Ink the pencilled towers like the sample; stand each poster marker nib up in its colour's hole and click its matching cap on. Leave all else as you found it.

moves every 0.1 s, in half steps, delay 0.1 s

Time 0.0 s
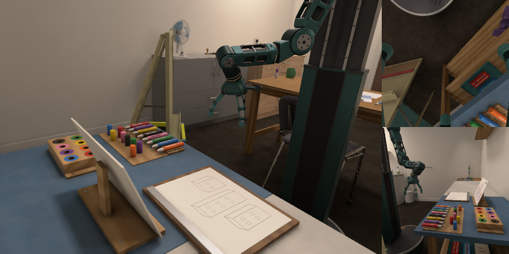C521 R542578502500600500431500428147t500416653i573542653m427542653e593505499

hold
R492494488499490501500
R480486470497476503500
R469478449496460504500
R464472435494446505500
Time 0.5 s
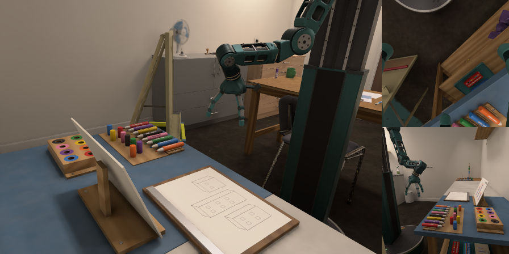C521 R539576498499600498440498420147t500416653i573542653m427542653e593505498

R464468427496440507500
R467464421496438507500
R474462420498438504500
R477460420501436504500
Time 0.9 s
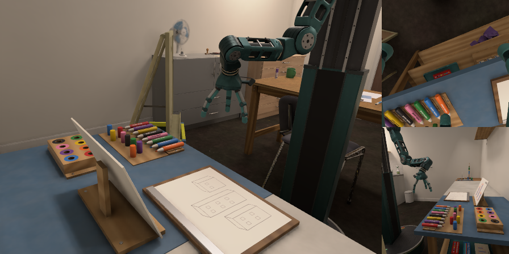C521 R532570482496600494480494402147t500416653i573542653m427542653e592504493

R483458420501436504500
R489458420504438504500
R493456419505438506500
R496456422508440506500
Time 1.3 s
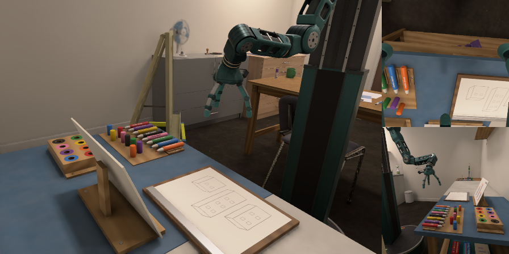C521 R528561465496600495526497404147t500416653i573542653m427542653e592503486

R499458432508446506500
R502466443507456504500
R503478465506472503500
hold
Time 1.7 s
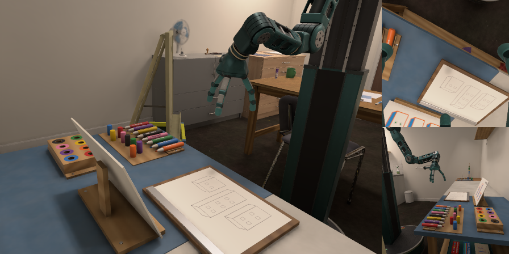C521 R528553452494600499559503419147t500416653i573542653m427542653e593502480

R499498499500498500500
hold
hold
B502500496
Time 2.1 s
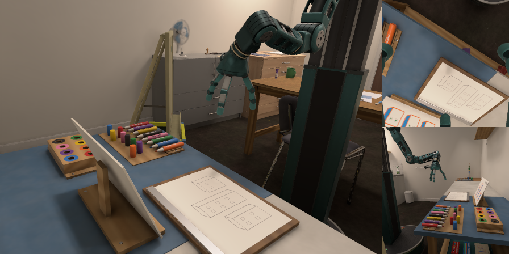C521 R528552451493600500561504421147t500416653i573542653m427542653e593502479

B507500484
B514500468
R497502500 B521499453
R494504500 B527499441
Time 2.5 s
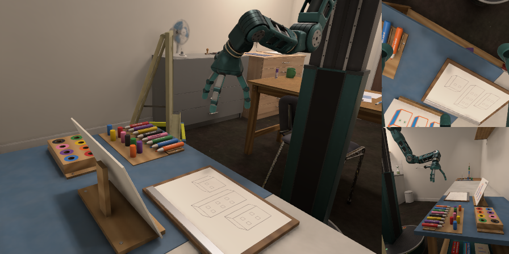C521 R522552455493600500556504417147t500416653i573542653m427542653e590502479

B531498432
B534498427
R499500501 B534498426
B532498429
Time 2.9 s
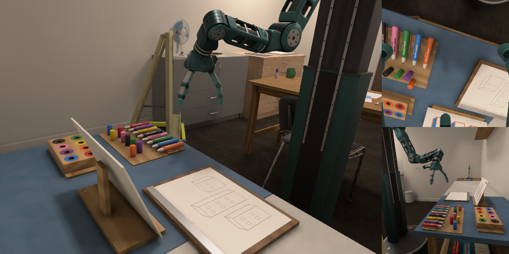C521 R501552471493600502538504408147t500416653i573542653m427542653e574502481

B529498435
B525498445
B520499458
B513499473
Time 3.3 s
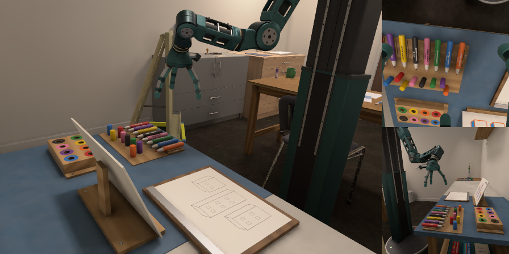C521 R485552490494600503520504402147t500416653i573542653m427542653e556502486

R504498499 B506500488
R504498496
hold
R503498500
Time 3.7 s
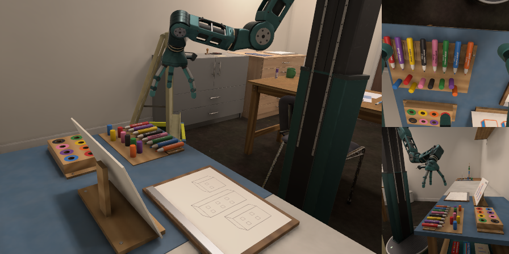C521 R483552491494600503518504402147t500416653i573542653m427542653e554502487

hold
hold
hold
hold
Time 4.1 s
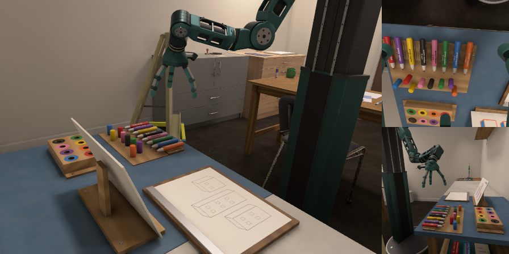C521 R483552491494600503518504402147t500416653i573542653m427542653e554502486

hold
Rt500502499i499499499m501499499
Rt500506501i492495502m508495502
Rt500522506i491495502m509495502
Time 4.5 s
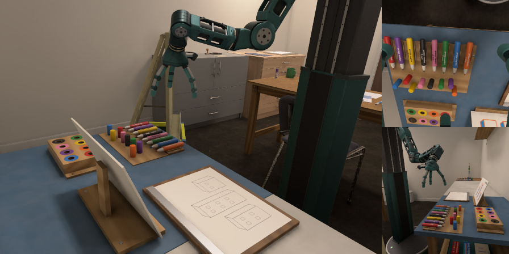C521 R484552491494600503518504402147t500417652i571541652m429541652e554502486

Rt500522506i490494503m510494503
Rt500522504i492495501m508495501
Rt500523502i494496500m506496500
Rt500523501i495497500m505497500
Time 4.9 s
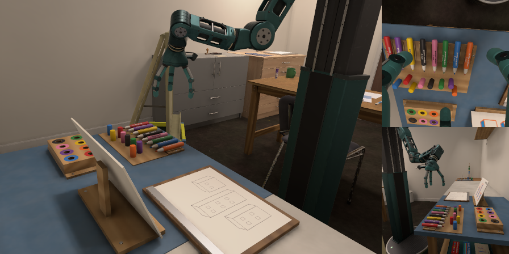C521 R483552491494600503518504402113t500443658i560535655m440535655e554502486

Rt500522499i495497500m505497500
Rt500522497i495497499m505497499
Rt500521496i495497499m505497499
Rt500519496i496497499m504497499
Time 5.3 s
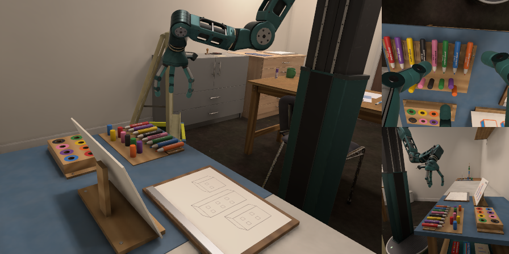C521 R483552491494600503518504402084t500473657i553531654m447531654e554502486

Rt500516496i495497499m505497499
Ri495497499m505497499
hold
Rt500501499
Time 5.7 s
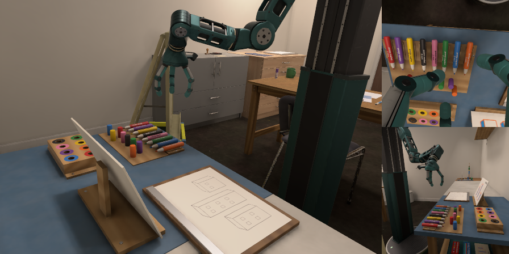C521 R483552491494600503518504402061t500492652i547527653m453527653e554502486

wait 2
R493486484506486500500
R487472466508472500500
R480460450514460500500
R478456444517454501500
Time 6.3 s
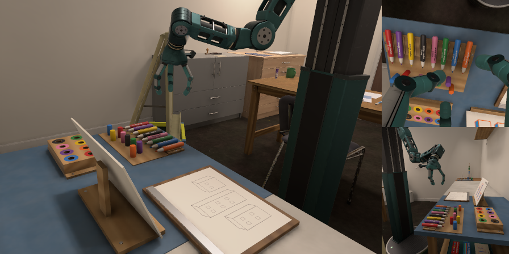C521 R482549488494600506527507404061t500492652i547527653m453527653e554501485

R479458446515458502500
R484468457511466500500
R491482478507480499500
hold
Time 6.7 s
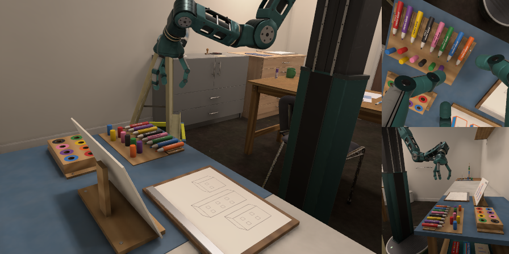C521 R477541477490598515555518419061t500492652i547527653m453527653e553500479

R500500500
hold
hold
hold
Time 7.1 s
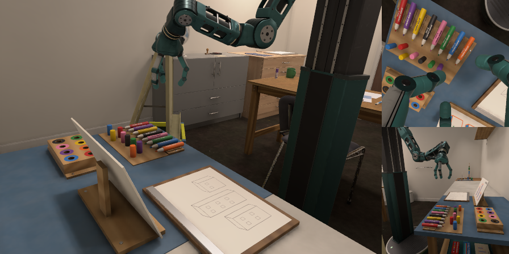C521 R477540477490598515556518419061t500492652i547527653m453527653e553500479

R500502500
R500512500e501512501
R500524500e501526501
R500536500e500538500
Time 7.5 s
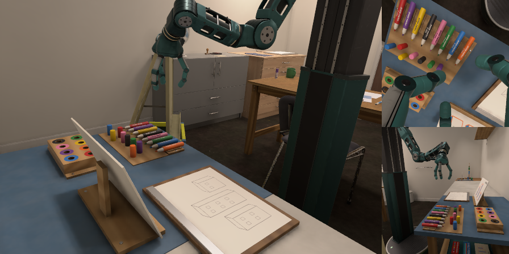C521 R477543477490598515556518419061t500492652i547527653m453527653e553502479

R500544500e501544501
R500554500e503546500
R500554500e503546500
R500548500e501544501
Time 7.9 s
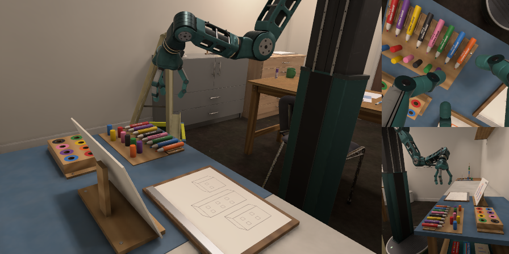C521 R477552477490598515556518419061t500492652i547527653m453527653e553509479

R500544500e501544501
R500544500e501544501
R500542500e500544500
R500542500e500544500
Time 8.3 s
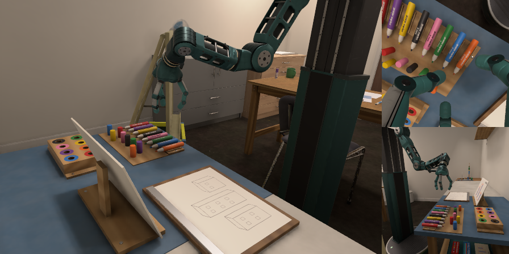C521 R477562477490598515556518419061t500492652i547527653m453527653e553518479

R500542500e500544500
R500540500e500544500
R500542500e500544500
R500542500e500542500
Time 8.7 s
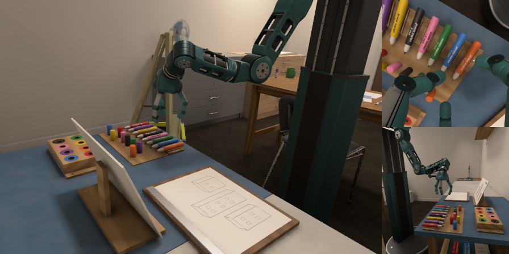C521 R477572477490598515556518419061t500492652i547527653m453527653e553530479

R500542500e500542500
R500542500e500542500
R500538500e500542500
R500530500e499542499
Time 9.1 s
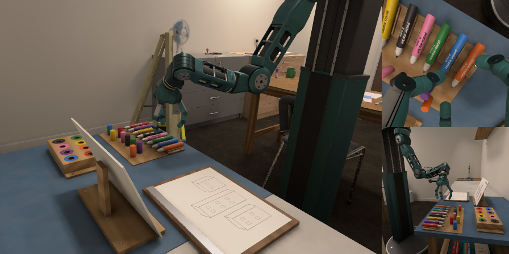C521 R477580477490598515556518419061t500492652i547527653m453527653e553537479

R499516499e499528499
hold
R500500500
hold
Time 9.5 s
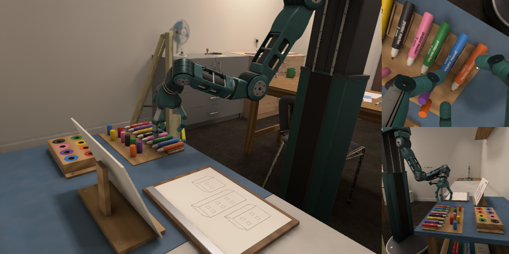C521 R477583477490598515556518419061t500492652i547527653m453527653e553543479

hold
hold
R500522508
R499542517497498500500
R498552521
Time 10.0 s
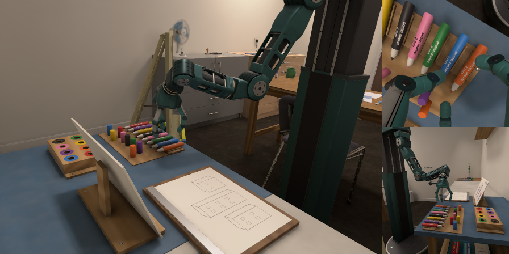C521 R477586478491598515557518419061t500492652i547527653m453527653e554543480

R496550520499498499500
R498546513499498499500
R500536506
R500522500
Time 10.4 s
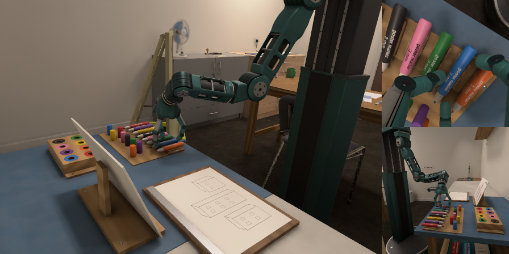C521 R477596481491599513558516420061t500492652i547527653m453527653e554544482

R500510500
hold
R500502500
hold
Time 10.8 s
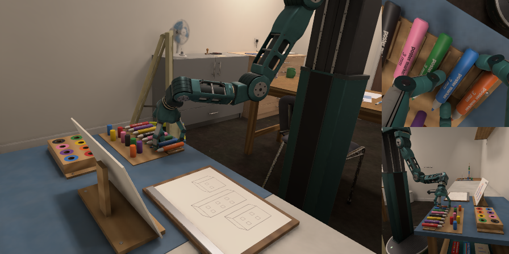C521 R477598481491599513558516420061t500492652i547527653m453527653e555544482

hold
Rt500511494
Rt500513492
hold
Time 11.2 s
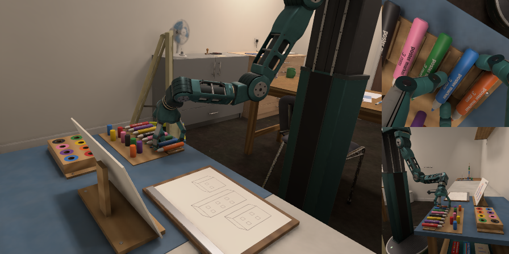C521 R477598481491599513558516420057t500497649i547527653m453527653e555544482

Rt500510493i499500499m500500499
Rt500512492m501499499
Rt500512492i498499498
Ri497498499m503498499
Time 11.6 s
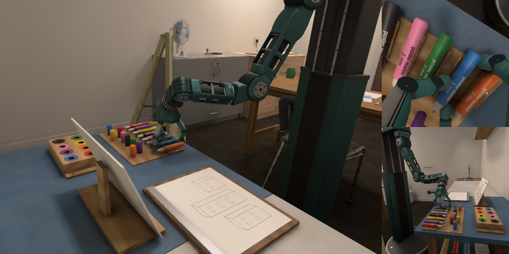C521 R477598481491599513558516420057t500500647i548528652m452528652e555544482

Ri496498499m504498499
Ri495497501m505497500
hold
hold
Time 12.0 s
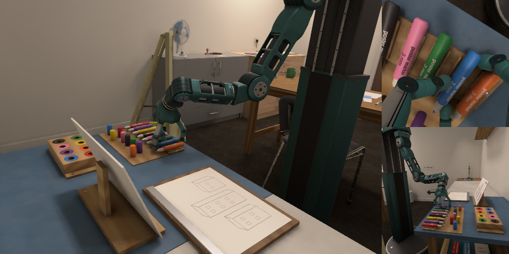C521 R477598481491599513558516420056t500500647i548527652m453527652e555544482

R501476499499502499500
R503454494496504498500
R506452480486514497500
R513464464473524495500
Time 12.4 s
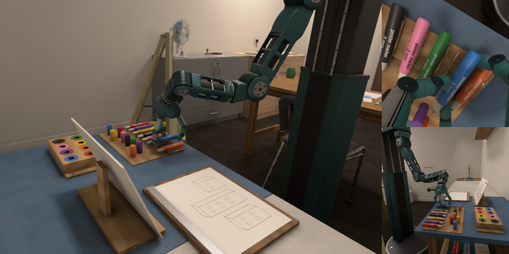C521 R477592480492599511556513418056t500500647i547527653m453527652e554544482

R519470441459534492500
R524474426449538490500
R528484416445540491500
R531496413444542492500
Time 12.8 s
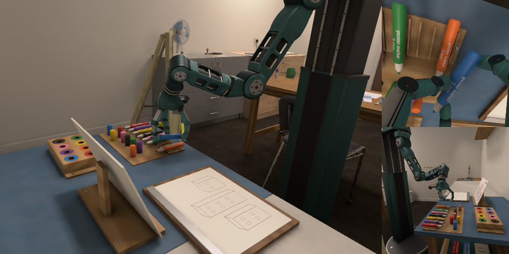C521 R482586464495597477531479407056t500500647i547527653m453527652e551542481

R534504413444544490500
R537508414445544488500
R537508414448546485500
R538508415450546481500
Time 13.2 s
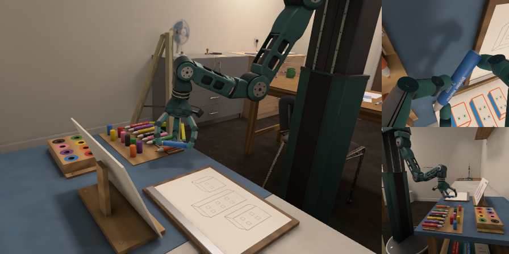C521 R489586445489582444499443418056t500500647i547527653m453527652e556545483

R541502412453548476500
R543498411457548472500
R543496408460548466500
R546494405465548462500
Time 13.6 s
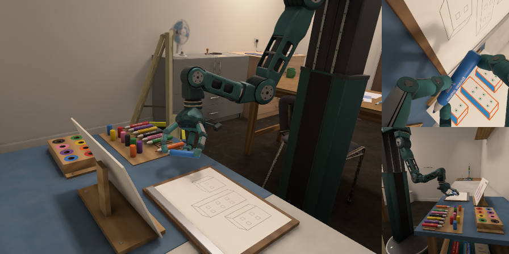C521 R497586425480565426461426446056t500500647i547527653m453527652e562547483

R547490401467548459500
R549488400467548459500
R550488401467548459500
R550486404466548458500
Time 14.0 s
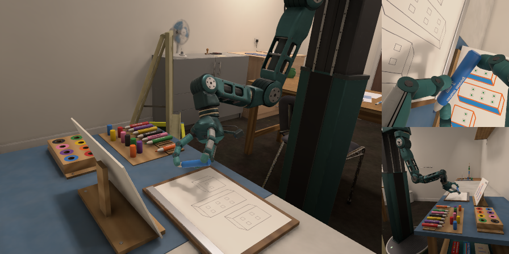C521 R505583407471555422431431477056t500500647i547527653m453527652e566548481

R548488411466548458500
R545492417466546458500
R542494422466546458500
R539496428465546459500
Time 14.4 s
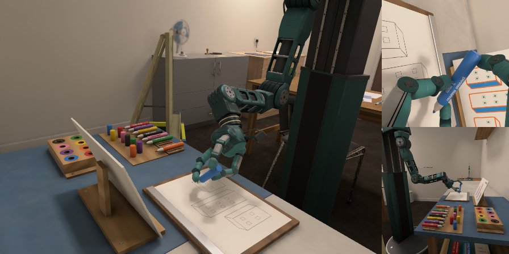C521 R515580388459547422413455519056t500500647i547527653m453527652e572550479

R536500430465544459500
R533506436466542458500
R527508447472538464500
R521510464480530472500
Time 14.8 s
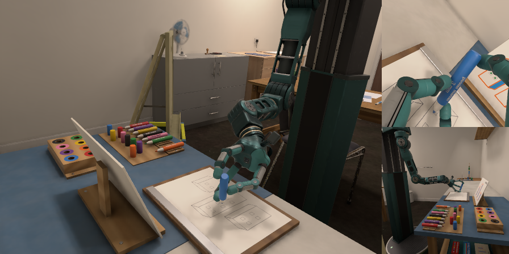C521 R521580374448543426416490553056t500500647i547527653m453527652e577550478

R512508481488516484500
hold
hold
hold
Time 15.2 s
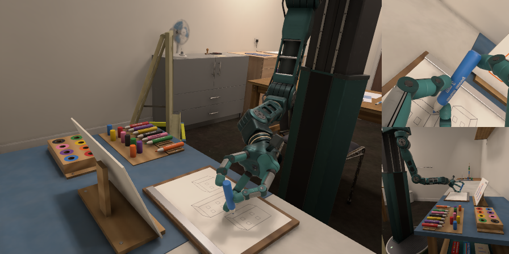C521 R523581371445542428421502562056t500500647i547527653m453527652e579550477

R500512503
R500522506501502501500
R500522506
R500514503
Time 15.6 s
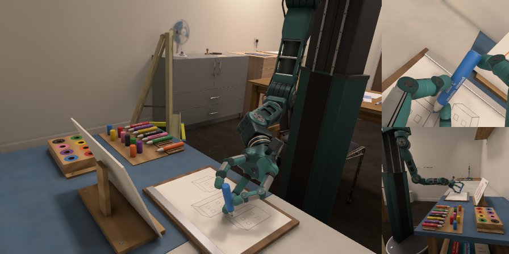C521 R523585371444543429422502562056t500500647i547527653m453527652e579550477

hold
R500504500
R500504500
hold
R503504503
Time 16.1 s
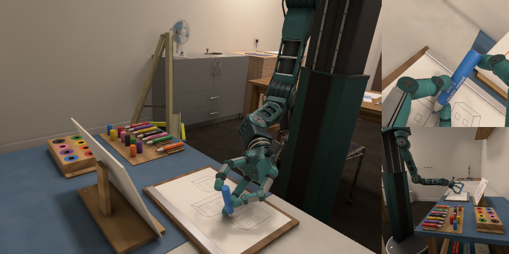C521 R523585371444542429422501563056t500500647i548528653m453527652e579550477

R521502516
R543502531
R554502540
R555502542
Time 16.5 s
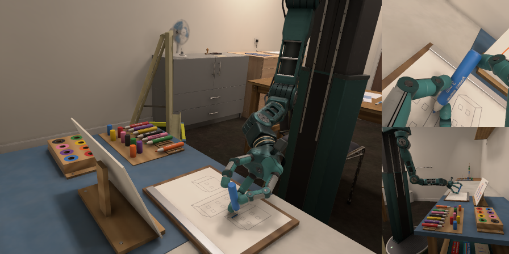C521 R529585375444542429422501563056t500500647i548528653m453527652e582551481

R554502540
R550502536
R530502524
R505502509
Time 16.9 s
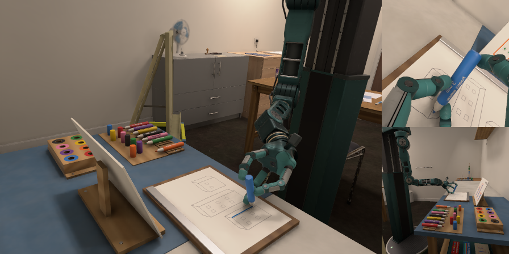C521 R539585383444542429422501563056t500500647i548528653m453527652e590553493

R476502486
R457502469
R448502459
R445502458
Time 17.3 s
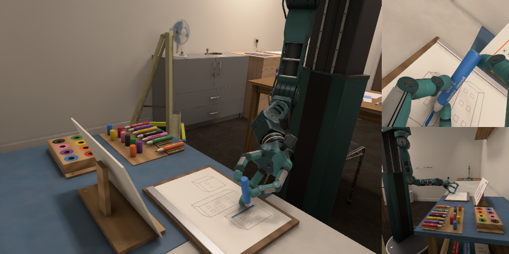C521 R532585378444543429422501562056t500501647i548528653m453527652e585552486

R446502460
R450500464
R467500479
R487502495
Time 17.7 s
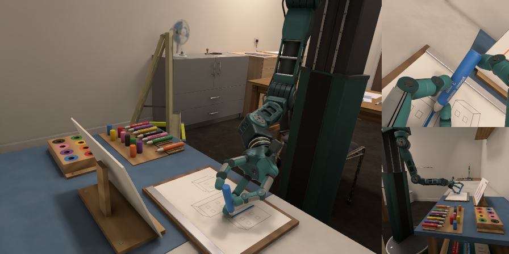C521 R523585372444543429422501563056t500500647i548528653m453527652e579551478

R518502516
R541502533
R555502542
R558502542
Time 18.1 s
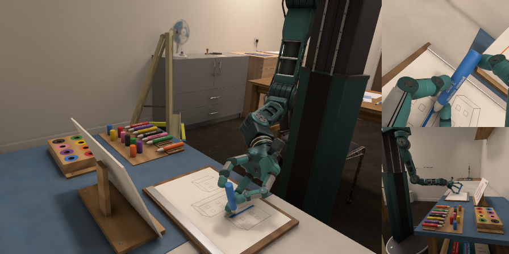C521 R527585376444543429422501562056t500501647i548528653m453527652e581551480

R557502540
R551502537
R532502525
R507502510
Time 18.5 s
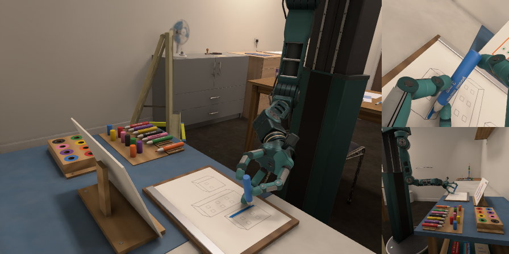C521 R537585383444543429422501563056t500501647i548528653m453527652e589553491

R481502488
R459502470
R446502460
R445502458
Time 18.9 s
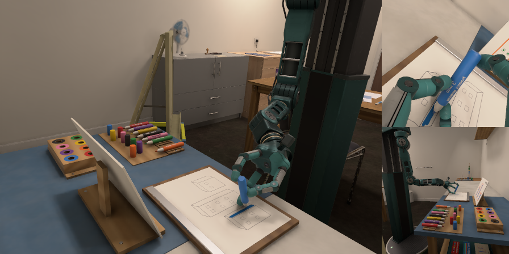C521 R531585379444543429422501563056t500501647i548528653m453527652e585552486

R446500460
R449500463
R465502478
R487502495
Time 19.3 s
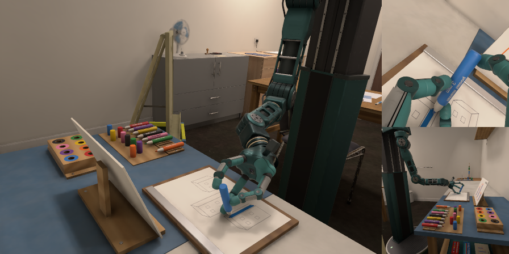C521 R521585372444543429422501562056t500501647i548528653m453527652e578550477

R518500516
R541502533
R555502542
R558502542
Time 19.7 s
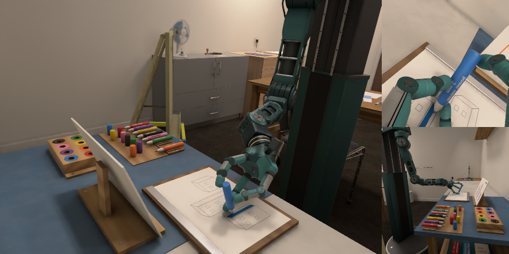C521 R527585377444543429422501563056t500501647i548528653m453527652e583552483

R557502540
R552502539
R533502527
R507502510
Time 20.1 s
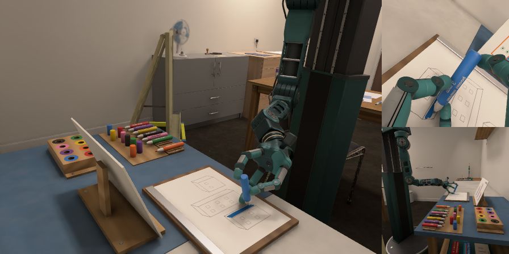C521 R536585384444543429422501562057t500501647i548528653m453527652e588553491

R478502488
R459502470
R449502460
R446500460
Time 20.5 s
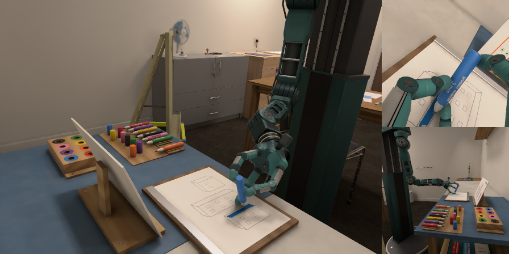C521 R530585379444543429422501562057t500501647i548528653m453527652e585552486

R448500461
R450500464
R470500476
hold
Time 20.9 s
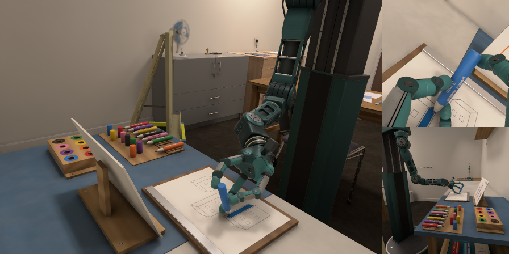C521 R521585373444543429422501562057t500501647i548528653m453527652e579551478

R500494500
R496490504
R467490517
R437496532
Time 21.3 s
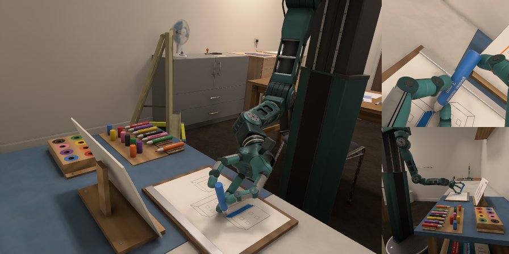C521 R519584373444543429422502562057t500501647i548527653m453527652e578550477

R422500540
R427502539
R454508524
R481510509
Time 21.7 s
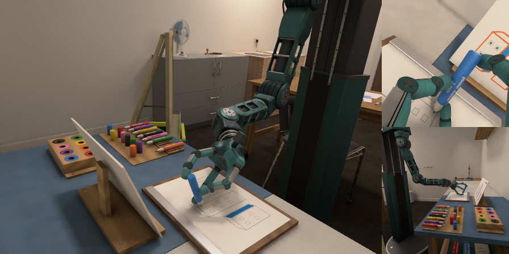C521 R504584381444542429422502562057t500501647i548527653m453527652e572549477

hold
hold
R525502518
R547502536
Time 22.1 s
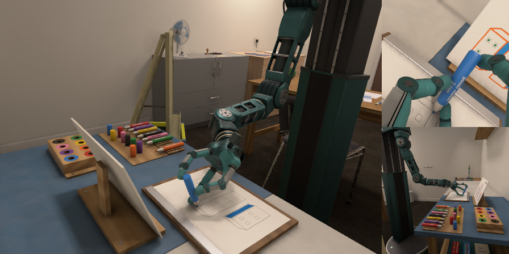C521 R505585383444542429422501562057t500501647i548528653m453527652e572549478

R558502544
R561502545
R559502543
R559502543
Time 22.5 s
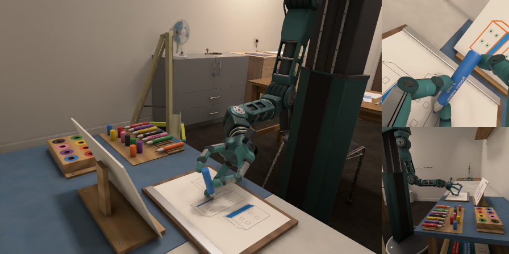C521 R516585391444543429422501562057t500501647i548528653m453527652e581552486

R559502543
R555502542
R533502527
R507502507
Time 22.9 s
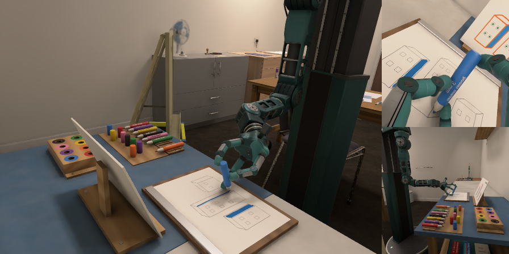C521 R527585399444543429422501563057t500501647i548528653m453527652e592553496

R474502484
R450502464
R439502455
R439502455
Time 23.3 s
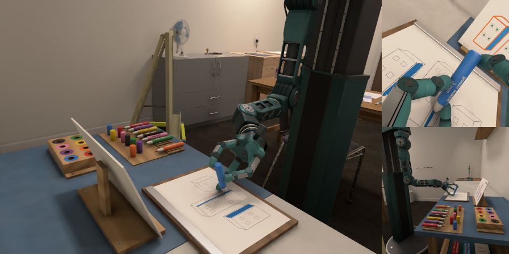C521 R521585395444542429422501562057t500501647i548528653m453527652e589553493

R441502457
R442502456
R442502456
R445502458
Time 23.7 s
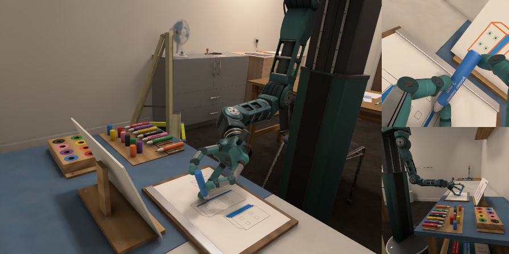C521 R508585386444543429422501562057t500501647i548528653m453527652e577551482

R461502473
R485502495
R519502520
R545502537
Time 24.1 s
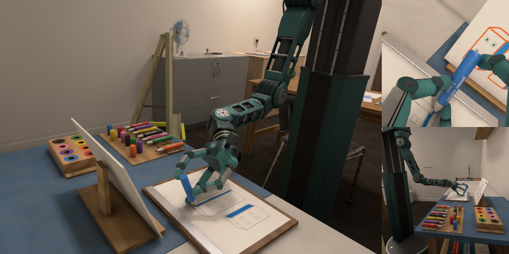C521 R502585382444543429422501563057t500501647i548528653m453527652e569548476

R561502545
R565502546
R564502545
R564502545
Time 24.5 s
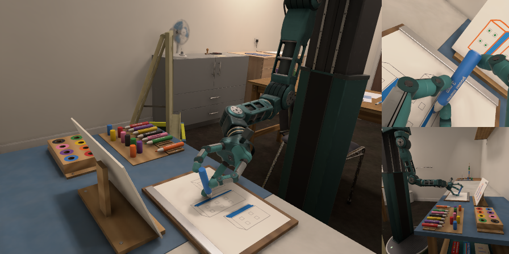C521 R515585392444543429422501563057t500501647i548528653m453527652e583552487

R562502546
R559502543
R537502528
R508502509
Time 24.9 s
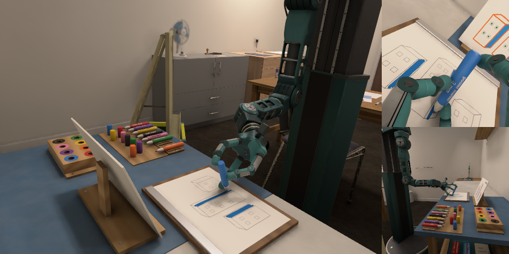C521 R526585399444543429422501563057t500501647i548528653m453527652e591553495

R475502485
R452502466
R441502457
R441502454
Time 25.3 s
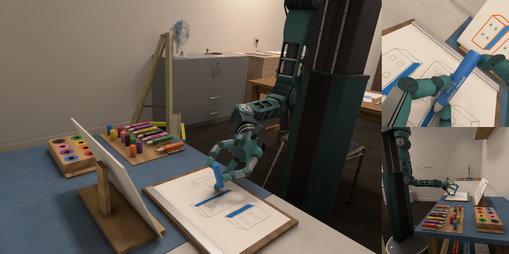C521 R519585395444543429422501563057t500501646i548528653m453527652e588553492

R442502456
R441502457
R441502457
R445502458
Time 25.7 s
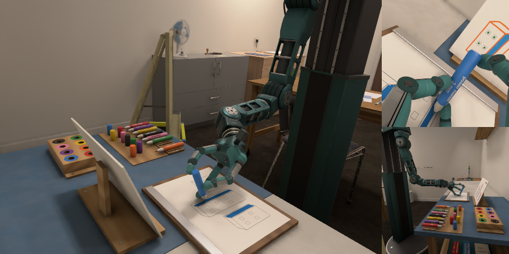C521 R507585386444543429422501563057t500501646i548528653m453527652e576551482

R463502475
R486502494
R521500519
R547502536
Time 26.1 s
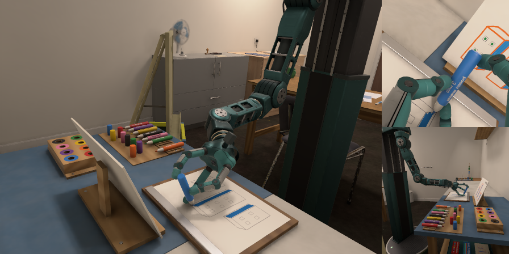C521 R502585383444543429422501563057t500501646i548528653m453527652e570549477

R561502545
R565502546
R564502545
R562502546
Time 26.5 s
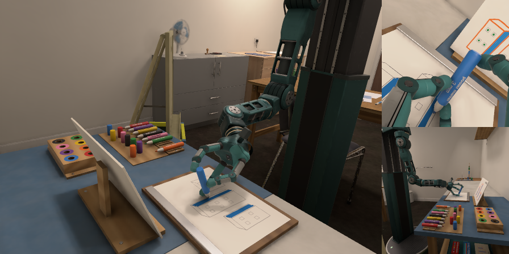C521 R513585391444543429422501563057t500501646i548528653m453527652e579552485

R562502546
R559502543
R536502530
R507502510
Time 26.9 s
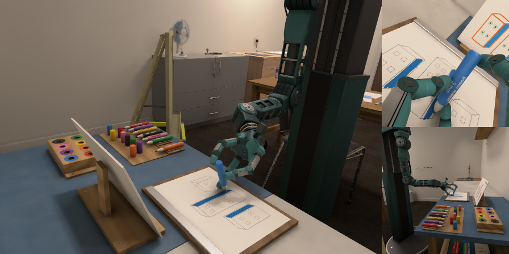C521 R524585400444543429422501563057t500501646i548528653m453527652e591553494

R477502484
R454502466
R443502457
R441502457
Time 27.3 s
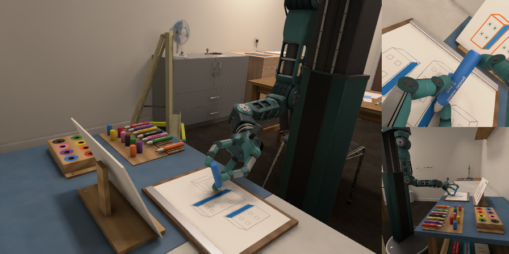C521 R517585395444543429422501563057t500501646i548528653m453527652e585553489

R441502457
R443500457
R443502457
R446502460
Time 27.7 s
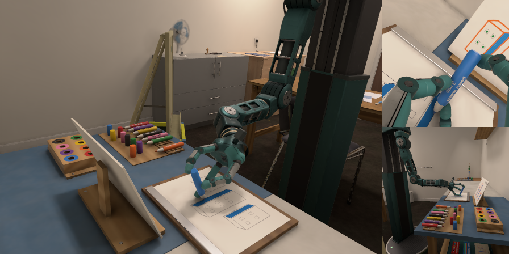C521 R505585386444543429422501562057t500501646i548528653m453527652e573550480

R465500475
R488500490
hold
hold
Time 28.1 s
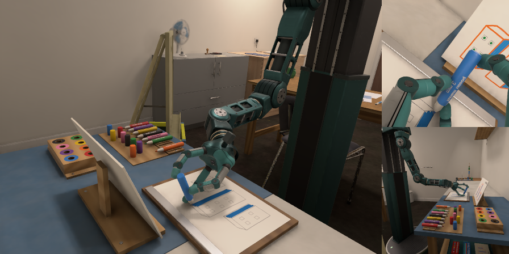C521 R500585383444543429422501563057t500501646i548528653m453527652e568548476

R500496500
R500490506
R503490533
R509494563
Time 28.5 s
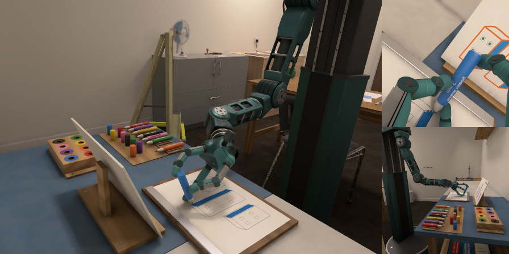C521 R500584385444543429422502563057t500501646i548528653m453527652e570549478

R511498580
R511500582
R511502580
R510504573
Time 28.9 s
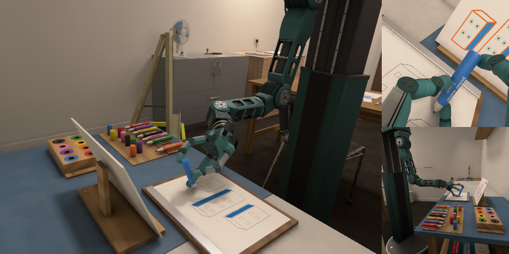C521 R503584400444543429422502562057t500501646i548528653m453527652e576551485

R505508547
R502510517
hold
R501504501
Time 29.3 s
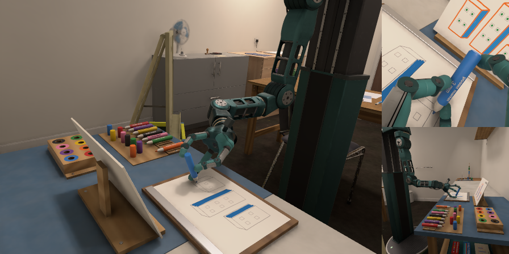C521 R504585408444542429422502562057t500501646i548528653m453527652e581552490

R521502516
R543502531
R555502539
R552502539
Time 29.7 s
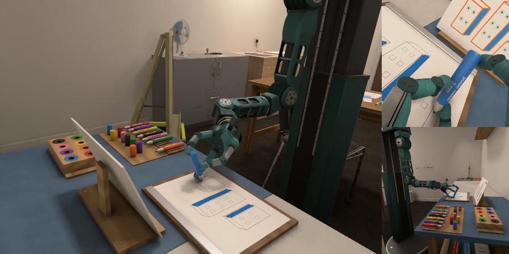C521 R511585413444543429422501562057t500501646i548528653m453527652e589553494

R530502524
R503502506
R475504485
R454502469
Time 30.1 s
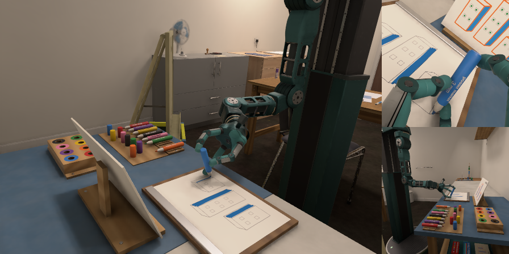C521 R513585415444542429422501563057t500501646i548528653m453527652e591553495

R445502458
R445502458
R463502475
R486502494
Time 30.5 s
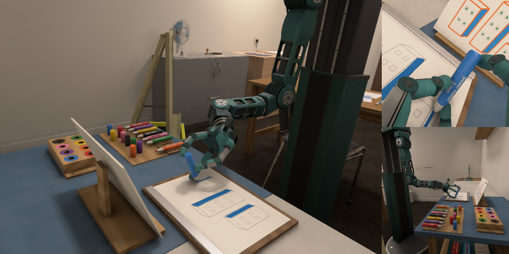C521 R503585408444543429422501562057t500501646i548528653m453527652e580552489

R519502518
R544502533
R558502542
R555502542
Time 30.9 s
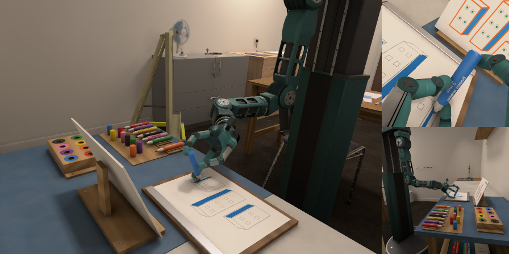C521 R508585412444543429422501562057t500501646i548528653m453527652e584553491

R533502527
R505502509
R476502486
R454502469
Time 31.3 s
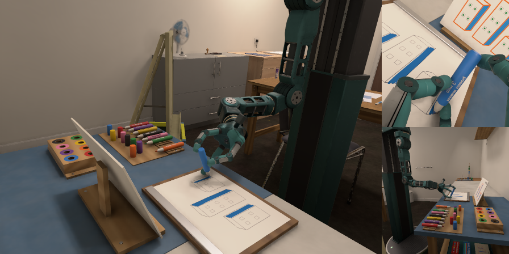C521 R512585416444543429422501563057t500501646i548528653m453527652e590553494

R445502458
R446502460
R464502476
R487502495
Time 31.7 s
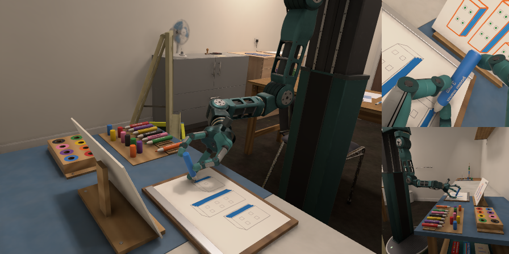C521 R501585409444543429422501563057t500501646i548528653m453527652e579552489

R519502518
R543502534
R557502543
R555502542
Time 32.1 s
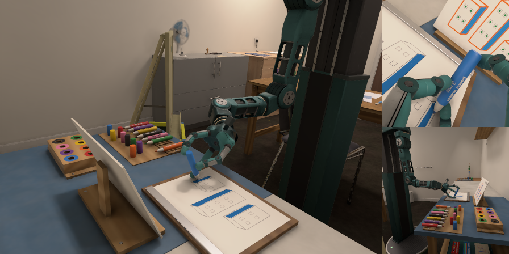C521 R508585414444543429422501563057t500501646i548528653m453527652e586553493

R535502525
R507502507
R476502486
R456502470
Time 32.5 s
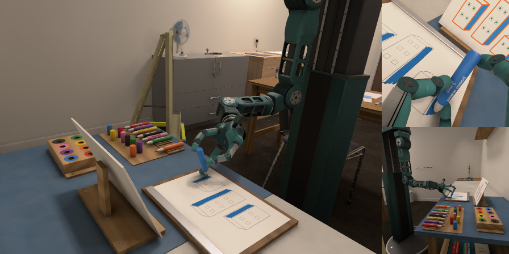C521 R511585416444543429422501562057t500501646i548528653m453527652e589553494

R446502463
R449502463
R470502476
R489500491
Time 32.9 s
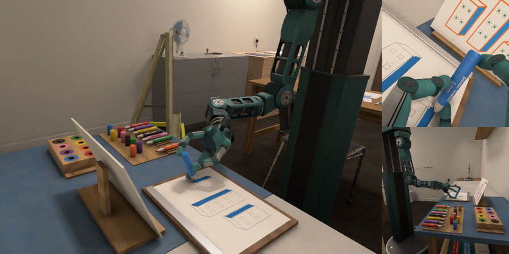C521 R501585410444543429422501562057t500501646i548528653m453527652e580552490

R499494499
R500488500
R500478500
R501474501
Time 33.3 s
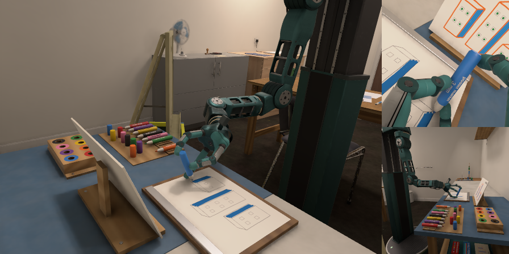C521 R501583409444543429422502562057t500501646i548528653m453527652e579552489

R501480501
hold
hold
hold
R494500514508492512500
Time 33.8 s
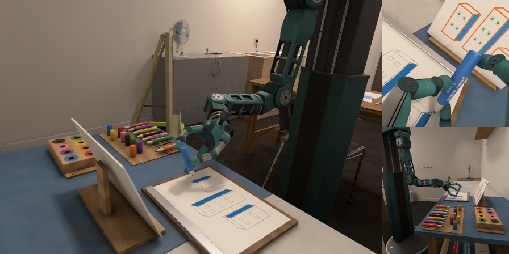C521 R501581409444543429422502562057t500501646i548528653m453527652e579552489

R489498527517482527500
R485496539527474538500
R483500546534468542500
R481504550537464542500
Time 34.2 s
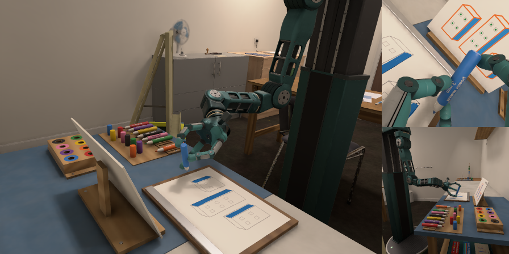C521 R499580414445542427417482552057t500501646i548528653m453527652e578552489

R481506550538464541500
R480506552540462540500
R480508552541462538500
R480510552541462538500
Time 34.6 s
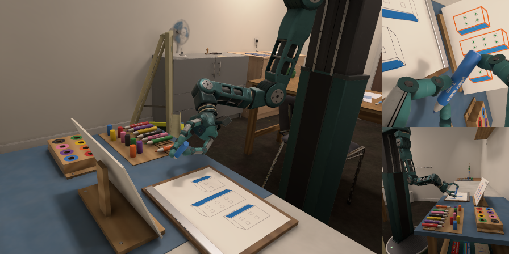C521 R496582425452546425418446519057t500501646i548528653m453527652e572551489

R480510552541460535500
R478510553543458534500
R478510553541458533500
R478510556541458533500
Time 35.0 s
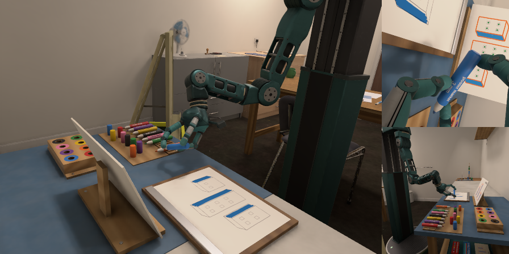C521 R491584436460557428436427477057t500501646i548528653m453527652e566549489

R478506556541458530500
R478504556543456526500
R480504554546454523500
R481502553546454517500
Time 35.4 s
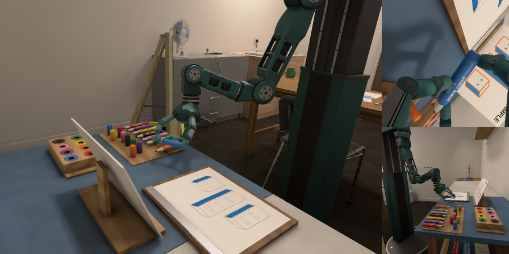C521 R487586450470572437470431435057t500501646i548528653m453527652e561547488

R480498552548454513500
R478494550551454507500
R480496549551456505500
R483498549552456503500
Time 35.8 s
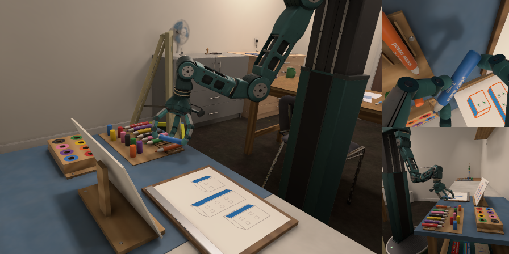C521 R483586461480587454498453412057t500501646i548528653m453527652e556545486

R484500550554458502500
R483506549554458502500
R484516548551456502500
R486524543548456504500
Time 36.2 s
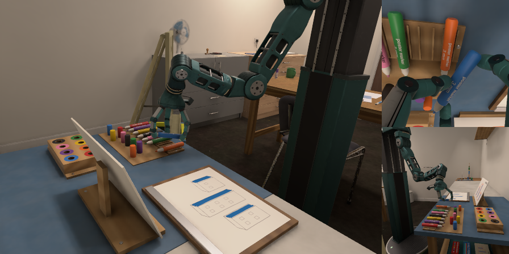C521 R480587473490599490532493405057t500501646i548528653m453527652e553543482

R487528539542460507500
R492534527530470505500
R495534515517482503500
R498532507508492503500
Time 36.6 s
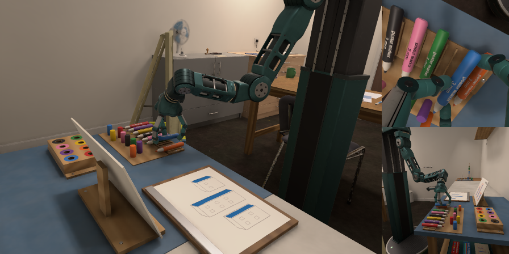C521 R477592481487598512553517417057t500501646i548528653m453527652e556544482

R501526501
R501516499
R499506499500500500500
R500500500
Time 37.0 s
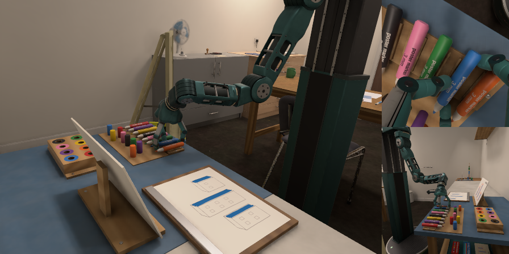C521 R477598482486598515556521420057t500501646i548528653m453527652e557545482

hold
R500500500t500492503i498499499m501499500
Rt500485505
Rt500485505i497498499m502499501
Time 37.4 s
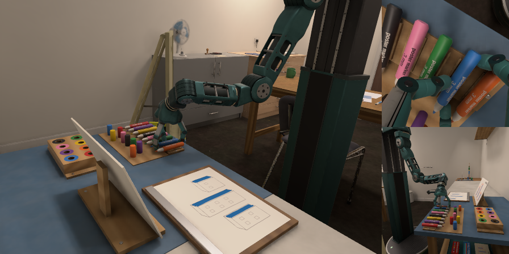C521 R477598482486598515556521420057t500499647i548527653m453527652e557545482

Rt500488504i497498500
Rt500499500m501500500
Rt500503499i498499501m500500499
Rt500508498i500500501
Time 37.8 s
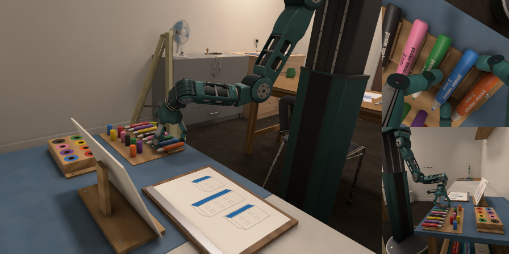C521 R477598482486598515556521420062t500487651i545526652m454526653e557545482

Rt500507499i501501502
Rt500502500i502501502
Rt500498501i502501501
Ri501500499
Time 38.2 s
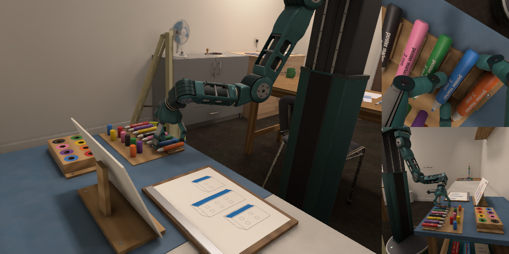C521 R477598482486598515556521420059t500494650i547527654m454527652e557545482

Ri499500498
Rt500499500i500500498m499501501
Ri499500497
Ri498499498
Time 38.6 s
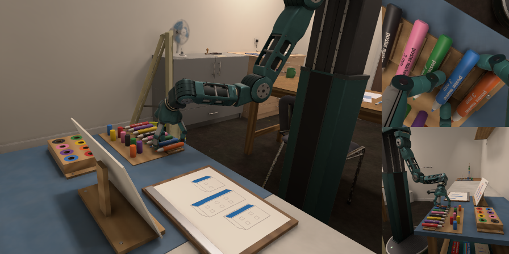C521 R477598482486598515556521420061t500491650i548528652m454527652e557545482

Ri499499500
Ri500500502
R500498500
R500482500m501500500
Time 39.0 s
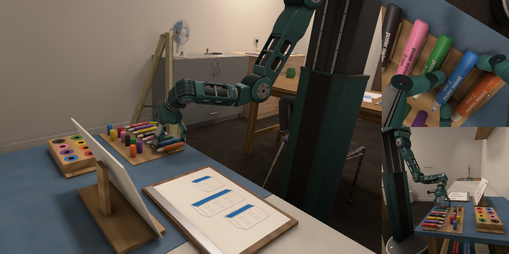C521 R477598482486598515556521420062t500491650i547527651m452527653e557545482

R500462500
R506454492499500499500
R516462479499500496500t500499501
R525474465500500494500t500498502
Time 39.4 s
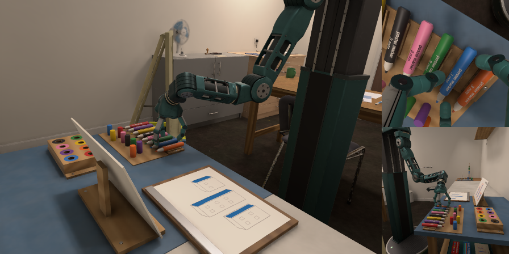C521 R478591481487598515557520420062t500491650i547527653m453527653e557545481

R530486459499500493500t500498502
R524494470t500498501
R510498488
hold
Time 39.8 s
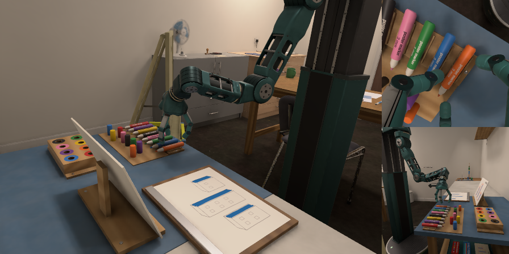C521 R483588474490598514557518420063t500489652i547527653m453527653e558545479

hold
R496522501497500497500
R494542500496498496500
R496546501
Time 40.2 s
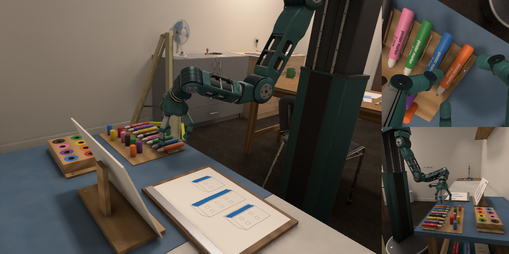C521 R483589474491599514557516420064t500488652i547527653m453527653e558545479

R499536501499500499500
R500524500
R500512500
hold
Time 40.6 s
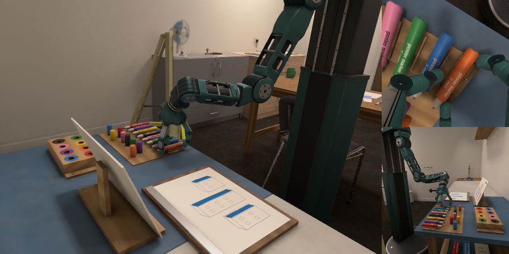C521 R482597474492599512558514420063t500488652i547527653m453527653e557545480

Rt500499501i499499500
Rt500498502i499500500
Rt500497502
Rt500509497
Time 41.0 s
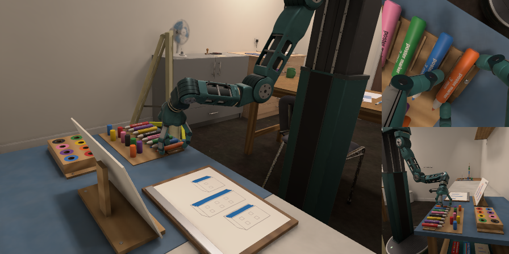C521 R482598474492599512558514420063t500489652i547527653m453527653e557545480

Rt500520490
hold
Rt500511493
Rt500509494m502499499
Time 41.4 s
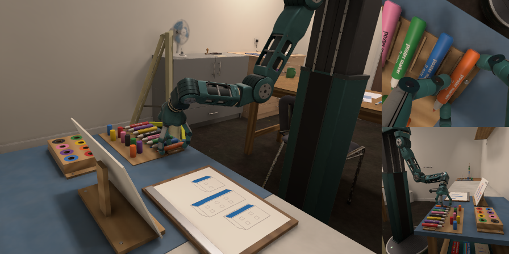C521 R482598474492599512558514420056t500500648i547527653m452528653e557545480

Ri498499500
Ri497498499m504498498
hold
Ri496498499m505497499
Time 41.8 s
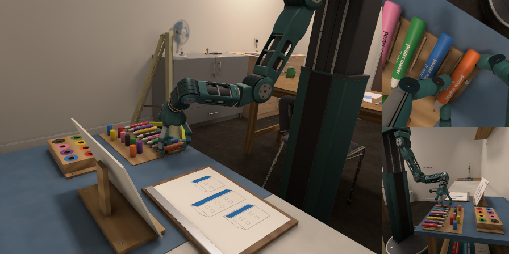C521 R482598474492599512558514420057t500500648i547527652m452527652e557545480

Ri495497500m506497501
hold
hold
R501478499
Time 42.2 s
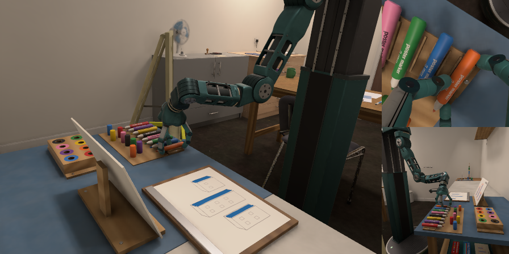C521 R482598474492599512558514420056t500500648i547527652m453527652e557545480

R502460496497502500500
R505464487489510500500
R511480476477518499500
R518488461465528497500
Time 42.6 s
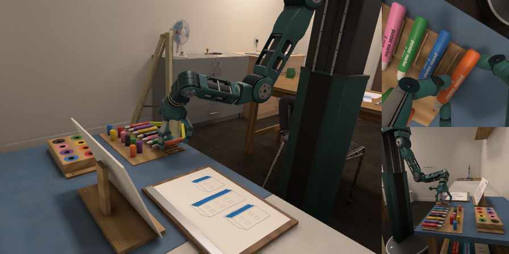C521 R483592473492599509556512418056t500500648i547527652m453527652e557545480

R526490449455534496500
R530490436449538495500
R534492428448540494500
R535494423448540491500
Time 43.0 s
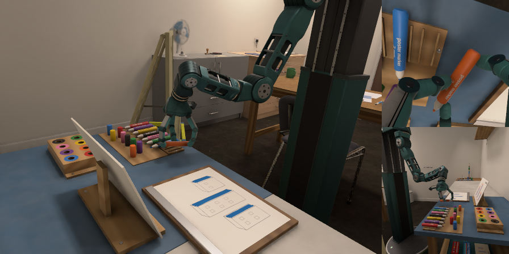C521 R489590459492597476532480407056t500500648i547527652m453527652e558546481

R538498421448540491500
R540500416447540490500
R541498412447542487500
R541498412450542484500
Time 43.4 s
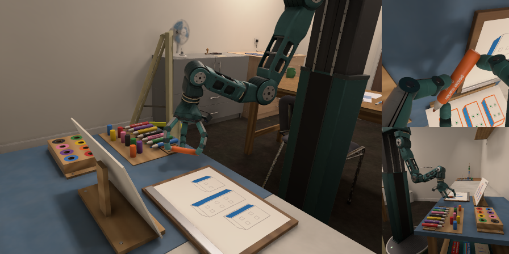C521 R495589443487585448506449414056t500500648i547527652m453527652e563547483

R543498411450542481500
R544498410453542479500
R543496408453542476500
R541492407456542473500
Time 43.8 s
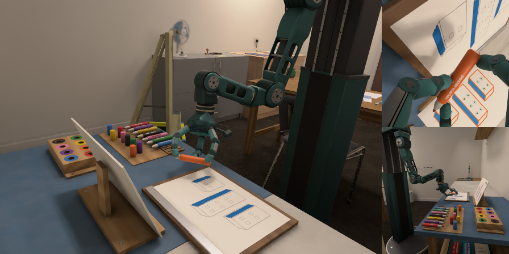C521 R505587421475562426471422445056t500500648i547527652m453527652e572550485

R543490405457542469500
R543488405459542467500
R541486407460540463500
R541484407462538459500
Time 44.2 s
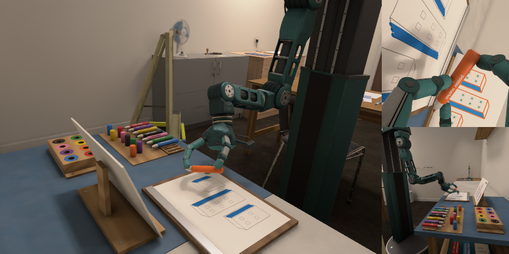C521 R513585401462545419441421483056t500500648i547527652m453527652e577551484

R540484408463538458500
R541484409465536456500
R541486415466534455500
R537488419466532452500
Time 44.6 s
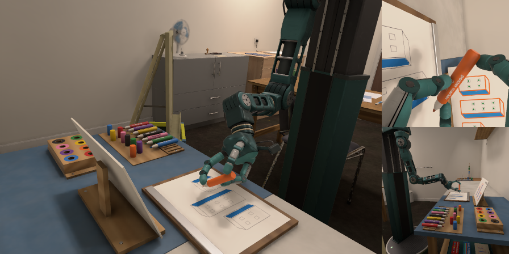C521 R520581385454538420422440516056t500500648i547527652m453527652e578551482

R534492425466532452500
R531498430469534452500
R528504439473534454500
R521506453477530461500
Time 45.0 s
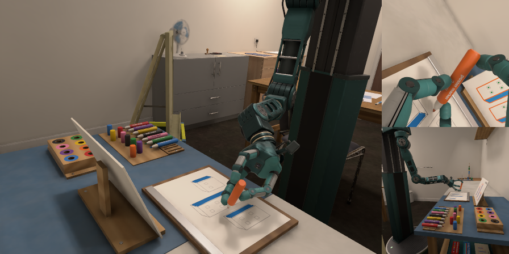C521 R528580367447538424416481550056t500500648i547527652m453527652e579550475

R517506468483522470500
R509504483491512484500
R503502494497504494500
hold
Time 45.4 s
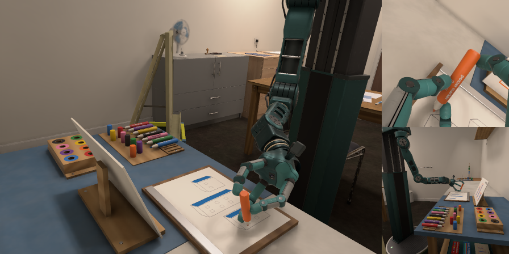C521 R531581361443541428422502563056t500500648i547527652m453527652e579549472

hold
R497510503
R496520507
R496520507
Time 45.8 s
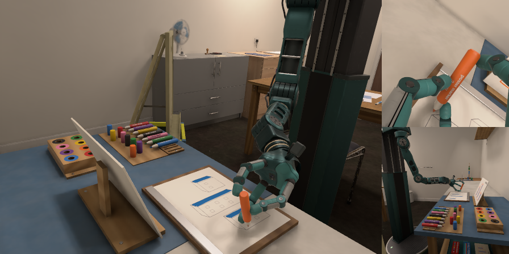C521 R530582361444541428422502562056t500500648i547527652m453527652e579549472

R497514503
R500508500
hold
hold
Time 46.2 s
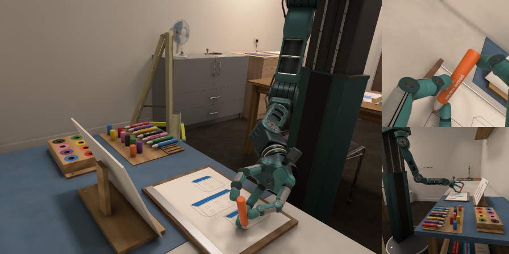C521 R530585362443540428422502562056t500500648i547527652m453527652e579549472

hold
R487502518
R475502537
R467502547
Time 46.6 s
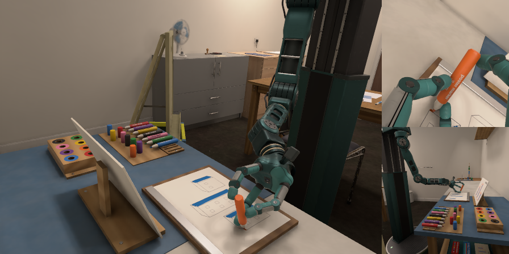C521 R528585364443541428422502562056t500500648i547527652m453527652e579549473

R470502544
R481502529
R490502512
R481502506
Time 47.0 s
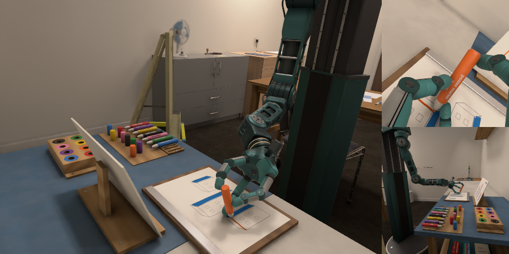C521 R523585372444541428422502562056t500500648i547527652m453527652e579551478

R469502507
R473502506
R490502501
R510502485
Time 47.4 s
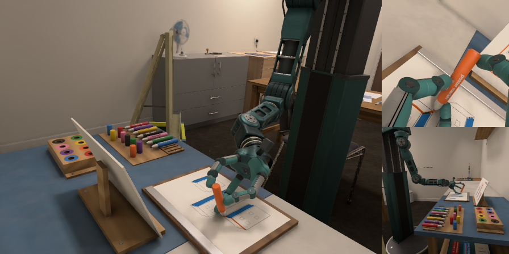C521 R519585373444541428422502562056t500500648i547527652m453527652e577550477

R525502465
R534502454
R533502456
R519502474
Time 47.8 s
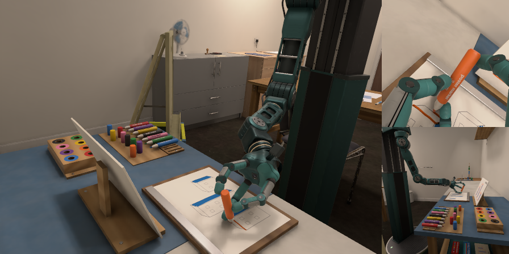C521 R524585366443541428422502563056t500500648i547527652m453527652e577549474

R510502490
R520502492
R533502488
R527502491
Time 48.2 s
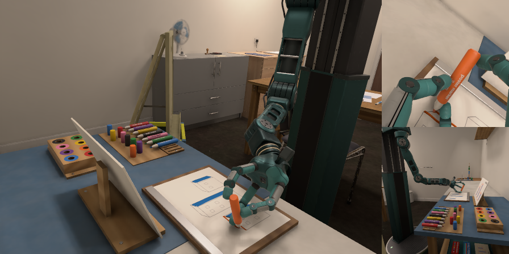C521 R527585363443541428422501563056t500500648i547527652m453527652e578549472

R516502499
R525502515
R544502533
R554502543
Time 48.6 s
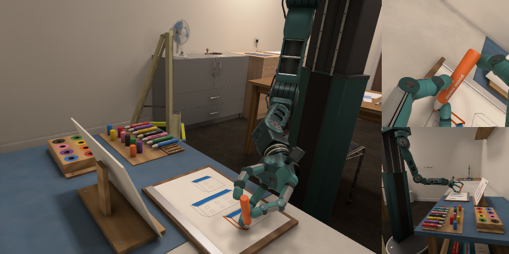C521 R533585364443541428422501562056t500500648i547527652m453527653e580550474

R557502543
R557502543
R552502539
R535502525
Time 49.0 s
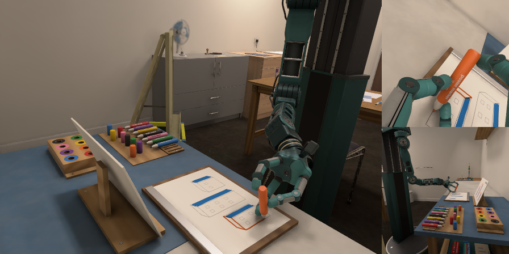C521 R544585373443541428422502562056t500500648i547527652m453527653e587552485

R511502515
R488502519
R473502533
R466502543
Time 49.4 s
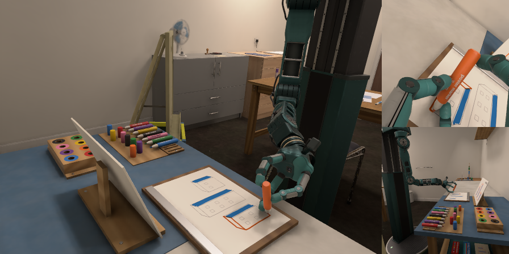C521 R546585377444541428422502562056t500500648i547527652m453527653e589553490

R469502543
R479502528
R488502508
R475502485
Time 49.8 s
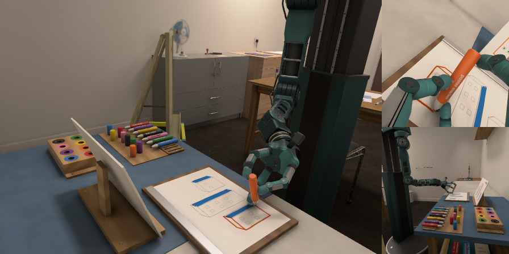C521 R540585384444541428422502562056t500500648i547527652m453527653e590553494

R456502467
R443502460
R443500460
R446500460
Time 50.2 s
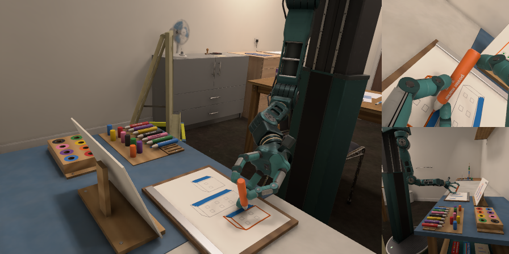C521 R532585378444541428422502562056t500500648i547527652m453527652e586553487

R449502463
R467500476
R485500492
R481502504
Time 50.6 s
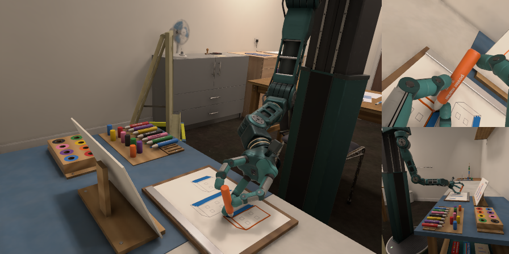C521 R523585372444541428422502562056t500500648i547527652m453527652e579551478

R469502510
R474500508
R493502507
R519502518
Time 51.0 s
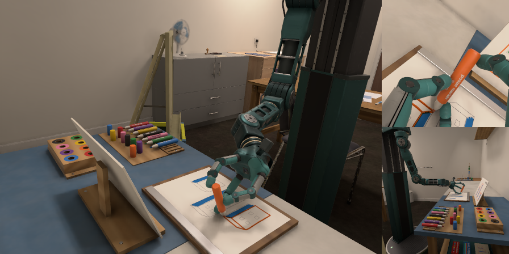C521 R519585373444541428422502562056t500500648i547527652m453527653e577550477

R544502533
R558502542
R559502543
R555502542
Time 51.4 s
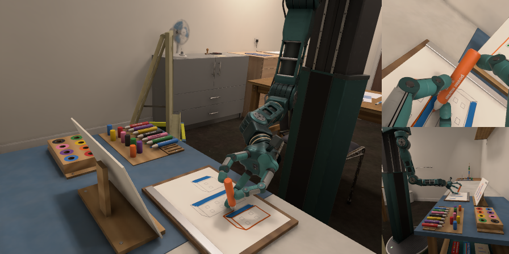C521 R527585380443541428422502562056t500500648i547527652m453527653e583552484

R552502539
R535502525
R518502508
R520502495
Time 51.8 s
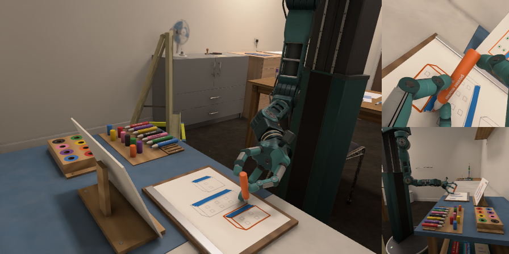C521 R536585386443541428422502562056t500500648i547527652m453527653e590553493

R530502488
R526502490
R512500495
R503494500
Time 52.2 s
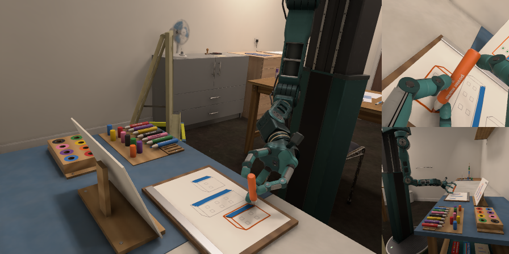C521 R540585384443541428422501563056t500500648i547527652m453527653e590553494

R500490500
R500490500
hold
hold
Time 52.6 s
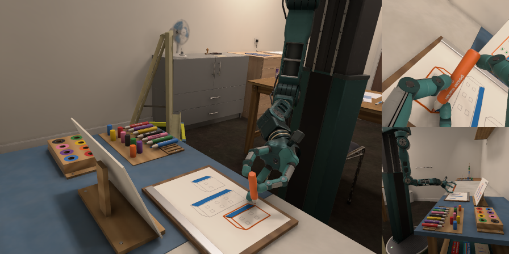C521 R540584384444541428422502562056t500500648i547527652m453527653e591553494

hold
R461500485
R422500466
R402498457
R405500460
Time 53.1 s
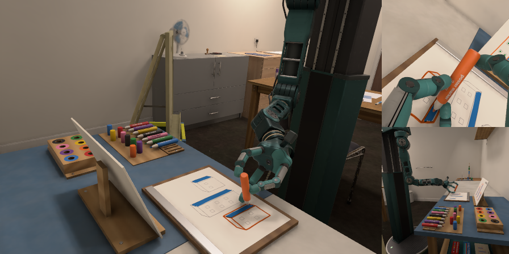C521 R530583380444540428422502562056t500500648i547527652m453527653e584552485

R405502463
R413502466
R446504480
R481508491500500500500
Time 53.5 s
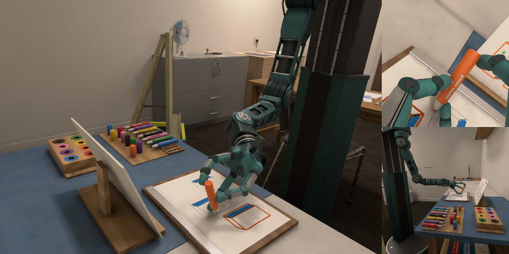C521 R511584372444540428422502562056t500500648i547527652m453527653e572548473

R499508499
R499502501
R483502508
R468502513
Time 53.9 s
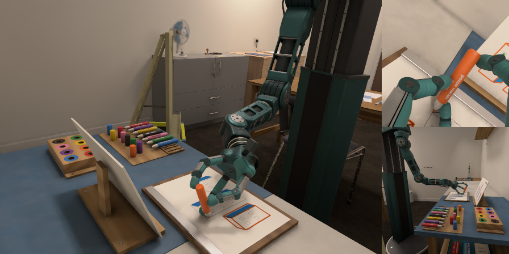C521 R510585372444540428422502562056t500500648i547527652m453527653e572548473

R473502509
R487502507
R487502518
R478502535
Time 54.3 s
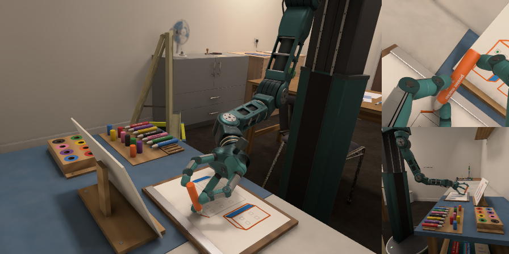C521 R505585374444540428422502562056t500500648i547527652m453527653e569547473

R469502543
R469502543
R479502528
R495502510
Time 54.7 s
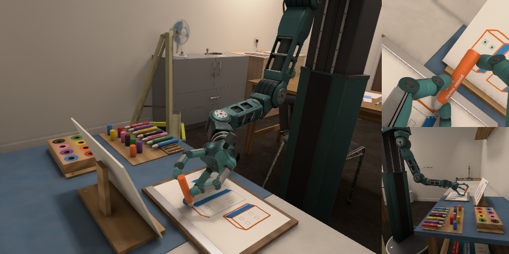C521 R499585383444540428422502562056t500500648i547527652m453527653e568548476

R517502495
R533502488
R527502491
R513502493
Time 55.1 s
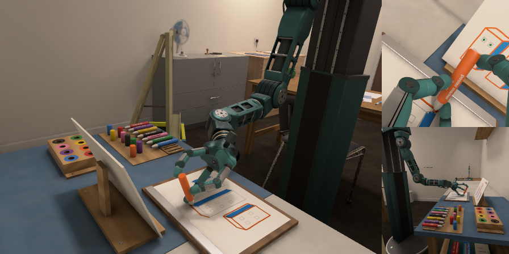C521 R502585382444540428422502562056t500500648i547527652m453527653e570548477

R515502481
R527502464
R534502454
R533502456
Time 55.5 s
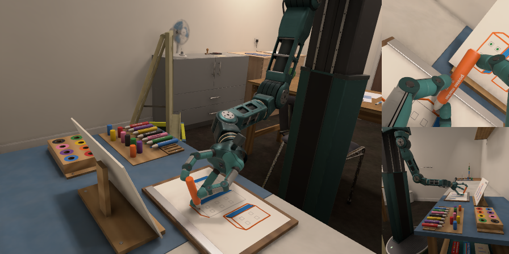C521 R506585378443540428422502562056t500500648i547527652m453527653e571549475

R522502471
R513500491
R526500516
R547502536
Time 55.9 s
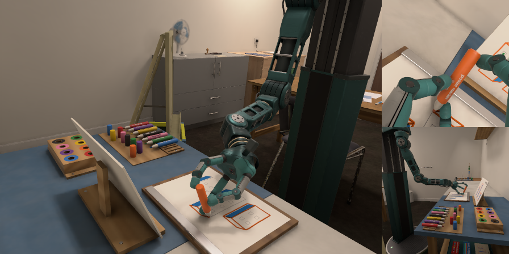C521 R511585373443541428422502562056t500500648i547527652m453527653e574549475

R559502543
R564502545
R561502545
R559502546
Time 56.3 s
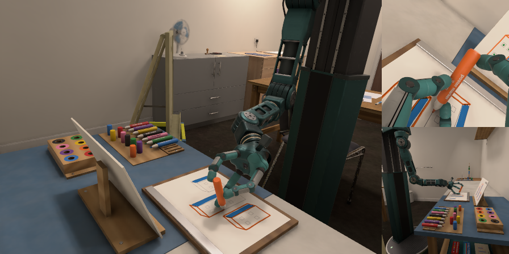C521 R522585380444540428422502562056t500500648i547527652m453527653e581552483

R561502545
R558502542
R537502528
R512502513
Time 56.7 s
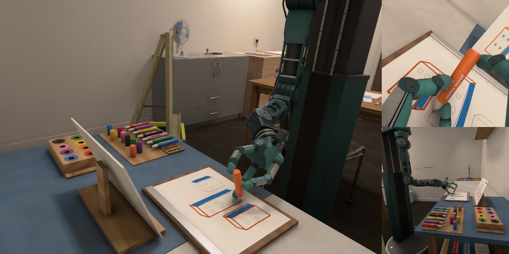C521 R535585390444540428422502562056t500500648i547527652m453527653e592553496

R489502518
R473502533
R467500544
R469500543
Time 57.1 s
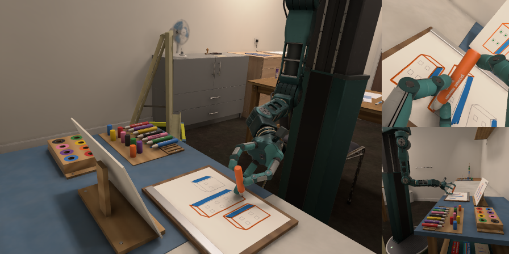C521 R533585394444540428422502562055t500500648i547527652m454527653e593553497

R479502528
R487502507
R472502482
R452502463
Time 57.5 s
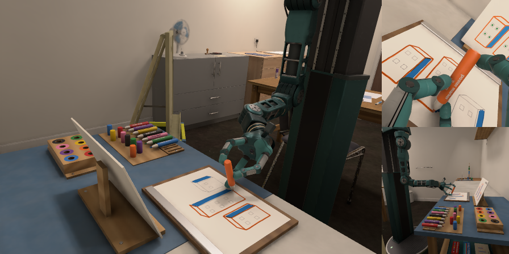C521 R529585400444540428422502562056t500500648i547527652m453527653e594553498

R439500455
R438500454
R438502454
R439500455
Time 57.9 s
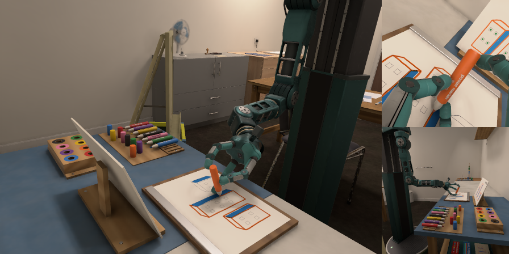C521 R518585392444540428422502562056t500500648i547527652m453527652e584553489

R441500457
R445500458
R464500473
R483500491
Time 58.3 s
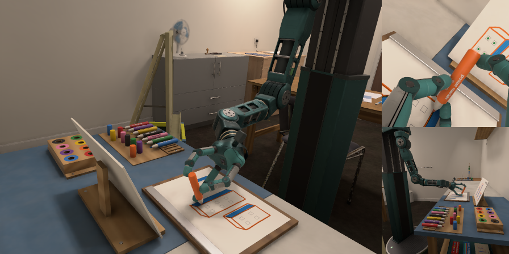C521 R504585382444540428422502562056t500500648i547527652m453527653e571549477

R483500505
R470502512
R476502509
R489502502
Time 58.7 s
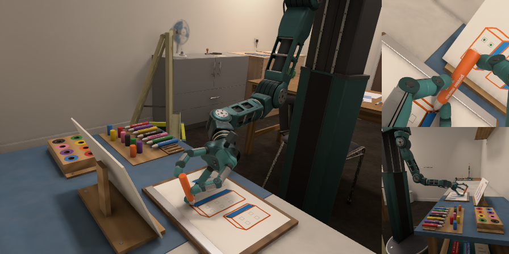C521 R500585383444540428422502562056t500500648i547527652m453527653e569548476

hold
hold
R525502518
R550502536
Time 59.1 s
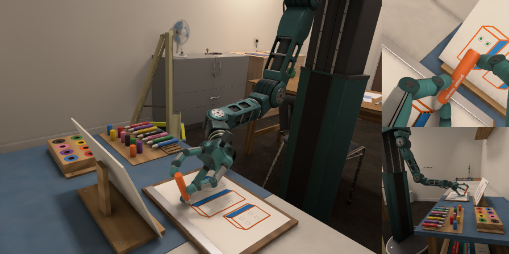C521 R499585383444540428422502562056t500500648i547527652m453527653e568548476

R562502546
R562502546
R561502545
R561502545
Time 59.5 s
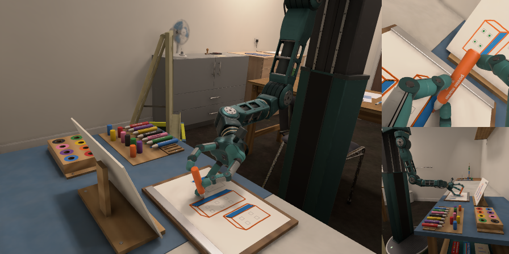C521 R510585391444540428422502562056t500500648i547527652m453527653e579552485

R561502545
R558502542
R539502527
R519502509
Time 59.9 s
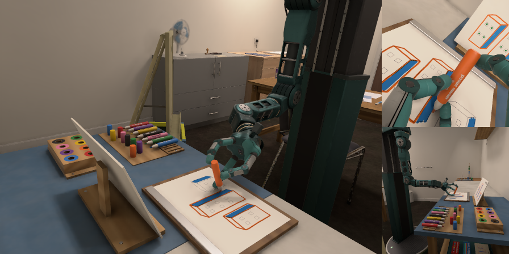C521 R523585401444540428422502562056t500500648i547527652m453527653e592553496

R520502495
R533502488
R527502491
R513500496
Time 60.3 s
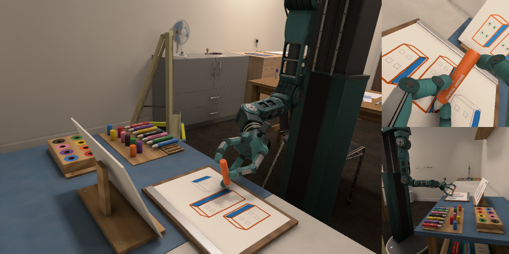C521 R528585400443540428422501562056t500500648i547527652m453527653e594553498

R503496500
R496490498
R466490493
R435494489
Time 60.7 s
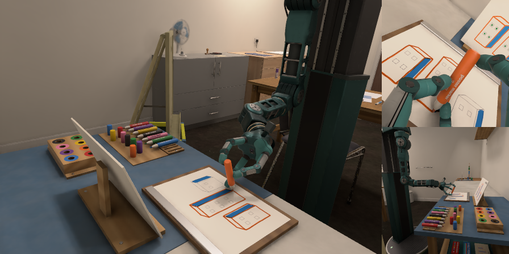C521 R529584400444541428422502562056t500500648i547527652m453527653e594553498

R420500487
R424504489
R452506493
R483508499
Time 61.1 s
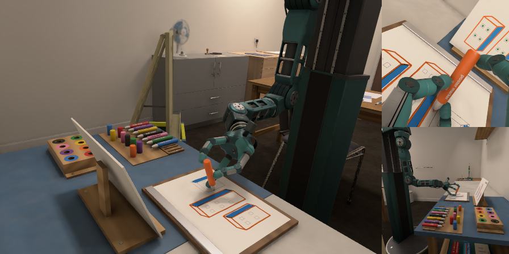C521 R514584398444540428422502562056t500500648i547527652m453527653e585553490

R500506500
R499502501
R484502507
R469502510
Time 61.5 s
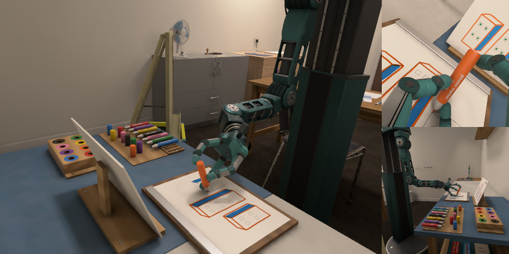C521 R512585398444540428422502562056t500500648i547527652m453527653e583552489

R473502509
R487502507
R484502521
R473502539
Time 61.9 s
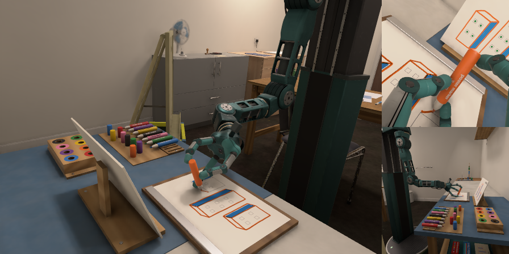C521 R507585400444540428422502562055t500500648i547527652m454527653e580552488

R464502550
R463502548
R476502530
R495502510
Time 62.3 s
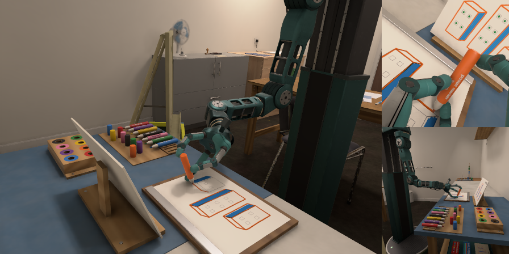C521 R501585408444540428422502562055t500500648i547527652m453527653e578552489

R517502495
R533502488
R527502491
R514502492
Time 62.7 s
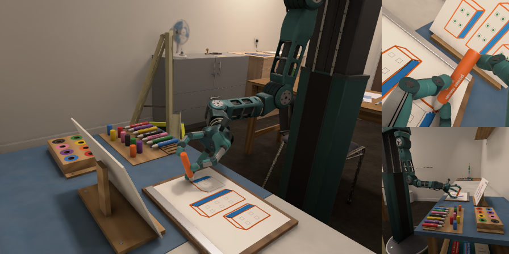C521 R503585408444540428422502562056t500500648i547527652m453527653e581552490

R518502478
R528502460
R537502449
R537502452
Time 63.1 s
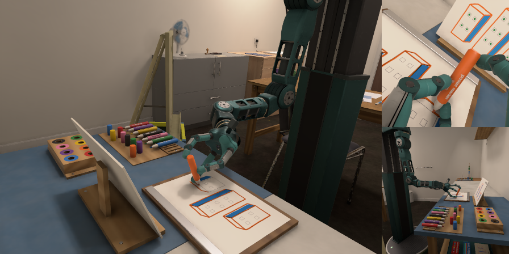C521 R507585404443540428422502562056t500500648i547527652m453527653e582552489

R524502470
R513502491
R525502515
R547502533
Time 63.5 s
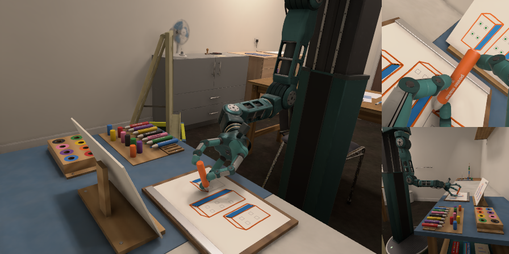C521 R512585398443540428422501562056t500500648i547527652m453527653e585553490

R559502543
R558502542
R536502527
R511502512
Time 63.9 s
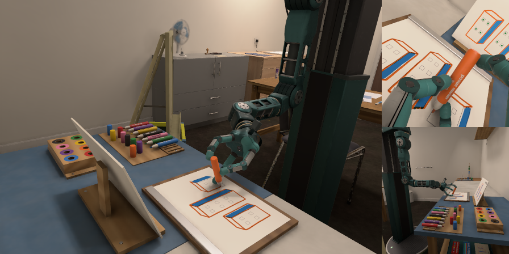C521 R523585406443540428422502562056t500500648i547527652m453527653e595553498

R487502521
R470502539
R464502550
R463502548
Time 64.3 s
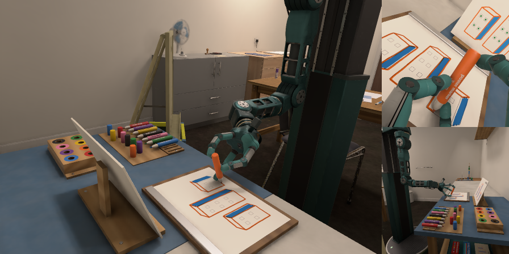C521 R521585410444540428422502562055t500500648i547527652m454527653e595553497

R476502530
R486502508
R474502484
R454502466
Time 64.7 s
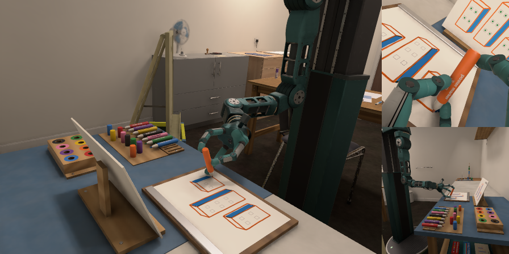C521 R516585417444540428422502562055t500500648i547527652m454527652e593553495

R443502457
R445502458
R464502473
hold
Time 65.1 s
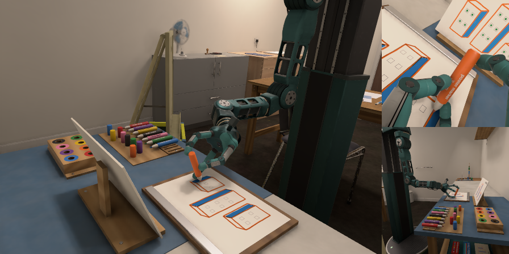C521 R506585409444540428422502562055t500500648i547527652m454527652e583553491

hold
hold
R484502507
R470502509
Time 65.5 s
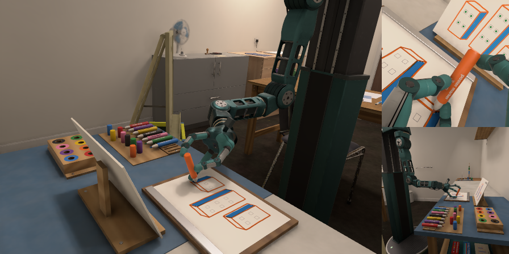C521 R504585408444540428422502562056t500500648i547527652m454527653e581552490

R476502509
R493502507
R522502518
R547502533
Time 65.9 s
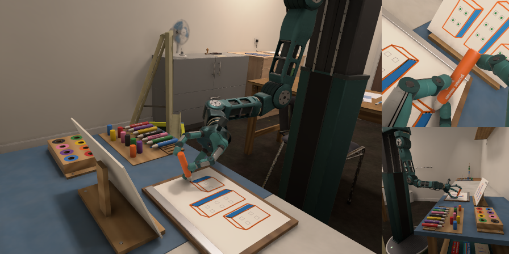C521 R500585410444540428422502562056t500500648i547527652m454527653e580552490

R559502543
R558502542
R536502527
R517502509
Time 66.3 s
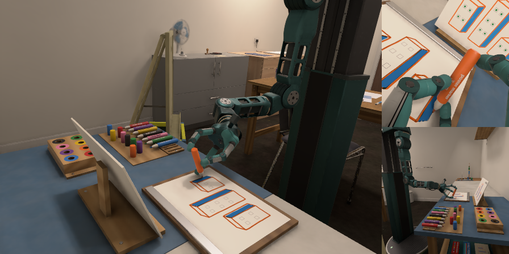C521 R510585417443540428422502562056t500500648i547527652m454527653e590553494

R520502495
R533502488
R529502492
hold
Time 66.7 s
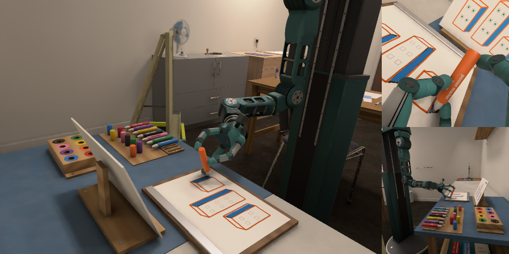C521 R516585417443540428422502562056t500500648i547527652m454527653e595553496

R504496499
R501488499
R500478500
R500474500
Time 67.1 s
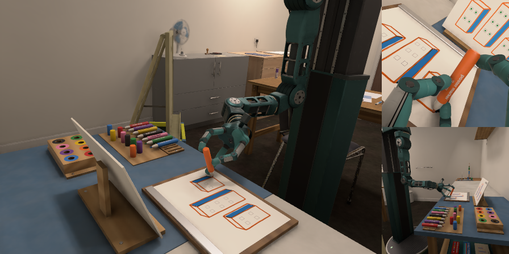C521 R517584417444541428422502562056t500500648i547527652m453527653e595553497

R501482501
hold
R500498500
hold
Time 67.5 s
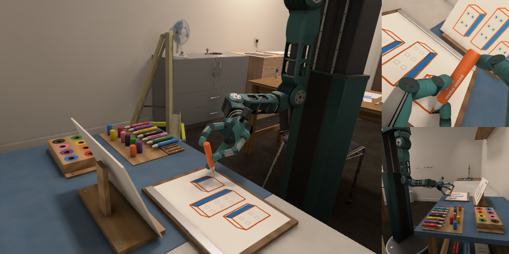C521 R517581417444540428422502562056t500500648i547527652m453527653e595553497

R499498501500498503500
R493498510508490514500
R485498519519482526500
R478500529528474536500
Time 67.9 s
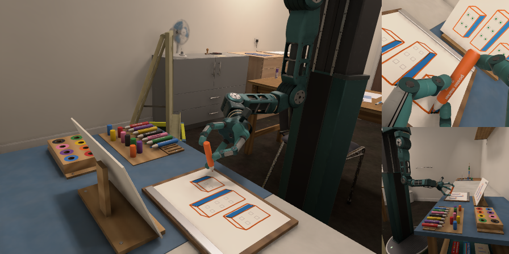C521 R516580417444540427420497560056t500500648i547527652m453527653e595553496

R475502535534468542500
R473506542535466544500
R472508543538464544500
R472512543541462541500
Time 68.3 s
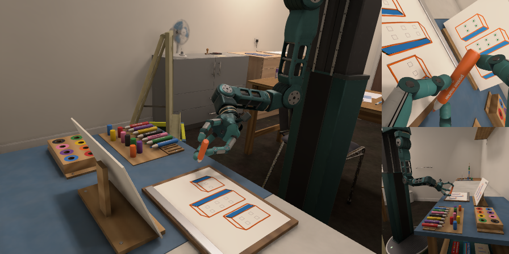C521 R511581426450541424416457533056t500500648i547527652m453527653e587553494

R470514541540462540500
R470516541540460537500
R470516541541460535500
R469516540541458535500
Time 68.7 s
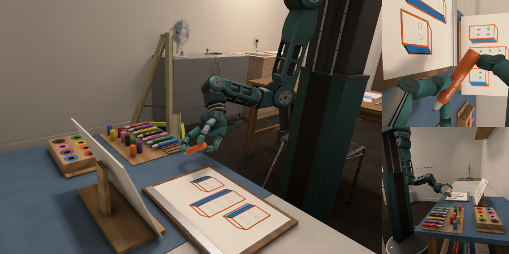C521 R505584435459550424428431493056t500500648i547527652m453527653e579552492

R470516541541458535500
R469514543541456533500
R470512544544456530500
R470510544546456526500
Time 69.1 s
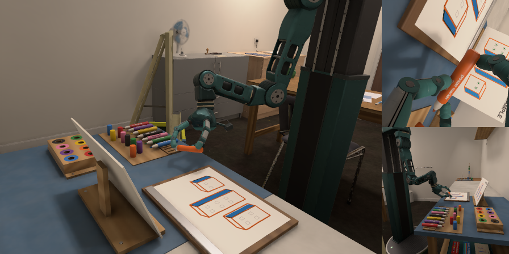C521 R499588444469564430455425452056t500500648i547527652m453527653e572551490

R472510543546454523500
R472506543547454519500
R472504543549454514500
R472502543551454510500
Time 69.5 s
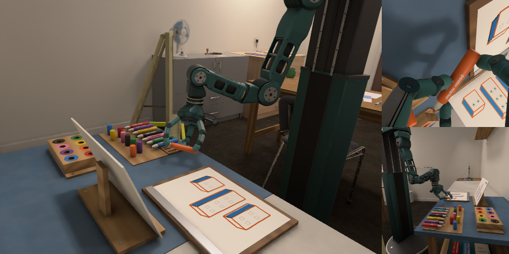C521 R493590454479581445488442419056t500500648i547527652m453527653e564548487

R473500542552456506500
R476500542554458505500
R476500539552456503500
R479502536552456503500
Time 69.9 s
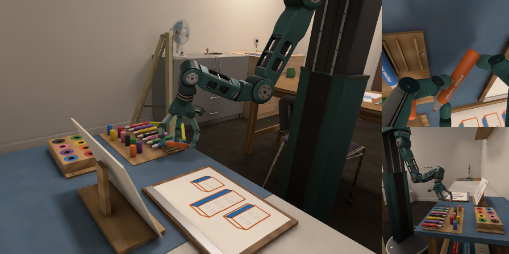C521 R489591463488595470516472405056t500500648i547527652m453527653e559546484

R482502533551458505500
R483504529548458504500
R485506525544462503500
R491514517531474501500
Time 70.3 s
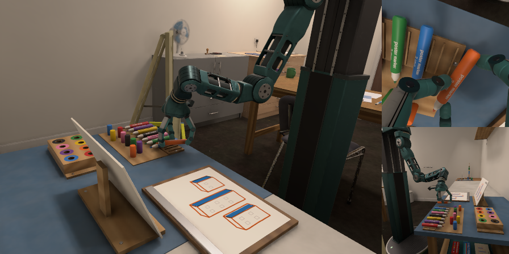C521 R484591471491600503546507411056t500500648i547527652m453527653e558545480

R495524510518484502500
R498528504
R500526500501498501500
R500514500
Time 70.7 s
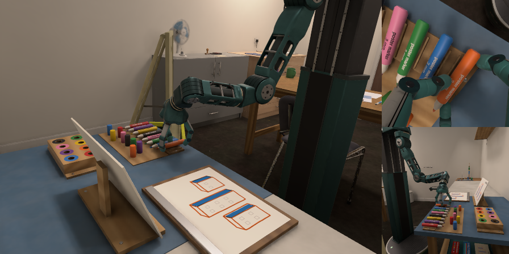C521 R483596474489598517557521421056t500500648i547527652m453527653e559545479

hold
R500500500
hold
Rt500490504i499500500m500500499
Rt500484506
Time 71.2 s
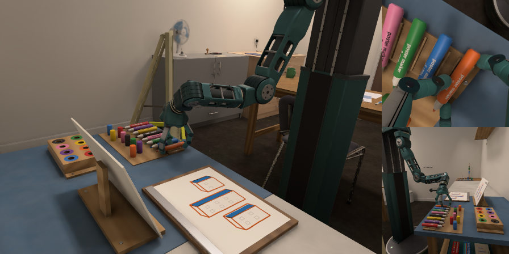C521 R483597474488598517557521421056t500500648i547527652m453527653e559545479

Rt500483506i499499501
Ri499500500m499500500
Rt500499500m500500501
Rt500502499
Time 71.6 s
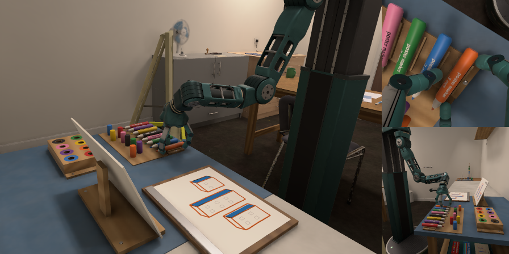C521 R483597474488598517557521421064t500486653i546527653m454527652e559545479

Rt500505498i501500500
Rt500505498
Rt500502500
Rt500499501
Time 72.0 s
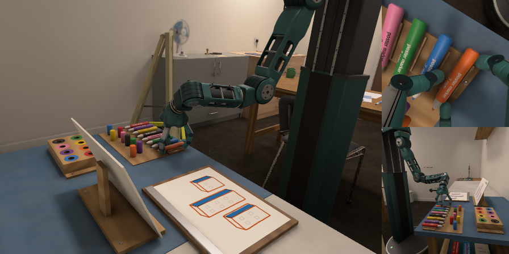C521 R483597474488598517557521421061t500490651i546527652m453527653e559545479

hold
hold
R500478500
R499456501
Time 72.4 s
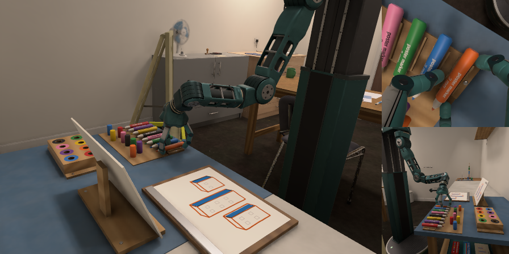C521 R483596474489598517557521421062t500489652i546527653m454527653e559545479

R490454512
R481468526t500499500
R467482541499500499500
R457490554497500497500
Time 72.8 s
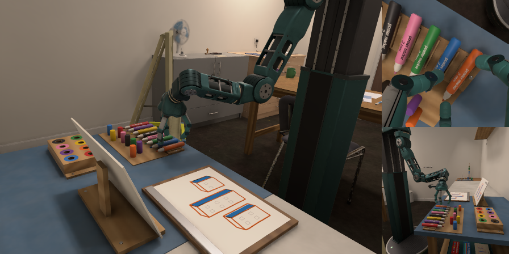C521 R480589478488598517557521421062t500489652i546527653m454527653e558545480

R456496558497500497500
R460496551496500498500
R478498532
hold
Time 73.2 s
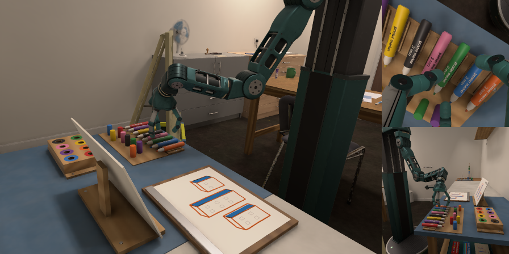C521 R472588489491599514558517420062t500488652i546527653m454527653e551543483

hold
hold
R500500500
R500504500
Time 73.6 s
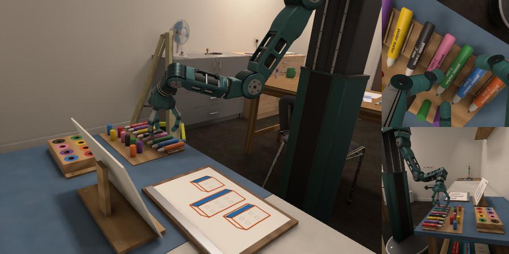C521 R472588489490598514558517420062t500488652i546527653m454527653e551542484

R497522500499500499500
R496540498496500496500
R496544498
R497538500
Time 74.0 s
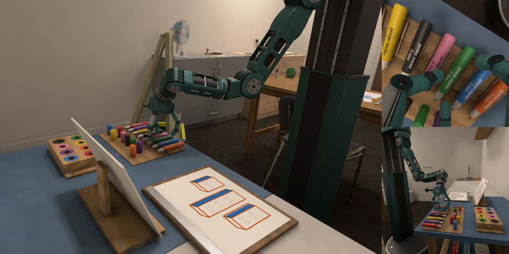C521 R471593489492599513558515420062t500488652i546527653m454527653e550542484

R499524501
R500512500
R500504500
Rt500499501
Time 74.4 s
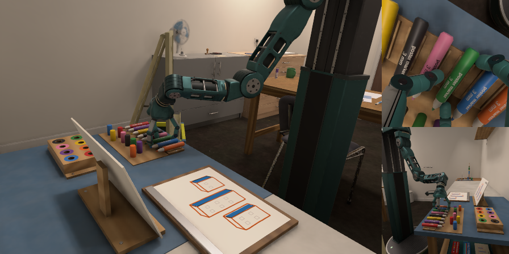C521 R471598489492599513558515420062t500489652i547527653m454527653e550542484

Rt500498501
Rt500497502
Rt500509497
Rt500518491
hold
Rt500511494
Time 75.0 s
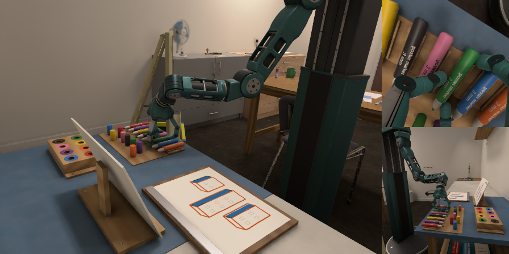C521 R471598489492599513558515420056t500499648i547527653m453527653e550542484

Rt500508495
Ri498499500m501499499
Ri497498500
Rm502499499
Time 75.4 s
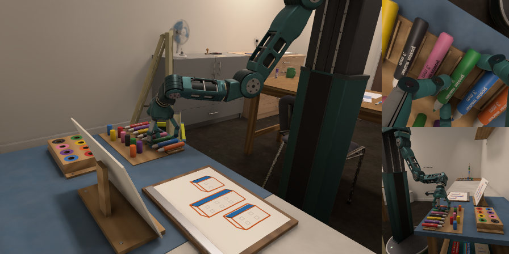C521 R471598489492599513558515420056t500500648i547527653m453527652e550542484

Ri496498499
Ri496497499m503498500
hold
hold
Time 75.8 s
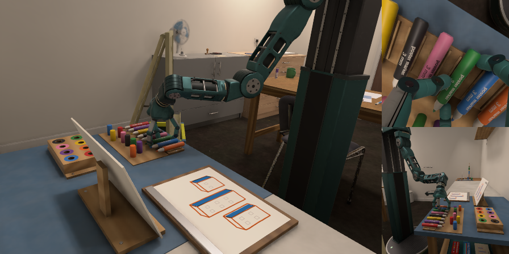C521 R471598489492599513558515420056t500500648i547527652m453527652e550542484

R501476499497502500500
R504452493494504500500
R512444475483514497500
R524452456472526493500
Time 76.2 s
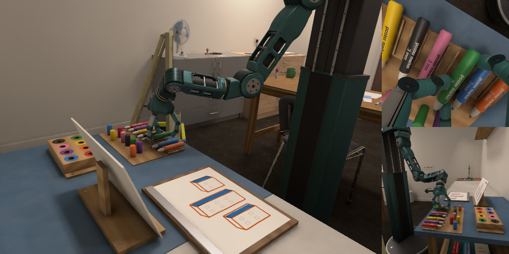C521 R472590487493599507554510417056t500500648i547527652m453527652e549542484

R535458432458536493500
R544468415446540493500
R550482407442542494500
R553496407441542495500
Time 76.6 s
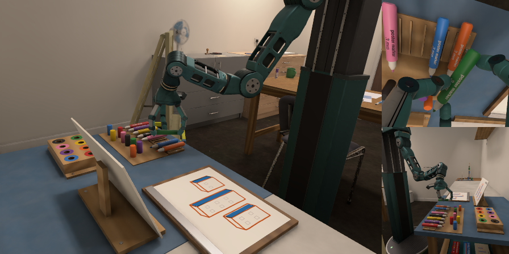C521 R479584472495598479533482407056t500500648i547527652m453527652e549541484

R554506408441542495500
R554510408442544494500
R554510408445546488500
R555508410448548483500
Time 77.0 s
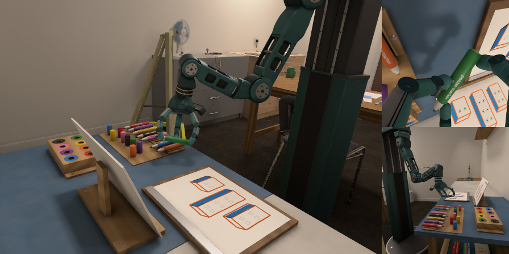C521 R491584449484579441499440420056t500500648i547527652m453527652e561547486

R558504407451548474500
R560502406454548469500
R561496404459546465500
R563494403463544463500
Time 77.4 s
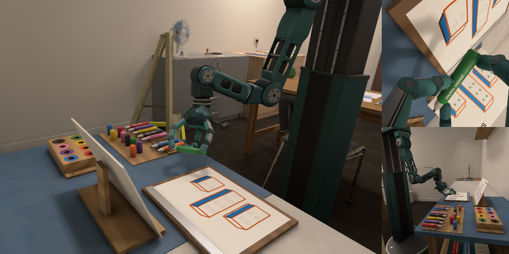C521 R501584431475564427467424445056t500500648i547527652m453527652e569550486

R563492400465544462500
R563492400466542461500
R564490402467542459500
R563490403467544459500
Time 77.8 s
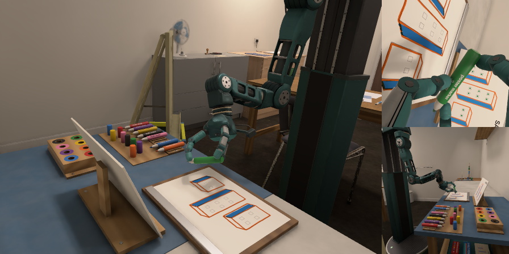C521 R515581408465552422431429484055t500500648i547527652m453527652e577551486

R564492407465546456500
R561494413462544456500
R558496418461542455500
R555498421462542453500
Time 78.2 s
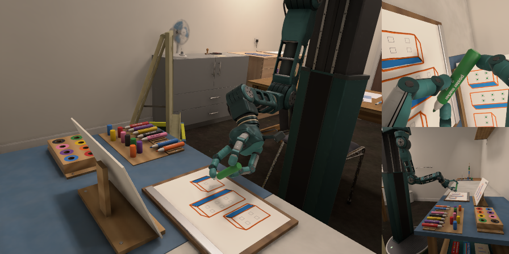C521 R528579389455543422414455525055t500500648i547527652m453527652e583552486

R549504427462542453500
R545510431463540455500
R537514446469534461500
R530512461477528469500
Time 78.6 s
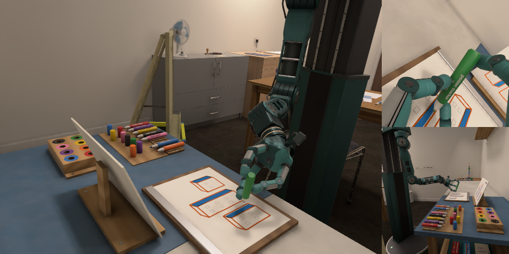C521 R537580374446540426417492556055t500500648i547527652m453527652e585552485

R515510481486516483500
hold
R500500500
R500500500500500500500
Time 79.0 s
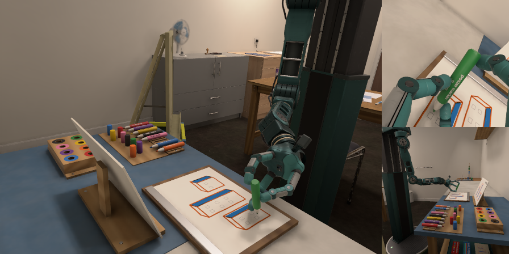C521 R538581372444540427421502562055t500500648i547527652m453527652e586552484

hold
R501502501
R500510503
R498520504
R500520503
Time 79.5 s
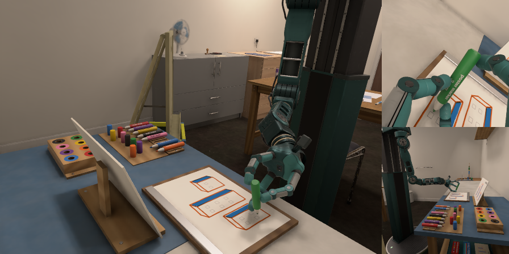C521 R538583372444540427421502562055t500500648i547527652m453527652e586552484

R500514500
hold
R500504500
R500504500501500499500
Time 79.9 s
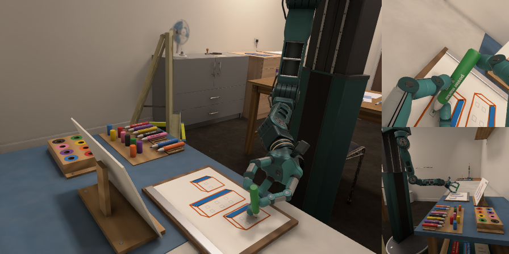C521 R538585372444540427421502562055t500500648i547527652m453527652e585552484

hold
hold
R504502502
R507502502
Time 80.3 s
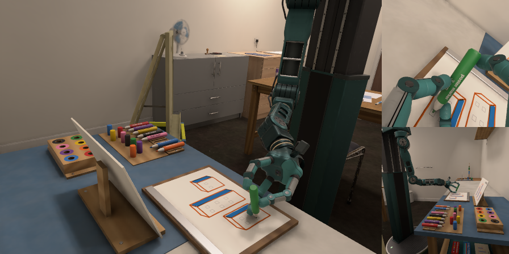C521 R538585372444540428422502562055t500500648i547527652m453527652e585552484

R506504503
R498504504
R496504501
R497502497
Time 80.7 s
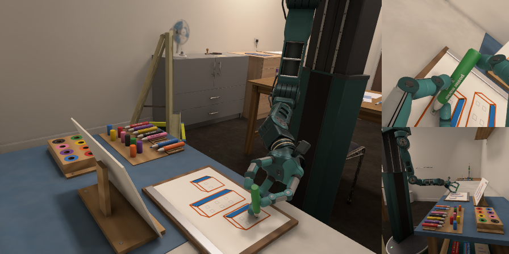C521 R539585373444540428421502562056t500500648i547527652m453527652e586552484

R497496497
R497492500
R490492515
R484500526
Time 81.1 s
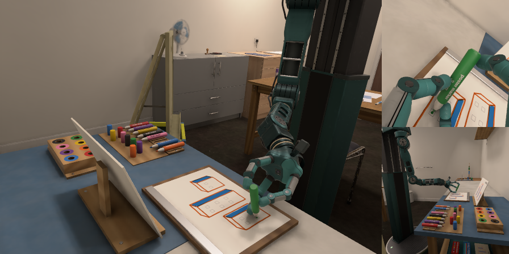C521 R538584373444540428421502562056t500500648i547527652m453527652e586552485

R487506521
R494508508
R501506501
R504504499
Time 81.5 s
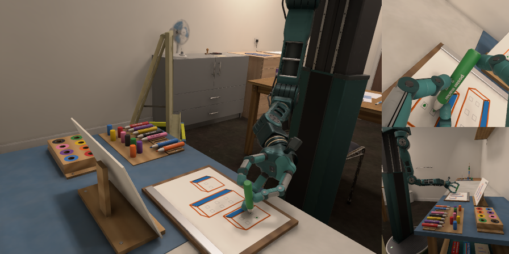C521 R536585376444540428421502562056t500500648i547527652m453527652e586552486

R503504503
R500502506
R497504503
R496502496
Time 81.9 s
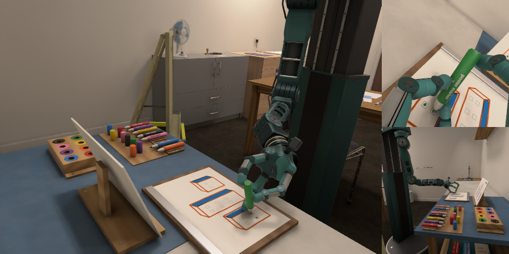C521 R536585377444540428421502562056t500500648i547527652m453527652e586552486

R497496494
R497490491
R486492467
R476500443
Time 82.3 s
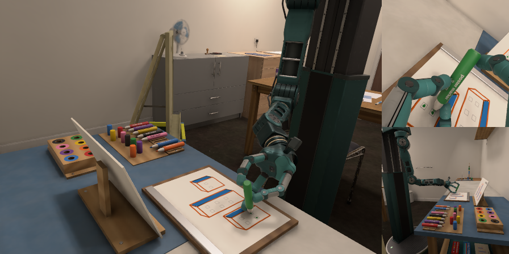C521 R535584375444540428421502562056t500500648i547527652m453527652e585552483

R482506454
R494510481
R503506500
R506502503
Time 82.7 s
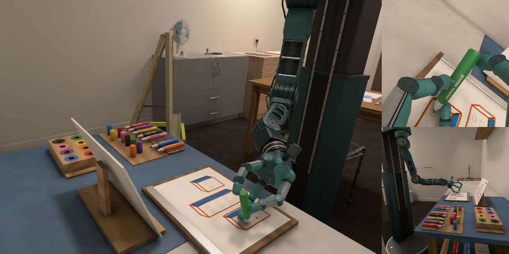C521 R532585367444540428422502562056t500500648i547527652m453527652e582551477

R504504504500500500500
R498504504
R496504501
R496502498
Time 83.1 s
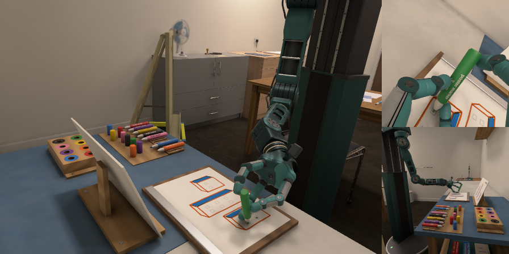C521 R532585368444540428422501562056t500500648i547527652m453527652e582551478

R497496497
R497490500
R490492512
R482500528
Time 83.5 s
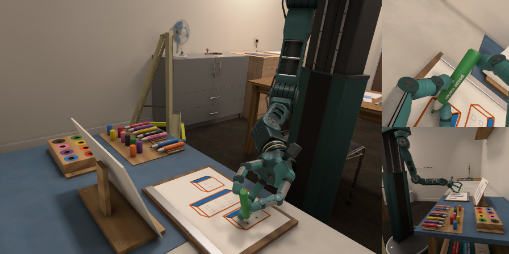C521 R532584368444540428422502562056t500500648i547527652m453527652e581551478

R485506522
R494508508
R503506500
hold
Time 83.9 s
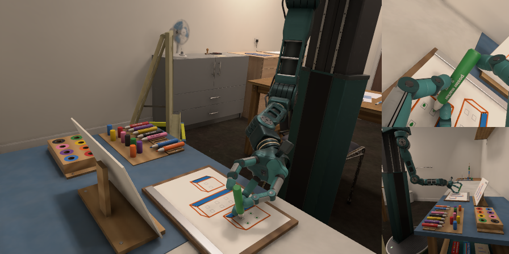C521 R529585372444540428422502562056t500500648i547527652m453527652e582551480

R503504503
R498504504
R497502503
R497502497
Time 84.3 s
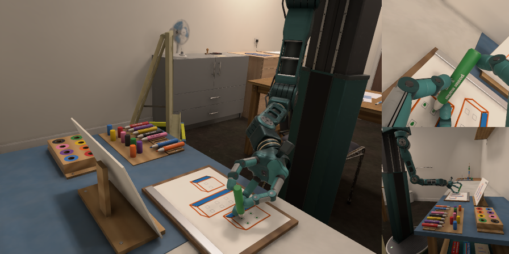C521 R529585372444540428422501562056t500500648i547527652m453527652e582551480

R499496496
R497490503
R492490529
R485496558
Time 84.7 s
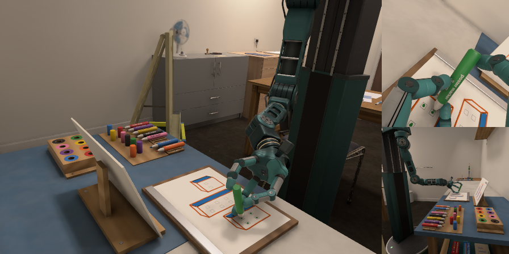C521 R529584372444540428422501562056t500500648i547527652m453527652e582551480

R482502574
R482502572
R489506543
R497510514
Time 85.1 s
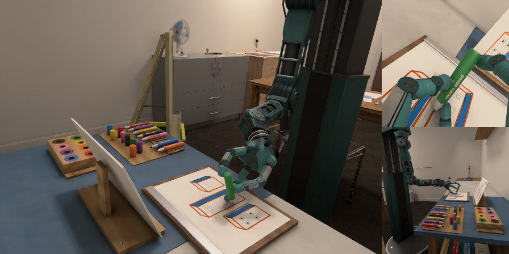C521 R526584387444540428421502562056t500500648i547527652m453527652e586553489

R501508499
R504504499
R503502503
R500502506
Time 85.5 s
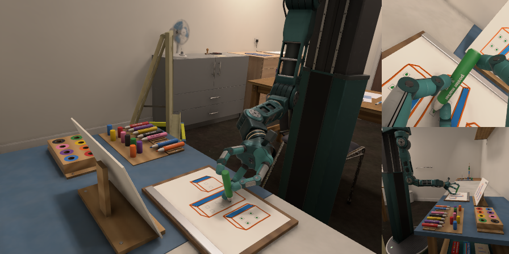C521 R526585387444540428421501562056t500500648i547527652m453527652e587553490

R496504501
R496502496
R497496494
R495490494
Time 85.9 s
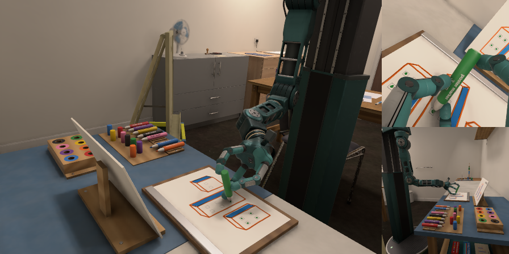C521 R525585387444540428422502562056t500500648i547527652m453527652e586553489

R475492479
R459498467
R465500475
R486502491
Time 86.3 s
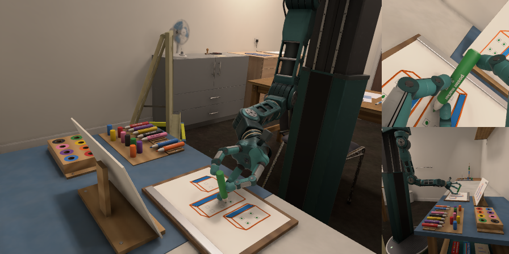C521 R521584384444540428422502562056t500500648i547527652m453527652e582552485

hold
R501498501
hold
hold
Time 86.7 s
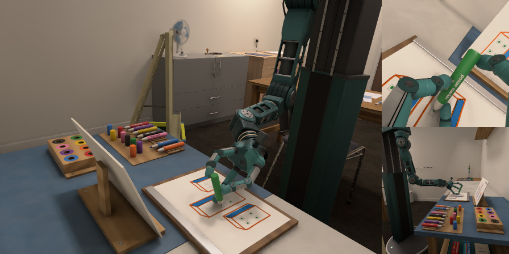C521 R519584382444540428422502562056t500500648i547527652m453527652e581552484

R499506499
R500510500
R503506500
R507504502
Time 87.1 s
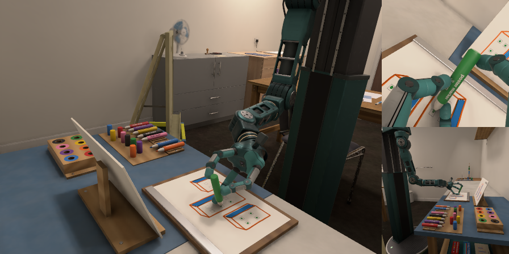C521 R519585382444540428422501562056t500500648i547527652m453527652e581552484

R506504503
R498504504
R496504501
R497502497
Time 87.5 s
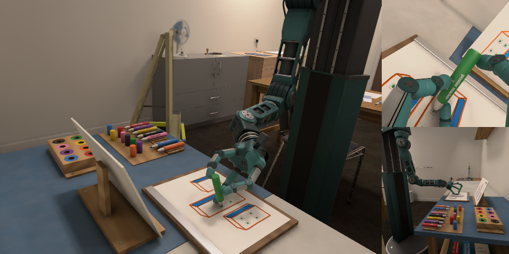C521 R519585383444540428422501562056t500500648i547527652m453527652e581552484

R499496496
R495490494
R474492481
R456498467
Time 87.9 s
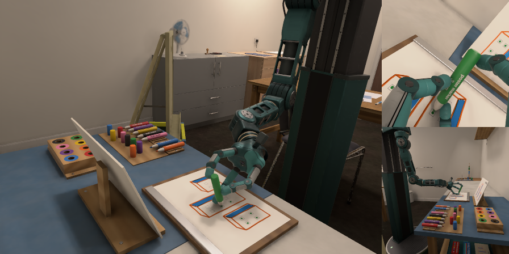C521 R519585382444540428422502562056t500500648i547527652m453527652e581552483

R465506475
R486510491
R501508501
R507502502
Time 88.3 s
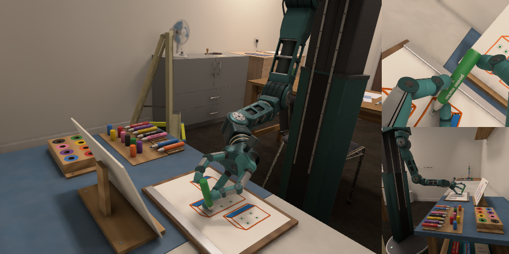C521 R512585377444540428422502562056t500500648i547527652m453527652e575550478

R504504504
R498504504
R496504501
R497502497
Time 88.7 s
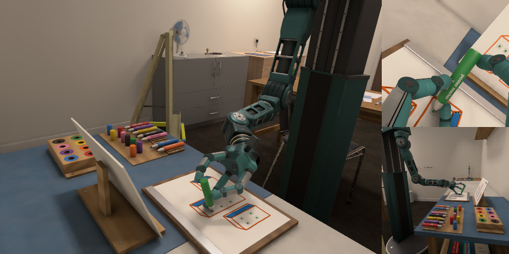C521 R513585378444540428421502562056t500500648i547527652m453527652e575550478

R497496497
R497490500
R488492514
R482500525
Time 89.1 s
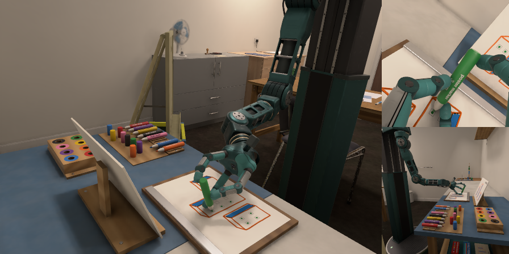C521 R512584378444540428422502562056t500500648i547527652m453527652e575550478

R487506521
R495508510
R501506501
R504504499
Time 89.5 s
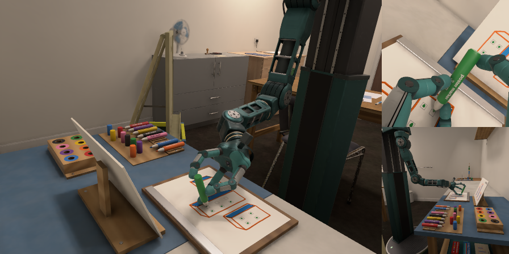C521 R510585381444540428422502562056t500500648i547527652m453527652e575550479

R504504502
R500502506
R497502503
R496502496
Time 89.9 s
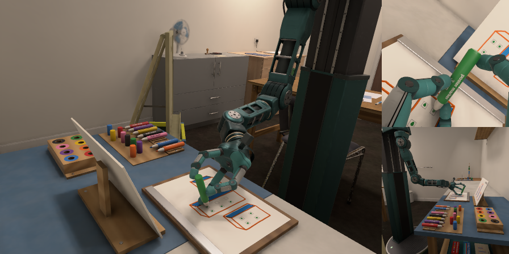C521 R510585382444540428422501562056t500500648i547527652m453527652e575550479

R497496494
R503490500
R525492518
R546500534
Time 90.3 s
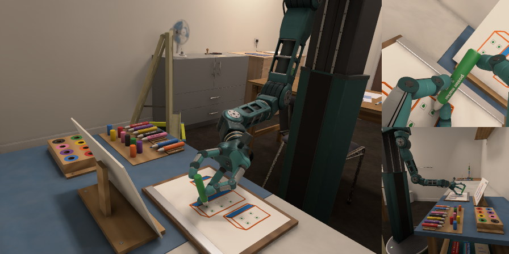C521 R510584382444540428422502562056t500500648i547527652m453527652e577551481

R537506528
R515508510
R503506500
R501504499
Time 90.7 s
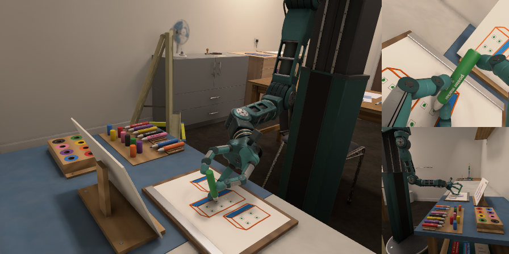C521 R516585386444540428422502562056t500500648i547527652m453527652e581552485

R501502501
R498502504
R496502501
R496502496
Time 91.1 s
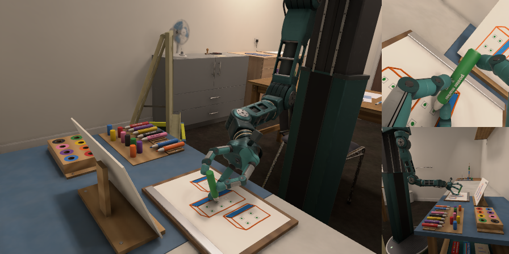C521 R516585387444540428422501562056t500500648i547527652m453527652e581552485

R496496496
R503490500
R525492518
R546500534
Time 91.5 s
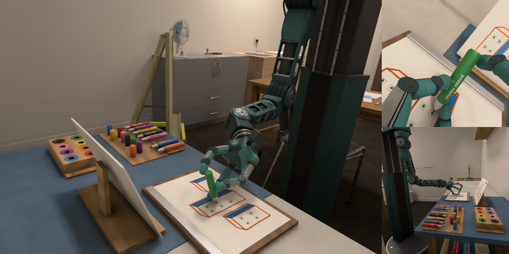C521 R516584386444540428422502562056t500500648i547527652m453527652e581552485

R537506528
R515508510
R503506500
R501504499
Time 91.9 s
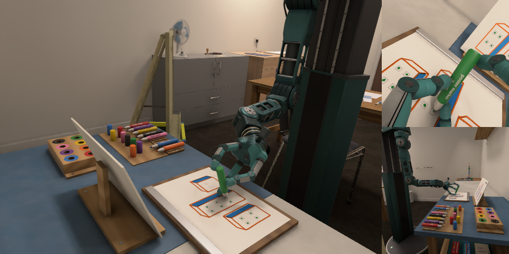C521 R523585391444540428422501562056t500500648i547527652m453527652e587553490

R501502501
R498502504
R497502500
R496502496
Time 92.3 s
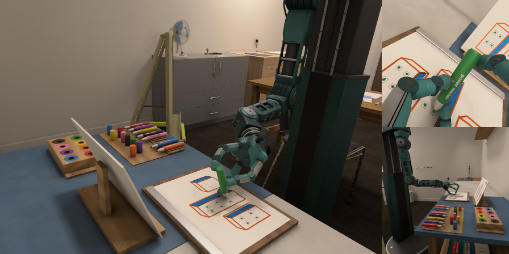C521 R523585391444540428422501562056t500500648i547527652m453527652e587553491

R497496494
R499490499
hold
hold
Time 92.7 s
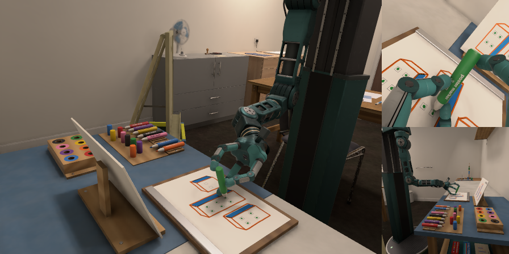C521 R522584391444540428422502562056t500500648i547527652m453527652e587553490

R500498500
hold
R497500503
R484500523
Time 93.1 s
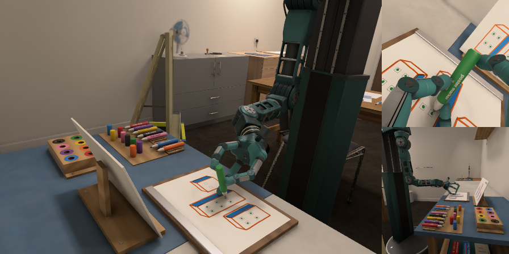C521 R522584391444540428422502562056t500500648i547527652m453527652e587553490

R467500547
R458500558
R460504557
R475508535
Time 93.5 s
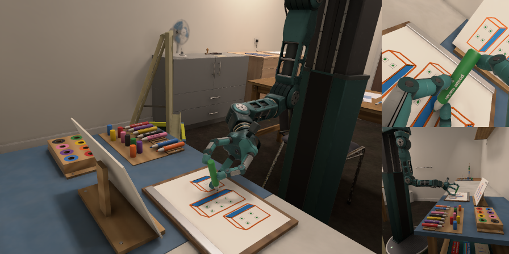C521 R517584399444540428421502562056t500500648i547527652m453527652e587553492

R491510511
R501506499
R506502500
R503502503
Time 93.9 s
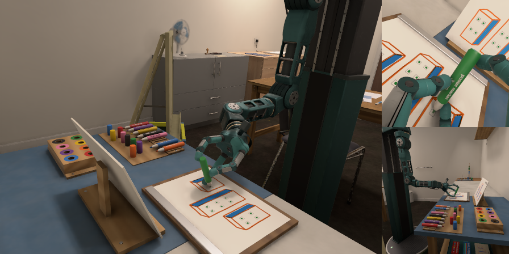C521 R514585403444540428421502562056t500500648i547527652m453527652e587553492

R498502504
R497502500
R496502496
R497496494
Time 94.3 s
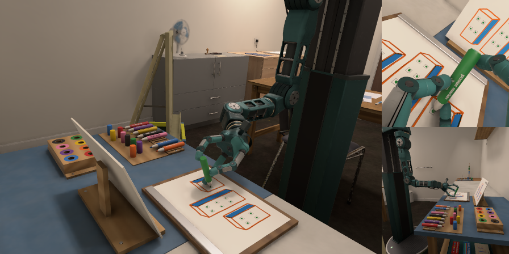C521 R514585404444540428422502562056t500500648i547527652m453527652e587553492

R497490500
R490492515
R479500530
R484506523
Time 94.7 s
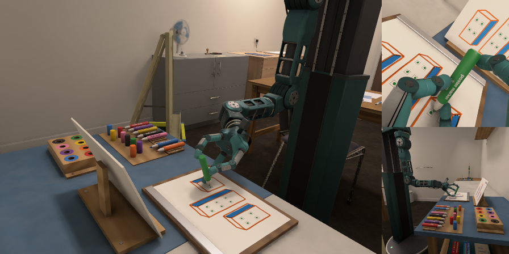C521 R513584404444540428421502562056t500500648i547527652m453527652e587553492

R493508510
R501506501
R504504499
R503502503
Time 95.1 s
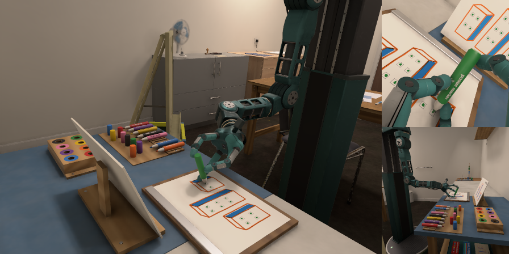C521 R511585408444540428422502562056t500500648i547527652m453527652e587553492

R498502504
R496502501
R496502496
R499496496
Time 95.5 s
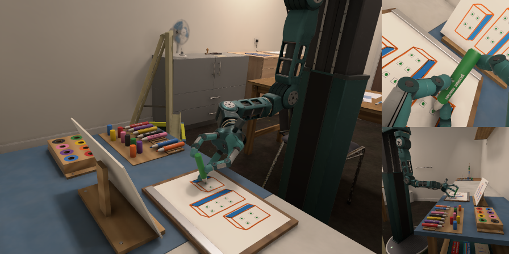C521 R511585408444540428421502562056t500500648i547527652m453527652e586553492

R500488497
R499478499
R500474500
R500480500
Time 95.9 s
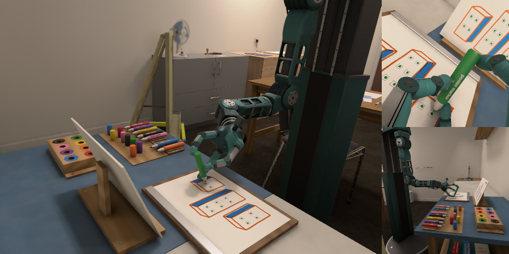C521 R510583407444540428422502562056t500500648i547527652m453527652e586553492

hold
hold
hold
R490498512508494514500
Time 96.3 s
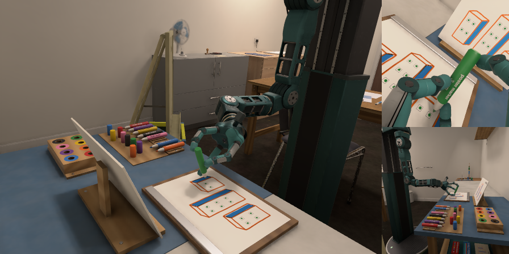C521 R510581407444540428422502562056t500500648i547527652m453527652e587553492

R479496525517488530500
R468496536527484543500
R463500540532480549500
R462504541535476552500
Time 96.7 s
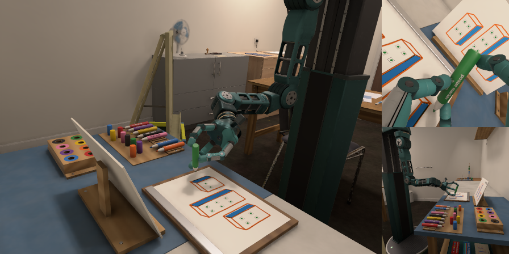C521 R506580413441537428419474553056t500500648i547527652m453527652e585553492

R462508541538474552500
R462512541539474551500
R460514540539474548500
R460516540539472548500
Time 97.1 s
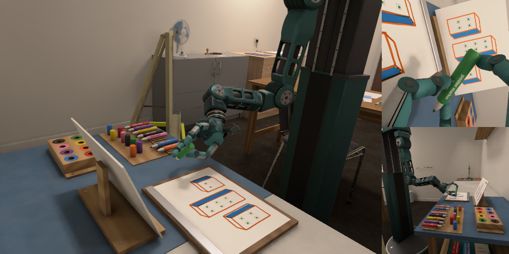C521 R498582422442535426429434525056t500500648i547527652m453527652e581552491

R459518541538472547500
R456518547538472547500
R454516551539472548500
R456514555539470548500
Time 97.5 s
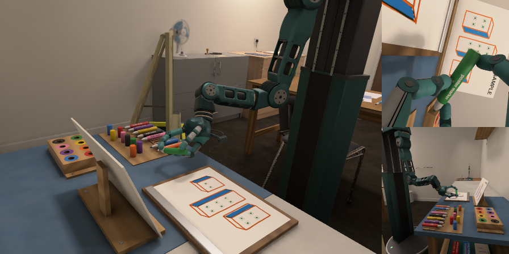C521 R489586431446536424454412490056t500500648i547527652m453527652e576552490

R458508558541470544500
R461504558544468538500
R463500557548464531500
R466498557553464522500
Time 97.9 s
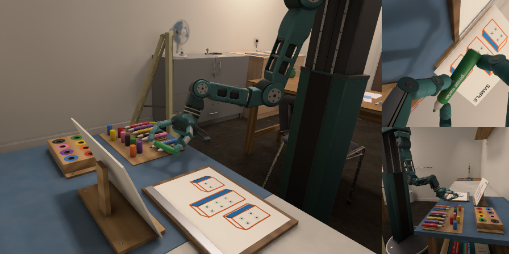C521 R479588445453547425493413451056t500500648i547527652m453527652e570550491

R470494556555466515500
R474490557558466506500
R477488560559468499500
R481486562561470495500
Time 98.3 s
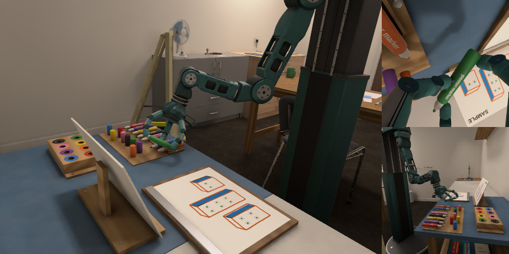C521 R474587458468573440514440421056t500500648i547527652m453527652e559547489

R485486563561472492500
R489488565563474491500
R492494565563474491500
R494504563561470492500
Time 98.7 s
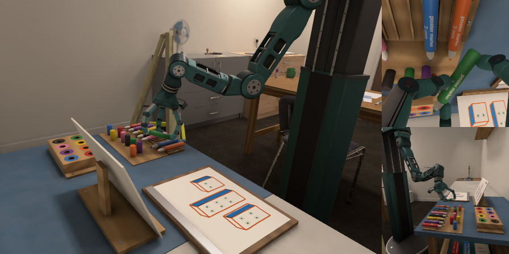C521 R472585473483595473529478407056t500500648i547527652m453527652e550542486

R494514561560468494500
R495526556557466496500
R497532549550466497500
R500538535534472498500
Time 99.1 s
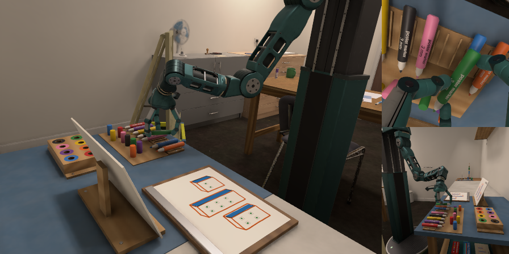C521 R471589485489599505548510413056t500500648i547527652m453527652e549541483

R499538520521482499500
R500534508
R500526503
R500516500
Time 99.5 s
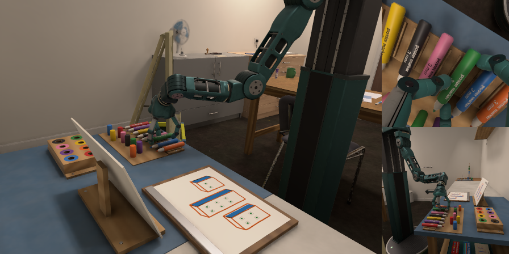C521 R471596489489598518558521421056t500500648i547527652m453527652e551543483

hold
hold
hold
Rt500484506i499500501m501500501
Rt500483506i499499502m501499501
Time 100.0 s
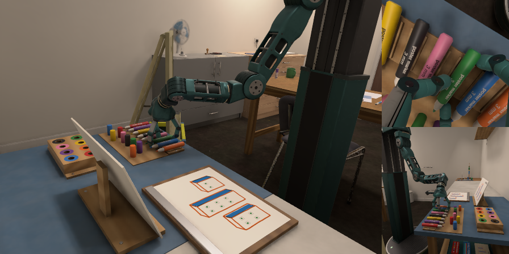C521 R471597489488598517557521421056t500500648i547527652m453527652e552543483

Rt500483506
Rt500493502
Rt500498501i500500499
Rt500502500
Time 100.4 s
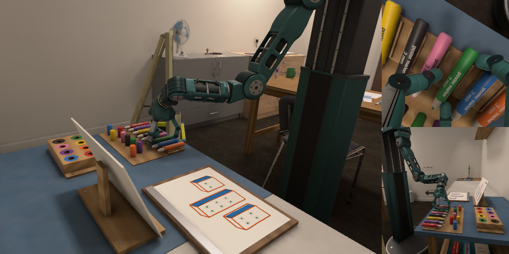C521 R471597489488598517557521421064t500486653i546527654m454527653e552543483

Rt500505499m499500500
Rt500507498
Rt500504499
Rt500499500
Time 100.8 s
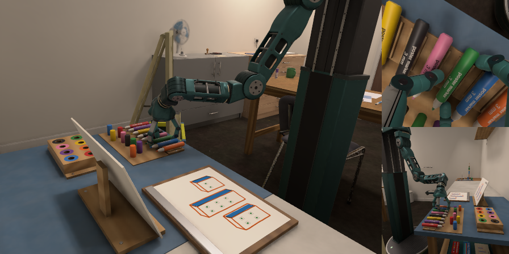C521 R471598489488598517557521421060t500491651i546527652m454527653e552543483

Ri501500500
hold
R500496500t500499500
R500476500t500499500
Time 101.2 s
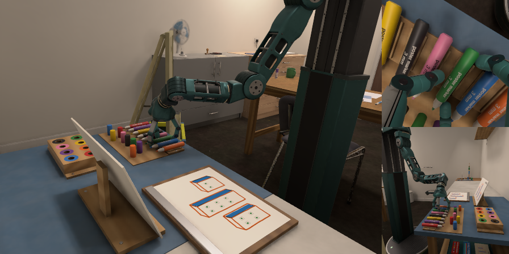C521 R471597489488598517557521421062t500489652i547527652m453527653e552543483

R504458499500498500500
R516458488499490496500
R533470477497480491500t500499501
R557482461498468489500
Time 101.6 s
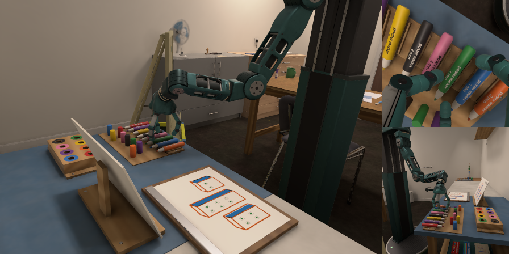C521 R474590487489598516561519423063t500489652i547527652m453527653e554544483

R575490446496458484500
R587496438495454483500
R587498438495456486500
R588498439493456484500
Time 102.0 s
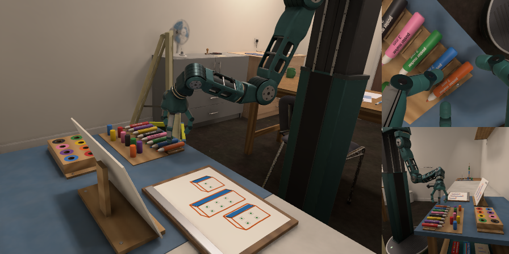C521 R489588476495599511583510445063t500488653i547527652m453527653e567549484

R590496438493456484500
R588496439493456484500
R588498439493454484500
R588498439492454483500
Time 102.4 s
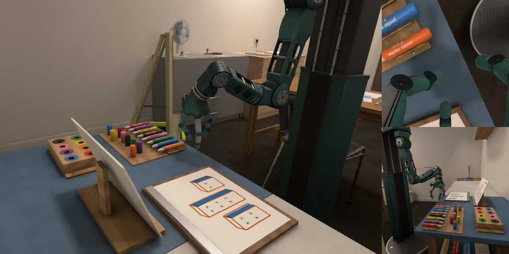C521 R508587463503600507597499474063t500488653i547527652m453527653e578552487

R588496439491456484500
R580496445492460486500
R567498454493466487500
R538498473496480493500
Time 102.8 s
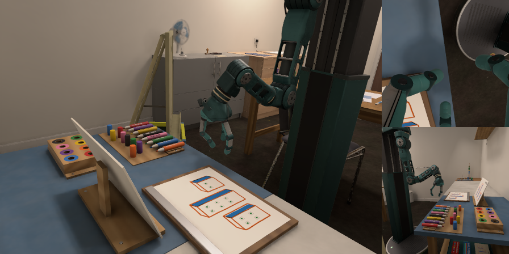C521 R526586450511599504599489506063t500488653i547527652m453527653e584553489

R513500491
R500500500499500499500
R499500501499500499500
hold
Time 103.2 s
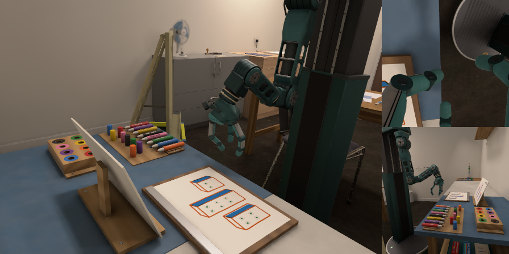C521 R529586448513599504598486512063t500488653i547527652m453527653e584553489

hold
B500500496
B500500489
B500500479
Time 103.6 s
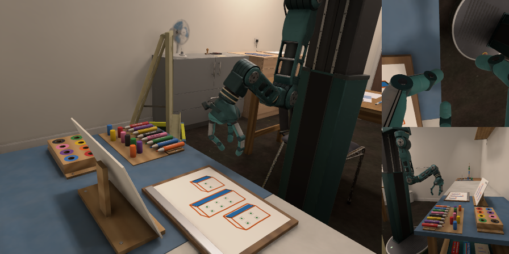C521 R529586448513599503598486512063t500488653i547527652m453527653e584553489

B500500470
B500500462
B500500454
R499500501 B500500447
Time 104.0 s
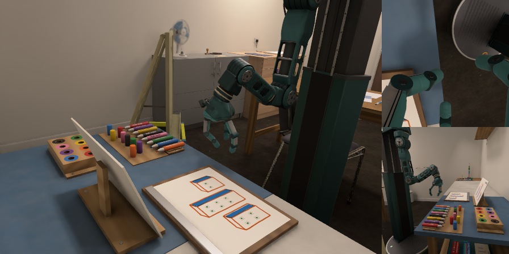C521 R525586455514599502599486504063t500488653i547527652m453527653e583553491

B500500441
B500500435
B500500430
B500500425
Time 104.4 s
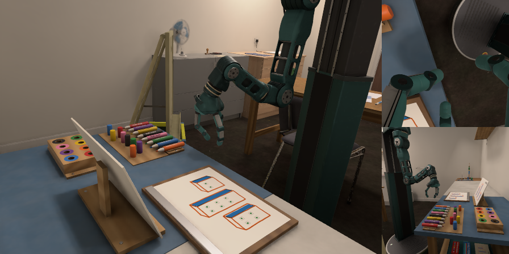C521 R519586470514599500598486487063t500488653i547527652m453527653e582553496

B500500421
B500500418
B500500417
B500500415
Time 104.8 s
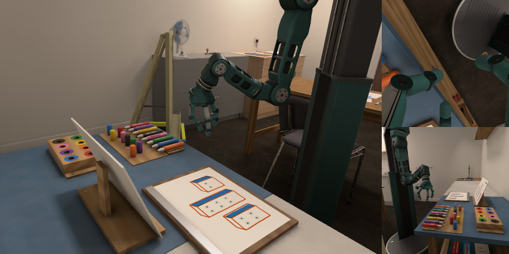C521 R514586492513599497593486465063t500488653i547527652m453527653e582553502

B500500414
B500500415
B500500416
B500500419
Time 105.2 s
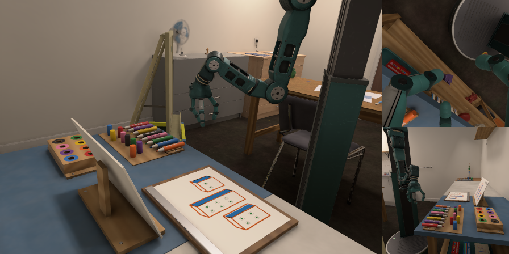C521 R515586516512599493581486443063t500488653i547527652m453527653e583553509

B500500422
B500500427
B500500432
B501500437
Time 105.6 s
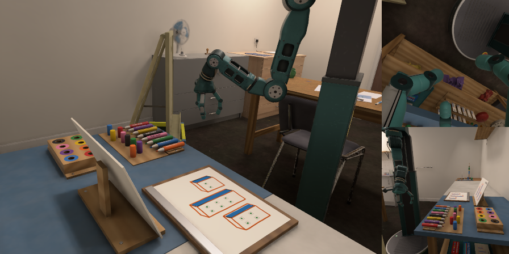C521 R521586537510599491566486426063t500488653i547527652m453527653e585553515

B501500444
B500500451
B499500459
B500500466
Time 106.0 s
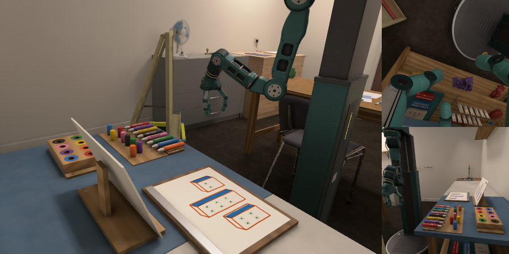C521 R528586552509599489552486416063t500488653i547527652m453527653e588553519

B500500474
R499500499 B500500483
B500500492
R499500499 B502500501
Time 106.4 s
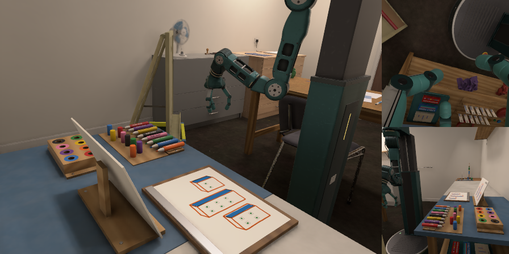C521 R532586558508599488545486412063t500488653i547527652m453527653e589553521

B506500511
B512501522
B517501533
R496502501 B523501541
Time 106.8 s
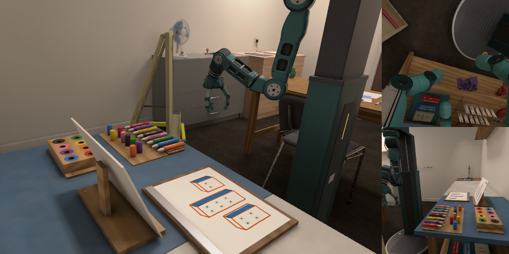C521 R529586557508599489548487413063t500488653i547527652m453527653e587553522

B527501549
B532502557
B536502565
B539503570
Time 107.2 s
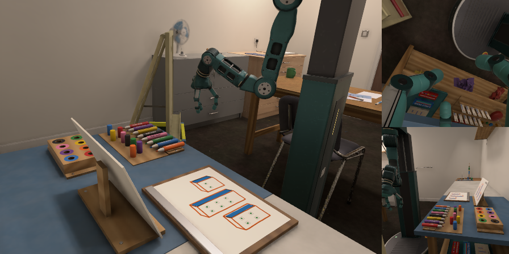C521 R514586553509599490560486421063t500488653i547527652m453527653e577553526

B541503575
R499500499 B543503579
B544504580
B545504582
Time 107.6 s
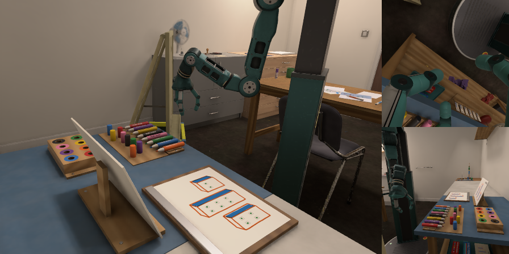C521 R490586542512599493577486438063t500488653i547527652m453527653e555553531

B545504581
B544504579
B542504577
B540503571
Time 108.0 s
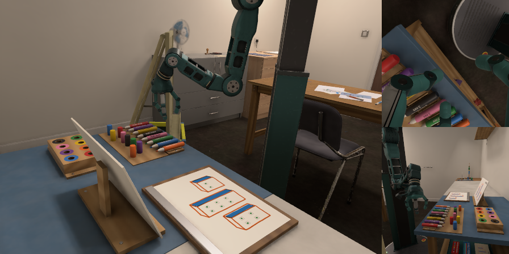C521 R470586525513599496590486459063t500488653i547527652m453527653e536553530

B537503566
B534503560
B529502553
B525502543
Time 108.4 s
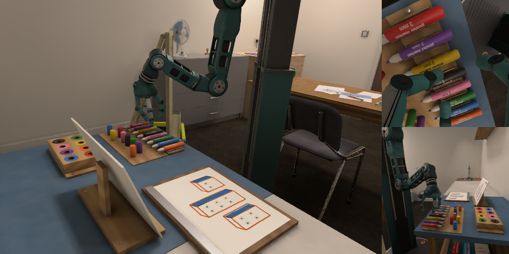C521 R457586508514599498596486477063t500488653i547527652m453527653e521553527

B520502535
B515501526
R501500501 B508501515
R501500504 B503501508
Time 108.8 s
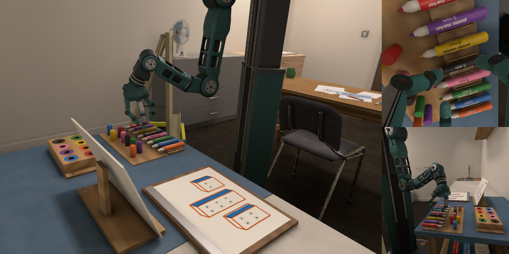C521 R452586499514599500598486486063t500488653i547527652m453527653e515553524

hold
hold
hold
R499500499
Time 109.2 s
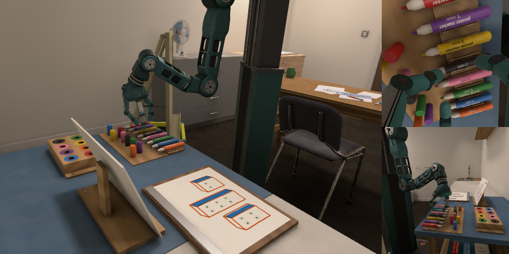C521 R452586499514599500598486487063t500488653i547527652m453527653e515553524

hold
hold
hold
Rt500504500i492495500m510494500 B500500500
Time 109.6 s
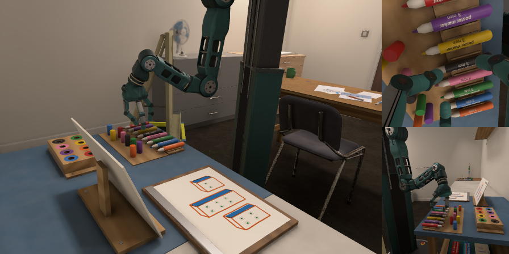C521 R452586498514599500598486487063t500488653i547527652m453527653e515553524

Ri488493500m512493500
Rm512493500
Rm511494500
Rm510494500
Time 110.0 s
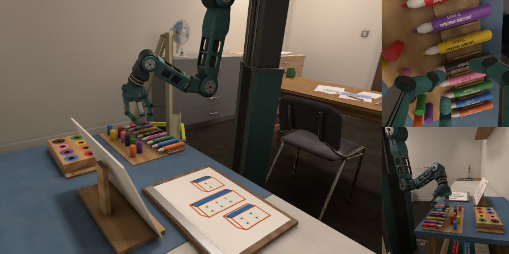C521 R452586498514599500598486487045t500491653i537522653m464521653e515553524

Rm508495499
hold
hold
hold
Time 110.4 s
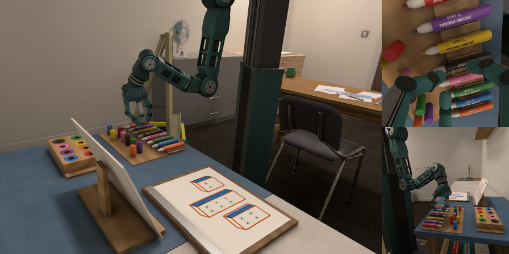C521 R452586498514599500598486487036t500492653i535520653m474515652e515553524

R502522496501500499500
R503544492502502496500
R503548492
R500538494
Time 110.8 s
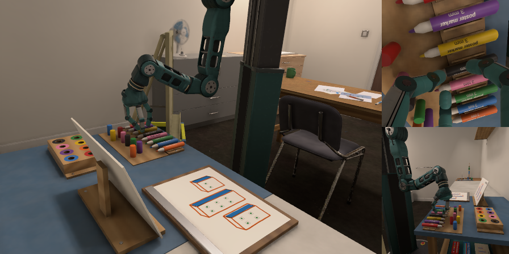C521 R452593497516599501598484486035t500492653i535520653m474515652e516553524

R499532499500500500500
R500526500
R501516501
hold
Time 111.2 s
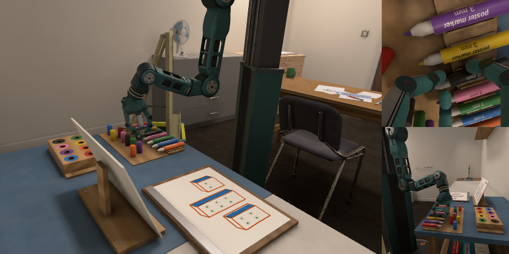C521 R452598497516599501598484486035t500492653i535520652m474515652e517553525

R500502500
hold
Rm503499501
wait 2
Rm503499501
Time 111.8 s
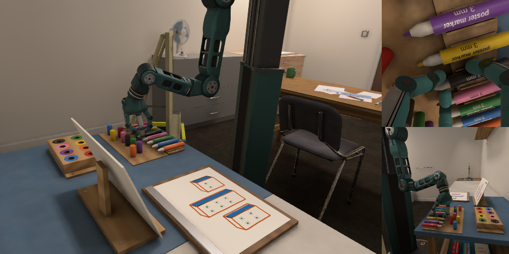C521 R452599497516599501598484486034t500492653i535520652m477514653e517553525

hold
Rm503499501
hold
Rm503499501
hold
Rm503499500
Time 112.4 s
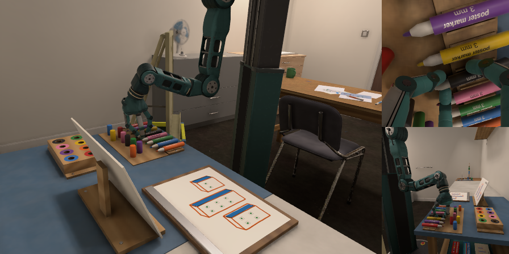C521 R452599497516599501598484486031t500492653i535520652m480512655e517553525

Rm503498500
hold
Rt500500499
R500498500m504498500
R501480501499500501500t500501499
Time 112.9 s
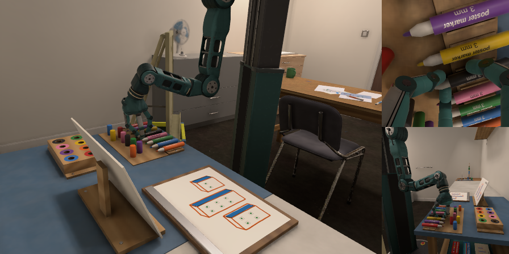C521 R452599497516599501598484486030t500491653i535520652m481511656e517553525

R503454503496500507500t500501500
R510424507487502518500
R515404510481502526500
R507398507478502529500
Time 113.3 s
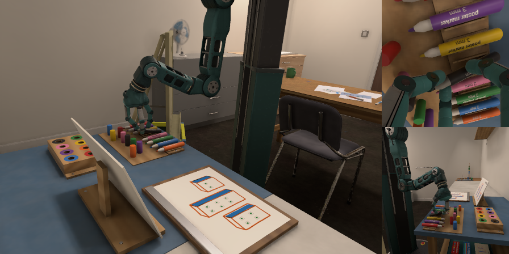C521 R453590497510599496598490486030t500491653i535520652m482510656e519553526

R489404500479502528500
R458420484485502519500
R430436466490502512500
R414452457493500510500
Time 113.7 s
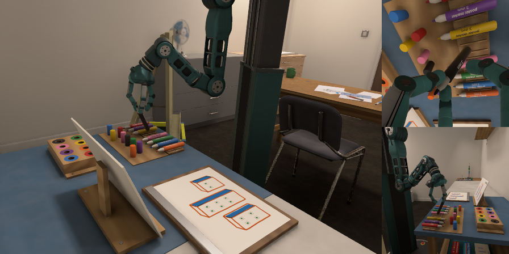C521 R450570497490598483599507485030t500491653i535520652m482510656e521553527

R408466457494500508500
R407480456494502508500
R405490454493502510500
R404500453491500511500
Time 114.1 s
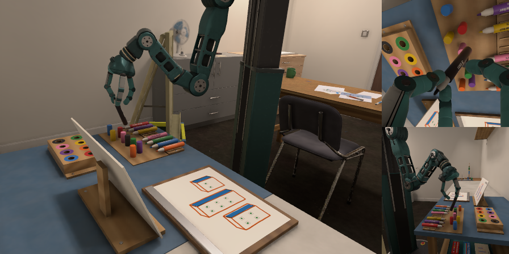C521 R428562486484596477598513483030t500491653i535520652m482510656e500549518

R403508454491500511500
R404512453492502512500
R405510454494502511500
R410506456493500510500
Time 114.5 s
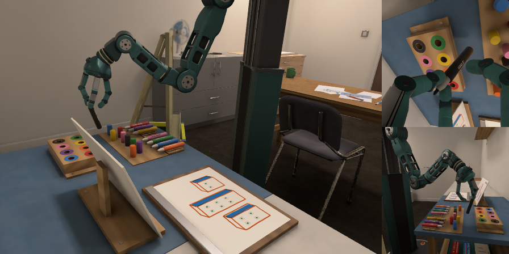C521 R410563478478594473597518482030t500491653i535520652m482510656e492546514

R415502459493500510500
R430502466494500508500
R447502473496500507500
R468500483497500506500
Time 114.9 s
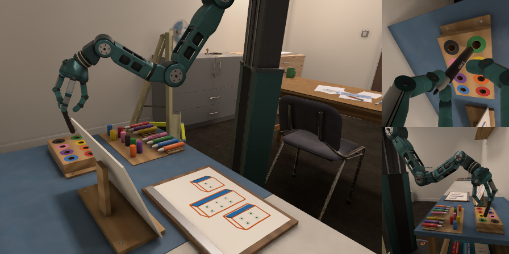C521 R392564470473591469596523481030t500491653i535520652m482510656e481540509

R483500491
R494500497
R499500499499502501500
hold
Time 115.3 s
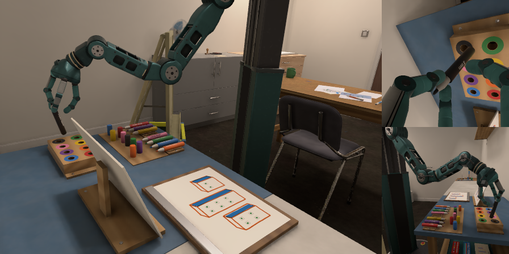C521 R387564467470590468595524481030t500491653i535520652m482510656e478538508

hold
R501502501497500503500
R501504501494500505500
R501506501490500510500
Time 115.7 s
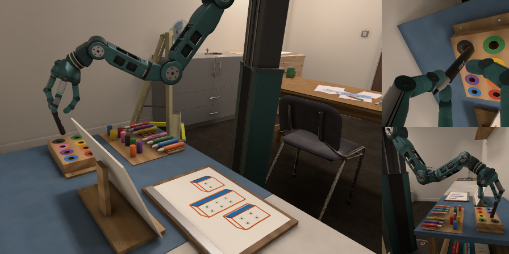C521 R387564467469589467595526480030t500491653i535520652m482510656e479539509

R503506500487498515500
R504510502485498516500
R503510500484500515500
R501508501485500511500
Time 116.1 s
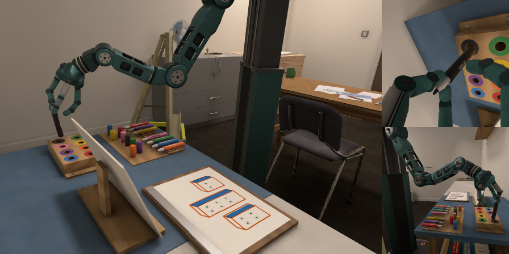C521 R387565467462583459592532479030t500491653i535520652m482510656e484542512

R501504501491500508500
R500502500
hold
hold
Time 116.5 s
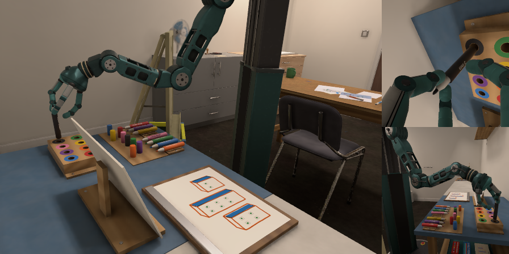C521 R387566467456577454590536476030t500491653i535520652m482510656e488544514

hold
R500506500
R499514499
R499520499
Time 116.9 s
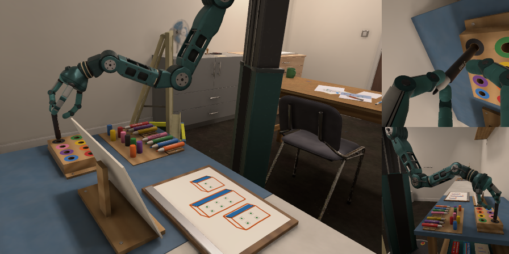C521 R387567467456577454590536476030t500491653i535520652m482510656e488544514

R501520499
R501514499
hold
hold
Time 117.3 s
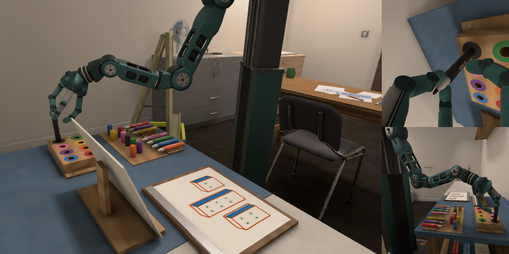C521 R387570467457577454590536476030t500491653i535520652m482510656e488544514

hold
R501512504
R501526504
R503532503
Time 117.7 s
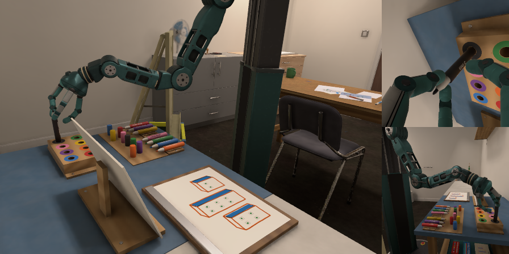C521 R387571467456577454590536476030t500491653i535520652m482510656e488545514

R504526502
R501516501
hold
R500498500
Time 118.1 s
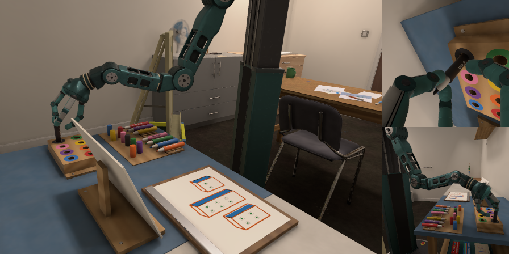C521 R388577467457577454590536476030t500491653i535520652m482510656e490545514

hold
Rm497502500
R500500500
Rt500502500
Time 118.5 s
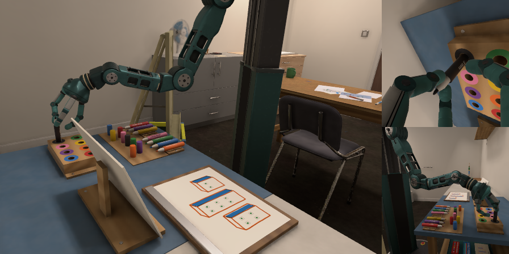C521 R388577467457577454590536476030t500491653i535520652m481511656e490545514

Rm497502500
Rt500501500
Rt500499500
hold
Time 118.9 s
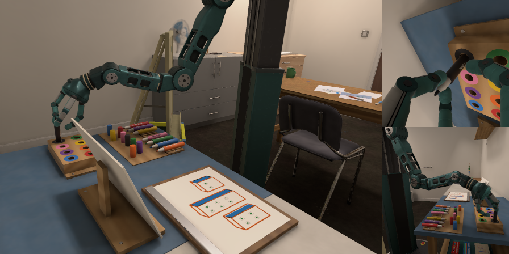C521 R388577467456577454590536476032t500493653i535520652m477513656e490545514

Rm497501499
hold
hold
Rm497501499
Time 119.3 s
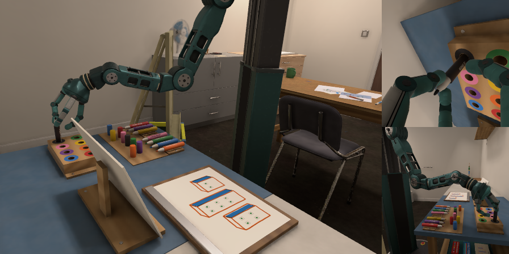C521 R388577467456577454590536476034t500492653i535520652m476514656e490545514

hold
Rm497501499
R500496500m501499498
R499476501
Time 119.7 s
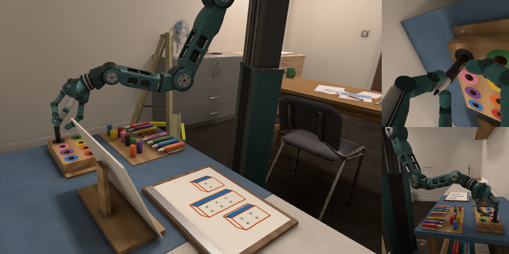C521 R388577467457577454590536476036t500492653i535520652m473516654e490545514

R500458506
R515460513506500495500
R535476520510500488500
R563494523516500479500
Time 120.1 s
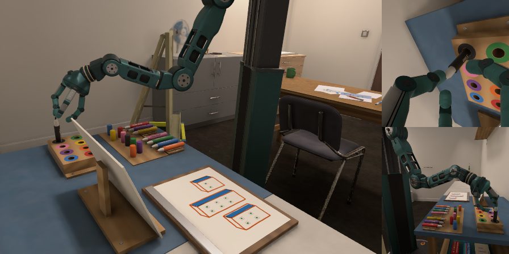C521 R390570469458580456591535477035t500492653i535520652m475515653e489545515

R588512524521500475500
R602524525524498473500
R605530525524498473500
R607530523524498473500
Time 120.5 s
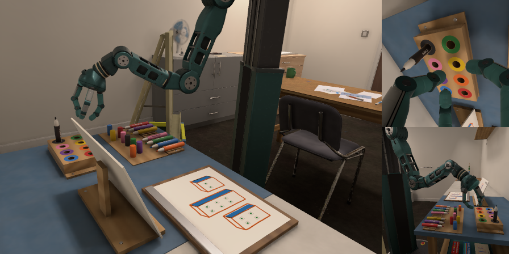C521 R412573475476592470596520482035t500492653i535520652m475515653e498548516

R607532523522498471500
R605530525521498472500
R605530525522498471500
R607532523522496471500
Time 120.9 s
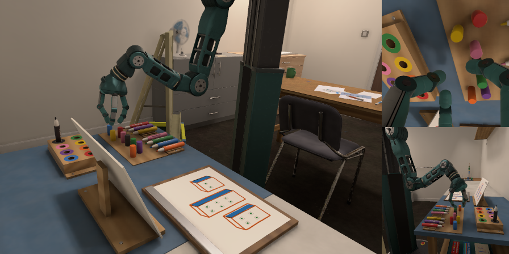C521 R434580480495599484599503485035t500492653i535520652m475515653e506551518

R605534525522496471500
R594534524521498472500
R576530520519498477500
R546520511512498486500
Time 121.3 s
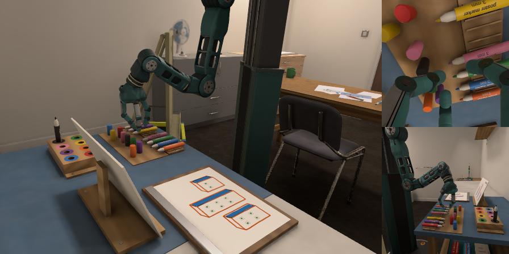C521 R455586485513599499598487486035t500492653i535520652m475515653e513552520

hold
R500500500500500497500
hold
hold
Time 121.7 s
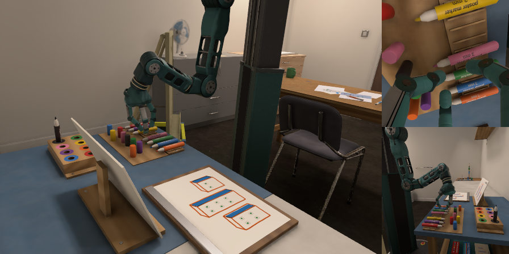C521 R457587486516599501598484486035t500492653i535520652m475515653e513552521

R503520509500496500500
R505540520499494501500
R505544520500494500500
R502536511
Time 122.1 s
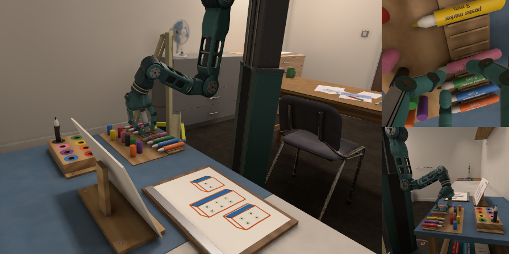C521 R458593488516599501598484489035t500492653i535520652m475515653e516553523

R500532503
R500528500
R500516500
hold
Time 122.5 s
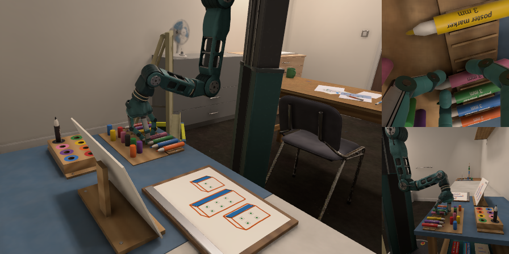C521 R458599489516599502598484490035t500492653i535520652m475515653e518553524

hold
Rm503498501
hold
hold
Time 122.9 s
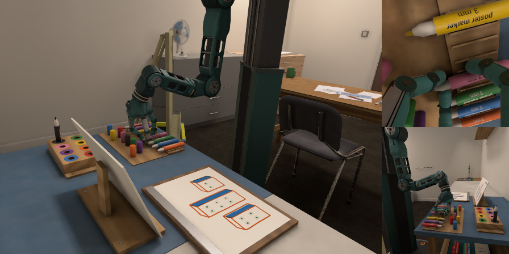C521 R458599489516599502598484490034t500492653i535520652m477514654e518553525

Rm503499501
Rm503499501
hold
Rm503499500
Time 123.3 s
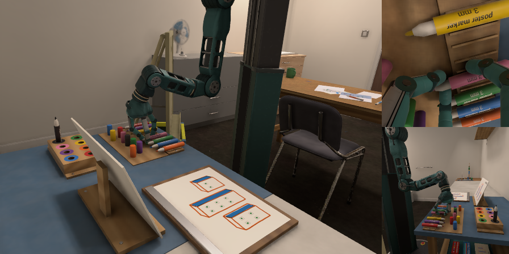C521 R458599489516599502598484490032t500492653i535520652m479512655e518553525

Rm503498500
Rm503498500
hold
Rm503498500
hold
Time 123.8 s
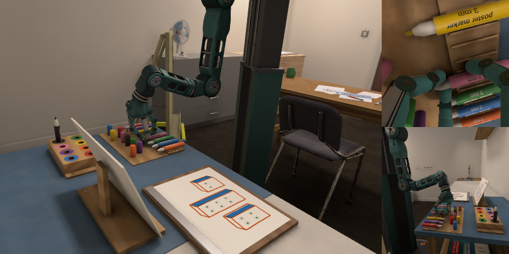C521 R458599489516599502598484490030t500491653i535520652m481511655e518553525

R500496500m503498499
R501478501499500501500t500501499
R503454503496500507500m503498499
R510428507488500517500
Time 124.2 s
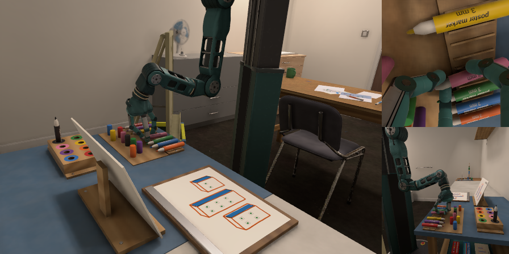C521 R458596489515599501598485490030t500491652i535520652m482511656e518553525

R514408512478502526500
R508400509476504530500t500500501
R493402501479506528500t500501501
R464416482485508519500
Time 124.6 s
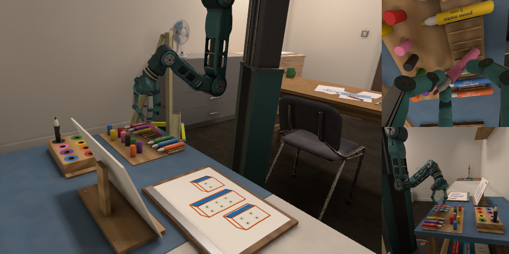C521 R459577491496599487599502489030t500491653i535520652m482510656e525553529

R435434465490510512500
R417452455493510510500
R412466453495510510500
R411478452494508511500
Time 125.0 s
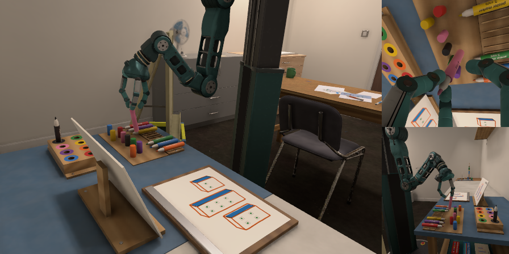C521 R442563482484597480597512481030t500491654i535520652m482510656e510552519

R410490450492508512500
R410500450492510512500
R408506449492510512500
R408508449491510514500
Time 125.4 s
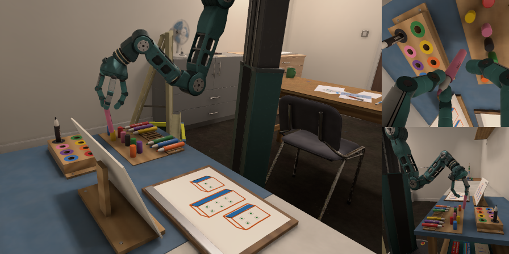C521 R423562472475594477595518474030t500491654i535520652m482510656e499548512

R408508449491508514500
R414506452492508512500
R419504455494508511500
R435504462493506510500
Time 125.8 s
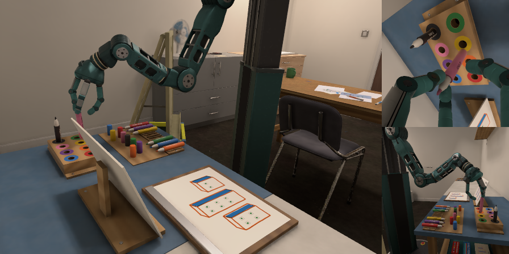C521 R404563461466590474591525467030t500491654i535520652m482510656e489543505

R451504471494506508500
R468504483
R482502489
R493500496499500501500
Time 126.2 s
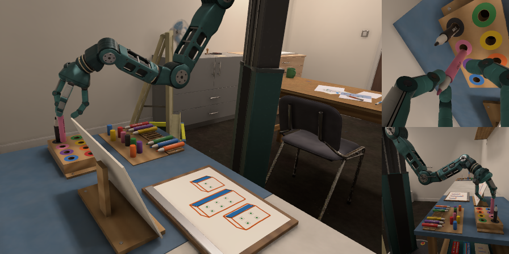C521 R396564457462589473589527464030t500491654i535520652m482510656e485539502

hold
R501500501499500501500
hold
R501502501
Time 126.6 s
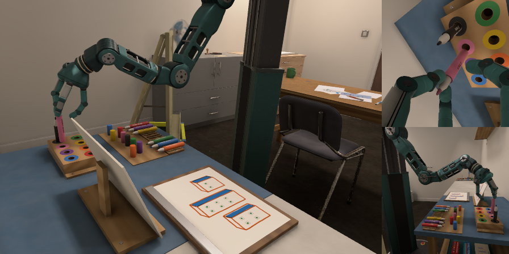C521 R396564457462588472589527464030t500491654i535520652m482510656e485540502

R499508501
R496514501
R496516501
R497516503
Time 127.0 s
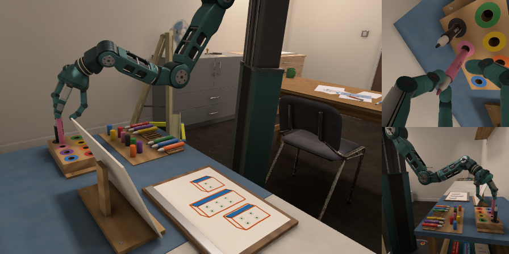C521 R395566457462588472589527464030t500491654i535520652m482510656e485540502

R499518501
R500518500
R500514500
hold
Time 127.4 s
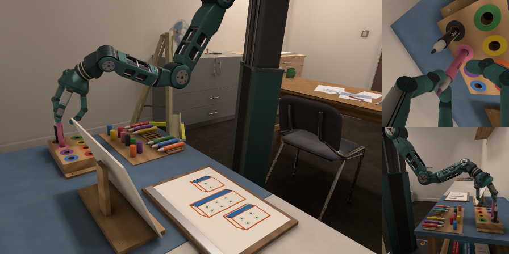C521 R395569457462588472589527464030t500491654i535520652m482510656e486540503

hold
hold
R501512499
R503526497
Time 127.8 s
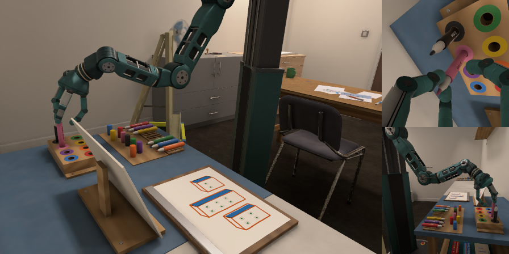C521 R395571457462588472589527464030t500491654i535520652m482510656e486541503

R503530497
R501526499
R500516497
R500506500
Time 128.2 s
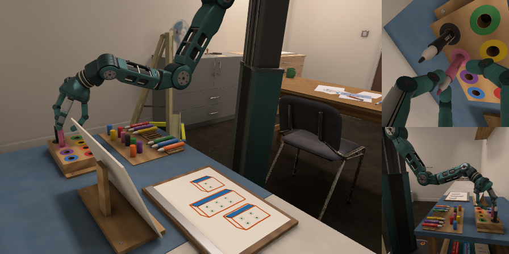C521 R395576457462588472589527464030t500491654i535520652m482510656e487541503

hold
hold
Rt500501498m497502500
Rt500499499
Rt500498499
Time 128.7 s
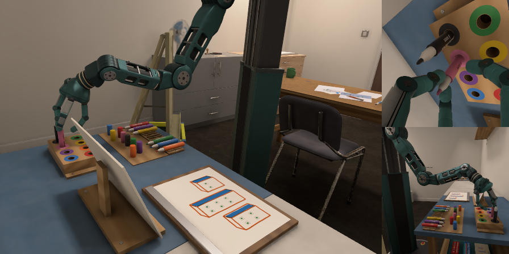C521 R395576457462588472589527464031t500492653i535520652m480511656e487541503

Rt500499499m497501499
Rt500501500
Rm497501499
Rm497501499
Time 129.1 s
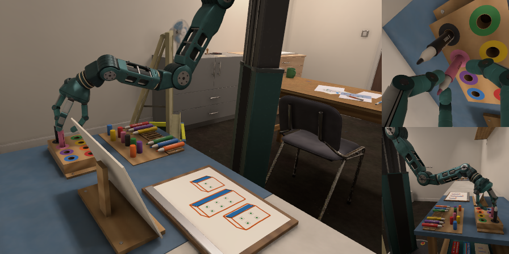C521 R395576457462588472589527464033t500491652i535520652m478513655e487541503

hold
Rm497501499
hold
hold
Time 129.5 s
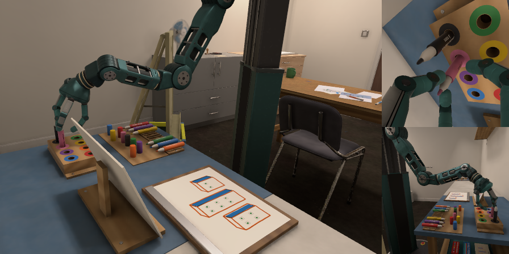C521 R395576457462588472589527464035t500491652i535520652m475514654e487541503

Rm500500499
R500496500
R499478501
R500460506501500499500
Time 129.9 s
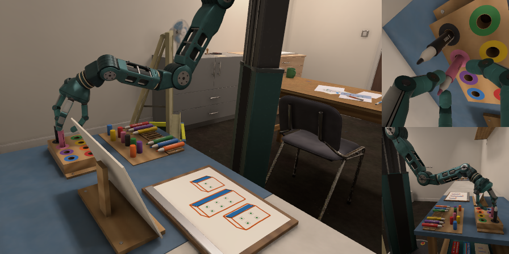C521 R395575457462588472589527464035t500491652i535520652m475515653e487541503

R512458516503498494500
R529470531505496490500
R546492550509492483500
R560508567513490479500
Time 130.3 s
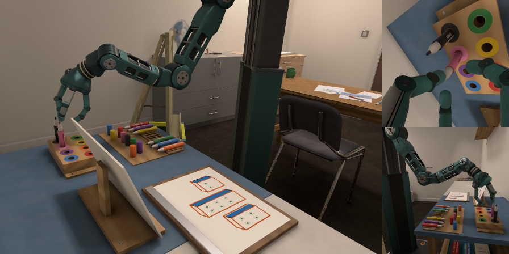C521 R399568461466590473591524466035t500491652i535520652m475515653e488542506

R565522579515492478500
R562532581515492478500
R562534581516492477500
R562532581516492477500
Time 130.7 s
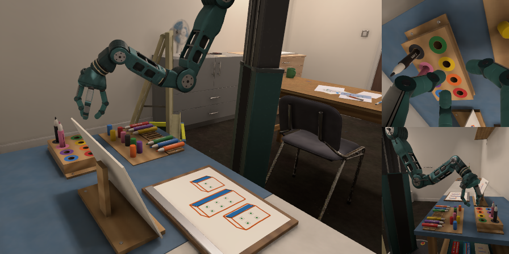C521 R412572476481596480595514473035t500491652i535520652m475515653e493546511

R562532581514492476500
R562532581514492476500
R562534581514490476500
R562536579516490477500
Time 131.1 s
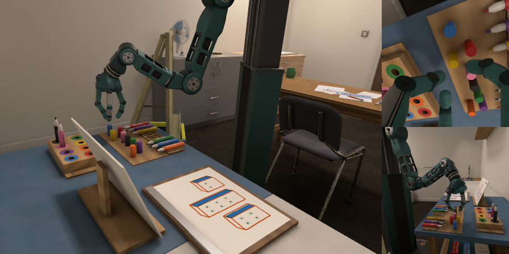C521 R426579493498599490598500480035t500491652i535520652m475515653e500549518

R557536570515492478500
R546532558512494481500
R526518533506496489500
R508506512
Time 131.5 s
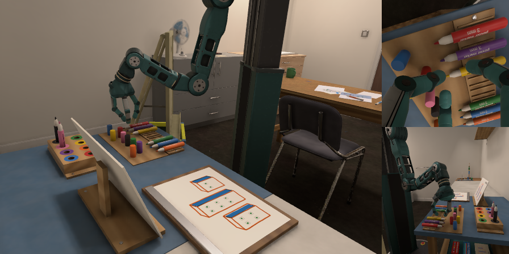C521 R438587508514599499598486485035t500491652i535520652m475515653e506551523

hold
hold
R503520509
R505538517
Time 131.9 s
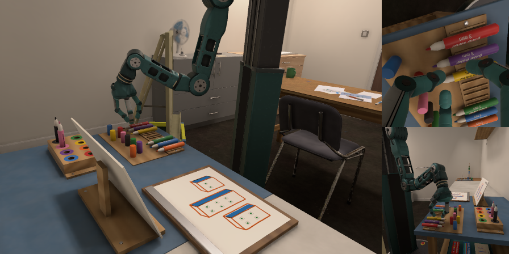C521 R439588510516599500598485486035t500491652i535520652m475515653e508552524

R505542517501500499500
R501536510
R500532503
R500526500
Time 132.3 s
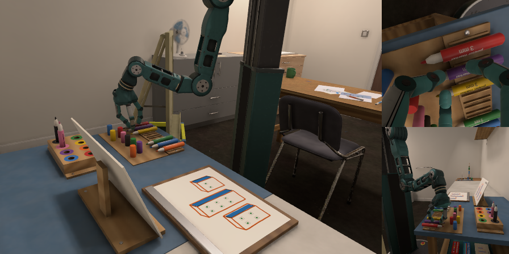C521 R440595513516599501598484486035t500491652i535520652m475515653e510552525

R500516500
hold
hold
hold
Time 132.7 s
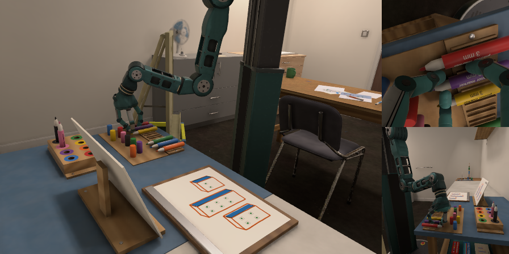C521 R440599513516599501598484486035t500491652i535520652m475515653e511552525

hold
Rm503499501
hold
hold
Rm503499501
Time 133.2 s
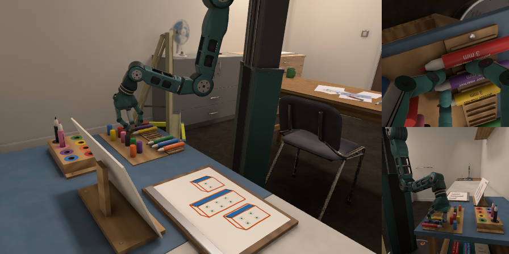C521 R440599513516599501598484486033t500491652i535520652m477513654e511552525

hold
Rm503499501
hold
Rm503499500
Rm503498500
hold
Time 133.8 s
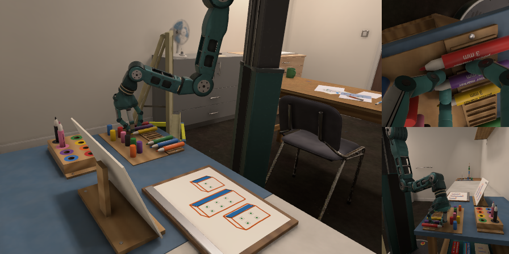C521 R440599513516599501598484486031t500491652i535520652m480512655e511552525

hold
R501476501497500503500t500501500m503498500
R503450503496500507500
R510422507487500518500
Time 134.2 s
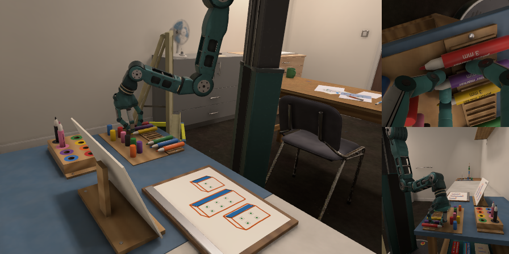C521 R440596513515599500598486486030t500491653i535520652m481511656e512552525

R517404509479502528500t500502499
R511398500479504530500
R496402481482506528500
R476420451485508519500
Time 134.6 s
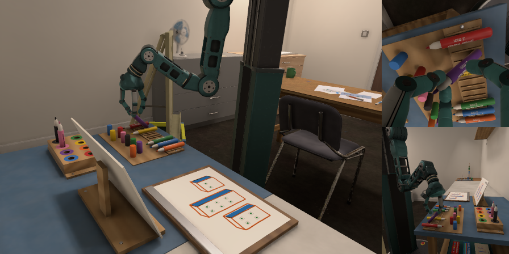C521 R442579513498599489599501485030t500492653i535520652m481511656e518553527

R459438426490510512500
R449456413493510510500
R447468408494510511500
R447482405494512511500
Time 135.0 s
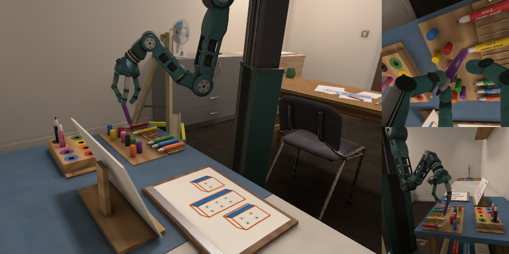C521 R433564497484597481597512477030t500492652i535520652m481511656e506551521

R448494403494512511500
R447504405492510512500
R445508403492510512500
R448508403492512512500
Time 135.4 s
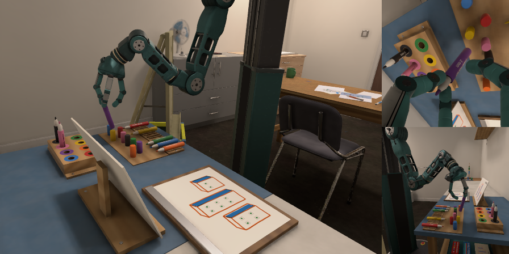C521 R422563480475595479594518470030t500492652i535520652m481511656e500549514

R448506403492512512500
R452504408492510512500
R455502416494508511500
R463500431494508508500
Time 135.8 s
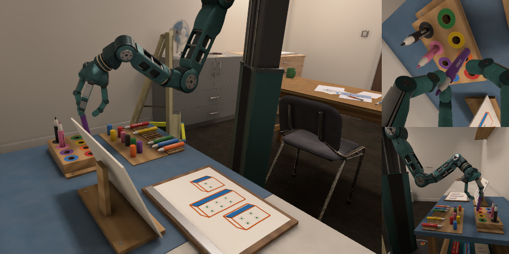C521 R411564459466591477589524461030t500492652i535520652m481511656e493544504

R472500447496506507500
R483500467497504506500
R491500481
hold
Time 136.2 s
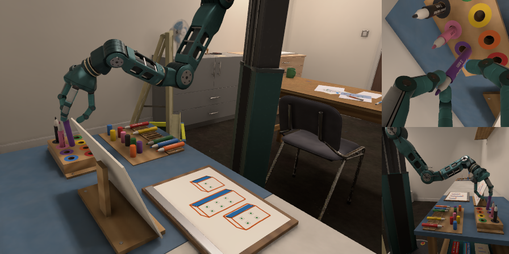C521 R404564447460588476586527456030t500492652i535520652m481511656e488539496

R499498499
hold
hold
R497504500
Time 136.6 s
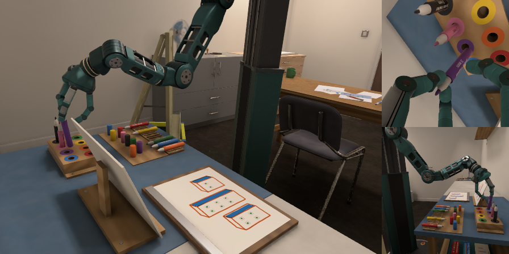C521 R404564446460588476586527456030t500492652i535520652m481511656e488538495

R492508497
R486510497
R486510497
R490510498
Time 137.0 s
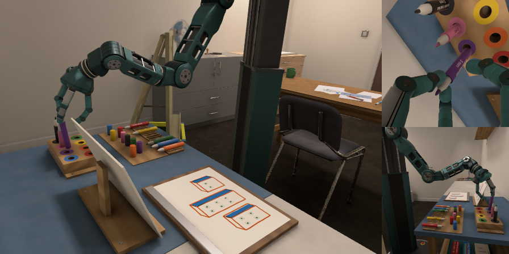C521 R402566446460588476586527456030t500492652i535520652m481511656e487538495

R494510497
R499516499
R500520500
R500516500
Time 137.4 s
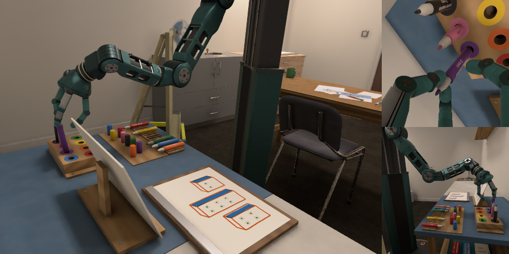C521 R400568445460588476586527456030t500492652i535520652m481511656e486537495

hold
hold
hold
R506500503
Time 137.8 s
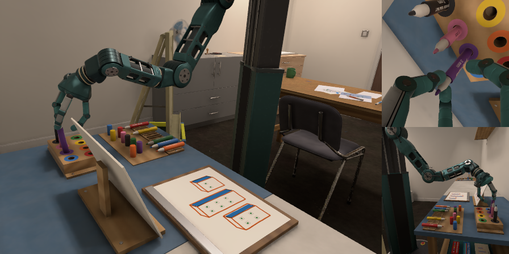C521 R400570445460588476586527456030t500492652i535520652m481511656e487538495

R510504507
R512512508
R510520507
R507526504
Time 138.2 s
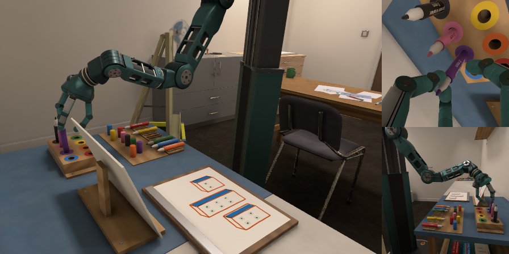C521 R402572447460588476586527456030t500492652i535520652m481511656e488539496

R503528503
R501518501
hold
hold
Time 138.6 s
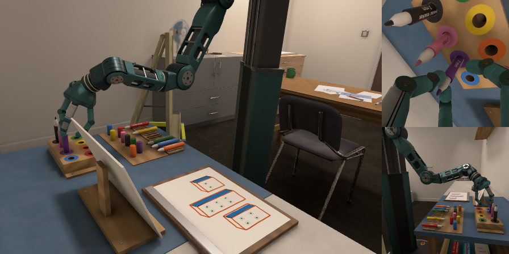C521 R403576447460588476586527456030t500492652i535520652m481511656e489540497

hold
Rt500499500m497502500
hold
hold
Rm497501500
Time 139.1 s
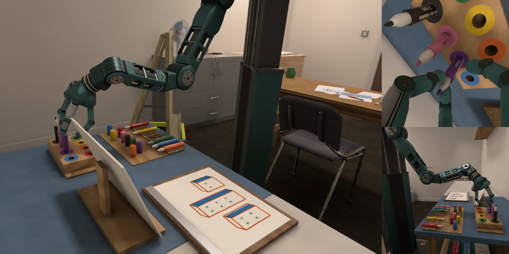C521 R403576447460588476586527456032t500491652i535520652m479512656e489540497

Rt500501500
Rm497501499
Rm497501499
hold
Rm497501499
hold
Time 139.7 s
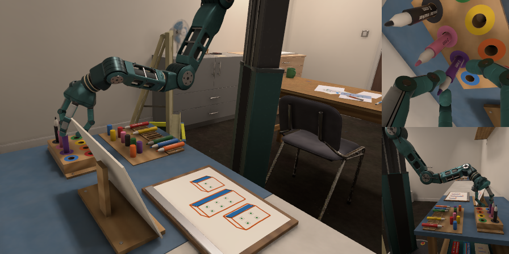C521 R403576447460588476586527456034t500492653i535520652m475514655e489540497

Rm498501499
hold
R500496500m501500498
R500478503
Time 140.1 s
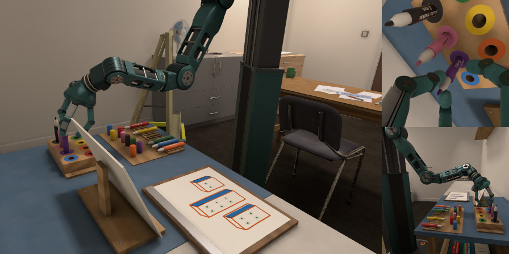C521 R403576447460588476586527456036t500492653i535520652m473515654e489540497

R501458504
R514460509502498496500
R535478514506496492500
R563500521509492483500
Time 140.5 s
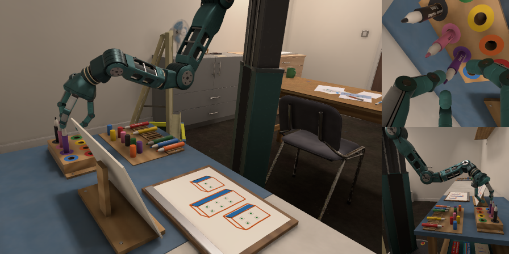C521 R405569449462589476587526457035t500492653i535520652m475515652e490540498

R584516526511488479500
R595528532512488478500
R598536534512488478500
R596538536512488475500
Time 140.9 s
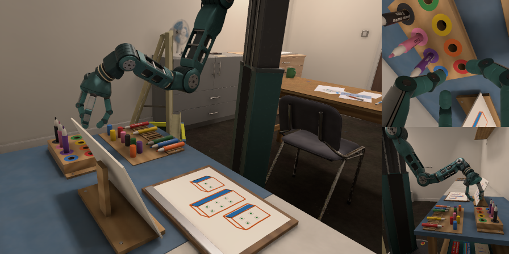C521 R420572453474595480592518465035t500492652i535520652m475515652e496544502

R596536536514488476500
R598532537514488476500
R598528537512488475500
R598528537514488474500
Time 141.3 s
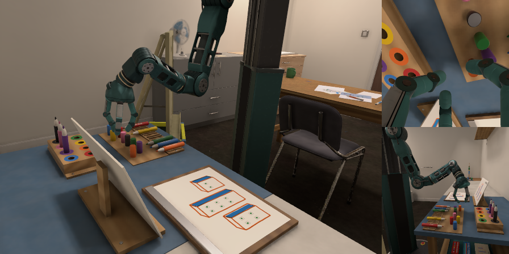C521 R442580461492599488596505474035t500492652i535520652m475515652e505549509

R596528539514488474500
R585528535514488476500
R571524529512488481500
R542514518508492488500
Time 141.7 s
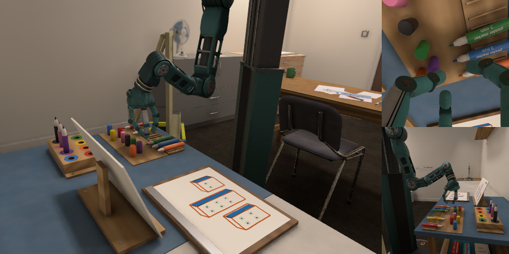C521 R462585469510599497598490482035t500492652i535520652m475515652e512551515

R514504506503498494500
hold
hold
hold
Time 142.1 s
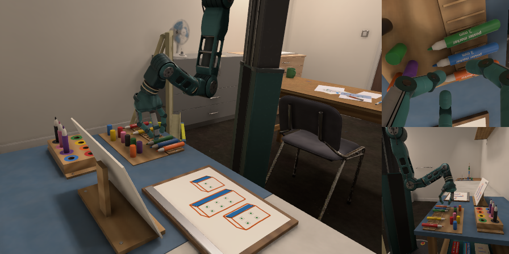C521 R468587471516599501598485485035t500492652i535520652m475515652e514552517

R500500500
R503512506
R504530516500498500500
R504542519
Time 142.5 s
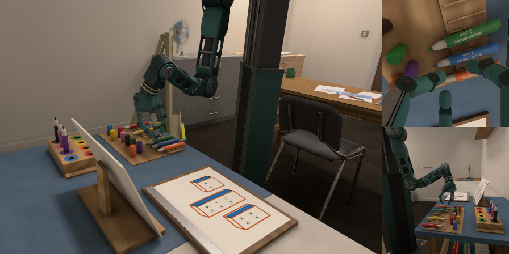C521 R468588472516599501598485485035t500492652i535520652m475515652e514552517

R502540514
R503534509
R500530503
R500522500
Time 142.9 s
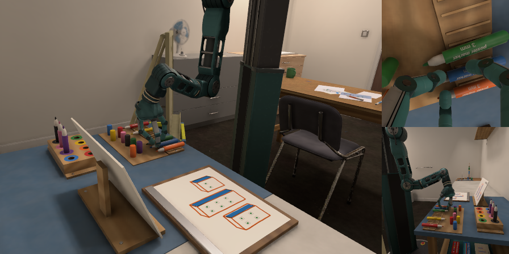C521 R469597475516599501598485486035t500492652i535520652m475515652e517553522

hold
hold
hold
Rm503499501
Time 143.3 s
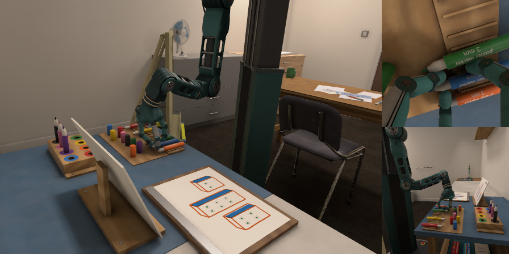C521 R469599475516599501598485486035t500492652i535520652m475515652e518553522

hold
hold
Rm503499501
hold
Rm503499501
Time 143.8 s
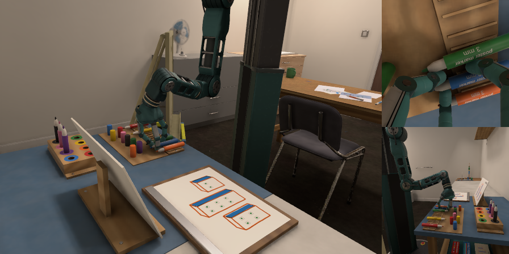C521 R469599475516599501598485486032t500492652i535520652m478513654e518553522

hold
Rm503499500
Rm503499500
hold
Rm503499500
hold
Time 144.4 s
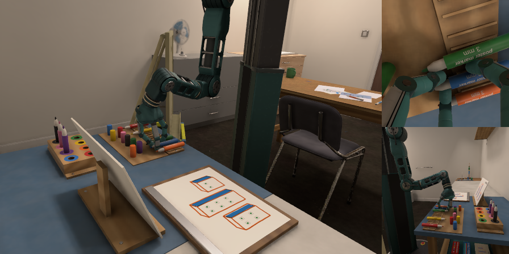C521 R469599475516599501598485486030t500492653i535520652m480511655e518553522

R500496500t500499500
R501478501499500501500m503499500
R503456503496500504500
R510428507488500517500
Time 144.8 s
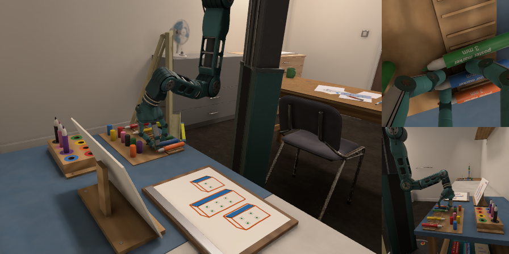C521 R469597475515599500598485486031t500491653i535520652m481511655e518553522

R515406510481502526500t500501499m502499500
R510400507479504530500
R496404498481506529500
R467420479485508522500
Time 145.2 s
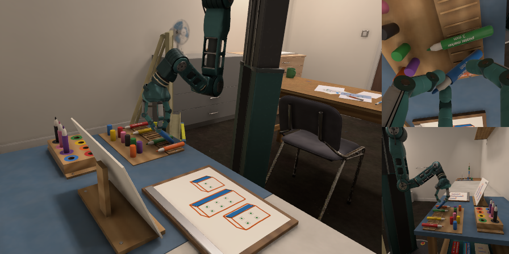C521 R470579476499599489599500485030t500491652i535520652m482511656e522553527

R441436460491510514500
R423454446494512511500
R417466443494512511500
R417480443492512512500
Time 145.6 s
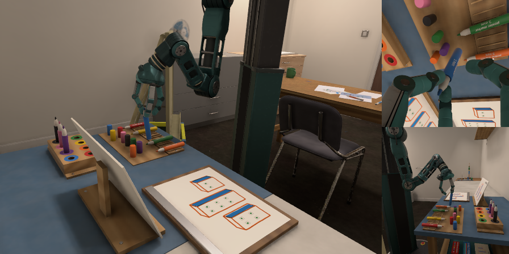C521 R459565469485597481597511478030t500491652i535520652m482511656e515552518

R417492443492512512500
R416500442492512515500
R414504440492510515500
R414506440491510514500
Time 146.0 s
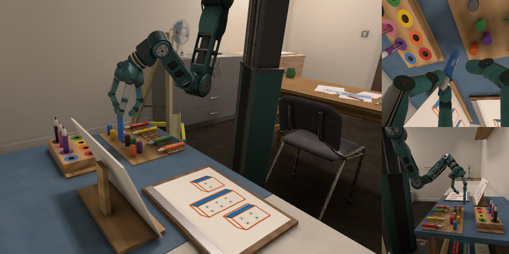C521 R439563455473594478593519468030t500491652i535520652m482511656e504547504

R416506442491510514500
R418506445491510514500
R425504449492510512500
R438504457494508511500
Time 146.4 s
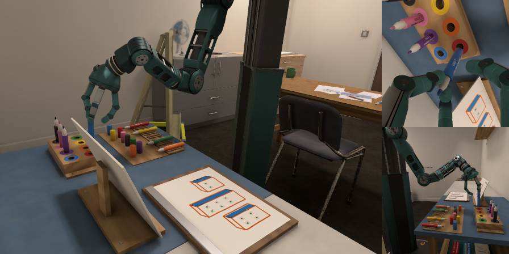C521 R423564444464590476589525461030t500491652i535520652m482511656e497543498

R453504467495506510500
R471502481
R485500490497502503500
R493500496
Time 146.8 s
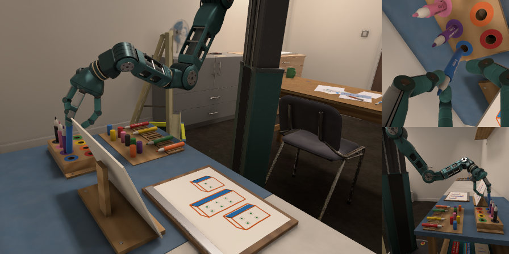C521 R411564437458587475585529456030t500491652i535520652m482511656e492538492

R499500499
hold
hold
R504504502
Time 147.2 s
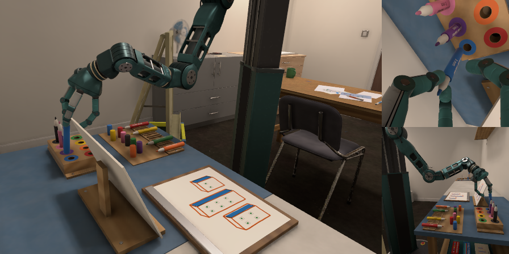C521 R411564437457587474585529456030t500491652i535520652m482511656e492538492

R507508502
R513510502
R513510502
R510510502
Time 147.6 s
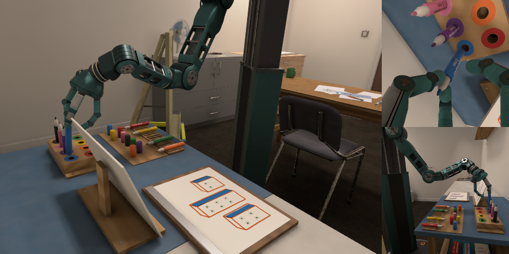C521 R412565437457587474585529456030t500491652i535520652m482511656e493539492

R506510503
R504516502
R501520501
R500514500
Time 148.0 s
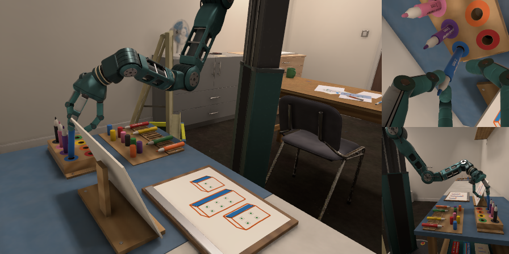C521 R414568437457587474585529456030t500491652i535520652m482511656e494540493

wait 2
R500500500
hold
R494502500
R487506498
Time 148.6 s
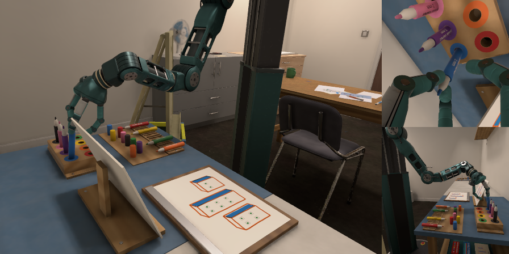C521 R414570437457587474585529456030t500491652i535520652m482511656e494540494

R487512498
R489518500
R492524500
R496526498
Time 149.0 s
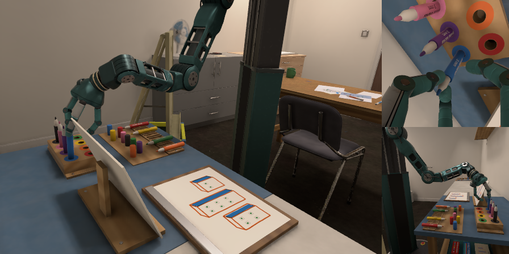C521 R411572437457587474585529456030t500491652i535520652m482511656e493540493

R499516499
hold
hold
Rt500501500m497502500
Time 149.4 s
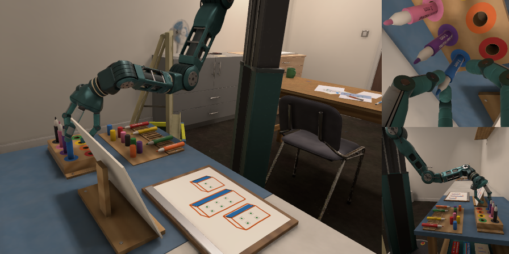C521 R411576437457587475585529456030t500491652i535520652m482511656e493540493

Rt500503500
Rt500504500
Rt500501500m498501500
Rt500499500
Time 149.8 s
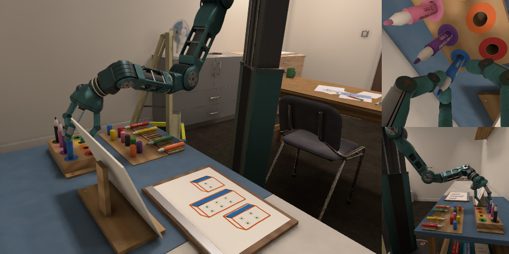C521 R411576437457587474585529456031t500493652i535520652m479512656e493540493

Rt500498500
Rm499501499
Rm497501499
hold
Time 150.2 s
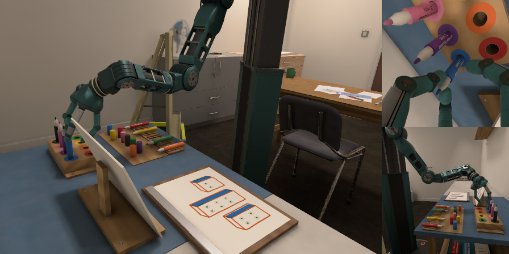C521 R411576437457587474585529456032t500492652i535520652m478513656e493540493

hold
Rm497501499
hold
R500498500m500500498
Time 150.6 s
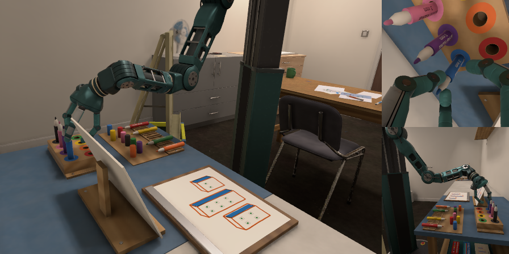C521 R411576437457587474585529456035t500492652i535520652m475514655e493540493

R500478503
R501460507
R515458513502496496500
R532472522505494490500
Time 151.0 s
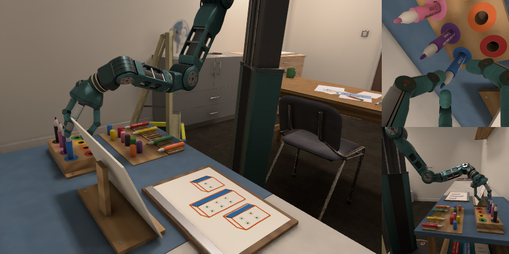C521 R411572437457587474585529456035t500492652i535520652m475514653e493540493

R554490534509490483500
R570506549512486478500
R577522559515484475500
R577532565515486475500
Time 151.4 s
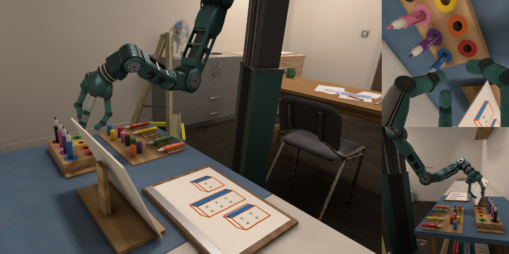C521 R424569446471593477592520465034t500492652i535520652m475514653e498544500

R576534566516486477500
R576532566516486477500
R577532565515486475500
R577534565515486475500
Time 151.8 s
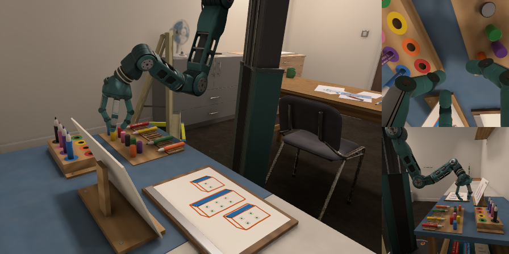C521 R439576458487598485596509475034t500492652i535520652m475514653e503548507

R574534565515486475500
R574536565516484474500
R565536557515486475500
R555532547513488479500
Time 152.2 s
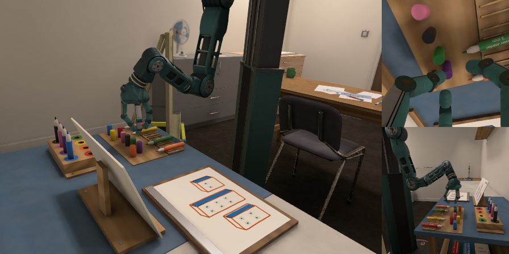C521 R455583472506600495599493486034t500492652i535520652m475514653e511551516

R533518527
R511506509502498496500
hold
hold
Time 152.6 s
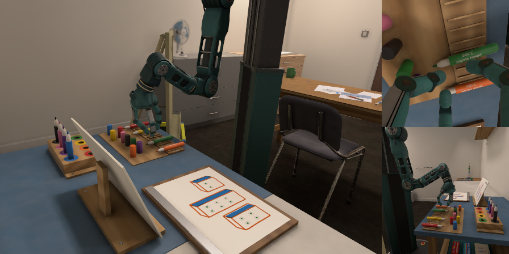C521 R463587479516599501598484491034t500492652i535520652m475514653e515552520

R500500500
hold
R503510506
R502530514500498500500
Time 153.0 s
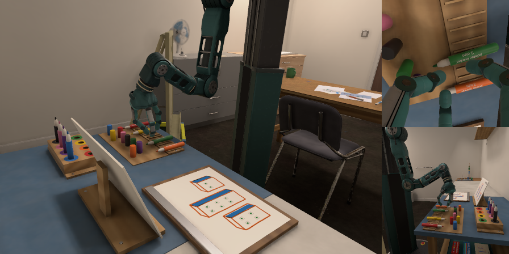C521 R463587479516599501598484491034t500492652i535520652m475514653e515552520

R504542519
R502540514
R501534507
R501530501
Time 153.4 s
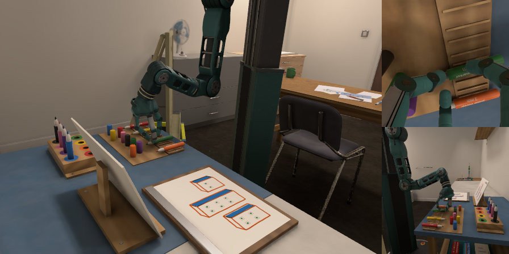C521 R464596482516599501598484491034t500492652i535520652m475514653e518553524

R500522500
R500510500
hold
hold
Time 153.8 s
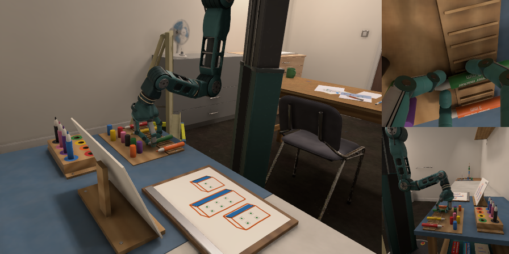C521 R464599482516599501598484491035t500492652i535520652m475514653e519553524

Rm503499501
hold
hold
Rm503499501
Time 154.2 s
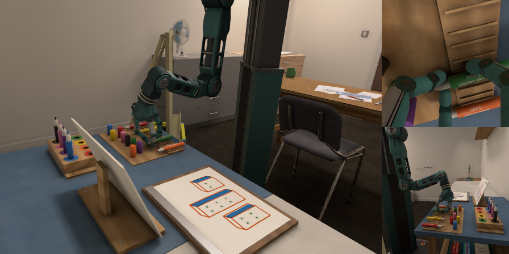C521 R464599482516599501598484491033t500492652i535520652m477513654e519553524

hold
Rm503499500
Rm503499500
hold
Rm503499500
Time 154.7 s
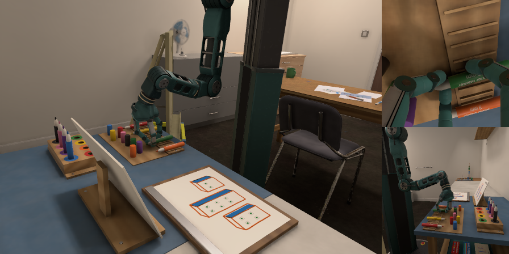C521 R464599482516599501598484491031t500492652i535520652m480511655e519553524

hold
hold
R501478501500500503500t500500501m503499500
R504450502497500506500t500499501
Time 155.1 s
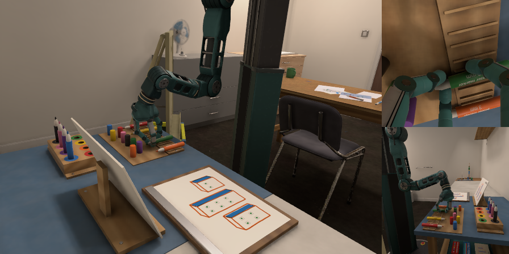C521 R464598482516599501598484491030t500492652i535520652m481511655e519553524

R510420507487500518500
R514402515476502527500
R501396516475502529500t500501499
R478404509478502526500
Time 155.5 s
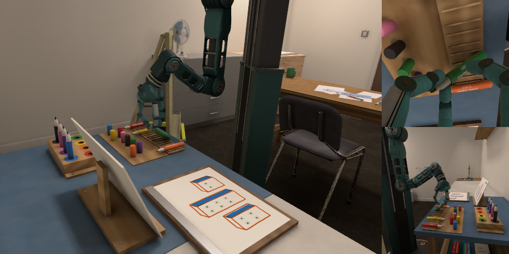C521 R466581483501599490600498492031t500490654i535520652m482511655e523553529

R442420502484502521500
R414440496488500514500
R397458492491500511500
R391472489491500511500
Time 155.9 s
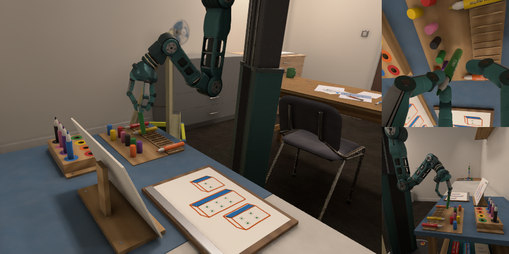C521 R449565483487597478599511490030t500491653i535520652m482511655e516553523

R392484486490500512500
R392494486490500512500
R389502483490500512500
R390506482490500512500
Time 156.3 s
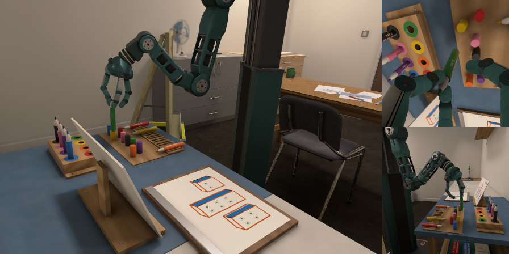C521 R425563480479593471598519490030t500491653i535520652m482511655e503550518

R396508482490500512500
R403506484490500512500
R420504487493500510500
R441504489494500508500
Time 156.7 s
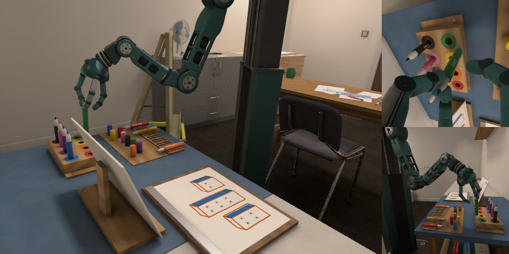C521 R407563477473590466596524489030t500491653i535520652m482511655e495547517

R463504493
R479502495498500504500
hold
hold
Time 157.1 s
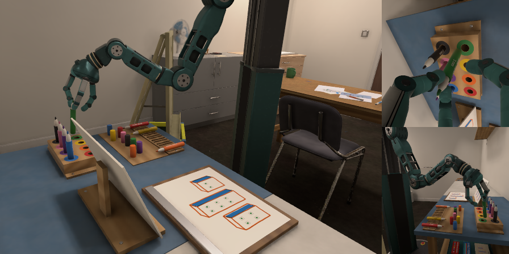C521 R399564476470588464596527488030t500491653i535520652m482511655e490545516

hold
hold
R504504502
R507508504
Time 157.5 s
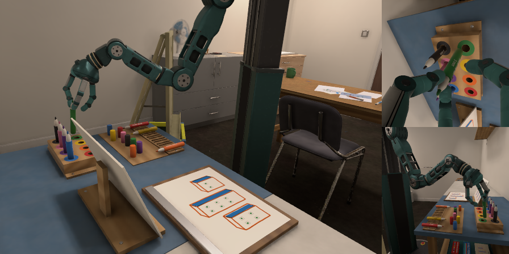C521 R399564476470588464595528488030t500491653i535520652m482511655e490545516

R508510506
R510510507
R508510506
R506510503
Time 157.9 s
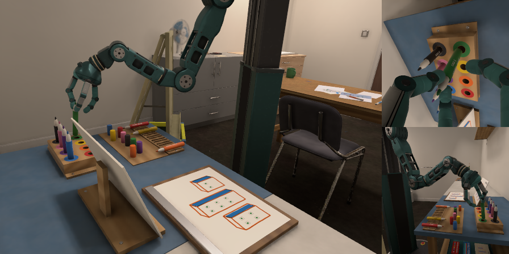C521 R401566477470588464595527488030t500491653i535520652m482511655e492546517

R503516500
R500522500
R500516500
hold
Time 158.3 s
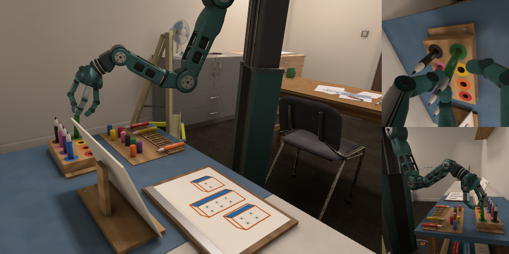C521 R402570477470588464595527488030t500491653i535520652m482511655e494547517

hold
hold
R497502497
R492504494
R490512493
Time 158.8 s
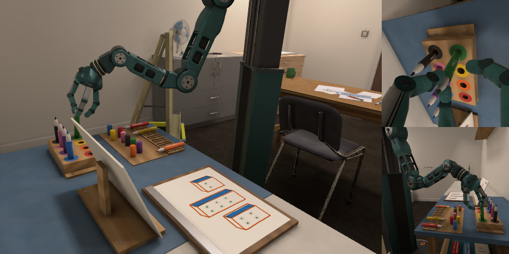C521 R401570477470588464595527488030t500491653i535520652m482511655e494547517

R492520494
R494526497
R497526497
R500516500
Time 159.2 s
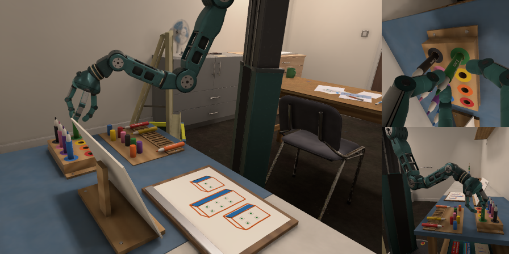C521 R400575476470588464595527488030t500491653i535520652m482511655e493547517

R500506500
hold
hold
Rm497502500
Rt500502499
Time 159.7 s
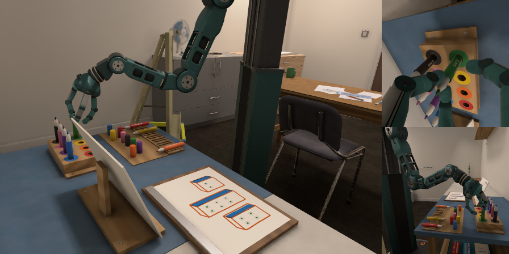C521 R400576476470588464595527488030t500491653i535520652m482511655e493547517

Rt500503499
Rt500502500m497502500
Rt500499500
Rt500499500
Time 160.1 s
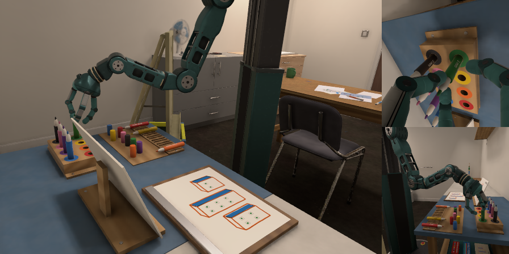C521 R399576476470588464595528488032t500493652i535520652m478513655e493547517

Rt500499500m497501499
hold
Rm497501499
hold
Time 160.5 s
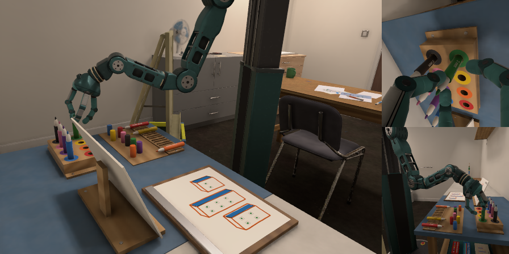C521 R399576476470588464595528488034t500492652i535520652m476514655e493547517

Rm499501499
hold
R500496500m501500498
R499478501
R498460504
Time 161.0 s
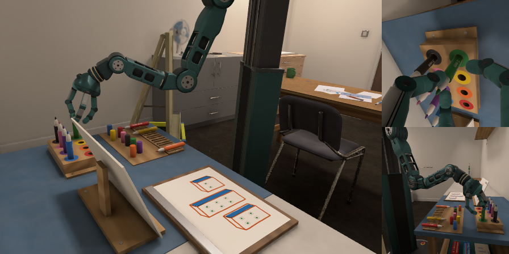C521 R400575476470588464595527488035t500492652i535520652m475515653e493547517

R507460513503500497500
R521476519506500492500
R543500528512500483500
R565520538518502478500
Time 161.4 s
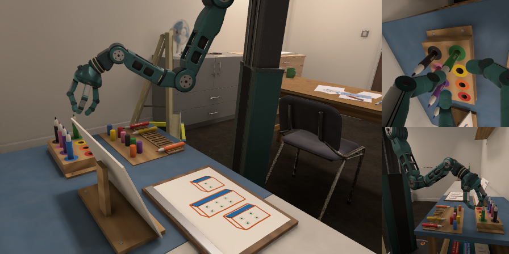C521 R402569479473590466596524489035t500492652i535520652m475514652e492546517

R576538544521502475500
R581546545521502475500
R582546547521502475500
R585542547521502472500
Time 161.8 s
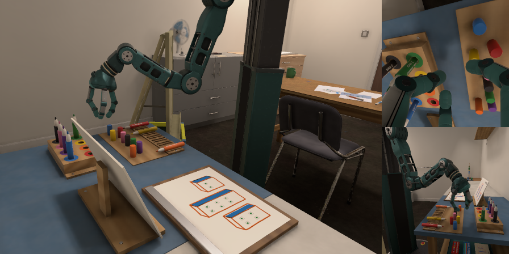C521 R419577488489597480599509490035t500492652i535520652m475514652e498549519

R585538544521502472500
R585536541522502474500
R579530538521502475500
R567522533516502479500
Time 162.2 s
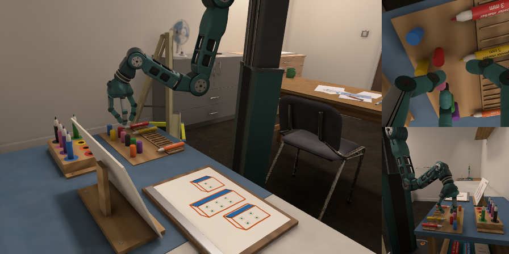C521 R440586499510599497599490488035t500492652i535520652m475514652e508551522

R540512520509502486500
hold
hold
hold
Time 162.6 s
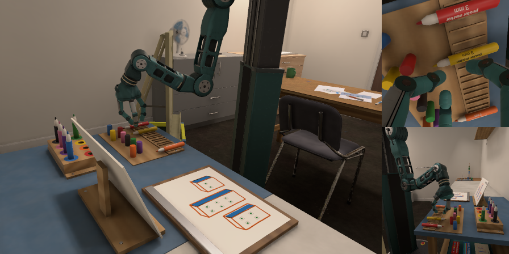C521 R445587502516599500598484486035t500492652i535520652m475514652e510552523

hold
hold
R504520510500498500500
R506540519
R506544519
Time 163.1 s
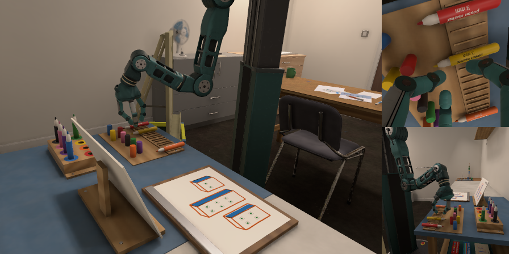C521 R446590503516599501598484487035t500492652i535520652m475514652e512552524

R502536511
R501532504
R500528500
R500516500
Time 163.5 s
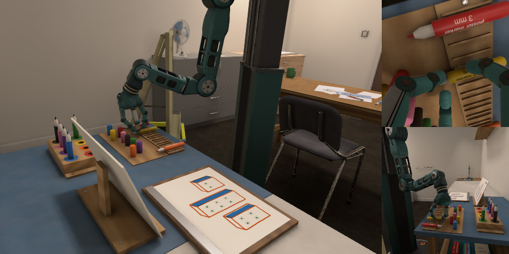C521 R446597505516599501598484487035t500492652i535520652m475514652e514552525

R500504500501498501500
hold
R500500500500500500500
Rm503499501
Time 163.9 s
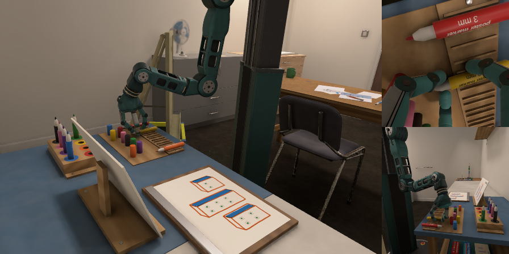C521 R446599505516599501598485488035t500492652i535520652m475514652e515553525

R500500500
hold
Rm503499501
hold
Rm503499500
Rm503499500
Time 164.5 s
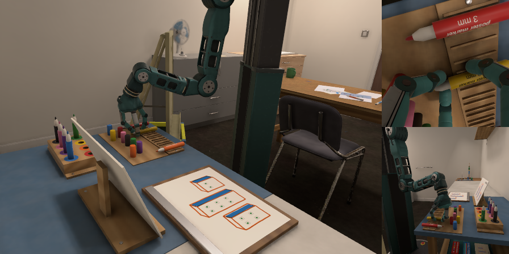C521 R446599505516599501598484487031t500492652i535520652m479512654e515553525

hold
Rm503499500
hold
Rm503499500
Rt500499501
hold
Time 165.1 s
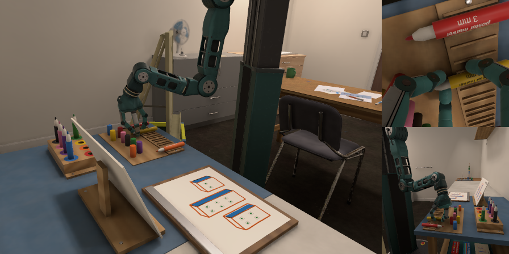C521 R446599505516599501598484487030t500491653i535520652m481511654e515553525

R500496500m503499500
R501480501499500501500
R503456503497500506500t500501499
R508430506490500515500
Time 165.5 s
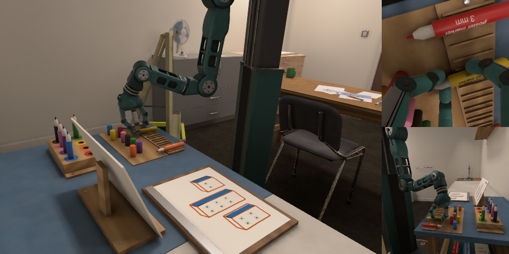C521 R446596505515599500598485488031t500490653i535520652m482511655e515553525

R514410509482502525500
R512402508478504529500
R503406500478506529500
R478420477484508523500
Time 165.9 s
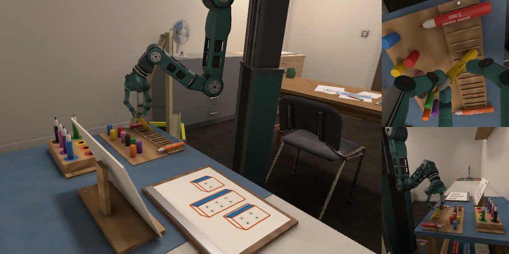C521 R448575506494599486599504486030t500491653i535520652m482511655e522553528

R453436453490512515500
R438450437493514510500
R433460431493514510500
R432476430492514512500
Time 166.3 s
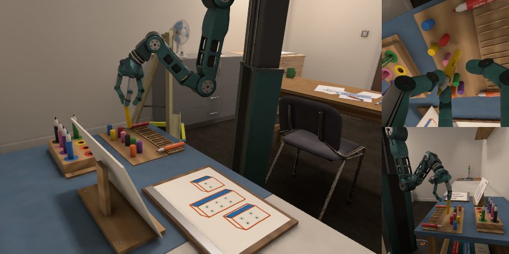C521 R436564494483597481596512476030t500491653i535520652m482511655e510552522

R433490428492514512500
R433500428492512512500
R430504428492512515500
R433506431492514515500
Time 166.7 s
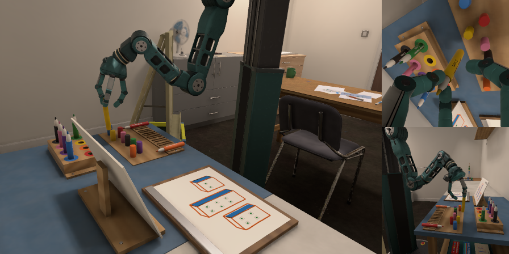C521 R423562481474594478593518468030t500491653i535520652m482511655e502550516

R438506437492514512500
R451504447493510510500
R463504461496506507500
R477502475497504506500
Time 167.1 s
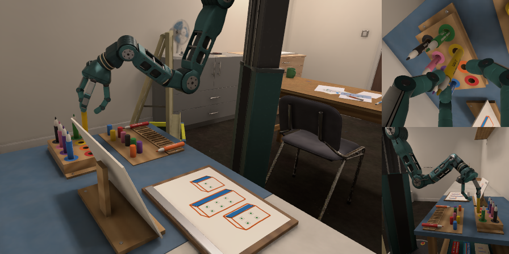C521 R410564468464590477588524458030t500491653i535520652m482511655e494546508

R488502487498504504500
hold
R499500499
hold
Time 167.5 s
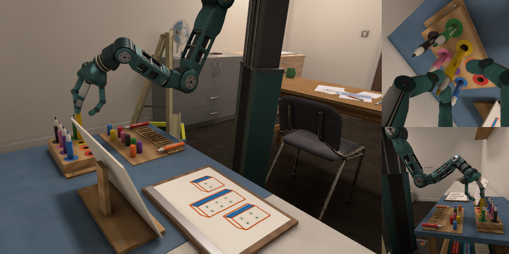C521 R408564466462589477586526457030t500491653i535520652m482511655e493545507

hold
R501506501
R503512503
R503516503
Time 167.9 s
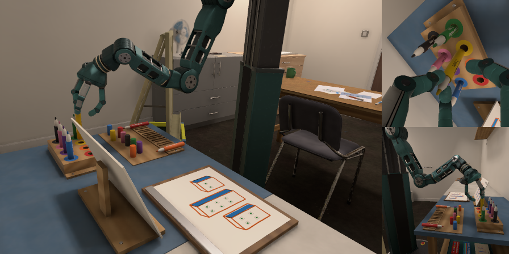C521 R408565466462589477586526457030t500491653i535520652m482511655e494545507

R501516501
R500518500
R500520500
R501514501
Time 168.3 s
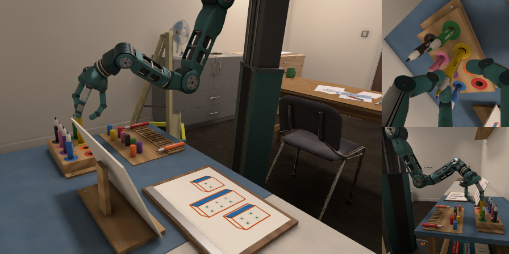C521 R408568466462589477586526457030t500491653i535520652m482511655e495546508

hold
hold
hold
R499512499
R496526498
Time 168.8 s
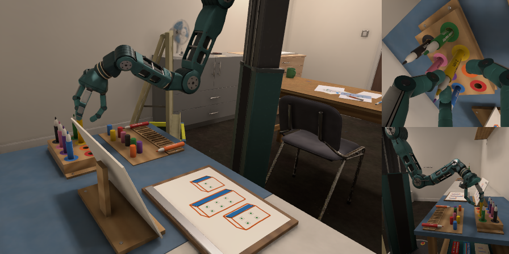C521 R408570466462589477586526457030t500491653i535520652m482511655e496546508

R497532500
R499526499
R500516500
hold
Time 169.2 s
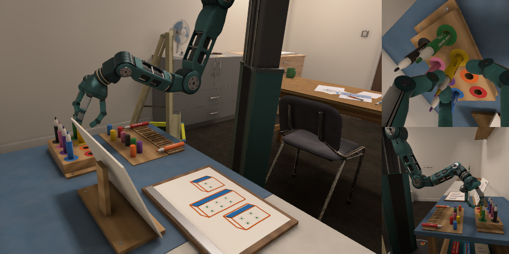C521 R408575466462589477586525457030t500491653i535520652m482511655e496547509

hold
hold
Rt500502500m497501500
hold
Rt500503499
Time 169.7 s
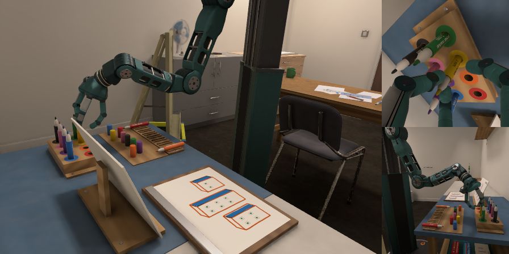C521 R408576466462589477586526457031t500491653i535520652m480511655e497547509

Rm497501500
Rt500500499m497502500
Rt500499500m498501500
Rm498501499
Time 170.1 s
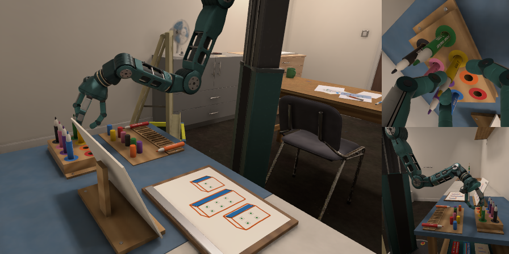C521 R408576466462589477586526457032t500494652i535520652m477513655e497547509

Rt500499501m497501499
hold
Rm498501499
hold
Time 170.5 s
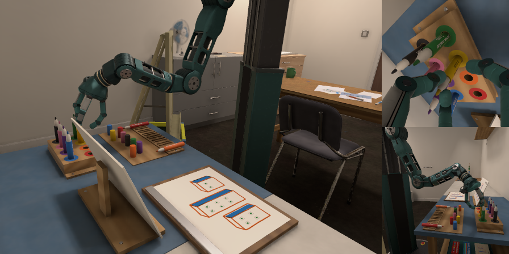C521 R408576466462589477586526457035t500492653i535520652m475515654e497547509

hold
R499478501m500500499
R501458504
R514456509502498496500
R534472510506496492500
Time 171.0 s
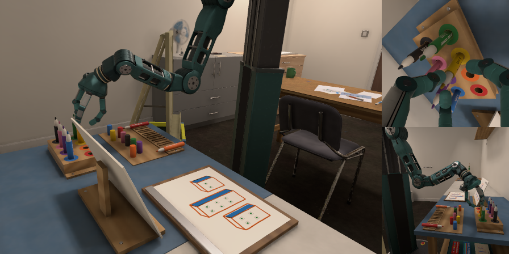C521 R408572466462589477586526457035t500492653i535520652m474515653e496546509

R562490508510494485500
R585508503513490479500
R598522496514488476500
R602532492512488478500
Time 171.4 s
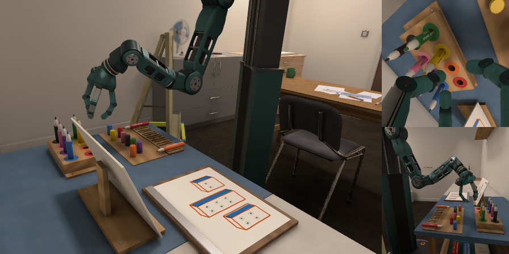C521 R422570468474595482591518463035t500492653i535520652m474515653e500548509

R601534491512486478500
R601534491511486476500
R601532491512486475500
R602532492512486475500
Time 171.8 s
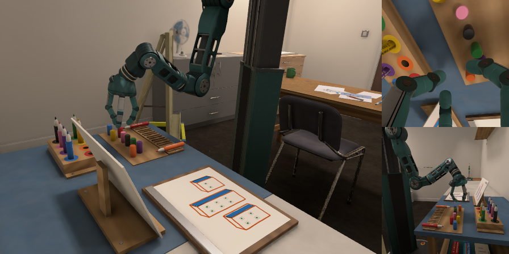C521 R442576466489599487596507472035t500492653i535520652m474515653e506550511

R601532491512486475500
R599536492512486475500
R588536495512488478500
R572532498509490481500
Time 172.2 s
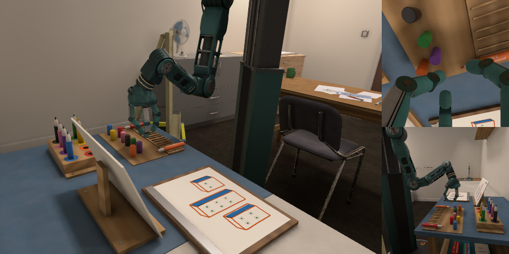C521 R464583464507600496598492482035t500492653i535520652m474515653e512551513

R542518499505492487500
R516506499
hold
hold
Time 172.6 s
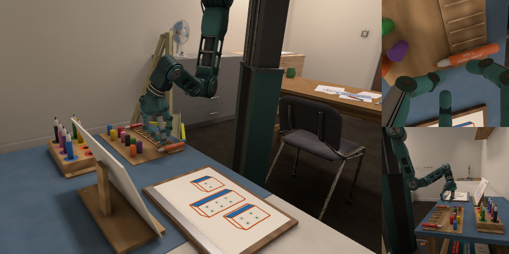C521 R474587464516599501598484487035t500492653i535520652m474515653e514551514

hold
R501520510
R505540520
R506544519
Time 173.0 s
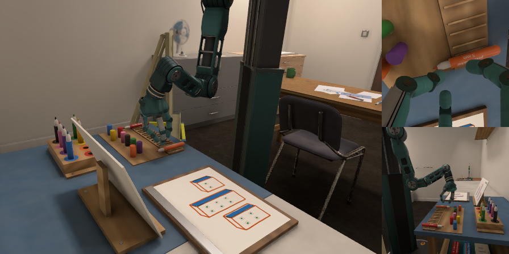C521 R474591466516599501598484487035t500492653i535520652m474515653e516552516

R504536510
R501532504
R501528501
R500516500
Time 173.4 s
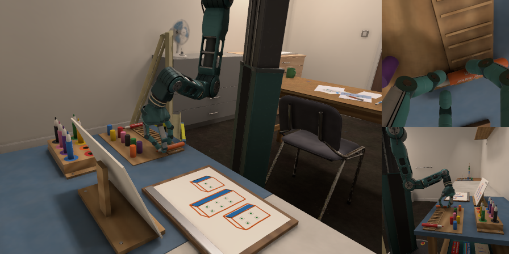C521 R475598467516599501598484487035t500492653i535520652m474515653e517552519

hold
hold
Rm503499501
hold
hold
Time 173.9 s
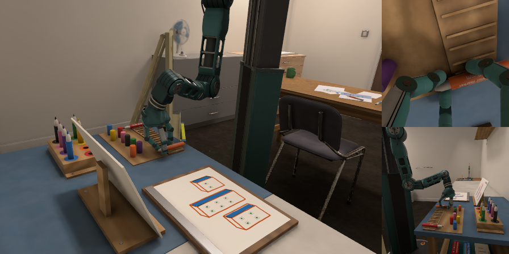C521 R475599467516599501598484487034t500492653i535520652m475514653e517552519

Rm503499501
hold
Rm503499501
hold
Rm503499501
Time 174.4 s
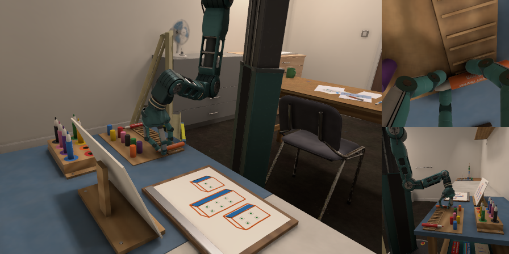C521 R475599467516599501598484487031t500492653i535520652m479512655e517552519

hold
Rm503498500
Rm504498499
Rm504497499
R500496500t500500499
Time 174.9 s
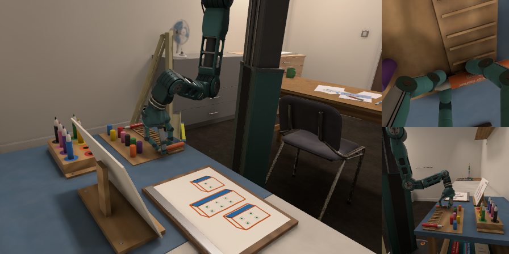C521 R475599467516599501598484487030t500492653i535520652m481511655e517552519

R501478501499502501500
R503454503496502507500
R510426507488502517500t500500499
R514406512481502526500
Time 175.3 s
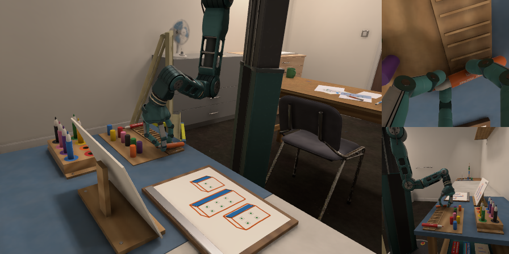C521 R475594467514599499598486486030t500491652i535520652m482511655e518552520

R507398513479504530500t500501500
R488404505481506529500
R455418493485508522500
R426436482491512514500
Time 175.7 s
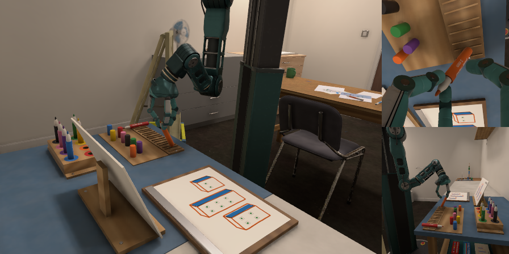C521 R475574469493599485599504484030t500491652i535520652m482510655e521553525

R406452476494514511500
R400466475492514512500
R399480477494514514500
R399492480494514514500
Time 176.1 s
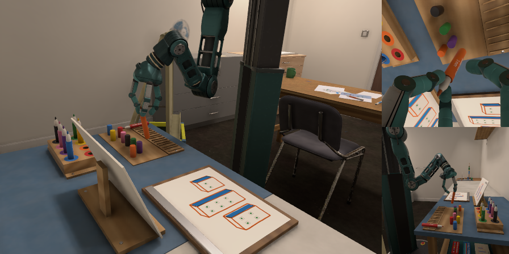C521 R457563465482596480596512475030t500491653i535520652m482510655e513551514

R396502479492512512500
R396506477492512512500
R400508475494512514500
R409506478494512514500
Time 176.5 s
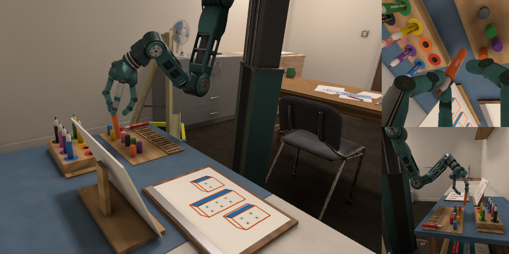C521 R435562460472594478592519465030t500491653i535520652m482510655e504548507

R426504485494510511500
R442504488494508508500
R463504493
R482502495498502504500
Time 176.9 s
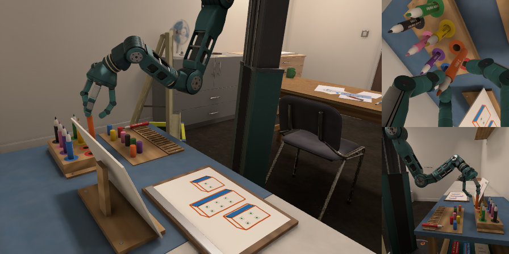C521 R417564457463590477587524457030t500491653i535520652m482510655e496545503

R493500498
hold
hold
R499506499
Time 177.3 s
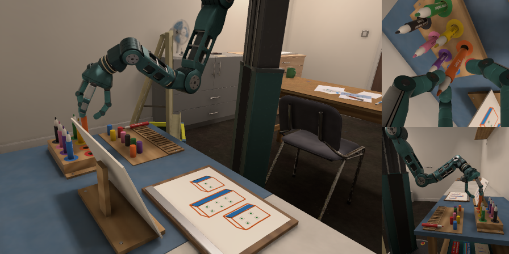C521 R415564456462589477587526457030t500491653i535520652m482510655e496545503

R497510497
R496512496
R496512496
R497512497
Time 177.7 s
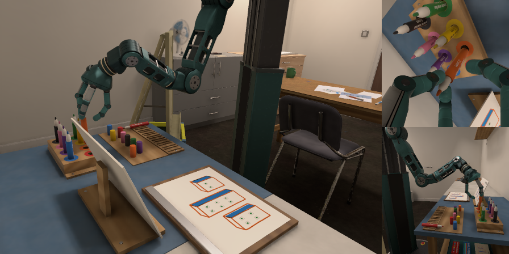C521 R415566456462589477587526457030t500491653i535520652m482510655e496545503

R499512499
R500516500
R500518500
R500514500
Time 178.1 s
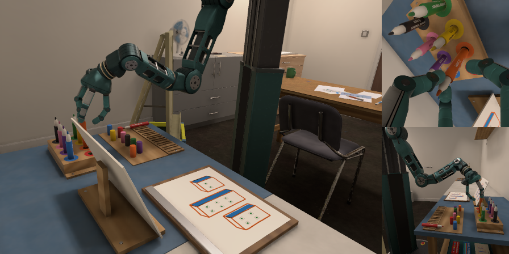C521 R414568455462589476587526457030t500491653i535520652m482510655e496545503

R500504500
hold
hold
R501512501
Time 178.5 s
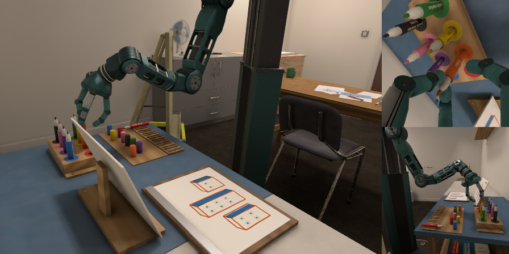C521 R414570455462589477587526457030t500491653i535520652m482510655e497545504

R503526503
R503532503
R501528501
R500516500
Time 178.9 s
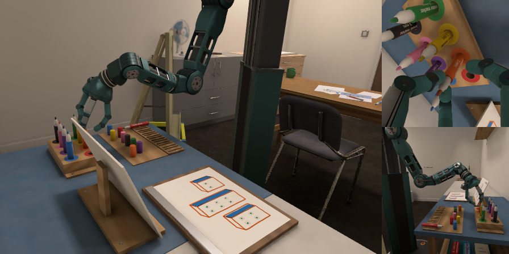C521 R415575456462589477587526457030t500491653i535520652m482510655e498546505

hold
hold
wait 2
Rm497501500
Rt500502500
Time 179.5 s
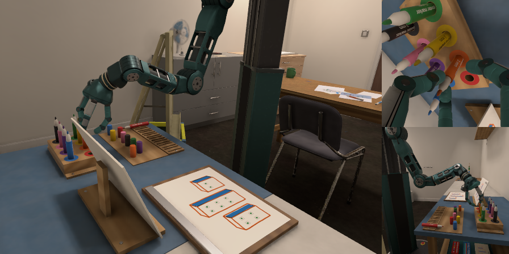C521 R415576456462589477587526457030t500491653i535520652m481511655e498546505

Rt500503500
Rm497502500
Rt500500499m497502500
Rt500499500m498501500
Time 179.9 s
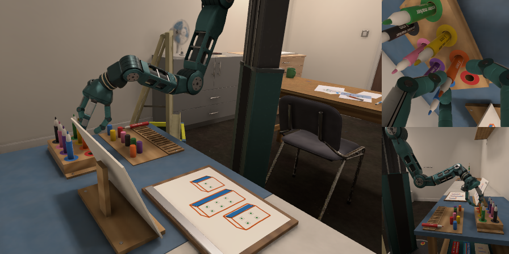C521 R415576456462589477587526457031t500493652i535520652m478513655e498546505

Rt500498500m498501499
Rm497501499
hold
Rm497501499
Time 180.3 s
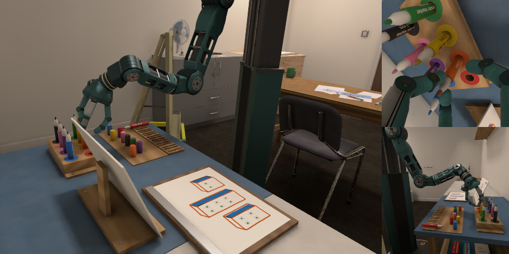C521 R415576456462589477587526457034t500492652i535520652m476514655e498546505

hold
hold
R500478503m501500499
R500458508
R506450519502498496500
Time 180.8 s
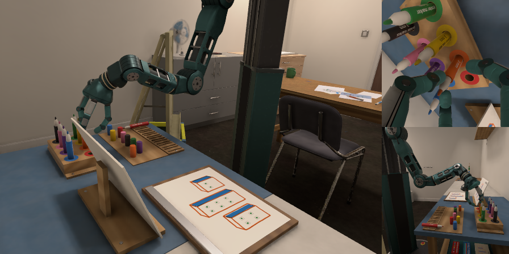C521 R415573456462589476587526457035t500492652i535520652m474515653e498546505

R517458533502494490500
R524474555505490485500
R527496573509488481500
R525518586514488476500
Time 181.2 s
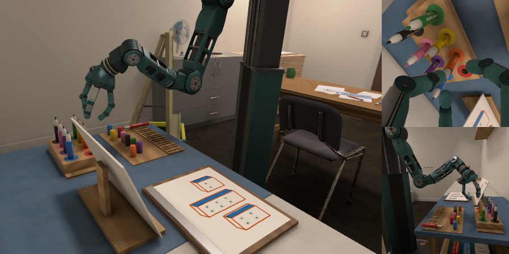C521 R418566463468592477590521461035t500492652i535520652m475514653e497546507

R524536593515488475500
R522540594516488477500
R522540594515488478500
R522536594515490478500
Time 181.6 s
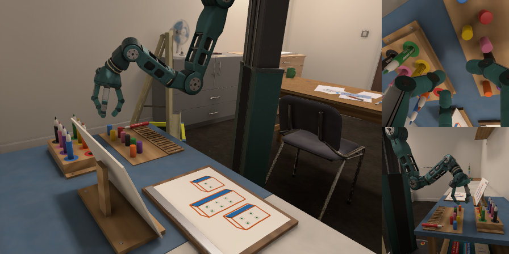C521 R424572482486598484595508471035t500492652i535520652m475514653e499549515

R524536596515488478500
R522538594513488479500
R522542591512488478500
R523540580511488479500
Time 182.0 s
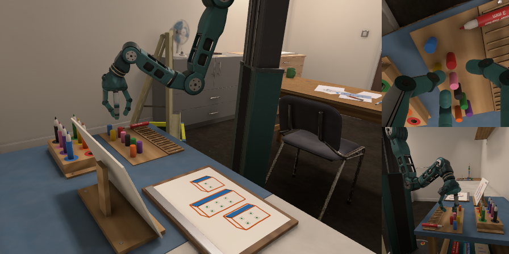C521 R430581504505600494598494480035t500492652i535520652m475514653e502550522

R520536566511488482500
R513522540
R504508513503498497500
R500500500
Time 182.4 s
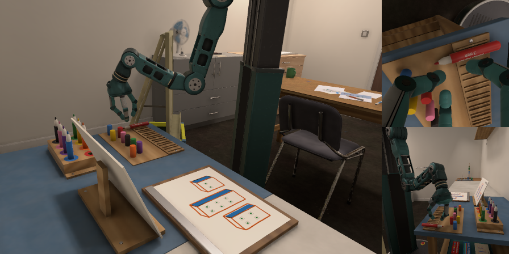C521 R434587516516599500598484486035t500492652i535520652m475514653e503551524

hold
R499502501
R502518511
R505536520
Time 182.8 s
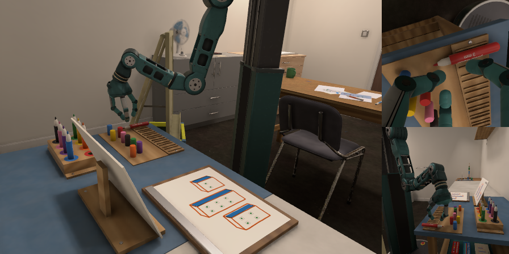C521 R434587516516599501598484486035t500492652i535520652m475514653e503551524

R506542519
R502538511
R500532506
R501526501
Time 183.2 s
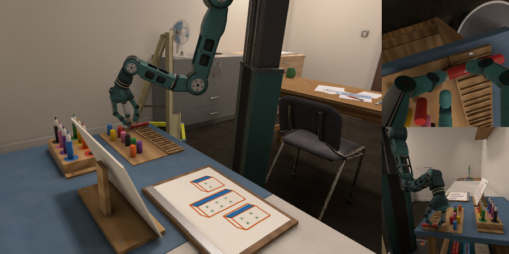C521 R435596520516599500598484486035t500492652i535520652m475514653e506551526

R500516500
hold
R500502500
hold
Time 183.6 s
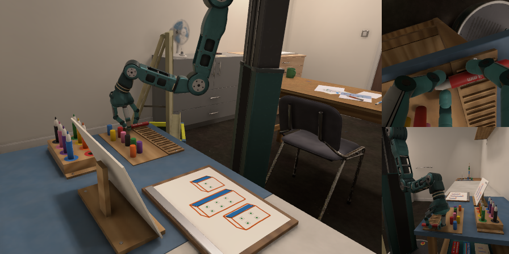C521 R435599520516599501598484486035t500492652i535520652m475514653e507551526

Rm503499501
R500502500500500500500
hold
Rm503499500
hold
Rm503499500
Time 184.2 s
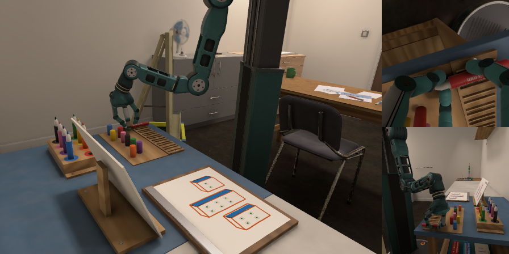C521 R435599520516599501598484486032t500492652i535520652m479512654e507551526

Rm503499500
hold
Rm503499500
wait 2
R501480501499500501500t500501500m503499500
R504452502496500507500
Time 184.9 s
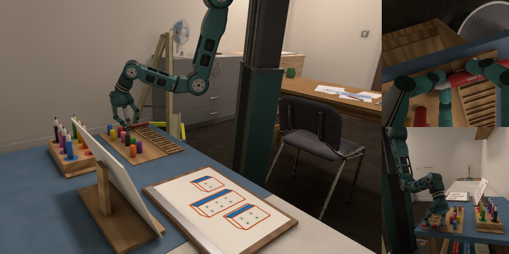C521 R435598520516599501598484486031t500491652i535520652m481511654e507552526

R510422507487502518500
R517404509479504528500t500501500
R516398499479504530500m502499500
R508404479482506528500
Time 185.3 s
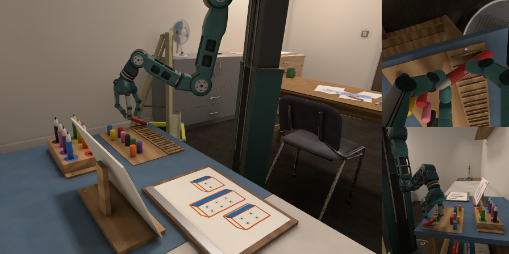C521 R437582521501600491599497485030t500491653i535520652m481511655e513552527

R496422446485508519500
R487442419491510511500
R482458402494510508500
R481466395493510510500
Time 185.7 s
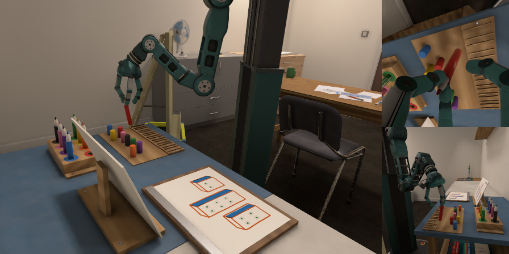C521 R435566508487598483597509479030t500491653i535520652m481511655e510552525

R481478395493510510500
R481488395493512510500
R480498393494512511500
R480504393494510511500
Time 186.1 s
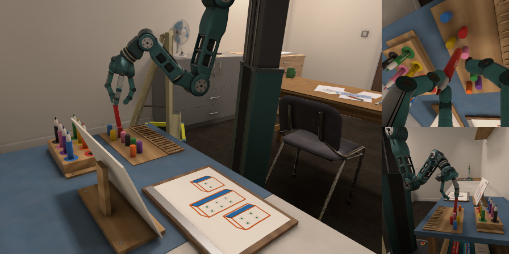C521 R431562488479596480595514471030t500491653i535520652m481511655e505551519

R481506392494510511500
R482504393494510511500
R482504399494510511500
R483504406493510510500
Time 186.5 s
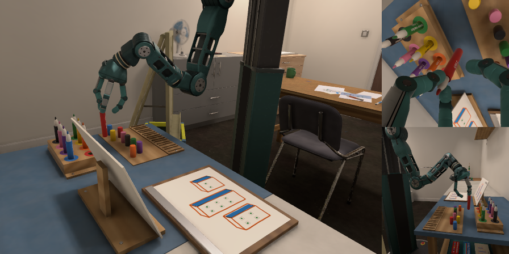C521 R426563463469593478590521462030t500491653i535520652m481511655e500547506

R487504422494508508500
R491502440496504507500
R494500464497502506500
R496500481497502503500
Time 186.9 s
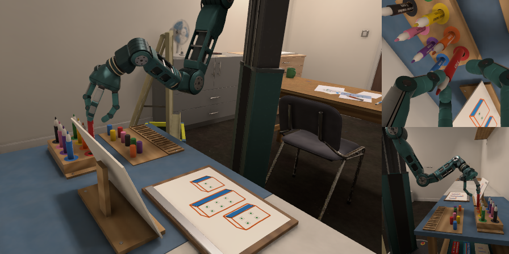C521 R423564448463590477587525457030t500491653i535520652m481511655e499544500

R499500493
hold
hold
hold
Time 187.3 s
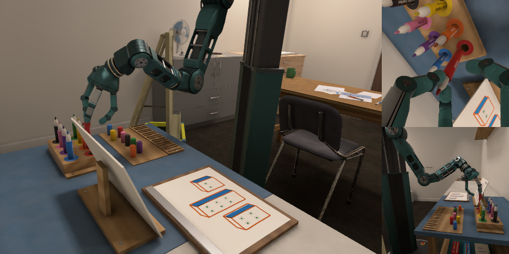C521 R423564446462589477586526456030t500491653i535520652m481511655e498544498

R501504501
R503508500
R506510500
R506510500
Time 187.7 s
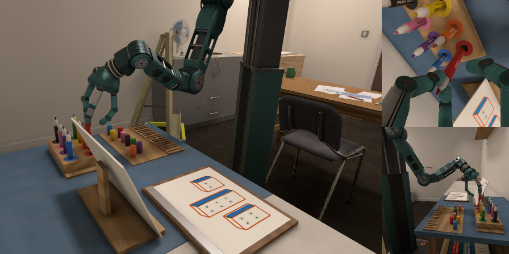C521 R423565446462589476586526456030t500491653i535520652m481511655e499544499

R506510500
R504510502
R501516501
R501520501
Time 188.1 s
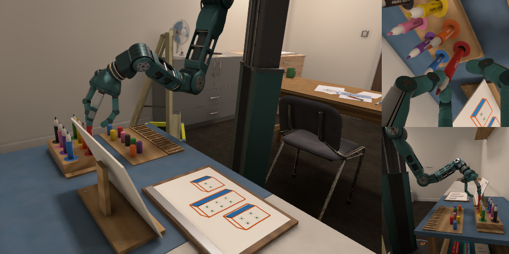C521 R424567446462589476586526456030t500491653i535520652m481511655e500545499

R500514500
hold
hold
hold
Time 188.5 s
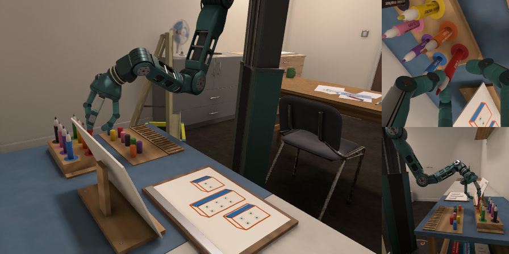C521 R424570446462589476586526456030t500491653i535520652m481511655e500545500

R497512500
R494526500
R496532501
R496526501
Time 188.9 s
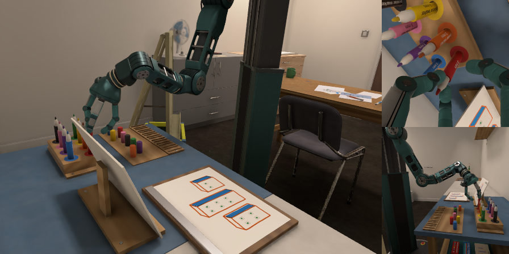C521 R423574446462589476586525456030t500491653i535520652m481511655e501545501

R499516501
hold
hold
hold
Rt500501499m497502500
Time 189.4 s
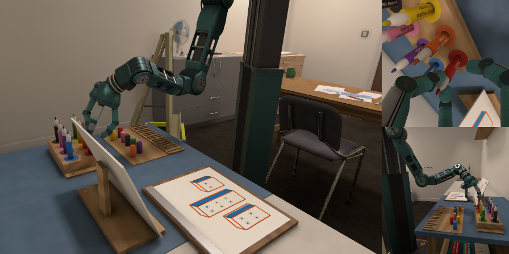C521 R423576446462589476586526456030t500491653i535520652m481511655e501546501

Rt500501498
hold
Rm498501500
Rt500499501m497501500
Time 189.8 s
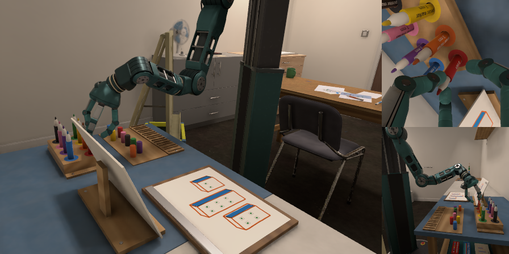C521 R423576446462589476586526456032t500492651i535520652m479512656e501546501

hold
Rm497501499
Rm497501499
hold
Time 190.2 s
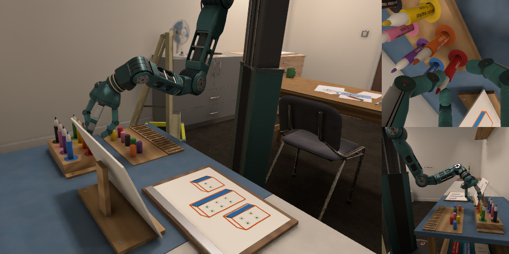C521 R423576446462589476586526456034t500491652i535520652m476514655e501546501

Rm497501499
hold
Rm499500499
R500496500t500489500i486492500m506497498
R498472504t500483500i487492500m505497499
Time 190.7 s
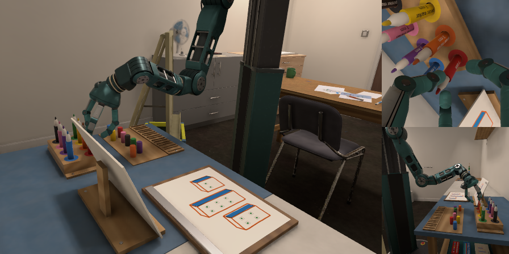C521 R423576446462589476586526456035t500489652i533519653m474515653e501546501

R497448511501500499500
R497448532502502493500
R497466555503502489500t500498500
R495492576508500485500
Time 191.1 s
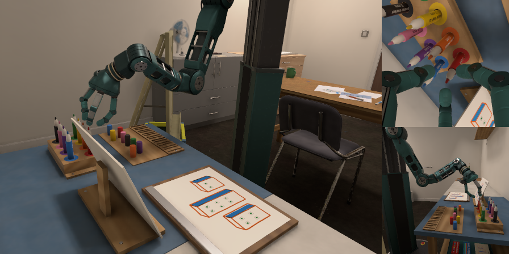C521 R423566452465591478587522456034t500475652i522513652m478513653e499545502

R491514590512498481500
R491530596513498479500
R491538596515500481500
R492538597516500482500
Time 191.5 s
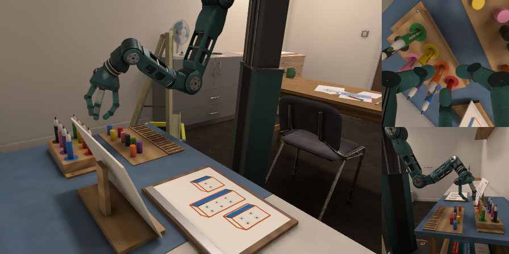C521 R422571470477596485590514458034t500475652i522513652m478513653e497546507

R491536599513500482500
R491536599513500482500
R493538595515498481500
R494540585513498482500
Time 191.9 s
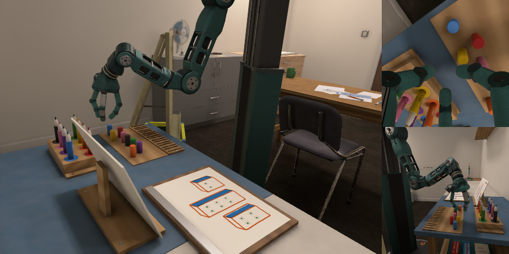C521 R421579491491599494591506460034t500475652i522513652m478513653e497548514

R495536571510498485500
R497522541507500490500
R500506514503500497500
hold
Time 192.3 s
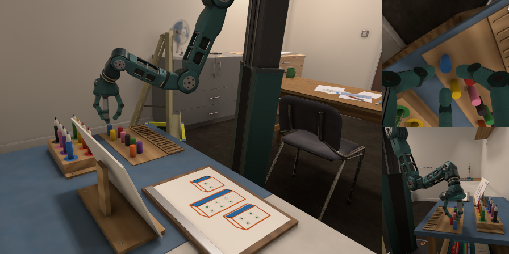C521 R420585503500600500592500461034t500475652i522513652m478513653e495548518

hold
R500520500t500503500i498499500m503498500
R500540500t500505500i496498500m505497500
R501546501t500505500i496498500
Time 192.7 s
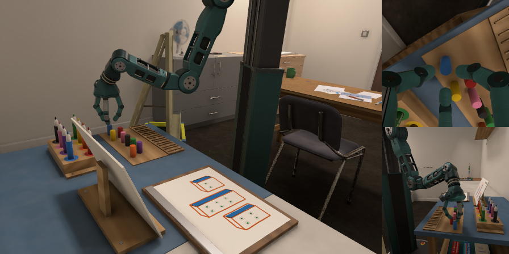C521 R420589503500600501592500461029t500477652i520512652m480511653e496548518

R500536500t500505500i496498500m505497500
R500522500t500505500i496498500m505497500
Rt500505500i496498500m505497500
Rt500505500i496498500m505497500
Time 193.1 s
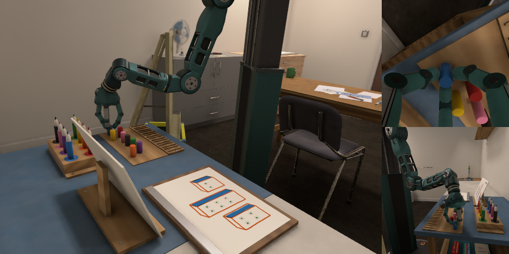C521 R420594503500600501592500461019t500483652i516510652m485508653e497549519

Rt500501500i499499500m502499499
Rt500509495i488493493m513493492
R500496500t500517490i478487485m523487484
R497470497t500523486i472484479m528484478
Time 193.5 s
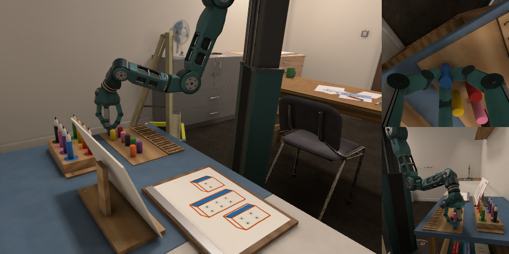C521 R420593503500600501592500461014t500485652i514508652m488507652e497549519

R493440490i473485481m527484479
R484428465501500499500
R474430442m526485481
R464434424503502497500
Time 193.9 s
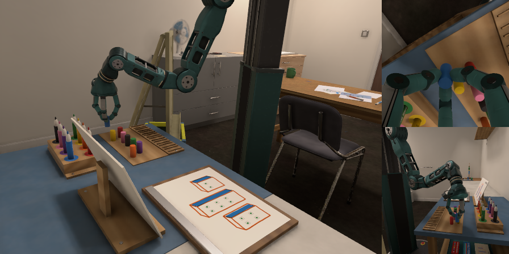C521 R417580497500600501592500461013t500485652i514508651m488507652e490545514

R462436415
R462434412501500499500
R463436411501500499500
R469440408
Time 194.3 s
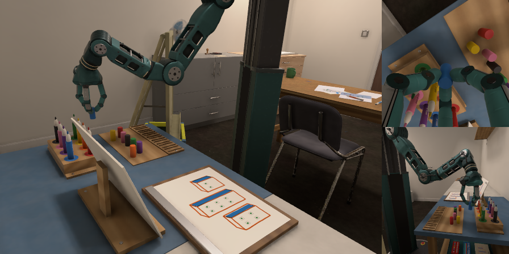C521 R410568481502600503592500460013t500485652i514508651m488507652e480538504

R475446403
R485460396
R495478389
R507496387497500503500
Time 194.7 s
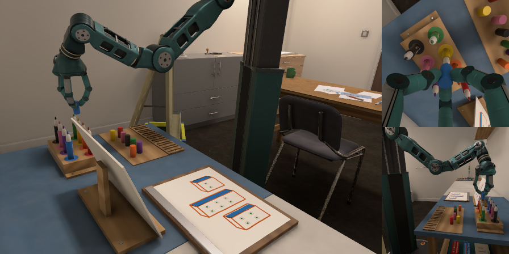C521 R405558457502600503592499460013t500485652i514508651m488507652e470521487

R515506390
R522512400496498501500
R520510416496498501500i475485483m526484481
R513506452
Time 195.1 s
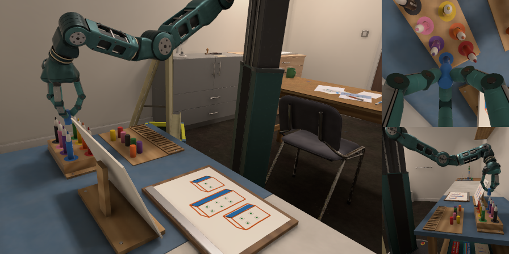C521 R409560436501600501592500461013t500485652i514508651m488507652e471510475

R503500483
R500500500499500501500
hold
hold
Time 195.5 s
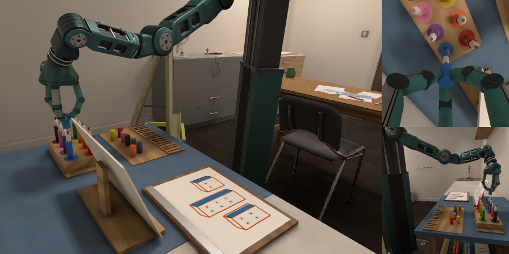C521 R409560434500600501592500461013t500485652i514508651m488507652e471509474

R501510501503500503500
R501524501504500504500
R503536500
R500540500
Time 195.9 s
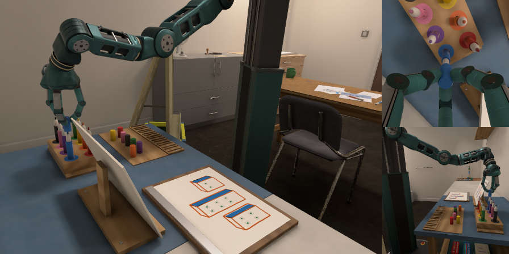C521 R410563434498600502592502461013t500485652i514508651m488507652e472509474

R499540501i475484482m526484481
R499534501i475484482m525484481
R500524500i475484483m525484481
R500512500i475484483m525484481
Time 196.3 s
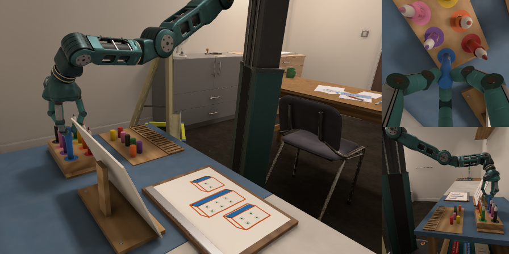C521 R409571434498600502592503461013t500485652i514508651m488507651e472509473

R501496501i475484483m525484482
R501480501501500499500i475484483m525484482
R499478499i475484482m525484481
R500488500i475484482m525484481
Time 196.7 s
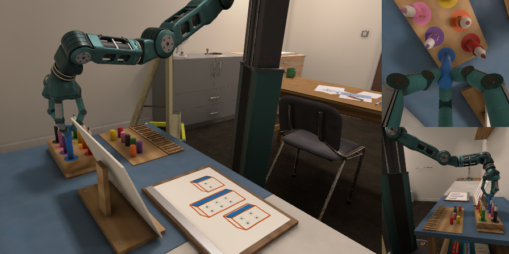C521 R409568434498600503592503461013t500485652i514508651m488507652e472510474

Ri475484482m525484481
Ri475484482m525484481
Ri476484482m525484481
Ri476484482m525484481
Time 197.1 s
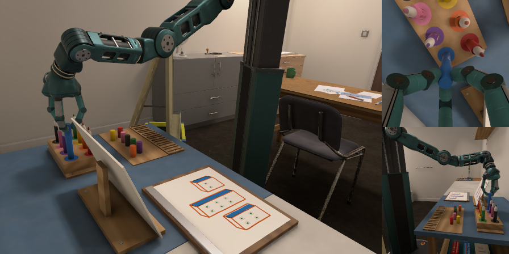C521 R410568434498600503592503461013t500485652i514508651m488507652e472510474

Rt500523486i476484482m525484481
Ri476484482m525483481
Rt500522487i477484484m524484483
R500506500t500511495i488492494m512492493
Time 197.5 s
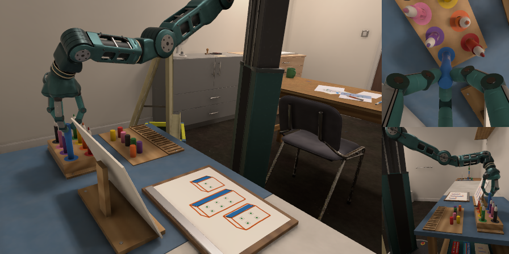C521 R410568434498600503592503461013t500485652i514508651m488507652e472510474

R500516500t500499500i499500500m501500500
R500518500i501500500m499500500
Rt500499499i501501499m499501499
Rt500499499i501501499m499501499
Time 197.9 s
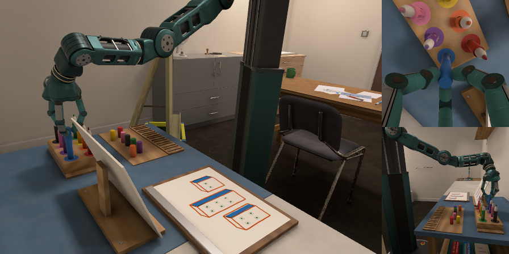C521 R409570434498600503592503461017t500483652i515509652m487508652e472509474

Rt500497500i502501500m498501500
Rt500492500i507504500m492505500
Ri506503501
R501484501i504502501
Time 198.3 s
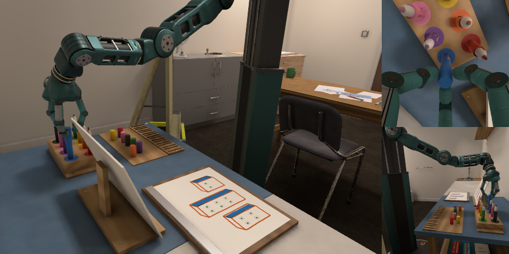C521 R410571434498600503592503461030t500476652i521512652m480511652e472509474

R507462504500498500500t500499501m498501501
R522456515500492500500
R543468531501486499500
R561484545500482497500
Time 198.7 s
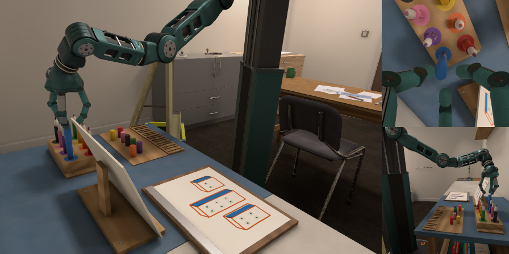C521 R412564436498600502593503464034t500475653i522513653m478513653e474514475

R576498555500478497500
R583514559500476497500
R583530559502476496500
R580544554502474496500
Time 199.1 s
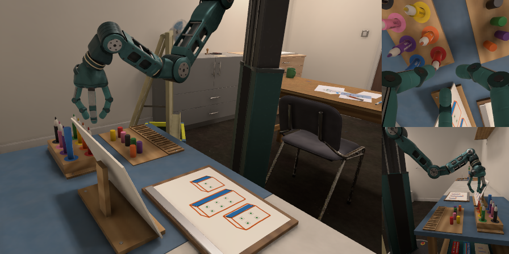C521 R428564447499600502598502479033t500475653i522513653m478512653e485531486

R576554552500474497500
R575558551499474499500
R573560549499476499500
R568558546499476499500
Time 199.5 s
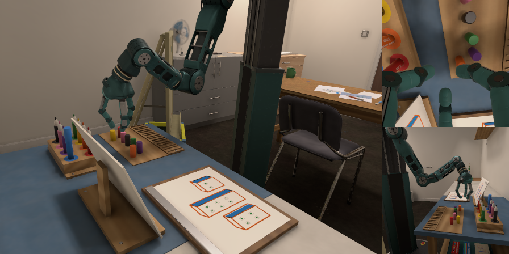C521 R445575458500600501600500498033t500475653i522513653m478512653e499545500

R561552542499478499500
R544538530499484499500
R522518515500492500500
hold
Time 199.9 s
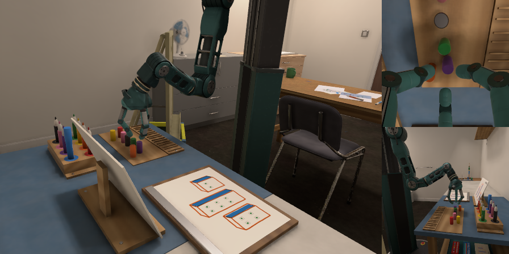C521 R456585465500600500599500512033t500475653i522513653m478512653e511551514

hold
hold
hold
R500520500t500506500i495497500m505497500
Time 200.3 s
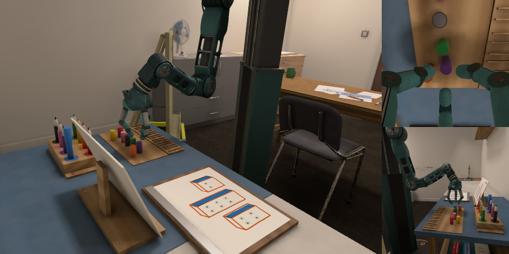C521 R456585465500600501599500512033t500475653i522513653m478512653e512551515

R501540501
R501546501t500506500i495497500m505497500
R500536500t500506500i495497500m505497500
R500520500t500506500i495497500m505497500
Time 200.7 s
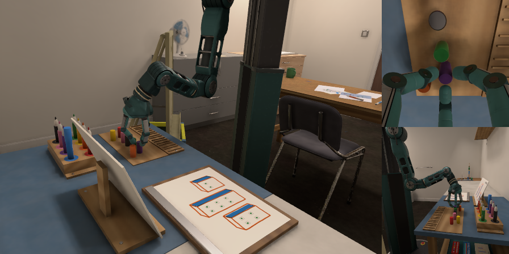C521 R456592465500600501599500512021t500481653i517510653m483510653e514552517

Rt500506500i495497500m505497500
Rt500504498i494497497m506497497
Rt500513493i483490490m516491490
Rt500521487i474485481m526485481
R500496500t500523486i471483478m528484479
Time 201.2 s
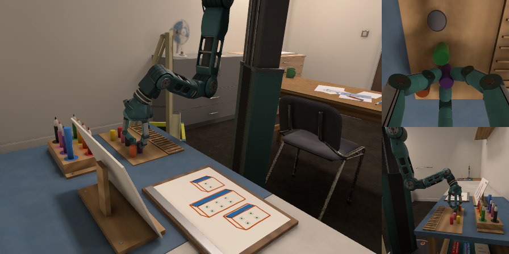C521 R456594465500600501599500512013t500486652i514508653m487508652e514552517

R497470500
R490442498500502500500t500521487
R466430490501510499500
R444432481501520499500
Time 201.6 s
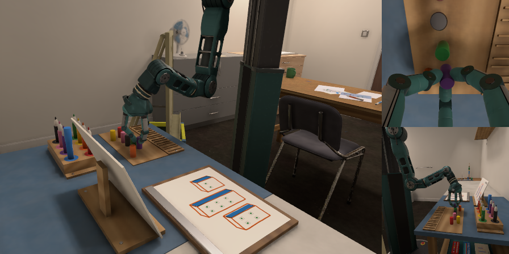C521 R456588465500600500599500512012t500487652i514508652m488507652e513551516

R427432472501524499500
R420432468501524499500
R418430467501524499500
R418434467501524499500
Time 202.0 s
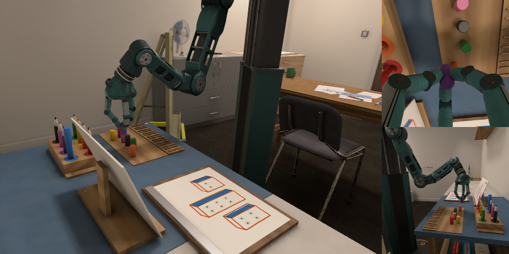C521 R442573460501600501600499496012t500487652i514508652m488507652e499545502

R412442464501526499500
R407454461501526501500
R401470458500526503500
R401486456497524503500t500520488m527486480
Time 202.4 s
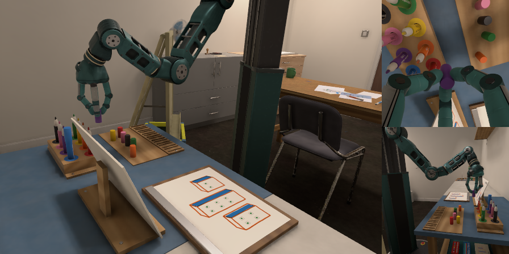C521 R423561453503600502597498477012t500487652i514508652m488507652e482532489

R409500459497520503500m527486480
R423506465497516506500m527486481
R457506480498510504500m527486481
Rm527486481
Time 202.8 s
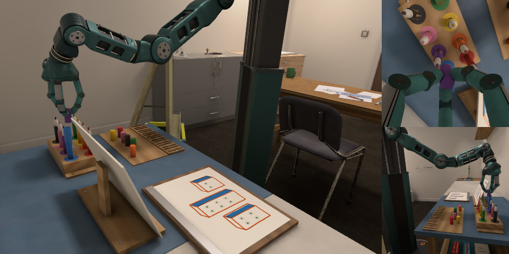C521 R404560445502600501593499463012t500487652i514508652m488507652e468514480

R499502499m527486481
Rm527486481
R500500500499500501500m527486481
Rm527487481
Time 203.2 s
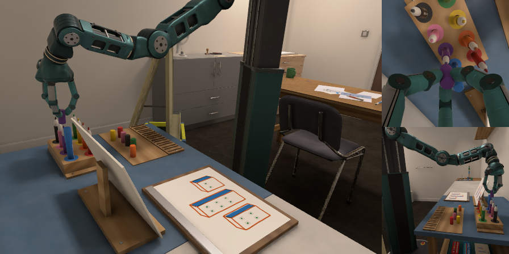C521 R402560444500600500592500461012t500487652i514508652m488507652e467511480

Rm527487481
R500502500m527487481
R500510500504500499500i471483478m527487481
R500520500509500497500m527487481
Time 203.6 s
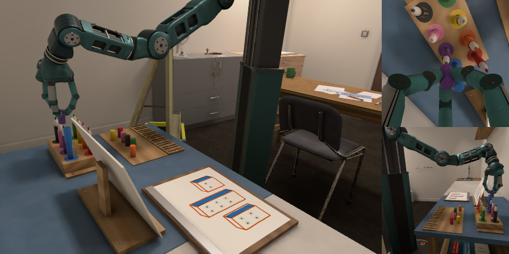C521 R402560444500600500592500461012t500487652i514508652m488507652e467512480

R500532500509500497500m527487481
R500542500m527487481
R500540500m527487481
R500534500m527487481
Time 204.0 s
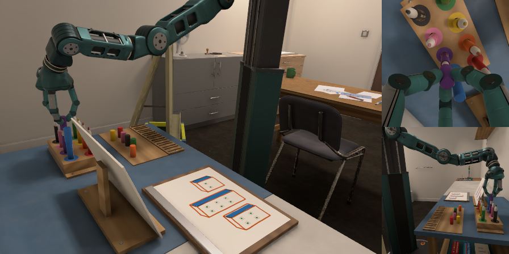C521 R402568444502600505592500461012t500487652i514508652m488507652e466508478

R500524500i470483477m527487481
R500512500m527487481
R501496501m527488481
R500480500m527488482
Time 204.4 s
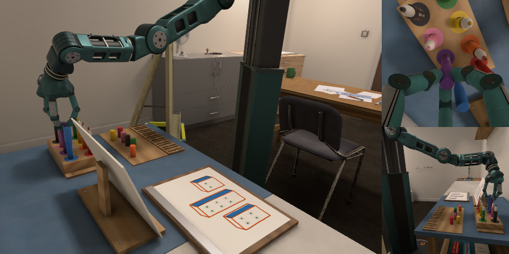C521 R402571444501600505592501461012t500487652i514508652m488507651e466507478

R499480499t501520488m527488481
Rt501520488m527488481
Rt501520488m527488481
R501498501t501520488m527488481
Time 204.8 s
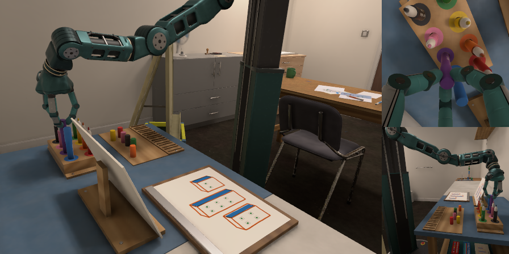C521 R402568444502600505592500461012t500487652i514508652m488507651e466508478

Rt501520488m527488481
Rt501520488m527488482
R500502500t501515492i477487484m521491487
R500510500t500505498i491495496m508497497
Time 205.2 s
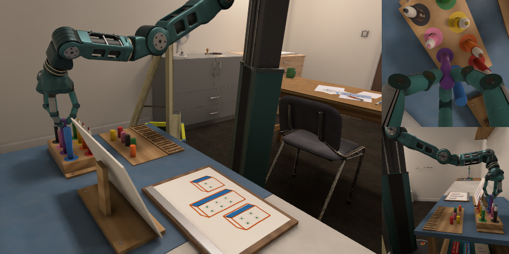C521 R402568444502600505592500461012t500487652i514508652m488507652e467508478

R500518500t500499500i501500500m499500500
R500514500t500499500
Rt500499499i501501499m499501499
Rt500498499i501501499m498501499
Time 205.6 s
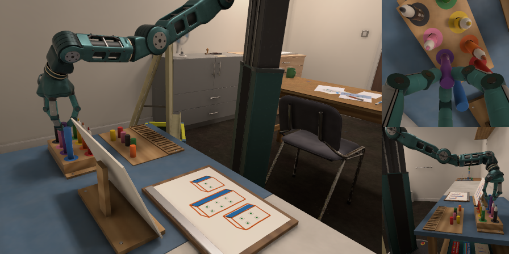C521 R402570444502600505592500461016t500485652i516509653m486508652e466508478

Rt500494500i504502500m495503500
Rt500491501i507504500m492504501
R501496501i505503500m494503501
R504476502
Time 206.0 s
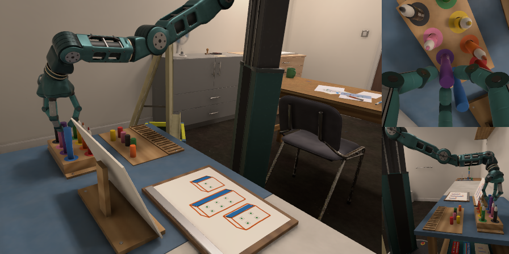C521 R402570444502600505592500461031t500476652i522512652m479512652e467508478

R510456502499500499500
R530456505496500496500
R553472510495500491500
R576498511495500491500
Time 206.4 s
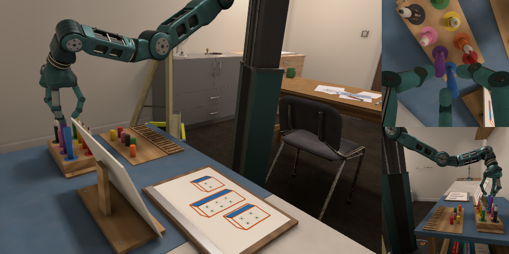C521 R406563445503600503592498461033t500475653i522513652m478512652e468512479

R589516507499502493500
R596532512
R594536516503504500500
R591540527503504503500
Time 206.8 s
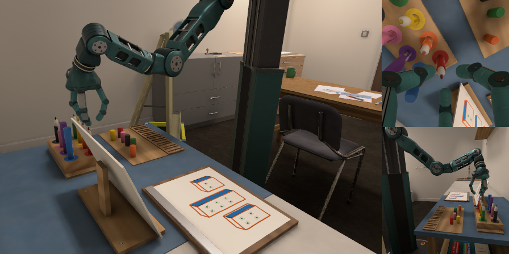C521 R425567447507600501592494460034t500475653i522513652m478512652e479526484

R588542533500502506500
R581550534498498504500
R575558531498496504500
R566558529498496504500
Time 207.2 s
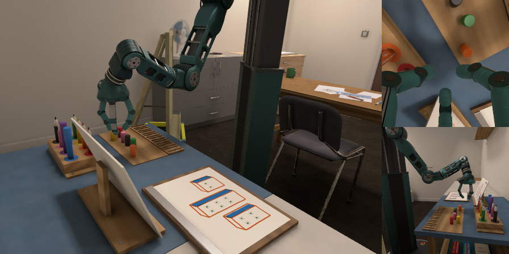C521 R443576453503600501592498460034t500475653i522513652m478512652e494540493

R553550524498498504500
R529530514
R510512505
hold
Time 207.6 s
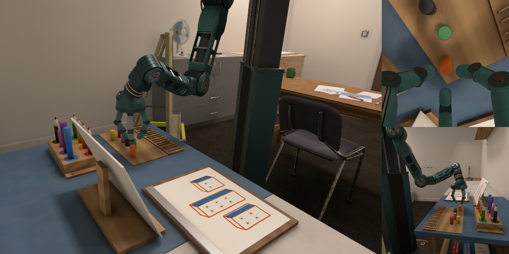C521 R452585457500600500592500461034t500475653i522513652m478512652e504547502

hold
R500518500t500503500i498499500m502499500
R500538500t500505500i496498500m504498500
R501544501t500505500m504498500
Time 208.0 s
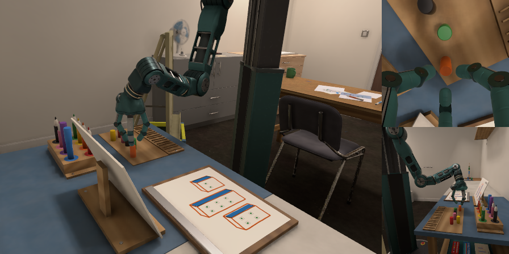C521 R452588457500600500592500461031t500477653i521512652m479512652e504547502

R500534500t500505500i496498500m504497500
R500520500t500505500i496498500m504497500
Rt500505500i496498500m504497500
Rt500505500i496498500m505497500
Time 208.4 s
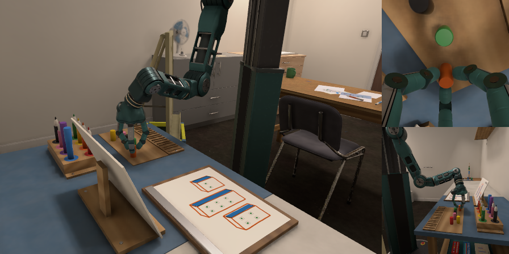C521 R452594457501600500592500461020t500483653i517510652m484509653e505547503

R500500500t500503500i498499500m505497500
Rt500505498i494496497m506496497
R500496500t500514492i483490490m517490489
R500474500t500517490i479488486m521488485
R494448500
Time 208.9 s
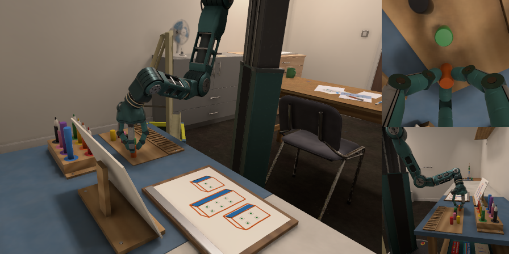C521 R452594457500600500592500461014t500486653i515509652m487508653e505547503

R476436495i480489488m520489487
R455436493
R438438492t500517491i480488488m521488486
R428438490i479488487
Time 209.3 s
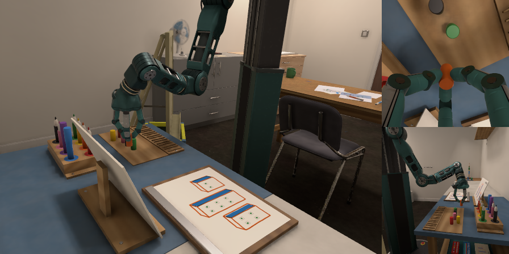C521 R446580456500600500592500461013t500486652i514508651m487508652e498544497

R423436490t500517490m522487485
R423436490t500518490i478487486
R421438492m523487484
R421444492i477487485
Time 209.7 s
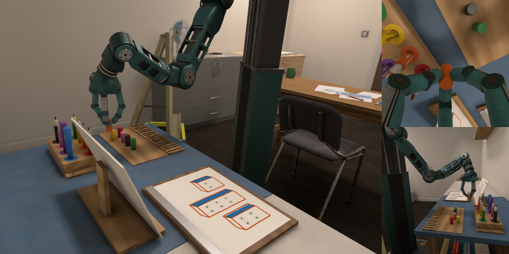C521 R430567454501600500592499461013t500486652i514508651m487508652e485534490

R424464492t500519489m524486483
R431482493
R459494497t500521488i475485483m526485481
R486498500t500522487i474485482m527484480
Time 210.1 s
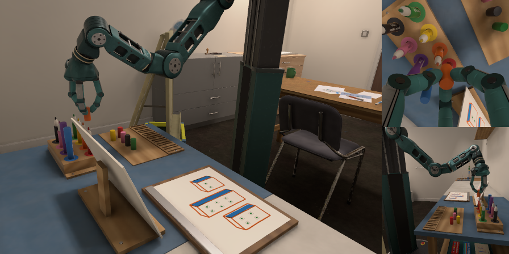C521 R416560453501600500592499461013t500486652i514508651m487508652e477527487

hold
hold
R500510500
R497522500
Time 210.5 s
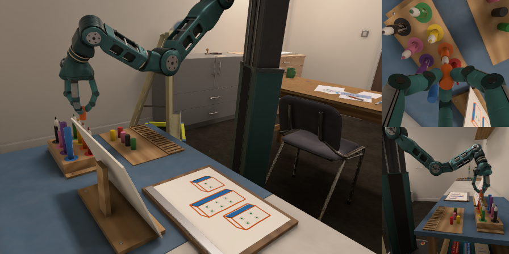C521 R414560453500600500592500461013t500487652i514508651m487508652e476526487

R499536501
R499542501
R501540501
R501534501
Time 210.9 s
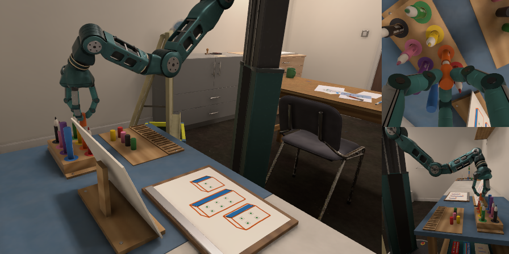C521 R414567453501600500592499461013t500487652i514508651m487508652e477528488

R500524500
R500512500
R501494501
R500478500
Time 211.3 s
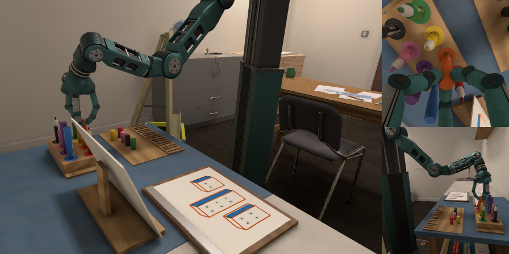C521 R414571453500600500592500461013t500487652i514508651m487508652e478529488

R499478499
R500488500
hold
hold
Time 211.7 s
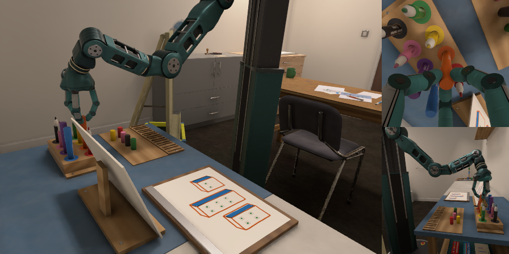C521 R414568453500600500592500461013t500487652i514508651m487508652e477528488

hold
hold
hold
hold
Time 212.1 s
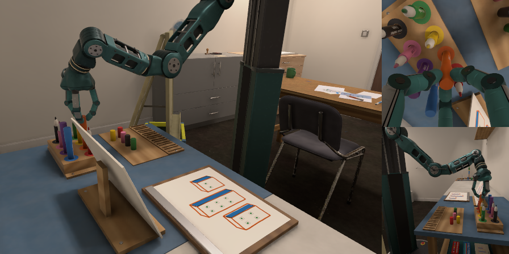C521 R414568453500600500592500461013t500487652i514508651m487508652e477528488

hold
hold
R500510500t500513493i484491491m518490489
R500520500t500502499i497498499m503498499
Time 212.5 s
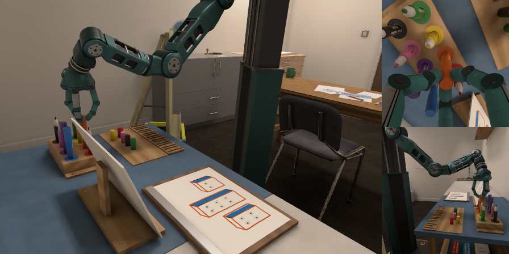C521 R414568453500600500592500461013t500487652i514508651m487508652e477528488

R500518500t500499500i501500500m499500500
Rt500499500i501501500m499501500
Rt500499499i501501499m499501499
Rt500498499i502501499m498501499
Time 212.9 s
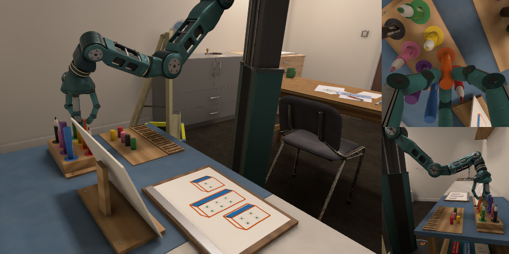C521 R414570453500600500592500461018t500484652i516509652m485509652e478529488

Rt500491500i507504500m493504500
R501496501
R503476503500498500500i504502501
R508456506
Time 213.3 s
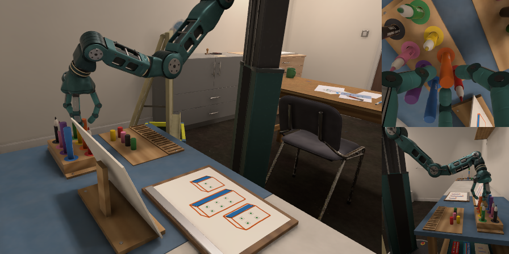C521 R414570453501600500592500461032t500476652i522513652m479512652e478529488

R524462514499494501500
R539484524497490500500
R554518534500486500500
R564540542501482499500
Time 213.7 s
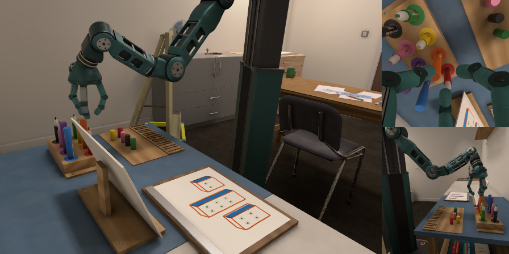C521 R421565458500600499595500467034t500475652i522513652m478513652e483535493

R574554541501480499500
R578556537500478500500
R581556537500478500500
R579552538500478500500
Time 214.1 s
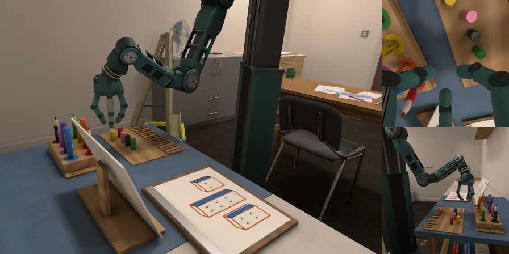C521 R435575465500600499598500481034t500475652i522513652m478513652e494544501

R571548535503480500500
R558542527503482500500
R533526515500488500500
hold
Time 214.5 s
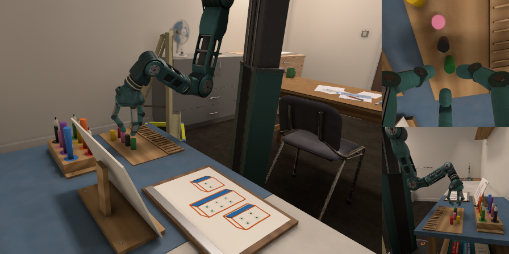C521 R449585471499600501600501494034t500475652i522513652m478513652e509551514

R500500500
hold
R500502500t500502500i498499500m502499500
R500520500501500499500t500504500i496498500m504497500
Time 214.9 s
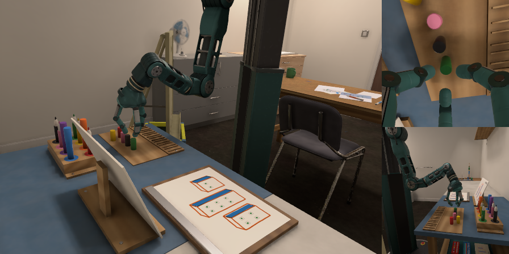C521 R450585472499600500600501495034t500475652i522513652m478513652e510551515

R501538501t500504500
R500542500t500504500i496498500m504497500
R500536500t500504500i496498500m504497500
R500522500t500504500i496498500m504497500
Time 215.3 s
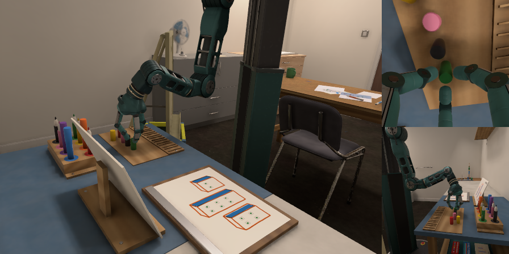C521 R450593472500600501600500495022t500481652i517510652m483510653e512551517

Rt500504500i496498500m505497500
R500500500t500504500i496498500m505497500
Rt500499500i499500500m501499499
Rt500508496i489493494m512493493
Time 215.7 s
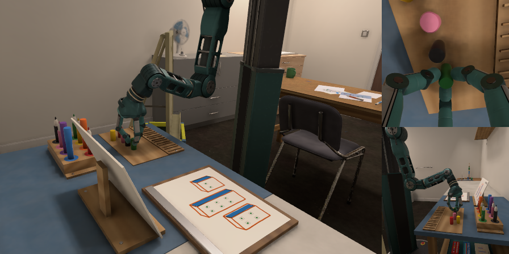C521 R450594472500600501600500495016t500484653i515509653m486508653e512552517

R500496500t500517491i478488486m522488485
R499472501t500522487i472484479m528484479
R494448500
R475442499m526485481
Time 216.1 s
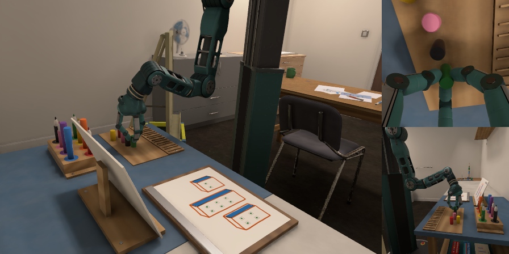C521 R450590472500600500600500495012t500486651i514508652m488507651e512551516

R453446500t500519489
R432448501
R419448501501502499500
R414450501
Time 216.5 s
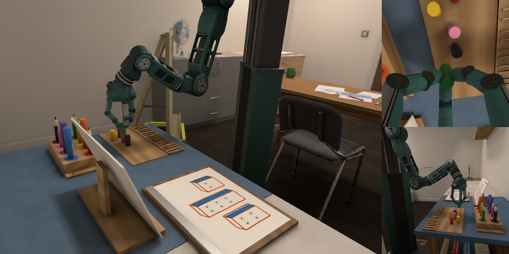C521 R436577472500600501600500495012t500486651i514508652m488507651e500548509

R412452503
R412448503
R414446504
R412452503
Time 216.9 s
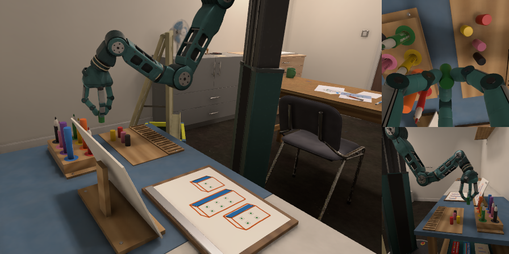C521 R420568473501600501600499495012t500486651i514508652m488507651e488542504

R411462501
R418474500
R429484500
R458492501499500501500
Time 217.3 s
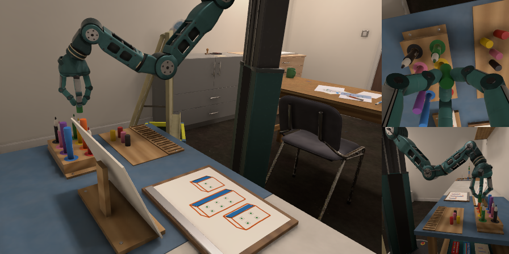C521 R401560473501600501600499495012t500486651i514508652m488507651e471529500

Ri472483479m526486481
Rm526486482
Rm526486482
Rm526487482
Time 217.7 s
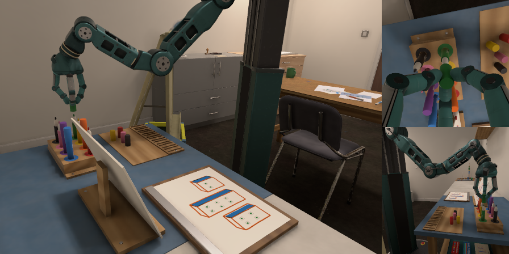C521 R399560473501600501600499495012t500486651i514508652m488507651e470529500

Rm526487482
R500506497503500500500m526487482
R500516494507500499500m526487482
R502528493507500499500m526487482
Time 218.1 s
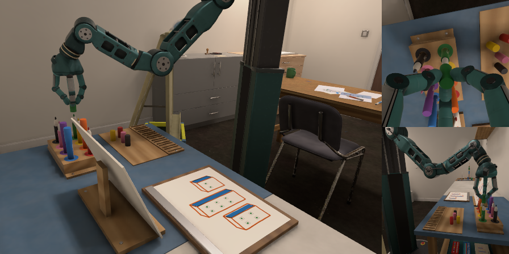C521 R399562473501600503600499495012t500486651i514508652m488507651e470528499

R500538497m526487482
R500542500m526487482
R500538503m526487482
R500530503m526487482
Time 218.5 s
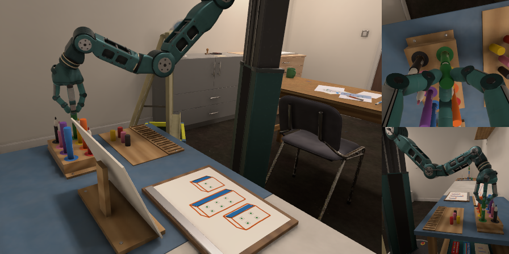C521 R399570472501600505600499495012t500486651i514508652m488507651e471530500

R500520500m526487482
R500504500i472483479m526487482
R501486501i472483479m526487482
R500478500t501519489i472483479m526487482
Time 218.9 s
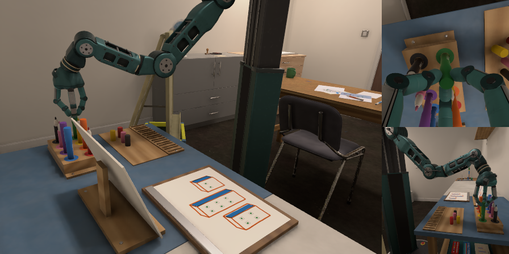C521 R399570473501600505600499495012t500486651i514508652m488507651e472530500

R499480499t501519489i472483479m526488482
Rt501519489i472483479m526488482
Rt501519489i472483479m526488482
Rt501519489i472483479m526488482
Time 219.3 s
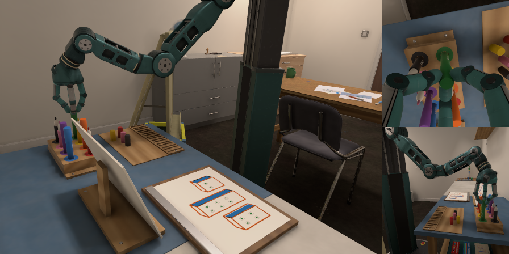C521 R399568473501600504600499495012t500486651i514508652m488507651e471530499

Rt501519489m526488482
R497506500t500510495i485491491m514493492
R499518501t500500501i499500500m501500500
R500518500t500499500i501500500m499500500
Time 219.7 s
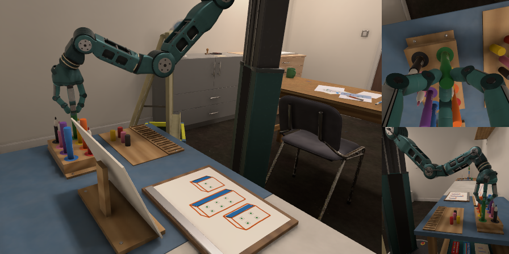C521 R399569472501600504600499495014t500485652i515509652m488507652e471530500

R500510500t500499500i501501500m499501500
R499502499t500499499i501501499m499501499
Rt500498499i502501499m498501499
Rt500492500i506503500m492504500
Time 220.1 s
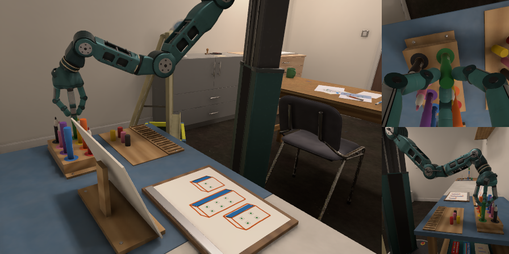C521 R399571472501600504600499495019t500483651i517510652m486508651e472530500

Rt500492501
R503486503501500501500
R508460503
R523452504501500504500
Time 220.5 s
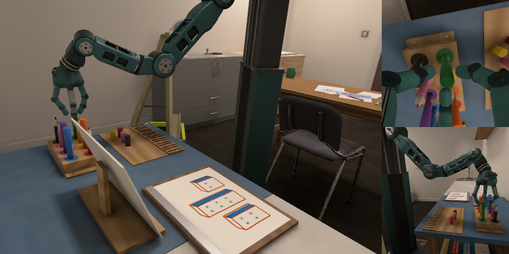C521 R399567473500600505600500494033t500475652i522513652m479512652e472530500

R544464509501498507500
R567494514503498506500
R586522513501498501500
R593544512500496497500
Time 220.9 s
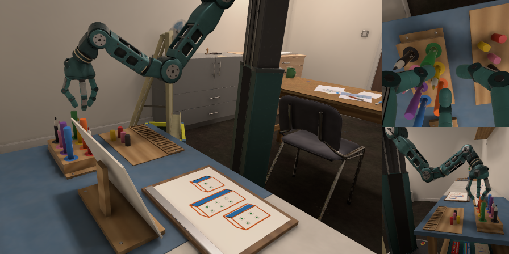C521 R412565475496600506600504496033t500475652i522513652m478512652e482538502

R593554512499494496500
R592558513497494494500
R590560514496494496500
R583558513494494497500
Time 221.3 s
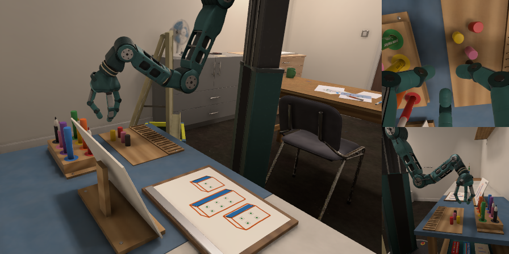C521 R429575477498600504600502499033t500475652i522513652m478512652e494545508

R575556512494494497500
R551542507494494497500
R523522504
hold
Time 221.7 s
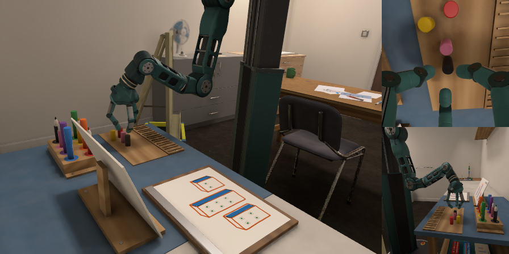C521 R443585479500600500600500504033t500475652i522513652m478512652e509551517

hold
hold
R501518501t500504500i496498500m503498500
R503536503
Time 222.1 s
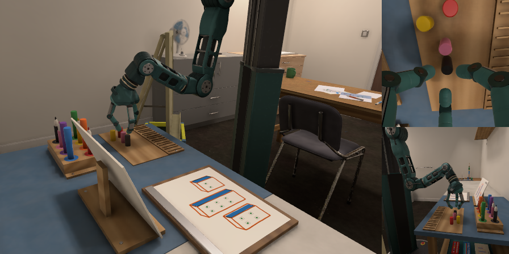C521 R443586479500600500600500504032t500476652i522512652m479512652e509551518

R503542503501500499500t500504500i496498500
R501536501t500504500i496498500m503498500
R500522500t500504500i496498500m503498500
Rt500504500i496498500
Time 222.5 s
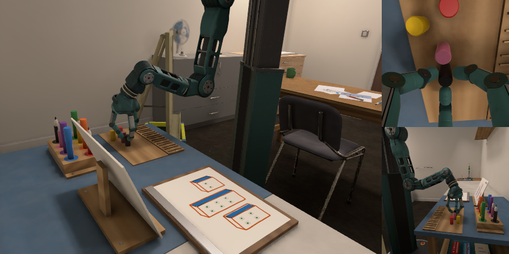C521 R443594479501600501600499504023t500481652i517510652m482510652e511552519

Rt500504500i496498500m503498500
Rt500504500i496498500m503498500
Rt500499500i499500500m503498501
R499496501t500504498i494497497m504498498
R497470500t500513493i483490490m515491491
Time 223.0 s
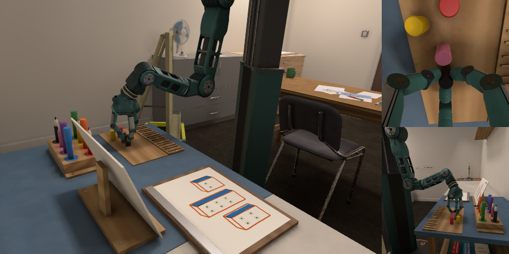C521 R443594479500600501600500504017t500484653i515508653m485509653e511552519

R492442497t500521489i474485482m524486483
R468430489t500522487i472483479m526485481
R444432484501500499500
R424432478
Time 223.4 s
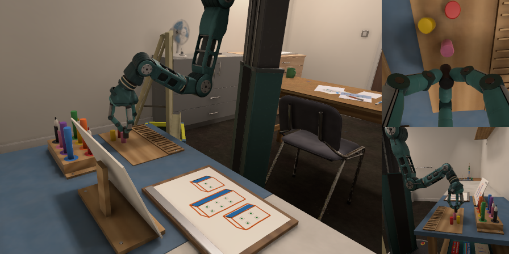C521 R439582478500600501600500504012t500486651i514508652m487507651e503549513

R419432475
R415430473501500499500t500520488
R415432473
R412440470499498499500
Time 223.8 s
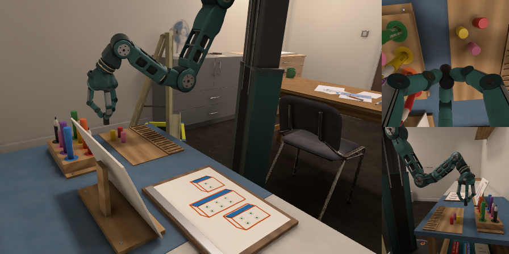C521 R421568473502600502600498504012t500486651i514508652m487507651e484540503

R406452467
R401468467499500501500
R398484470
R405500477498502504500i471483478
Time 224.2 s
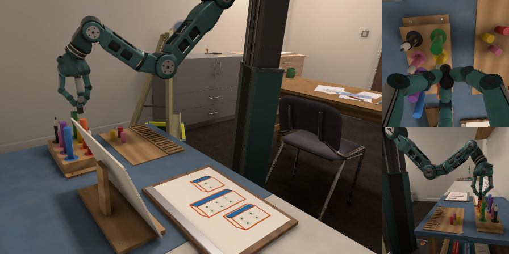C521 R401559466503600501600497505012t500486651i514508652m487507651e468525496

R417508484
R452510493
R482504498498500504500
Rm525487482
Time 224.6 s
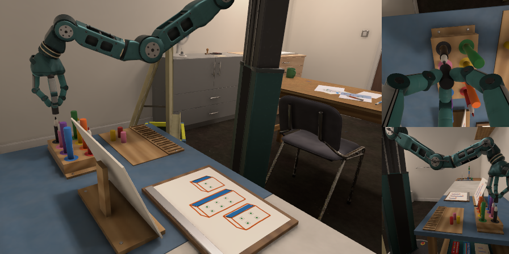C521 R387560464502600501600498504012t500486651i514508652m487507651e461516495

hold
R500504500501500501500
R500512500506500500500i471483478m525487483
R500522500510500499500
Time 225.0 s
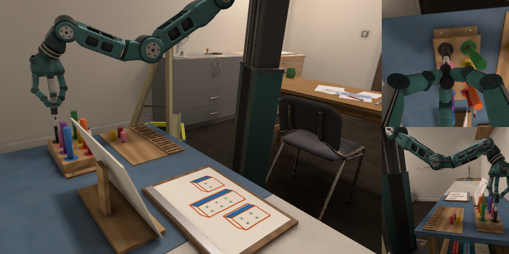C521 R387560464500600501600500504012t500486651i514508652m487507651e461517494

R500532500
R500540500
R500542500i471482478m525487483
R499534501i471482478m525487483
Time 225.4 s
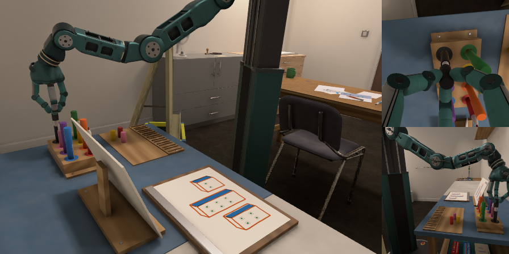C521 R387566464501600505600499504012t500486651i514508652m487507651e461516494

R499524501i471482478m525487483
R500512500i471482478m525487483
R503494500i472483478m525488483
R500478500i472482478m525488483
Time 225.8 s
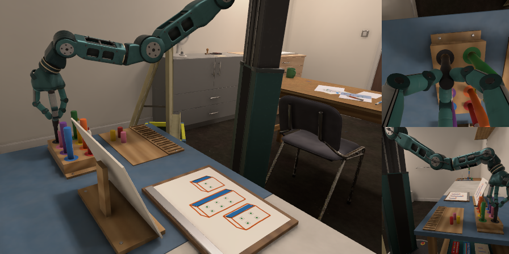C521 R387571464500600505600500504012t500487651i514508652m487507651e462517494

R497478500t501520489i471482478m525488483
R500488500t501520489i472482478m525488483
Rt501520489i472482478m525488483
Rt501520488i471482478m525488483
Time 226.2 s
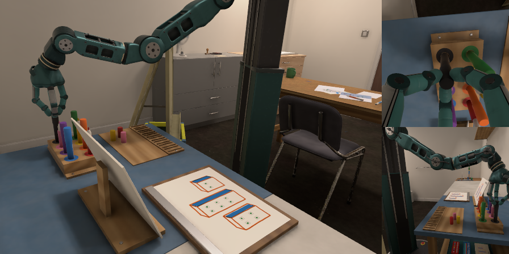C521 R387568464501600505600499504012t500486651i514508652m487507651e462517494

Rt501520488i471482478m525488483
R500502500t501515492i478486485m519491489
R499512501t500505498i492495496m507497497
R499520501t500499500i501500500m499500500
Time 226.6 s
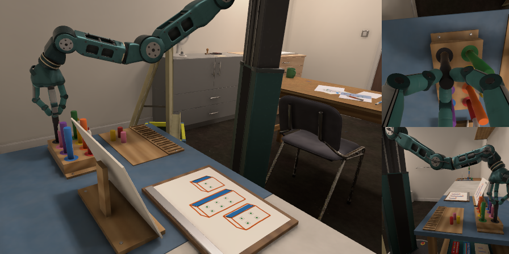C521 R387568464501600505600499504013t500486651i514508652m487507651e462517494

R500516500t500499500
Rt500499500i501501500m499501500
Rt500498499i501501499m499501499
Rt500494500i505503500m495503500
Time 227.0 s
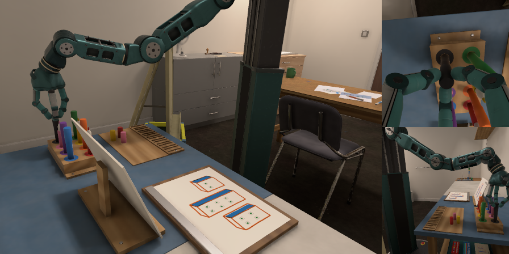C521 R387570464501600505600499504017t500484652i516509653m485508651e462517494

Rt500491500i507504499m493504500
R500496500t500493501i505503500m494503501
R504476504500504500500m497502501
R511456512500508500500
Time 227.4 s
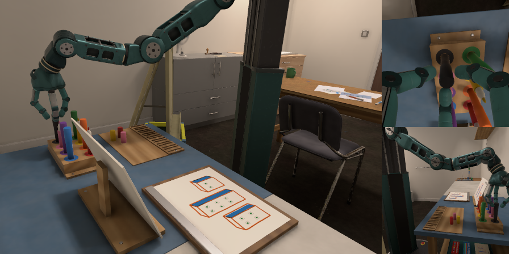C521 R387570464501600505600499504031t500476652i521512652m479512651e462517494

R533456529499522501500
R556472549498534504500
R576498561499542501500
R586520562499546499500
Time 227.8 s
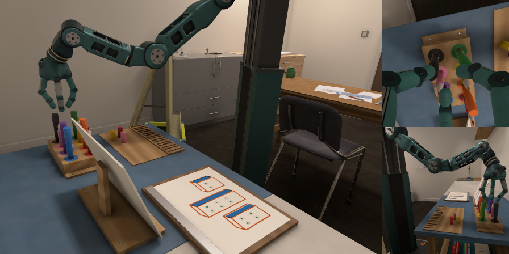C521 R395562471499600504599502486033t500475652i522513652m478512652e469527498

R586544557499546499500
R582560549500546500500
R581568545499544499500
R576570541499542499500
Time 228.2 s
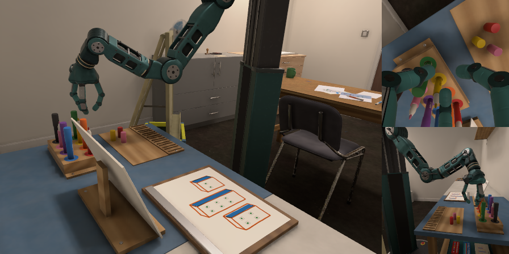C521 R413572482500600502589501454033t500475652i522513652m478512652e483540505

R568568538499538499500
R556558530497534500500
R533534518500520500500
hold
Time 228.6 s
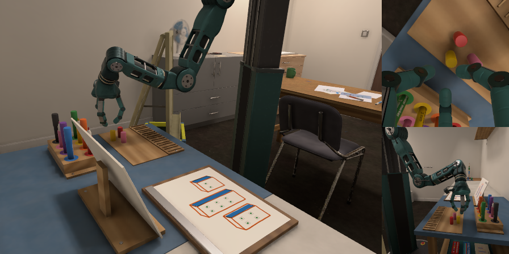C521 R425584489500600500575500434033t500475652i522513652m478512652e492545510

R501502499
hold
R500504500t500503500i498499500m502499500
R500518500t500505500i496498500m504498500
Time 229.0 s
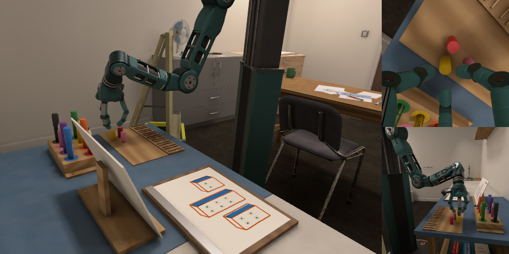C521 R427585489500600501573501432033t500475652i522513652m478512652e494546510

R500536500497500500500t500505500
R500542500t500505500i496498500m504498500
R499536501t500505500i496498500m504498500
R500520500t500505500i496498500m504498500
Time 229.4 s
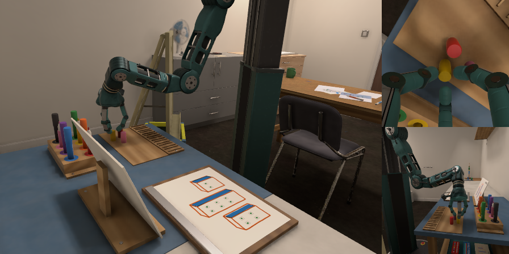C521 R427591489500600500573500432024t500481652i518511652m482510652e495547511

Rt500505500i496498500m504498500
R500500500t500503500i499499500m504498500
Rt500499500i501500500m502499500
Rt500509495i489493494m510494494
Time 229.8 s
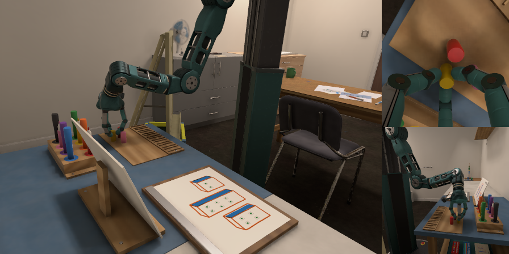C521 R427594489500600500573500432016t500485653i516509653m485508653e495547511

R500496500t500517491i478487487m520489487
R499470499t500517491i478487487
R495440494500498500500i479488487
R481426477501492499500
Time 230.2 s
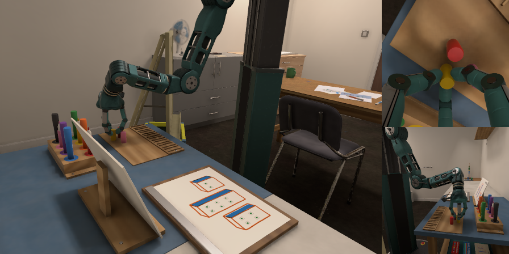C521 R427590489500600500573500432013t500487652i515508652m488507651e494546510

R468426456501486499500
R455426443501482499500
R448426436500480500500
R450424435500482500500
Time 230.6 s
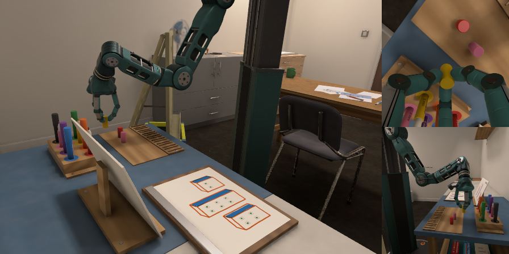C521 R421576482501600501579500439013t500487652i515509652m488507651e486541504

R453428435500482500500
R453446435499482501500
R457470439499486501500
R473488462499492501500t500516491i478487486m519490488
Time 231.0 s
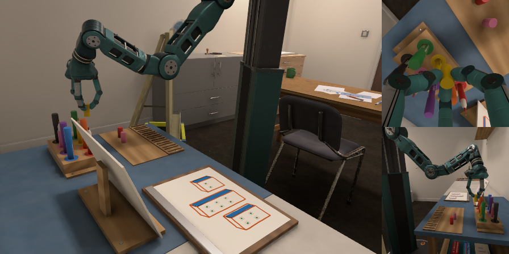C521 R410562468501600501586500450013t500487652i515509652m488507651e475529494

R491496487t500518489i475485483m522488485
R500500500t500517491i477486485m520489487
Rt500515492i479487486m518491489
Ri479487487
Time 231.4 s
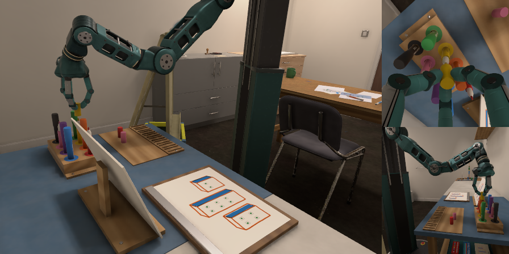C521 R406560463500600500588500453012t500487651i515509652m488507651e472525491

Rm518491489
R499506499504500499500
R496516496509500497500
R497528494509500497500
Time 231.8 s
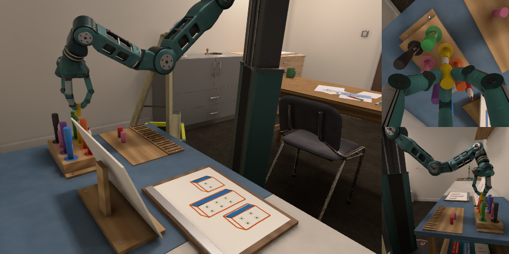C521 R406561463500600501588500453013t500487651i515509652m488507651e472525491

R499538499i479487486m518491489
R500540500503500500500i479487486m518491489
R501538501i479487486m518491489
R501530501i479487486m518491489
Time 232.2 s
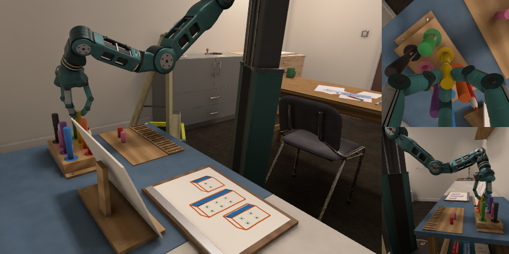C521 R406568463502600506588501453013t500487651i515509652m488507651e472525490

R500520500i479487486m518491489
R501504501t501516492i478486486m519491489
R501486501t501518490i475484483m521489486
R500478500t501520488i473483480m524488484
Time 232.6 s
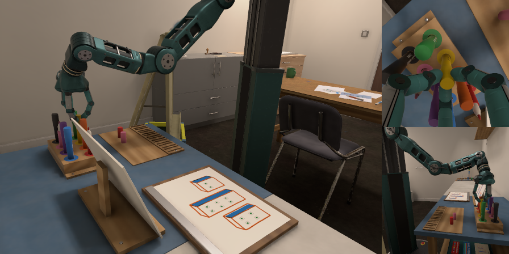C521 R406571463501600506588502453012t500487652i515508652m488507651e472525490

Rt501515492i479486486m518492489
Ri479486487m518492490
Rt501515493i479486487m518492490
Ri479486487m518492490
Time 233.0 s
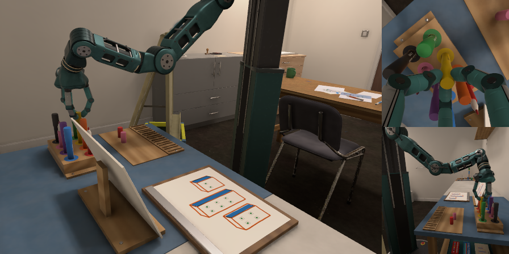C521 R406568463502600506588501453013t500487652i515509652m488507651e472525490

Rt501515492i479486486m518492490
Rt501515492i479486486m518492490
Rt501515492i479486486m518492490
R500498500t501515492i479486486m518492490
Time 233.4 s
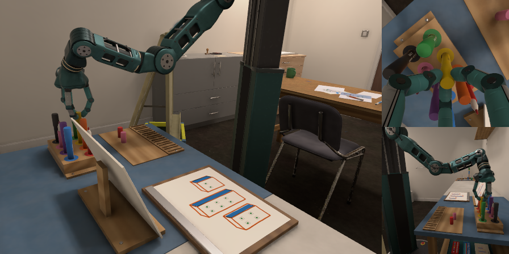C521 R406568463502600506588501453013t500487652i515509652m488507651e472525490

Rt501515492i479486486m518492490
R500504500t501509495i487491492m511495494
R500514500t500502499i498498499m502499499
R501520501t500499500i501500500m499500500
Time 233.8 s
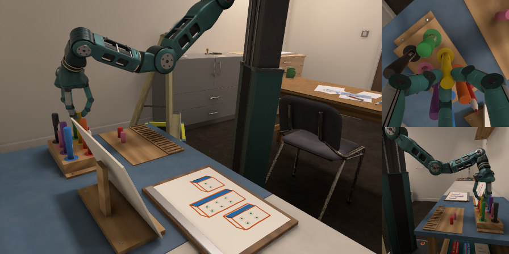C521 R406569463502600506588501453013t500486652i515509652m487507651e472525490

Rt500499500i501501500m499501500
R500504500t500498500i501501500m499501500
Rt500498500i502501500m498501500
Rt500491500i506504500m493504500
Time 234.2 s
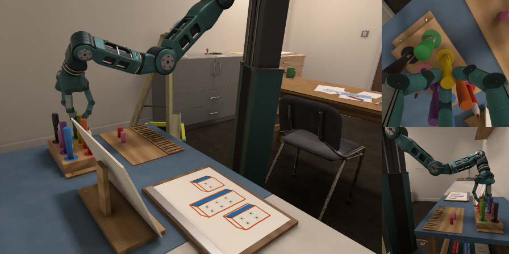C521 R406571463502600506588501453018t500484652i517510653m486508652e473525490

Rt500491500
R501490501i503502500m495503501
R506468503m497502501
R512456508497498500500
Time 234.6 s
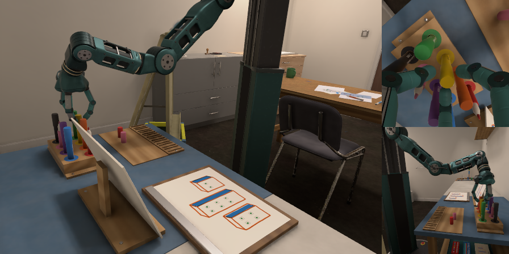C521 R406570463502600506588501453032t500476652i522513653m480512652e473525490

R526468516496498498500
R539496527497498497500
R543530537503498497500
R545554545506500497500
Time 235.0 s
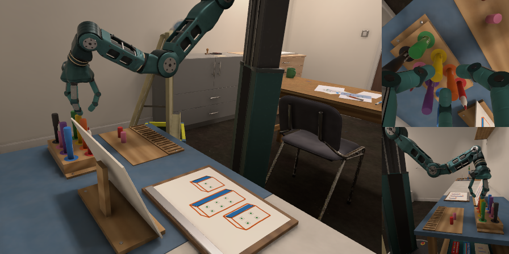C521 R412565467502600504589500454034t500475652i522513653m478513652e477532494

R553564551504500499500
R562560552499496501500
R573552552494492503500
R576542552491490503500
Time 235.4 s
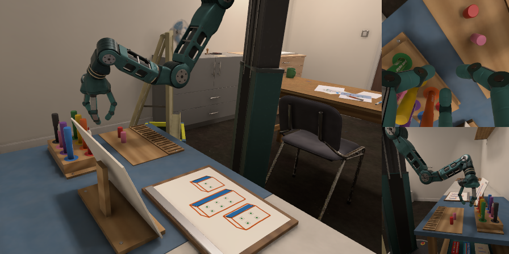C521 R423576476502600505589500455034t500475652i522513653m478513652e487541502

R569536548493492501500
R551530537496494501500
R526518519
R507506504
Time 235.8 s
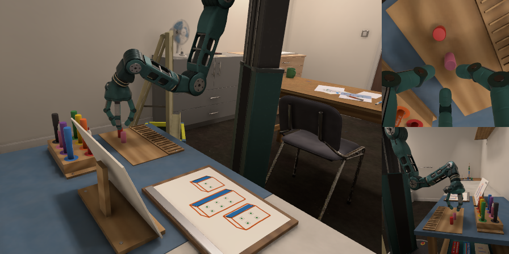C521 R438585486500600500592500461034t500475652i522513653m478513652e504550515

hold
hold
R500520500t500504500i496498500m504498500
R500538500t500505500
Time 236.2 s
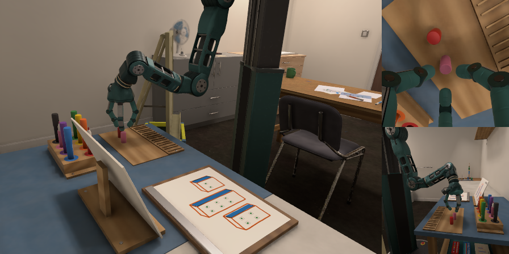C521 R438585486500600501592500461034t500475652i522513653m478513652e504550515

R501544501t500505500i496497500m504497500
R500536500t500505500i495497500m504497500
R500522500t500505500m504497500
Rt500505500i495497500m505497500
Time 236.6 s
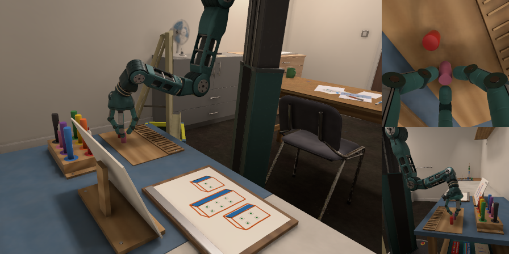C521 R438594486501600501592500461021t500482652i517510653m483510653e506551516

Rt500505500i495497500m505497500
Rt500501499i498499499m501499499
Rt500509495i488493493m512493493
R500496500t500518490i478487485m522487485
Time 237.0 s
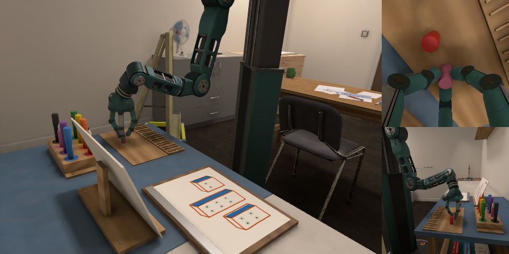C521 R438594486500600501592500461016t500484653i515509654m486508653e506551516

R499470499t500523487i472484479m528484479
R496442490499500501500
R490432469497502503500m526485481
R482434446497506503500t500517490i480488487m519489487
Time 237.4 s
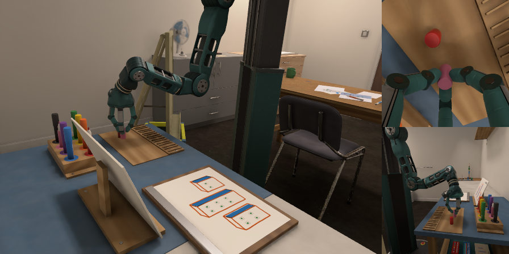C521 R437588485500600500592500461013t500485652i513507651m488507651e505550515

R473436427496506501500t500516492i482489489m518489489
R466438417496506501500m518489489
R465438415497506500500
R465436415499504499500
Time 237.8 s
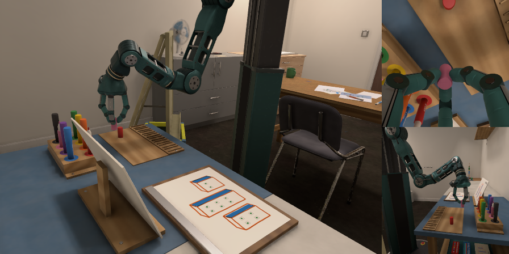C521 R431573469498600497590501457013t500484652i513508652m488507652e492542500

R460436419500504497500
R452440425502506496500
R434450441504506493500
R418462459507504493500t500518490i481488487m519488487
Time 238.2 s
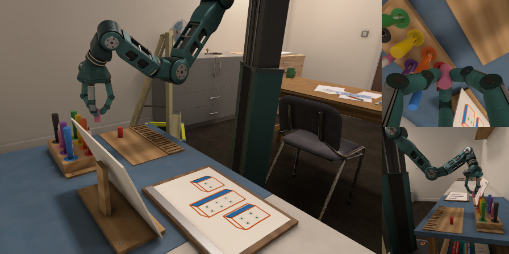C521 R423561454500600498589499454013t500484652i513508652m488507652e482532489

R406484487t500520489i478486485m522486485
R401502508503502500500t500522487i476485483m524485483
R409518522498500504500t500523486i475484481m525484481
R426524526496498507500i475484481m525484481
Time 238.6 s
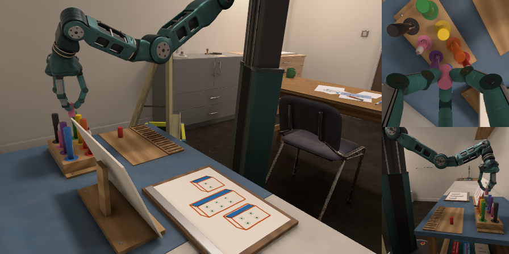C521 R405557450504600502587498451013t500485652i513507652m488507651e467513482

R457520518i475484481m525484481
R486510508498498504500i475484482m525484482
R499502501t500520488i478485484m522485484
Rt500516492i483488489m517488489
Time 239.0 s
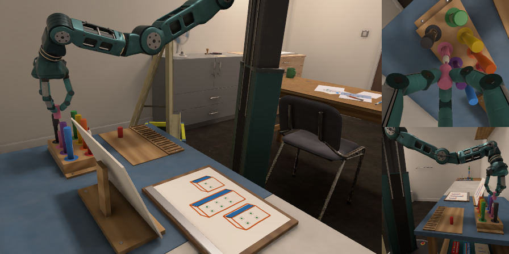C521 R394560454501600500588500453013t500485652i513507651m488507651e463510484

R500502500t500517491i483488489m517488489
R501512501504500502500i483488489m517488489
R504522502507500502500i483488489m517488489
R503534500i483487489m517488489
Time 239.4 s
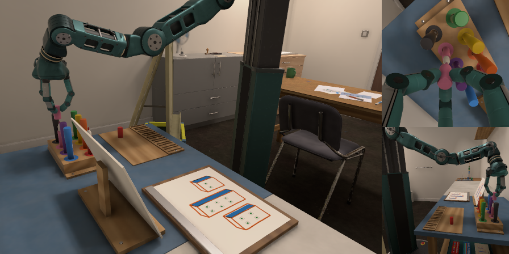C521 R395562454500600502588501453013t500485652i513508652m488507652e463510483

R500542500501500501500i483487489m517488489
R500540500i483487489m517488489
R500534500i483487489m517487489
R500524500i483487489m517487489
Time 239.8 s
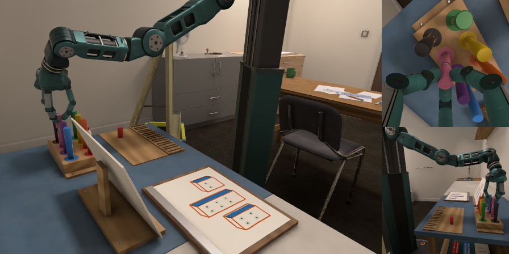C521 R395569454499600504588502453013t500485652i513508652m488507652e463510483

R499512501i483487489m517487489
R501494501t500519489i480485486m519486486
R501478501t500521488i478484484m522484484
R499478499t500520489i479485486m520485486
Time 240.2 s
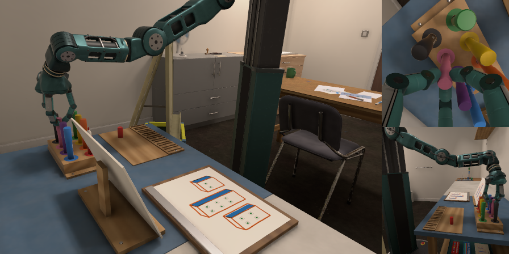C521 R395571454499600503588503453013t500485652i513508652m488507652e463510483

Rt500517491i483487489m516487489
R501496501i483487489m516487489
Ri483486489m516487489
Ri483486489m516487489
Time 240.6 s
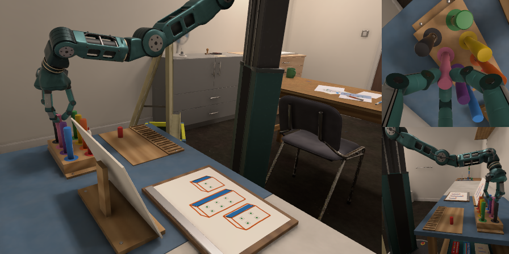C521 R395568454499600503588502453013t500485652i513508652m488507652e464510483

Ri483486489m516487489
Ri483486489m516487489
Ri483486489m516487489
R500500500t500515493i486488491m514488491
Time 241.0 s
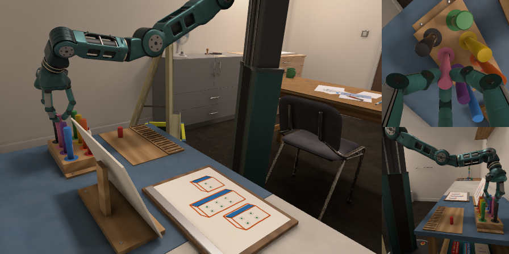C521 R395568454499600503588502453013t500485652i513508652m488507652e464510483

R500508500t500506498i494495497m506495497
R500518500t500499500i501500500m499500500
R501518499
Rt500499499i501501499m499501499
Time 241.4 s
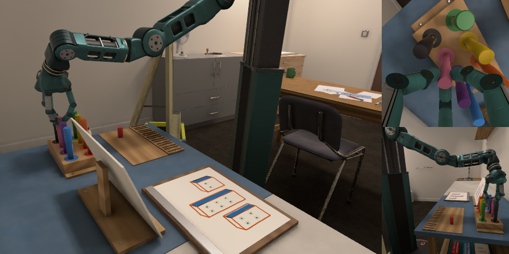C521 R395571454499600503588502453017t500483653i515509653m486508652e463510483

Rt500498499i501501499m499501499
Rt500496500i504502500m496502500
Rt500493500i507504500m493504500
Rm494504501
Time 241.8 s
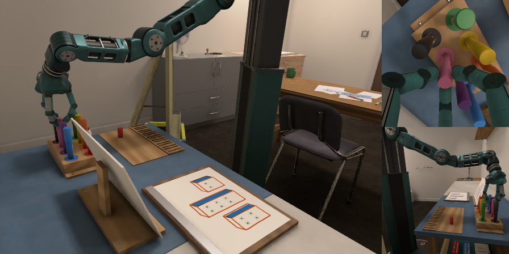C521 R395571454499600503588502453025t500478652i518511652m482510652e464510483

R504480504
R508456509i501501501
R523450522499498501500
R543460540497496500500
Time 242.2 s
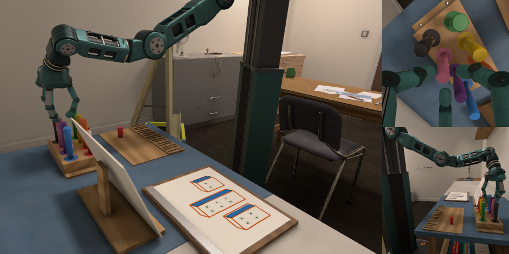C521 R396565455499600503588503453033t500475652i522513652m479512652e464512484

R557480559499494499500
R563498573500494497500
R564520580500496497500
R559538581500498497500
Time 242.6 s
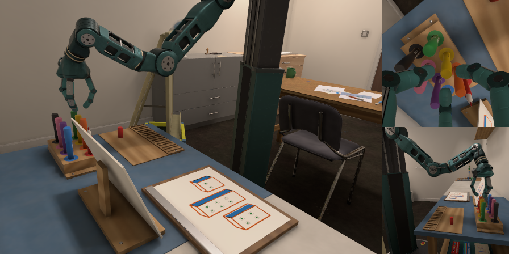C521 R408562467499600502590502456033t500475652i522513653m479512652e473527492

R558550580500498497500
R555556577
R555560574500496497500
R556560571
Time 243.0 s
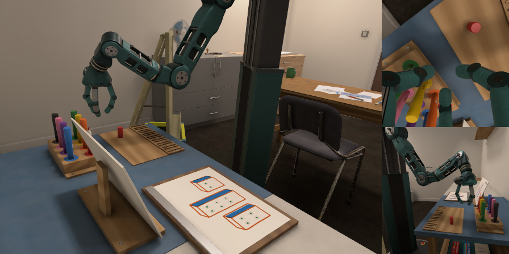C521 R420572484500600501591501458033t500475652i522513653m479512652e486541505

R553558565500496500500
R547552560499496501500
R534538542
R516518518
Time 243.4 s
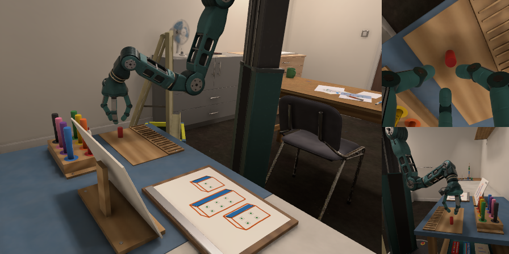C521 R432584498500600500592500460033t500475652i522513653m479512652e503550518

R503506503
hold
R500500500
R500510500t500504501i495497500m504498500
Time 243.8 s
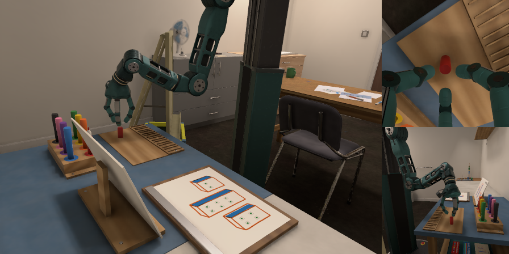C521 R432585498500600500592500460033t500475652i522513653m479512652e504550519

R499528501
R499542501t500504500i495497499m504498500
R499542501t500506500i495497500m504497500
R500530500t500506500i495497500m504498500
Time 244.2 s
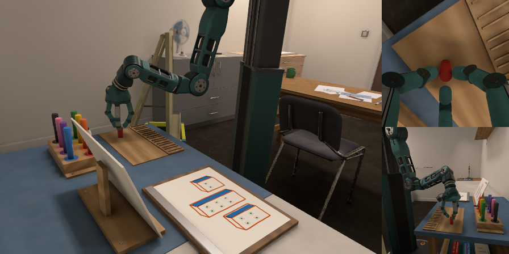C521 R432591498500600500592500460024t500479653i517510652m482510652e505551519

Rt500505500m504497500
R500502500t500503500i495497500m505497500
Rt500505497i493496496m506497497
R500502500t500514493i482490489m516490490
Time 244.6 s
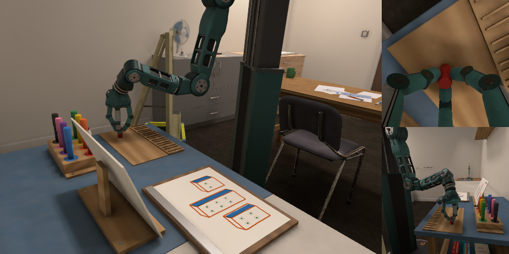C521 R432594498500600500592500460016t500483653i513508654m486508653e506551520

Rt500522487i474485480m526485481
R500486500t500524486i472484479m527484480
R500458497i473484480m526485481
R495440483i474485480
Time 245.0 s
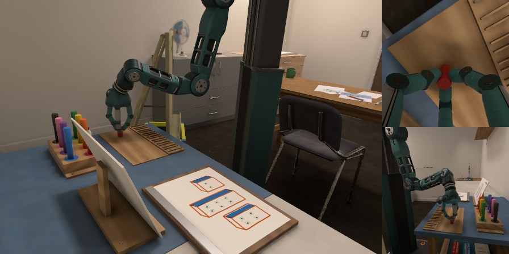C521 R432590498500600500592501460012t500484652i512507652m487507652e505551519

R490442457
R485450434500500497500
R482452416
R480452409501500499500
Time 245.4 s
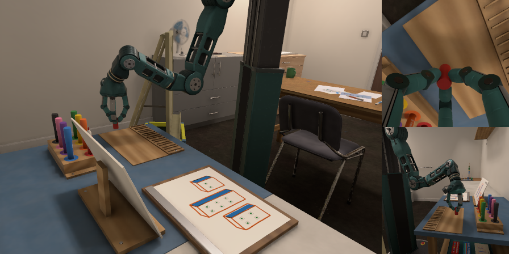C521 R430580488500600500592500460012t500484652i512507652m487507652e499548514

R481452406
R481452406
R481450406
R483452406
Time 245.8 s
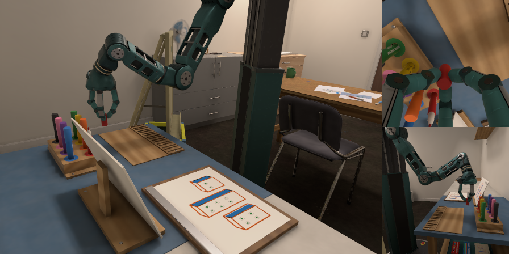C521 R425570468501600501592500460012t500484652i512507652m487507652e489541501

R485456405
R486464409i475484481m525484481
R487474416
R492484439i475484481m525484481
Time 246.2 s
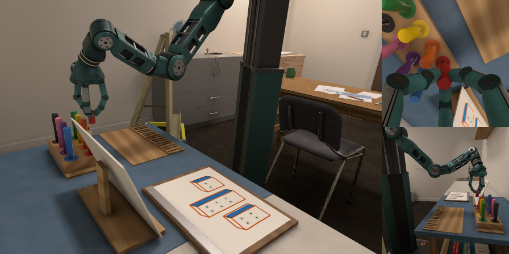C521 R422562449501600501592500460012t500484652i512507652m487507651e481530486

R498494472i475484481m525484481
Ri475484481m525484481
Ri475484481m525484481
R500500503499498501500i475484481m525484481
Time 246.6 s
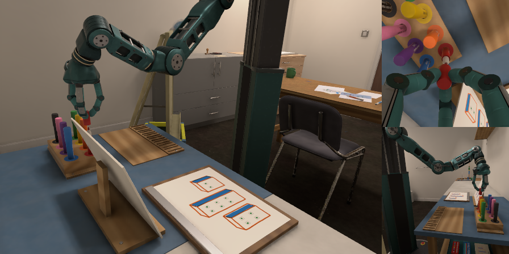C521 R421560443501600501592500460012t500484652i512507652m487507651e479524481

R500500500i475484481m525484481
Ri475483481m524484481
R501504499501500501500i475483481m524484481
R504514502504500504500i475483481m524484482
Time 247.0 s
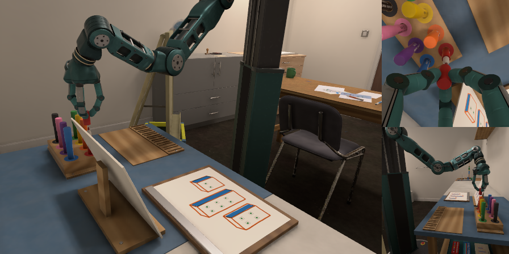C521 R421560443500600501592500461012t500484652i512507652m487507651e480525481

R504526502504500504500i475483481m524484482
R503538500i475483481m524484482
R500542500i475483481m524484482
R500538500i475483481m524483482
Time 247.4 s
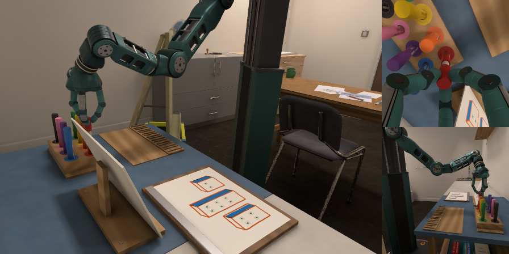C521 R422568443498600503592503461012t500484652i512507652m487507651e482527482

R500530500i476483481m524483482
R501520501i476483481m524483482
R501504501i476483481m524483482
R501484501i476483481m524483482
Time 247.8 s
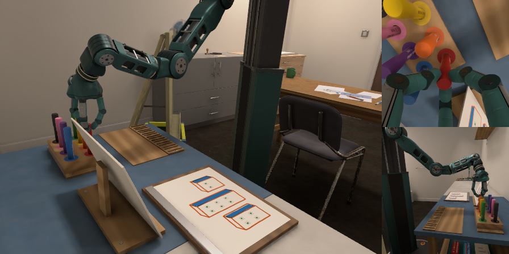C521 R422571443497600503592503461012t500484652i512507652m487507651e482528483

R499476499i476483481m524483482
R497482500i476483481m524483482
R501494501i476482481m524483482
Ri476482481m523483482
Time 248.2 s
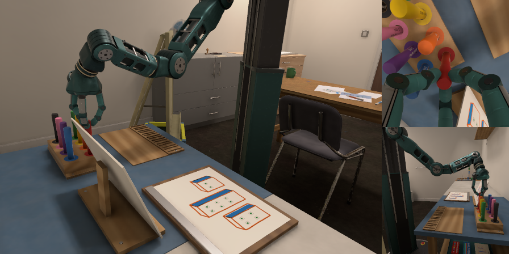C521 R422568443498600503592503461012t500484652i512507652m487507651e482527482

Rt500524486i476482481m523483482
Ri476482481m523483482
R499502499t500518490i481486487m518486488
R499510501t500506497i493495496m507495496
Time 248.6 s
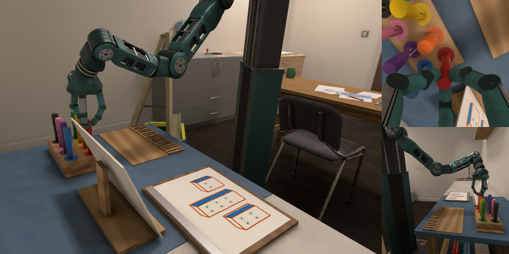C521 R422568443498600503592503461012t500484652i512507652m487507651e482527482

R500518503t500499500i501500500m499500500
R501516501t500499500
Rt500499500i501501500m499501500
Rt500498499i501501499m499501499
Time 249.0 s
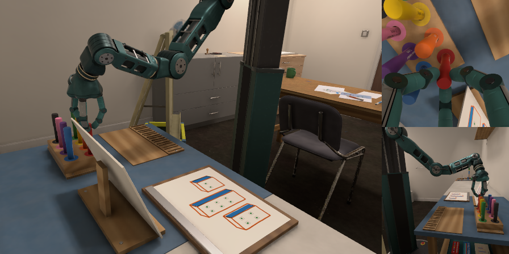C521 R422570443498600503592503461017t500482653i514508652m485508652e482528483

Rt500495500i506503500m495503500
Rt500489500i511507500m490506500
R499496501t500485500i515509501m486508501
R500474503t500485500i514508501m486508501
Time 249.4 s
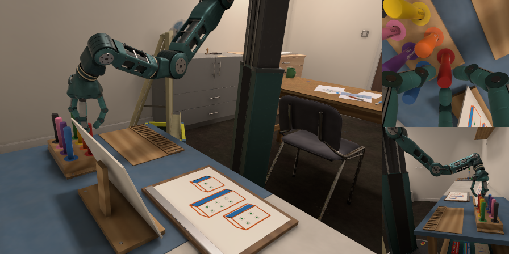C521 R422570443498600503592503461039t500471652i523514652m476514652e482528483

R503452509499500501500t500491500i510506500
R510442526497500506500
R520444545496500507500
R525442559494500508500
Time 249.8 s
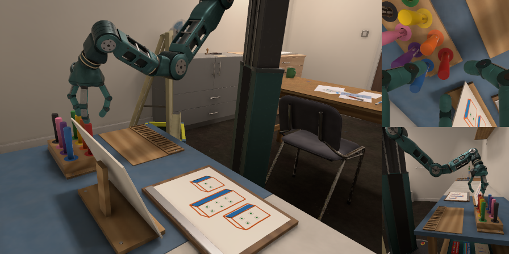C521 R423561447495600501592505461059t500462653i533519652m468519653e483529484

R525442567493500510500
R523448563493500510500
R518458552494500508500
R512476530
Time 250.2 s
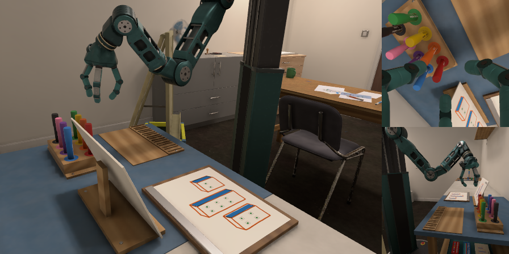C521 R428549459488599495591509461059t500462653i533519652m467519653e486535491

R504492510
hold
hold
hold
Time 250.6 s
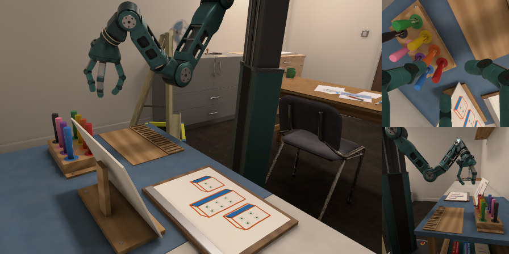C521 R429547462487599495591510461059t500462653i533519652m467519653e487537492

hold
hold
hold
hold
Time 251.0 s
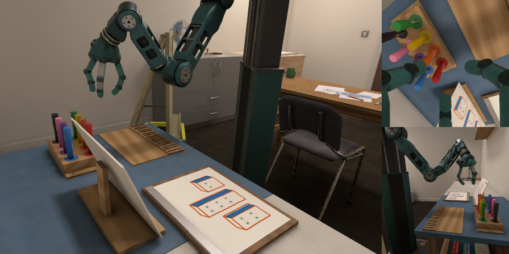C521 R429547462487599495591510461059t500462653i533519652m467519653e487536492

hold
hold
hold
hold
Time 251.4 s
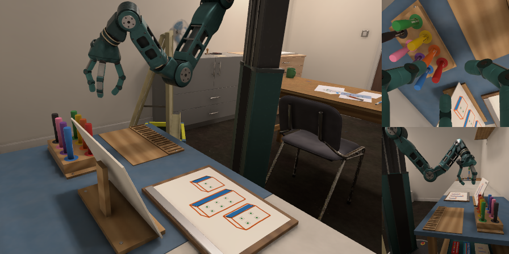C521 R429547462487599495591510461059t500462653i533519652m467519653e487536492

done
